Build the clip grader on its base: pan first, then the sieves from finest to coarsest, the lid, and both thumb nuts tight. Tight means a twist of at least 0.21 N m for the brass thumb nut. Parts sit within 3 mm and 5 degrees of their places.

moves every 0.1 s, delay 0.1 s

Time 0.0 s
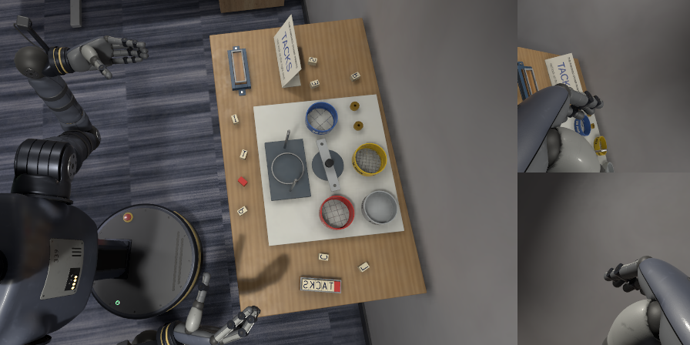C576 R486674233549487586577460450096t515488623i521606624m504606625r487607622l472604602e423732139 L424677363587485454451469418096t515512623i521394624m504394625r487393622l472396602e364754342

hold
R500499500 L500498500
R500494500e500494500 L500494500e500494500
R500488500e500488500 L500489500e500489499
R500484500e499483500 L499484500e500484498
R500480500e500480500 L499479500e500480501
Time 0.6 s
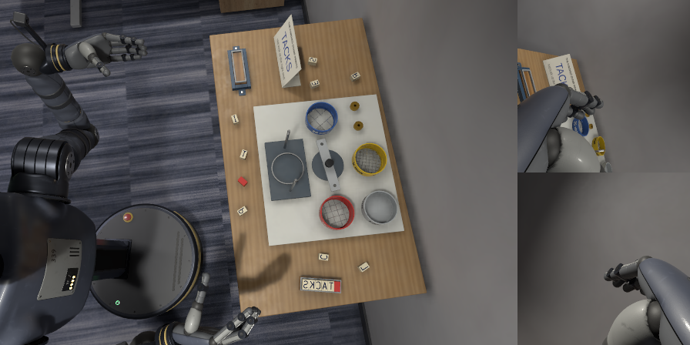C576 R486671233549487586577460450096t515488623i521606624m504606625r487607622l472604602e423729139 L424673363587485454451469418096t515512623i521394624m504394625r487393622l472396602e364752342

R500475500e503477500 L500475500e499476505
R499475500e503478500 L500476500e499477505
R499478500e501480500 L500479500e500479502
R500480500e500480500 L500480500e500480500
R500480500e500480500 L500479499e500480500
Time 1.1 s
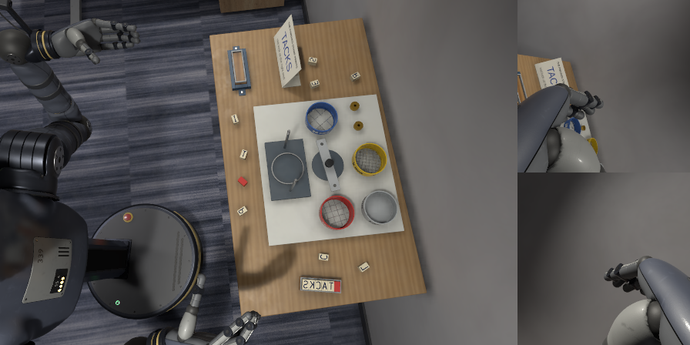C576 R486658233549487586577460450096t515488623i521606624m504606625r487607622l472604602e424717139 L423661363587485454451469418096t515512623i521394624m504394625r487393622l472396602e363740344

R500482500e499481500 L500481499e500481498
R500481500e499481500 L500481500e500481499
R500479499e500480500 L500480500e500480500
R500480500e500480500 L500480500e500480499
R500481500e499480500 L500480500e501480499
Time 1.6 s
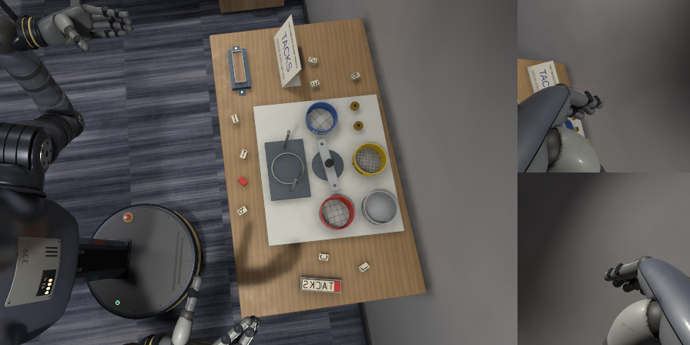C576 R486646233549487586577460450096t515488623i521606624m504606625r487607622l472604602e424706139 L424649363587485454451469418096t515512623i521394624m504394625r487393622l472396602e363728344

R500479500e500479500 L500479500e500479500
R500479500e500479500 L500479500e500480500
R500480500e500480500 L500480500e500480500
R500481500e500481500 L500480500e500481500
R500480500e500480500 L500480500e500480500
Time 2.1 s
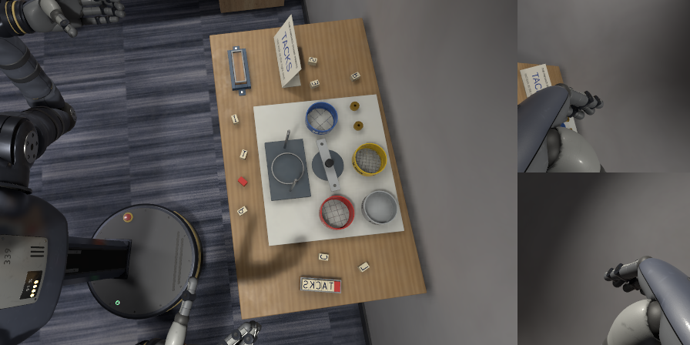C576 R486635233549487586577460450096t515488623i521606624m504606625r487607622l472604602e424694139 L424638363587485454451469418096t515512623i521394624m504394625r487393622l472396602e363717344

R500480500e499480500 L500481500e500481498
R500482499e498481500 L500483500e501482496
R500486499e495484499 L500486500e502485493
R500492500e497489500 L500491500e501490495
R500497500
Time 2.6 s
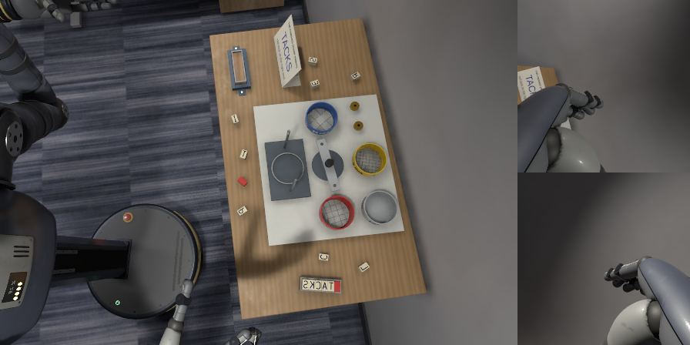C576 R486626233549487586577460450096t515488623i521606624m504606625r487607622l472604602e423684139 L424629363587485454451469418096t515512623i521394624m504394625r487393622l472396602e364707343

L500499500
L500499500
hold
hold
B501500500
B510500498
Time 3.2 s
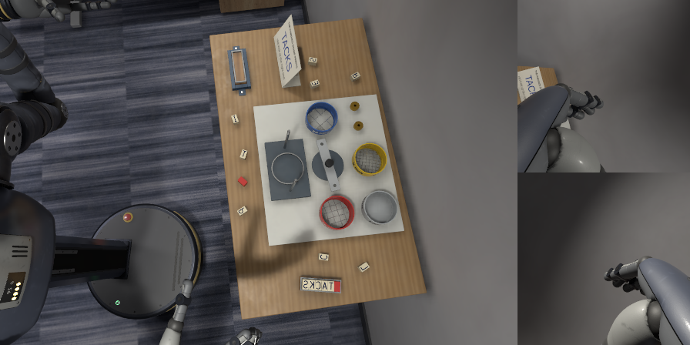C576 R486626233549487586577460450096t515488623i521606624m504606625r487607622l472604602e423683139 L424628363587485454451469418096t515512623i521394624m504394625r487393622l472396602e364706342

B524500494
B539500489
B549499486
B554499485
R503501499 B553499487
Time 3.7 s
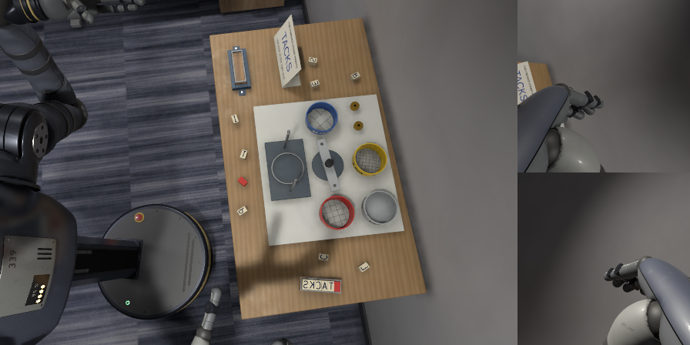C576 R500625229552487584575460448096t515488623i521606624m504606625r487607622l472604602e436683136 L442628361586485451449469420096t515512623i521394624m504394625r487393622l472396602e382706341

B548500489
B537500492
B522500494
B508500497
hold
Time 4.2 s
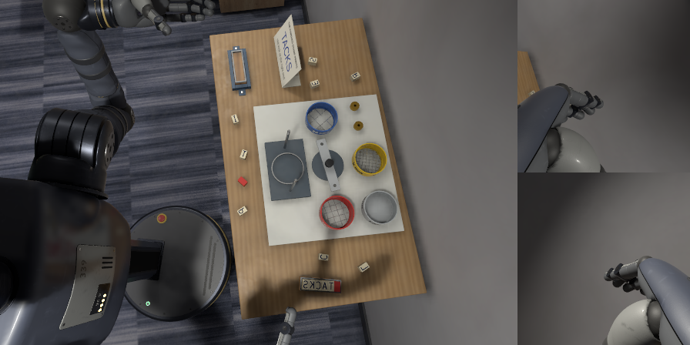C576 R524626222555487583573460445096t515488623i521606624m504606625r487607622l472604602e454683132 L471629356584485448446469422096t515512623i521394624m504394625r487393622l472396602e409706339

hold
hold
hold
hold
hold
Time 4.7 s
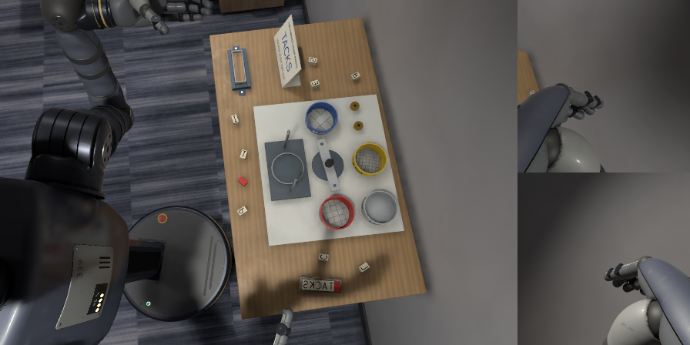C576 R523626222555487582573460445096t515488623i521606624m504606625r487607622l472604602e454683132 L469628356584485448446469422096t515512623i521394624m504394625r487393622l472396602e409706339

hold
hold
hold
Li501500500r500513502l500503502
Li502500500m501500500r501546492l502524507
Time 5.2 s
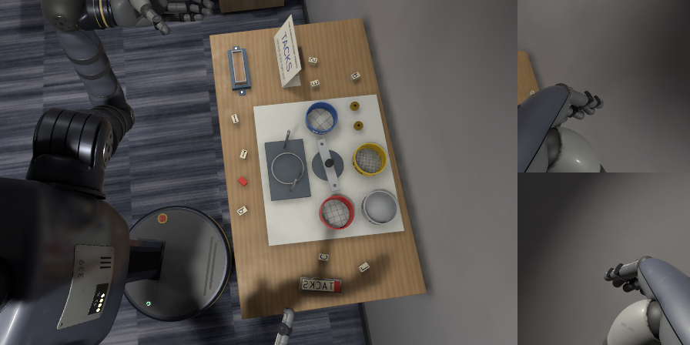C576 R523626222555487582573460445096t515488623i521606624m504606625r487607622l472604602e454683132 L469628356584485448446469422096t515512623i521394624m504394625r487393622l472396602e409706339

Lm502500500r502561468l506556494
Li502500500r502551450l507561465
Lr501521456l504539454
Lr501505475l502511464
Ll500500488
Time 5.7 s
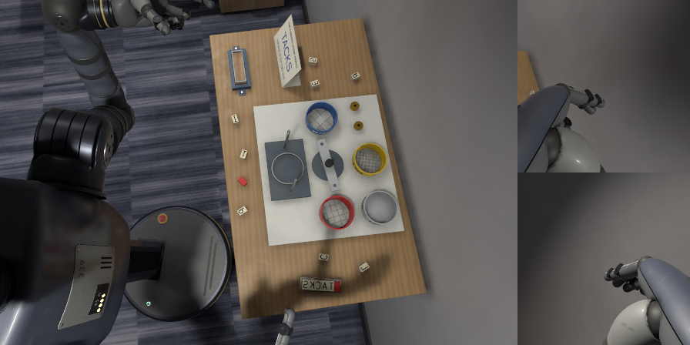C576 R523626222555487582573460445096t515488623i521606624m504606625r487607622l472604602e454683132 L470628356584485448446469422096t515512623i524395624m506394625r490460577l479462576e409706339

Lr501500495l501500497
Lr500500498l501500498e486498497
Le467494494
Le457490492
Le456486491
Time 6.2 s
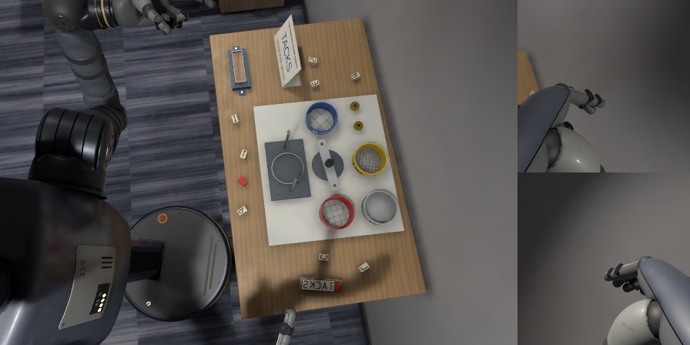C576 R523626222555487582573460445096t515488623i521606624m504606625r487607622l472604602e454683132 L470628356584485448446469422096t515512623i524395624m506394625r490460566l479462561e402704338

Ll500499499e457483490
Le458480490
Le460478491
Le463475491
Le465472491
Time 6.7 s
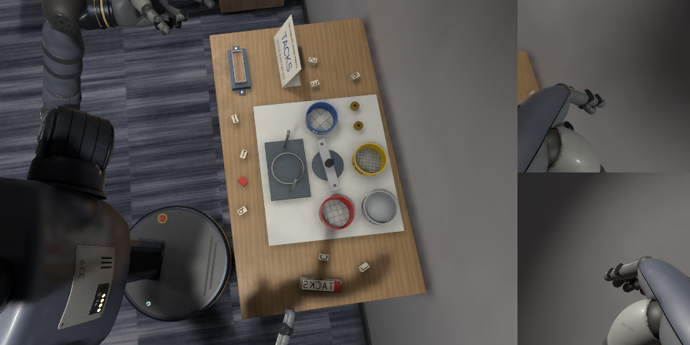C576 R523626222555487582573460445096t515488623i521606624m504606625r487607622l472604602e454683132 L470628356584485448446469422096t515512623i524395624m506394625r490460566l479461560e374691333

Le467470491
Le470469492
Le473468493
Le476467493
Le481472494
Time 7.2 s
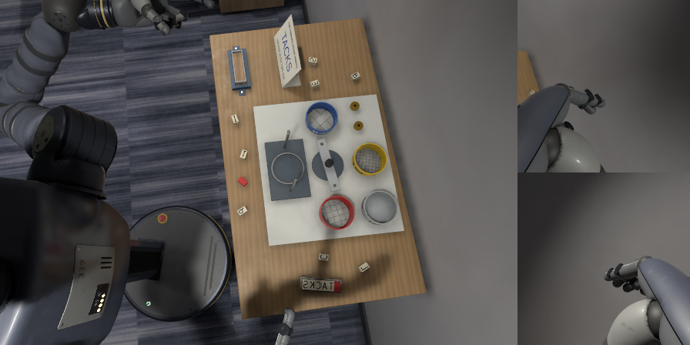C576 R523626222555487582573460445096t515488623i521606624m504606625r487607622l472604602e454683132 L470628356584485448446469422096t515512623i524395624m506394625r490460566l479461560e360677329

hold
hold
hold
L510500495506503500500t500497501i500506501m500503500e509505512
L522499489513507500500t500489501i500512501m500512500e522515528
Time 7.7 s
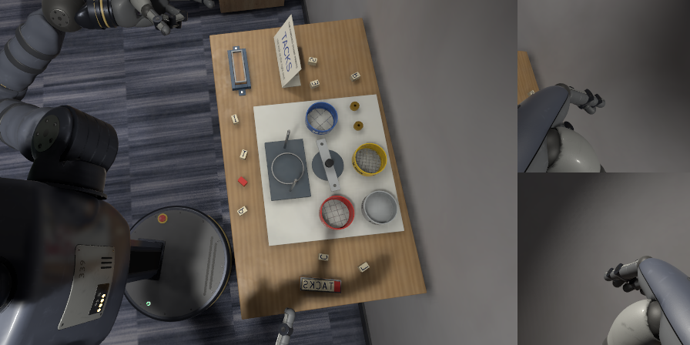C576 R523626222555487582573460445096t515488623i521606624m504606625r487607622l472604602e454683132 L470628356584485448446469422096t515512623i524395624m506394625r490460566l479461560e355670328

L537498482521512500500t500488501i500514501e543524547
L549499478528516501500t500488500i500512500m500512500e561525559
L553501476530516501500t500489500i500511500m500512500e566515557
L551504475528515500500t500487500i500511500m500512500e554497548
L545512475525513500500t500486500i500511500m500512500
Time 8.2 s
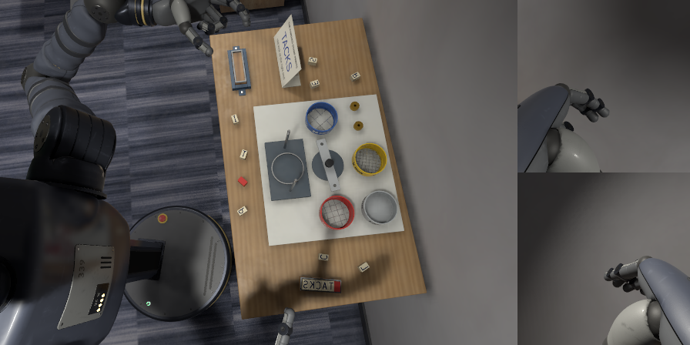C576 R523626223555487582573460445096t515488623i521606624m504606625r487607622l472604602e454683132 L490629345569511428428501431071t515497624i524413626m506410625r490460566l479461560e381680353

L540520476521511500500t500488500i500512500m500512500
L536529478517509500500t500490500i500512500m500512500
L535538481513507500500t500491500i500512500m500512500
L534544483511505500500t500491500i500506500m500507500e514488512
L532546484510505501500t500492500i500504500m500505500e516487512
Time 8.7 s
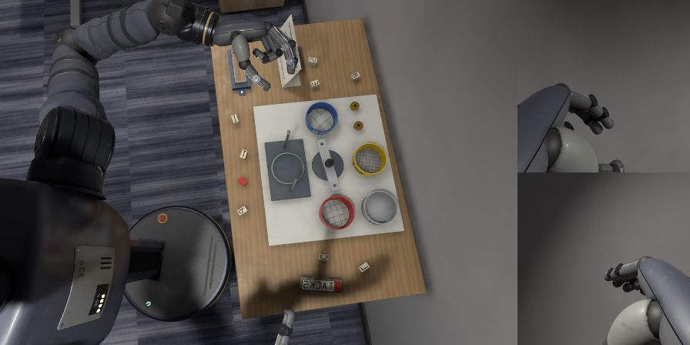C576 R523626222555487582573460445096t515488623i521606624m504606625r487607622l472604602e454683132 L512643332553539425415524453035t515479624i524431626m506429625r490460566l479461560e398673367

L530547483510505501500t500497500m500504500e520487512
L530547483510505500500i500502500m500501500e525486513
L530548483509505500500t500495499i499503499m500503499r500500499l500500499e530486513
L531547483509504500500t500498500i500500499m500501500e535487511
L529544484509504500500i500499500e537492507
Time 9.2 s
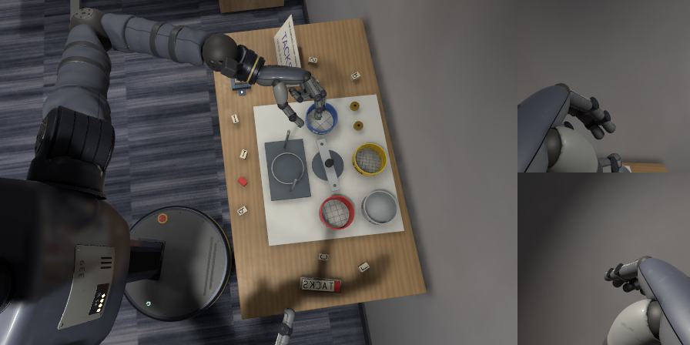C576 R523626222555487582573460445096t515488623i521606624m504606625r487607622l472604602e454683132 L529669322545554429411532468023t515473624i524436626m506434625r490460566l479461560e411665374

L526541485508504500500e536498503
L525540486508504501500r500500501e535507498
L525539486508504501500e533518492
L527540485508504500500e531529486
L529543482508505500500e533531482
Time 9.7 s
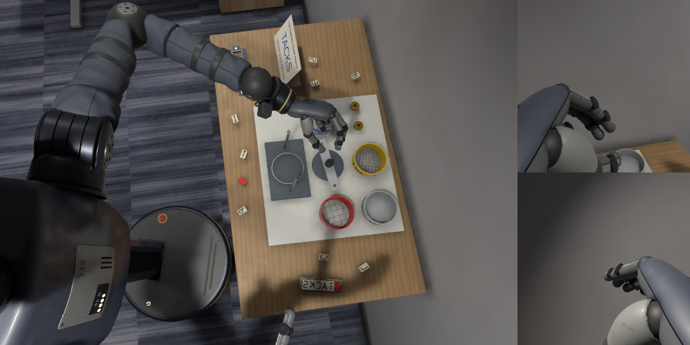C576 R523626222555487582573460445096t515488623i521606624m504606625r487607622l472604602e454683132 L544692314539566436409537482021t515471624i524435626m506435625r490460566l478461559e431665375

L531546480509506500500e535529479
L531547480509505500500e536525477
L531548479509505501500e537521475
L531548479509505501500
L531547478509505500500
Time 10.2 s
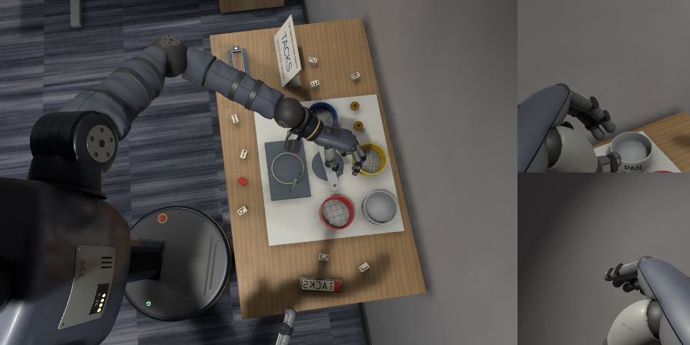C576 R523626222555487582573460445096t515488623i521606624m504606625r487607622l472604602e454683132 L561717305533577446408539499021t515471624i524435626m506435625r490460566l479461559e451678364

L531547478509506500500
L529544481509505500500
L523533486507503500500
L513522490504502500500
L505510495
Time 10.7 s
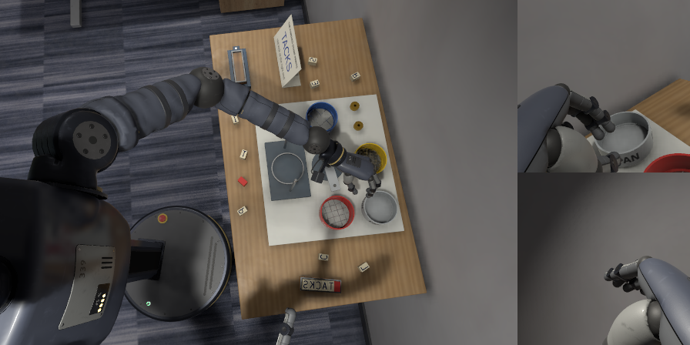C576 R523626222555487582573460445096t515488623i521606624m504606625r487607622l472604602e454683132 L577740296528585457408537514021t515471624i524435626m506435625r490460566l479461559e470684347

hold
L500500500
hold
hold
hold
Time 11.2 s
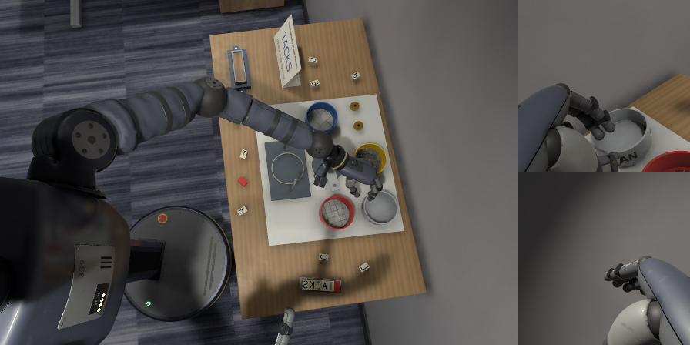C576 R523626222555487582573460445096t515488623i521606624m504606625r487607622l472604602e454683132 L578743294528586457409538515021t515471624i524435626m506435625r490460566l479461559e471686344

L502504498
L504509496
L507515494
L509520493t500499500i500501500
L506522492i500502500m500501500
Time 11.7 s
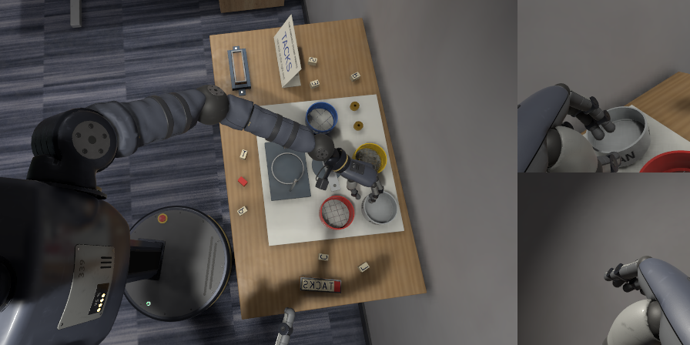C576 R523626222555487582573460445096t515488623i521606624m504606625r487607622l472604602e454683132 L580747293528586457409538515021t515471624i524435626m506435625r490460566l479461559e472690338

L503520493i500501500
L501514496t500495499i500503499m500503499r500500499
L499509498t500499500i500501500m501500500
Lt500495499i500503499m500502499
L500501500t501493498i499504499m500504499r500500497l500500498
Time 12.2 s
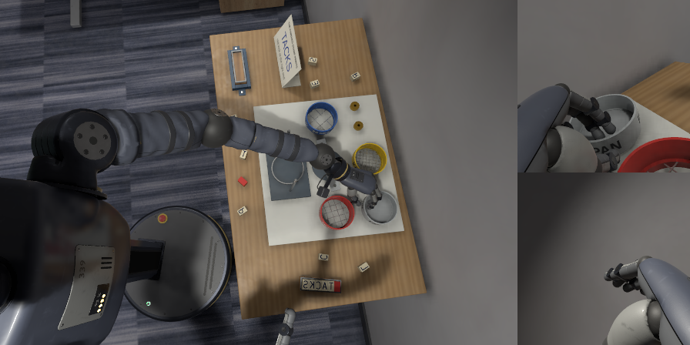C576 R523626222555487582573460445096t515488623i521606624m504606625r487607622l472604602e454683132 L582756290528586457409538515016t515468624i524438625m506437625r490460566l479461559e474695327

Lt500501500i500500501m500501500r500500501l500500501
Lt500499501i500502501m500503501r500500501
Li501503501m500503501
Lt500498501i500506500m500504501
Lt500495500i500506500m500505500
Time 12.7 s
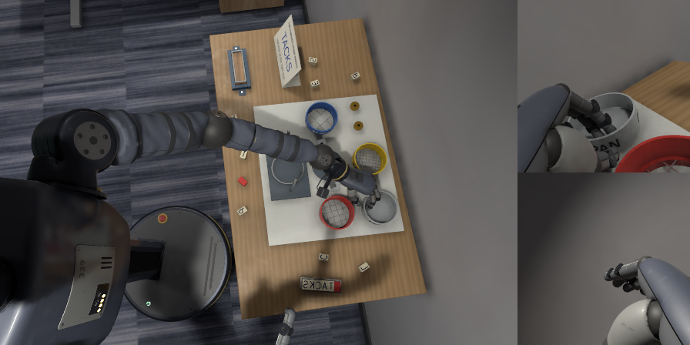C576 R523626222555487582573460445096t515488623i521606624m504606625r487607622l472604602e454683132 L582756290528586457409538515010t515466624i524441626m506441625r490460566l478461560e474695327

Lt500495500i500507500m500506500
Lt500495500m500506500
L500497500t500496499i499504499m500501499
L500493500t501489496i498506497m500503497r500499498l501500498
L500484500t502483493i497509496m500505496r500500497
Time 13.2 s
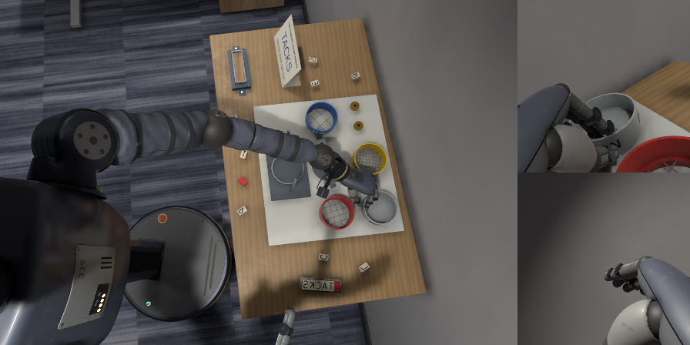C576 R523626222555487582573460445096t515488623i521606624m504606625r487607622l472604602e454683132 L581756290528586457408537515002t515463625i525446627m506447626r490460566l478461560e474695327

L500476500t502483493i498509496l501499497
L500475500t501483493i497512495m499508496r500500497l501500497e503482524
L500482500r500500497e503485518
L499490500r500500497l500500498
Lt502483494r500500497l500500498
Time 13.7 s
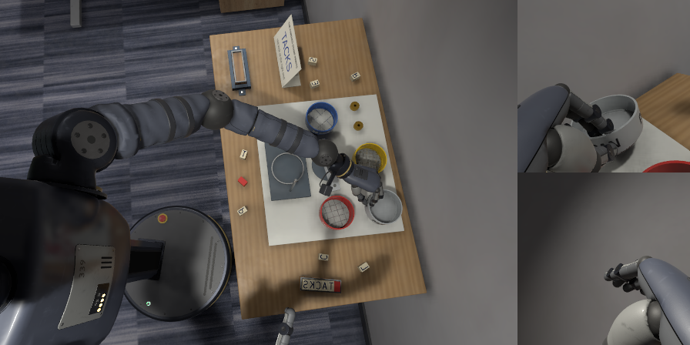C576 R523626222555487582573460445096t515488623i521606624m504606625r487607622l472604602e454683132 L582746290528586458408537515000t515461624i524446626m506447625r490460562l479461556e475688337

L500497500
Lr500499497l500499498
L500499500
hold
Lr500499498l500499498
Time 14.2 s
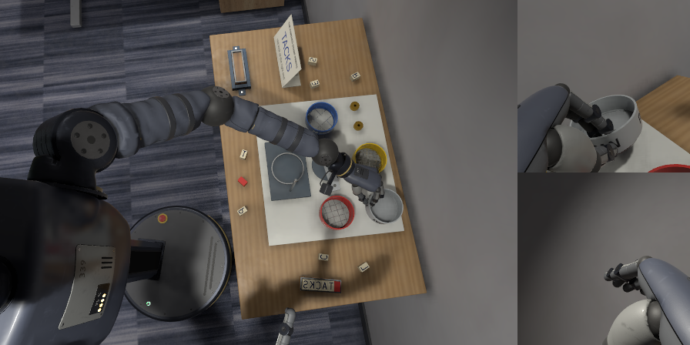C576 R523626222555487582573460445096t515488623i521606624m504606625r487607622l472604602e454683132 L582745290528586458408537515000t515461624i523446626m506447625r490459558l478460553e475687338

L496494502
L488486505500499499500
L481479507m500507497r499498499l500499499e485489527
L477476507499498499500e474502522
L477474508e470507518
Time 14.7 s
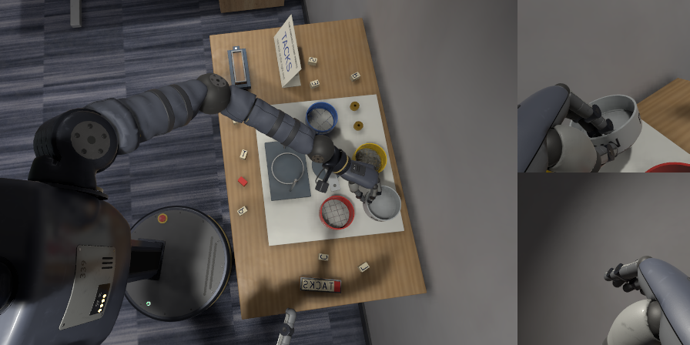C576 R523626222555487582573460445096t515488623i521606624m504606625r487607622l472604602e454683132 L577740292529586458409538514000t515461624i523446626m506447625r490458556l478458551e472684346

L476471509500498499500e470505518
L470465512500497499500e466501522
L464459515500496498500e462495525
L460459516500497498500e461489526
L458463516500497499500e462484526
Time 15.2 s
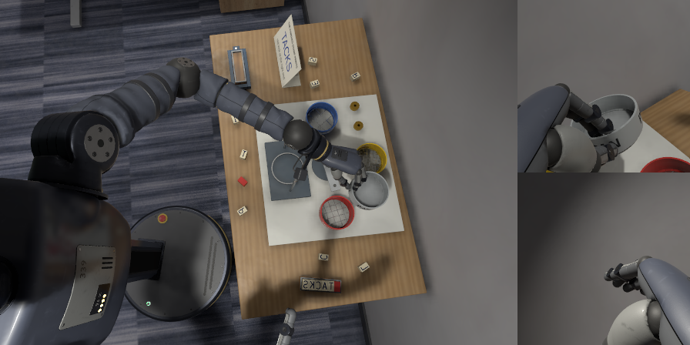C576 R523626222555487582573460445096t515488623i521606624m504606625r487607622l472604602e454683132 L562722298533585460409540509000t515461624i523446626m507447625r490457556l478458551e453685358

L455472517499497499500
L454481517499497499500
L454490517500498499500
L454496517500498499500e452484510
L453499517e445494501
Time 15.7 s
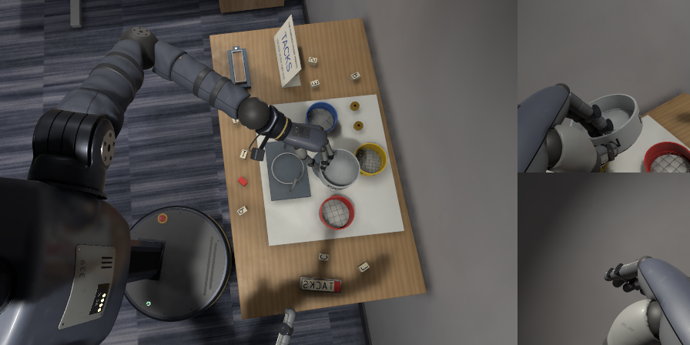C576 R523626222555487582573460445096t515488623i521606624m504606625r487607622l472604602e454683132 L538708308538584462409542503000t515461624i523446626m507447625r490457556l478458551e429675371

L452501519500498499500e440499492
L456507518500497499500e445496490
L464515515e457493491
L477527510e474501490
L491539505e490512489
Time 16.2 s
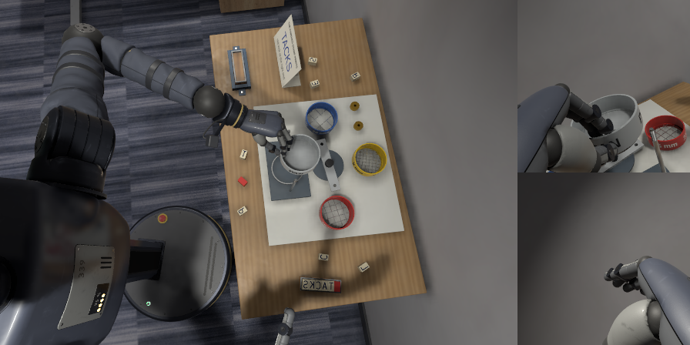C576 R523626222555487582573460445096t515488623i521606624m504606625r487607622l472604602e454683132 L514710318541584463410544500000t515461624i523447626m507447625r490457556l478458551e400672368

L498545501e500518489
L500546500e504519490
L500546500e505519490
L499545500e507519489
L499537500e506515491
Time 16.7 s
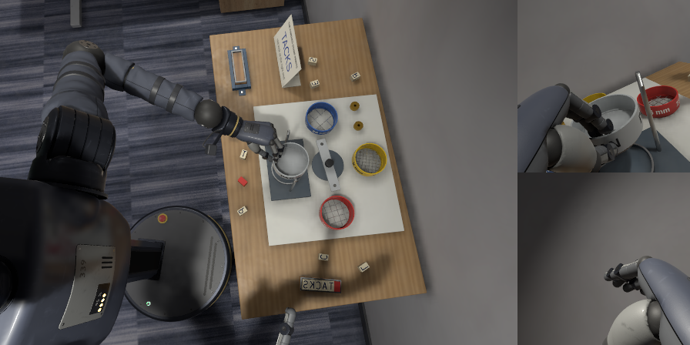C576 R523626222555487582573460445096t515488623i521606624m504606625r487607622l472604602e454683132 L512735319540584463410543500000t515461624i523446626m507447625r490457556l478458551e399681363

L500526500500499500500e505510494
L500514500
L499505500
hold
hold
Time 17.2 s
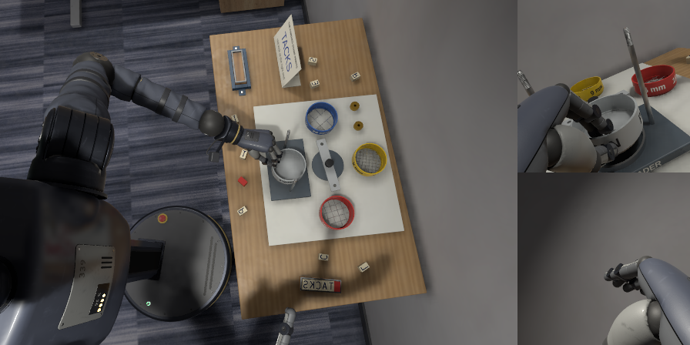C576 R523626222555487582573460445096t515488623i521606624m504606625r487607622l472604602e454683132 L512747319541584463410543499000t515461624i523446626m507447625r490457556l478458551e402686360

Lt503483493i498510496m498508496
L500500500
L500501500
L500502500501500499500
L500502501
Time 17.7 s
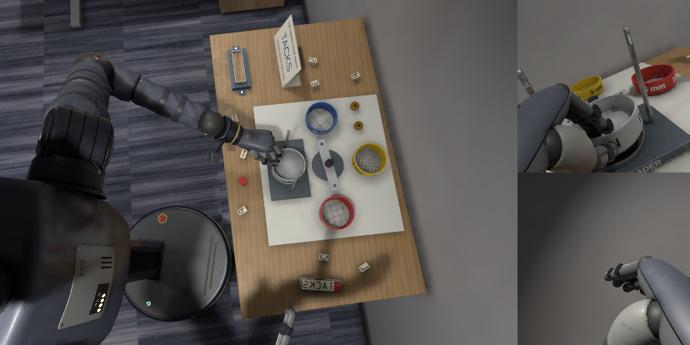C576 R523626222555487582573460445096t515488623i521606624m504606625r487607622l472604602e454683132 L512748319540584463410543499000t516461624i524446626m505447625r490457556l478458551e402686360

L500503501501500500500
L500504501501500500500
L500506500
L500507500
L500505500t502483494m500507497
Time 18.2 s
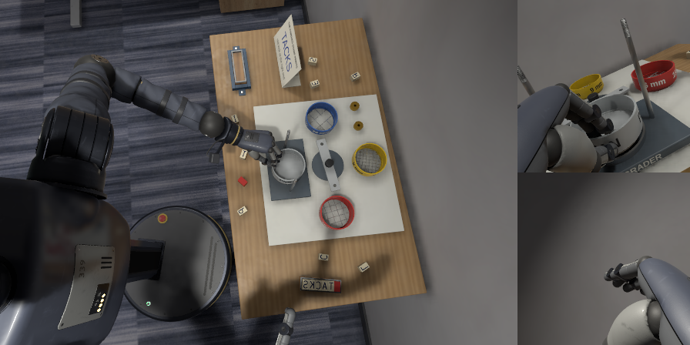C576 R523626222555487582573460445096t515488623i521606624m504606625r487607622l472604602e454683132 L512750320541584465410544500000t516461624i524446626m505447625r490457556l478458551e402687359

L500503500
hold
L500500500
hold
hold
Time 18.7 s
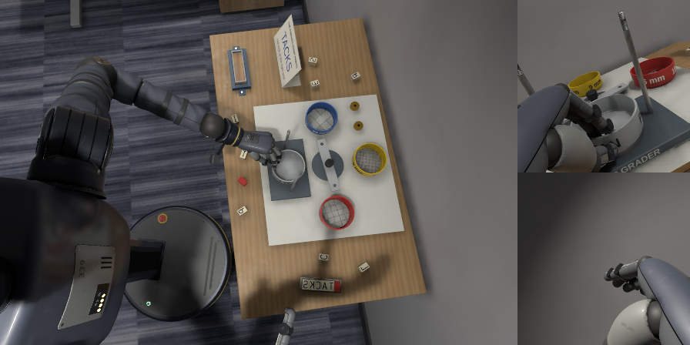C576 R523626222555487582573460445096t515488623i521606624m504606625r487607622l472604602e454683132 L512752320541584465410544500000t516461624i524446626m506447626r490457556l478458551e402688358

Lt501491497i499505498m500504498
Lt500501500i500501500m500501500
Lt500502500i500499500m500498500
Lt500503500i500497500m500497500
Lt500503500i500496500m500496500
Lt500507500i501489501m500492500r500501502l500501501
Lt500507500i500492500m500492500r501503503l501503503
Lt500504500r500501505l501502506
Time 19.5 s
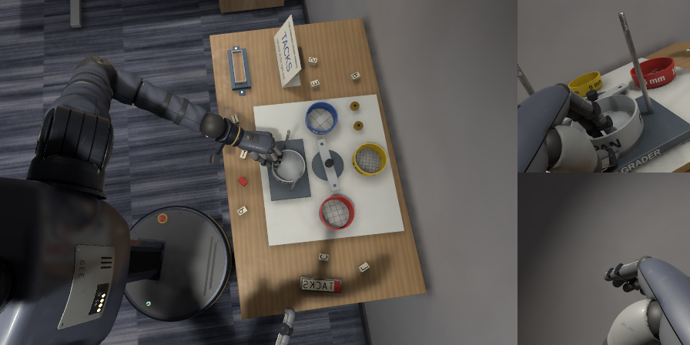C576 R523626222555487582573460445096t515488623i521606624m504606625r487607622l472604602e454683132 L512752320541584465410544500010t516466625i524441626m506442626r490457556l478458551e402688358

Li499500499r500501504l501501504
Lr500499505l500500502
Lr500501505l500500502
hold
Lr500501503
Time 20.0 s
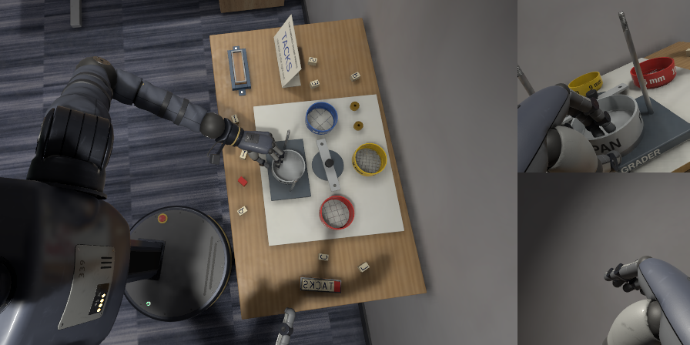C576 R523626222555487582573460445096t515488623i521606624m504606625r487607622l472604602e454683132 L512752320541584465410544500019t516470625i524436626m506436626r490459563l478460556e402688358

Ll500500502
hold
L500494500l501500501
L500482500l501500501
L499466500
L499449500l500501501
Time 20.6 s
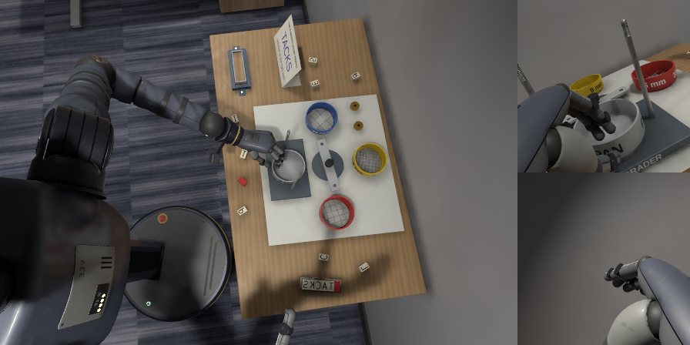C576 R523626222555487582573460445096t515488623i521606624m504606625r487607622l472604602e454683132 L512748320541584465410544500019t516470625i524436626m506436626r490460566l479460559e401686359

L500439500
L501437499
L508445499499497500500
L521458500497491500500e507519491
L536474501495484501500t499501500i500499500e521544478
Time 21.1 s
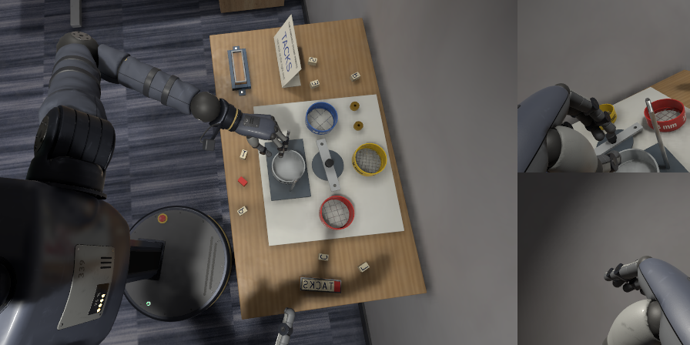C576 R523626222555487582573460445096t515488623i521606624m504606625r487607622l472604602e454683132 L513718320541584465410544498019t516470625i524436626m506436626r490460566l478461560e398675366

L548490502494478501500e537558466
L555501502493476500500m501499500e548561453
L557509501493477500500e552554447
L554516500495481500500
L550525499497487500500
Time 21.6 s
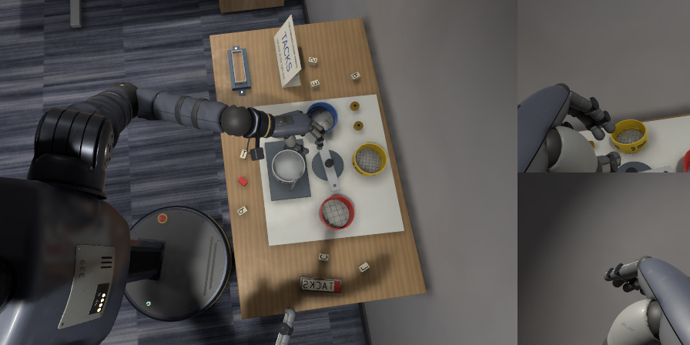C576 R523626222555487582573460445096t515488623i521606624m504606625r487607622l472604602e454683132 L539712321552581474418540459021t515471625i524435626m506435626r490460566l478461560e419703345

L545534500498492500500
L542541501499496500500
L539545502500498500500
L538547502
L533543501
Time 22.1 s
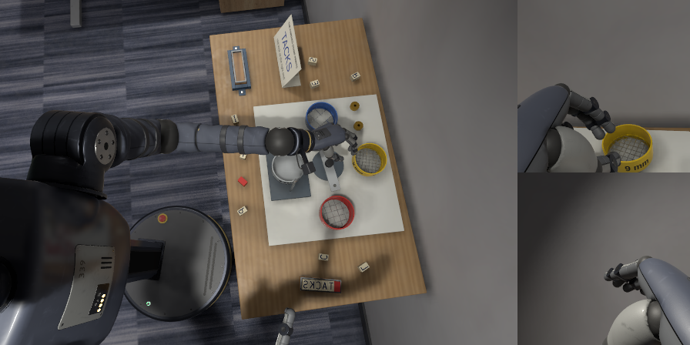C576 R523626222555487582573460445096t515488623i521606624m504606625r487607622l472604602e454683132 L565730321556580478425537446021t515471625i524435626m507435626r490460566l478461560e440712327

L523532500
L513520500
L504510501
hold
hold
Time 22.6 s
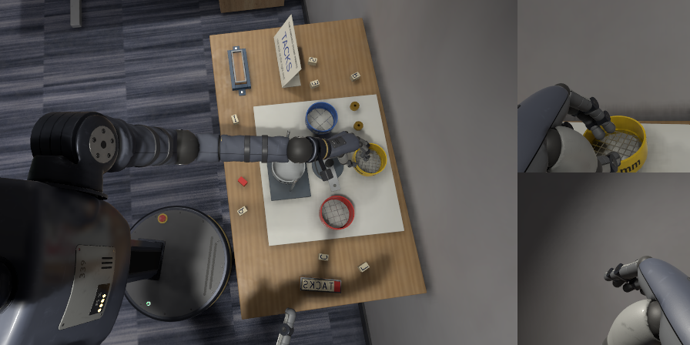C576 R523626222555487582573460445096t515488623i521606624m504606625r487607622l472604602e454683132 L576745321556580478425538446021t515471625i524435626m507435626r490460566l478461560e451711320

hold
L502507499
L503514498t500499500i500501500m500501500
L503520496
L503523495t500498500m500502500
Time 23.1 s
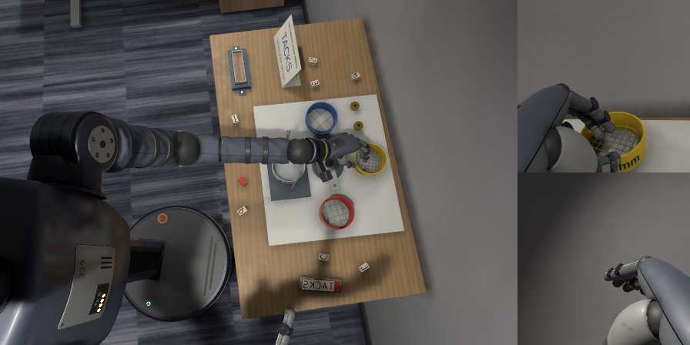C576 R523626222555487582573460445096t515488623i521606624m504606625r487607622l472604602e454683132 L577748321556580478425538446021t515471625i524436626m507435626r490460566l478461560e452711319

L503520496t501494499i500503499m499504499r500500499l501500499
L502513497t500499500i500501500m500502500r500499500l501500500
L500506499i500501500r500499500
Lm500499500
hold
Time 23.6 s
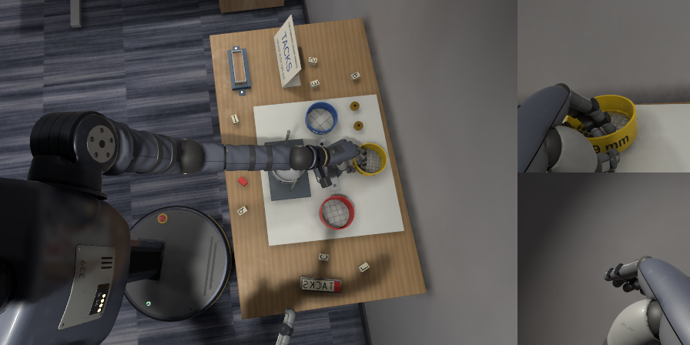C576 R523626222555487582573460445096t515488623i521606624m504606625r487607622l472604602e454683132 L578756319556580478425538446015t515468624i524438625m506438626r490459566l479461560e455711314

L500500500t500495500i500505500m500506500
Lm500505500r500501500
Lt500494500i500506500m500506500
Lt500495500i500506500m500506500
Lt500497500i500506500m500506500
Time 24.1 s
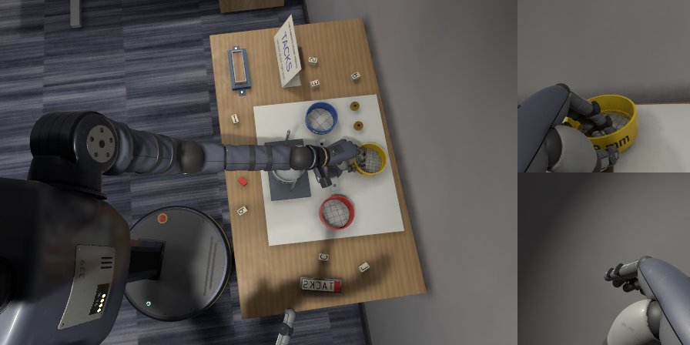C576 R523626222555487582573460445096t515488623i521606624m504606625r487607622l472604602e454683132 L578757319556580479425538446006t515464625i524443626m506444626r490460566l479461560e455711314

Lt500499500m500503500
L500497500t501493497i499503498m500502498r500500499l500500499
L500492500t501486495i498506497m499504497r500500497l500500498
L500485500t502481493i498507497m499506496l501500497
L499477500t502484494i498508496r500500497
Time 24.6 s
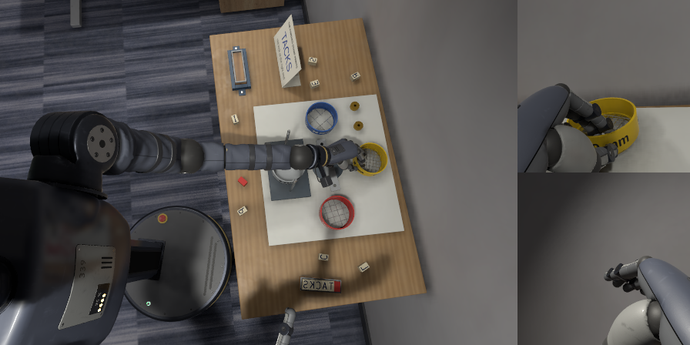C576 R523626222555487582573460445096t515488623i521606624m504606625r487607622l472604602e454683132 L578754319556580478425538446000t515461624i524445626m506447625r490460565l479461558e454711314

L499476500t502484494i498510496m500507496r500500497l501500497e496498513
L500482500r500500497e498498511
L500490500r500500497l500500498e499499505
Lt501485494r500500497l500500498e500500501
L500499500
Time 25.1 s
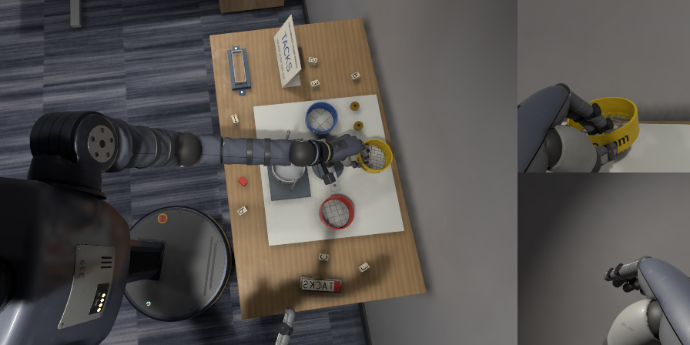C576 R523626222555487582573460445096t515488623i521606624m504606625r487607622l472604602e454683132 L578745319555580478425537446000t515460624i524446625m507447625r491460560l479461555e453711319

Lr500499497l500499498
hold
hold
L493491499
L484480499r499499499l500499499
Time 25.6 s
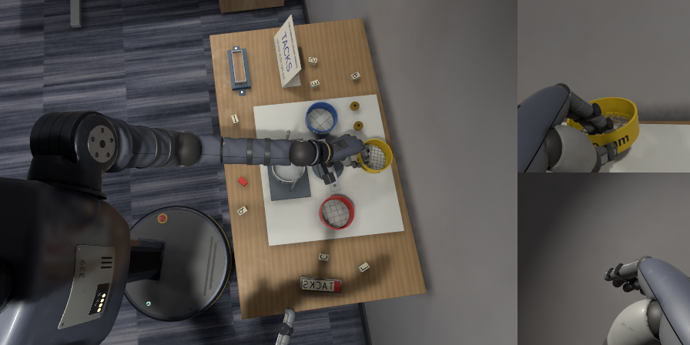C576 R523626222555487582573460445096t515488623i521606624m504606625r487607622l472604602e454683132 L578745319555580478425537446000t515460624i524446625m507447625r491460557l479460552e453711319

L474468499
L466458497
L462455496r500498499l500499499
L462455497
L462459497500501500500
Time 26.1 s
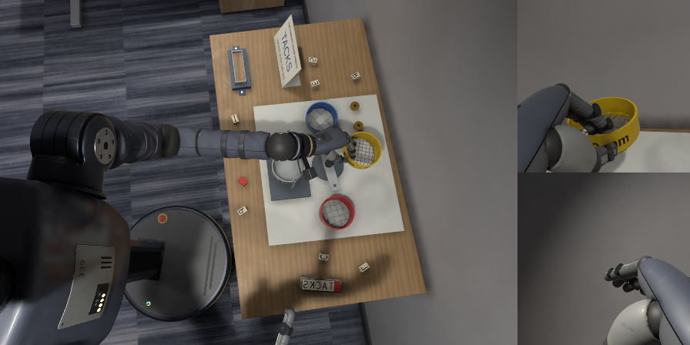C576 R523626222555487582573460445096t515488623i521606624m504606625r487607622l472604602e454683132 L561724318556580479425538446000t515460624i524446625m507447625r490458556l478459551e439712325

L460465496500502499500
L456474496500504499500e464494519
L452481497501505498500e457491520
L449489497501506497500e448488516
L448496496500507497500e442483513
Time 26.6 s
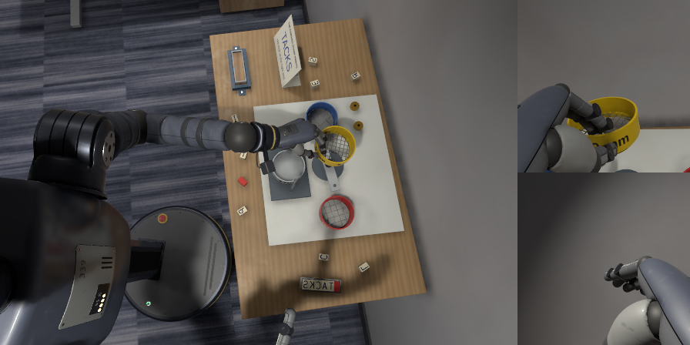C576 R523626222555487582573460445096t515488623i521606624m504606625r487607622l472604602e454683132 L537709316557579476423540451000t515460624i524446625m507447625r490457556l478458551e420710334

L449501496500507497500e440478510
L453505496501507497500
L466516498501505498500
L480528499500503499500
L492538499
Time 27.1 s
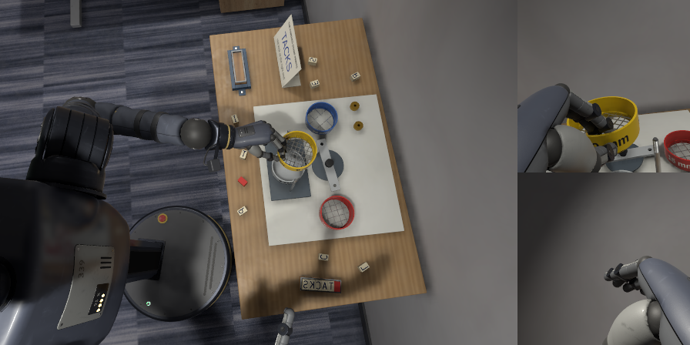C576 R523625222555487582573460445096t515488623i521606624m504606625r487607622l472604602e454683132 L513713314557577470420544460000t515460624i524446625m507447625r490457556l478458551e390700338

L499543500
L500544500
L500541500
L499532500
L499521500
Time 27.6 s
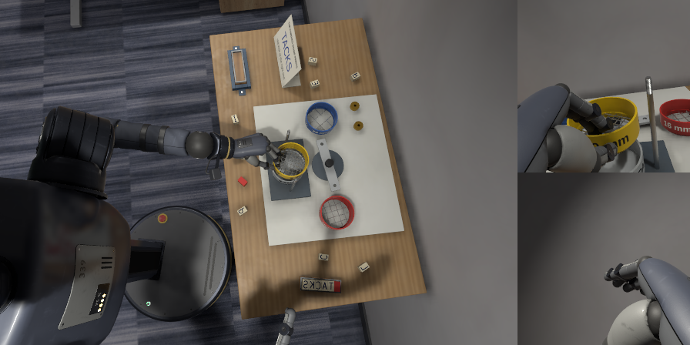C576 R523626222555487582573460445096t515488623i521606624m504606625r487607622l472604602e454683132 L512736314557576470419544461000t515460624i524446625m507447625r490457556l478458551e386702330

L500510500
hold
hold
hold
hold
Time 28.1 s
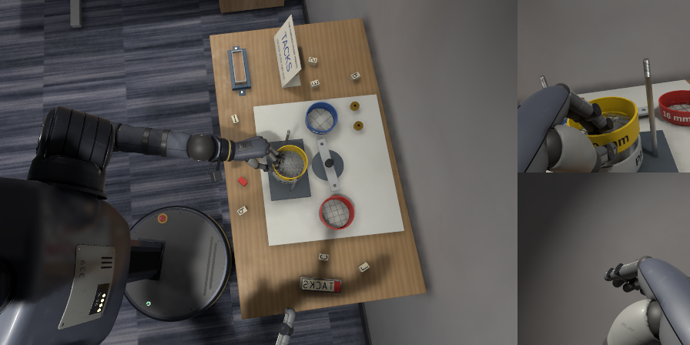C576 R523626222555487582573460445096t515488623i521606624m504606625r487607622l472604602e454683132 L512740314557576470419544460000t515460624i524446625m507447625r490457556l478458551e387703328

L500501500
L500502500
L500504501
L500506501500500501500
L500507500
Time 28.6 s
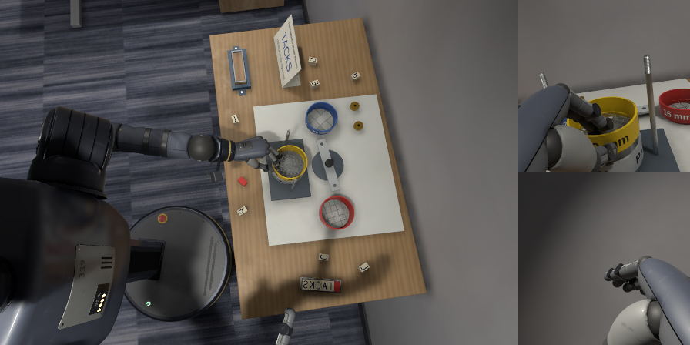C576 R523626222555487582573460445096t515488623i521606624m504606625r487607622l472604602e454683132 L512742314557577470419544460000t515460624i524446625m507447625r490457556l478458551e387703327

L500507500
L499506500
L499505500
hold
hold
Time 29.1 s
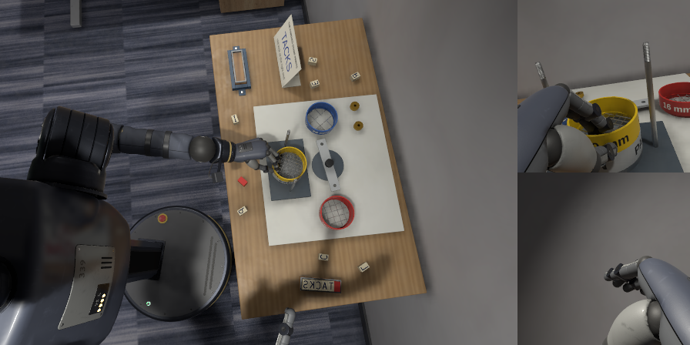C576 R523626222555487582573460445096t515488623i521606624m504606625r487607622l472604602e454683132 L512745314556577470419543460000t515460624i524446625m507447625r490457556l478458551e387704327

Lt501489496i498507497m499505497
Lt500496499i499502499m500502499
Lt500501500i500499500m500499500
Lt500502500i500498500m500498500
Lt500503500i500497500m500497500
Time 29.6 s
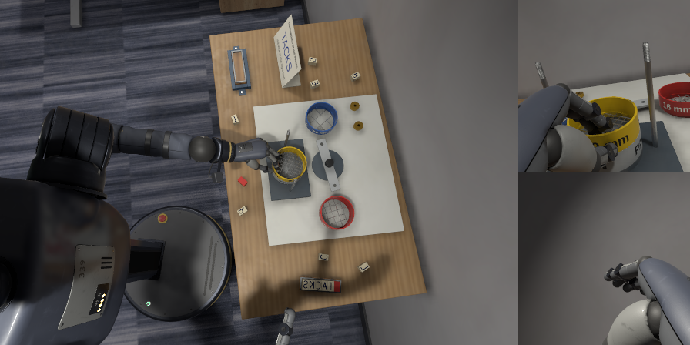C576 R523626222555487582573460445096t515488623i521606624m504606625r487607622l472604602e454683132 L512745314556577470419543460002t515461624i524444626m507446625r490457556l478458551e387704327

Lt500504500i500496500m500496500
Lt500509500i500493500m500492500r500500503l500501504
Lt500506500r500501504l500501503
Lr500502507l501502506
Lr500501504l500500503
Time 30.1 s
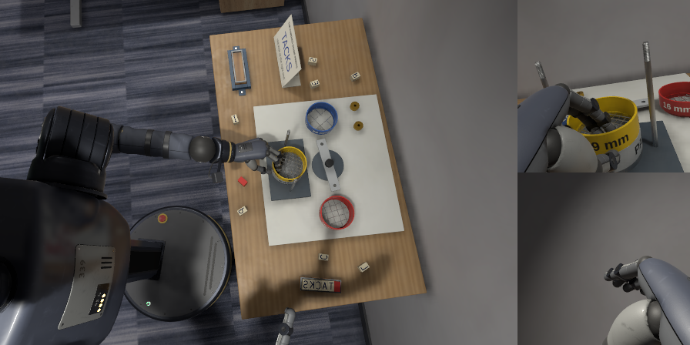C576 R523626222555487582573460445096t515488623i521606624m504606625r487607622l472604602e454683132 L512745314556577470419543460017t515469624i524437626m507438625r490458559l478459554e387704327

Lr500499504l500500503
Lr500500502l500500502
Lr500500502
hold
Lr500501501l500500501
L500498500r500501501
L500489500
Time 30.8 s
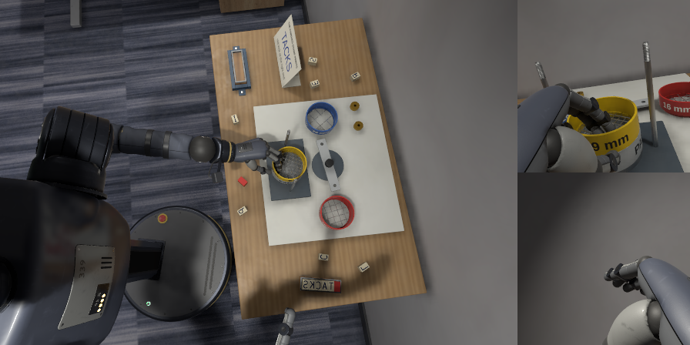C576 R523626222555487582573460445096t515488623i521606624m504606625r487607622l472604602e454683132 L512745314556577470419543460019t515470624i524436626m507437625r490459565l478460558e387704327

L500476500r500500501
L500459500r500500501l501501501
L501446500e499489521
L502443497e505491522
L506448493t500501500m499499500e513498517
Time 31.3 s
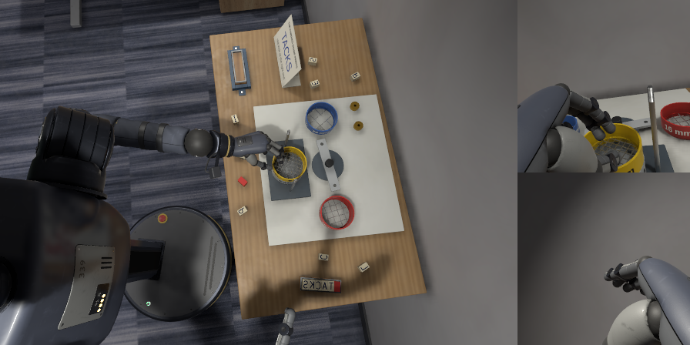C576 R523626222555487582573460445096t515488623i521606624m504606625r487607622l472604602e454683132 L512728314556577470419543460019t515470624i524436626m507437625r490460566l479461560e386701333

L519463483500499501500e529514501
L531480472499498502500e545528484
L540492464499497502500e555534470
L544498459500497502500e558531461
L543501459500497502500e555523458
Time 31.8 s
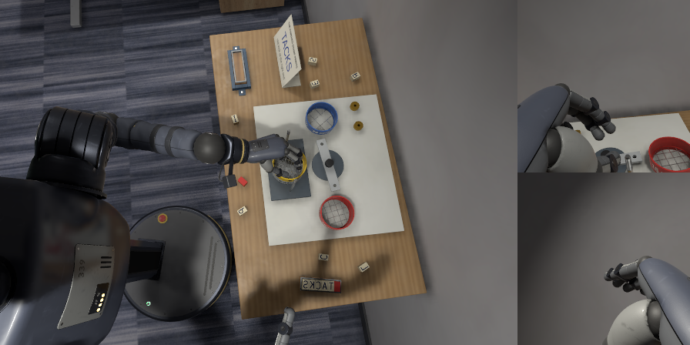C576 R523626222555487582573460445096t515488623i521606624m504606625r487607622l472604602e454683132 L525711303555578471419541458020t515471624i524436626m506436625r490460566l479461560e405710329

L540504462500497502500i500499500m500499500e550513468
L533512468500497502500e540505486
L526522475e527501491
L518533483499499501500e513500498
L511542489e503500498
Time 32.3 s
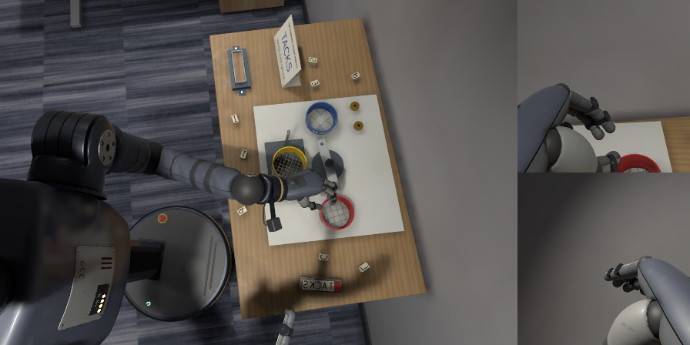C576 R523626222555487582573460445096t515488623i521606624m504606625r487607622l472604602e454683132 L545717283554580474420538454021t515471624i524435626m506435625r490460566l479461560e429717315

L506549495e496500501
L501552498e494500503
L499542501e495501499
L499528501e496501495
R500500500 L499514500e498501496
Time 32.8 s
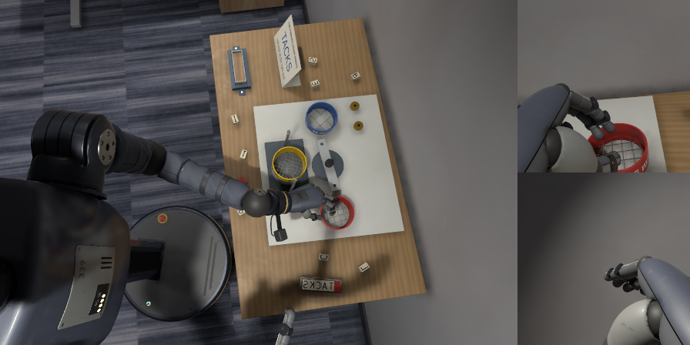C576 R523626222555487582573460445096t515488623i521606624m504606625r487607622l472604602e454683132 L548742280553580473420537453021t515471624i524435626m506435625r490460566l479461560e429717314

Le499500498
hold
hold
hold
hold
L501499500
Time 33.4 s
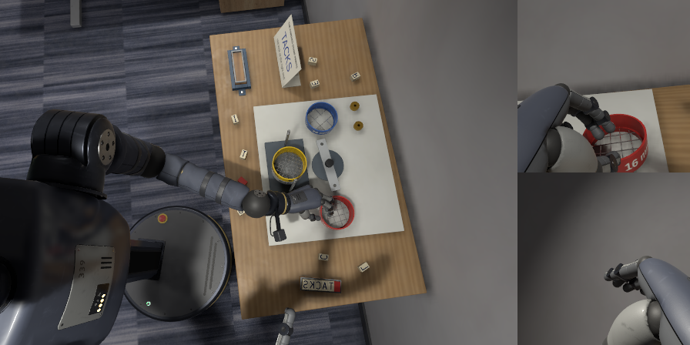C576 R523626222555487582573460445096t515488623i521606624m504606625r487607622l472604602e454683132 L548745280553580473420537453021t515471624i524435626m506435625r490460566l479461560e428717313

hold
hold
L500500501
hold
hold
L501506499e503500503
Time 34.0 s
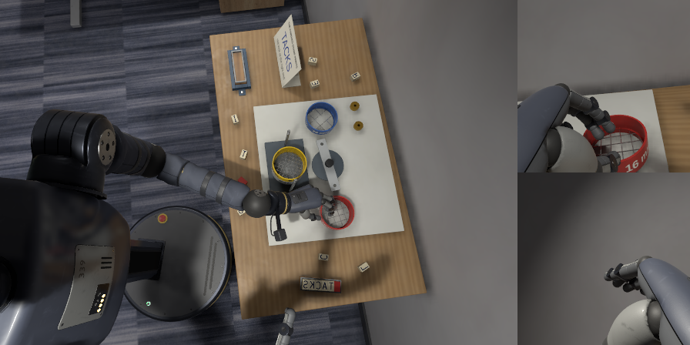C576 R523626222555487582573460445096t515488623i521606624m504606625r487607622l472604602e454683132 L548745280553580473420537453021t515471624i524435626m506435625r490460566l479461560e428717313

L501513497i500501500e505499505
L502519496t500496499i500503499m500502499r500500499l500500499e505500499
L503523495t500498500i500502500m500503500r499500500l500499500e505500495
L502519495t500497500i500502500m500502500r500500499l500500499e506500497
L502512496t501492498i499504499m500503499r500500497l500500498e505500500
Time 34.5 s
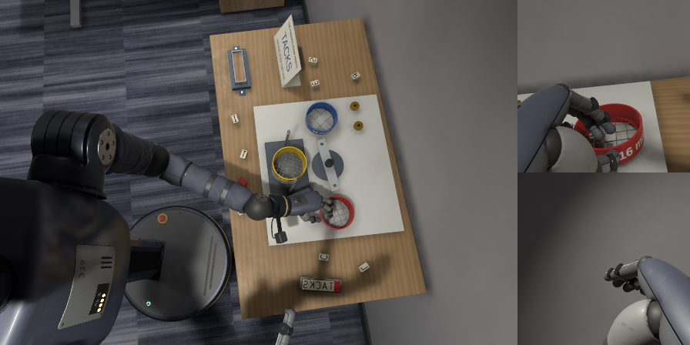C576 R523626222555487582573460445096t515488623i521606624m504606625r487607622l472604602e454683132 L549753279553580473420537453017t515468623i524437625m506436625r490460566l479461559e431717313

L501506499t500500501i500501500m501500500r501500500l500501500e503500501
L500502500t500496499i500503499m500503499r500500499l500500499e501500501
Lt499503501i500499501m500499501r500500502l500500501
Lt500499501i500503501m500502501
Lt500499501i500503501m500503501
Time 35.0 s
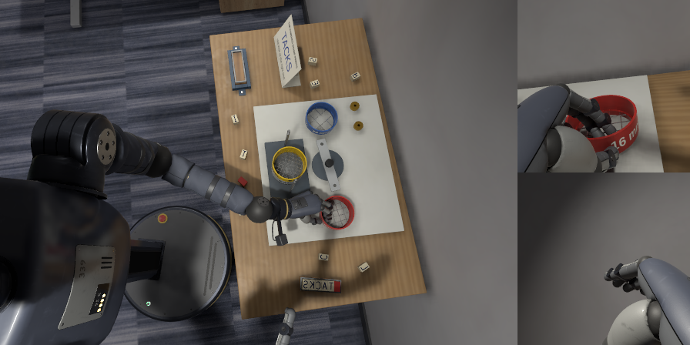C576 R523626222555487582573460445096t515488623i521606624m504606625r487607622l472604602e454683132 L550756278553580473420537453010t515465623i523440625m506439624r490460565l478461558e432717314

Lt500497501i500506500m500504501
Lt500495500i500507499m500505500
Lt500497500i500507500m500506500
Lt500500499m500506500
Lt500498499i500502499m500503499
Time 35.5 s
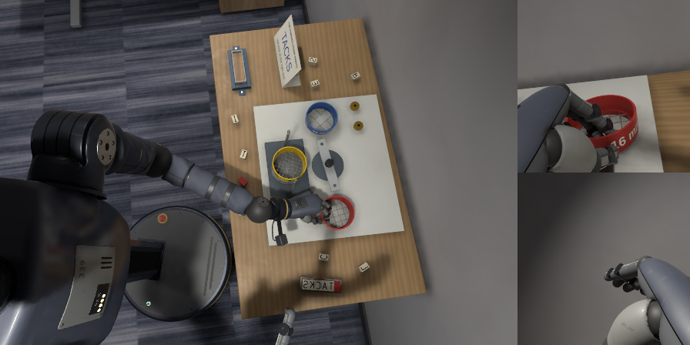C576 R523626222555487582573460445096t515488623i521606624m504606625r487607622l472604602e454683132 L550756278553580473420537453003t515463625i524446626m506444626r490460566l478461559e432717314

Lt500491497i499505497m500502498r500500499
Lt501483495i498507497m500503497r500500497l501499498
Lt502481494i498506497m500504497
L500499500t502485495i499503498m500502498r500500497l501499497
L500494500t503486495i500501498m499504498r500500497
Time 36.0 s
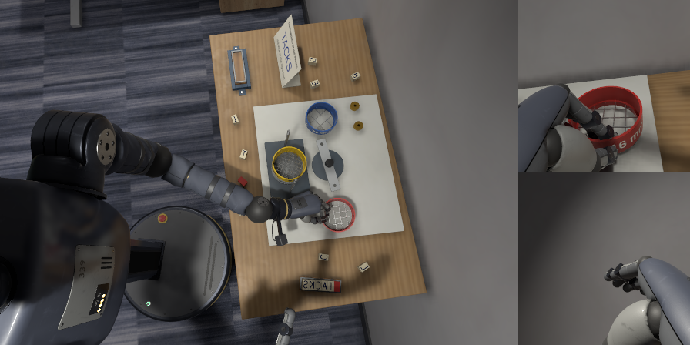C576 R523626222555487582573460445096t515488623i521606624m504606625r487607622l472604602e454683132 L549757278553580473420537453000t514463624i523451625m507448624r490460564l479460558e432717314

L500488500l500500498
L500481500t503487496i499503498r500500497l500500498
L500475500i498508497r500500497l500500498
L500479501t502487496i498510497m500507497l500499498
L500486500t502486495i497511496m500507496r500499497l500499498
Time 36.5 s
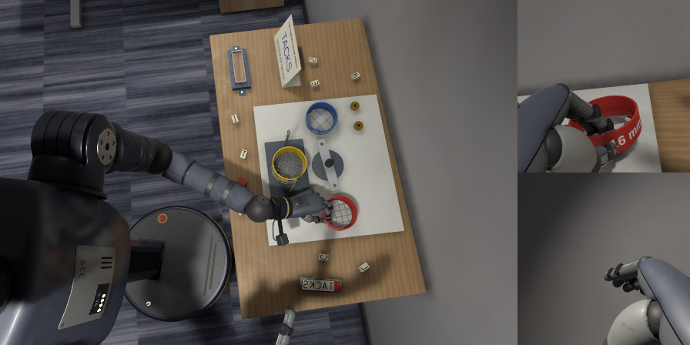C576 R523626222555487582573460445096t515488623i521606624m504606625r487607622l472604602e454683132 L550749278553580473420537453000t515460624i524446626m506447625r491460560l479460554e432716316

Lt502484494m499508496l500499498
L500498500l500499498
Li498510496r499499499
hold
L499497500
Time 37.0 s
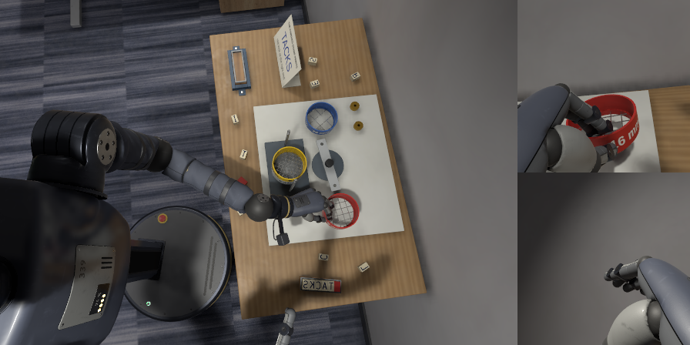C576 R523626222555487582573460445096t515488623i521606624m504606625r487607622l472604602e454683132 L550745278553580473420537453000t515461624i523447626m505448624r490458557l478458551e433716317

L500489500r500498499e502498505
L500477500e505497508
L500461500e508496510
L499449500e512496511
L497446502e513495511
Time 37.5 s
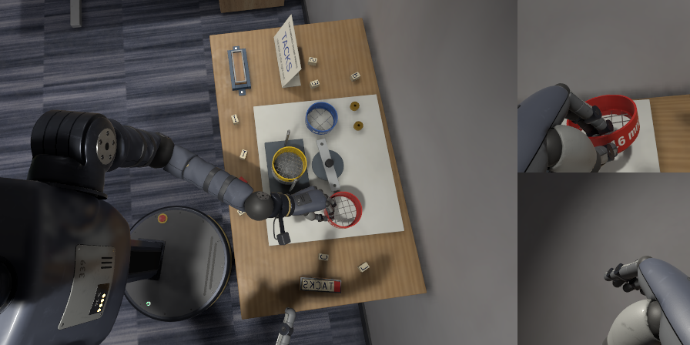C576 R523626222555487582573460445096t515488623i521606624m504606625r487607622l472604602e454683132 L550735278553580473420537453000t515461624i523447626m505448624r490457556l478458551e435715320

L494450505e511494511
L488460511501501500500e503493516
L482470518e494493522
L474481526501501499500e481491530
L468490531501502499500
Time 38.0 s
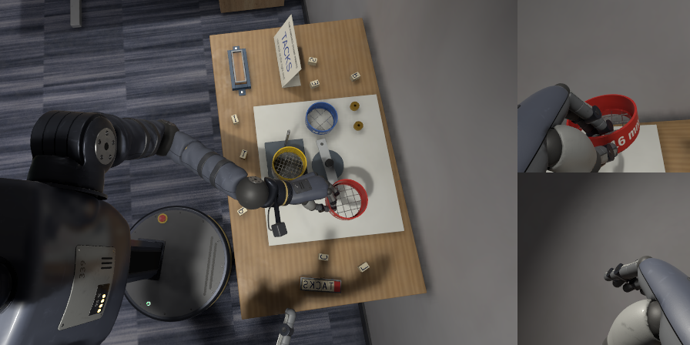C576 R523626222555487582573460445096t515488623i521606624m504606625r487607622l472604602e454683132 L544711283553581474420537454000t515461624i523447626m505448624r490457556l478458551e438711329

L464496534500503500500
L463499536500503500500
L463500536501502500500
L463500534501502500500t501485494
L466504531501502500500e453463526
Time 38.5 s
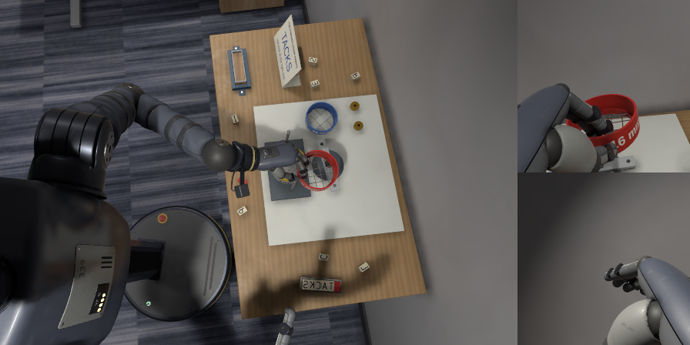C576 R523626222555487583573460445096t515488623i521606624m504606625r487607622l472604602e454683132 L525708302552581472418538458000t515461624i523447626m505448624r490457556l478458551e415700350

L472510526501502500500e458468515
L482522517
L492534509
L498540503501500500500
L500540500
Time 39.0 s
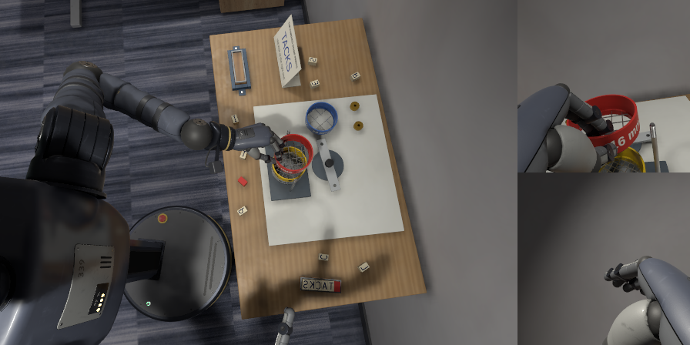C576 R523626222555487582573460445096t515488623i521606624m504606625r487607622l472604602e454683132 L513718314551581471417539461000t515461624i523447626m505448624r490457556l478458551e395689354

L500532499
L499521500
L499509500
hold
hold
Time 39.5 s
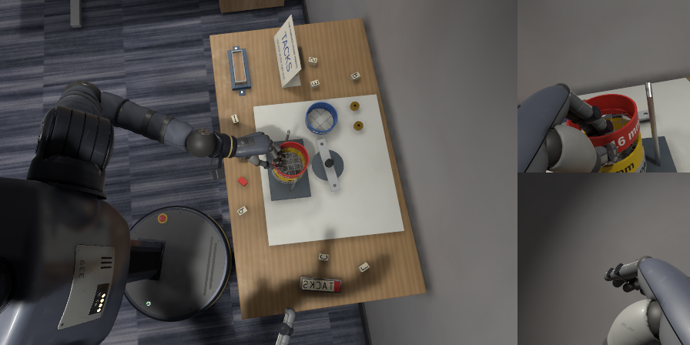C576 R523626222555487582573460445096t515488623i521606624m504606625r487607622l472604602e454683132 L512732314551581472416539461000t515461624i523447626m505448624r490457556l478458551e392695346

L500501500
L500502501
L500504501
L500506501499500500500e501501501
L500508500e501501500
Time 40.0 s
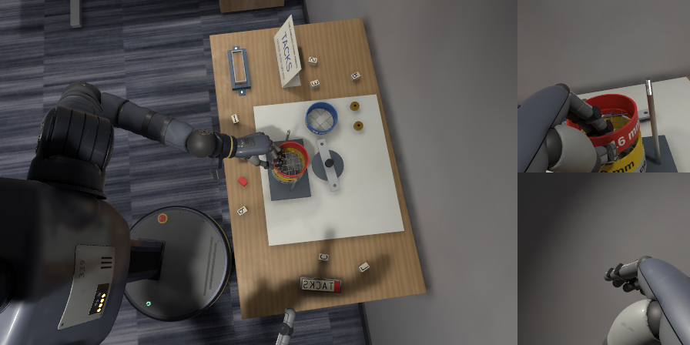C576 R523626222555487582573460445096t515488623i521606624m504606625r487607622l472604602e454683132 L512734314551581472416539461000t515461624i523447626m505448624r490457556l478458551e392695345

L500508500
L499506500
L499504500
hold
hold
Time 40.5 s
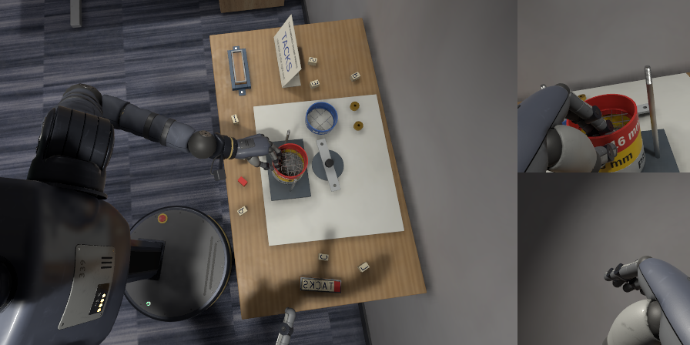C576 R523626222555487582573460445096t515488623i521606624m504606625r487607622l472604602e454683132 L512737314551581471416538461000t515461624i523447626m505448624r490457556l478458551e392696344

hold
hold
Lt501486495m500508495
L499500499
hold
hold
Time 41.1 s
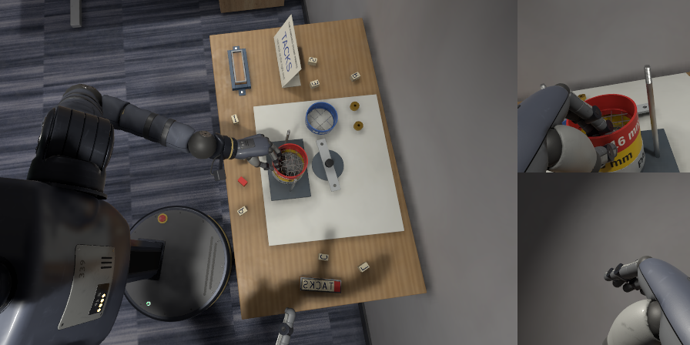C576 R523626222555487582573460445096t515488623i521606624m504606625r487607622l472604602e454683132 L512737314551581471416538461000t515461624i523447626m505448624r490457556l478458551e392696344

hold
L500501500t500493498i499505498m500504498
Lt500499500i500501500m500501500
Lt500502500i500499500m500499500
Lt500503500i500498500m500497500
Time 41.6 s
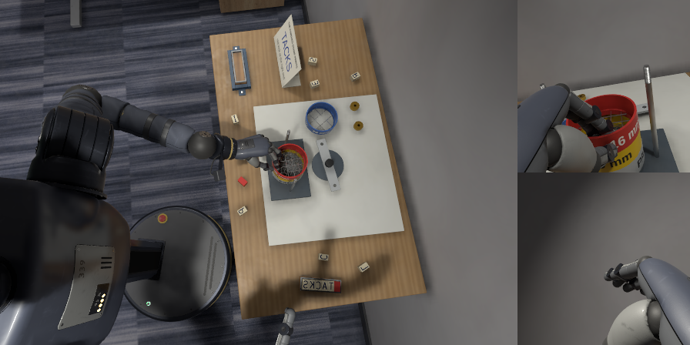C576 R523626222555487582573460445096t515488623i521606624m504606625r487607622l472604602e454683132 L512737314551581471416538461000t515462624i523446626m506447624r490457556l478458551e392696344

Lt500504499i500495500m500496499
Lt500508500i500489500m500491500r500501502l500501501
Lt500506500i500491499m500492501r500504504l500500503
Li500495499r500501505l500501503
Lr500501503l501502506
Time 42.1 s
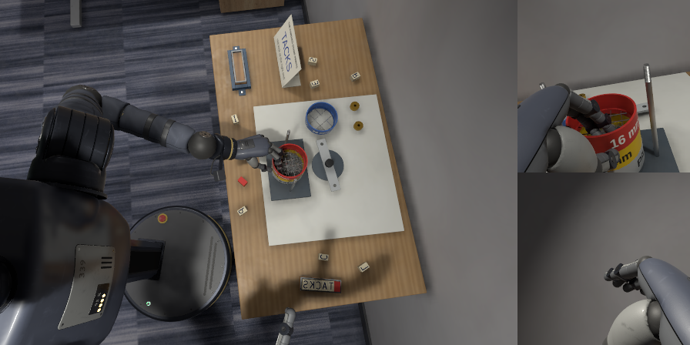C576 R523626222555487582573460445096t515488623i521606624m504606625r487607622l472604602e454683132 L512738314551581471416538461018t515470624i523436626m506438625r490459558l478459553e392696344

Lr500499505
Lm501499500l500500503
Ll500500502
Lr500500502
hold
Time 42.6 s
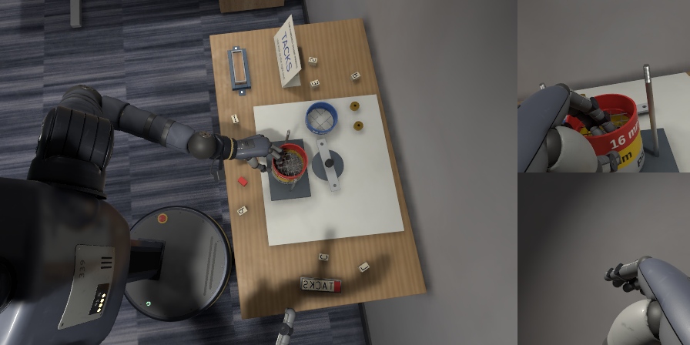C576 R523626222555487582573460445096t515488623i521606624m504606625r487607622l472604602e454683132 L512738314551581471416538461019t515470624i523436625m507436625r490459565l478461559e392696344

Lr500501501l501500501
L500494500r500501501
L500483500
L500468501
L500452501
L504449506e513476533
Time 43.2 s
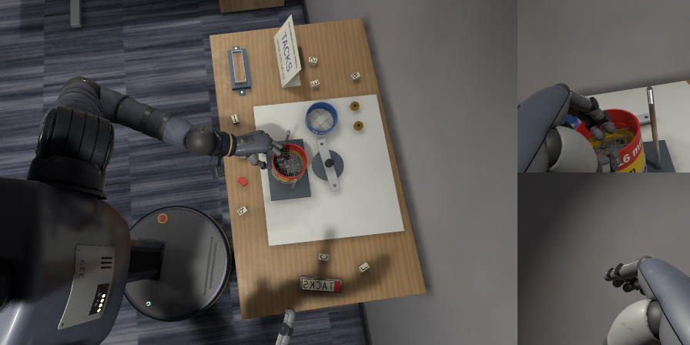C576 R523626222555487582573460445096t515488623i521606624m504606625r487607622l472604602e454683132 L512727314551581471417538461019t515470624i523436625m507436625r490460566l479460560e392693348

L510458515
L518472529
L525488542
L529498549t500501500m500499500
L529503549499500500500e521474521
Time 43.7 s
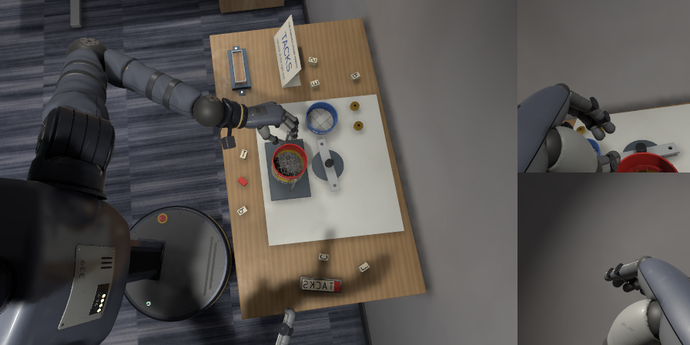C576 R523626222555487582573460445096t515488623i521606624m504606625r487607622l472604602e454683132 L522711329551581471416538461019t515470624i523436625m507436625r490460566l479460560e402679365

L526510545e521480516
L523519539e519493508
L519528532e517505501
L515538526499499499500e515514495
L511546521e514523490
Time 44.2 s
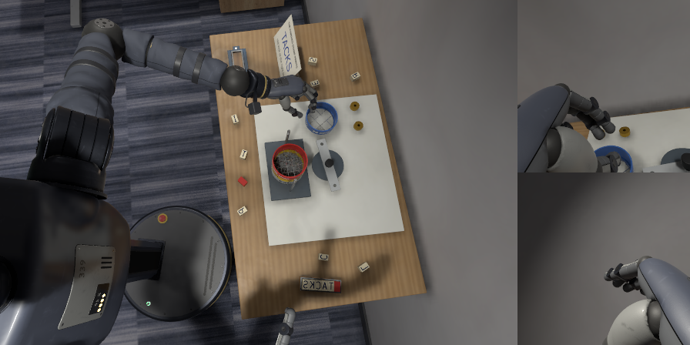C576 R523626222555487582573460445096t515488623i521606624m504606625r487607622l472604602e454683132 L535721351551581470416538460021t515471624i523436625m507435625r490460566l479460560e413672372

L509551516
L507546512500500500500
L505534508
L503520505
hold
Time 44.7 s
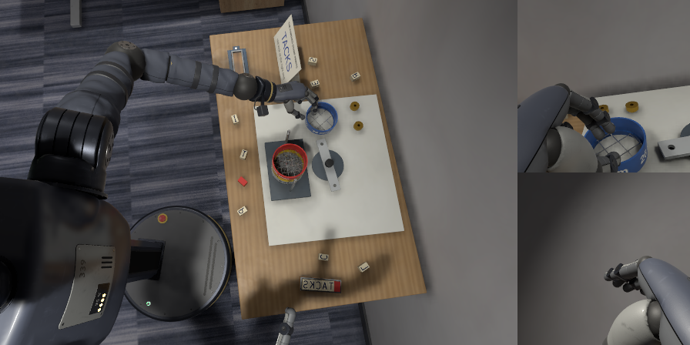C576 R523626222555487582573460445096t515488623i521606624m504606625r487607622l472604602e454683132 L539744358551580469416537460021t515471624i523436625m507435625r490460566l479460560e421684365

hold
hold
hold
L501506499
L502513497
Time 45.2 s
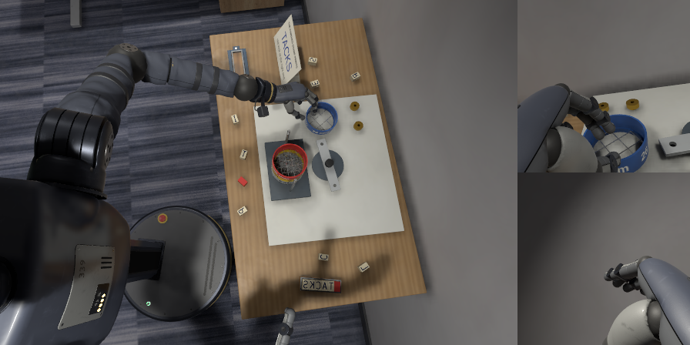C576 R523626222555487582573460445096t515488623i521606624m504606625r487607622l472604602e454683132 L539745358551580469417538460021t515471624i523436625m507435625r490460566l479460560e422685365

L503519495t501495499i500502499m500502499r500500499l500500499
L502524494t500498500i500502500m500502500r499500500l500501500
L502520495t500496500i500502500
L502513496t501492498i500504499m499504499r500500498l500500498
Lt500500501i501500500m500501500r500500501l500500501
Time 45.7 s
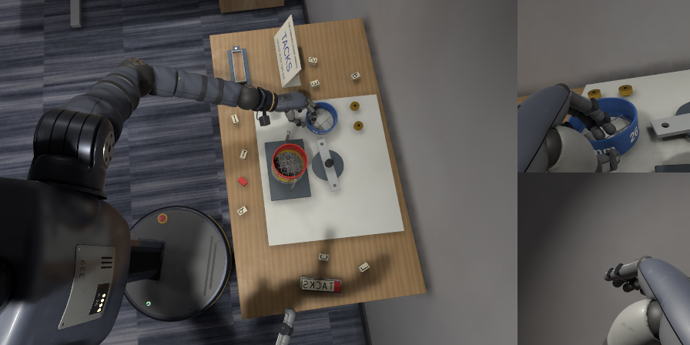C576 R523626222555487582573460445096t515488623i521606624m504606625r487607622l472604602e454683132 L541756356551580469416538460015t515468624i523438625m507437625r490460566l479461559e425691359

L500501500i500499501l500500501
Lt499501501i500501501m500502501l500500501
Lt500496500i500504500m500504501
Lt500494500i500506500
Lt500495500i500505500m500505500
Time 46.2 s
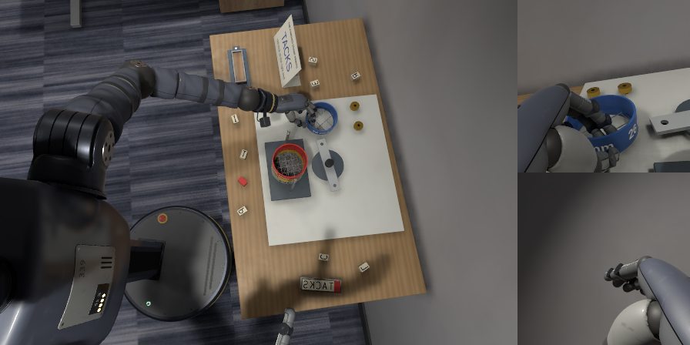C576 R523626222555487582573460445096t515488623i521606624m504606625r487607622l472604602e454683132 L541757356551580469417538460009t515465624i524441625m506441625r490460566l478461560e425692358

Lt500501500i500505500m500506500
Li500506500
Lt500498499i500502499m500501499
Lt500491498i499504498m500501498r500500499l501500499
Lt501487497i498504498m500502498r500500497l501500497
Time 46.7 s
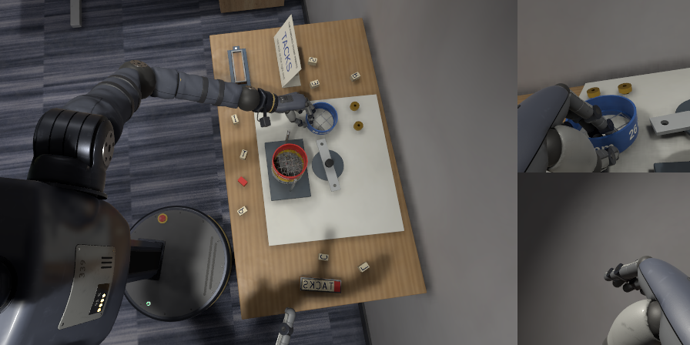C576 R523626222555487582573460445096t515488623i521606624m504606625r487607622l472604602e454683132 L541756356551580469417538460003t515464624i524446626m506447625r490460566l478461560e425692358

Lt501489497i498505498
L500499500t501489496i498506497m499504498r500500497
L500494500i499507497m499505497r500500497l501500497
L500488500
L500480500m500505498r500500497
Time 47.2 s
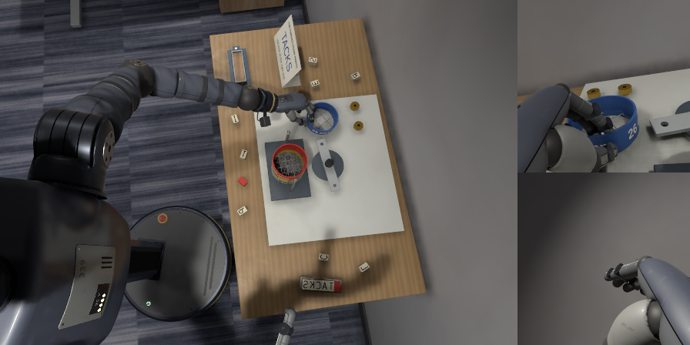C576 R523626222555487582573460445096t515488623i521606624m504606625r487607622l472604602e454683132 L541754356551580469416537460000t515461624i524445625m506446624r490460562l479461555e424691359

L500475500t501489496r500499497l500500498
L499479500t501487496i498508497m500507497l500500498
L499486500t501485495m499508496r500499497l500499498
L500493500i498509497
Lr500499498l500499499
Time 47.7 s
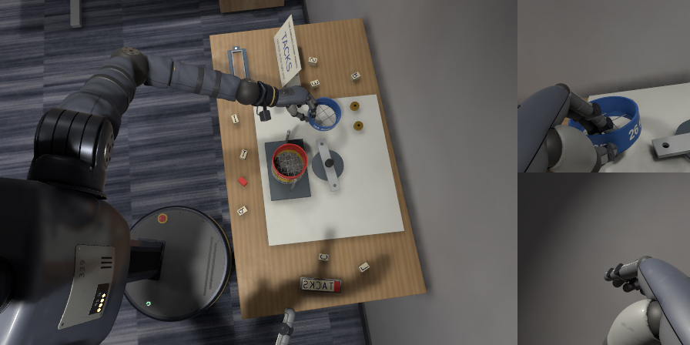C576 R523626222555487582573460445096t515488623i521606624m504606625r487607622l472604602e454683132 L541745356551580469416537460000t515461624i524445625m506446625r490459558l479460552e422686363

Ll500499499
hold
L499498499r500499499l500499499
L498488497
L496476495
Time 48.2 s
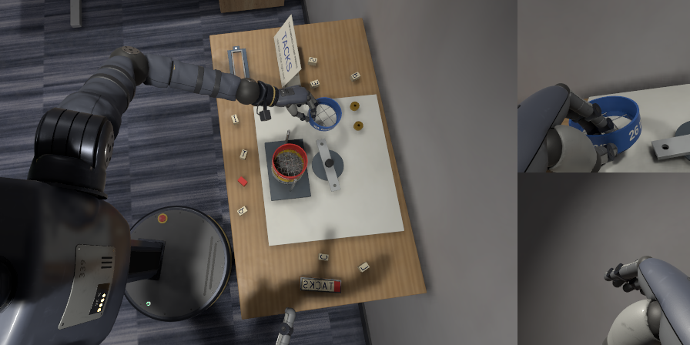C576 R523626222555487582573460445096t515488623i521606624m504606625r487607622l472604602e454683132 L541744355551580469416537460000t515461624i524446626m506446625r490458556l478459551e422686364

L494460492
L492448488
L490446484
L488451481
L484461477500500499500e484483506
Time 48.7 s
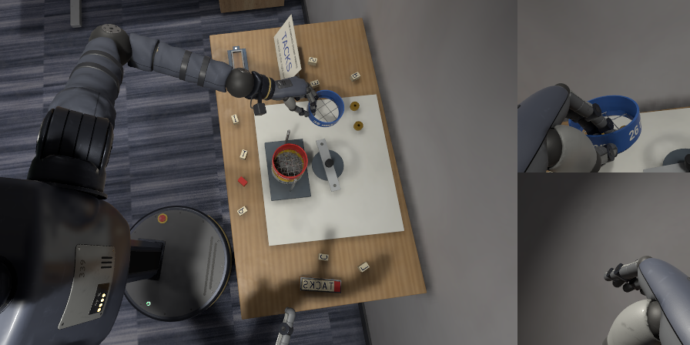C576 R523626222555487582573460445096t515488623i521606624m504606625r487607622l472604602e454683132 L536720349551580469417537460000t515461624i524446626m506446625r490458556l478458551e416675370

L480471472e481495499
L476482465500501498500e478511489
L473490460500501497500e475521482
L470496457501500498500e474525478
L470500456501500498500e475526474
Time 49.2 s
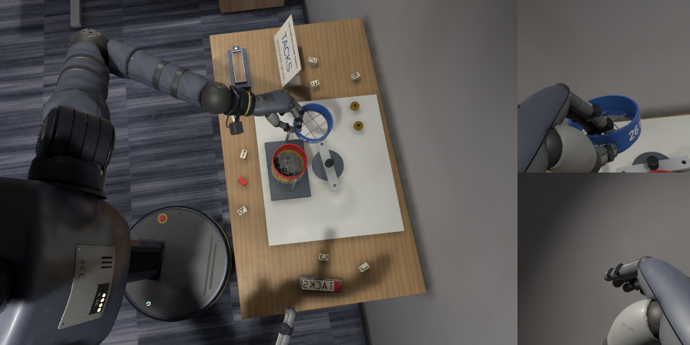C576 R523626222555487582573460445096t515488623i521606624m504606625r487607622l472604602e454683132 L521708329553579470418540460000t515461624i524446625m506446625r490458556l478458551e401678365

L474507461i498507497m500509495r499499499
L480514469500500498500
L488525482
L495534492
L498532498500501500500
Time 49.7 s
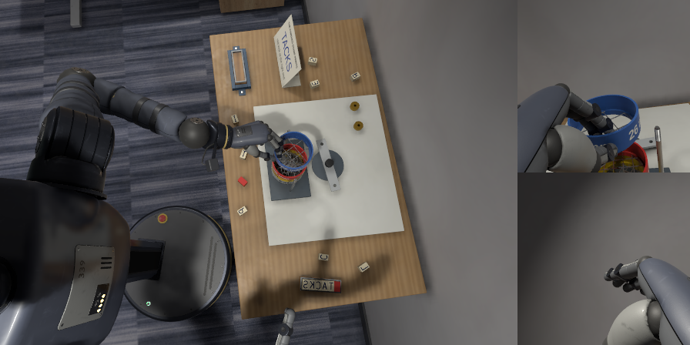C576 R523626222555487582573460445096t515488623i521606624m504606625r487607622l472604602e454683132 L512717315556578471419543460000t515461624i524446625m507447624r490457556l478458551e392689352

L499522500
L500511500
L500503500
hold
hold
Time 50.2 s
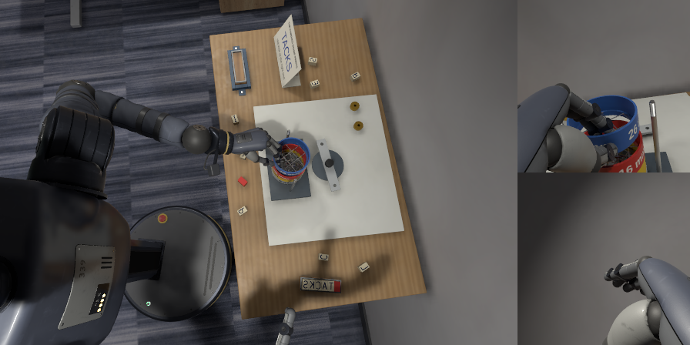C576 R523626222555487582573460445096t515488623i521606624m504606625r487607622l472604602e454683132 L512725315555578470419543461000t515461624i524446625m507447624r490457556l478458551e390694346

L500500500
L500501500500500501500
L500502500
L500503499499500501500
L500504499499500501500
L501505499e503500503
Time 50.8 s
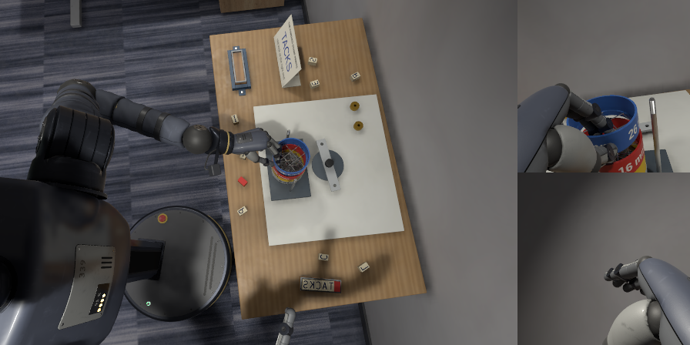C576 R523626222555487582573460445096t515488623i521606624m504606625r487607622l472604602e454683132 L512727314554579470418541460000t515461624i524446625m507447624r490457556l478458551e390694346

L501506499500500501500e503500501
L500507500e500502498
L499506500
L499503500
L500501500
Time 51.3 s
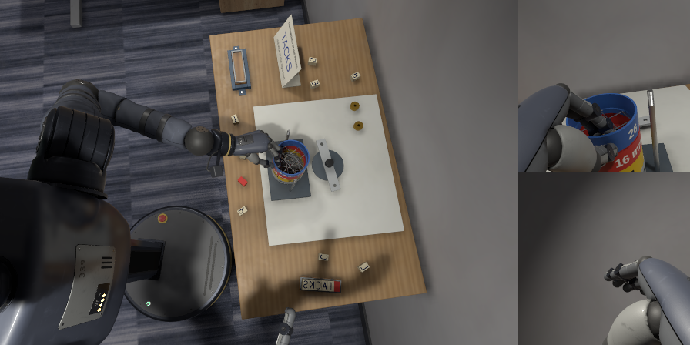C576 R523626222555487582573460445096t515488623i521606624m504606625r487607622l472604602e454683132 L512730314553579470417540460000t515461624i523446625m507447624r490457556l478458551e391694346

hold
hold
Lt501488496i499505498m499507496
Lt500496499i500502500m499502499
Lt500501500i500499500m500499500
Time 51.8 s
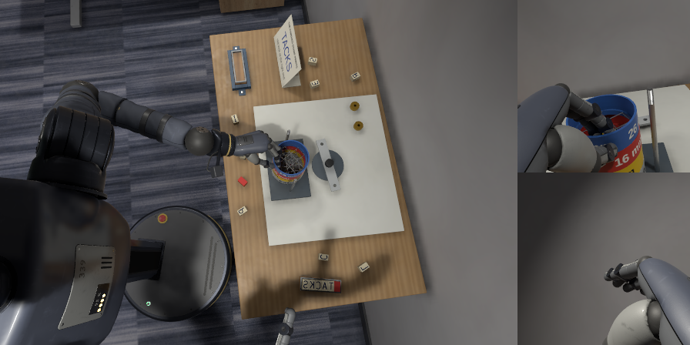C576 R523626222555487582573460445096t515488623i521606624m504606625r487607622l472604602e454683132 L512730314553579470417540460000t515461624i524445625m507447624r490457556l478458551e391694346

Lt500502500i500498500m500498500
Lt500503500i500497500m501497500
Lt500504500i500496500m500496500
Lt500508500i500493500m500492500r500502504l500501504
Lt500506500r500501503l500501503
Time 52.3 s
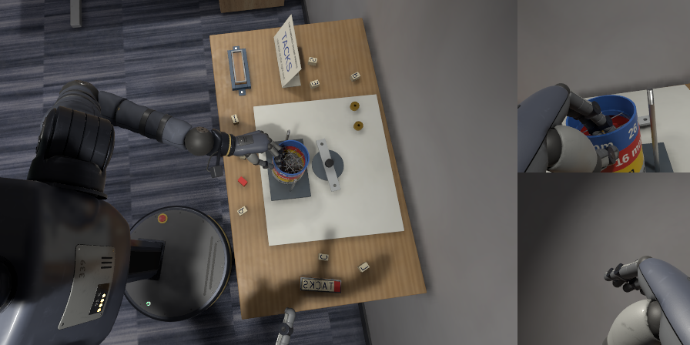C576 R523626222555487582573460445096t515488623i521606624m504606625r487607622l472604602e454683132 L512730314553579470417540460007t515464624i524442626m508443625r490457556l478458551e391694346

Lm499495501r500502507l501502506
Lr500501504l500500503
Ll500500503
Lr500500502l500500502
hold
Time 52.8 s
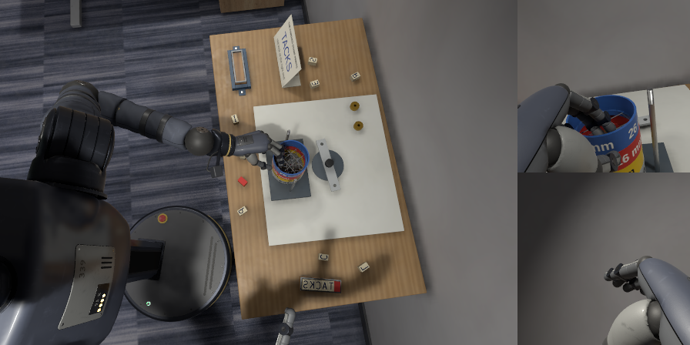C576 R523626222555487582573460445096t515488623i521606624m504606625r487607622l472604602e454683132 L512730314553579470417540460019t515470624i524436626m506436626r490460563l478460557e391694346

Lr500500502
Lr500500502l501500501
L500499500
L500489500
L500476500t500501500i500499500m500498500r500500501l500501501
L504463502499500500500
L512457504498501501500t500504500i500497500m500496500
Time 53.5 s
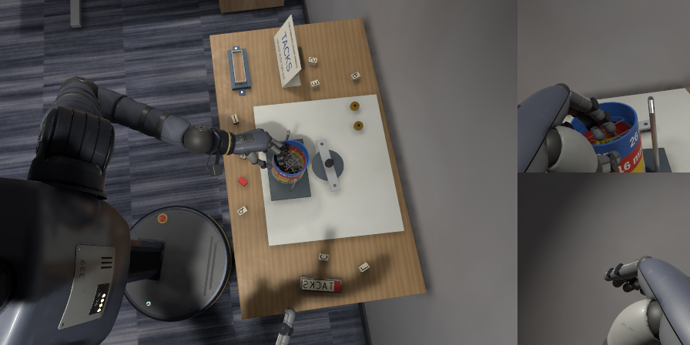C576 R523626222555487582573460445096t515488623i521606624m504606625r487607622l472604602e454683132 L512725314553579470417540460020t515471624i524436626m506436626r490460565l479460559e391692349

L528468507496503503500t500505500i500495500m500495500e542477540
L543484512494504505500t500503500i500497500m500497500e556475540
L552496516492504506500t500507500i500493500m500493500l501500500e560474533
L554504516492505506500t500503500i500497500m500497500
L548513514492505506500t500508500i500492500m500493500
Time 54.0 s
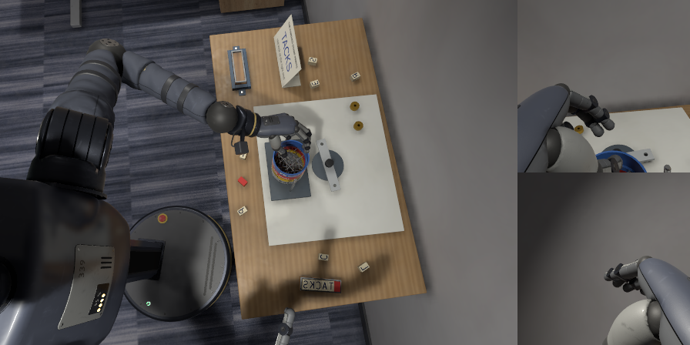C576 R523626222555487582573460445096t515488623i521606624m504606625r487607622l472604602e454683132 L533712319544579458412529462034t515477624i524429626m506428626r490460566l479461560e422677370

L540522513491505507500
L530531510491505506500
L522537508492505506500e532494498
L516535505493504505500e527498496
L510526503495503503500e521496497
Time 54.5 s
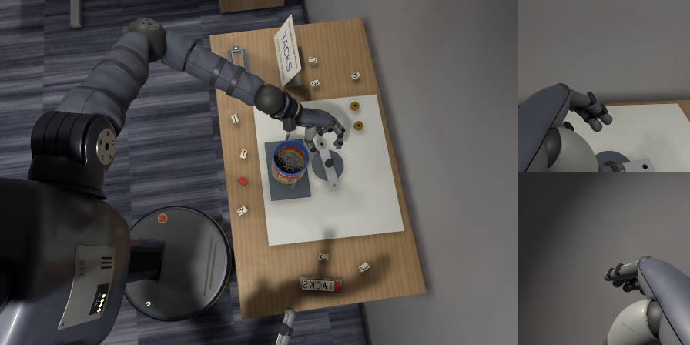C576 R523626222555487582573460445096t515488623i521606624m504606625r487607622l472604602e454683132 L549725324530576443406513467045t515483624i524423626m507423626r490460566l479461560e440671371

L505522501496502503500e518496497
L505520502497501503500e515500495
L506520502497502503500e510511491
L506520502496502502500e504523487
L506522502496502502500e500532482
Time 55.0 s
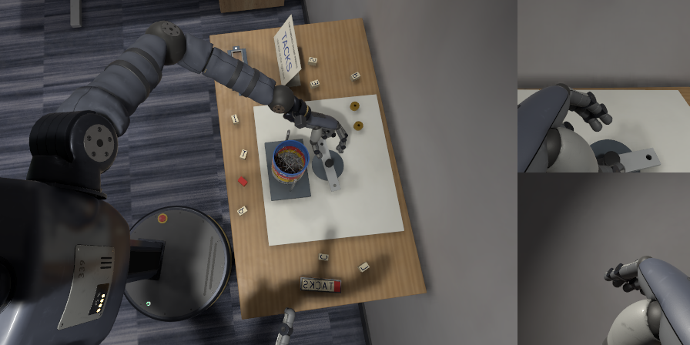C576 R523626222555487582573460445096t515488623i521606624m504606625r487607622l472604602e454683132 L554737326523573436405505470046t515483624i524423626m507423626r490460566l479461560e449671368

L505522502497502503500
L502513501498502502500
hold
hold
hold
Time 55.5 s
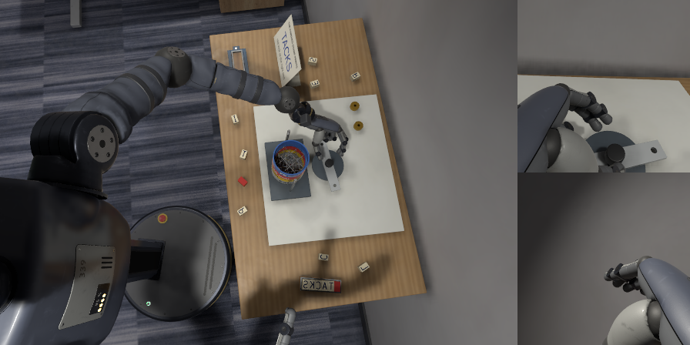C576 R523626222555487582573460445096t515488623i521606624m504606625r487607622l472604602e454683132 L556745326519571432404500473046t515483624i524423626m507423626r490460566l479461560e450683361

L500505498
L501510496t500499500i500501500m500501500
L502515493
L502518492t500498500i500502500
L501516493t500494499i500504499m500503499r500500499l500500499
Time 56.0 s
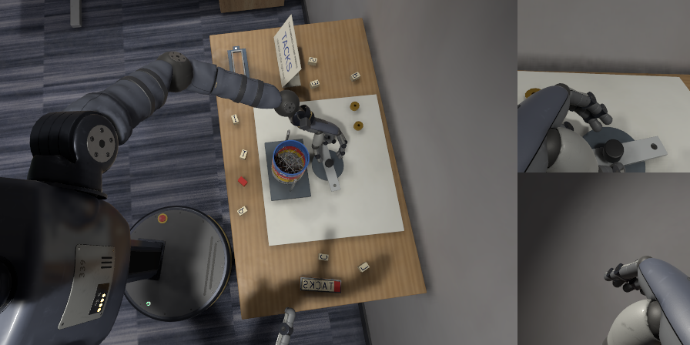C576 R523626222555487582573460445096t515488623i521606624m504606625r487607622l472604602e454683132 L556750324519571432404500473044t515483624i524423626m506424626r490460566l479461560e451687357

L501510496t500499500i500502500m500501500r501500500l500499500
L500505498r501500500l500499500
L500501499i500499500r500500501l500500501
hold
Lt500496500i500506500m500505500
Lt500488500i500512500m500513500
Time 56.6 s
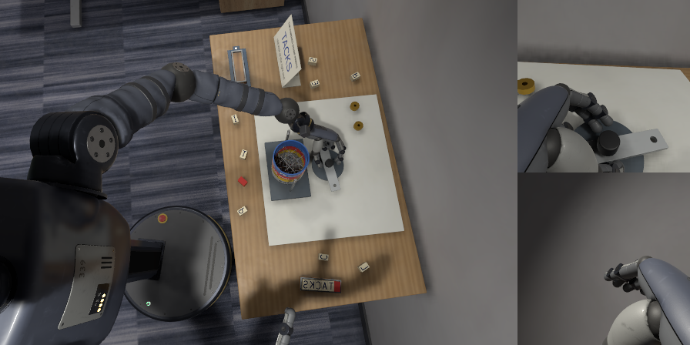C576 R523626222555487582573460445096t515488623i521606624m504606625r487607622l472604602e454683132 L556754322519571432404500473041t515481624i524425625m506425626r490460566l479461560e451689355

Lt500488500i500512500
Lt500489500i500506500m500506500
Lt500501500m500502499
Lt501488496i499507498m499507497r500500498l500500498
Lt502477491i498513495m499513494r500500497l501500497
Lt503471488i497515494m499515493
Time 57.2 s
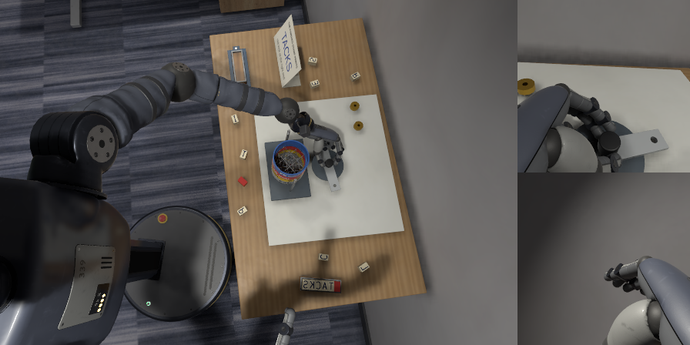C576 R523626222555487582573460445096t515488623i521606624m504606625r487607622l472604602e454683132 L556754322519571432404500473022t515472625i524436626m506435626r490460566l478461560e451689355

Lt503472489r500500497l501499497
Lt503470488i498515495m499516494r500500497
Li498515495l501500498
Lr500500497l500500498
Lt504472489i498514495m500514494l500500498
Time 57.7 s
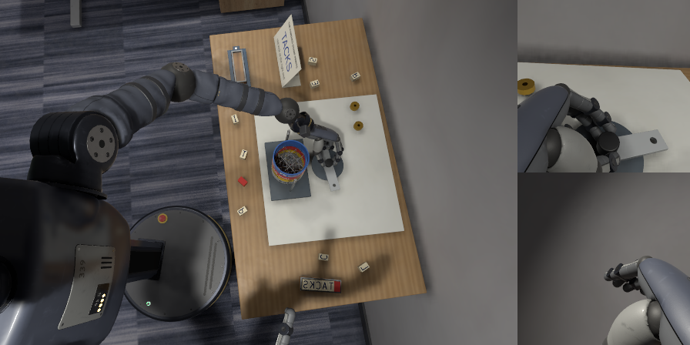C576 R523626222555487582573460445096t515488623i521606624m504606625r487607622l472604602e454683132 L556754322519571432404500473018t514471624i524438625m505437625r490460561l479460555e451689355

L500499500t503474491i498512496m501513495r500500497l500500498
L500492500t503476491m501512495r500499497l500499498
L500481500t503477492i498511496l500499498
L500467500t503478492m499512495
L500455500t502479493i498510497m499511496r499499499l500499499
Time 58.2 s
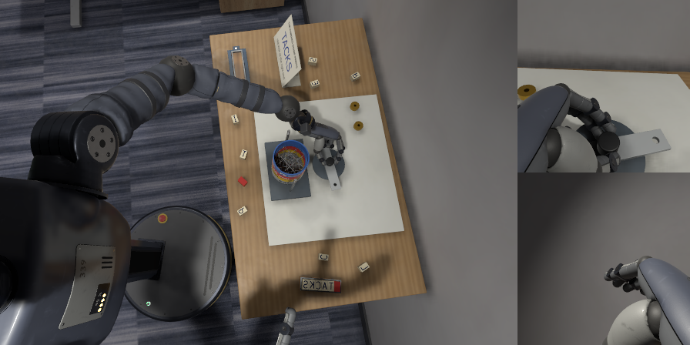C576 R523626222555487582573460445096t515488623i521606624m504606625r487607622l472604602e454683132 L556749322519571432404500473019t515471624i524438625m507436626r490459557l479459552e451686358

L500447500l500499499
L499445500r500499499e500457524
L497446499m499511495r500498499
L492449499
L483458497499502500500
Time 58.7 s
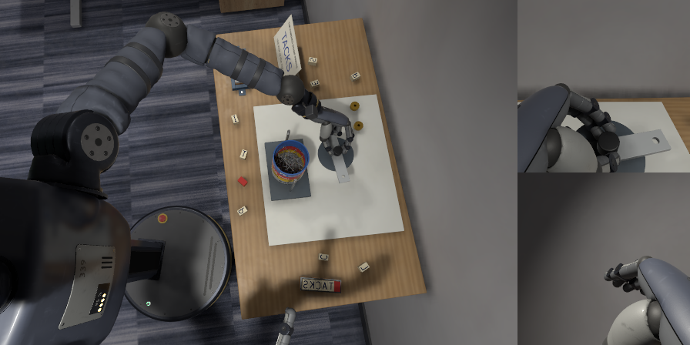C576 R523626222555487582573460445096t515488623i521606624m504606625r487607622l472604602e454683132 L556720322519571432404500473019t514471624i524437626m506436626r490458556l478458551e450665371

L473468496499504500500
L462480494500505500500t503478493i498511496m500512495
L457490494500506500500
L463497494499505500500
L473500495499504500500
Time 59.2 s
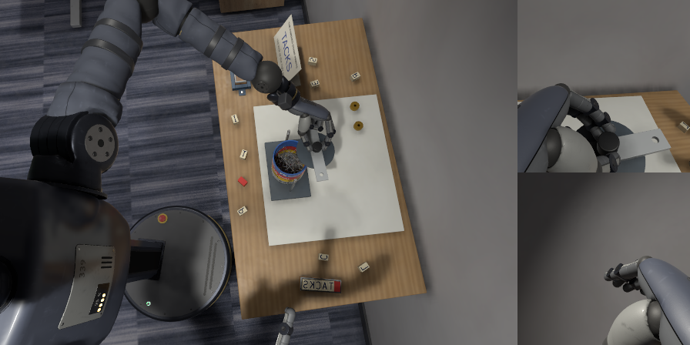C576 R523626222555487582573460445096t515488623i521606624m504606625r487607622l472604602e454683132 L537708320514571431402500481019t515471624i523438625m506437625r490457556l478458551e440646379

L478502496500504501500t503477492i499511496
L479503496500503501500
L483505497500502500500
L487506499500502500500t503476492
L492505499
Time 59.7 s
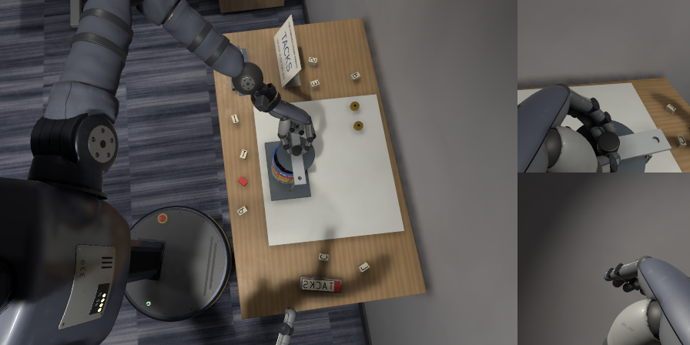C576 R523626222555487582573460445096t515488623i521606624m504606625r487607622l472604602e454683132 L526710319510571431401500486019t515471624i524438625m506437625r490457556l478458551e436636380

hold
hold
hold
L500500500
L499501500
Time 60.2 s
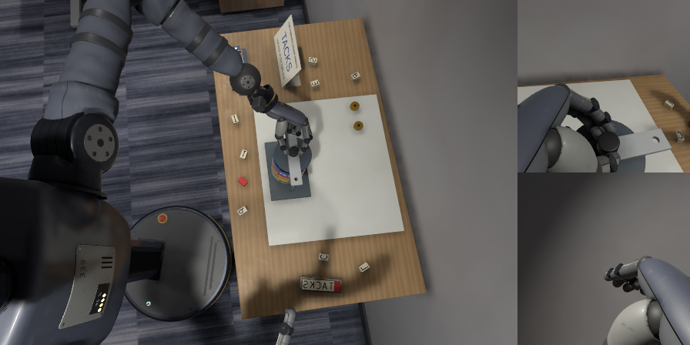C576 R523626222555487582573460445096t515488623i521606624m504606625r487607622l472604602e454683132 L525711318509571430401499487019t515471624i524438625m506436626r490457556l478458551e436636380

L499503500502499500500
L500504500503499500500
L500505500503499500500
Re500500500 L500505500503499500500
L500507499
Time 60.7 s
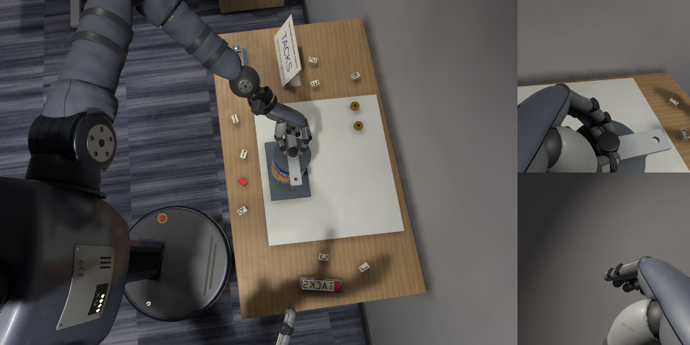C576 R523625222555487582573460445096t515488623i521606624m504606625r487607622l472604602e453682132 L524713319510573433401501486019t515471624i524438625m506436626r490457556l478458551e437636380

Re503502500 L500510499
L501510500
L499513499501499501500e499513500
L501507500e499508500
L500505499e499507500
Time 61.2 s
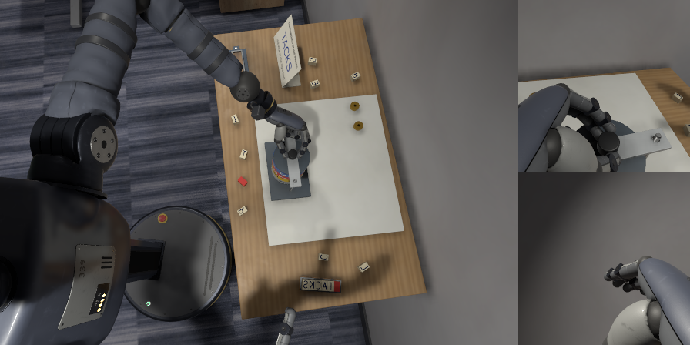C576 R523626222555487582573460445096t515488623i521606624m504606625r487607622l472604602e454683132 L524720319510574433401500485019t515471624i524438625m506436626r490457556l478458551e437641380

Le494510500
Le494509500
Le494508500
Le494508500
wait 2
L499501500t501482494i498509497m500509496
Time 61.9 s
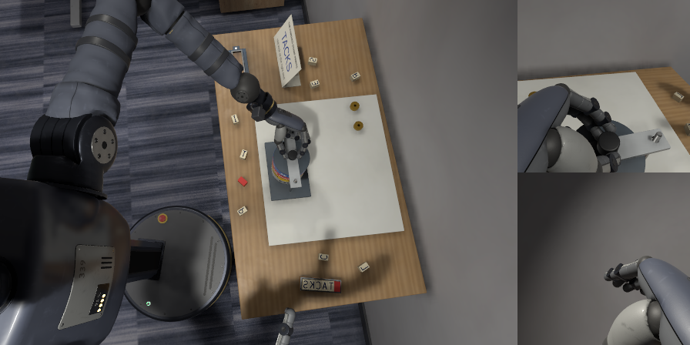C576 R523626222555487582573460445096t515488623i521606624m504606625r487607622l472604602e454683132 L525720319510574433401501485019t515471624i524438625m506437625r490457556l478458551e437642379

Lt500494498i499503499m500503499
Lt500501500i500499500m500499500
Lt500502500i500498500m500498500
Lt500503500i500497500m500497500
Lt500504500i500496500m500496500
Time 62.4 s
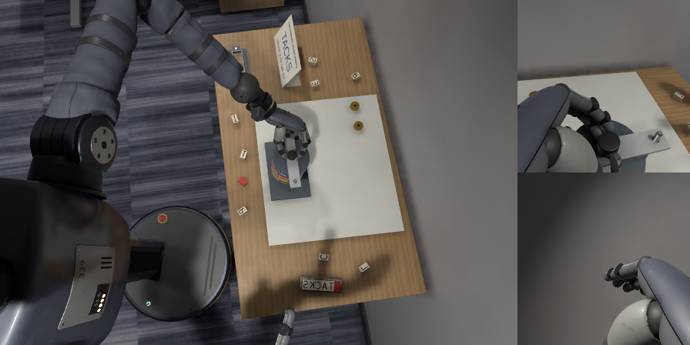C576 R523626222555487582573460445096t515488623i521606624m504606625r487607622l472604602e454683132 L524720319510574433401500485023t515473624i524436625m506435626r490457556l478458551e437642379

Lt500510500i500488500m500489500r500502504l500502504
Lt500508500r500501504
Lr500502507l501502508
Li500498500m500498500l500500504
Lr500500503l500500503
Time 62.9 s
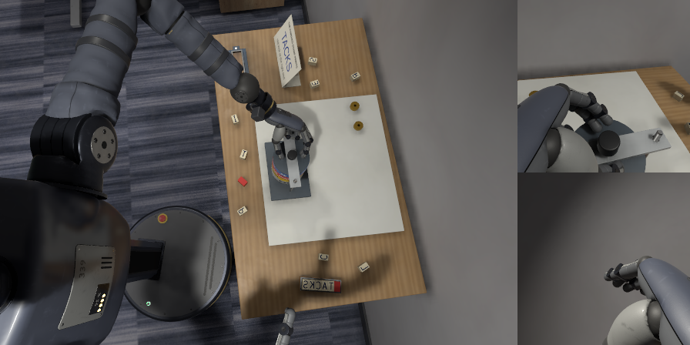C576 R523626222555487582573460445096t515488623i521606624m504606625r487607622l472604602e454683132 L524720319510574433401500485043t515482624i524424625m506424626r490459560l478460555e437642379

Lr500500502l500500502
L500499499r500500502
Ll501501502
L501498500r500500502
hold
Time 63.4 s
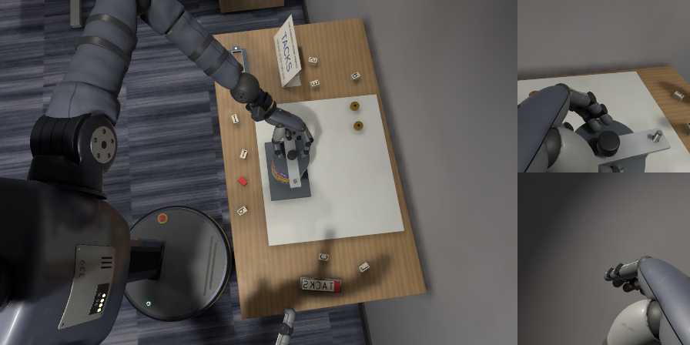C576 R523626222555487582573460445096t515488623i521606624m504606625r487607622l472604602e454683132 L524720319510574433401500485044t515483624i524424625m506423626r490459565l478461560e437642379

L500499499l500500499
hold
hold
L502490501500500500500
L506480503501501500500i500499500m500499500
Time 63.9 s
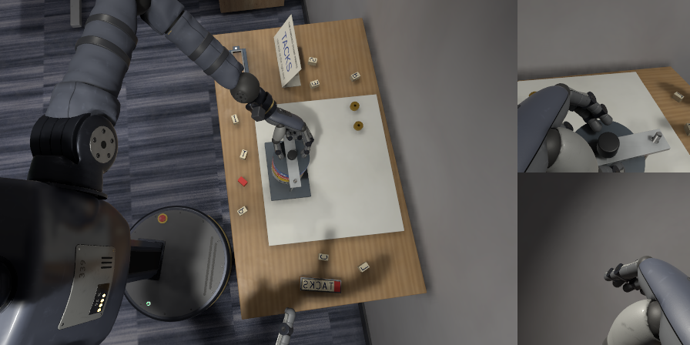C576 R523626222555487582573460445096t515488623i521606624m504606625r487607622l472604602e454683132 L524720319510574433401500485044t515483624i524424625m506423626r490459566l479461559e437641380

L518478511505502500500
L532481519509503500500t500501500
L544489525513504501500i500499500
L552496530516504501500t500502500i500499500m500499500
L554501531517504500500
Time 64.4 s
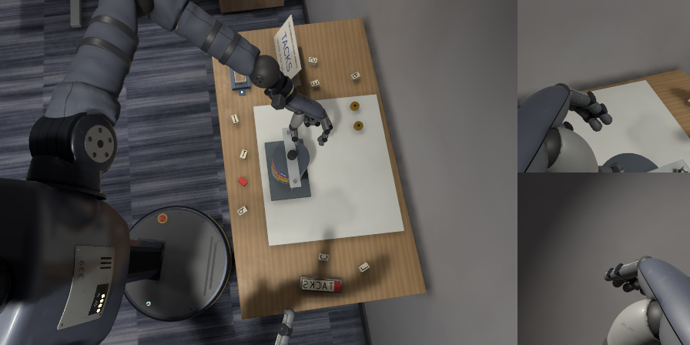C576 R523626222555487582573460445096t515488623i521606624m504606625r487607622l472604602e454683132 L538711326507582443401502490046t515483624i524423625m506423626r490459566l479461559e440645379

L552504530517505500500i500499500
L551506529519505500500
L550509528521505500500
L550512527521505501500
L548514525521505501500
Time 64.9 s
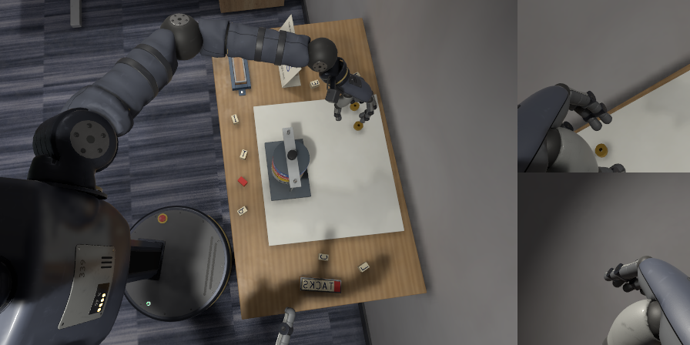C576 R523626222555487582573460445096t515488623i521606624m504606625r487607622l472604602e454683132 L567714344502596473400503500048t515485624i524422625m506422626r490459566l479461559e462664366

L537511519517505500500
L523507513512503499500
L510504508507501499500
L502501503
hold
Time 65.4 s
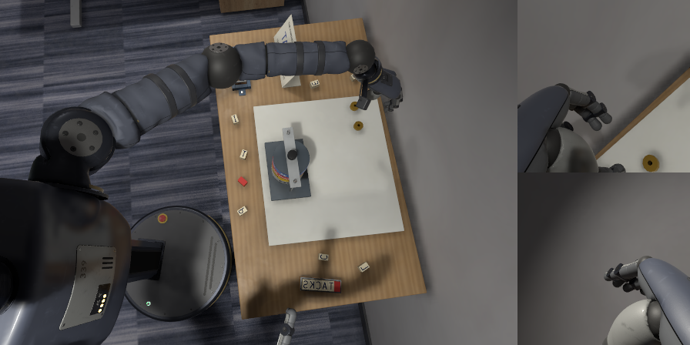C576 R523626222555487582573460445096t515488623i521606624m504606625r487607622l472604602e454683132 L584719354500600498400500508048t515485624i524422625m506422626r490459566l479461559e481665351

hold
hold
R500504499e500504500 L500504500e500502501
R500510500e500510500 L500510500e500509501
R500517500e500517500 L500517500e500517500
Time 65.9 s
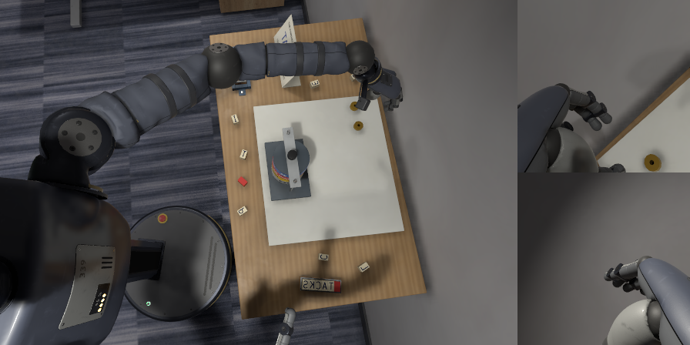C576 R523626222555487582573460445096t515488623i521606624m504606625r487607622l472604602e454684132 L584720354501600499400501508048t515485624i524422625m506422626r490459566l479461559e481665352

R500523500e498522500 L500523500e500521499
R500526500e496525501 L500526500e500523499
R500523500e498523501 L500523500e500521499
R500519500e501520500 L500519500e500520500
R499519500e501520500 L500519500e500520500
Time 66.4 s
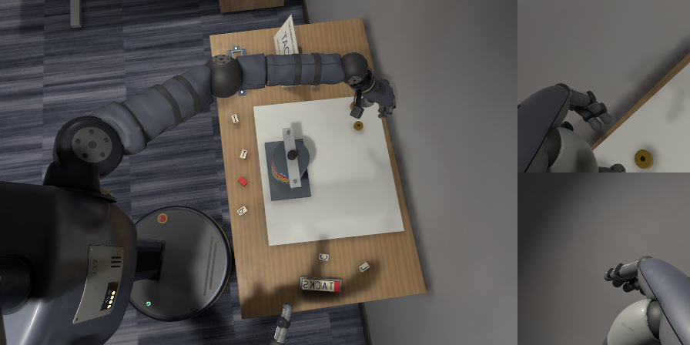C576 R523639222555487582573460445096t515488623i521606624m504606625r487607622l472604602e453696133 L584732354501600499400501508048t515485624i524422625m506422626r490459566l479461559e481676351

R499521500e500521500 L500521500e500521500
R500521500e500521500 L500521500e500521500
R500520500e500520500 L500520499e500521500
R500519500e501519500 L500518499e500520500
R500517500e502518500 L499517500e500519501
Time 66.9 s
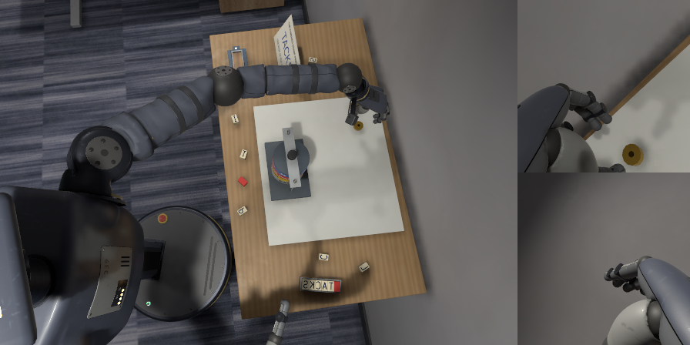C576 R523650222555487582573460445096t515488623i521606624m504606625r487607622l472604602e453707133 L584743354501600499400501508048t515485624i524422625m506422626r490459566l479461559e481688351

R500513500e505514499 L499513500e499517502
Re504507499 L500506500
hold
R499500499
hold
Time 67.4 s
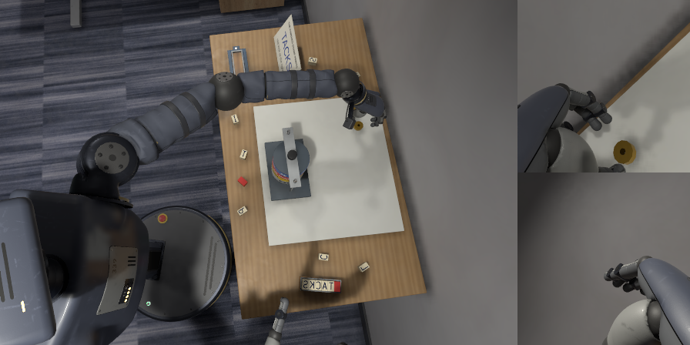C576 R523655222555487582573460445096t515488623i521606624m504606625r487607622l472604602e455713132 L584749354501600499400501508048t515485624i524422625m506422626r490459566l479461559e481694352

hold
L500507500
L499513501501500500500t500499500i500501500m500501500
L499519501
L499522501501500501500i499500500
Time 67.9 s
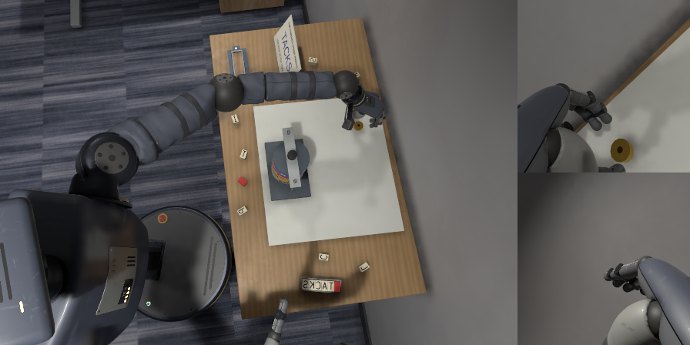C576 R523656222555487582573460445096t515488623i521606624m504606625r487607622l472604602e454713132 L584751354501600499400501508048t515485624i524422625m506422626r490459566l479461559e481695351

L500519500t500495500i500502500m500503499r500500499
R500500500 L500512500t500498500m500502500r500501500
L500506499t500495500i500503500m500503500r500500499
Lt500501500i500501500m500500501r500501500
Lm500499500
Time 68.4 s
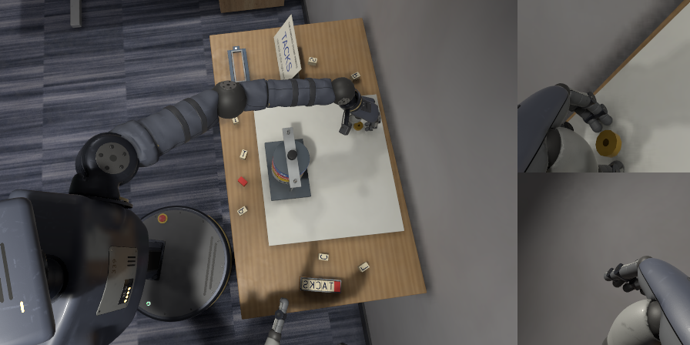C576 R523656222555487582573460445096t515488623i521606624m504606625r487607622l472604602e454713132 L584760354500600500400500508042t515481624i524424625m506425625r490460566l479461559e482698348

Lt500497500i500504500m500504500
Lt500489500i500512500m500513500
Li500512500r500499500
Lt500490500i500505500m500506500
Lt500501500m500501499
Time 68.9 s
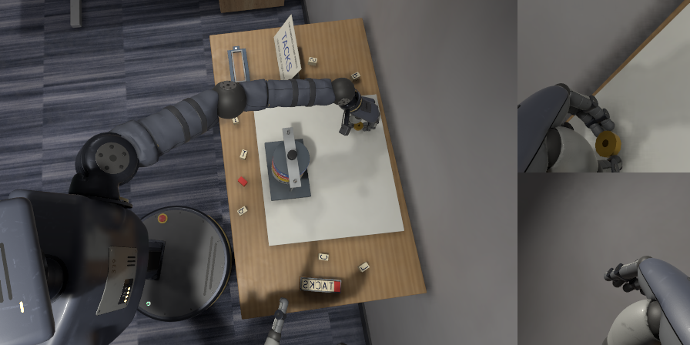C576 R523656222555487582573460445096t515488623i521606624m504606625r487607622l472604602e454713132 L584760354500600500400500508025t515474624i524434626m507434626r490460566l479461559e482698348

Lt501488497i499506498m499507497r500500499l500500499
Lt502477492i498513496m499513494r500500497l501500497
L500500500t503470488i498516494m499516493
Li498515495m500514494r500500497
Li498516495m500515494r500500497l501499497
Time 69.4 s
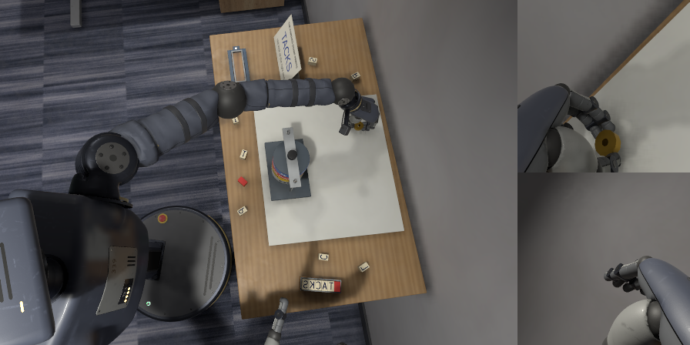C576 R523656222555487582573460445096t515488623i521606624m504606625r487607622l472604602e454713132 L583760354500600500400500508021t515471624i524435625m506436625r490460563l479461557e482698348

Lt503472489
Lt503473490r500500497
Lt503475491i497514495m499513494r500500497l500500498
L500499500t503478493i497512496m499512496l500500498
R500496500e500496500 L500496500t502480493m499511496r500499497e500495501
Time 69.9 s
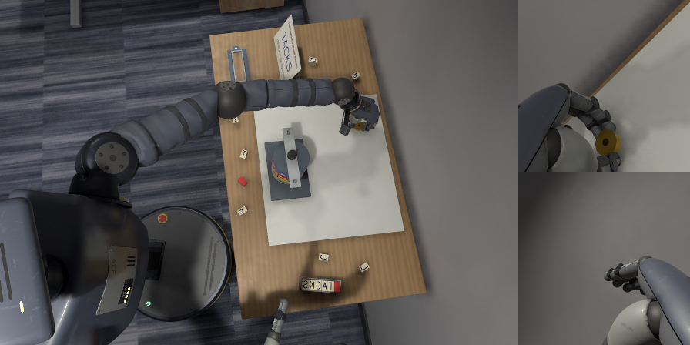C576 R523656222555487582573460445096t515488623i521606624m504606625r487607622l472604602e454713132 L584760354500600500400500508021t515471624i524436625m507436625r491460560l479460554e482698348

R500489500e500490500 L500489500t502480494i498511497m499510496l500499499e500488501
R499482500e500483500 L500482500t502481494i499511497e500482500
R499477500e501478500 L499476500m500509496r499499499l500499499e499479501
R499473500e503475500 L499472500t502482495i499510497e498477503
R500476500e502477500 L499475500m500509497r499499499l500499499e499478502
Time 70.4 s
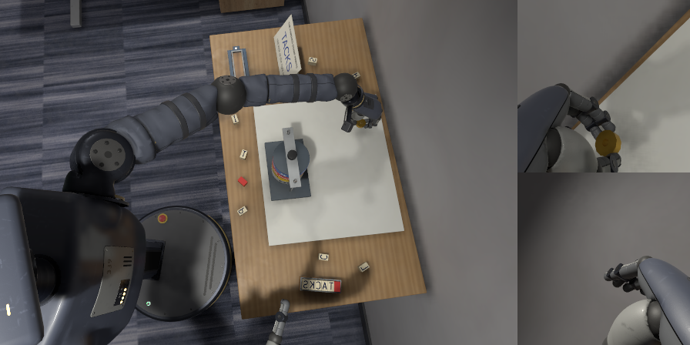C576 R523647222555487582573460445096t515488623i521606624m504606625r487607622l472604602e455703132 L584751354500600500400500508021t515472624i524436625m506436625r490459557l479459551e482688349

R500478500e500479500 L500478500t502481494r500498499e500479500
R500480499e499480500 L500480500e501480499
R499480499e499480500 L500480500e500480500
R499480500e500480500 L500480499e500480500
R500481500e500480500 L500480500e500480500
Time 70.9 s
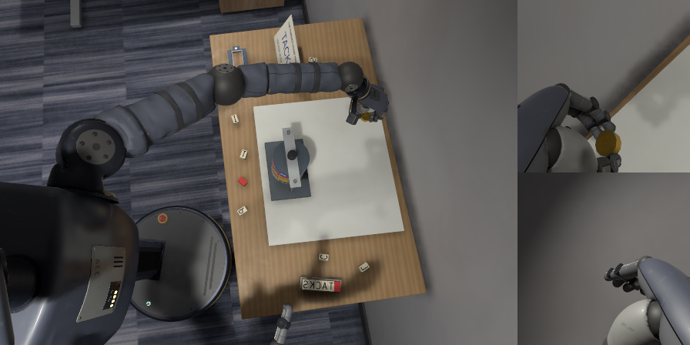C576 R523636222555487582573460445096t515488623i521606624m504606625r487607622l472604602e455694132 L583740354500600500400500508021t515472624i524436625m506436626r490457556l478458551e482679348

R500481500e499481500 L500481500e500480500
R500483500e498482500 L500483500e500481499
R500487500e496485500 L500487500e501483497
hold
L500498499
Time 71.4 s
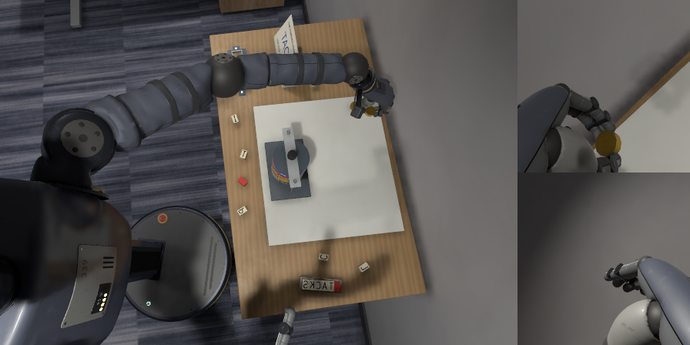C576 R523626222555487582573460445096t515488623i521606624m504606625r487607622l472604602e455683132 L584730354500600500400500508021t515472624i524436625m506436626r490457556l478458551e482668348

L500499500
hold
R499499500
L499498500
L494490498500495500500
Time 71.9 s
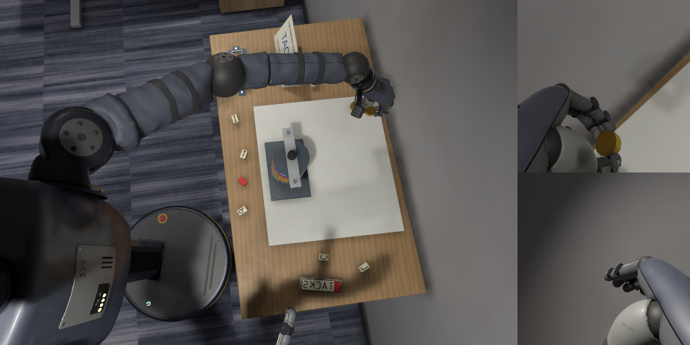C576 R523626222555487582573460445096t515488623i521606624m504606625r487607622l472604602e454683132 L584730354500600500400500508021t515472624i524436625m506436626r490457556l478458551e482668348

L486481495500489500500
L477474493500483500500
L469469490500479500500
L462470487500476500500
L457477485499474500500
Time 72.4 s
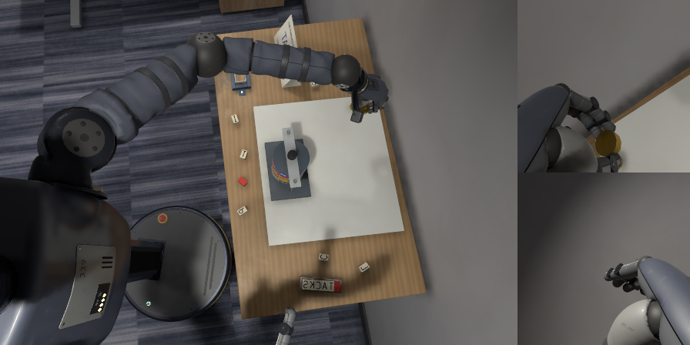C576 R523626222555487582573460445096t515488623i521606624m504606625r487607622l472604602e454683132 L574719352500600501401500484021t515472624i524436625m506436626r490457556l478458551e471665360

L452485484499473500500
L449493483499473501500
L447498482499473501500
L447500482500473501500
L447500483500474501500e492498504
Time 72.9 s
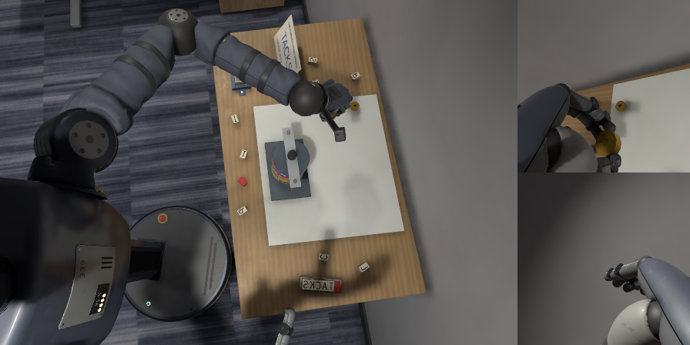C576 R523626222555487582573460445096t515488623i521606624m504606625r487607622l472604602e454683132 L547712343501600500422501438021t515472624i524436625m506436626r490457556l478458551e458660370

L448501483499475501500i498511497m500509496e494500502
L458503486499480502500e498504499
L473505491500486502500e500506498
L486505495500493502500e501504498
hold
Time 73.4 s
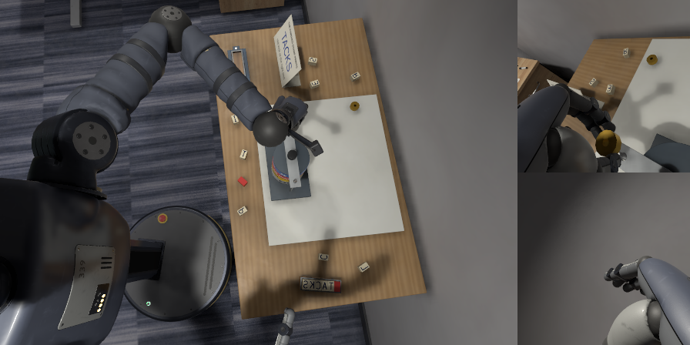C576 R523626222555487582573460445096t515488623i521606624m504606625r487607622l472604602e454683132 L523713336501600500452501412021t515472624i524436626m506436625r490457556l478458551e454661371

hold
hold
hold
L500501500500499500500
L500503500
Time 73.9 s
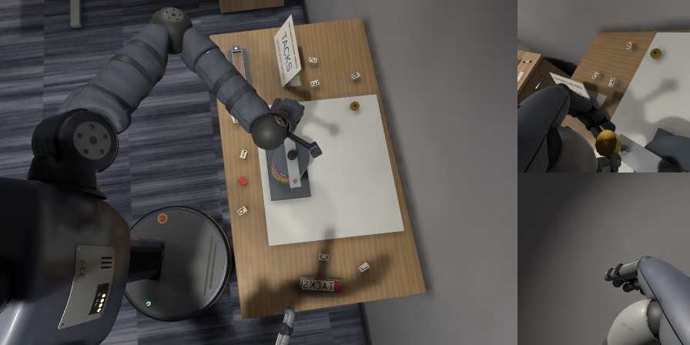C576 R523626222555487582573460445096t515488623i521606624m504606625r487607622l472604602e454683132 L522713335500600500454500411021t515472624i524436626m506436625r490457556l478458551e454661371

L500505500
L500506500
L500506500
L500506500
L500505500
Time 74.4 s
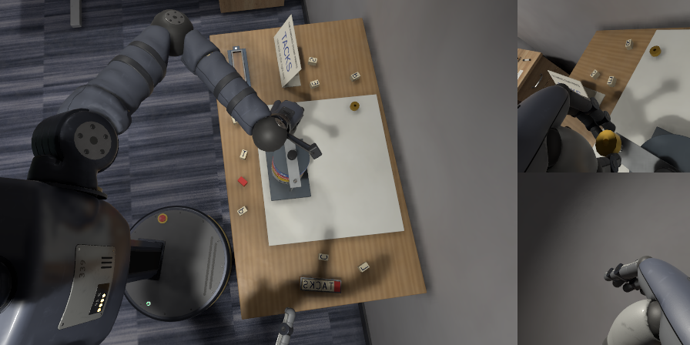C576 R523626222555487582573460445096t515488623i521606624m504606625r487607622l472604602e454683132 L523717335500600500454500411021t515472624i524436626m506436625r490457556l478458551e454663370

L500503500
hold
hold
hold
L500502500
L500505500
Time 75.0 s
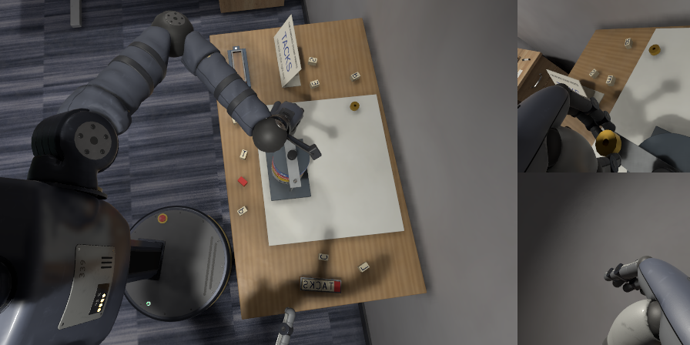C576 R523626222555487582573460445096t515488623i521606624m504606625r487607622l472604602e454683132 L523718335500600500454500411021t515472624i524436626m506436625r490457556l478458551e454663370

L500505500
L500504500500504500500t501482494m500508497
L500502500500523500500
L499501500500543500500t501483495i499510497m500507497
L499501500500552500500i499509497
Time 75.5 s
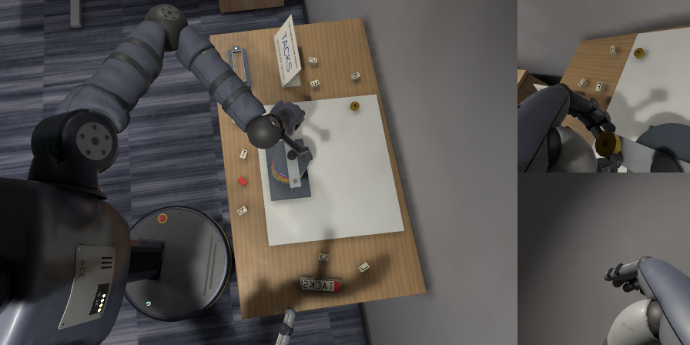C576 R523626222555487582573460445096t515488623i521606624m504606625r487607622l472604602e454683132 L523720335500600500434500425021t514473624i523436625m506436625r490457556l478458551e451661372

L499500499499553500500
L499500500499549500500
L499501500499543500500
L498501500500538500500t502482495i498511497m499508498
L499500500500532500500t502481494m499509497
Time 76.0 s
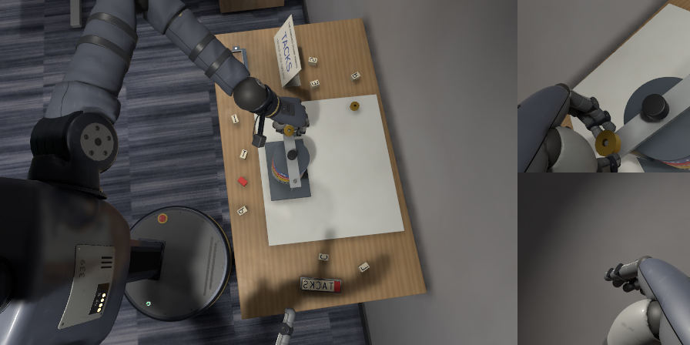C576 R523626222555487582573460445096t515488623i521606624m504606625r487607622l472604602e454683132 L523720335500600500400500505021t514472624i524436625m507436625r490457556l478458551e438640379

L499501500499527500500
L499501500499525500500t502482495
L499501500500525500500m500508497
L499501500501526500500
L499501501501527500500t501483495i498511496
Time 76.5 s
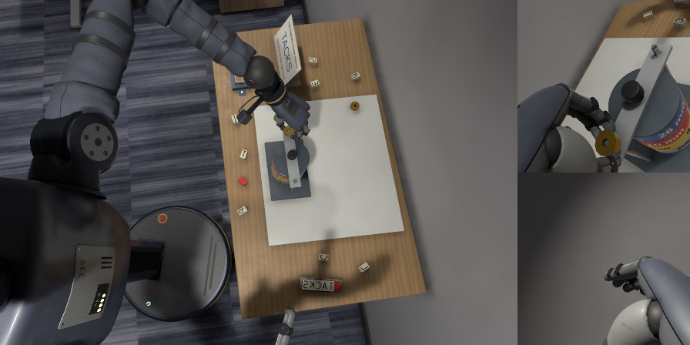C576 R523626222555487582573460445096t515488623i521606624m504606625r487607622l472604602e454683132 L523720335500600500416500554021t515472624i524436626m506436626r490457556l478458551e437638380

L500501501500527500500t501484495
L500501500500529500500
L499500501500538500500t501483495
L500501501500545501500t501486496i499509498m500506498
L500500501500531500500t501495499i500503499m500503499
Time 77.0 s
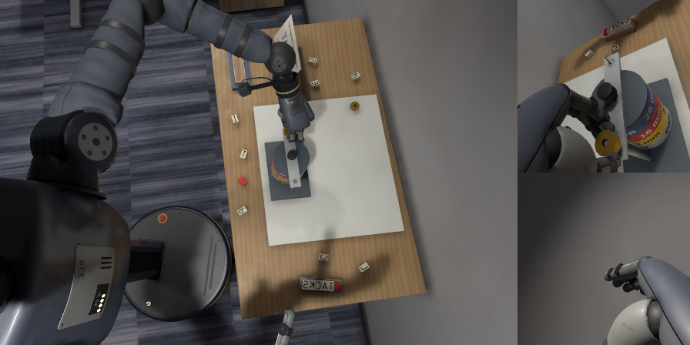C576 R523626222555487582573460445096t515488623i521606624m504606625r487607622l472604602e454683132 L522720335500600500463500593021t514472624i523436625m506436626r490457556l478458551e442646378

L500500501500509500500t500501500i500499500m500499500
L499499500501481500500t500502500i500498500m500498500
L499498500501459500500t499503500i500497500m500497500
L499498501500459500500t500504500i500496500m500496500
L500498500500467500500t500505500i500494500m500492499r500501502l500501501
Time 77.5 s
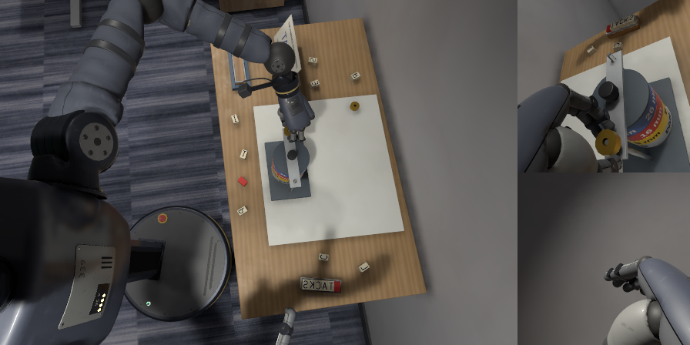C576 R523626222555487582573460445096t515488623i521606624m504606625r487607622l472604602e454683132 L522720336500600500445499583028t515475624i524432625m506433626r490457556l478458551e442646378

L501499499500471500500m500493499r500502506l501502505
L500500499500472499500m500496499r500502504l500501504
L499500499500473499500r500501507l500501503
L499499500499474500500m500501500r500501505l501502503
L500500500499475500500r500501505l501502503
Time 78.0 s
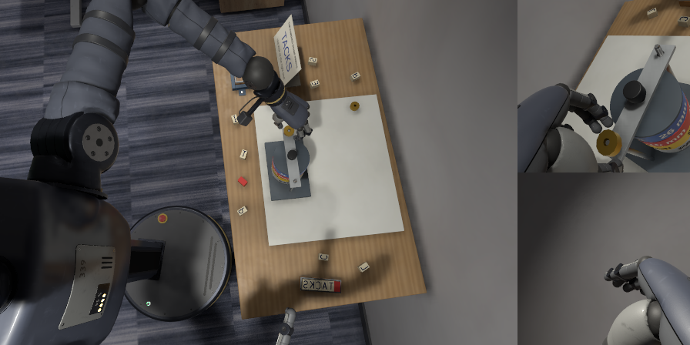C576 R523626222555487582573460445096t515488623i521606624m504606625r487607622l472604602e454683132 L522720335500600500410500543038t515479624i524427626m506426625r490459562l478460555e437637380

L500500500500474500500r500500502
L501500499500469500500r500500501l500500502
L501500500500463500500
L501499500500459500500
L501499500500453500500l500499501e520532493
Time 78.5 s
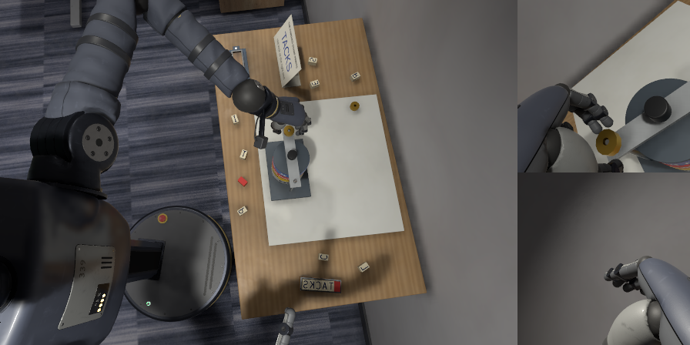C576 R523626222555487582573460445096t515488623i521606624m504606625r487607622l472604602e454683132 L522720335500600500401500484038t515480624i524427626m506427625r490460566l479462559e438640379

L501500500500448500500t500496500i500505500m500504500
L502499500501446500500t500492500i500508500m500508500
L501500499501451501500t501492499i500504499m500503499r500500499l500500499
L500500499500472501500t500498500i500504500m500502500r499500500l501500500
L499500500500496501500t501502500i500504500m500504500
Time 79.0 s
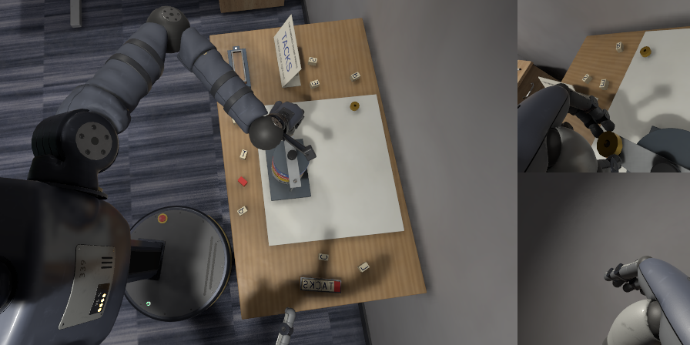C576 R523626222555487582573460445096t515488623i521606624m504606625r487607622l472604602e454683132 L523719335501600499451500413026t514474624i524433625m506432624r490460566l479461559e452662371

L499500501500523500500m500503501r500500501l500500501
L499501501500544500500m500504501
L498500500500553500500t500493499i499504499m500502499
L499500498500554500500t501481496i499509497m500507497r500500497l500500498
L499500498500549500500t502471491i498515495m500511495l501500497
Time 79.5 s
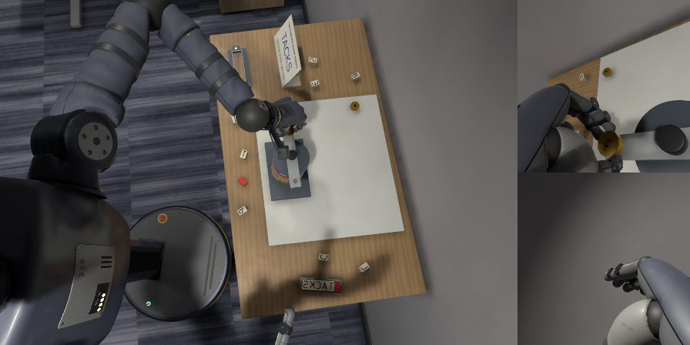C576 R523626223555487582573460445096t515488623i521606624m504606625r487607622l472604602e454683132 L523719336500600500409500458024t515475624i524436626m506436625r490460566l478461560e444650377

L499500499499543500500t503471490i498516494m500511495r500500497
L500500499499538500500t503472490i497518494m500513495r500500497l501499497
L500499499500532500500t503474491r500500497
L499499499500527500500t503476492i497516495m499511496l501500498
L499500499500525500500t503478493i498514496m499510496r500500497l500500498
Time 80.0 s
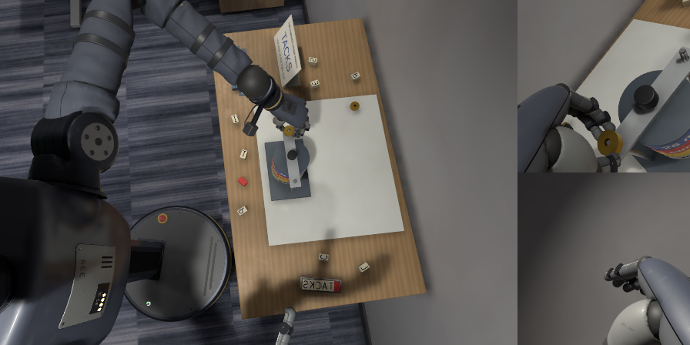C576 R523626223555487582573460445096t515488623i521606624m504606625r487607622l472604602e454683132 L523720336500600500404499529021t514472624i524436626m506437625r490460561l479460555e437638380

L499500499500526500500t503482494i499512496m500508497l500500498
L499500499500527500500t502487496i499510497m501505498r500499497l500500498
L499500499500528500500t501489497i499509497m500504498l500499498
L499500499500528500500t501487497i498510497r500499498
L499500499500532500500
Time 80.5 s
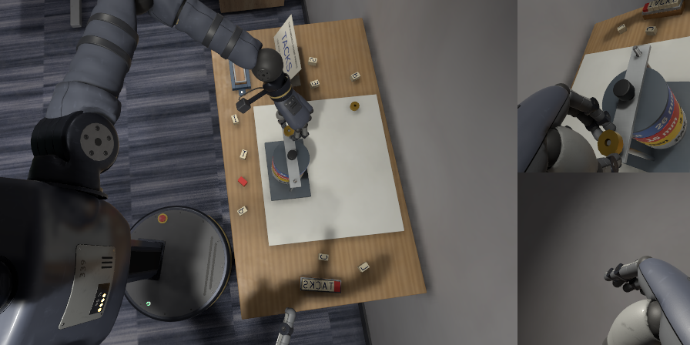C576 R523626222555487582573460445096t515488623i521606624m504606625r487607622l472604602e454683132 L523720335500600501430499572022t515473624i524436626m506437625r490459558l479460552e439640379

L499500500500541500500m500504499r499499499l500499499
L499499500499542500500t501492498i499506498m500503499r500499499e522526491
L499499500499525500500t501498500i500502500m500501500r500500501
L499500500500501500500t500501500i500499500m500499500r500501501l500501501
L498500500501474500500t500502500i500498500m500497500
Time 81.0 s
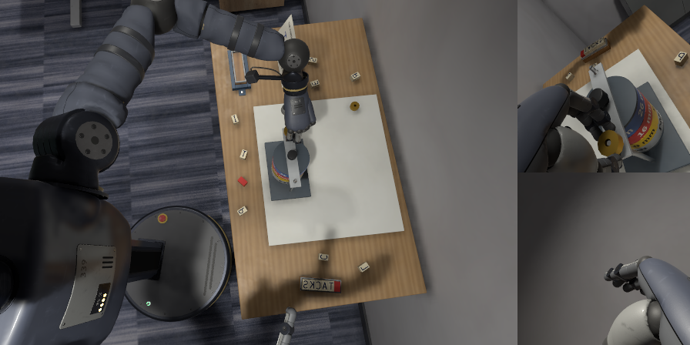C576 R524626222555487582573460445096t515488623i521606624m504606625r487607622l472604602e454683132 L523720335500600499479501598023t516474624i524435626m506437625r490459557l478459551e447651376

L498500500501458500500t500503500i500496500m500496500
L499499500500460500500t500505500i500493500m500494500r500500501
L500499501500468500500t500504500i500493500m500493500r500500503l500500502
L501500501500471500500r500500503l501501505
L501500500500472499500i500499499m501497500
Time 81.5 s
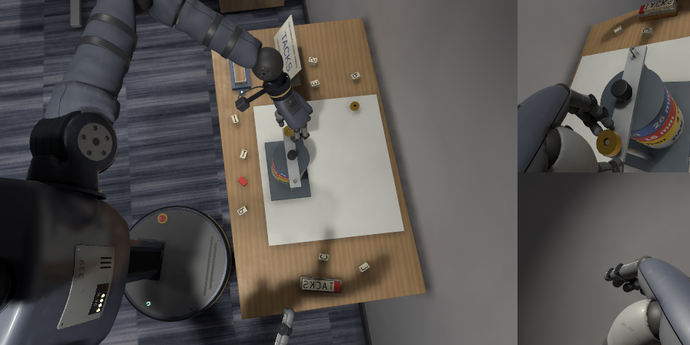C576 R523626222555487582573460445096t515488623i521606624m504606625r487607622l472604602e454683132 L522720336499600500425499566036t515479624i524428626m506428625r490459559l478460553e439641379

L499500499500474499500m501500500r500500502l500500503
L499499499500475500500r500500502l500500502
L500499499500474500500r500500502
L501500500500472500500r500500502l501501502
L501501500500467500500r500500502l501500501
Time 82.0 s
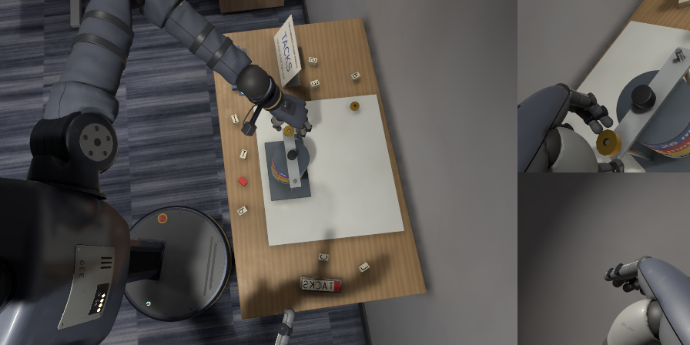C576 R523626222555487582573460445096t515488623i521606624m504606625r487607622l472604602e454683132 L522719335500600500402500521037t515480624i524428625m507427625r490459563l478461558e437637380

L501500500500462500500r500500502l501500501
L501499500500458499500r500500502l500500501
L501499500500452499500
L501500500500447500500t500492500i500506500m500507500e530543485
L501500500500446501500t500497500i500500501m500501500
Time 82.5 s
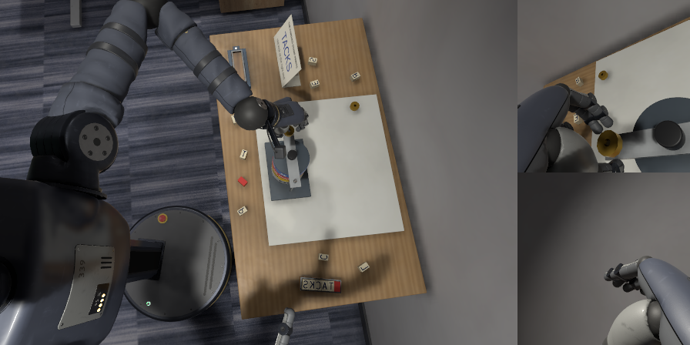C576 R523626222555487582573460445096t515488623i521606624m504606625r487607622l472604602e454683132 L522719335501600499417500444037t515480624i524428625m507427625r490460566l479461560e443649378

L500500499500456501500t501488498i499504500m499505499r500500499l500500498
L499501499501478501500t500501500i500504500m500505500r500500501l501500500
L499500500501505501500t500501500m500504500
L499500501500531500500i500504500m500504500r500500501l500500501
L499501501500548500500t500498500i500501500m500501500
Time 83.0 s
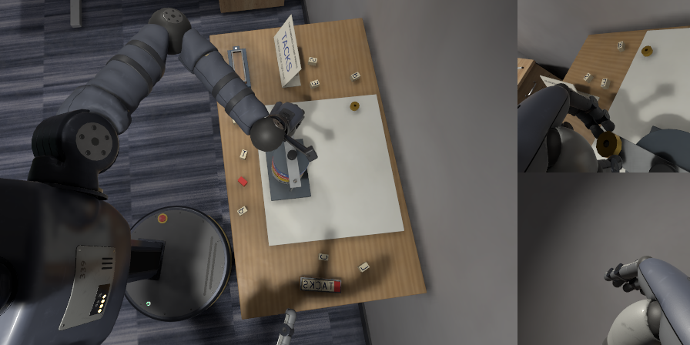C576 R523626222555487582573460445096t515488623i521606624m504606625r487607622l472604602e454683132 L523719335500600500443500418027t515476624i524434625m506434625r490460566l479461560e453662371

L499500500500554500500t501486497i499505499m500506498r500500498l500500498
L499500499500552500500t502475492i499511496m500510495r500500497
L499500499499546500500t502470489i498514495m499513494l501500497
L499500499499542501500t501473490i498514495m499514494r500500497l501499497
L500499499499536500500t501473490i498515495m499515494r500500497
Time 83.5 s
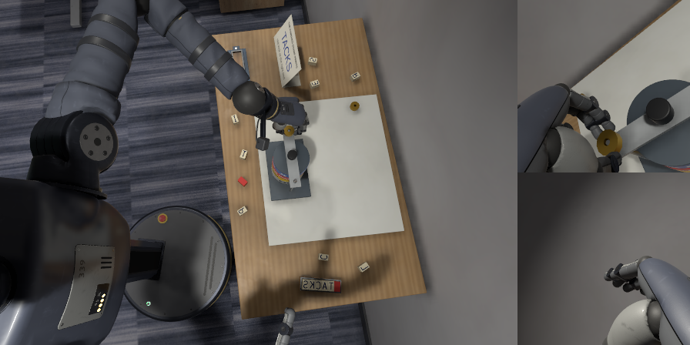C576 R523626222555487582573460445096t515488623i521606624m504606625r487607622l472604602e454683132 L522720335499600501400499504021t516471624i523435625m506436624r490460563l479461557e438639380

L500499499499530499500r500500497l501500498
L499499499500527500500t501474490r500500497l500500498
L499499500500526500500t501475491i498513496m500513495l500500498
L500499500500526500500t501477492i498512496m500513495r500499497l500500498
L500499500500527500500t501478493l500499498
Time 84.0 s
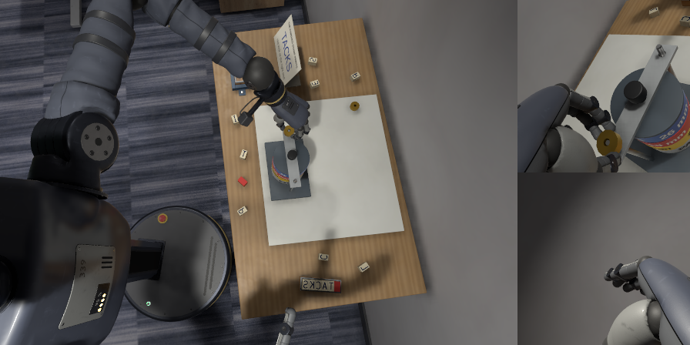C576 R523626222555487582573460445096t515488623i521606624m504606625r487607622l472604602e454683132 L523720336500600500413500550021t516471624i524436625m505436625r490460559l479460554e437638380

L500499500500527500500t501479494i498511497m500511496r500499498
L500499500500528500500t501480494r499499498
L499499500500535500500t500481494i498510497l500499499
L499500499500544500500t500482494m500510496r499499499
L499499499499538499500t500484495i498509497r500499499
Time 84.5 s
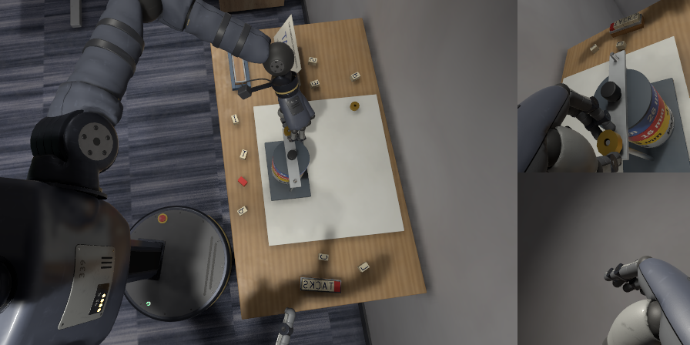C576 R523626222555487582573460445096t515488623i521606624m504606625r487607622l472604602e454683132 L523720335500600500456499590021t516471624i524436625m505436625r490458557l478459552e442645378

L499499500499519500500
Lt500482494r500499499
Lt500481494i499510497
Lt500480494
Lm500511496
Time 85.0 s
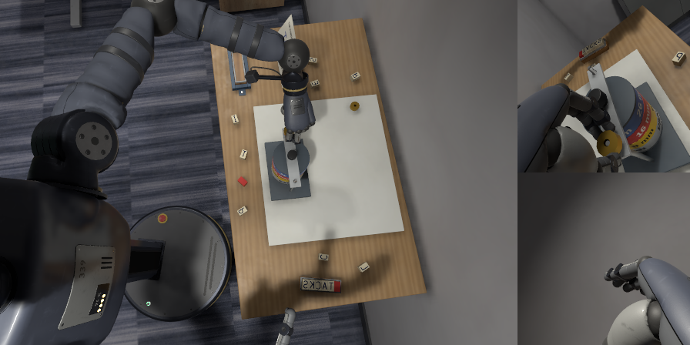C576 R523626222555487582573460445096t515488623i521606624m504606625r487607622l472604602e454683132 L523720335500600499481501598021t515472624i524436625m505436625r490457556l478459551e447652376

Li498510497e498503500
Le496510499
Le496516497
Le496518496
L500499500e496519495
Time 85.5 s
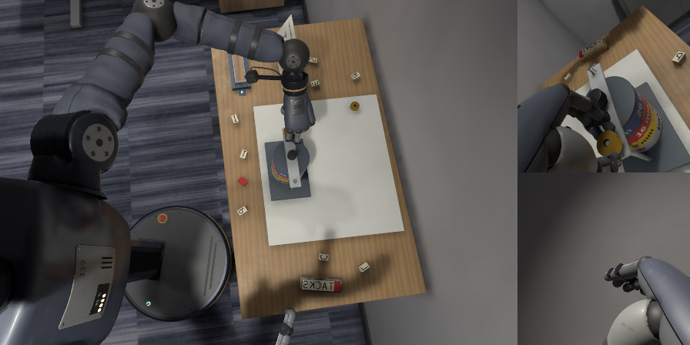C576 R523626222555487582573460445096t515488623i521606624m504606625r487607622l472604602e454683132 L523720335500600499481501598021t515472624i523436625m505436625r490457556l478459551e446657375

Le497521494
Le497525492
Lt500481494i499509497e497528489
Le498528487
Le500529485
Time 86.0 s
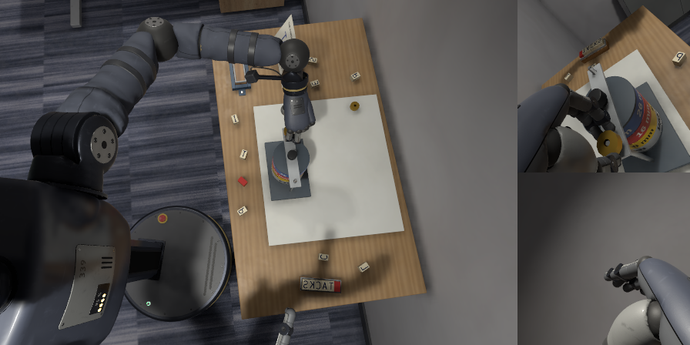C576 R523626222555487582573460445096t515488623i521606624m504606625r487607622l472604602e454683132 L523720335500600499481501598021t515472624i524436625m505436625r490457556l478459551e444670371

Le501530482
Le503530480
Le503523483
hold
hold
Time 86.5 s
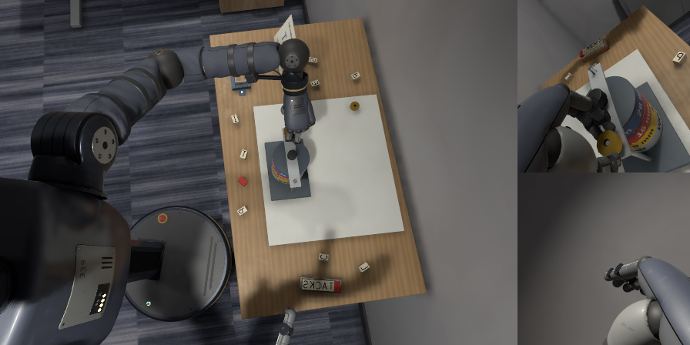C576 R523626222555487582573460445096t515488623i521606624m504606625r487607622l472604602e454683132 L523720335500600499481501598021t515472624i524436625m505436625r490457556l478459551e445685361

Lt500482494m500510495
L499499500501500500500t500491498i499504499m500505498
L499499500501496499500t500501500i500499500m500500501
L499499500501477499500t500502500i500498500m500499500
L499500500500457500500t500503500i500497500m500497500e466514496
L499500500500449500500t500503500i500497500m500496499
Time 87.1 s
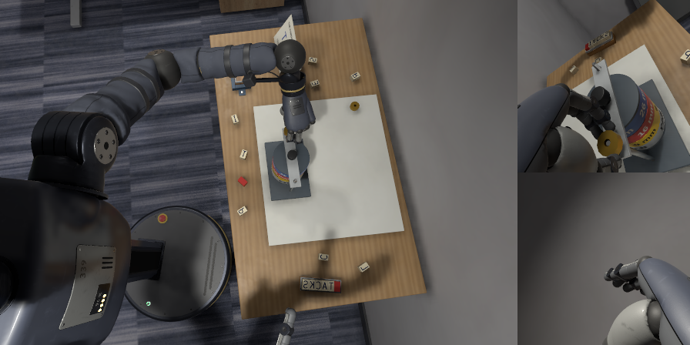C576 R523626222555487582573460445096t515488623i521606624m504606625r487607622l472604602e454683132 L523720335500600501466499594025t515474624i524434625m506434626r490457556l478459551e441686362

L499500500500447500500t500505500i500494500m500493500r500502502l500501502e467520486
L500500499500446499500i500495500r500501504l501503503
L501500499500446499500m501497500r500503505l500502505e485526474
L501499499500447500500r500501506l500501503
L500500499500447500500l500500502e509528462
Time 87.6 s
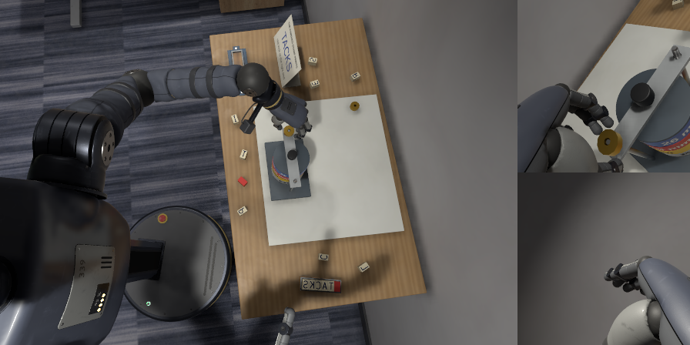C576 R523626222555487582573460445096t515488623i521606624m504606625r487607622l472604602e454683132 L522720336500600501402500521036t515479624i524428625m506427625r490459559l479461554e425698353

L500500499500446500500r500500504l501500502
L500501499500446500500t500496500i500504500m500504500r500500503l501500504
L501501499500446500500t500492500i500508500m500507500
L501500498500450501500t501492499i499503500m500504499l500500501
L501500497500470501500t500499500i500502500m500502500l500500501
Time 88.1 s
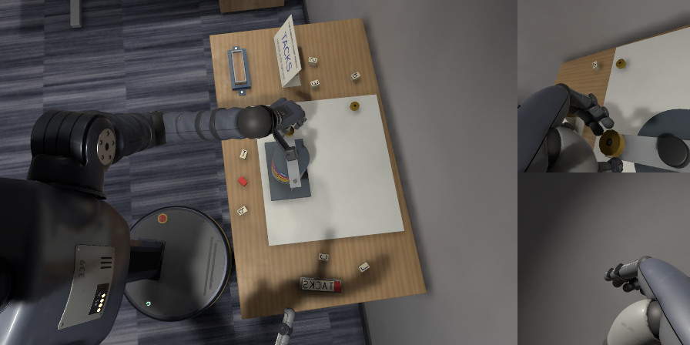C576 R523626222555487582573460445096t515488623i521606624m504606625r487607622l472604602e454683132 L522719336501600500432501427030t515476624i524431625m506431625r490460566l479461559e435711330

L501500498501494501500t501498500i500501500m500501500
L500501500501522502500t502488497i499507498m500506498r500500499l500500499
L499501501500544501500t503476493i498512497m499512496r500500497l501500497e470490536
L499500501500553501500t503470489i498514496m499514495
L499500501500555501500t501472489r500500497l501499497
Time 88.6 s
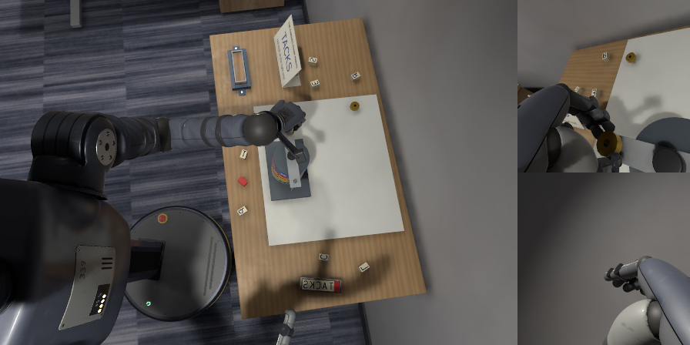C576 R523626222555487582573460445096t515488623i521606624m504606625r487607622l472604602e454683132 L523720335500600501427501432022t517472624i523436624m506435624r490460565l478461558e435711332

L500500501500555500500t499472489i498515495m500513494r500500497
L500500500499555500500l501499498
L500500500499555500500t498474490i498514496m500513495r500500497l500500498e498469537
L500500501500555500500t499476491i499512496m499512495l500500498
L500500501500555500500t499478492m499511496r500499497l500500498e521473524
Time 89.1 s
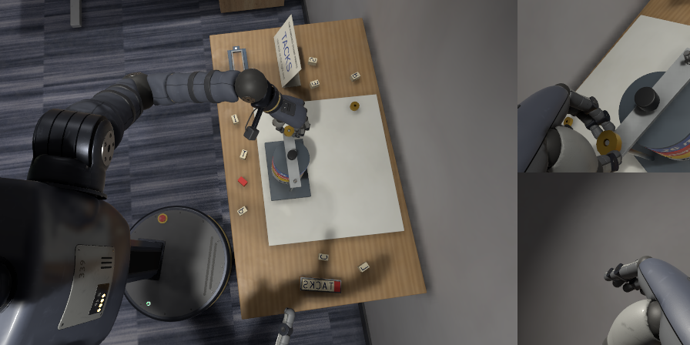C576 R523626222555487582573460445096t515488623i521606624m504606625r487607622l472604602e454683132 L522720335500600501404500529020t516471624i523436625m506435625r490460560l479460555e426696355

L500500500499555501500t499479493i498511497l500499498
L501500500499555501500t499480493i498509497m500510496r500499498l500499498
L501500501499551500500t499485495i499507498m500508497e542486502
L501500500499532500500t500495498i500502499m500503499r500500501l500501500
L500500500500507500500t500501500i501500500m500499500l500501501
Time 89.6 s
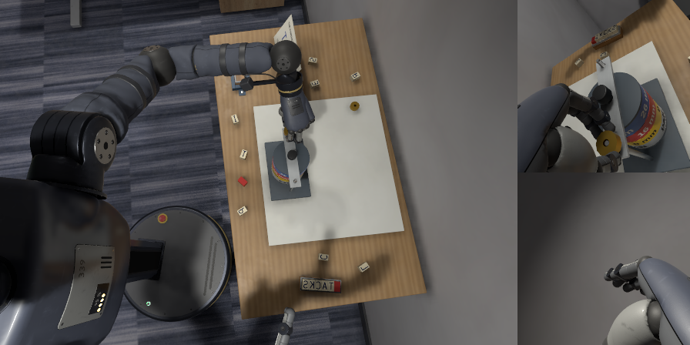C576 R523626222555487582573460445096t515488623i521606624m504606625r487607622l472604602e454683132 L522720335500600501474499597021t516471624i524436625m506435625r490459557l478459552e442684363

L500500500500479500500t500501500i500498500m500498500
L500499500500457500500t500502500i500497500m500496500
L499499500500448500500t500503500i500496500m500496500e460514496
L499500500500446499500t500507500i500493500m500494500r500500502l500500502
L500500500500445499500t499505500i499494500m500496500r500500504e473522483
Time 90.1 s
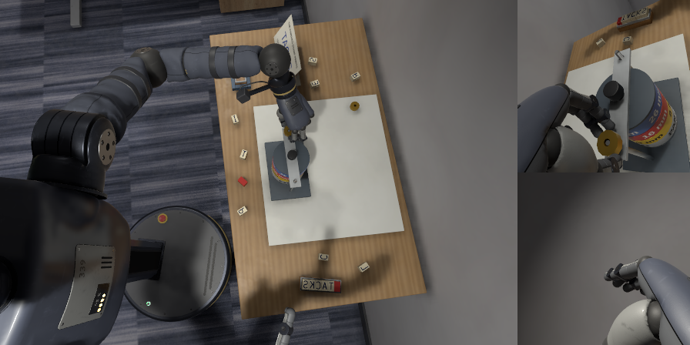C576 R523626222555487582573460445096t515488623i521606624m504606625r487607622l472604602e454683132 L522720335500600501435499576028t516475624i524433625m506431625r490459558l478460553e433687362

L501499499500446500500i499496500l501501505
L501500499500446500500e497530469
L500501499500445500500r500500502l501501504
L500500499500445499500r500500502
L501500499500446500500t500496500i500503500m501503500r500501503l500500502
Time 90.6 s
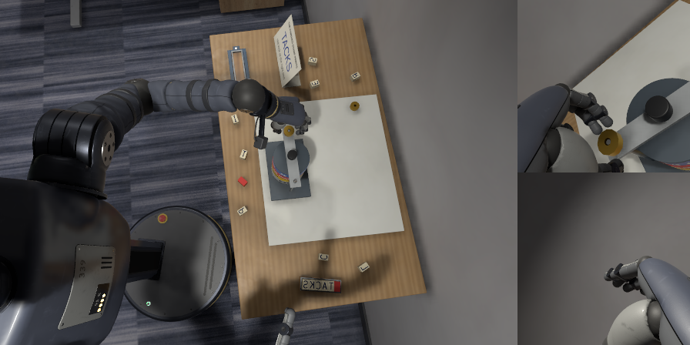C576 R523626222555487582573460445096t515488623i521606624m504606625r487607622l472604602e454683132 L522720336500600500402500481038t515480624i524427625m506427625r490459563l479461558e426702348

L501500499500446501500t500489500i500511500m501510500
L501501498500449501500t500494500i500502500m500502500l500499500
L500501498501469501500t500499500i500501500m500501500
L501500499501494501500i500502500m500502500
L500501500500522501500t502488497i499508499m500507498r500499499l500500499
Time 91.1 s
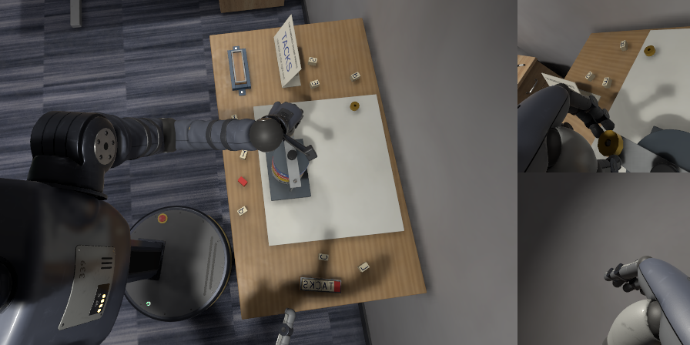C576 R523626222555487582573460445096t515488623i521606624m504606625r487607622l472604602e454683132 L522719335501600501452501412028t514474624i524432625m506432625r490460566l479461559e441711328

L499501501500543501500t502476493i499513497m499512496r500500497l500500497
L499500501500552501500t503470489i498514495m499513494
L499500501500555501500t501472490r500500497
L500500501500556500500t500472490i498514496m500514495r500500497l501499498
L500500501500555500500l501499498
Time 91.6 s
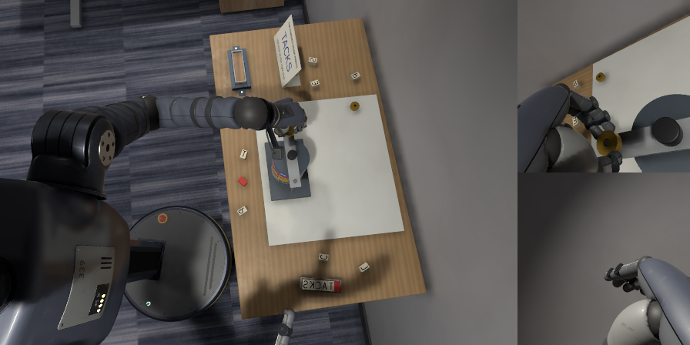C576 R523626222555487582573460445096t515488623i521606624m504606625r487607622l472604602e454683132 L522720335500600501406500467020t517471624i523436625m506436624r491460563l479461556e428704345

L500500501500555500500m500513495r500500497l501499498
L500500500499555501500t499475491i498512496m499512495r500500497l500500498e510467531
L500500500499555501500t499478492i498511496m499511495l500500498
L500500500499555500500t499480493i498509497m499510496r499499498l500500498e531479514
L500500501499555500500t499482494l500499498
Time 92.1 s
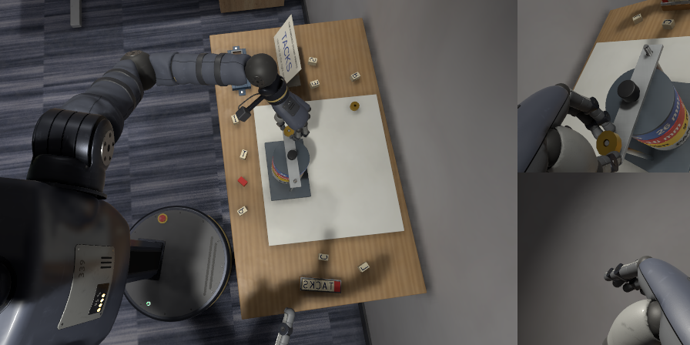C576 R523626222555487582573460445096t515488623i521606624m504606625r487607622l472604602e454683132 L522720335500600501424499565020t516471624i524436625m506435625r491460559l479460553e430686363

L500500501500551500500t499486496i499506498m500507498r500499499
L501500500500532500500t500495499i500502499m500502499r501500500l500500501
L501499500499508500500t500501500i500499500m500499500r501501501
L500499500499480500500t500501500i500498500m500498500r500501501
L499499500500457500500t499502500i500497500m500497500e465508502
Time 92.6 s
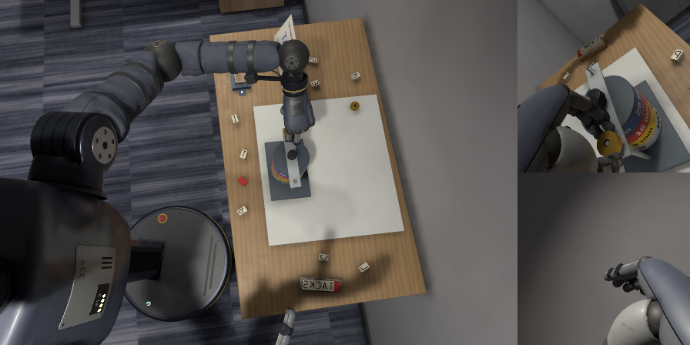C576 R523626222555487582573460445096t515488623i521606624m504606625r487607622l472604602e454683132 L522720335501600501481499598023t517473624i524435625m506435625r491459558l479459553e444681364

L499499500500448500500t500503500i500496500m500496500
L500500500500446499500t499506500i500494500m500493500r500500502l501501502e465515492
L500500499500446499500m500495500r499499505l500501504
L500500499499446500500e484526478
L500500499499446500500r500501503l500500503
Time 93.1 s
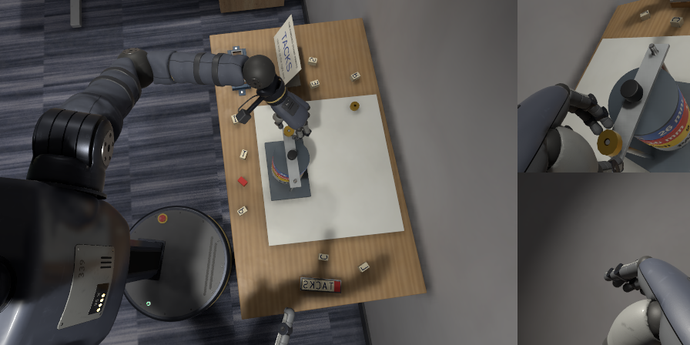C576 R523626222555487582573460445096t515488623i521606624m504606625r487607622l472604602e454683132 L522720335500600501410500543036t515478624i524428625m506427625r491460560l479460555e426688362

L501500500500445500500r500500502
L501500499500445500500r500500502l500500502
L501501499500445500500t500496500i500503500m500503500r500499503l500501502
L500501499501445501500t500489500i500511500m500511500r500500502
L500501498501449501500t500493499i500503500m500503500r500500501
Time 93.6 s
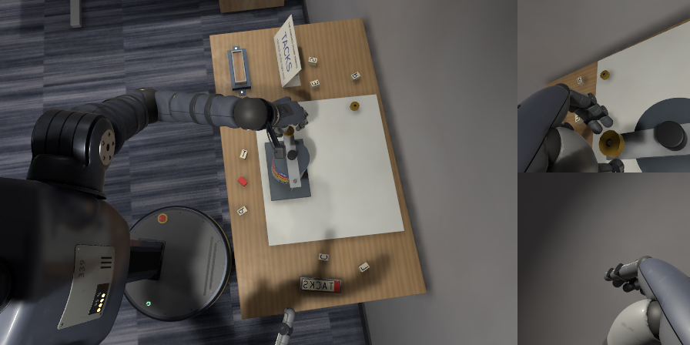C576 R523626222555487582573460445096t515488623i521606624m504606625r487607622l472604602e454683132 L522719336501600500418501443037t515479624i524428625m506427625r490460565l478460559e431704344

L501501497500469501500t500499500i500501500m500501500
L501500498500490501500t501499500i500502500m500502500
Lt502487497i499508498m500507498r500500499l501500499
Lt503476493i498513497m500513496r500500497l501500497
L500501500500504501500t503475492i498512497
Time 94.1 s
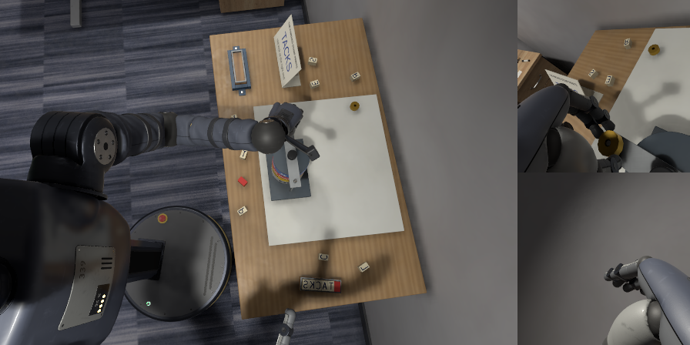C576 R523626222555487582573460445096t515488623i521606624m504606625r487607622l472604602e454683132 L522719335501600501454501411023t515473624i524435625m506435625r490460565l479461559e442709332

L500501500500523501500t502477493i499510497m500509497r500500497
L500501500500544501500t502475491i499511496m499510496r500500497l501499497
L500501501500553500500t502473490i499512496m499511495
L499501501500554500500r500500497
L500501500500554501500t501474490i498512496r500500497l500500498
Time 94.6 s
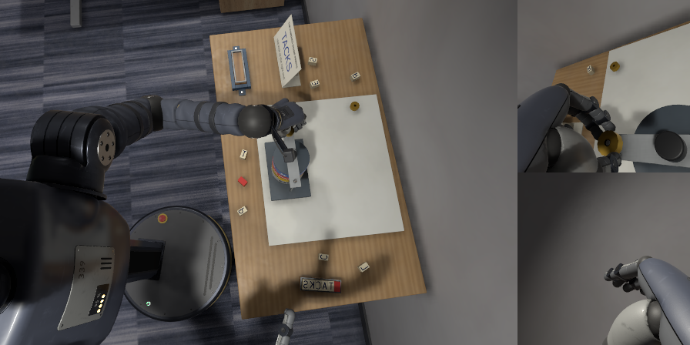C576 R523626222555487582573460445096t515488623i521606624m504606625r487607622l472604602e454683132 L522720335500600501414501449021t516472624i524436625m506436624r490460561l479460555e431704344

L500501500500555501500t501476491l500500498
L500501500499555500500t501477492i498512496m500510496r500499497l500500498e497464535
L500501500499554500500t501478492i498511496l500499498e509469526
L500501500499554501500t501478493i498510497
L500501500500555501500t501479493m500509497r499499499e532481511
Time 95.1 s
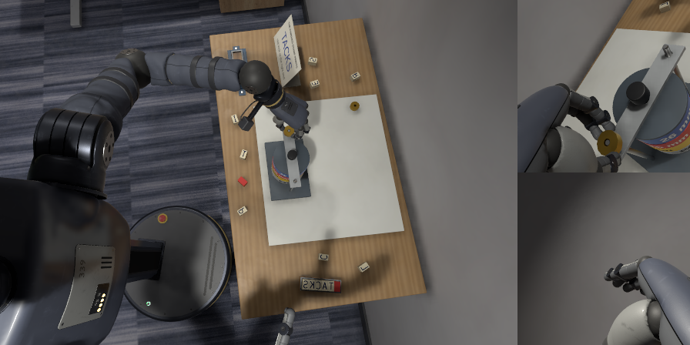C576 R523626222555487582573460445096t515488623i521606624m504606625r487607622l472604602e454683132 L522720335500600501412500548021t515471624i524436625m506436624r490459557l479460552e426686364

L500501500500555500500l500499499
L500500500499551500500t500484496i499508498m500507498l500499500
L500500500499531501500t500494498i500503499m500502499r501500500
L500500499500507500500t500501500i500499500m500499500l500501500
L499500499501479500500t500502500i500498500m500498500
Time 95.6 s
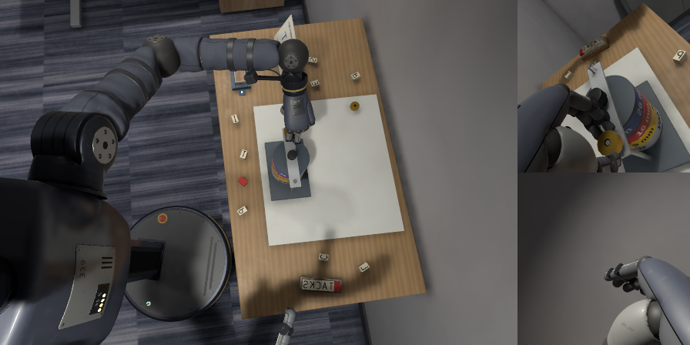C576 R523626222555487582573460445096t515488623i521606624m504606625r487607622l472604602e454683132 L523720335500600500482500598022t515472624i524435625m506435625r490459556l478458551e444679366

L499499500500456500500t500502500i500496500m500496500e463504505
L499499500500448499500t500503500i500496500m500496500
L500499500500448499500t500505500i500493500m500494500r499501504l500500502e465511496
L500499500500449499500i500496500m500496500l501501505
L501500500500448499500r499499505l501501504e483524483
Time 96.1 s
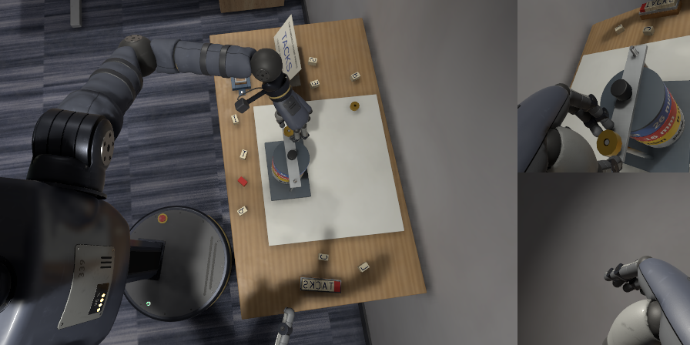C576 R523626222555487582573460445096t515488623i521606624m504606625r487607622l472604602e454683132 L522720335500600501421499562032t515477624i524430625m506430625r491459557l478460551e428682367

L501500499500447500500r500500505l501502504
L500500499500446500500r500500504l500501504e507536468
L500500500500446499500r500501503
L501500500500445500500t500498500i500501500m501501500r500500502l500499503
L501500499500445501500t500490500i500509500m501510500
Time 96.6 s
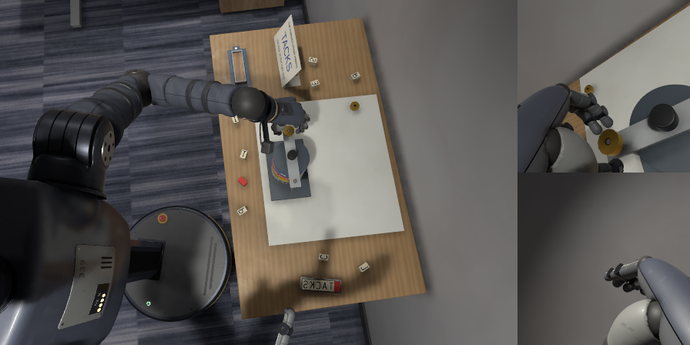C576 R523626222555487582573460445096t515488623i521606624m504606625r487607622l472604602e454683132 L522720336501600500406501466037t515479624i524428625m506428625r490460564l479462558e427698353

L501501498501447501500t500495499i500501500m500501500l501500500
L501501498501464501500t500500501i500500501m500500501l501500500
L501500499501488501500t501502500i500504500m500504500
L499501500500517501500i500504500m500504500
L499501501500541501500i500506500m500505500
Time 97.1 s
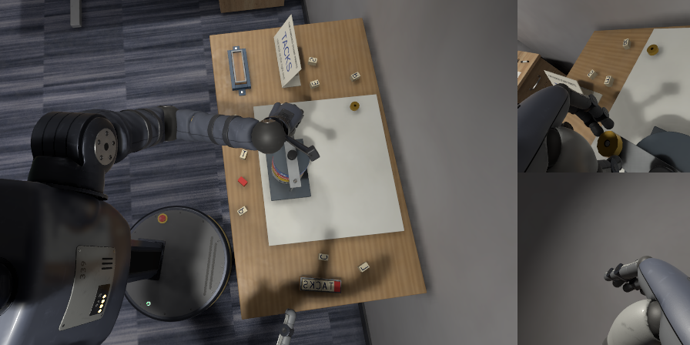C576 R523626222555487582573460445096t515488623i521606624m504606625r487607622l472604602e454683132 L523720335501600501453501412030t515476625i524431626m506431625r490459566l479461559e441707336

L499500501500552501500t501492499i499502499m500502499e464476542
L499499499500554500500t502480495i499508497m500507497r500500498l500500498
L500500498500555500500t503471490i498513495m499511494r500500497l500500497
L500500498500555501500t503472490i498516495m499512495
L500499498499554501500t503473490i498517495m499512495r500500497l501500497e495461534
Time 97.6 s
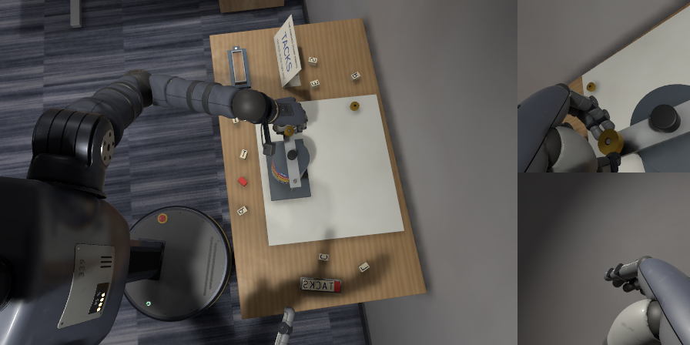C576 R523626223555487583573460445096t515488623i521606624m504606625r487607622l472604602e454683132 L522720336500600502401500483021t515471624i524434625m506437624r490459564l479461558e425694357

L500499498499553500500r500500497
L499499498499552500500t504475491l501500498e517474517
L499499499499552500500t505476491i498515495m500510496r500500497l500500498
L499499499499553501500t505479493i498514496m500509497l500500498
L499499499500553501500t504481494i498512496m500507497e543497495
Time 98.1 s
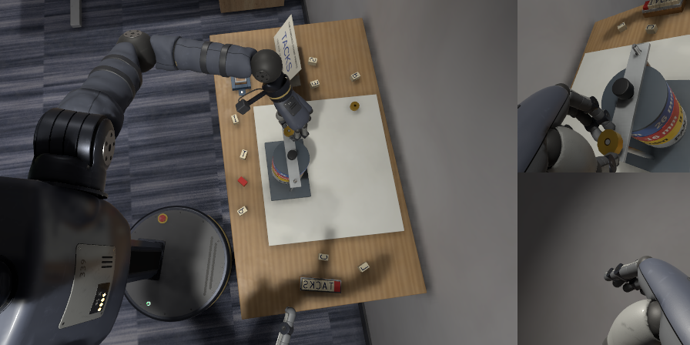C576 R523626222555487582573460445096t515488623i521606624m504606625r487607622l472604602e454683132 L523720336500600501434499575020t513471624i524435625m505438624r490460560l479461554e431677369

L498499499500540500500t502491498i499506499m500504499
L498499499500518500500t499500500i500501500m500500499r500500501l500500501
L498499499500489500500t499501500i500499500m500498500
L498498500500463500500t499502500i500497500m500497500
L498498500500451500500t501503500i500496500m500496500e460498508
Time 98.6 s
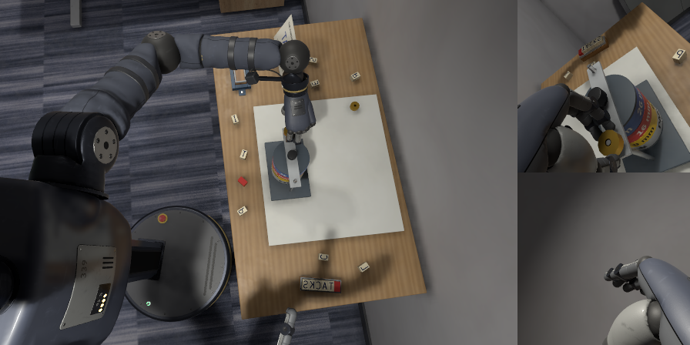C576 R524626222555487582573460445096t515488623i521606624m504606625r487607622l472604602e454683132 L523720335500600501475499597023t513473624i524434626m505436624r491460559l479461554e442676368

L499498499500448499500t502506500i500494500m500493500r500500502l500500502e463509499
L500499499500447499500m500493500e469524487
L501500500500448499500m501495501e478530481
L501500500500448499500m501498501r500500502l500500502
L501499500500446499500m501501500e501535471
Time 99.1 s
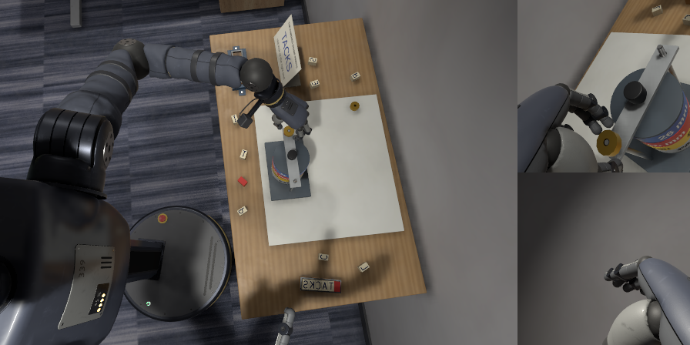C576 R523626222555487582573460445096t515488623i521606624m504606625r487607622l472604602e454683132 L522720335500600501406499534037t514479624i524428626m506427625r491460561l479461556e425684365

L501499500501445499500m500501500r500500502l500500502
L501499500501445500500t501500500r500500502l500500502e525531467
L501500499500446500500t501492500i500506500m500507500r499500503l500500502
L501501499500446500500t501489500m500511500
L500501499501456500500i500506500m500505500e536516468
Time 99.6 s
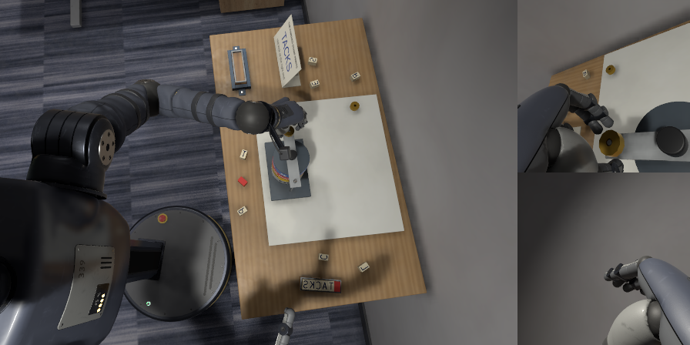C576 R523626222555487582573460445096t515488623i521606624m504606625r487607622l472604602e454683132 L522720336501600500422500437035t515478624i524428626m506428625r490460565l478461559e433701348

L500500499501478501500t500502500i500506500m500505500
L500500500501505501500t502492498i499505499m500504498r500500499
L500501501500532501500t503481494i498509497m499510496r500500497l501500497
L500500500500548501500t503472489i498512495m499512494
L500500500500553500500t502473490m500510496r500500497
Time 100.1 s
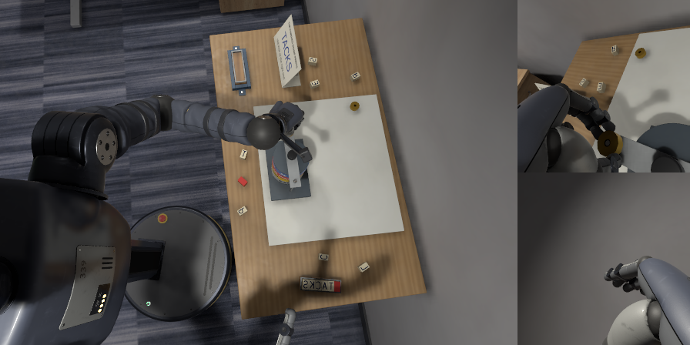C576 R523626222555487582573460445096t515488623i521606624m504606625r487607622l472604602e454683132 L522720335500600501435501424022t515472624i523435625m506436625r490460565l478461559e437704344

L500500500500555500500t502473491i499514496m500511496r500500497l501499498
L500499499500555500500t502473490i498515495m500512495l501499498
L500500499500554500500t502474491i498515496r500500497l501499498
L500500499500552500500t502477492i498514496m500511496r500499497l500500498
L500499499500550500500t502479493i498512497m500510496l500500498e513467520
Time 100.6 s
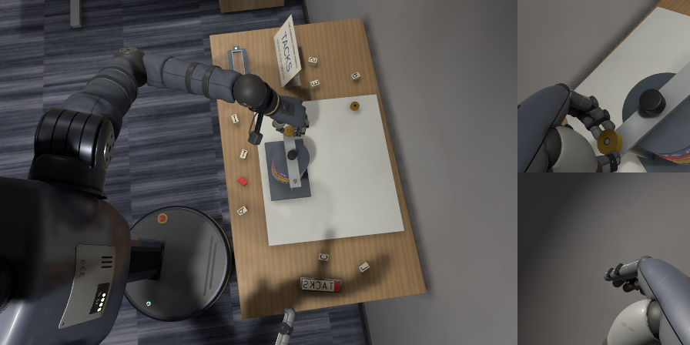C576 R523626223555487582573460445096t515488623i521606624m504606625r487607622l472604602e454683132 L522720336500600501401500517020t515470624i524434625m506436625r490460561l479460555e424684365

L500500499499549501500t502480494r500499497l500500498
L500500499499550501500t501481494i498511497m500509497l500499498e530491503
L499500499500552500500t501482494i499510497m500508497r500499498
L499500499500550500500l500499499
L499499499499531500500t502483495i499509497r500499499l500499499
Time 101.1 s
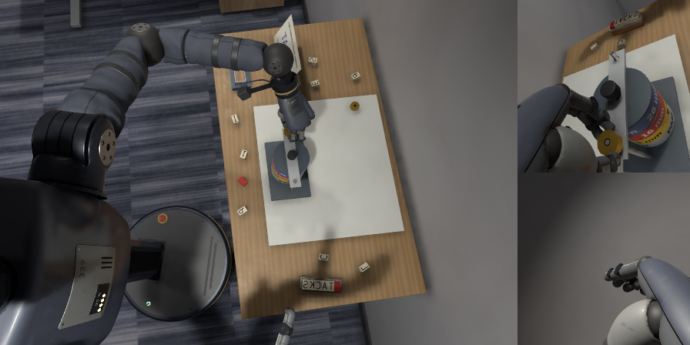C576 R523626222555487582573460445096t515488623i521606624m504606625r487607622l472604602e454683132 L523720335500600501457499590021t515471624i523435625m506436625r490459557l478459552e438674370

L499499499500511500500m499507497r500498499
hold
hold
Lt502486496i499507498m500506498
L499499500500495500500t501495499i500502499m500502499
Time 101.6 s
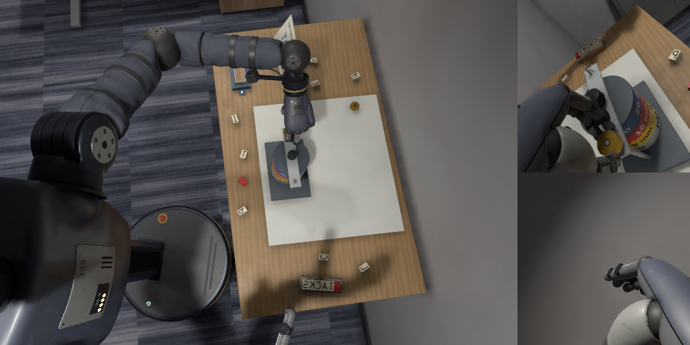C576 R523626222555487582573460445096t515488623i521606624m504606625r487607622l472604602e454683132 L523720335501600501484499599021t514472624i524435625m506436625r490457556l478458551e445675368

L499499500500476500500t500501500i500499500m500499500r500501500
L499498500500457500500t500502500i500498500m500498500e464494510
L498498500500449499500t501503500i500497500m500497500e460497507
L499498499500448499500t501504500i500496500m500496500e465522491
L501499499500448499500t501506500i500494500m500494500r500502503l500502504e473540477
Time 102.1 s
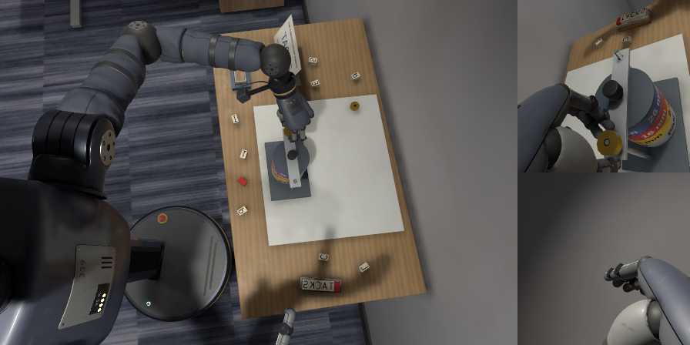C576 R523626222555487582573460445096t515488623i521606624m504606625r487607622l472604602e454683132 L522720335500600501435499576027t514474624i524433625m506433625r490458556l478458551e432673371

L501500500500448499500t500504500i500496500m501494499r500502506l500501503e483538474
L501500500500447500500m501496500l501502506
L500500500500446500500m500499500l500500503e507536469
L501499500501445499500r500500502l500500503
L501499500501445500500t500497500i500502500m500502500r500500504l501501503e529528467
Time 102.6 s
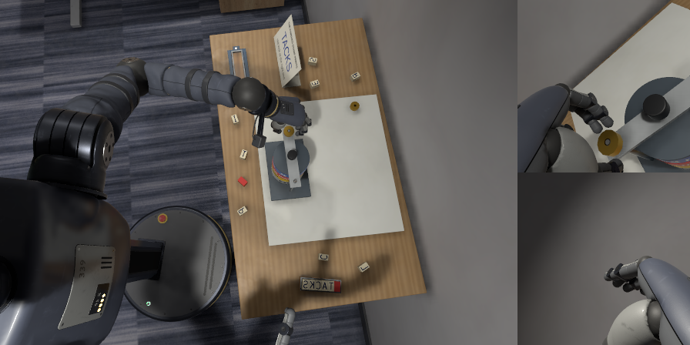C576 R523626222555487582573460445096t515488623i521606624m504606625r487607622l472604602e454683132 L522720335500600500401500486037t515479624i524428625m506426625r490460562l478460556e425693357

L501500499500445500500t500490500i500510500m500510500l501501503
L501502499500447500500t501495500i499502500m500502500
L501502498501465501500t500499500i500501500m500501500
L500501499501488501500i499500500m500505500
L500500500500516501500i500499500m500505500e490493516
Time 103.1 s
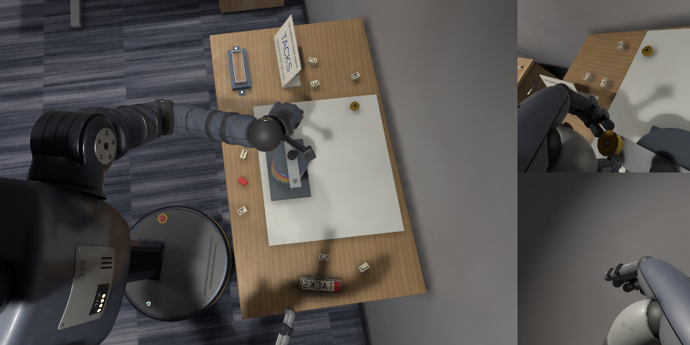C576 R523626222555487582573460445096t515488623i521606624m504606625r487607622l472604602e454683132 L523720335501600501453501412029t515474624i524431625m506430625r490460565l479461560e441706338

L499500501500540501500m500505500
L499500501500551501500t501492498i500503499m500503498
L499500499500553500500t502480495i499510498m500508497r500500498l500500498
L500500498500553500500t503470489i498515496m500512494r500500497
L501499498500554500500i498514496m500512495l501500497
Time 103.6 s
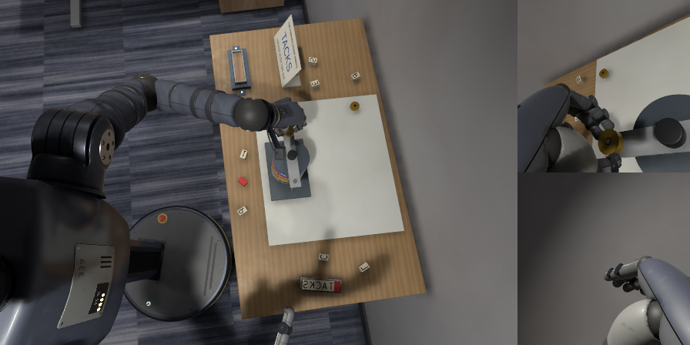C576 R523626223555487583573460445096t515488623i521606624m504606625r487607622l472604602e454683132 L522720336500600501407500462022t515471624i523433625m506436625r490460565l479461559e428696354

L501499498499552500500t503473490i498516495m499514494r500500497
L500499498499549500500r500500497l501499497e505465524
L500499498499548500500t503474490
L500499497499548500500t503475491i499515496m500512495r500500497l500500498e523483509
L499499498500550501500t502477492i499513496m501510496l500500498
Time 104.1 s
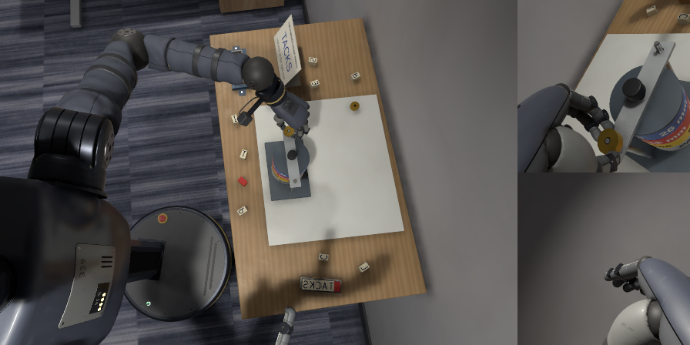C576 R523626223555487582573460445096t515488623i521606624m504606625r487607622l472604602e454683132 L523720336500600501417499555020t515470624i523434625m505437624r491460560l479460555e427676370

L499499498500552501500t502478492m501509496r499499497l500500498e538501494
L498499498499543500500t501487496i499507498m500506498r500500499l500500499
L498499497499522500500t500499500i500501500m499501500r500500501l500500501
L498499498500496500500t500501500i500499500m499499500
L497498499500469500500t500502500i500497500m499497500
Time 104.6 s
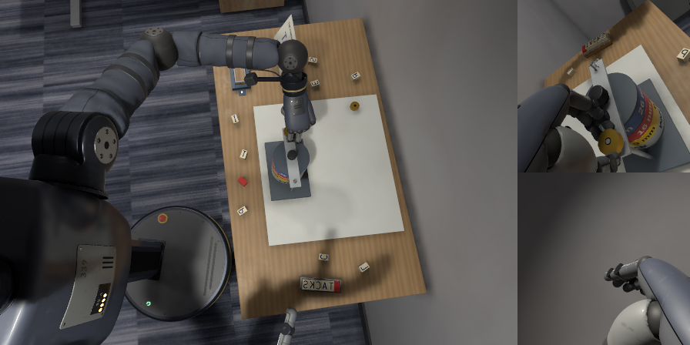C576 R524626222555487582573460445096t515488623i521606624m504606625r487607622l472604602e454683132 L523720335500600501478500598021t515472624i523434625m505437625r491460558l479460553e443675368

L498497499500453500500t501502500i500496500m500496500
L499497499500449499500t502506500i500493500m500494500r500500502l501500501e464506501
L500499499500449499500i500496500m501494499l500500502e469529486
L500500500500449499500t500504500m501495500e478535479
L501500500500448500500r500500502l500500502
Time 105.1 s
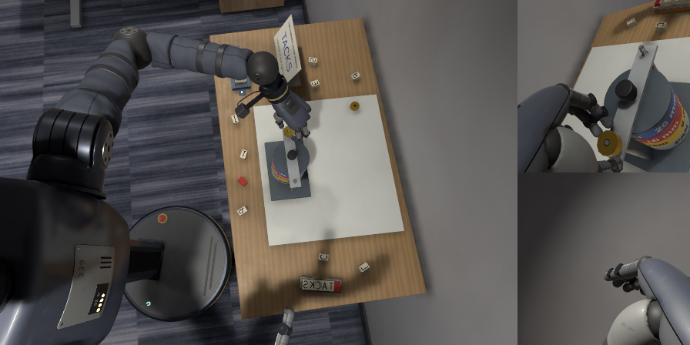C576 R523626222555487582573460445096t515488623i521606624m504606625r487607622l472604602e454683132 L522720335500600500415500553034t515478624i524428625m505430625r491460561l479460555e427679369

L501500500500447500500e501535472
L500499500501447499500r500500502l500500502
L500499500501447499500r500500502
L501500499501446500500t500494500i500505500m500505500r499500503l500501503
L501501499501446500500
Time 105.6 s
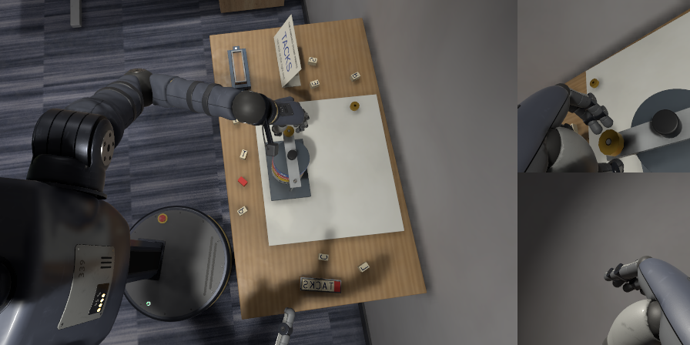C576 R523626222555487582573460445096t515488623i521606624m504606625r487607622l472604602e454683132 L522720336500600500410500457037t515479624i524427625m506427625r491460563l478460558e428698353

L501501499501453500500t501491498m500504499r500500501l501500500
L500501499501474500500t500497500i500503500m500503500r500500501l501500500
L500500499500499501500t500502500i500504500m500504500
L499500501500526501500
L499500502500545501500i500499500m501504500e467481538
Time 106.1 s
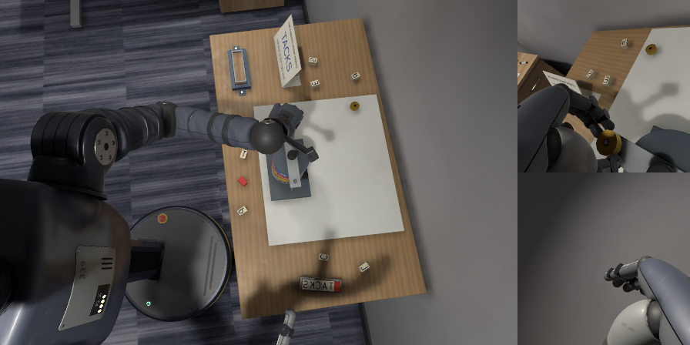C576 R523626222555487582573460445096t515488623i521606624m504606625r487607622l472604602e454683132 L523720335501600500450501413026t514474624i524433625m506433625r490460566l479461559e441706339

L499500500500552501500t501490498i499504499m500503499r500499499l500500499
L499500499500554500500t502478494i499510497m500507497r500500497l500500497
L500500498500554500500t503469489i498515495m499512494
L500499498500553500500t502472490i498515495r500500497
L500499498499552500500i498517495m500513494r500500497l501499498
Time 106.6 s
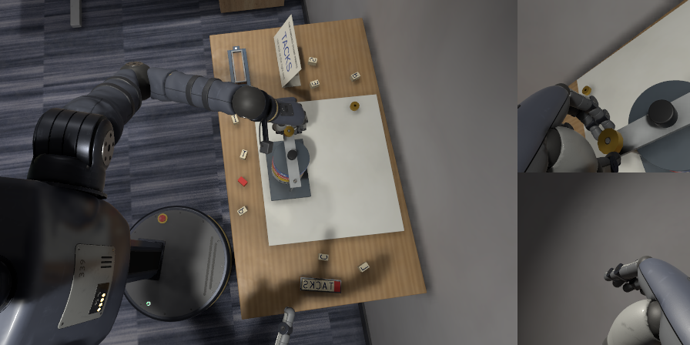C576 R523626222555487582573460445096t515488623i521606624m504606625r487607622l472604602e454683132 L522721336499600502401499489021t515471623i524434625m506436624r490460564l479461557e425691360

L500499498499550500500l501499498e509467522
L500499498499548500500i498516495r500500497l501499498
L499499497499548500500t503476491i498514495m500511495r500500497l500500498e526487506
L499499498500550500500t503478492i498513496m499510496l500500498
L498499498500551501500t504479493i498512496m499509496r500499497l500500498
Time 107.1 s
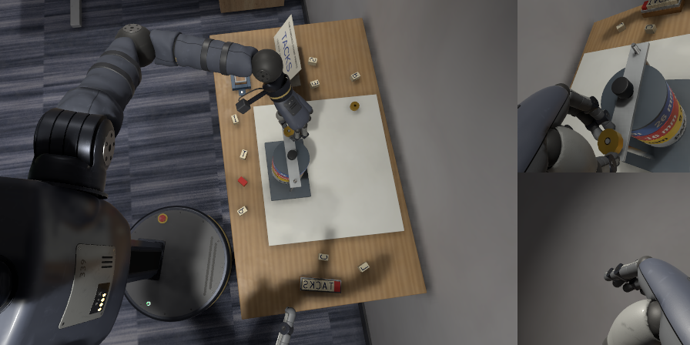C576 R523626222555487582573460445096t515488623i521606624m504606625r487607622l472604602e454683132 L523721336500600501434499575020t514471624i524435625m506437624r490460560l479460554e432675371

L498499498499536501500t504480494i498511497m499509497l500499498
L498499498499514500500t503481494
Lm500508497r499499499l500499499
Lt501481494m501507497l500499499
Lt502484495i499509497m501506497
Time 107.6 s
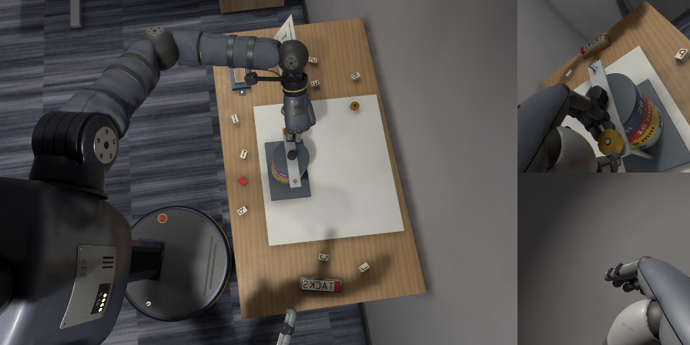C576 R523626222555487582573460445096t515488623i521606624m504606625r487607622l472604602e454683132 L523720336501600500479500598021t515471624i524435625m505437625r490459557l478459552e443675369

Lt501493499i500504499m500503499
Lt501500500i500499500m499500500r501500500l500501501
Lt501502500i500498500m499498500
Lt501502500i500496500m500497500
Lt501503500i500496500m500496500
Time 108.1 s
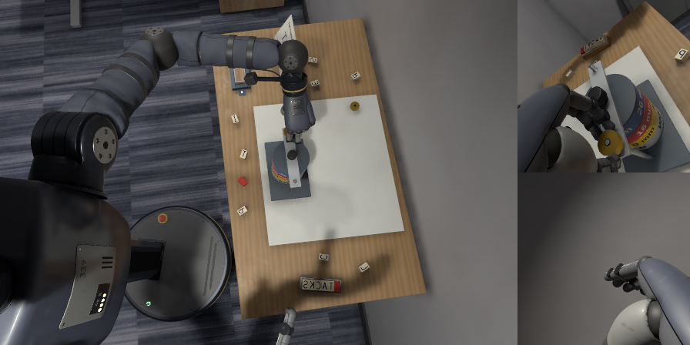C576 R523626222555487582573460445096t515488623i521606624m504606625r487607622l472604602e454683132 L523720335501600500479500598025t514474624i524434625m505435625r490459557l478459552e443675369

Lt501508500i500492500m500490500r499500503l501501502
Lm501492500r499501504l501502503
Lt500505500m501494500l501501505
Lr500501506
Ll500500503
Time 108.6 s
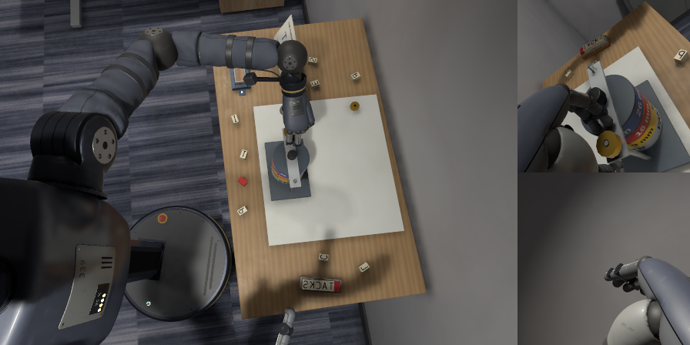C576 R523626222555487582573460445096t515488623i521606624m504606625r487607622l472604602e454683132 L522720335500600500478500598042t515482624i524425625m506425625r490460560l479461555e443675369

L500499500r500500504
Ll500500502
Lr500500501
Lr500500501
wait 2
L501490501
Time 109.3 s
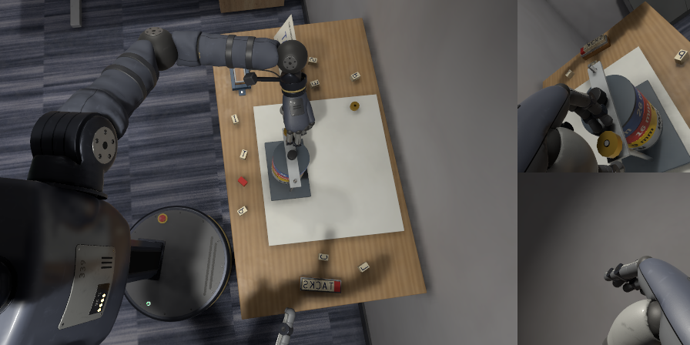C576 R523626222555487582573460445096t515488623i521606624m504606625r487607622l472604602e454683132 L522720335500600501478500598042t515482624i524425625m506425625r490460566l478461559e443675369

L503481502500497500500t500501500i500499500m500498500
L511478506500488500500
L519480512500479500500t500502500i500498500m500498500
L527487518500472500500
L533495521500468500500t500502500i500498500m500499500
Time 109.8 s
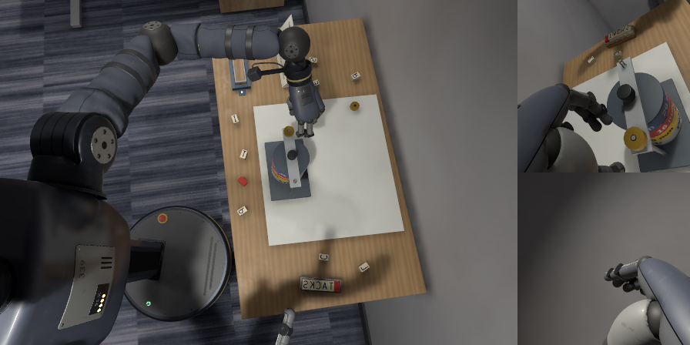C576 R523626222555487582573460445096t515488623i521606624m504606625r487607622l472604602e454683132 L529711339500600501457500590045t515483624i524423625m506423625r490460566l478461559e444672370

L537498523500467499500
L540497525500468499500m500499500
L544495527500469500500
L547493529501470499500
L549493530501471499500
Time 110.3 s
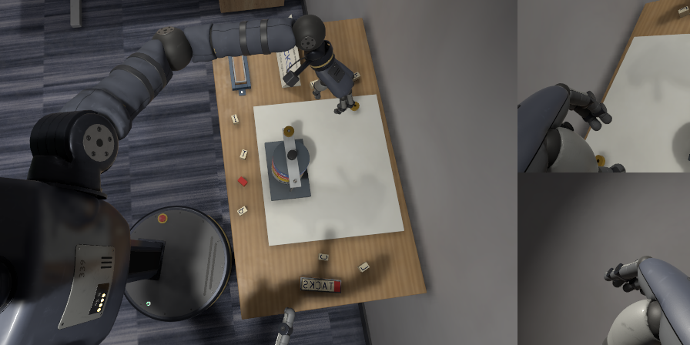C576 R523626222555487582573460445096t515488623i521606624m504606625r487607622l472604602e454683132 L551708353500600500413500549048t515485624i524422625m506422625r490460566l478461559e452672367

L549493530501471499500
L549492530501472499500
L547492529501474500500
L537493522501480500500
L524496513501487499500
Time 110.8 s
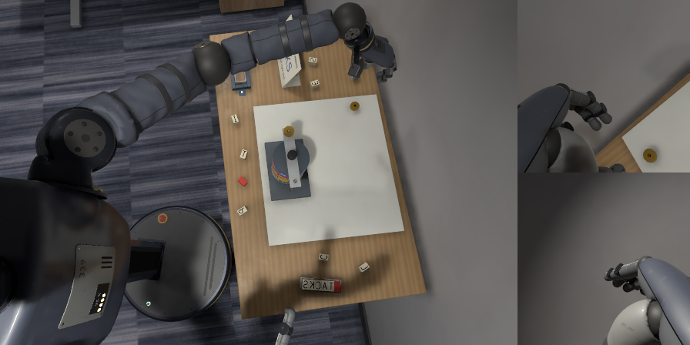C576 R523626222555487582573460445096t515488623i521606624m504606625r487607622l472604602e454683132 L577704369500600500400500499048t515485624i524422625m506422625r490460566l478461559e475668355

L511498507501493499500
hold
hold
hold
hold
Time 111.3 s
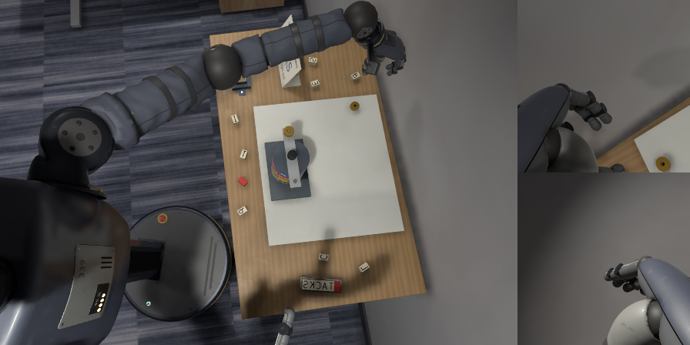C576 R523626222555487582573460445096t515488623i521606624m504606625r487607622l472604602e454683132 L581703372500600500400500490048t515485624i524422625m506422625r490460566l478461559e481665351

R501503499 L501503499
R500508500e500508500 L500508500e501508499
R499514500e501514500 L500514500e500516500
R500519500e501519500 L500519500e500520500
R501523500e498523500 L501523500e500521500
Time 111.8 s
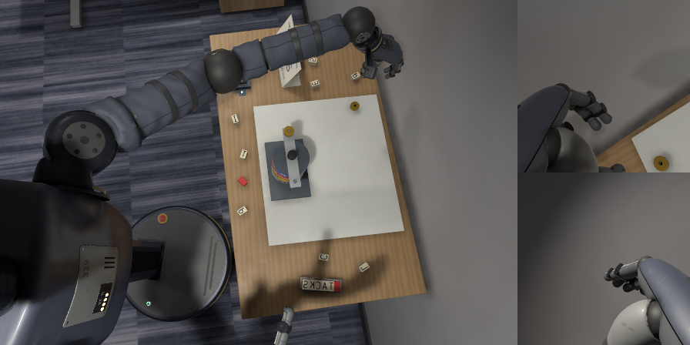C576 R523631222555487582573460445096t515488623i521606624m504606625r487607622l472604602e454687132 L582708371500600500400500490048t515485624i524422625m506422625r490460566l478461559e481668350

R500526500e496525501 L500526500e500522499
R499523500e498522501 L499523500e500521499
R499518500e501519500 L499518500e500519500
R499517500e501519500 L500518499e500519500
R500519500e500520500 L500519500e500519500
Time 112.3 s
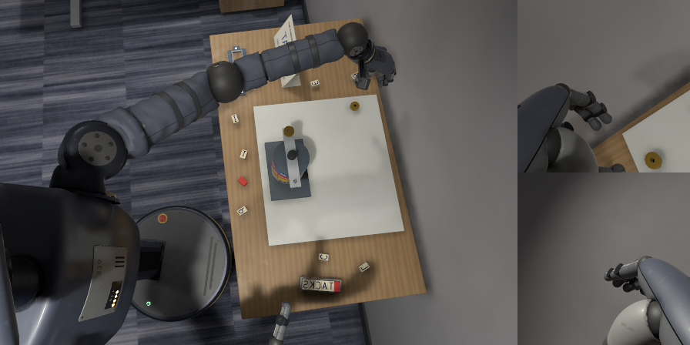C576 R523643222555487582573460445096t515488623i521606624m504606625r487607622l472604602e453699133 L582721371500600500400500490048t515485624i524422625m506422625r490460566l478461559e481680350

R500519500e500519500 L500519500e500519500
R500520500e500519500 L500519500e500519500
R500518500e501518500 L500518500e500519500
R500519500e501519500 L500518500e500519500
R500519500e501519500 L500519500e500520500
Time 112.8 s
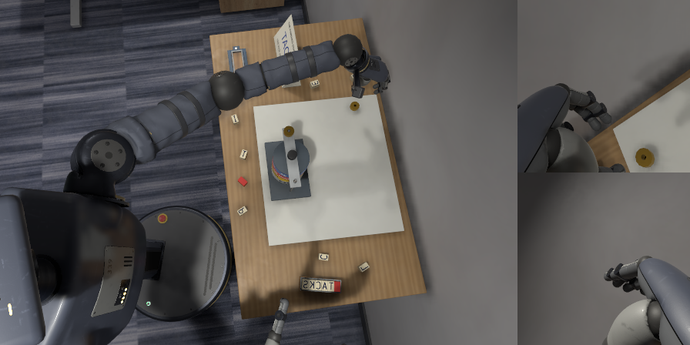C576 R523654222555487582573460445096t515488623i521606624m504606625r487607622l472604602e453710133 L582732371500600500400500490048t515485624i524422625m506422625r490460566l478461559e481691350

R500520500e500520500 L500520500e500520500
R500520499e499520500 L500520500e500520500
R500519499e500520500 L500519500e500520500
R499520500e500520500 L499520500e500521500
R499519500e501519500 L499519500e500520501
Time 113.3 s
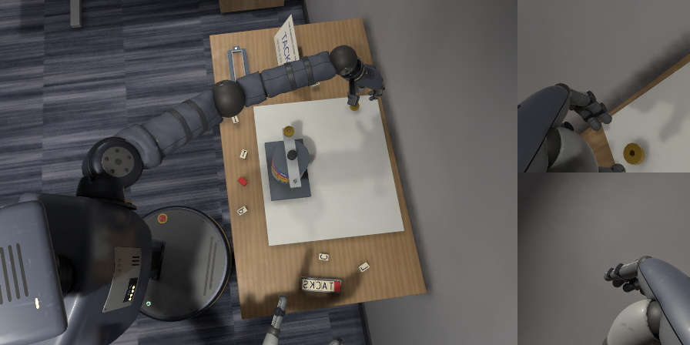C576 R523665222555487582573460445096t515488623i521606624m504606625r487607622l472604602e453721133 L582743372500600500400500490048t515485624i524422625m506422625r490460566l478461559e481702350

R500515500e504516499 L500515499e500518501
R500508500e505510499 L500508500e500512501
R500503500
hold
hold
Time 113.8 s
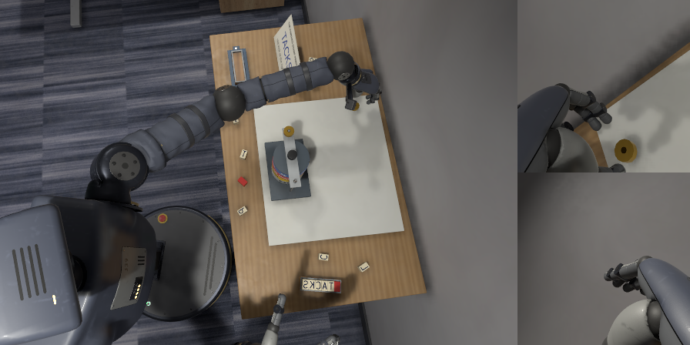C576 R523670222555487582573460445096t515488623i521606624m504606625r487607622l472604602e454728132 L582748372500600500400500490048t515485624i524422625m506422625r490460566l478461559e481710351

hold
hold
L501507500
L500513500t500499500
L500520500i500501500m500501500
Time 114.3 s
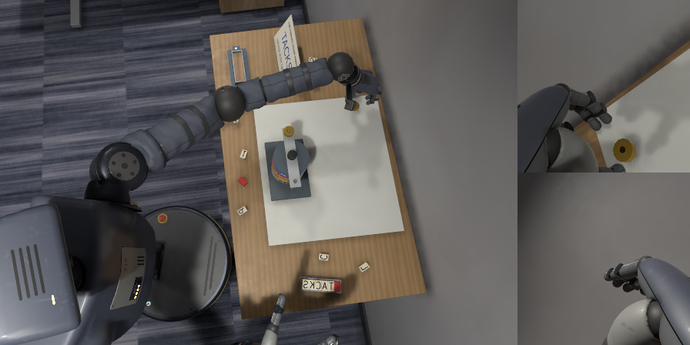C576 R523671222555487582573460445096t515488623i521606624m504606625r487607622l472604602e454728132 L582750372500600500400500490048t515485624i524422625m506422625r490460566l478461559e481710350

L500524500500500501500t500498500i500502500m500503500
L500520500t500495500m500502500
L500513500500500500500t500498500
L500506500t500494500i500503500m500502500r500500499
Lt500501500i500501500m500501500r500499500
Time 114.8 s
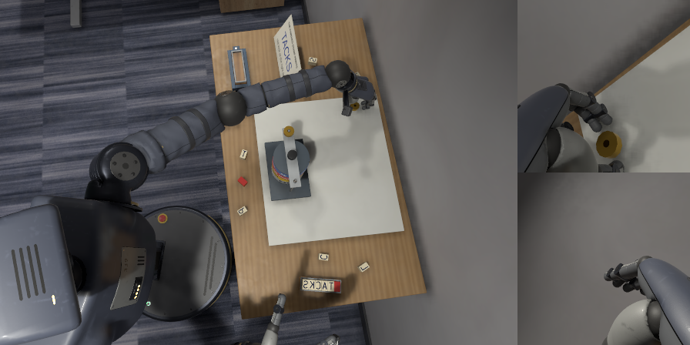C576 R523671222555487582573460445096t515488623i521606624m504606625r487607622l472604602e454728132 L582760372500600500400500490042t515481624i524424625m506424625r490460566l478461559e482713348

Lr500499500
Lt500497500i500504500m500503500r500500501
Lt500489500i500512500m500511500
Lm500511500
Lt500498500i500502500m500502500
Lt501490497i499502498m500502498r500500498l501500499
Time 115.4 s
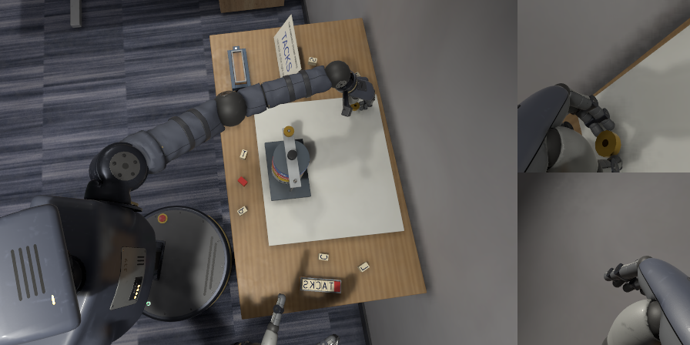C576 R523671222555487582573460445096t515488623i521606624m504606625r487607622l472604602e454728132 L582760372500600500400500490025t515474625i524434626m506433625r490460566l478461559e482713348

Lt502477492i498509497m500508496r500500497l501500497
Lt503469487i498514495m499513494
Lt503472488i498515495r500500497
Lt503471488i498517494m499516493r500500497l500500498
Lt502479493i498514496m500513495l501500498
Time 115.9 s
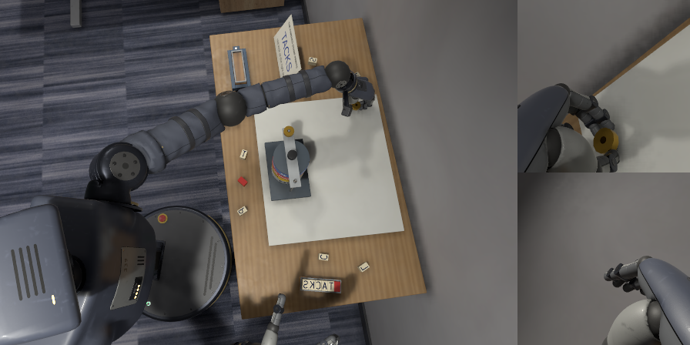C576 R523671222555487582573460445096t515488623i521606624m504606625r487607622l472604602e454728132 L582760372500600500400500490020t515469623i524434625m505433624r490460563l479461556e482713348

Lt502482494i498512497m500512496r500500497l500499498
Lr500500497l500499498
R499497500 L500497500t502480493i499510497l500500498
R500491500e500492500 L500491500m500510496r500499497l500499498e500492500
R500485500e499485500 L500485500t502481494l500499498e500484500
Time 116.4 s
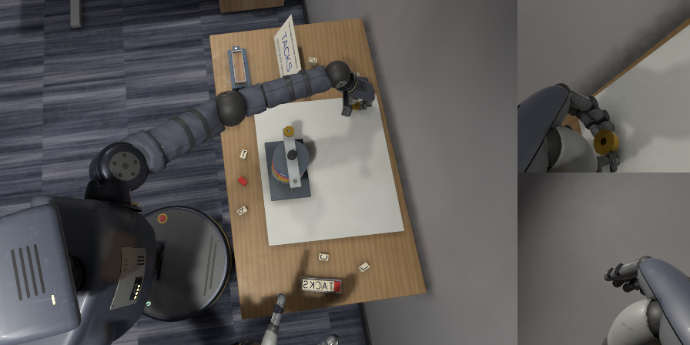C576 R523670222555487582573460445096t515488623i521606624m504606625r487607622l472604602e455728132 L582760372500600500400500490021t515470623i523435625m506434624r490460559l479460553e482713348

R499481499e499480500 L499480500e500480500
R499477499e501478500 L499476500e499479501
R499474500e504476500 L499473500t502479493r499499499l500499499e499478502
R500477500e502478500 L500476500t503478492i498510497m500511496e500479501
R500480500e500480500 L500480500t503474490i498512496m500513495e500480500
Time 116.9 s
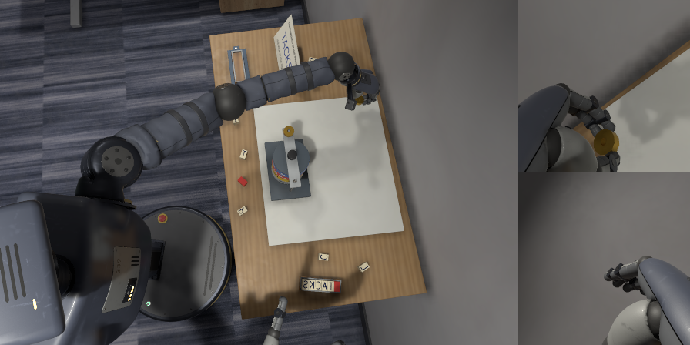C576 R523659222555487582573460445096t515488623i521606624m504606625r487607622l472604602e455717132 L582748372500600500400500490021t514470624i524435625m506434624r490459557l478458551e482702349

R500480500e500481500 L500481500t504473490i498513496r500498499e500480500
R500481500e499481500 L500481500t504471488i498514495m499515494e500481500
R500481500e499481500 L499480500e500481500
R499480500e499480500 L499479500e500480500
R499479500e499480500 L500479500e500479500
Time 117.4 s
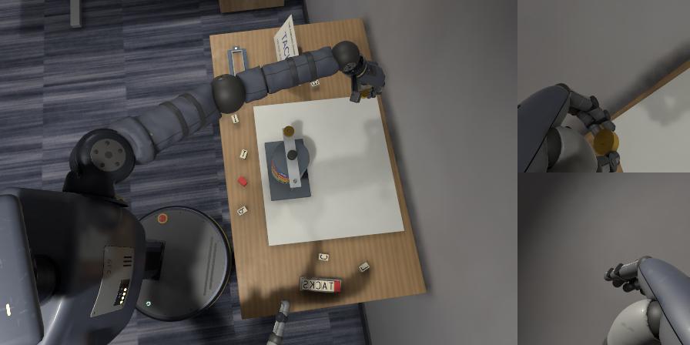C576 R523647222555487582573460445096t515488623i521606624m504606625r487607622l472604602e456706132 L582737372500600500400500490020t515470623i524435625m506434624r490457556l478458551e482691349

R500480499e499480500 L500480500t504473489m500514494e500479500
R500480499e500479500 L500479499e500480500
R500480500e500480500 L500480500e500480500
R499479500e500480500 L500479500e500480500
R500481500e499481500 L500480500t503474490i498513496e500480500
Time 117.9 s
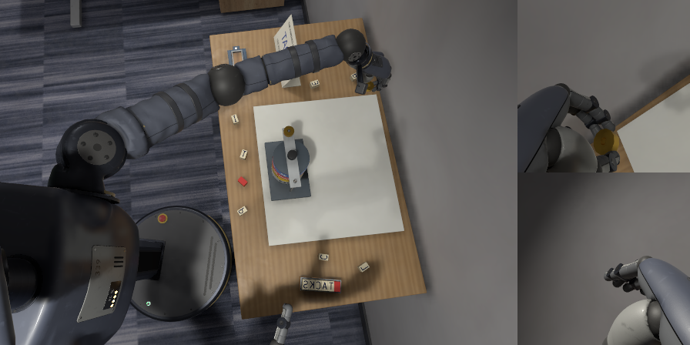C576 R523636222555487582573460445096t515488623i521606624m504606625r487607622l472604602e455694132 L582725372500600500400500490020t515470623i524435625m506434624r490457556l478458551e482679349

R500481500e499480500 L500480500e500480500
R500483500e498481500 L499482500e500481500
R499486499e496484500 L500486499e500483499
R499492499e497491500 L500493499e500490499
Re499497500 Lt504475491m499513495
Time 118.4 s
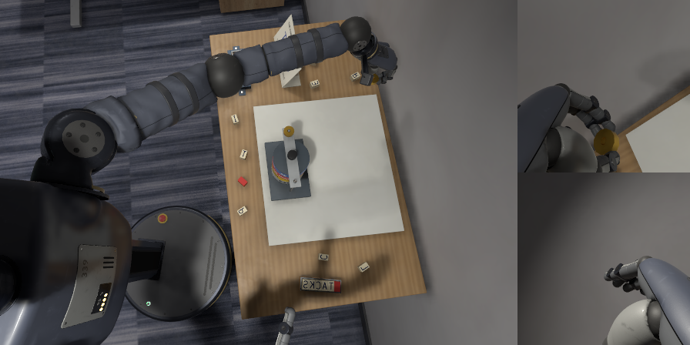C576 R523626222555487582573460445096t515488623i521606624m504606625r487607622l472604602e455684132 L582715372500600500400500490020t515470623i524435625m506434624r490457556l478458551e482668348

hold
R501500500
hold
hold
R499499500 L497495497500499500500
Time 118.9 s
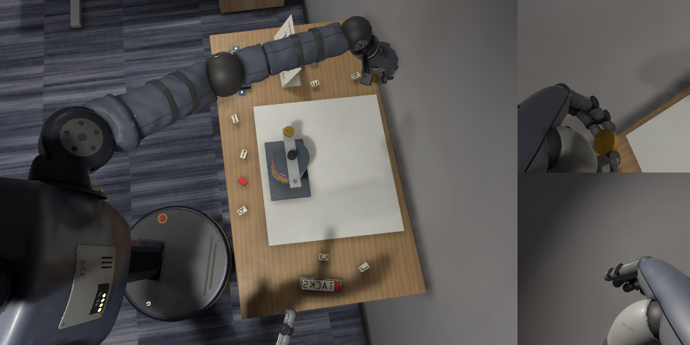C576 R523626222555487582573460445096t515488623i521606624m504606625r487607622l472604602e454683132 L582715372500600500400500490020t515470624i524435625m506434624r490457556l478458551e482668348

L493493492500498500500
L485493481500495500500
L476494470500492500500
L470496461500490500500
L466498456499488500500
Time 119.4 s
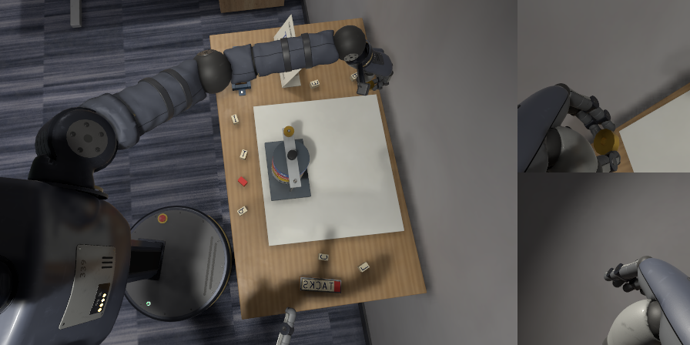C576 R523626222555487582573460445096t515488623i521606624m504606625r487607622l472604602e454683132 L576712364500600501401500483020t515470624i524435625m506434624r490457556l478458551e473674354

L465499454499488500500
L467499455500488501500
L468500455500488501500t503476491
L467500455499488501500
L467500456499489501500
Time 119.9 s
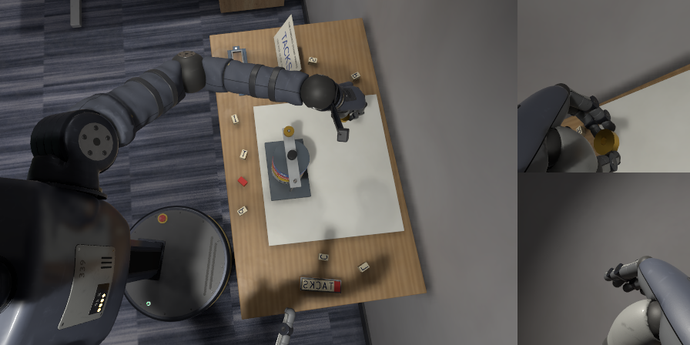C576 R523626222555487582573460445096t515488623i521606624m504606625r487607622l472604602e454683132 L557712339500600501408501461020t515470624i524436625m506434624r490457556l478458551e460682357

L467500456500489501500
L467500456500488501500
L467500456500488501500
L468500456500488501500
L469501456500489501500
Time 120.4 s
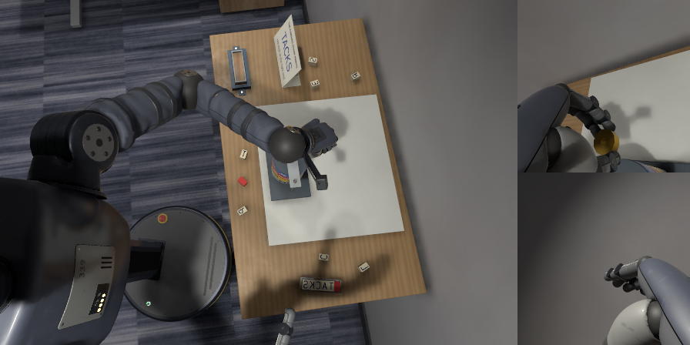C576 R523626222555487582573460445096t515488623i521606624m504606625r487607622l472604602e454683133 L538712315500600500419500442020t515470624i524436625m506434624r490457556l478458551e458691349

L475502464500491500500e510506484
L484503476500494500500e517483508
L492503489500497501500e517475517
Le509486510
hold
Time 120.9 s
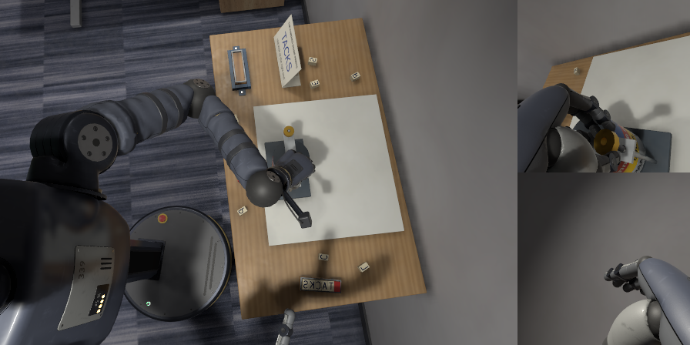C576 R523626222555487582573460445096t515488623i521606624m504606625r487607622l472604602e454683133 L526713299501600500428501431020t515470624i524436625m506434624r490457556l478458551e465690346

L500500500t502480493i498510497m500510496
Lt501484495i498508497m500508497
L500500500
L501502501
L500505501t502482495
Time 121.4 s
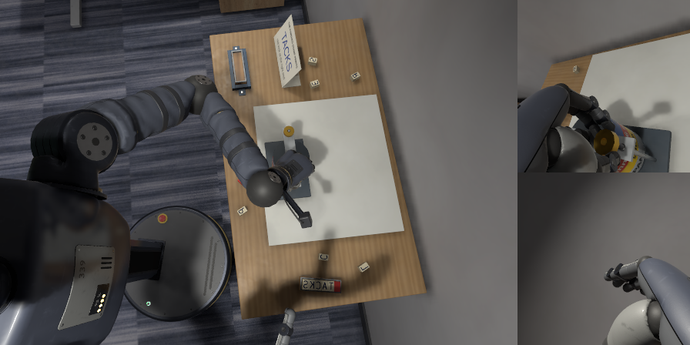C576 R523626222555487582573460445096t515488623i521606624m504606625r487607622l472604602e454683132 L526713299500600500428500431021t515471624i524435624m506434624r490457556l478458551e465689347

L500507501t502481494i499509498m500509497
L500507500t502479493i498510497m500510496
L500506500t502478492i498512497m500511496
L500505500t502478493
L500504500
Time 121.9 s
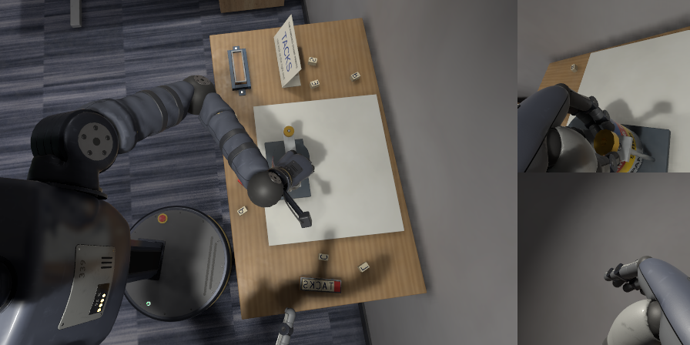C576 R523626222555487582573460445096t515488623i521606624m504606625r487607622l472604602e454683132 L526717300500600500428500431021t514471624i523435625m506434624r490457556l478458551e464690347

hold
Lt503476492m500512496
Lt504474491i498513496m499513495
Lt504472489i498514495m499514494
Lt504474490i498513495
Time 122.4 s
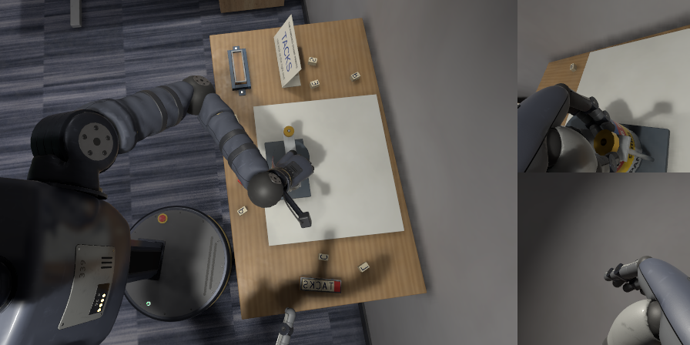C576 R523626222555487582573460445096t515488623i521606624m504606625r487607622l472604602e454683132 L526718300500600500428500431021t514470624i523436625m506434625r490457556l478458551e463690347

L499501500t504475491m500513495
L499504500i499513496
L500505500
L500505500
L499503500500515500500t503476491i498512496
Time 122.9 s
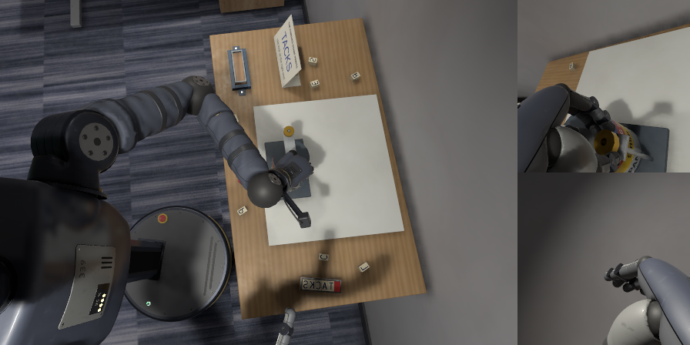C576 R523626222555487582573460445096t515488623i521606624m504606625r487607622l472604602e454683132 L526719300500600500428500431020t515470624i524436625m506434625r490457556l478458551e463690347

L499501500500538500500t503478492i497511496m500512495
L498501501499552500500t503479493i498510497m500511496e475461547
L498501501499555500500
L498501501500552500500t502480493
L499501500500548500500e488459525
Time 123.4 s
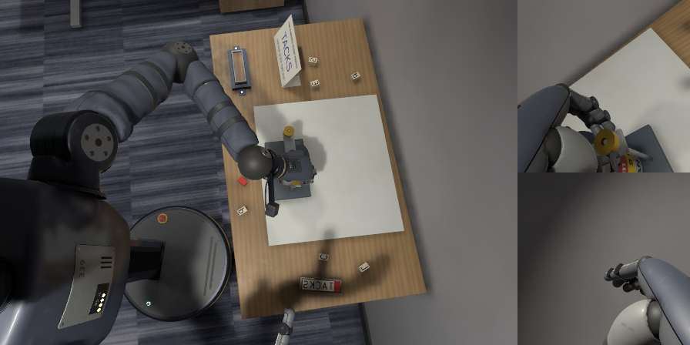C576 R523626222555487582573460445096t515488623i521606624m504606625r487607622l472604602e454683132 L526720300500600500400500493021t515470624i524435625m507434625r490457556l478458551e454676364

L499501500499545500500
L499501501499541500500
L499501501499538500500
L500501501500537500500
L500501501500538500500
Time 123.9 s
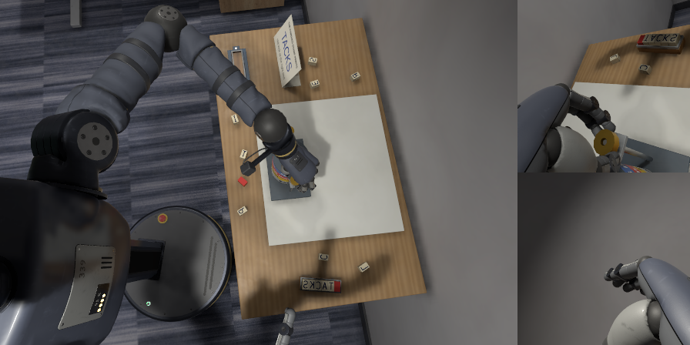C576 R523626222555487582573460445096t515488623i521606624m504606625r487607622l472604602e454683132 L526720300500600500428500569021t515471624i524436625m507434625r490457556l478458551e451661372

L500500501500539501500
L500501501500542501500
L501501501500549500500
L501501501500546500500t502488497i499506498m499507498
L500500501500525500500t500498500i500501500m500501500
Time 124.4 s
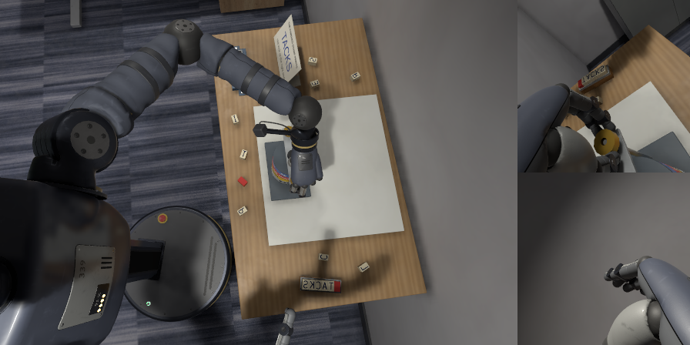C576 R523626222555487582573460445096t515488623i521606624m504606625r487607622l472604602e454683132 L526720301500600500499500600021t515471624i524436625m507434625r490457556l478458551e462666365

L500500500500498500500t500501500i500499500m500499500
L500499500501471500500t499502500i500498500m501497500
L499497501501455500500t499503500i500496500m500496500
L499497501500454499500t500506500i500494500m500494500r500501501l500501501
L501498500500458499500i499494500m499495500r500501502l501503503
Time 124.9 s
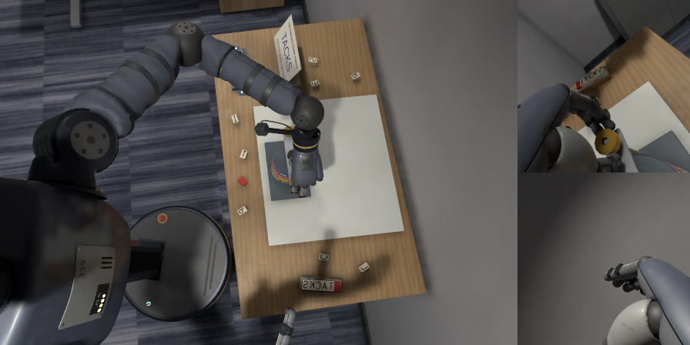C576 R523626222555487582573460445096t515488623i521606624m504606625r487607622l472604602e454683133 L526720301499600501482499598027t515473624i525432625m507430625r490457556l478458551e459665367

L501499498500460500500i499495500r500502506l501503504
L500500498499461500500i499498500m499500500r500501504l501502505e487502504
L500500498499462500500t500501500m500501500r500501507e487520497
L499500499500458500500i500501500e488539487
L500500500501452500500r500501504l500500502e494547479
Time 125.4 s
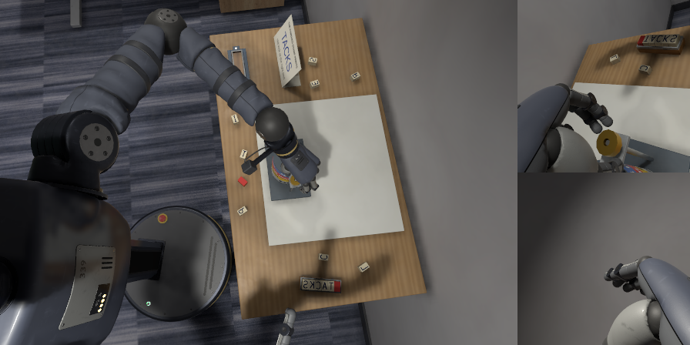C576 R523626222555487582573460445096t515488623i521606624m504606625r487607622l472604602e454683132 L526719300499600500419500559038t515479624i523426625m506426625r490459562l479461556e450665371

L501500501501447500500
L502500500501444500500r500500501l500500502
L501500499501444500500t500492500i500508500m500508500l500500502
L500499499501444500500t500497500i500501500m500501500
L499499499501457501500t501487497i499506498m500506498r500500498l501500499
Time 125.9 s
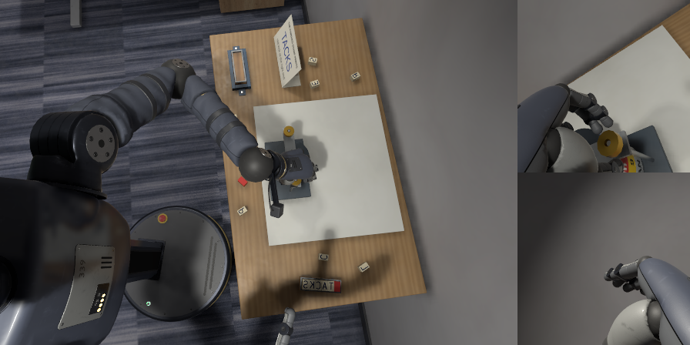C576 R523626222555487582573460445096t515488623i521606624m504606625r487607622l472604602e454683132 L526719301500600499407500464035t515478624i524428625m506428625r490460566l478461559e453690354

L499500498501480501500t501501500i500505500m500505500r500500501l501500500
L500501500501508501500i500504500m500504500r500500501
L501501502500535501500t500503501i500497501m500499501r500500501e485479535
L499501501500550501500t501489497i499502499m500503498r500500498l500500499
L498500500500555500500t502474492i499510497m499510496r500500497l500500498
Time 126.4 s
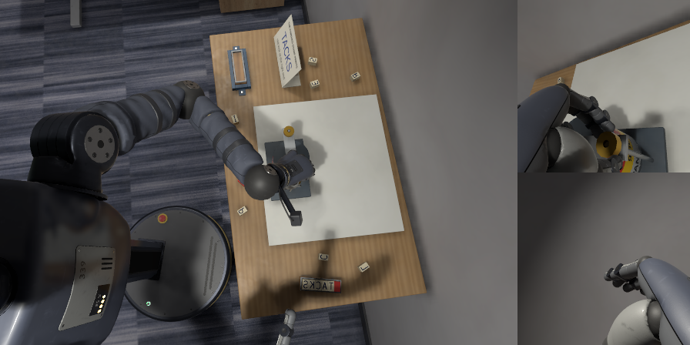C576 R523626222555487582573460445096t515488623i521606624m504606625r487607622l472604602e454683132 L527719300500600500413500451027t515476624i523434625m506434625r490460566l479461559e455693349

L499499499499554500500t503468488i499515495m499514494r500500497l501500497
L500499499499552500500t502472490r500500497e490454534
L501499499499549500500i498515495r500500497l501499497
L501498499499545500500r500500497
L500498499498542500500r500500497l500500498
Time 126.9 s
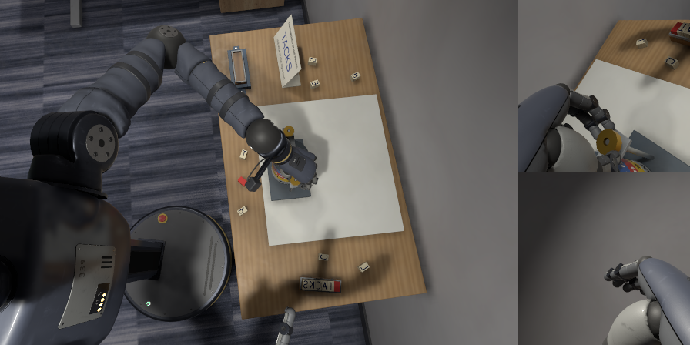C576 R523626222555487582573460445096t515488623i521606624m504606625r487607622l472604602e454683132 L526720301499600501416499554021t516470624i524434625m505436624r490460562l479461555e449669370

L500499499499541499500i498514496m500511496r500500497l500500498
L500499499499542499500
L500499499499543500500t502475490r500499498l500499498
L500499499500548500500t501476491i498514496r500499498
L500499499500551500500t501481494i498511497m500508497
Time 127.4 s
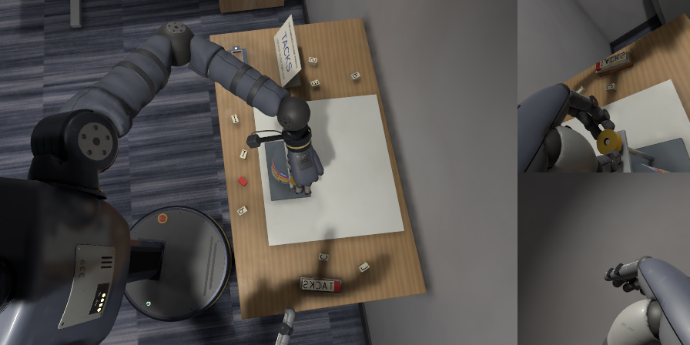C576 R523626222555487582573460445096t515488623i521606624m504606625r487607622l472604602e454683132 L526720301500600500472500596021t516470624i524434625m505436624r490460558l479460553e456670367

L499499498500534500500t500493498i499504499m500503499r500501500
L499499498500510500500t500501500i500499500m500499500r500501501l500501501
L499499499500481500500t499501500i500498500m500497500
L499499500501458500500t499502500i500496500m500496500
L498500500501451500500t500502499i500495500m500495500
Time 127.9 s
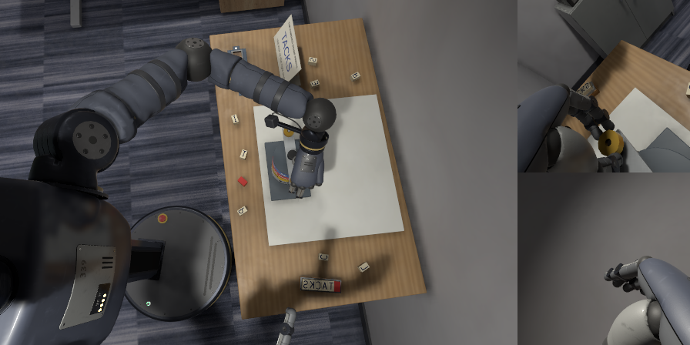C576 R523626222555487582573460445096t515488623i521606624m504606625r487607622l472604602e454683132 L527719300500600500507500600025t516473624i523433625m505435624r491460558l479460552e463672362

L498500500500453500500t500506500m500495501r500500502l500500503
L499500499499455500500m501496501r499499505e477497510
L500500498499457500500l501501503e478520498
L500500498500456500500m501498500r500501503l501501503e479541485
L500500501501452500500i500499500r500500502e485546476
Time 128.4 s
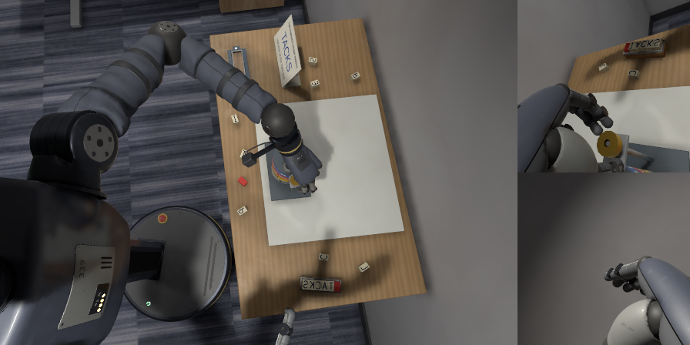C576 R523626222555487582573460445096t515488623i521606624m504606625r487607622l472604602e454683132 L526719300499600500423500563036t515479624i523428625m506428625r490459563l479461556e446677366

L500500502501448500500r500500502
L500500500501446500500r500500502l500500501
L500500499501444500500t500498500i500502500m500502500r500500502l500499502e518538457
L501500500501444500500t500489500i500511500m500511500
L501500499501446501500t500494499i500502499m500503499
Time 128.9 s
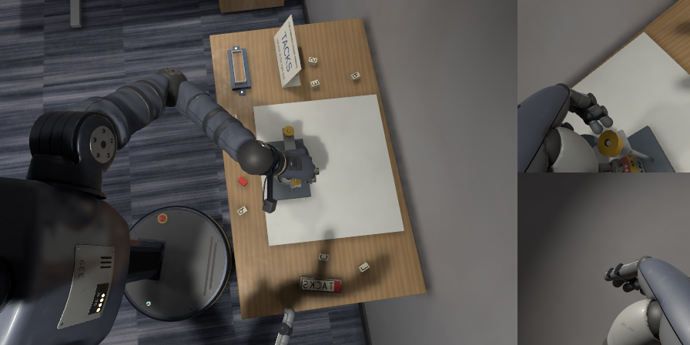C576 R523626222555487582573460445096t515488623i521606624m504606625r487607622l472604602e454683132 L526719301500600499402500478037t515479624i523427625m506427625r490460565l479462558e448695351

L499500498501463501500t500499500i500501500m500501500e521516463
L499500499501487501500t501500500i500502500m500501500
L500500501501517501500t501488497i500508499m500508498r500500499l500500499
L500501501500542501500t502476493i499513497m499513496r500500497l500500497
L499500501500553500500t503470489i498514495m499514494l501500497
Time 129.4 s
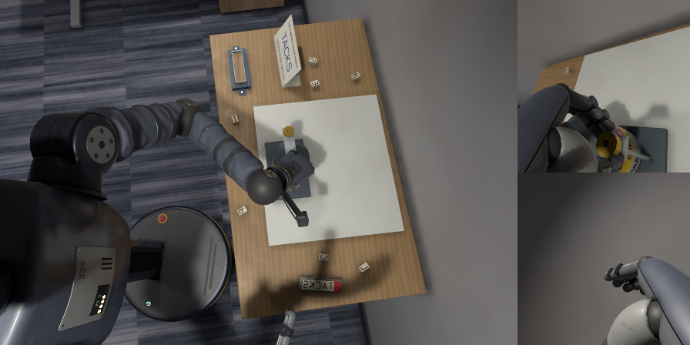C576 R523626222555487582573460445096t515488623i521606624m504606625r487607622l472604602e454683132 L527719300500600500420500440025t515474624i524435625m506434625r490460566l479461559e454701340

L499500500500555500500r500500497
L499500500500555500500i498514496m500513495r500500497l501499498
L500500500499555500500t500473490l501500498
L500500500499551500500r500500497l500500498e504456529
L500500500499547500500t499475491i498513496r500500497l500500498
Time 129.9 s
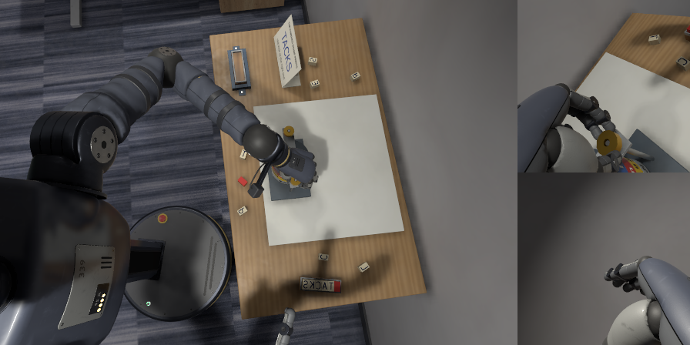C576 R523626222555487582573460445096t515488623i521606624m504606625r487607622l472604602e454683132 L526719300500600501407499537020t517471624i524436625m506436625r490460561l479460555e446682364

L500500500499545500500t499477492i498511496m500512495l500500498
L500500500499546500500t499480493i498510496m500510496r500499497l500499498
L500500500499547500500t499481494i498509497l500499498
L501500500500550500500t499482494
L501500500500552500500r499499499l500499499
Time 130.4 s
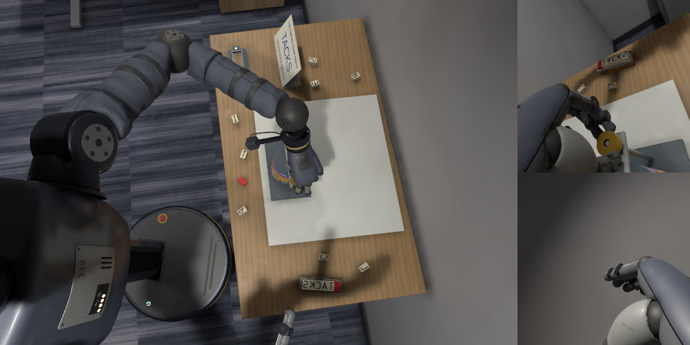C576 R523626222555487582573460445096t515488623i521606624m504606625r487607622l472604602e454683132 L526719300500600500470500595021t516471624i524436625m506435625r490459557l479460552e454674365

L500500499499536500500t499481494
L500499499500514500500t499480493i498510497r500499499
Lt499478493i498510497r500498499
L500500500500500500500t499480493
Lt499485496i498507498m500508498
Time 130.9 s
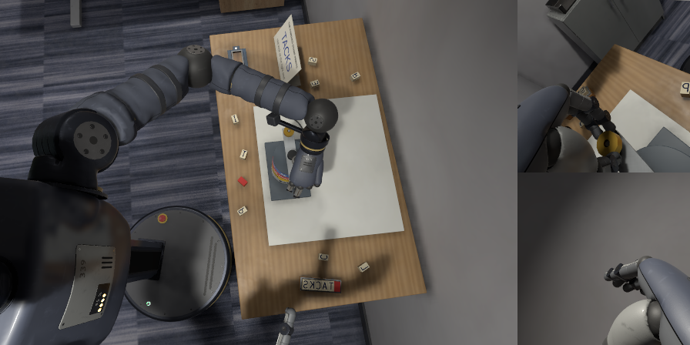C576 R523626222555487582573460445096t515488623i521606624m504606625r487607622l472604602e454683133 L526719301500600500522500598021t516472624i524436625m506435625r490458556l478459551e465676358

hold
Lt499487497i499506499m500507498
Lt500494499i500503500m500503499
L501500500500498500500t500500499i501500500m500500499
L501500500501481500500t500501500i500498500m500498500
L500500500501459500500t500502499i500497499m500497499
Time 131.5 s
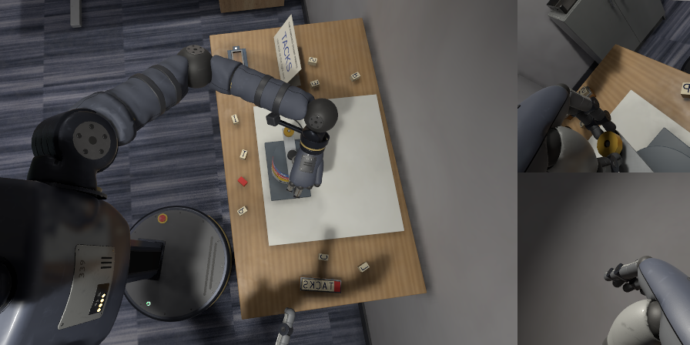C576 R523626222555487582573460445096t515488623i521606624m504606625r487607622l472604602e454683132 L526719300500600499520501598023t516473624i525435626m506435625r490457556l478459551e465676358

L499500501500449500500t500503500i499496500m500495500
L498500500499449500500t500505500i500494500m500494500r500502504l500501502e467497516
L499499498499450500500r500501503l501502505e469519500
L500500498500450500500i500497500r500502507l500501504e473537486
L500501499500448500500l500501502e481539479
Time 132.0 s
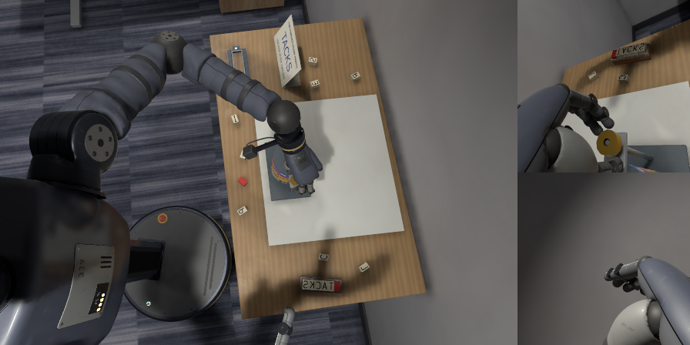C576 R523625223555487582573460445096t515488623i521606624m504606625r487607622l472604602e454683132 L526719300500600500437500578035t515478624i524429625m506428625r490459559l478460553e448677365

L501500500501446500500r500500504l500500502
L501500501501445500500r500500502
L500500501501444500500r500500502
L500500500501444500500t500493500i500507500m500507500r500501502l501501503e521531452
L500500499501444501500t500498500i499501500m500501500
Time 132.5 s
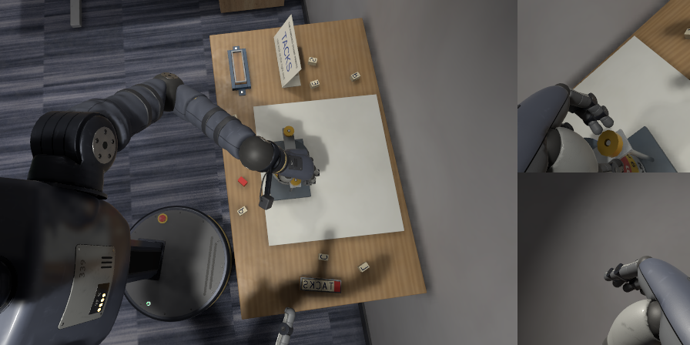C576 R523626222555487582573460445096t515488623i521606624m504606625r487607622l472604602e454683132 L526719301500600499403500476037t515479624i524428625m506428625r490459565l478460557e447701344

L500500498501455501500t501488498i499506499m500505499r500500499l501500501
L499500498501477501500t500497500i500505500m500504500r500500501l500500501
L499500500501505501500t500501500i500504500m500504500
L500500501500533500500t500504501i500498501m500504501r500500501e486486534
L499501501500550500500t501493499i499503499m500502499r500500499
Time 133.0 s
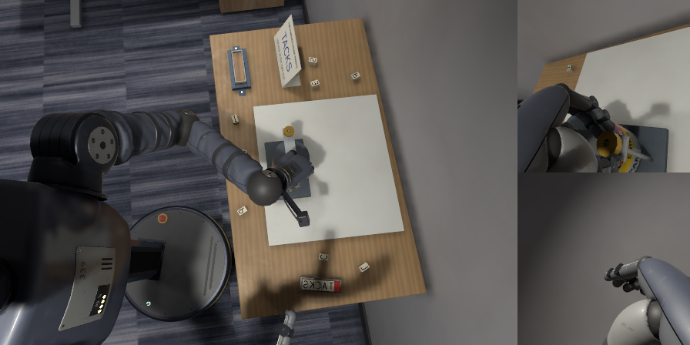C576 R523626222555487582573460445096t515488623i521606624m504606625r487607622l472604602e454683133 L526719300500600500423500436025t515474624i524434625m506434625r490460566l479461559e452705334

L499501500500555500500t502481495i499509497m500507497r500500497l500499498
L499500499500556500500t503470489i498515495m500512494l501500497
L500500499500556500500r500500497l501499497
L500499499499554500500t501472490i498515495m500514494r500500497l501499497
L500499499499551500500r500500497
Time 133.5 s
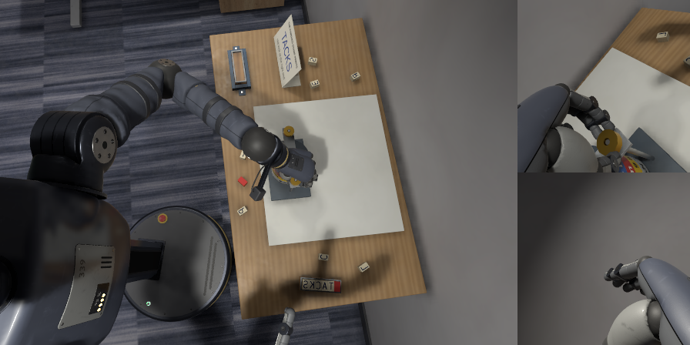C576 R523626222555487582573460445096t515488623i521606624m504606625r487607622l472604602e454683132 L526720301500600501405499531021t516471623i523435625m506436624r490460563l479461557e444688360

L500499499499548500500r500500497l500500498
L500499499499547500500t502474490i498513496m499513495r500500497l500500498
L500499499499548500500t501476492i498512497m499511496l500500498
L499499499499551500500t501478493i498511497r500499497l500499498
L499499499500553500500t501480494i499510497m499510496
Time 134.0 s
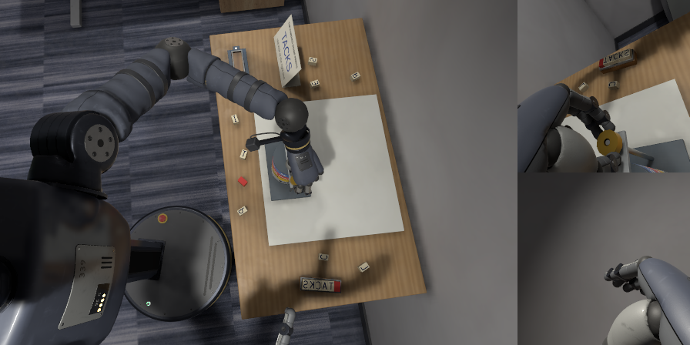C576 R523626222555487582573460445096t515488623i521606624m504606625r487607622l472604602e454683132 L526720301500600500468500595021t516471624i524436625m506436625r490460559l479460554e454678363

L500499499500539500500t501491498i500505499m500505499r500500499
Lt501500500i500499500m501500500r500501502l500501501
L499499500500486500500t500501500i500498500m501498500
L498499500500460500500t499502500i499497500m500497500r500500501
L498500501500448500500t500502500i500496500m500496500
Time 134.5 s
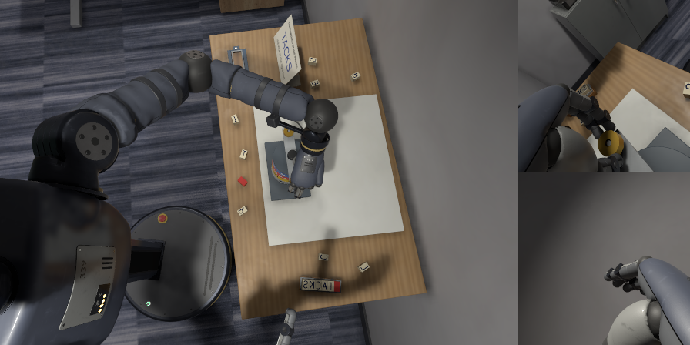C576 R523626222555487582573460445096t515488623i521606624m504606625r487607622l472604602e454683133 L527720300499600500512500599025t516474624i524434625m507435625r491460559l478460553e463679357

L499500500500447499500t500506500i500494500m500493500r500500502l500500502e463505513
L500499498500448499500t500505500m500494500r500500503l500500503e465530492
L501499499500447500500m500497500r500500504l500500503e471540480
L501500501501445500500l500500503
L500500501501444500500r500500502e490534470
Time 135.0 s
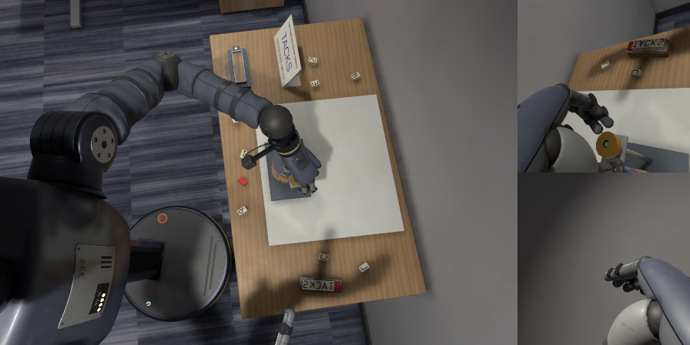C576 R523626222555487582573460445096t515488623i521606624m504606625r487607622l472604602e454683132 L526719300499600499424500564037t516479624i524428625m507427625r491460562l478460556e444688359

L500500501501444499500r500500502
L501500500501444499500l501500501e512531456
L501499499501443500500t499491500i500508500m500508500r499500502l501501502
L501499499501443500500t500496500i500502500m500502500
L500500499501457500500t501487497i499506498m499506498r500499499l500500499e522513459
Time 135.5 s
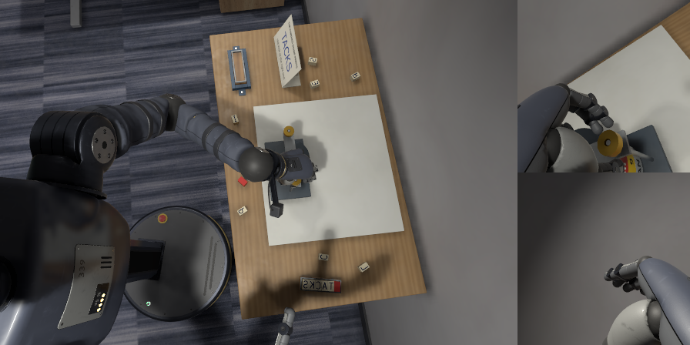C576 R523626222555487582573460445096t515488623i521606624m504606625r487607622l472604602e454683133 L526720301500600499407499464035t515478624i524429625m507429625r490460565l479461559e446705338

L499500499501480500500t500501500i500505500m500505500r500500501l500500501
L499500501501508501500i500504500m500504500r500500501l500500501
L500500502501535501500t500502501i500498501m500499501l500500501
L499500501500550500500t501488497i499502499m500504498r500499498l500500498
L499500500499555500500t502475492i499508497m499509496r500500497l501500497
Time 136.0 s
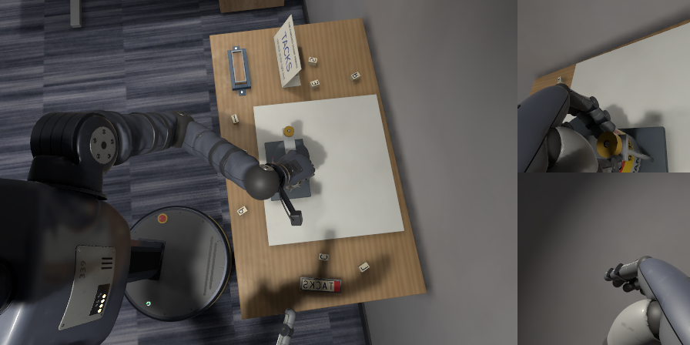C576 R523626222555487582573460445096t515488623i521606624m504606625r487607622l472604602e454683132 L526720300499600500413500451026t515475624i524435625m506434625r490460566l479461560e448706334

L500500499499556500500t503470489i498512496m499512495r500500497
L500499499499557499500t502474490i498513495r500500497l501499497
L500499499499555499500t502473490i498515495m500513495r500500497
L501499499499552500500r500500497l501500498
L500499499499551500500r500500497l500500498
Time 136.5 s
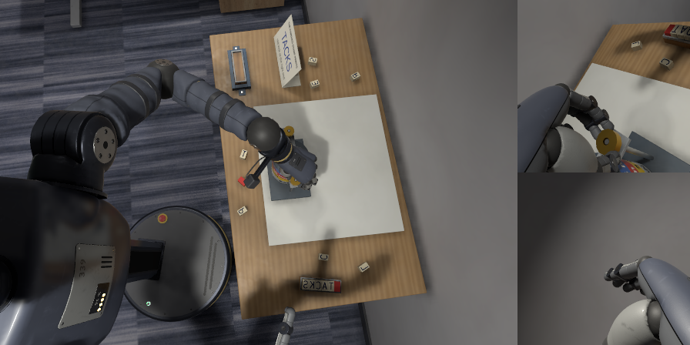C576 R523626223555487582573460445096t515488623i521606624m504606625r487607622l472604602e454683132 L526720301500600501415499552021t516470623i523434625m505436624r490460562l479460556e443688359

L500499499499551500500m500511496l500500498
L500499499499551500500t502474490i499514496r500499497l500500498
L499499499499553500500t502475491i499513496l500499498
L499499499499550500500t501482494i499509497m500507497
L499499498499530500500t500495499i499503499m500502499r500500501l500500501
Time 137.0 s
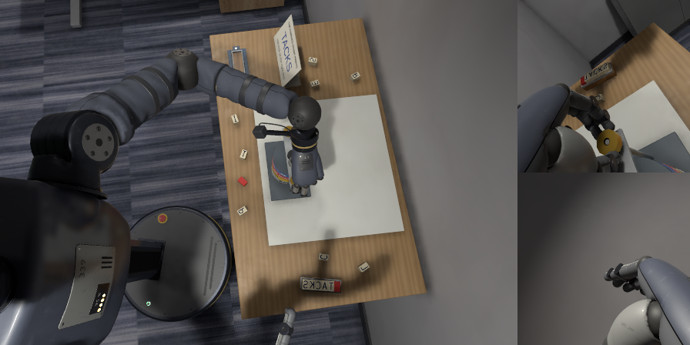C576 R523626222555487582573460445096t515488623i521606624m504606625r487607622l472604602e454683132 L526720301500600500496500600021t515471624i524434625m506436625r490459558l479460553e459682358

L499499499500504500500t500501500i499499500m500499500
L498498499501475500500t500502500i500498500m500498500
L499498500501454500500t500502500i500496500m500497500
L499499500500447499500t501504500i500495500m500495500r500501501
L499500499500446499500t500506500m500494500r500501503l501501502e463507510
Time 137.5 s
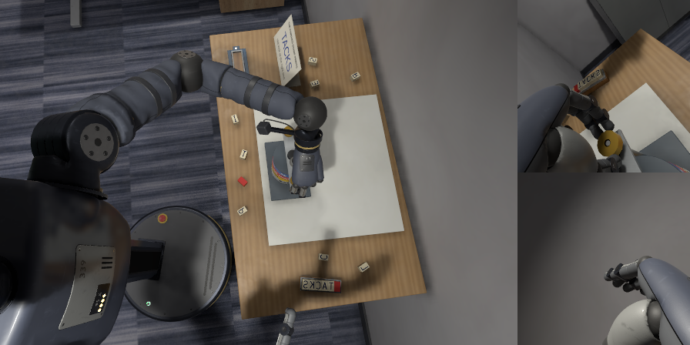C576 R523626222555487582573460445096t515488623i521606624m504606625r487607622l472604602e454683132 L526720301499600501486499599027t515474624i523432625m506434625r490459559l478460554e457681359

L500500499500447499500t500505500r500502503l501502503e467524494
L500500499500446499500t500502500i500499500r500500502e475530484
L500499500500445500500r500500502l500500502
L501499500500444499500i501499500r500500502l500500502e495534467
L501499501501444499500
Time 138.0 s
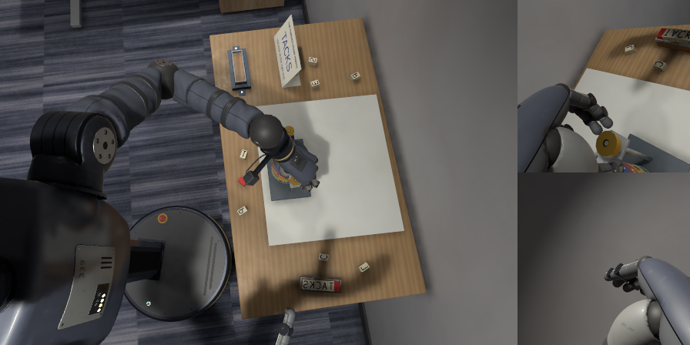C576 R523626222555487582573460445096t515488623i521606624m504606625r487607622l472604602e454683132 L526720300499600500408499540036t515479624i523428625m506428625r491461562l479462557e442692356

L500499500501443500500t500497500i500502500m500502500r499499503l500499502
L501499500501443500500t500490500i500510500m500510500l500499502
L500500499501446500500t500494499i500502500m500502500r500499501l500499501
L499500499501465500500t499500500m500501500r500500501
L500500500501487500500t500501500i500499500m500502500
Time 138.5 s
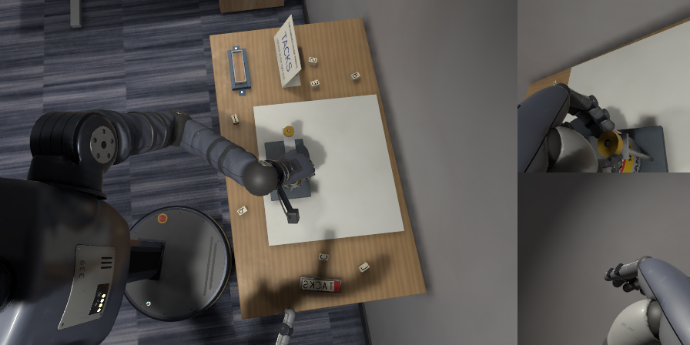C576 R523626222555487582573460445096t515488623i521606624m504606625r487607622l472604602e454683133 L526720300500600499420499440025t515473624i524434625m506434625r490460566l479461559e449708329

L500500501t501489498i499507499m500507498r500500499l500500499
Lt503476493i498513497m500512496r500500497l501500497
L500500500501503500500t503474492i498513497m500512496
L500500500501521500500t502481494i499509498m500509497r500500497
L500500501500543500500t502480494i499509498m500509497r500500497l501500498
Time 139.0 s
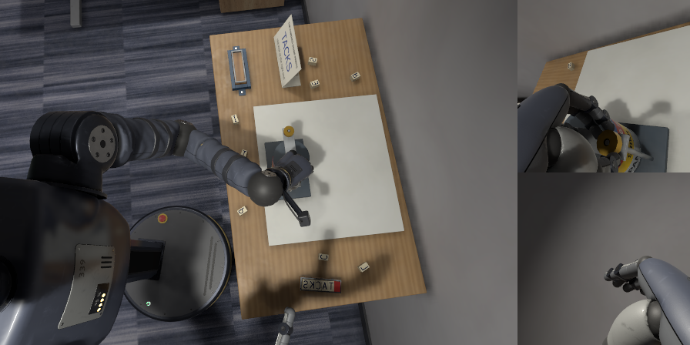C576 R523626222555487582573460445096t515488623i521606624m504606625r487607622l472604602e454683132 L526720300500600500427500432022t515472624i523435625m506435624r490460564l479461557e451709326

L500500501499554500500t502478493i499510497m500510496l500500498e477477555
L500500500499556500500t502477492i499511497r500500497l500500498
L500500500499557500500t502475491i499512496m499511495r500500497l500500498
L500500499499556500500t502474490i498513496m499512495l500499498
L500500499499555500500t502475491r500499498l500499498
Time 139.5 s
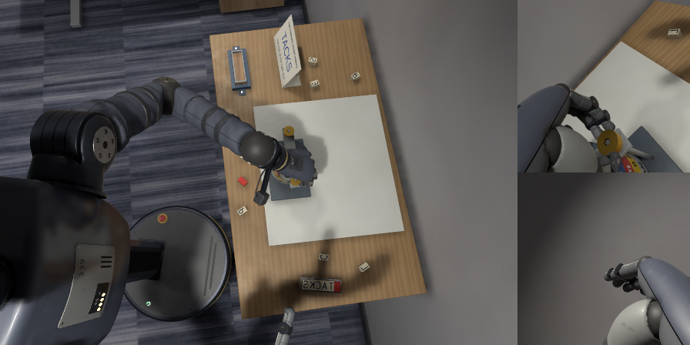C576 R523626223555487582573460445096t515488623i521606624m504606625r487607622l472604602e454683132 L526720301499600501402499522021t515471624i524435625m506436625r490460560l479461554e442695353

L500500499499554500500t502476491i498512496m500511495r500499498l500499498e516475516
L500500499499553500500t502477492m500510496
L500500499499553500500t501478492i499511496m500509496r500499499l500499499
L500500499499555500500t501479493i499511497l500499499
L499500499499555500500t501481494i499510497m500508497
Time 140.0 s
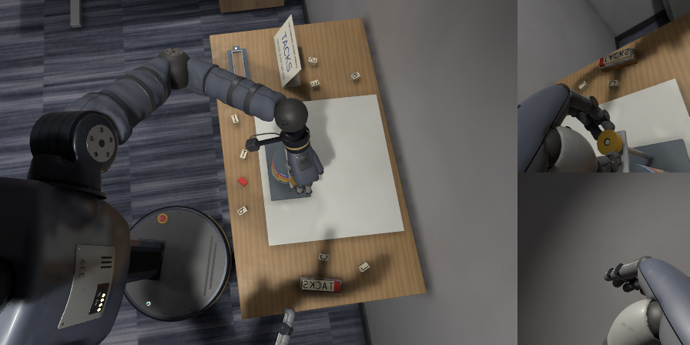C576 R523626222555487582573460445096t515488623i521606624m504606625r487607622l472604602e454683132 L526720301500600501468499595021t515471624i523435625m505436624r490459557l478459552e453683360

L499499499499539500500t500491498i499504499m500504499
Lt500501500i500499500m500499500r500501500l500501501
L499499499500486500500t500501500i500498500m500498500
L499499500501460500500t500502500i500497500m500497500e469505515
L498499500501448500500t500502500i500496500m500496500
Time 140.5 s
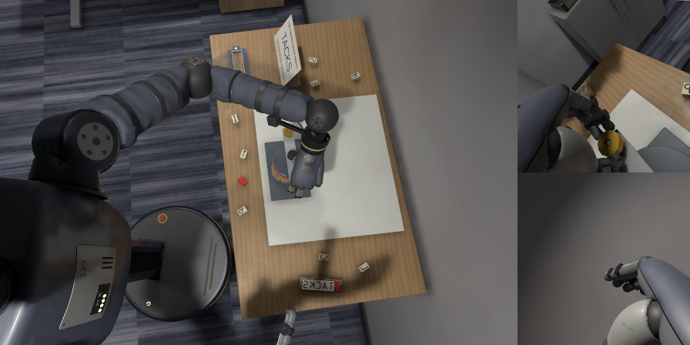C576 R523626222555487582573460445096t515488623i521606624m504606625r487607622l472604602e454683133 L527720300499600500513500599025t515474624i524434625m505435625r491460557l478459552e462682355

L499499500500446499500t500506500i500495500m500494500r500500503l501500502
L500499499500447499500t500505500m501494500r500500504e466514503
L500500499500447499500m501496500r500500507l501501505e472526488
L501500500500446499500
L501499500500445500500l500500503e491532471
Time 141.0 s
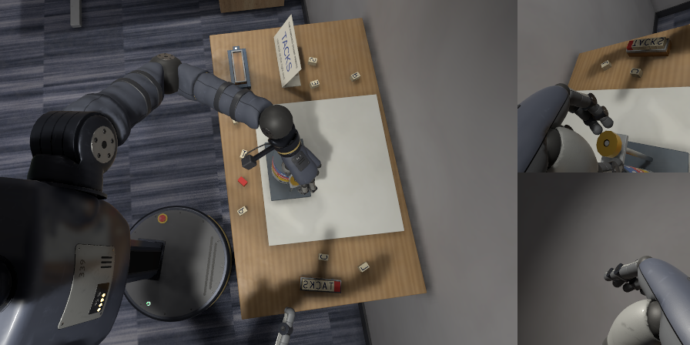C576 R523626222555487582573460445096t515488623i521606624m504606625r487607622l472604602e454683132 L526720300499600500424499565037t515479624i524428625m506427625r491460561l479460554e444689359

L500500500501444500500i500499500r500500502l500500502
L500500500501443500500l500500502
L501500499501443500500t500491500i500507500m500507500r499500502l500501502e521526453
L501500499501443500500t500497500i500500501m500501500
L500500499501457500500t501487498i499505500m500505499r500499499l500500499
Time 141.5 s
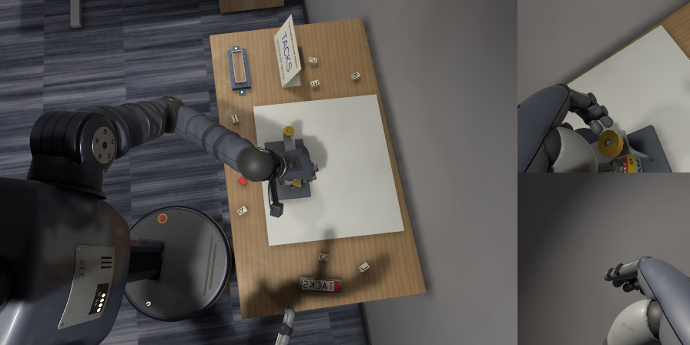C576 R523626222555487582573460445096t515488623i521606624m504606625r487607622l472604602e454683133 L526720301500600499407499464035t515478624i524428625m506428625r490460565l479461559e445705338

L499500499501480501500t500501500i500504500m500504500r500499500l501500500
L499500501501508501500m500504501
L500500501501535500500i501505500m500503501r500500501l500500501
L500501501500551500500t500493499i500502499m500501499e479479552
L499501501500556500500t502481495i499507498m500506497r500500497l500500498
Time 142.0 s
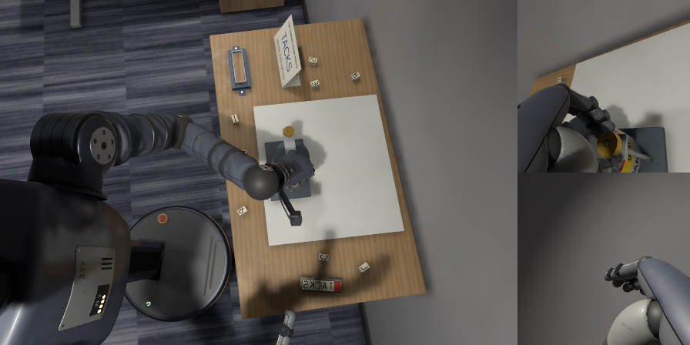C576 R523626222555487582573460445096t515488623i521606624m504606625r487607622l472604602e454683132 L526720300500600500413500451026t515476624i524435625m506434625r490459566l479461559e447707333

L499500499500557500500t503471490i498513496m499511495
L500499499499557500500t502472489i498515495m499512495
L500499499499555500500t501472490i497516495m499514495r500500497l501499497
L500499499499553500500
L500499499499552500500t502473490r500500497
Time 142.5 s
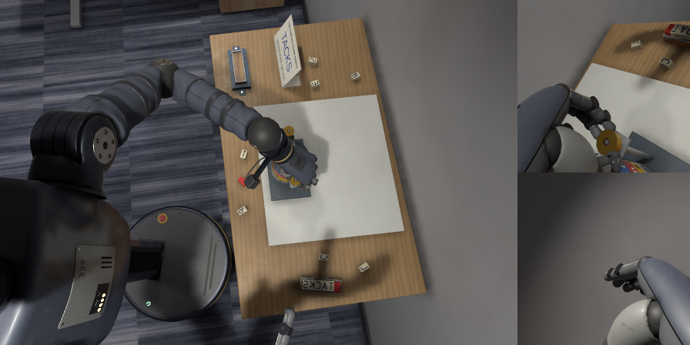C576 R523626222555487582573460445096t515488623i521606624m504606625r487607622l472604602e454683132 L526720301500600501415499552020t516471624i524436625m505435624r490459563l479461557e443688360

L500499500499551500500t502475491i498514496m501512496r500500497l500500498
L500499500499551500500t501477492i499513496m501511496l500500498
L500499500499553500500t500479493i499512496m501510496r500499497l500500498
L500499499499550500500t500485495i499508497m500507497r500500499
L500499499500530500500t500496499i499502499m499502499r500500501l500500501
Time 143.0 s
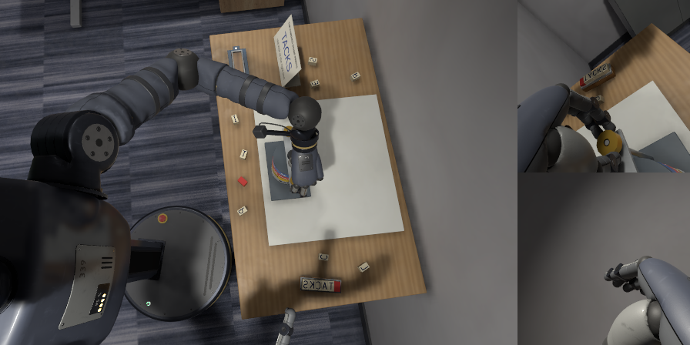C576 R523626222555487582573460445096t515488623i521606624m504606625r487607622l472604602e454683132 L526720301500600500497500600021t515471624i524436625m506435625r490459559l479460553e459681358

L500499500500504500500t501500500i499498500m499499500
L499498500500475500500t500502500i499497500m500498500
L499498500501454500500t500502500i499497500m500496500
L499499501501447500500t500504500i500496500m500495500
L499499499500447499500t500506500i500494500m500495500r500500502l501501502e463508509
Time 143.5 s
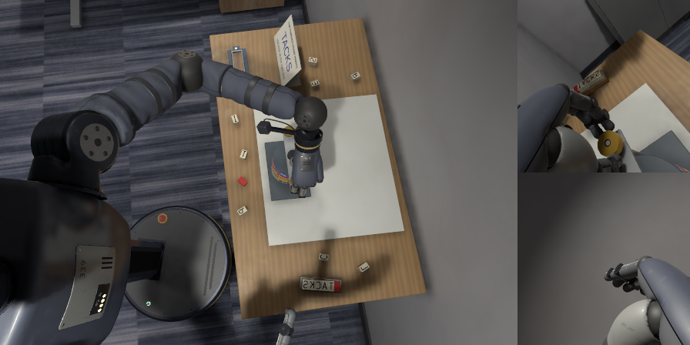C576 R523626222555487582573460445096t515488623i521606624m504606625r487607622l472604602e454683132 L526720301499600500487499599027t516474624i523433625m506433625r490459560l478460554e457681359

L500499498500447499500l500501504e466527492
L500500499500446499500t500502500m501498500e474532483
L500500500500445500500r500500502l500500503
L501500501500444500500
L501500501501443500500r500500502l501500502e505537456
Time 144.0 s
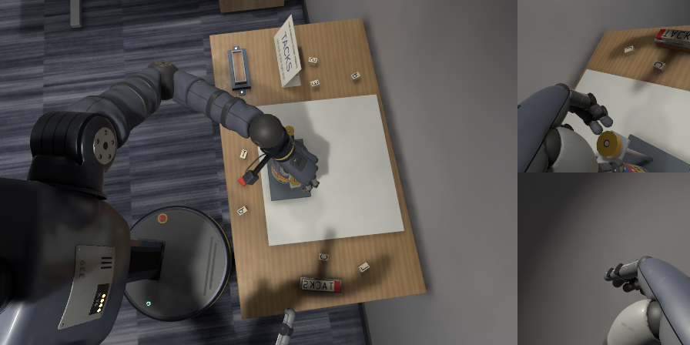C576 R523626222555487582573460445096t515488623i521606624m504606625r487607622l472604602e454683132 L526720300499600499408499540037t515479624i523427625m506428625r490459562l478461558e442692356

L500500500501443500500t500497500i500503500m500503500r500500503e516532452
L501500499501443500500t500490500i500511500m500510500
L501501499502446500500t500494499i500503500m500502500l500500499
L500501499502466501500t499499500i500501500m500501500l500500499
L499500499501491501500t500500499i500502500m499500500
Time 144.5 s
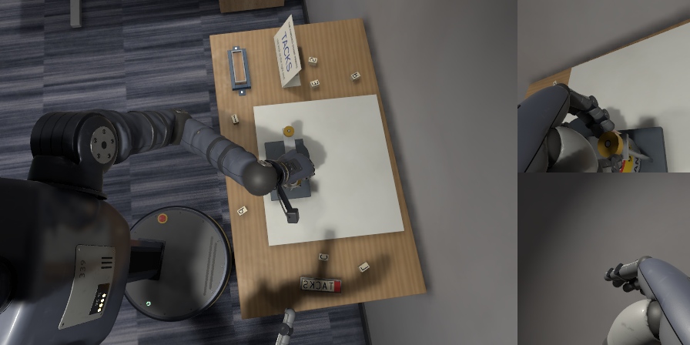C576 R523626222555487582573460445096t515488623i521606624m504606625r487607622l472604602e455683133 L526720301500600499421500439025t515474624i523434625m507434625r490460566l479461560e449708330

L499500501501519500500t501488497i500508498m499508498r500500499l500500499e492492521
L499501502500543500500t502477493i499514497m499513496r500500497l500500498
L499500501500554500500t503471489i498514495m500515494l501500497
L499500501500556500500t501472490r500500497
L500500501500557500500i498513496r500500497l501499498
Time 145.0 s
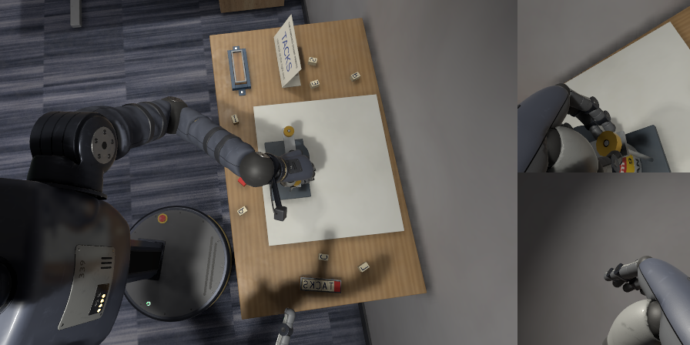C576 R523626222555487582573460445096t515488623i521606624m504606625r487607622l472604602e454683132 L526720300500600500402500478020t518471623i524437625m506435625r491460563l479461557e445703343

L500500501500557500500t499473490l500500498
L500500501499555500500r499500497l500500498
L500500500499552500500t498476491i498511496m499512495l500500498
L501500500499551500500t498478492i498510497m500511496r500499497l500499498e523478509
L501500501499551500500t498480493i498509497m500510496l500499498
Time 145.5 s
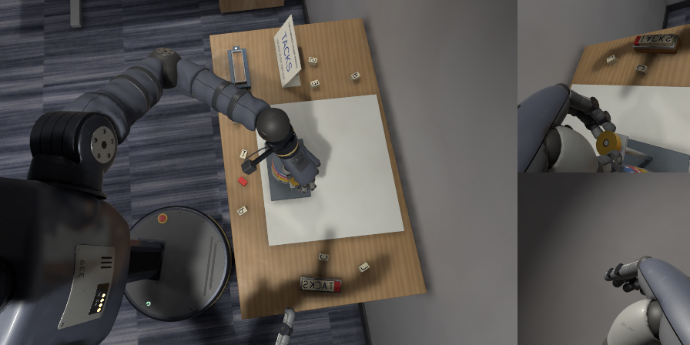C576 R523626222555487582573460445096t515488623i521606624m504606625r487607622l472604602e454683132 L526720300499600501432499573020t517470624i524437625m506435625r490460560l479460554e446683362

L501500501499553500500r500499498
L501500500499555500500t498481494i499509497l500499499
L501500500499544500500t498482494m500510496r499499499l500499499
L501499499499522500500i499508497
Lr500499499
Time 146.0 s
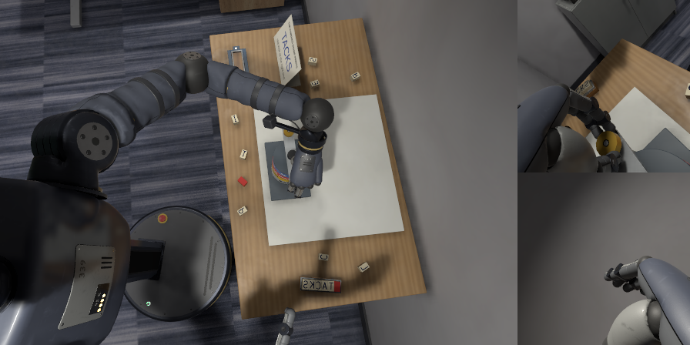C576 R523626222555487582573460445096t515488623i521606624m504606625r487607622l472604602e454683133 L526720301500600500519500598020t516471624i524437625m506435625r490459557l478459552e464680356

Lt498481493r500499499
Lt498479493i498509497m499511496
Lt499489497i499505499m500506498
Lt501500500i501500500m501500500r500501500
L501499499500487500500t500501500i500498500m500498500
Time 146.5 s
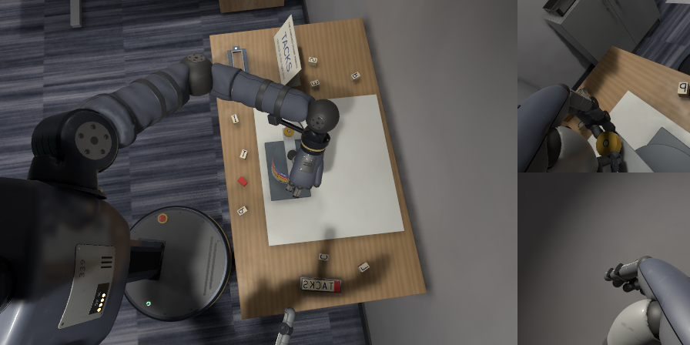C576 R523626222555487582573460445096t515488623i521606624m504606625r487607622l472604602e454683132 L526720301499600500524501597021t516471624i524436625m506434625r490457556l478459551e465681355

L501499499501464500500t500502500i500497500m500497500
L500498501501450500500t499503500i499496500m500496500
L498498501500447499500t500505500i500495500m500495500r500501502l500501501e462499519
L498499499499447499500t500505500i500495500r500501504l501503503e464519501
L499500498500447500500l500502505e470530487
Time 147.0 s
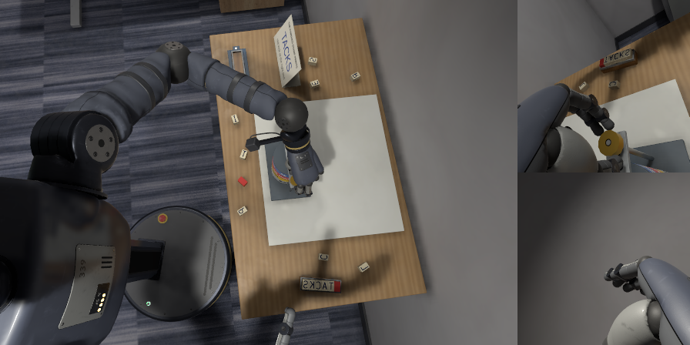C576 R523626222555487582573460445096t515488623i521606624m504606625r487607622l472604602e454683132 L526719301500600501450499587032t516477624i524430625m507429625r490459557l478459552e452680363

L500501499500446500500t499501500i500498500r500500506l500501503
L501501500500445500500m500499500r500500505l500500502e489532474
L501501501501444500500r500500504l501500502
L500500501501443500500
L500500500501443500500t500494500i500506500m500507500r500500502l501500504e520528453
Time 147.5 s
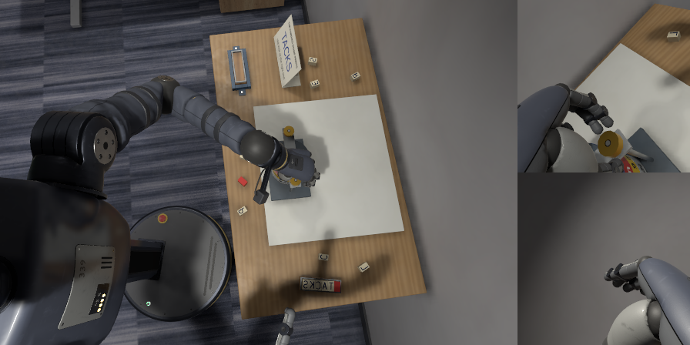C576 R523626222555487582573460445096t515488623i521606624m504606625r487607622l472604602e454683132 L526720301500600499400500500037t515479624i524428625m507427625r490460564l479461557e442697351

L500501499501443501500t500497500i500503500m500503500l500500503
L500502499501453501500t501490499i499504500m499505499r500500499l500500501
L499502498501475501500t500497500i500504500m500504500r500500501l500500501
L499501499501502501500t500500501r500500501
L500500501501531501500t500504500i500504500m500499500r500500501e488488532
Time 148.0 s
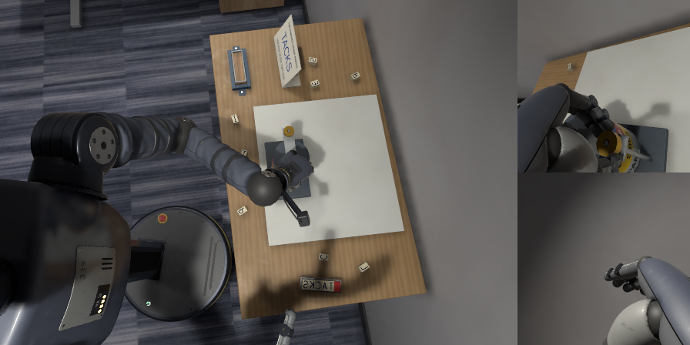C576 R523626222555487582573460445096t515488623i521606624m504606625r487607622l472604602e454683133 L526720300501600499426500432025t515473624i524433625m506433625r490460566l479461560e451708328

L500501501500550501500t501492498i499502499m500503498r500500499l500500499
L499501501500557500500t502479494i499507498m499508497r500500497l500500497
L499500500500558500500t503468488i498513495m499515494l501500497
L500499500499558500500t501470489i498515495m499513495r500500497
L501499500499557500500t501473490m500514495r500500497l501499497
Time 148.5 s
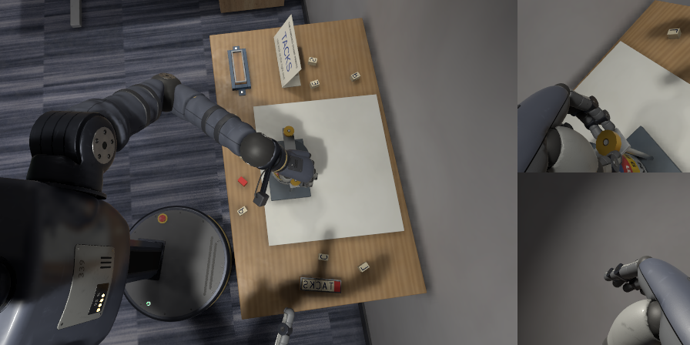C576 R523626222555487582573460445096t515488623i521606624m504606625r487607622l472604602e454683132 L526720300499600501402499522021t517471624i524435625m506435624r490460564l479461557e443696352

L501499500499554500500r500500497
L500499500499552500500t501473490m500513495r500500497e522465518
L500499500499551500500t500474490i498512496m499512495r500500497l500500498e528474508
L501499501499551500500t500476492i499510497m499511496l500500498
L501499500499554500500t500477492m500510496r500499497l500500498
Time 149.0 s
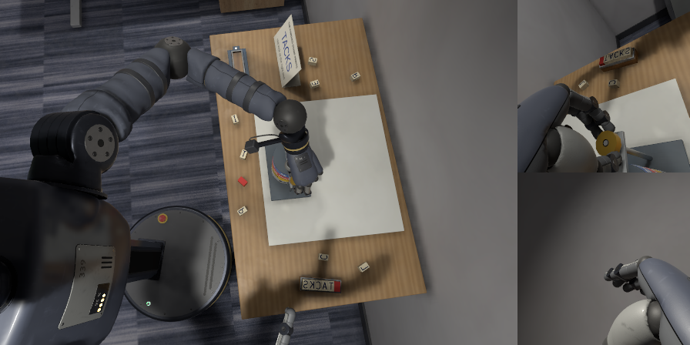C576 R523626222555487582573460445096t515488623i521606624m504606625r487607622l472604602e454683132 L526720301500600501476499597021t516471624i523436625m506436624r490460559l479460554e455678363

L501499500499556500500t500481494i499509498m500509497
L501499499499538500500t500492498i499504499m500504499r499500500
Lt500501500i499500500m499500500r500501502l500500501
L500498499500484500500t499502500i499498500m500498500
L500497500500458501500t499502500i500497500m500497500
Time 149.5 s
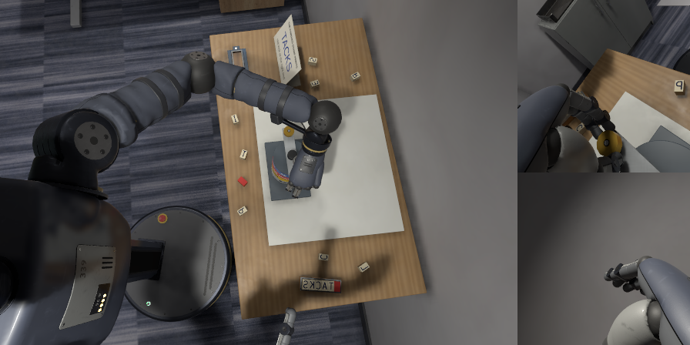C576 R523626222555487582573460445096t515488623i521606624m504606625r487607622l472604602e455683133 L526720300500600500526500597024t517474624i523435625m506435625r490460559l479460553e466679355

L499498500500448501500t499503500i500496500m500496500
L499499500500448500500t499506500i500494500m500494500r500500502l500500502
L499500499500449499500t499505500i500494500r500499503l500501504e468509507
L500500498500449500500i500497500r500500504e469536486
L500500499500447500500r499499503l500500504e476543475
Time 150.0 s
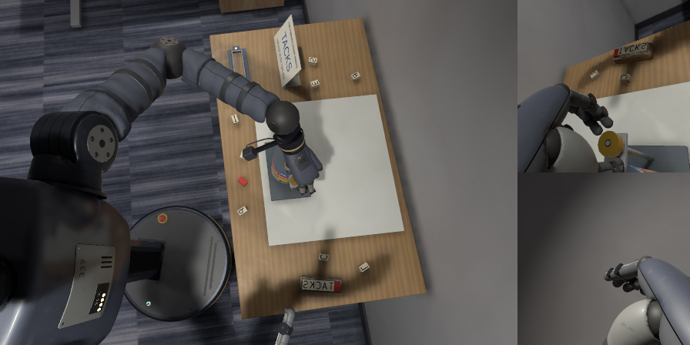C576 R523626222555487582573460445096t515488623i521606624m504606625r487607622l472604602e454683132 L526719300500600500436500577037t516479624i523427625m506428625r491460562l478461556e449678365

L500500501500444500500r500500502l501500502
L500501501501443500500r500500502e498539462
L501501500501442500500r500500502l500500501
L501501499501441501500t500493500i500506500m501506500l500500501e520530452
L500502499501442501500t500498500i500501500m501500500
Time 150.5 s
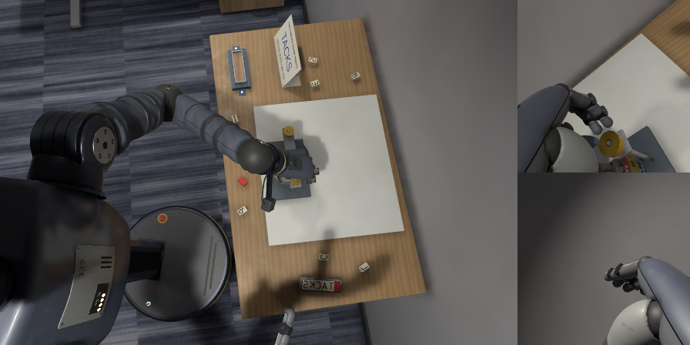C576 R523626222555487582573460445096t515488623i521606624m504606625r487607622l472604602e454683132 L526719301500600499402500480037t515480624i523427625m506427625r490460565l479461559e443700346

L500502499501451501500t500489498i500505499m500505499r500500499l500500499
L499501499501474501500t500501500i500505500m500505500r500501500l501500500
L499501499501502501500i500504500m500504500
L499501501501530501500i500503501m500504501r500500501l500500501
L499501501500550501500t500498500i500501500m500501500e479479551
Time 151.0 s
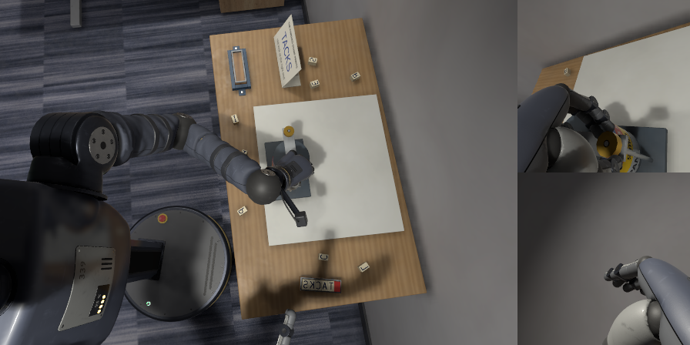C576 R523626222555487582573460445096t515488623i521606624m504606625r487607622l472604602e454683133 L526720300500600500419500441027t515476624i523434625m506433625r490460566l479461560e450707330

L499501501500557500500t501484496i499506498m500507497r500499498l500500498
L499500500499558500500t502473492i499512496m499511495r500500497
L499500498499557501500t502471490i498515495m499513495
L499499498499555500500t502474490i498516495m499512495r500500497l501499497
L499499498499552500500t504473490i498517495m500513495r500500497
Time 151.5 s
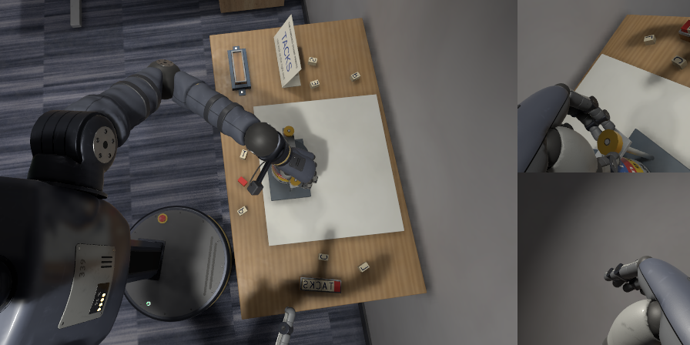C576 R523626223555487582573460445096t515488623i521606624m504606625r487607622l472604602e454683132 L526720301499600501409499541020t514471624i523434625m506437624r490460563l479461558e443690357

L499499499499549500500t504474490
L499499499499549500500t504475491i498516495m500512495r500500497l500500498e524485502
L499500499499551500500t504478492i498514495m500510496l500500498
L499500499499554500500t504480494i498513496m500509497r500499497l500500498
L499499499500556500500t504483495i498511497m500508497r500500498
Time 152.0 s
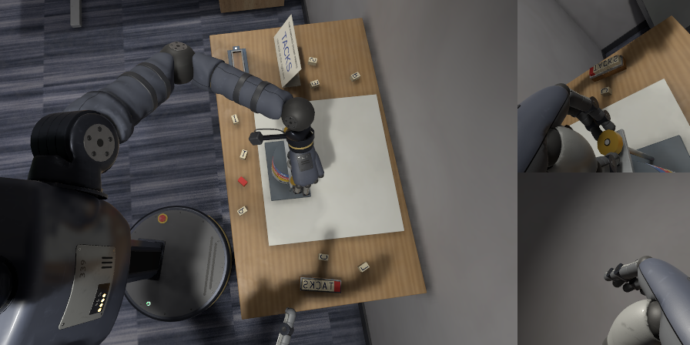C576 R523626222555487582573460445096t515488623i521606624m504606625r487607622l472604602e454683132 L527720301500600500482500598020t514471624i524435625m506437624r490460559l479460554e454679362

L499499499500542500500t502491498i499505499m500504499r500500499
L499499500500518500500t500499500i500499500m499500500r500500501l500500501
L498498501500489500500t499501500i500498500m500498500
L498497501500462500500t499502500i500497500m500497500r500500501
L499497501500447500500t500503500i500496500m500496500
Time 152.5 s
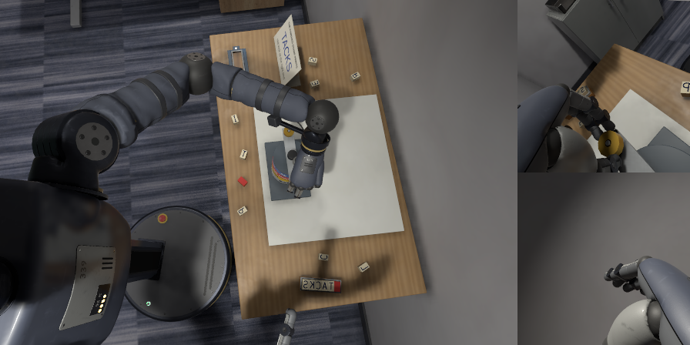C576 R523626222555487582573460445096t515488623i521606624m504606625r487607622l472604602e454683133 L526720300500600500514500599025t514474624i524434626m506435625r491460559l478460554e464680356

L499498500500444500500t501506500i500494500m500493500r500500502l500500502e461497521
L500499498500445500500t501505500m500493500r500500504l501501503e463519502
L501499498500445499500m500494500e466539482
L501500500500444499500t500501500m500498500r500500504l501501503e474540475
L500499501501443499500l500500502
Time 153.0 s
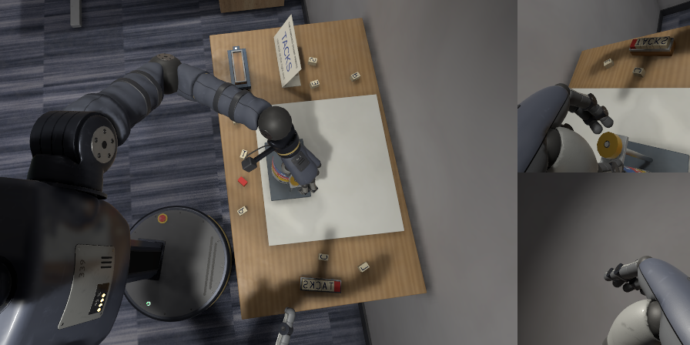C576 R523626222555487582573460445096t515488623i521606624m504606625r487607622l472604602e454683132 L526720300499600500421499561038t515479624i524427626m506426625r491460563l479461557e445687359

L500499501501442500500m500501500
L501499500500441500500r499500501l500500501
L501500499501441499500t500492500i500506500m500507500l500500501
L501501499501442500500t500489500m500511500r500500501e525523447
L501501499501453500500t500493500i500506500m500507500r500500501
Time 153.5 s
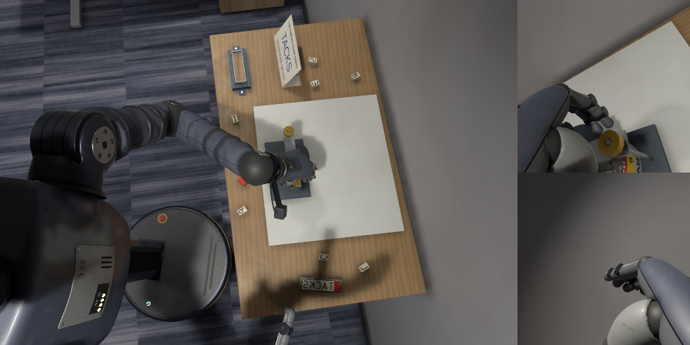C576 R523626222555487582573460445096t515488623i521606624m504606625r487607622l472604602e454683132 L526720301500600499410499457031t515476624i524430626m506430625r490460565l479461559e445705338

L500501499501476500500t500496500i500506500m500505500
Lt503491497i499505498m500503498r500500499l500500499
Lt504480494i499509497m500509496r500500497l500500498
L500500500t504476492i498511496m500511495l501500497
L501499500501511500500t503482495i499508498m500508497r500500497
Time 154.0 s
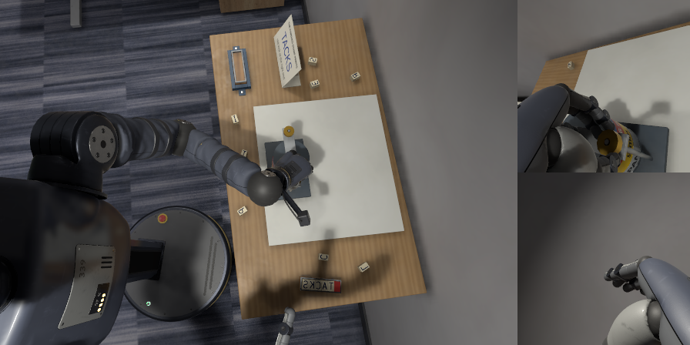C576 R523626222555487582573460445096t515488623i521606624m504606625r487607622l472604602e454683132 L526720300500600499428499431021t514471624i524435625m506435625r490460564l478461558e450709326

L501500500501535500500i499509498r500500497l501499497
L501500500500552500500t503480493i499510497m499509496
L500500500499558500500t503478492m499510496r500500497l500500498e479469558
L500500500499559500500t503481494i498509497m500508497r500500497l500500498
L501500499499557500500t502480493i498510497m500509497l500500498
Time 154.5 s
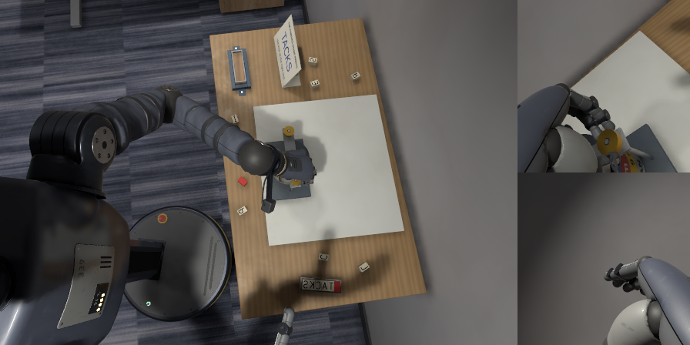C576 R523625223555487583573460445096t515488623i521606624m504606625r487607622l472604602e454683132 L526720301499600501400499504021t515470624i524434625m506436625r490460560l479460555e443701346

L500500499499555500500t502478492i498512496m500510496r500499497l500499498
L500499498499553500500l500499498
L500500498499552500500e523468517
L500500499499552500500i499511497r499499499l500499499e529476507
L499499499499552500500t502476492l500499499
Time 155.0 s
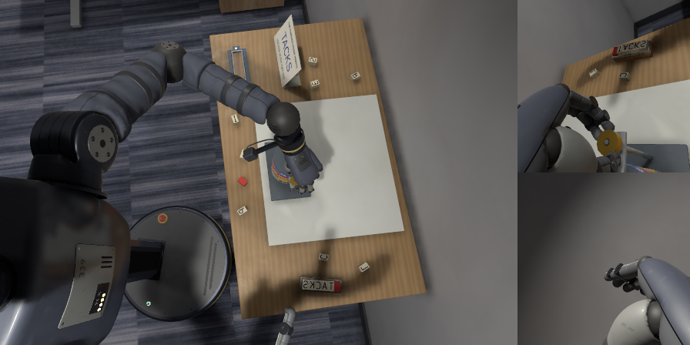C576 R523626223555487582573460445096t515488623i521606624m504606625r487607622l472604602e454683132 L526721301500600501452499588020t515471624i523434625m506436624r490459557l478459552e449681363

L499499499499555500500
L499500498499556500500t501480494i499511497m500508497r500499500
L499499498499539500500t500492498i499504499m500504499
L499499499500513500500t501500500i500499500m500499500r500501500
L498498499501482500500t500501500i500497500m500498500r500501500
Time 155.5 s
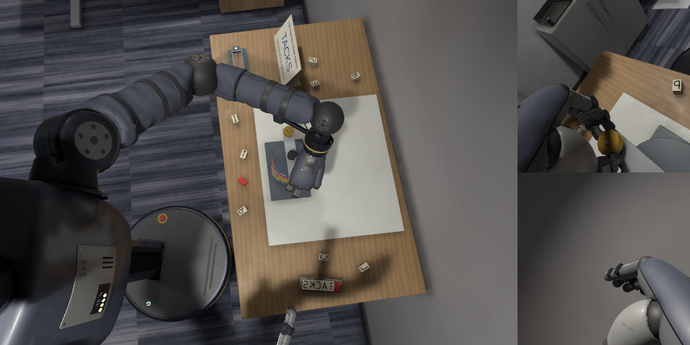C576 R524626222555487582573460445096t515488623i521606624m504606625r487607622l472604602e454683132 L527720300500600500534501594022t516472624i524434625m506436625r490458556l478458551e467679354

L498497500500457500500t500502500i500496500m500497500
L498497501500447500500t501502499i500495500m500496500
L499498500500445500500t501505499i500496500m500494500r500500502l500501501
L500499498500446499500t500505500m500494500r500501506l501502505e464512506
L500499498500447499500m500496500r500500505l500501504e466538484
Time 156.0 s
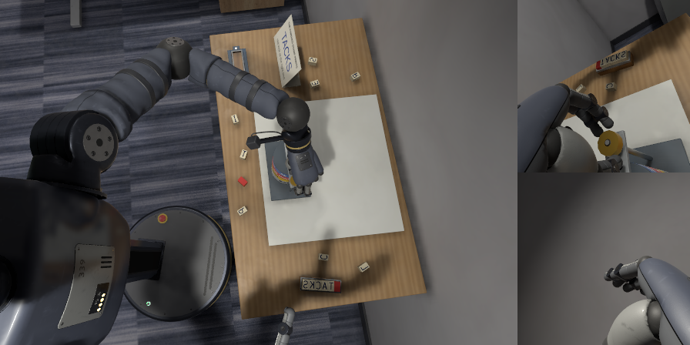C576 R523626223555487582573460445096t515488623i521606624m504606625r487607622l472604602e454683132 L526720301499600501453499588033t516477624i524429625m506430625r490459557l478459551e453677364

L500500500500446499500i500499500r500500503l500501503e474543475
L501500501500444499500r500500502l501502503
L501499501501443500500r500500502
L501499501501442500500l501501503e507536453
L501500500501441499500t500494500i500506500m500506500r500500503l500499503e517531450
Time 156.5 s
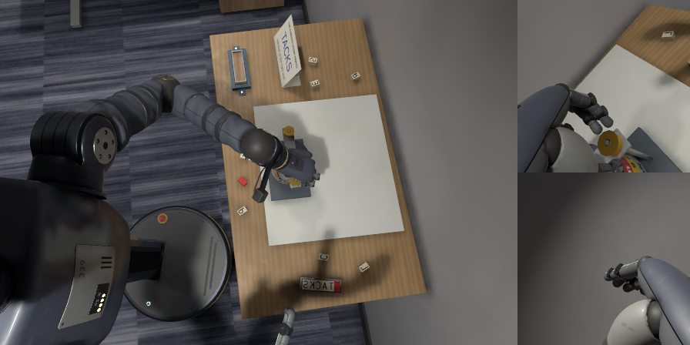C576 R523626222555487582573460445096t515488623i521606624m504606625r487607622l472604602e454683132 L526720301499600500400499504037t515479624i524427625m506427625r490460563l479462557e442697351

L500501500501440500500t500497500i500503500m500503500l500499502
L500501500501450500500t500491498i499503499m500503499r500500501l500499500
L500501499501473500500t500497500i500504500m500504500r500500501l501500500
Lt500491501i500510501m500511501
Lt500495500i500502500m500502500r500500499
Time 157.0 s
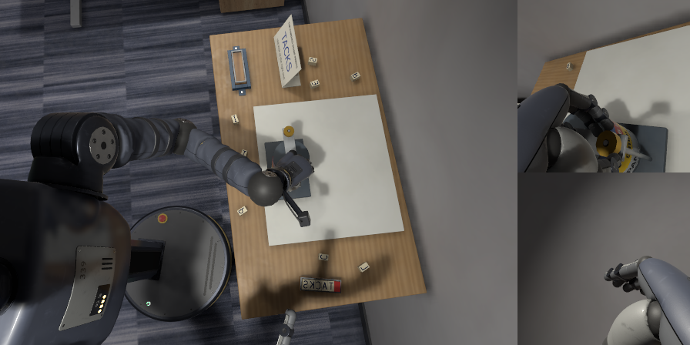C576 R523626222555487582573460445096t515488623i521606624m504606625r487607622l472604602e454683132 L526720300500600499428499431026t515473624i523433625m506433625r490460566l479461559e451709327

Lt501484495i499504498m500505497r500500497l500500498
Lt502472488i498509495m500509493
Lt502474489r500500497l501500497
L500500501500508500500t502472489i498514496m499515495r500500497l501499497
L501499502500530500500t502473490e486489532
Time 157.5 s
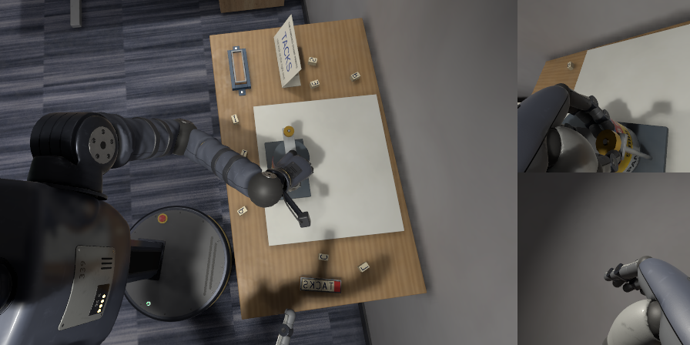C576 R523626222555487582573460445096t515488623i521606624m504606625r487607622l472604602e454683132 L526721300499600500426499432020t516470623i523435624m506434624r490460562l479461557e451709327

L501499502500539499500r500500497l500500498
L500499501500524499500m500513495r500500497l500500498
hold
Lt499472489r500499497l500499498
hold
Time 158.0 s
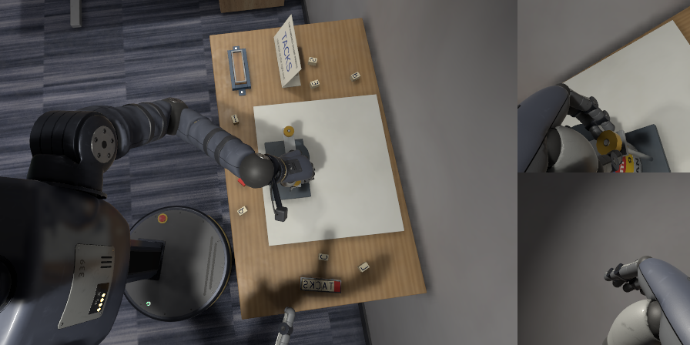C576 R523626222555487582573460445096t515488623i521606624m504606625r487607622l472604602e454683132 L526720300500600500406500466020t518470624i523436625m505436625r490460559l479460553e446704339

L500500501500507500500
L500500501500523500500r499499499l500499499
L500500501500530500500
L500499501499518499500
Lt499472489r500498499l500499499
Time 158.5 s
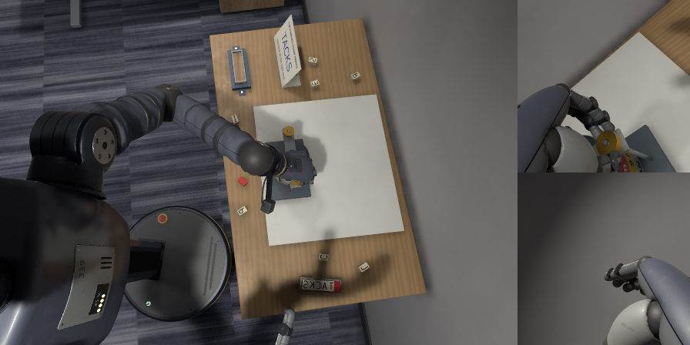C576 R523626222555487582573460445096t515488623i521606624m504606625r487607622l472604602e454683132 L526720300500600500400500496020t517470624i523436625m505435625r490458556l478459551e443700346

L501499501500501500500
hold
hold
L501500501500521500500
L501500501500538500500
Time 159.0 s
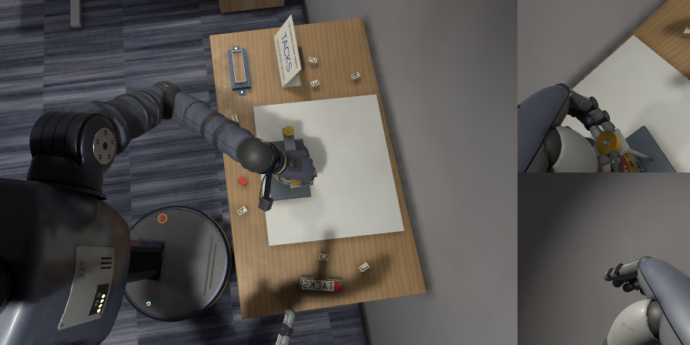C576 R523626222555487582573460445096t515488623i521606624m504606625r487607622l472604602e454683132 L526720300500600500400500502020t515471624i523436625m505435625r490457556l478458551e442699348

L501499501500527499500
L501499501
L501499501500502500500
hold
hold
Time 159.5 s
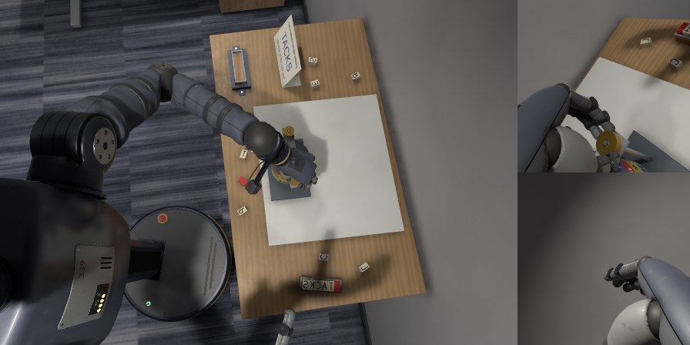C576 R523626222555487582573460445096t515488623i521606624m504606625r487607622l472604602e454683132 L526720300500600500406500534020t515471624i523436625m505435625r490457556l478458551e442692356

L501500501500522500500
L501500500500540500500
L501499501499528500500
L502499501499510500500
hold
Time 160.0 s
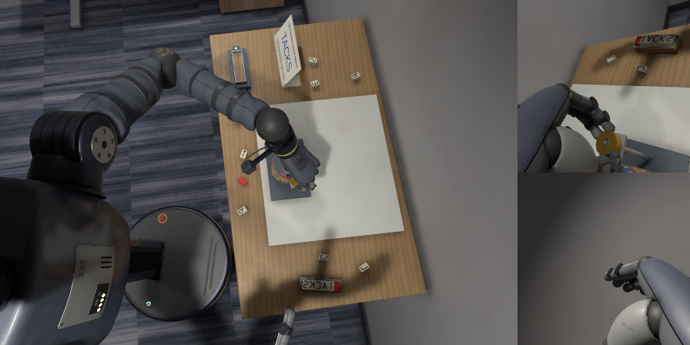C576 R523626222555487582573460445096t515488623i521606624m504606625r487607622l472604602e454683132 L526720300499600500426500567020t515471624i523436625m505435625r490457556l478458551e445685362

L501499500
L501499500500504499500
L501500500500522500500
L501500500500537500500
L502499500499528500500
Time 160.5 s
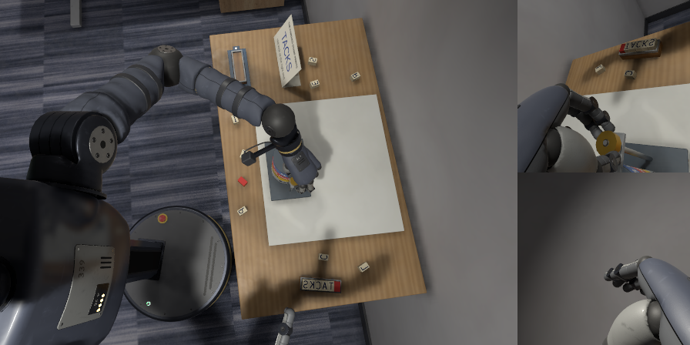C576 R523626222555487582573460445096t515488623i521606624m504606625r487607622l472604602e454683132 L526720300500600500443500582020t515470624i523436625m505435625r490457556l478458551e447683362

L502499499499511500500t499472489i499512496
L501499499
hold
L501500499500504500500
L501500499500522500500
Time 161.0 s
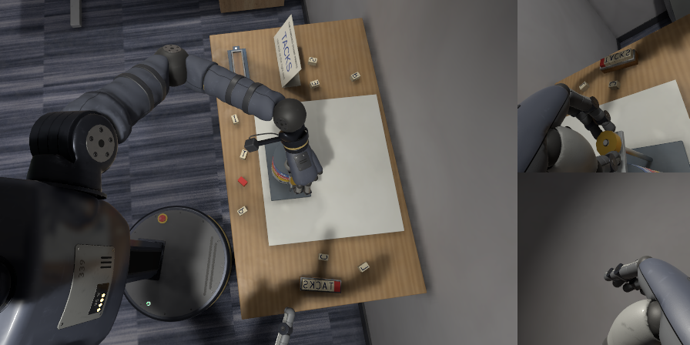C576 R523626222555487582573460445096t515488623i521606624m504606625r487607622l472604602e454683132 L526720301500600500459500591020t515470624i524436625m505435625r490457556l478458551e450682362

L501500499500538500500
L502499499500529500500
L501499498500512500500
hold
hold
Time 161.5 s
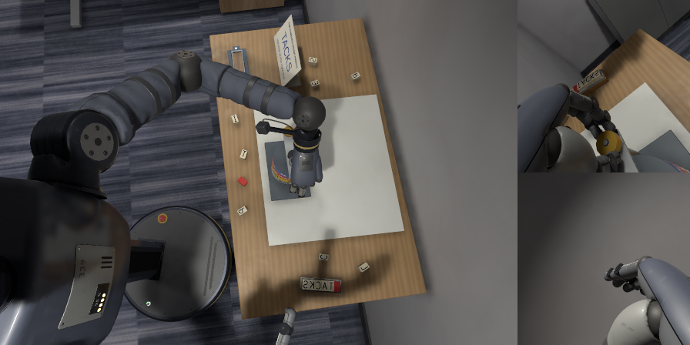C576 R523626222555487582573460445096t515488623i521606624m504606625r487607622l472604602e454683132 L526720301500600500497500600020t515470624i524436625m505435625r490457556l478458551e458682358

L501500498500521500500
L501500498500539500500
L501499498500529500500
L501499498500511500500
hold
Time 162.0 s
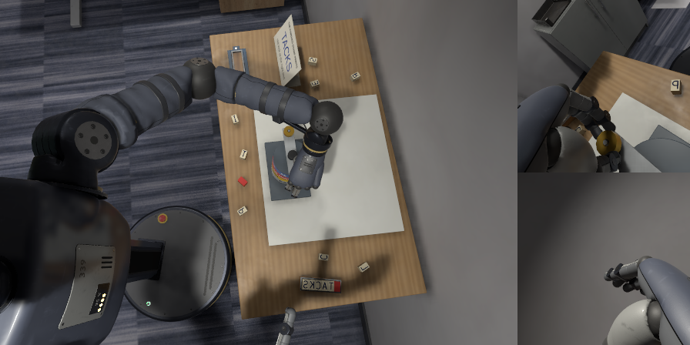C576 R523626222555487582573460445096t515488623i521606624m504606625r487607622l472604602e454683132 L526720301500600500534500594020t515470624i524436625m505435625r490457556l478458551e466681353

hold
Lt499479492i498509497m500511495
Lt499493498i499503499m500504499
Lt500501500i500499500m500499500
Lt500502500i500498500m500498500
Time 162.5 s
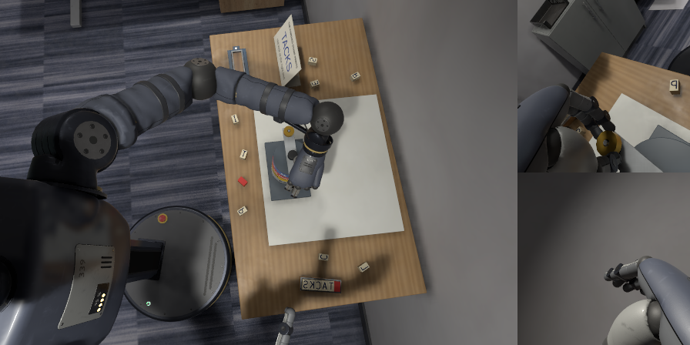C576 R523626222555487582573460445096t515488623i521606624m504606625r487607622l472604602e454683132 L526720301500600500535500594022t515472624i524436625m506435625r490457556l478458551e467681353

Lt500502500i500497500m500496500
Lt499503500i500496500m500496500
Lt499507500i500493500m500494500r500502504l500502503
Lt499508500
Lt499505500m501497500r500502507l501502506
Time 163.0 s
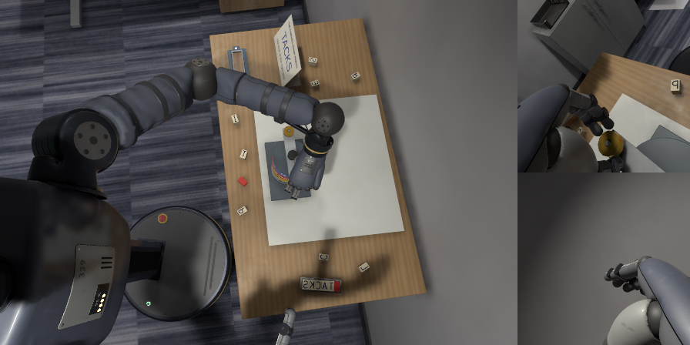C576 R523626222555487582573460445096t515488623i521606624m504606625r487607622l472604602e454683132 L526720300500600500535500594034t515478624i524429625m506428625r490458558l478459552e467681352

Lt500501500r500500504l501501503
L500500500500496501500r500500502
L500499500500475501500r500500502l500500502
L499498500500453500500
L498497501500445499500r500500502e457501523
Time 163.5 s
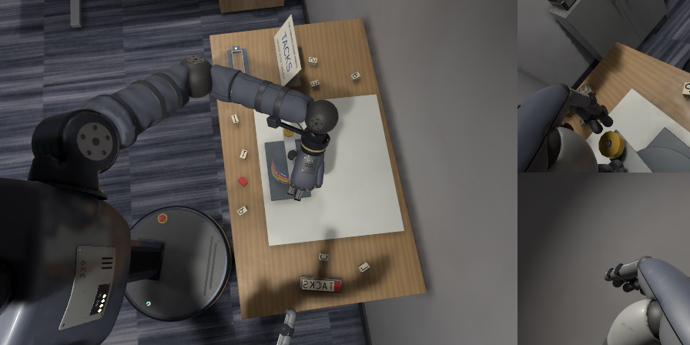C576 R524626222555487582573460445096t515488623i521606624m504606625r487607622l472604602e454683132 L527720300499600500509500600039t515480624i524427625m507427625r490459563l478461557e464681354

L498498501500444499500r500500502l500500502e460507514
L500499499500445500500e464525495
L501499499500444500500l501500501e470533483
L501500499500443500500r500501501e479533476
L500500500501442499500
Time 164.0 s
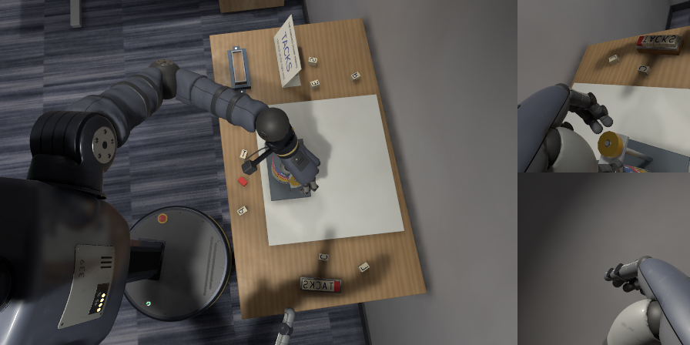C576 R523626222555487582573460445096t515488623i521606624m504606625r487607622l472604602e454683132 L526720300499600500417499556039t515480624i524427625m507427625r490459565l479461559e444690357

L500500500501441500500
L500500500501441500500
L501501500501441500500
L501502499501443500500t500498500i500501500m500502500
L500502498501461501500t500489500i500510500m500511500
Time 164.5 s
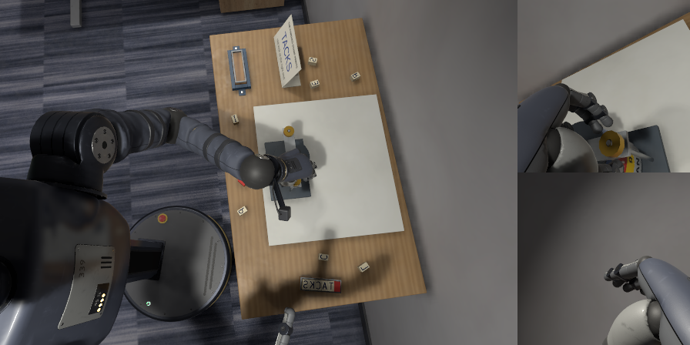C576 R523626222555487582573460445096t515488623i521606624m504606625r487607622l472604602e454683133 L526720301500600499413500450039t515480624i524427625m507427625r490460566l479461559e445708334

L499500498501485501500t500489500i500511500m500512500
Lt500489500i500511500m500512500
Lt500499500i499499500m500502499
L499501500t501487496i499504498m499507496r500500498l500500499
Lt502475490i498509496m499511493r500500497l500500497
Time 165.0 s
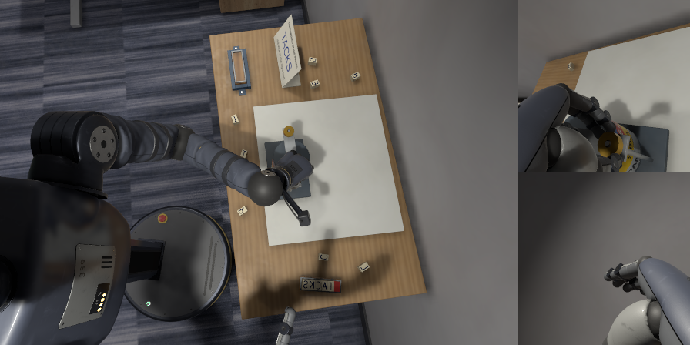C576 R523626223555487582573460445096t515488623i521606624m504606625r487607622l472604602e454683132 L526720300500600499428500431024t516473625i524434626m507434626r490460566l479461559e450710323

Lt502471488i498513495m499514493
Lt503471489i498515496m499516494r500500497
Lr500500497l501499498
Lt502478492i498512497m500513495l501499498
Lt501480494i498509497m501511496r500500497l501499498
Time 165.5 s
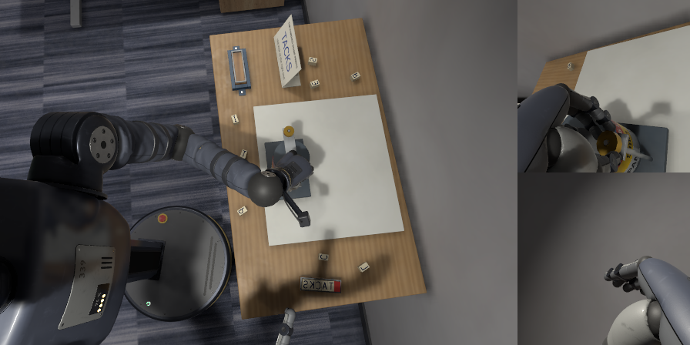C576 R523626222555487582573460445096t515488623i521606624m504606625r487607622l472604602e454683132 L526720300500600500427500431020t515471624i524436625m505435625r490460562l479460555e449710323

Ll500500498
L499500500500501500500r500499497l500500498
L500500500500518500500
L500500500500539500500r500499498l500499498
L499500500500533500500t500476492i498511497m499512495
L500500500500514499500t500474490i498512496m499514494r499499499
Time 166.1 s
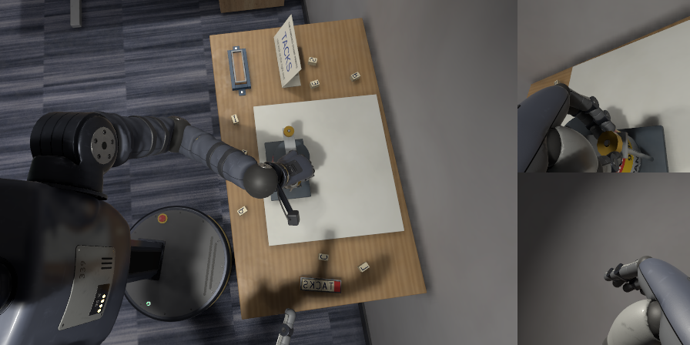C576 R523626222555487582573460445096t515488623i521606624m504606625r487607622l472604602e454683132 L526720300500600500411500455021t517471624i524436625m506435625r490459558l479459552e446708332

Lt498472488i498515495m499515493
Lm500514494r500499499
L500500500499501500500t497472488r500499499
L501500500499511500500t497472489
L501500500500523500500
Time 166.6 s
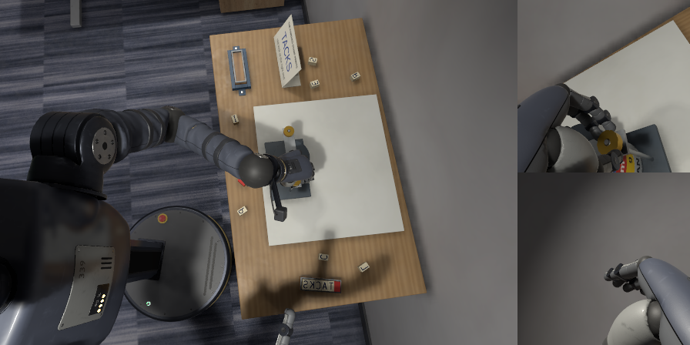C576 R523626222555487582573460445096t515488623i521606624m504606625r487607622l472604602e454683132 L526720300500600500406500467019t518470624i525436625m505436625r490458556l478459551e444707335

L500499500500519500500
L500500500500508500500
Lt496472489r500499499
hold
L500500500500501500500
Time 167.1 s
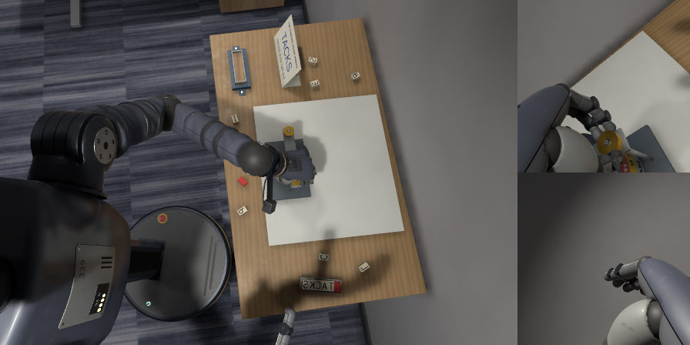C576 R523626222555487582573460445096t515488623i521606624m504606625r487607622l472604602e454683132 L526720300500600500401500490019t518470624i525436625m505436625r490457556l478459551e442704342

L500500500500510500500t495472489
L500500500500521500500
L500499500499518500500
hold
Lt494472489i497513496
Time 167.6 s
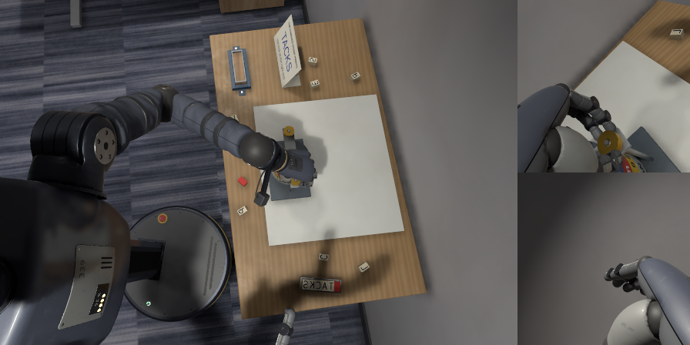C576 R523626222555487582573460445096t515488623i521606624m504606625r487607622l472604602e454683132 L526720300500600500401500511020t518470624i525436625m505436625r490457556l478459551e441701347

hold
L500500500500501500500
L500500500500509500500
L500500500500519500500
L500500501500516500500t493472488
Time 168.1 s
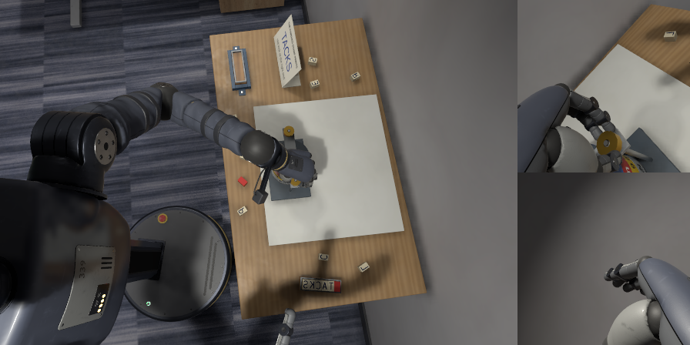C576 R523626222555487582573460445096t515488623i521606624m504606625r487607622l472604602e454683132 L526720300500600500401500517020t517471624i523437625m505436625r490457556l478459551e441699348

L501499501500507500500e501492509
hold
hold
L501500501500509500500
L501500501500516500500
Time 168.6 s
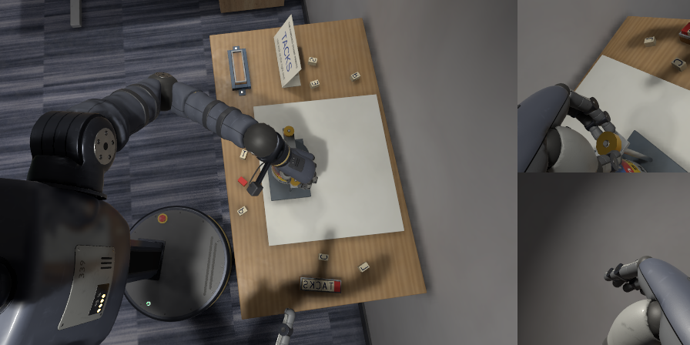C576 R523626222555487582573460445096t515488623i521606624m504606625r487607622l472604602e454683132 L526720300500600500405500531019t517471624i523437625m505436625r490457556l478459551e441696352

L501500501500512499500
Lt492472488m501514494
L501499501
hold
hold
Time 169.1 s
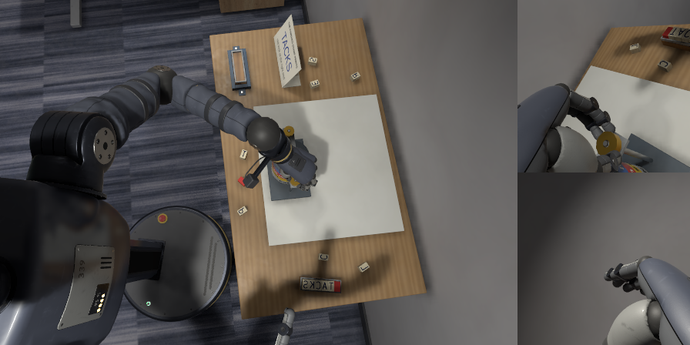C576 R523626222555487582573460445096t515488623i521606624m504606625r487607622l472604602e454683132 L526720300500600500411500545019t517471624i523437625m506436625r490457556l478459551e441693355

L501500501500510500500
L501500501500517500500
L501500501500512500500t491472488i499511496
hold
hold
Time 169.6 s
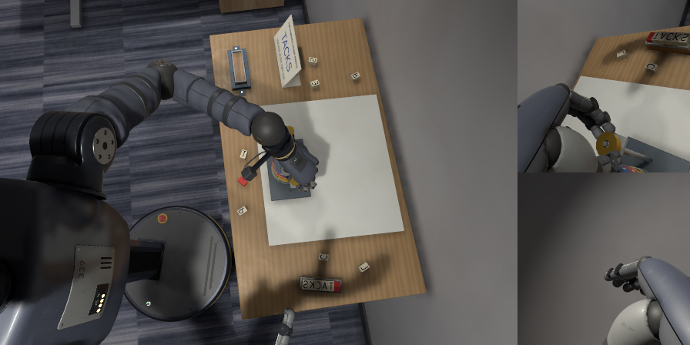C576 R523626222555487582573460445096t515488623i521606624m504606625r487607622l472604602e454683132 L526720300500600500418500558019t516471624i523437625m506436625r490457556l478459551e442690358

hold
L501500501500510500500
L501500501500517500500
L502499502500512500500
L502499502500505500500
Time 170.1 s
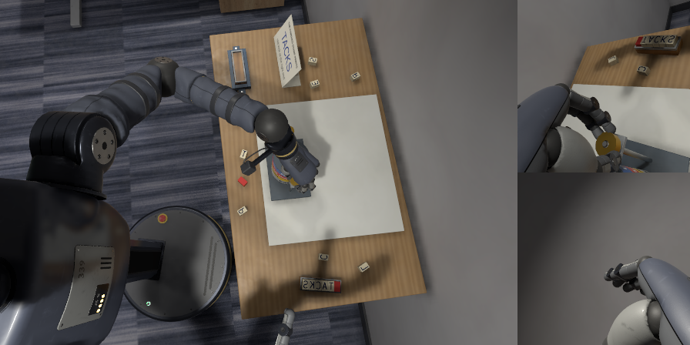C576 R523626222555487582573460445096t515488623i521606624m504606625r487607622l472604602e454683132 L526720300500600500426500568019t516471624i524438625m506435625r490457556l478459551e444688359

hold
hold
L502500501500507500500
L502500501500513500500t490472488
L502499501500510500500
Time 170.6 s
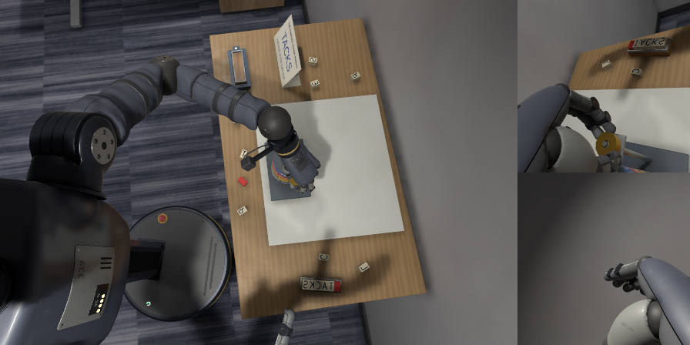C576 R523626222555487582573460445096t515488623i521606624m504606625r487607622l472604602e454683132 L526720300500600499431500573019t516471624i524438625m506436625r490457556l478459551e445688359

hold
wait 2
Lt495486495i499505498m500507497
Lt500501500i500501500m500501500
Lt500502500i500499500m500499500
Lt499502500i500497500m500497500
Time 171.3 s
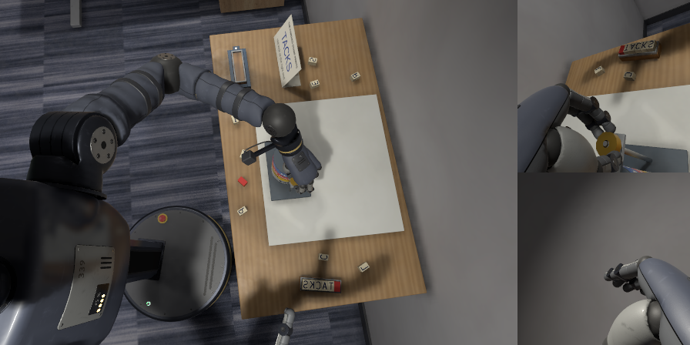C576 R523626222555487582573460445096t515488623i521606624m504606625r487607622l472604602e454683132 L526720300500600499437500578021t517472624i524437625m506435626r490457556l478459551e446687360

Lt498503500i500496500m500496500
Lt498507500i500492500m500492500r500501502l500501502
Lt497508500i500492501m500493500r500503503l500501504
Lt498505500r500502506l500501503
Lr500501504l501501505
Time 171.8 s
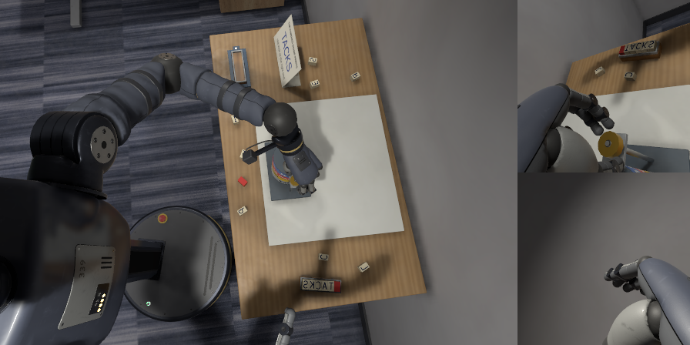C576 R523626222555487582573460445096t515488623i521606624m504606625r487607622l472604602e454683132 L526720300500600499438500578036t516479624i524429625m507428626r490458557l478459553e446687360

hold
L499497500500498500500r500500502l501501504
L499491500500494500500r500500502l500500502
L499485503501486500500r500500502l500500502
L499480508501476500500r500500502l500500501e493500502
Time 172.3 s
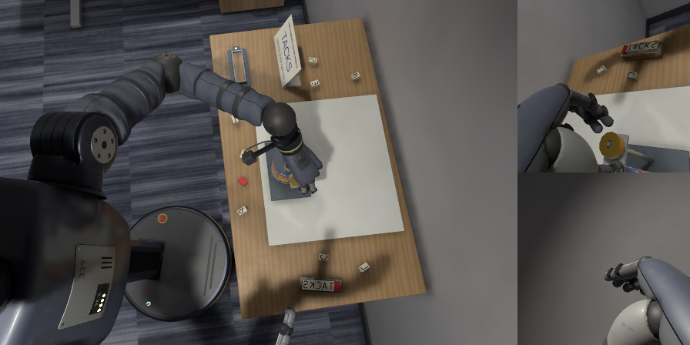C576 R523626222555487582573460445096t515488623i521606624m504606625r487607622l472604602e454683132 L526718300500600499435500576040t515481624i524426626m507426626r490460563l479461558e446686360

L498482517500466500500r500500502e487503501
L496490528500457500500r500500502e482507500
L495496535500451500500e483511495
L495498538500449500500e489515489
L496499539500448500500
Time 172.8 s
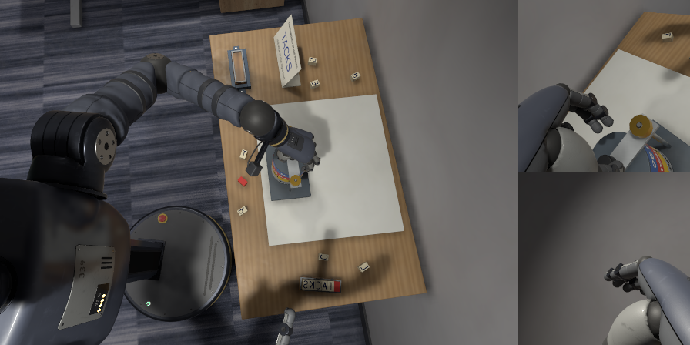C576 R523626222555487582573460445096t515488623i521606624m504606625r487607622l472604602e454683132 L525711312500600500401500516040t515481624i524426626m507426626r490460566l479461559e438689360

L496502539501448501500
L496504535501451501500
L496507529501456501500
L498511521501464501500t500499500m500501500
L499517511501473501500
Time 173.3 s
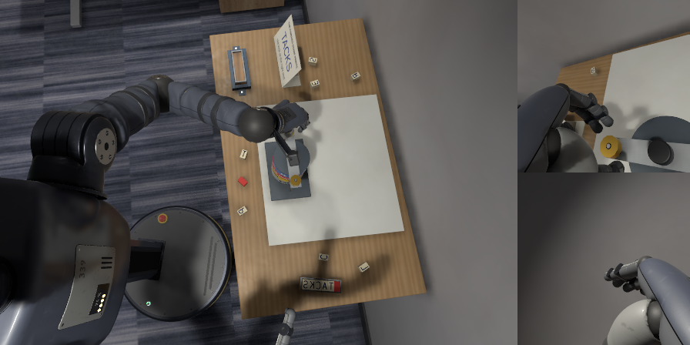C576 R523626222555487582573460445096t515488623i521606624m504606625r487607622l472604602e454683132 L523713333500600499433500425040t515481624i524426626m507426626r490460566l479461559e441699348

L499519504500482501500t500497500i499502500m500502500
L500514500500490500500t500498500i500501500m500501500
L500508499501495500500t500492500i500509500m500509500
Lt500489500i500513500m500513500
Lt500489500m500512499
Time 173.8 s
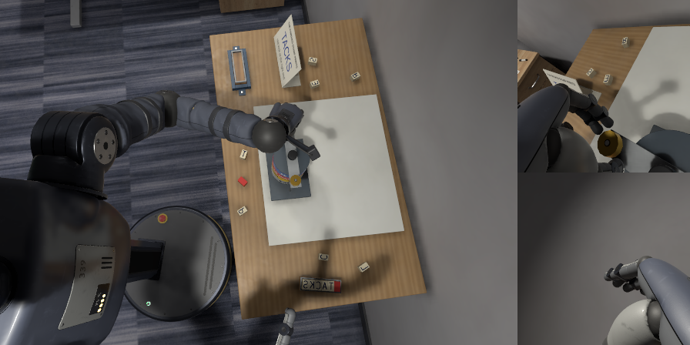C576 R523626222555487582573460445096t515488623i521606624m504606625r487607622l472604602e454683132 L523720335500600500454500411034t515478624i524429626m506429626r490460566l479461559e443703343

Lt500494500i500505499m500501499
Lt501490497i499506498m499506497r500500499l500500499
Lt502478492i498511496m499511495r500500497l500500497
Lt503474490i497514495m499514494l501500497
Lt502480493i498512496m500511495r500500497
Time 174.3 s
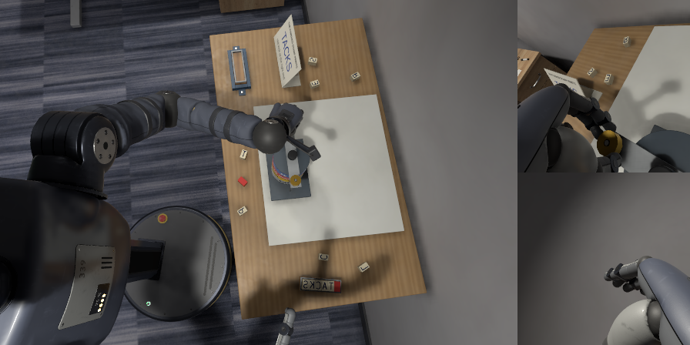C576 R523626222555487582573460445096t515488623i521606624m504606625r487607622l472604602e454683132 L523720335500600500454500411021t515472624i524436626m506435626r490460564l478461558e443703343

Lr500500497l501499498
Li498511496l501500498
Lt501480494r500500497l500500498
Lr500500497l500500498
hold
Lm499510496r500499497l500499498
L499500500500504500500
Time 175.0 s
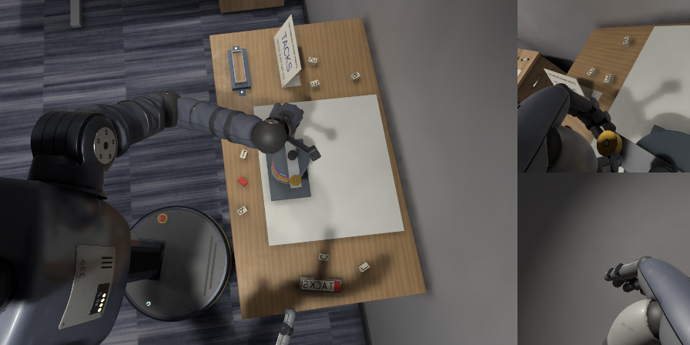C576 R523626222555487582573460445096t515488623i521606624m504606625r487607622l472604602e454683132 L523720335500600500454500411021t516472624i524437625m507436625r491460559l479460553e443703343

L499500500500523500500e482488521
L499499500500540500500r499499499l500499499
L499499500499529500500t500477492i498512496m500511496
L499499500499511499500t500474490i498514495m500513494r499499499l500499499
L500499500500502499500t499472489i498517494m500514494r500498499
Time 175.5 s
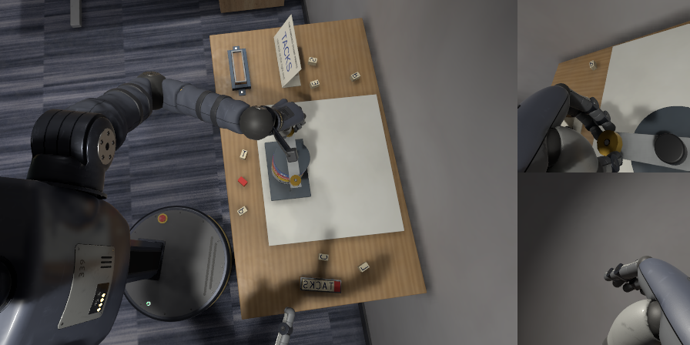C576 R523626223555487582573460445096t515488623i521606624m504606625r487607622l472604602e454683132 L522720335500600500423499437021t517472624i524436625m506436625r490458556l478459551e434697353

hold
L500499500500503500500i498516495
L500500500500517500500
L500500500500529500500
L499499500500521500500t500475491i497513496m499512495
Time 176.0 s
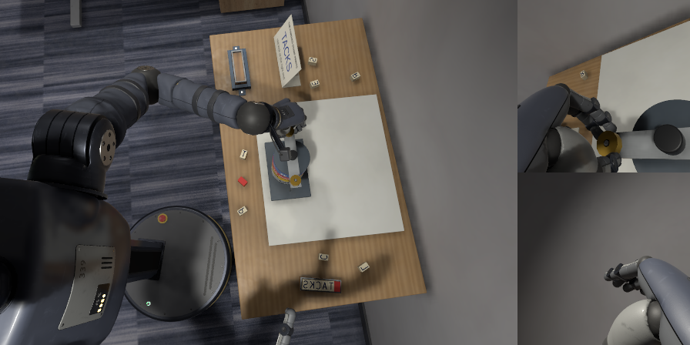C576 R523626222555487582573460445096t515488623i521606624m504606625r487607622l472604602e454683132 L523720335500600500412500452020t516472624i525437625m506436625r490457556l478458551e431694356

L500499500500508500500t500473490i497514495m499513494
Lt500472489i497515494m499514494
Lm500514494
L500499500500503500500
L500500501500520500500
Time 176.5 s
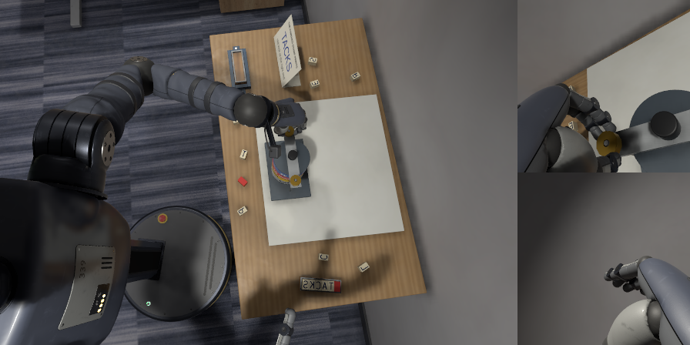C576 R523626222555487582573460445096t515488623i521606624m504606625r487607622l472604602e454683132 L523720335500600500407500464020t515472624i524437625m506436625r490457556l478458551e428691360

L500500500500535500500
L500499500499526499500
L500499501
L500499500500502500500
L500499500
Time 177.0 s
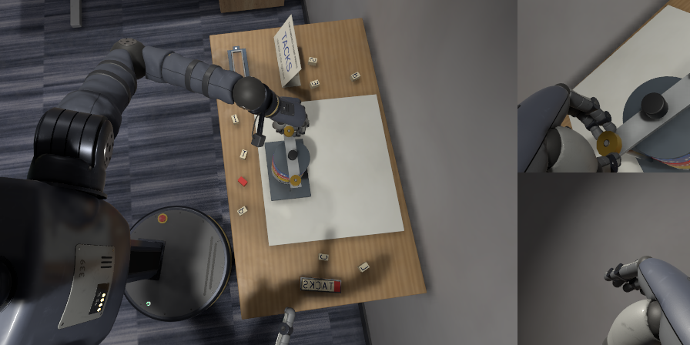C576 R523626222555487582573460445096t515488623i521606624m504606625r487607622l472604602e454683132 L523720335500600499400500499020t515472624i525437625m506436625r490457556l478458551e425682366

L500499500500503500500
L500500500500520500500
L499500500500537500500
L500499500500531500500t500474491i497512496m500512495
L500499500499513500500t501472489i497514495m500514494
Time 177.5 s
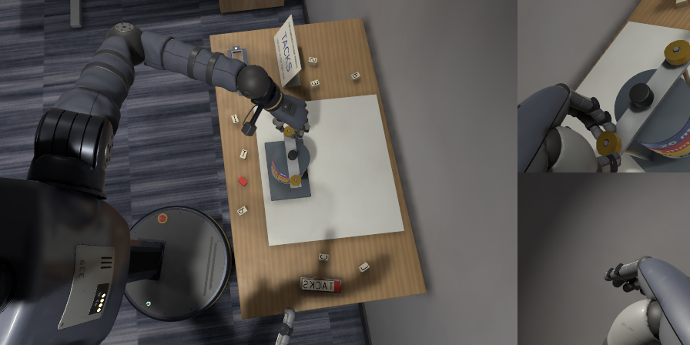C576 R523626222555487582573460445096t515488623i521606624m504606625r487607622l472604602e454683132 L522720335500600500406500533020t515472624i525437625m506436625r490457556l478458551e425675371

hold
Lm499514494
hold
hold
L500499500
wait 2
L500499500500519500500
L500499500500537500500e517486506
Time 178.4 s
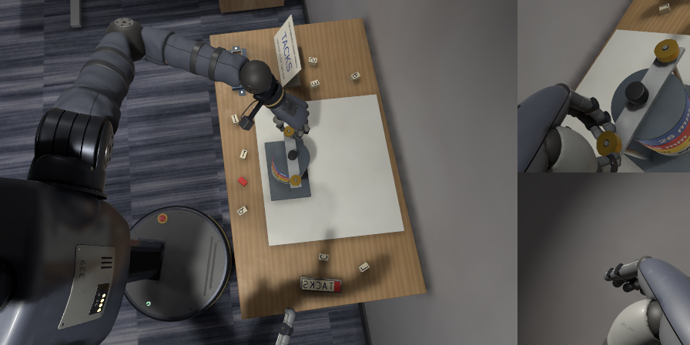C576 R523626222555487582573460445096t515488623i521606624m504606625r487607622l472604602e454683132 L522720335500600500408500539020t515472624i524437625m506436625r490457556l478458551e426672372

L501499500500530499500
L501498500500513499500
hold
hold
L500499500500519500500
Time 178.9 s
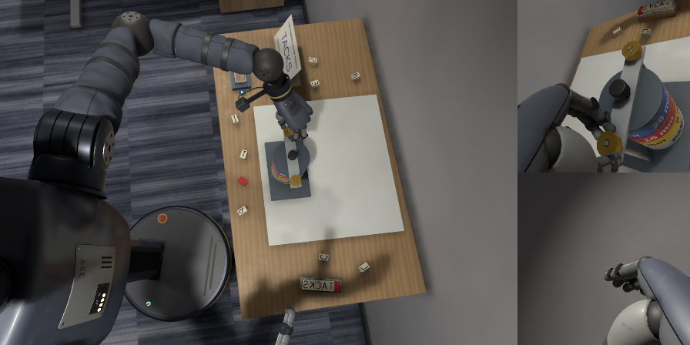C576 R523626222555487582573460445096t515488623i521606624m504606625r487607622l472604602e454683132 L522720335500600500429500571020t516472624i524437625m506436625r490457556l478458551e431669374

L500499500500535500500t499471488
L501499499499525500500
L501498499499509500500t498474490i498513496m500512495
Lt499471488i498514495m500513494
hold
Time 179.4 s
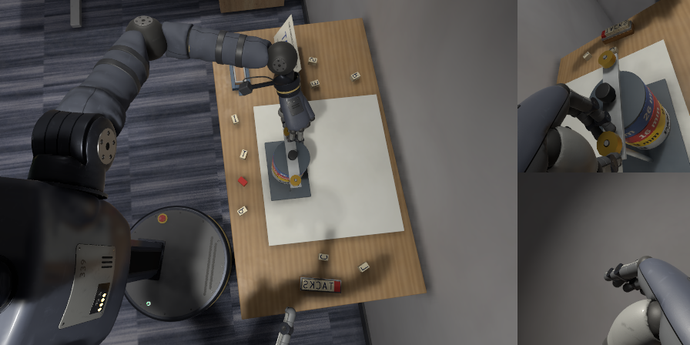C576 R523626223555487582573460445096t515488623i521606624m504606625r487607622l472604602e454683132 L522720335500600499457501590020t516472624i524437625m506436625r490457556l478458551e438670372

L500499499501503500500t499471489
L500499500501520500500
L500499500500534500500
L501499499500525500500
L501499499500510500500
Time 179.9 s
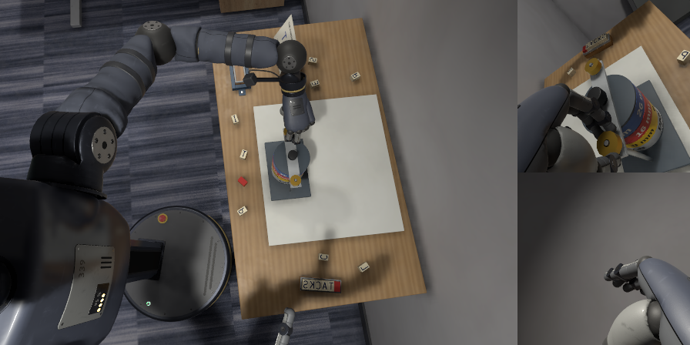C576 R523626222555487582573460445096t515488623i521606624m504606625r487607622l472604602e454683132 L522720335500600500483500598020t515472624i525437625m507436625r490457556l478458551e444672369

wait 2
L500499499t498478492i498511496m499510496
Lt499492498i499504499m500504499
Lt500501500i500499500m500499500
Lt500502500i500498500m500498500
Lt500502500i500497500m500496500
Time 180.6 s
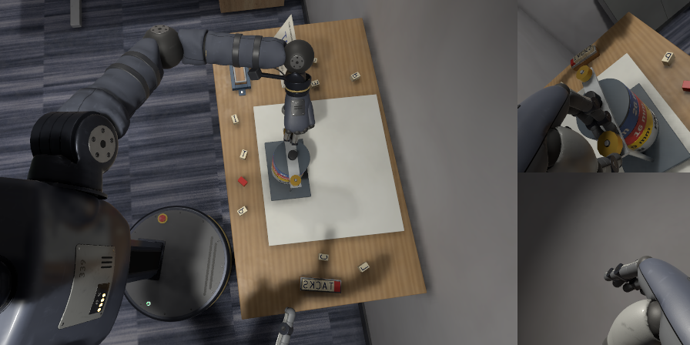C576 R523626222555487582573460445096t515488623i521606624m504606625r487607622l472604602e454683132 L523720335500600500491500600023t516474624i525436625m507436625r490457556l478458551e447673368

Lt500503500i500496500m500496500
Lt499507500i500491500m500492500r500502504l500502504
Li499493500l500501503
Lt499503500i499495500m499496500r500502507l501502506
Lr500500504l500500503
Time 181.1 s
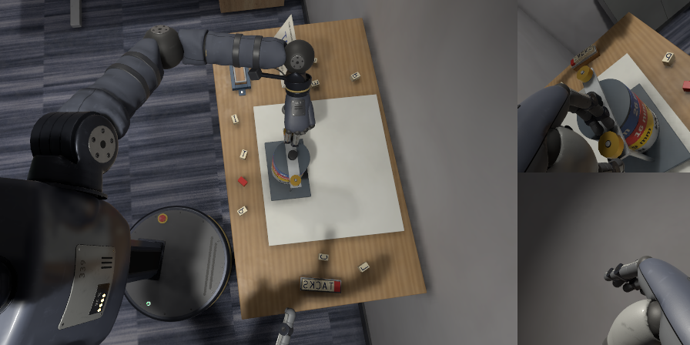C576 R523626222555487582573460445096t515488623i521606624m504606625r487607622l472604602e454683132 L523720335500600500491500600038t515481624i525428625m507427625r490458559l478460554e447673368

L500500500500496500500r500500504l500500503
L500499500500476500500t500499500l500500502
L499497501500455500500r500500502
L498497501500450500500r500500502e462481515
L499497499500454500500l501500501e469488509
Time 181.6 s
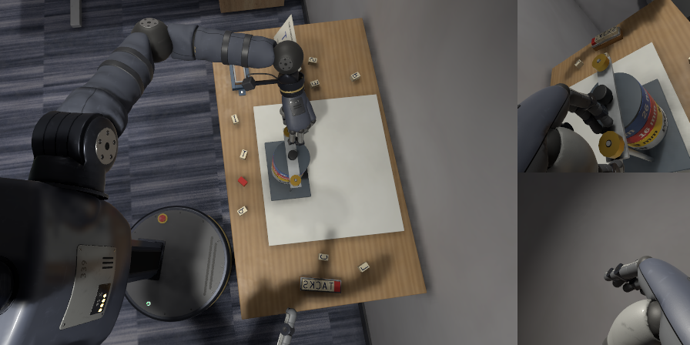C576 R524626222555487582573460445096t515488623i521606624m504606625r487607622l472604602e454683132 L523720335499600500457500590039t515480624i524426625m506426625r490459564l478460558e438669372

L500499498500455500500r500501501e473515495
L501500498500454500500r500501501e477538483
L501501500500452500500l500501501e485540479
L500500501500450500500
L500500500501448500500e508539472
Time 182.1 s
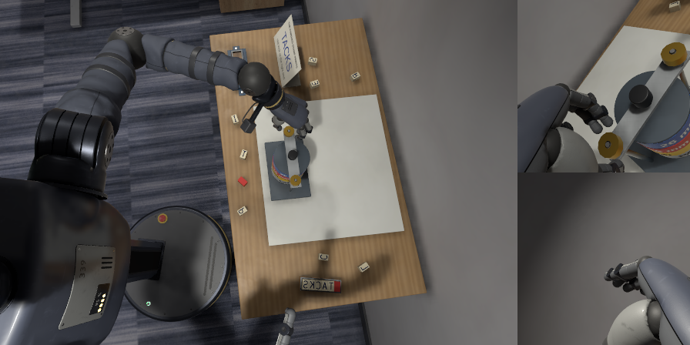C576 R523626222555487582573460445096t515488623i521606624m504606625r487607622l472604602e454683132 L523719335499600500403500523039t515480624i524426625m506426625r490460566l479461559e425679369

L500500500501445500500
L501500499500444500500
L501502499500444501500
L501504499500447502500t500496500i500504500m500504500
L500502498501467501500t500488500i500512500m500512500
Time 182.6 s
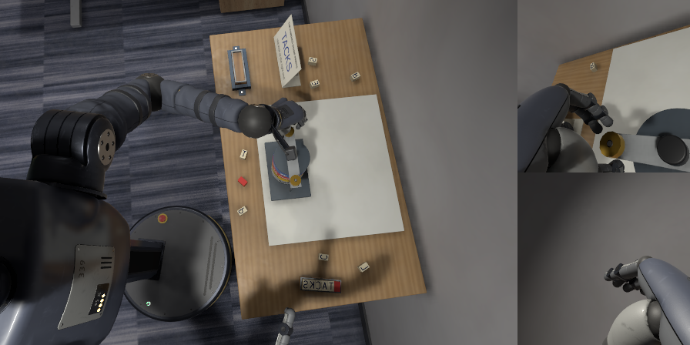C576 R523626222555487582573460445096t515488623i521606624m504606625r487607622l472604602e454683133 L523719336501600499430500428039t515480624i524426625m506426625r490460566l479461560e435699350

L499501497501489501500i500512500m500512500
Lt500489500m500508500
Lt500500499i500501500m500502499
Lt501489496i499506497m500507496r500500498l500499498
L500501499t502477492i498512496m499513494r500500497l501500497
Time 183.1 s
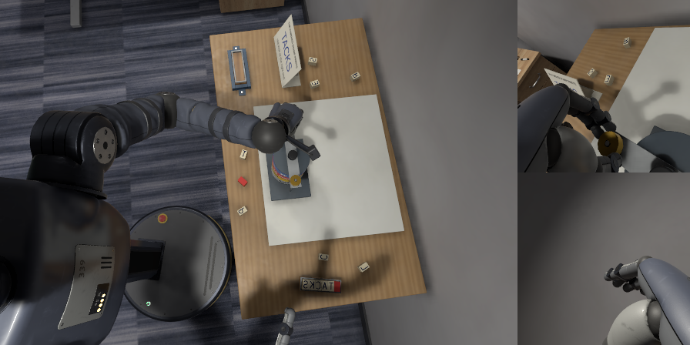C576 R523626222555487582573460445096t515488623i521606624m504606625r487607622l472604602e454683132 L523720335501600500454500411023t516473625i524436626m506434627r490460566l479461560e442703343

Lt503470488i497516494m499516492
Li497514495m499516493r500500497l501499497
Lt503471489i497515495r500500497l501500497
hold
Lr500500497l500500498
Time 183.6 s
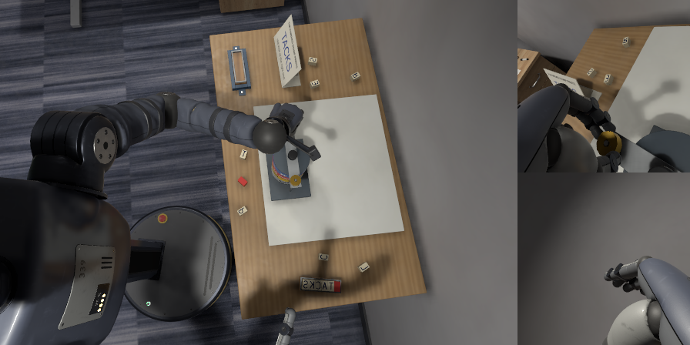C576 R523626222555487582573460445096t515488623i521606624m504606625r487607622l472604602e454683132 L523720335500600500454500411020t516471624i524437625m506435625r490460562l479460556e443703343

hold
L499500500500503500500r500499497l500500498
L499500500500523500500
L499500500500540500500t502471489l500499498e469480534
L499500500500530500500m500515494r499499498
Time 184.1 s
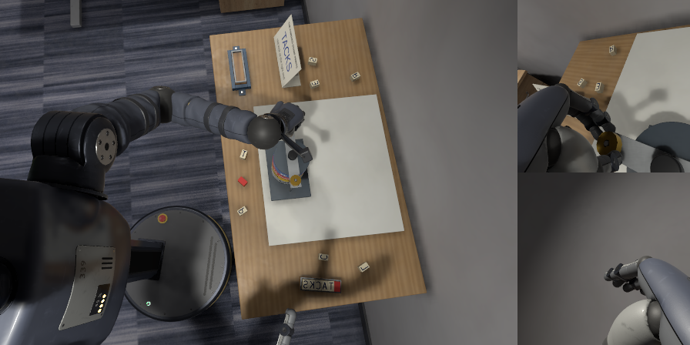C576 R523626222555487582573460445096t515488623i521606624m504606625r487607622l472604602e454683132 L523720335500600500435500424019t518471624i523437625m505436625r491459558l479461553e439701346

Lt497472488
hold
Lt493472489i498517494m500513495r500498499l500499499
L500500499500502500500
L500500500499509500500
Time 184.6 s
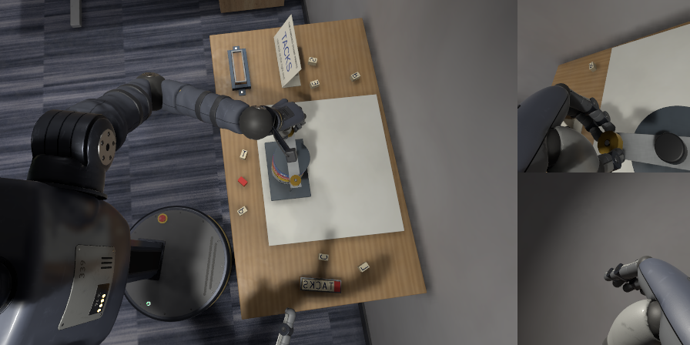C576 R523626222555487582573460445096t515488623i521606624m504606625r487607622l472604602e454683132 L523720335500600500422500437019t520470624i523436626m505437625r490458556l478459551e434697353

L500500500499515500500t493472489m501514494
L500500499500511500500
hold
L500500499t492472488i498516494m500513494
L500500499500501500500
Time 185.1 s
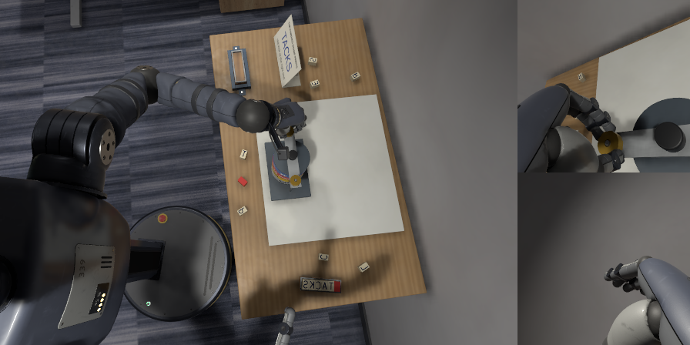C576 R523626222555487582573460445096t515488623i521606624m504606625r487607622l472604602e454683132 L523720335500600500414500449019t520471624i524437626m506437625r490457556l478458551e431694356

L500500499500503500500
L500500500500510500500
L500500500500515500500t492471488i498514495
L500500500500511500500
hold
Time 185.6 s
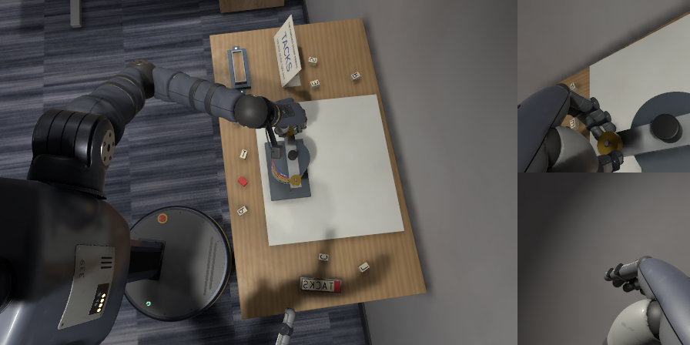C576 R523626222555487582573460445096t515488623i521606624m504606625r487607622l472604602e454683132 L523720335500600500407500462019t519471624i524437625m506437625r490457556l478458551e429692358

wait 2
Lt491471488
hold
L500501500
hold
Lt490471488
hold
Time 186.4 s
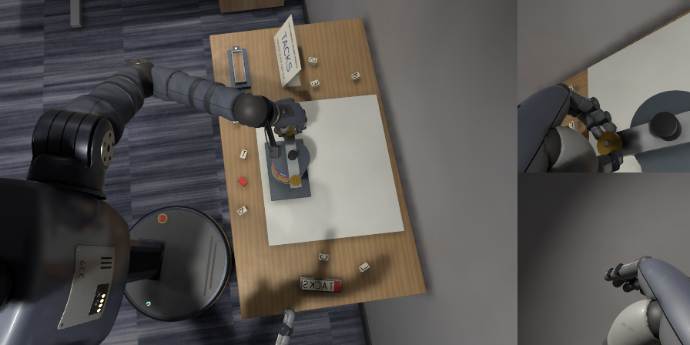C576 R523626222555487582573460445096t515488623i521606624m504606625r487607622l472604602e454683132 L523720335500600500407500463019t518471624i525437625m506436625r490457556l478458551e428691359

hold
L500501501500510500500
L500500501500518500500
L500500501500513500500
hold
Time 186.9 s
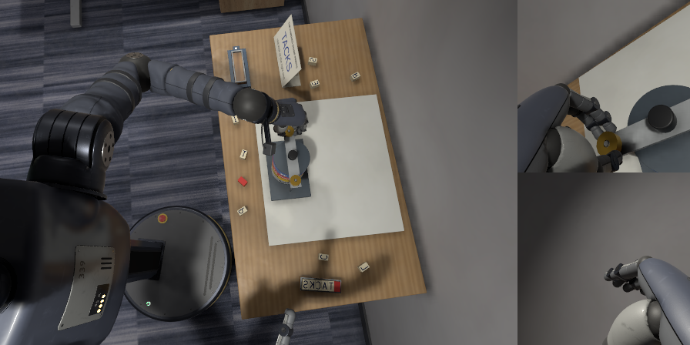C576 R523626222555487582573460445096t515488623i521606624m504606625r487607622l472604602e454683132 L523720335500600500403500478019t517471624i525437625m506436625r490457556l478458551e427688362

Lt490472488
hold
L500500501500503500500
L500501501500510500500
L500501501500516500500
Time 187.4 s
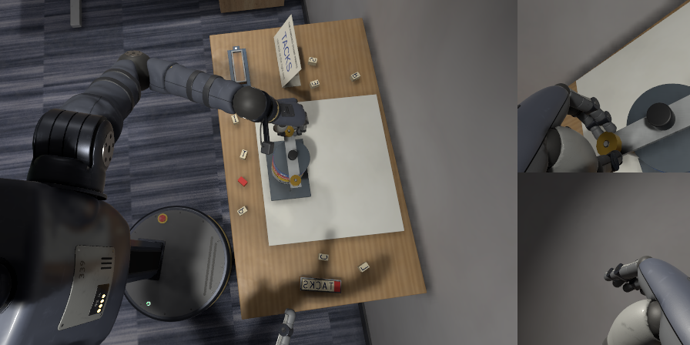C576 R523626222555487582573460445096t515488623i521606624m504606625r487607622l472604602e454683132 L523720335500600500402500481019t517471624i525438625m506436625r490457556l478458551e426688362

L500500502500513500500t489472488
hold
hold
L500500501500510500500
L500500502500517499500
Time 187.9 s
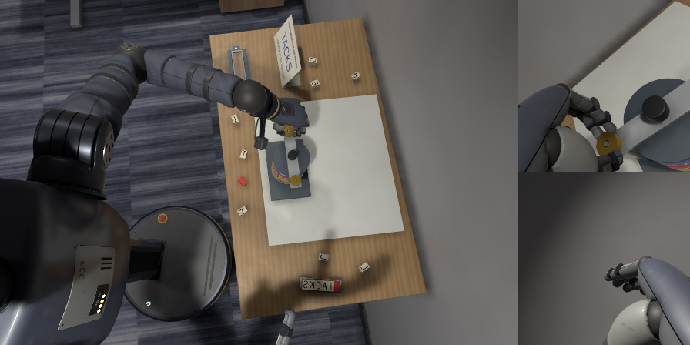C576 R523626222555487582573460445096t515488623i521606624m504606625r487607622l472604602e454683132 L523720335500600500400500495019t518471624i525437625m506436625r490457556l478458551e425684365

L500500502500513499500
L500500503500506500500t488472488i498510497
hold
hold
Lt495479492i498508497m500512495
Lt496493498i499503499m500504499
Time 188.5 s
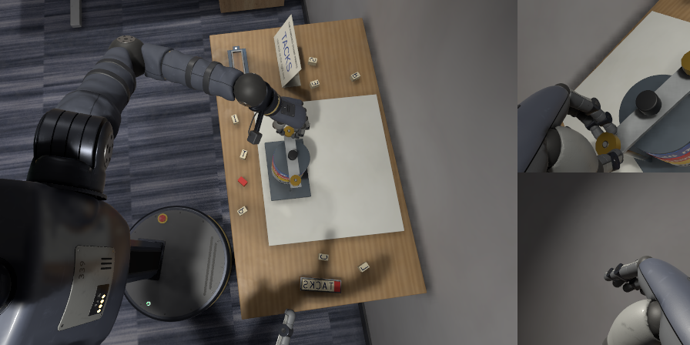C576 R523626222555487582573460445096t515488623i521606624m504606625r487607622l472604602e454683132 L522720334500600500400500509018t519470624i525439625m506435626r490457556l478458551e424681367

Lt500501500i500499500m500499500
Lt498502500i500498500m500498500
Lt498503500i500497500m500496500
Lt498504500i500496500m500496500
Lt496513500i499486500m500488500r500502504l500501503
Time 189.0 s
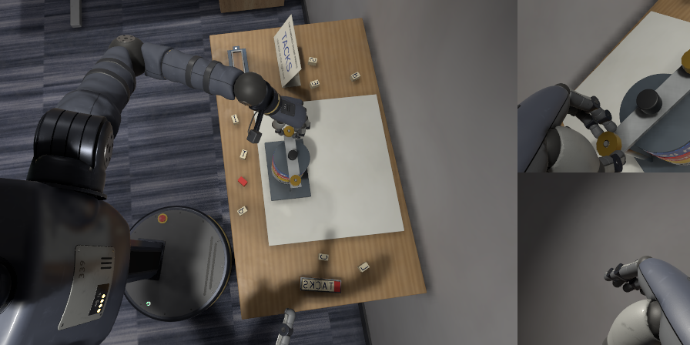C576 R523626222555487582573460445096t515488623i521606624m504606625r487607622l472604602e454683132 L523720335500600500401500510025t521473624i526435625m506432626r490457556l478458551e424680368

Lt495514500i499485500m501491500r500501504
Lt496508500i498490500r500502507l501502506
Li499498500l501501503
Lt499498500r500500504l500500502
Lr500500502l500500502
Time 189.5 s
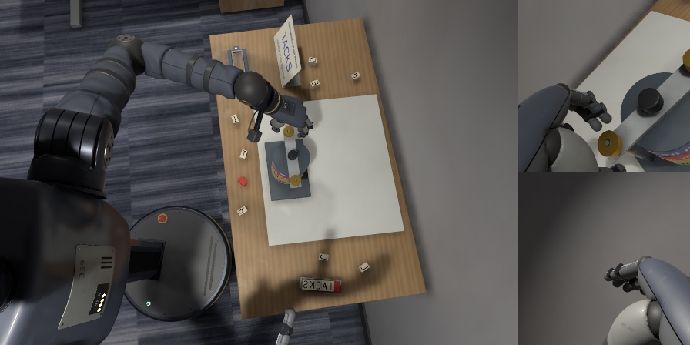C576 R523626222555487582573460445096t515488623i521606624m504606625r487607622l472604602e454683132 L523720335500600500401500511047t515485624i524422625m507423626r490459563l479460556e424680368

Lr500500502
L500496500
L500490500r500500502l500500502
L498479502498500500500
L495469506495500501500
L489466515488500501500l501500501
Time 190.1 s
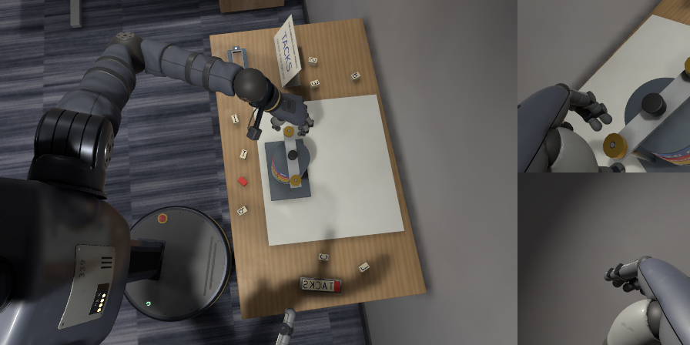C576 R523626222555487582573460445096t515488623i521606624m504606625r487607622l472604602e454683132 L522715336500600499401500511046t515484624i524423625m507422626r490459566l478461559e425678369

L482467524481500502500r500501500
L476469531476500503500
L475471533473500503500
L480478526478500502500
L486485517485500501500
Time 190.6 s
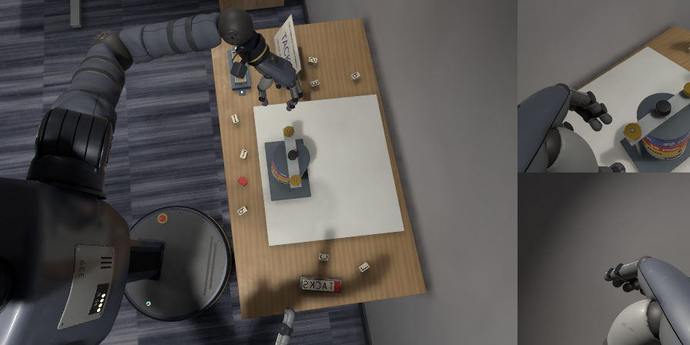C576 R523626222555487582573460445096t515488623i521606624m504606625r487607622l472604602e454683132 L512697348496593463401500510046t515484624i524423625m507422626r490460566l479461560e415679368

L493493508492500501500
L498498502
hold
hold
hold
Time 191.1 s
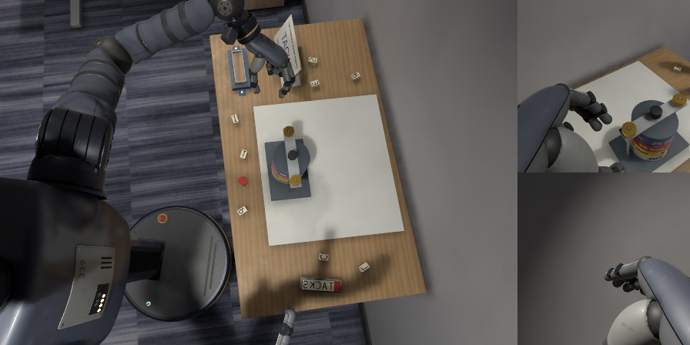C576 R523626222555487582573460445096t515488623i521606624m504606625r487607622l472604602e454683132 L508693352495586450401501510046t515484624i524423625m507422626r490460566l479461560e414680367

hold
hold
hold
hold
hold
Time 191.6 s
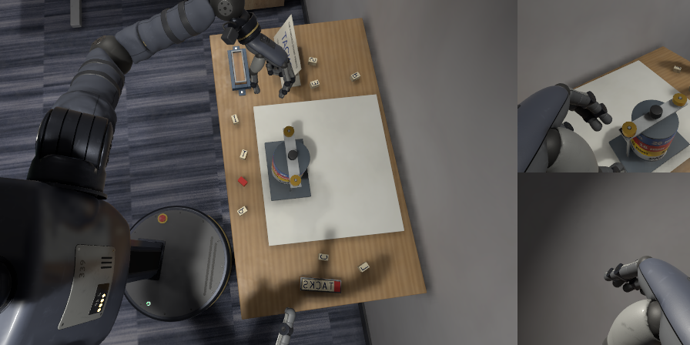C576 R523626222555487582573460445096t515488623i521606624m504606625r487607622l472604602e454683132 L508693352495587450401500510046t515484624i524423625m507422626r490460566l479461560e414680367

hold
hold
hold
hold
hold
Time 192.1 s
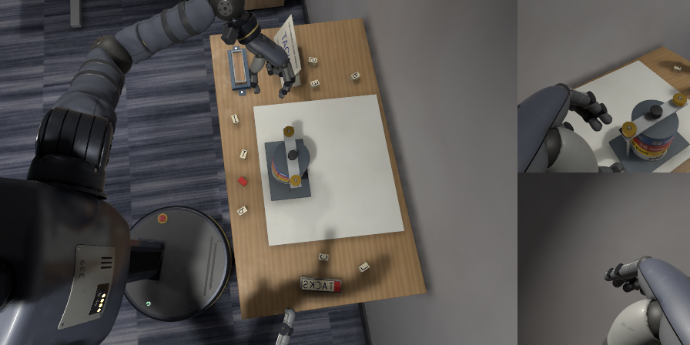C576 R523626222555487582573460445096t515488623i521606624m504606625r487607622l472604602e454683132 L508693352495587450401500510046t515484624i524423625m507422626r490460566l479461560e414680367

done
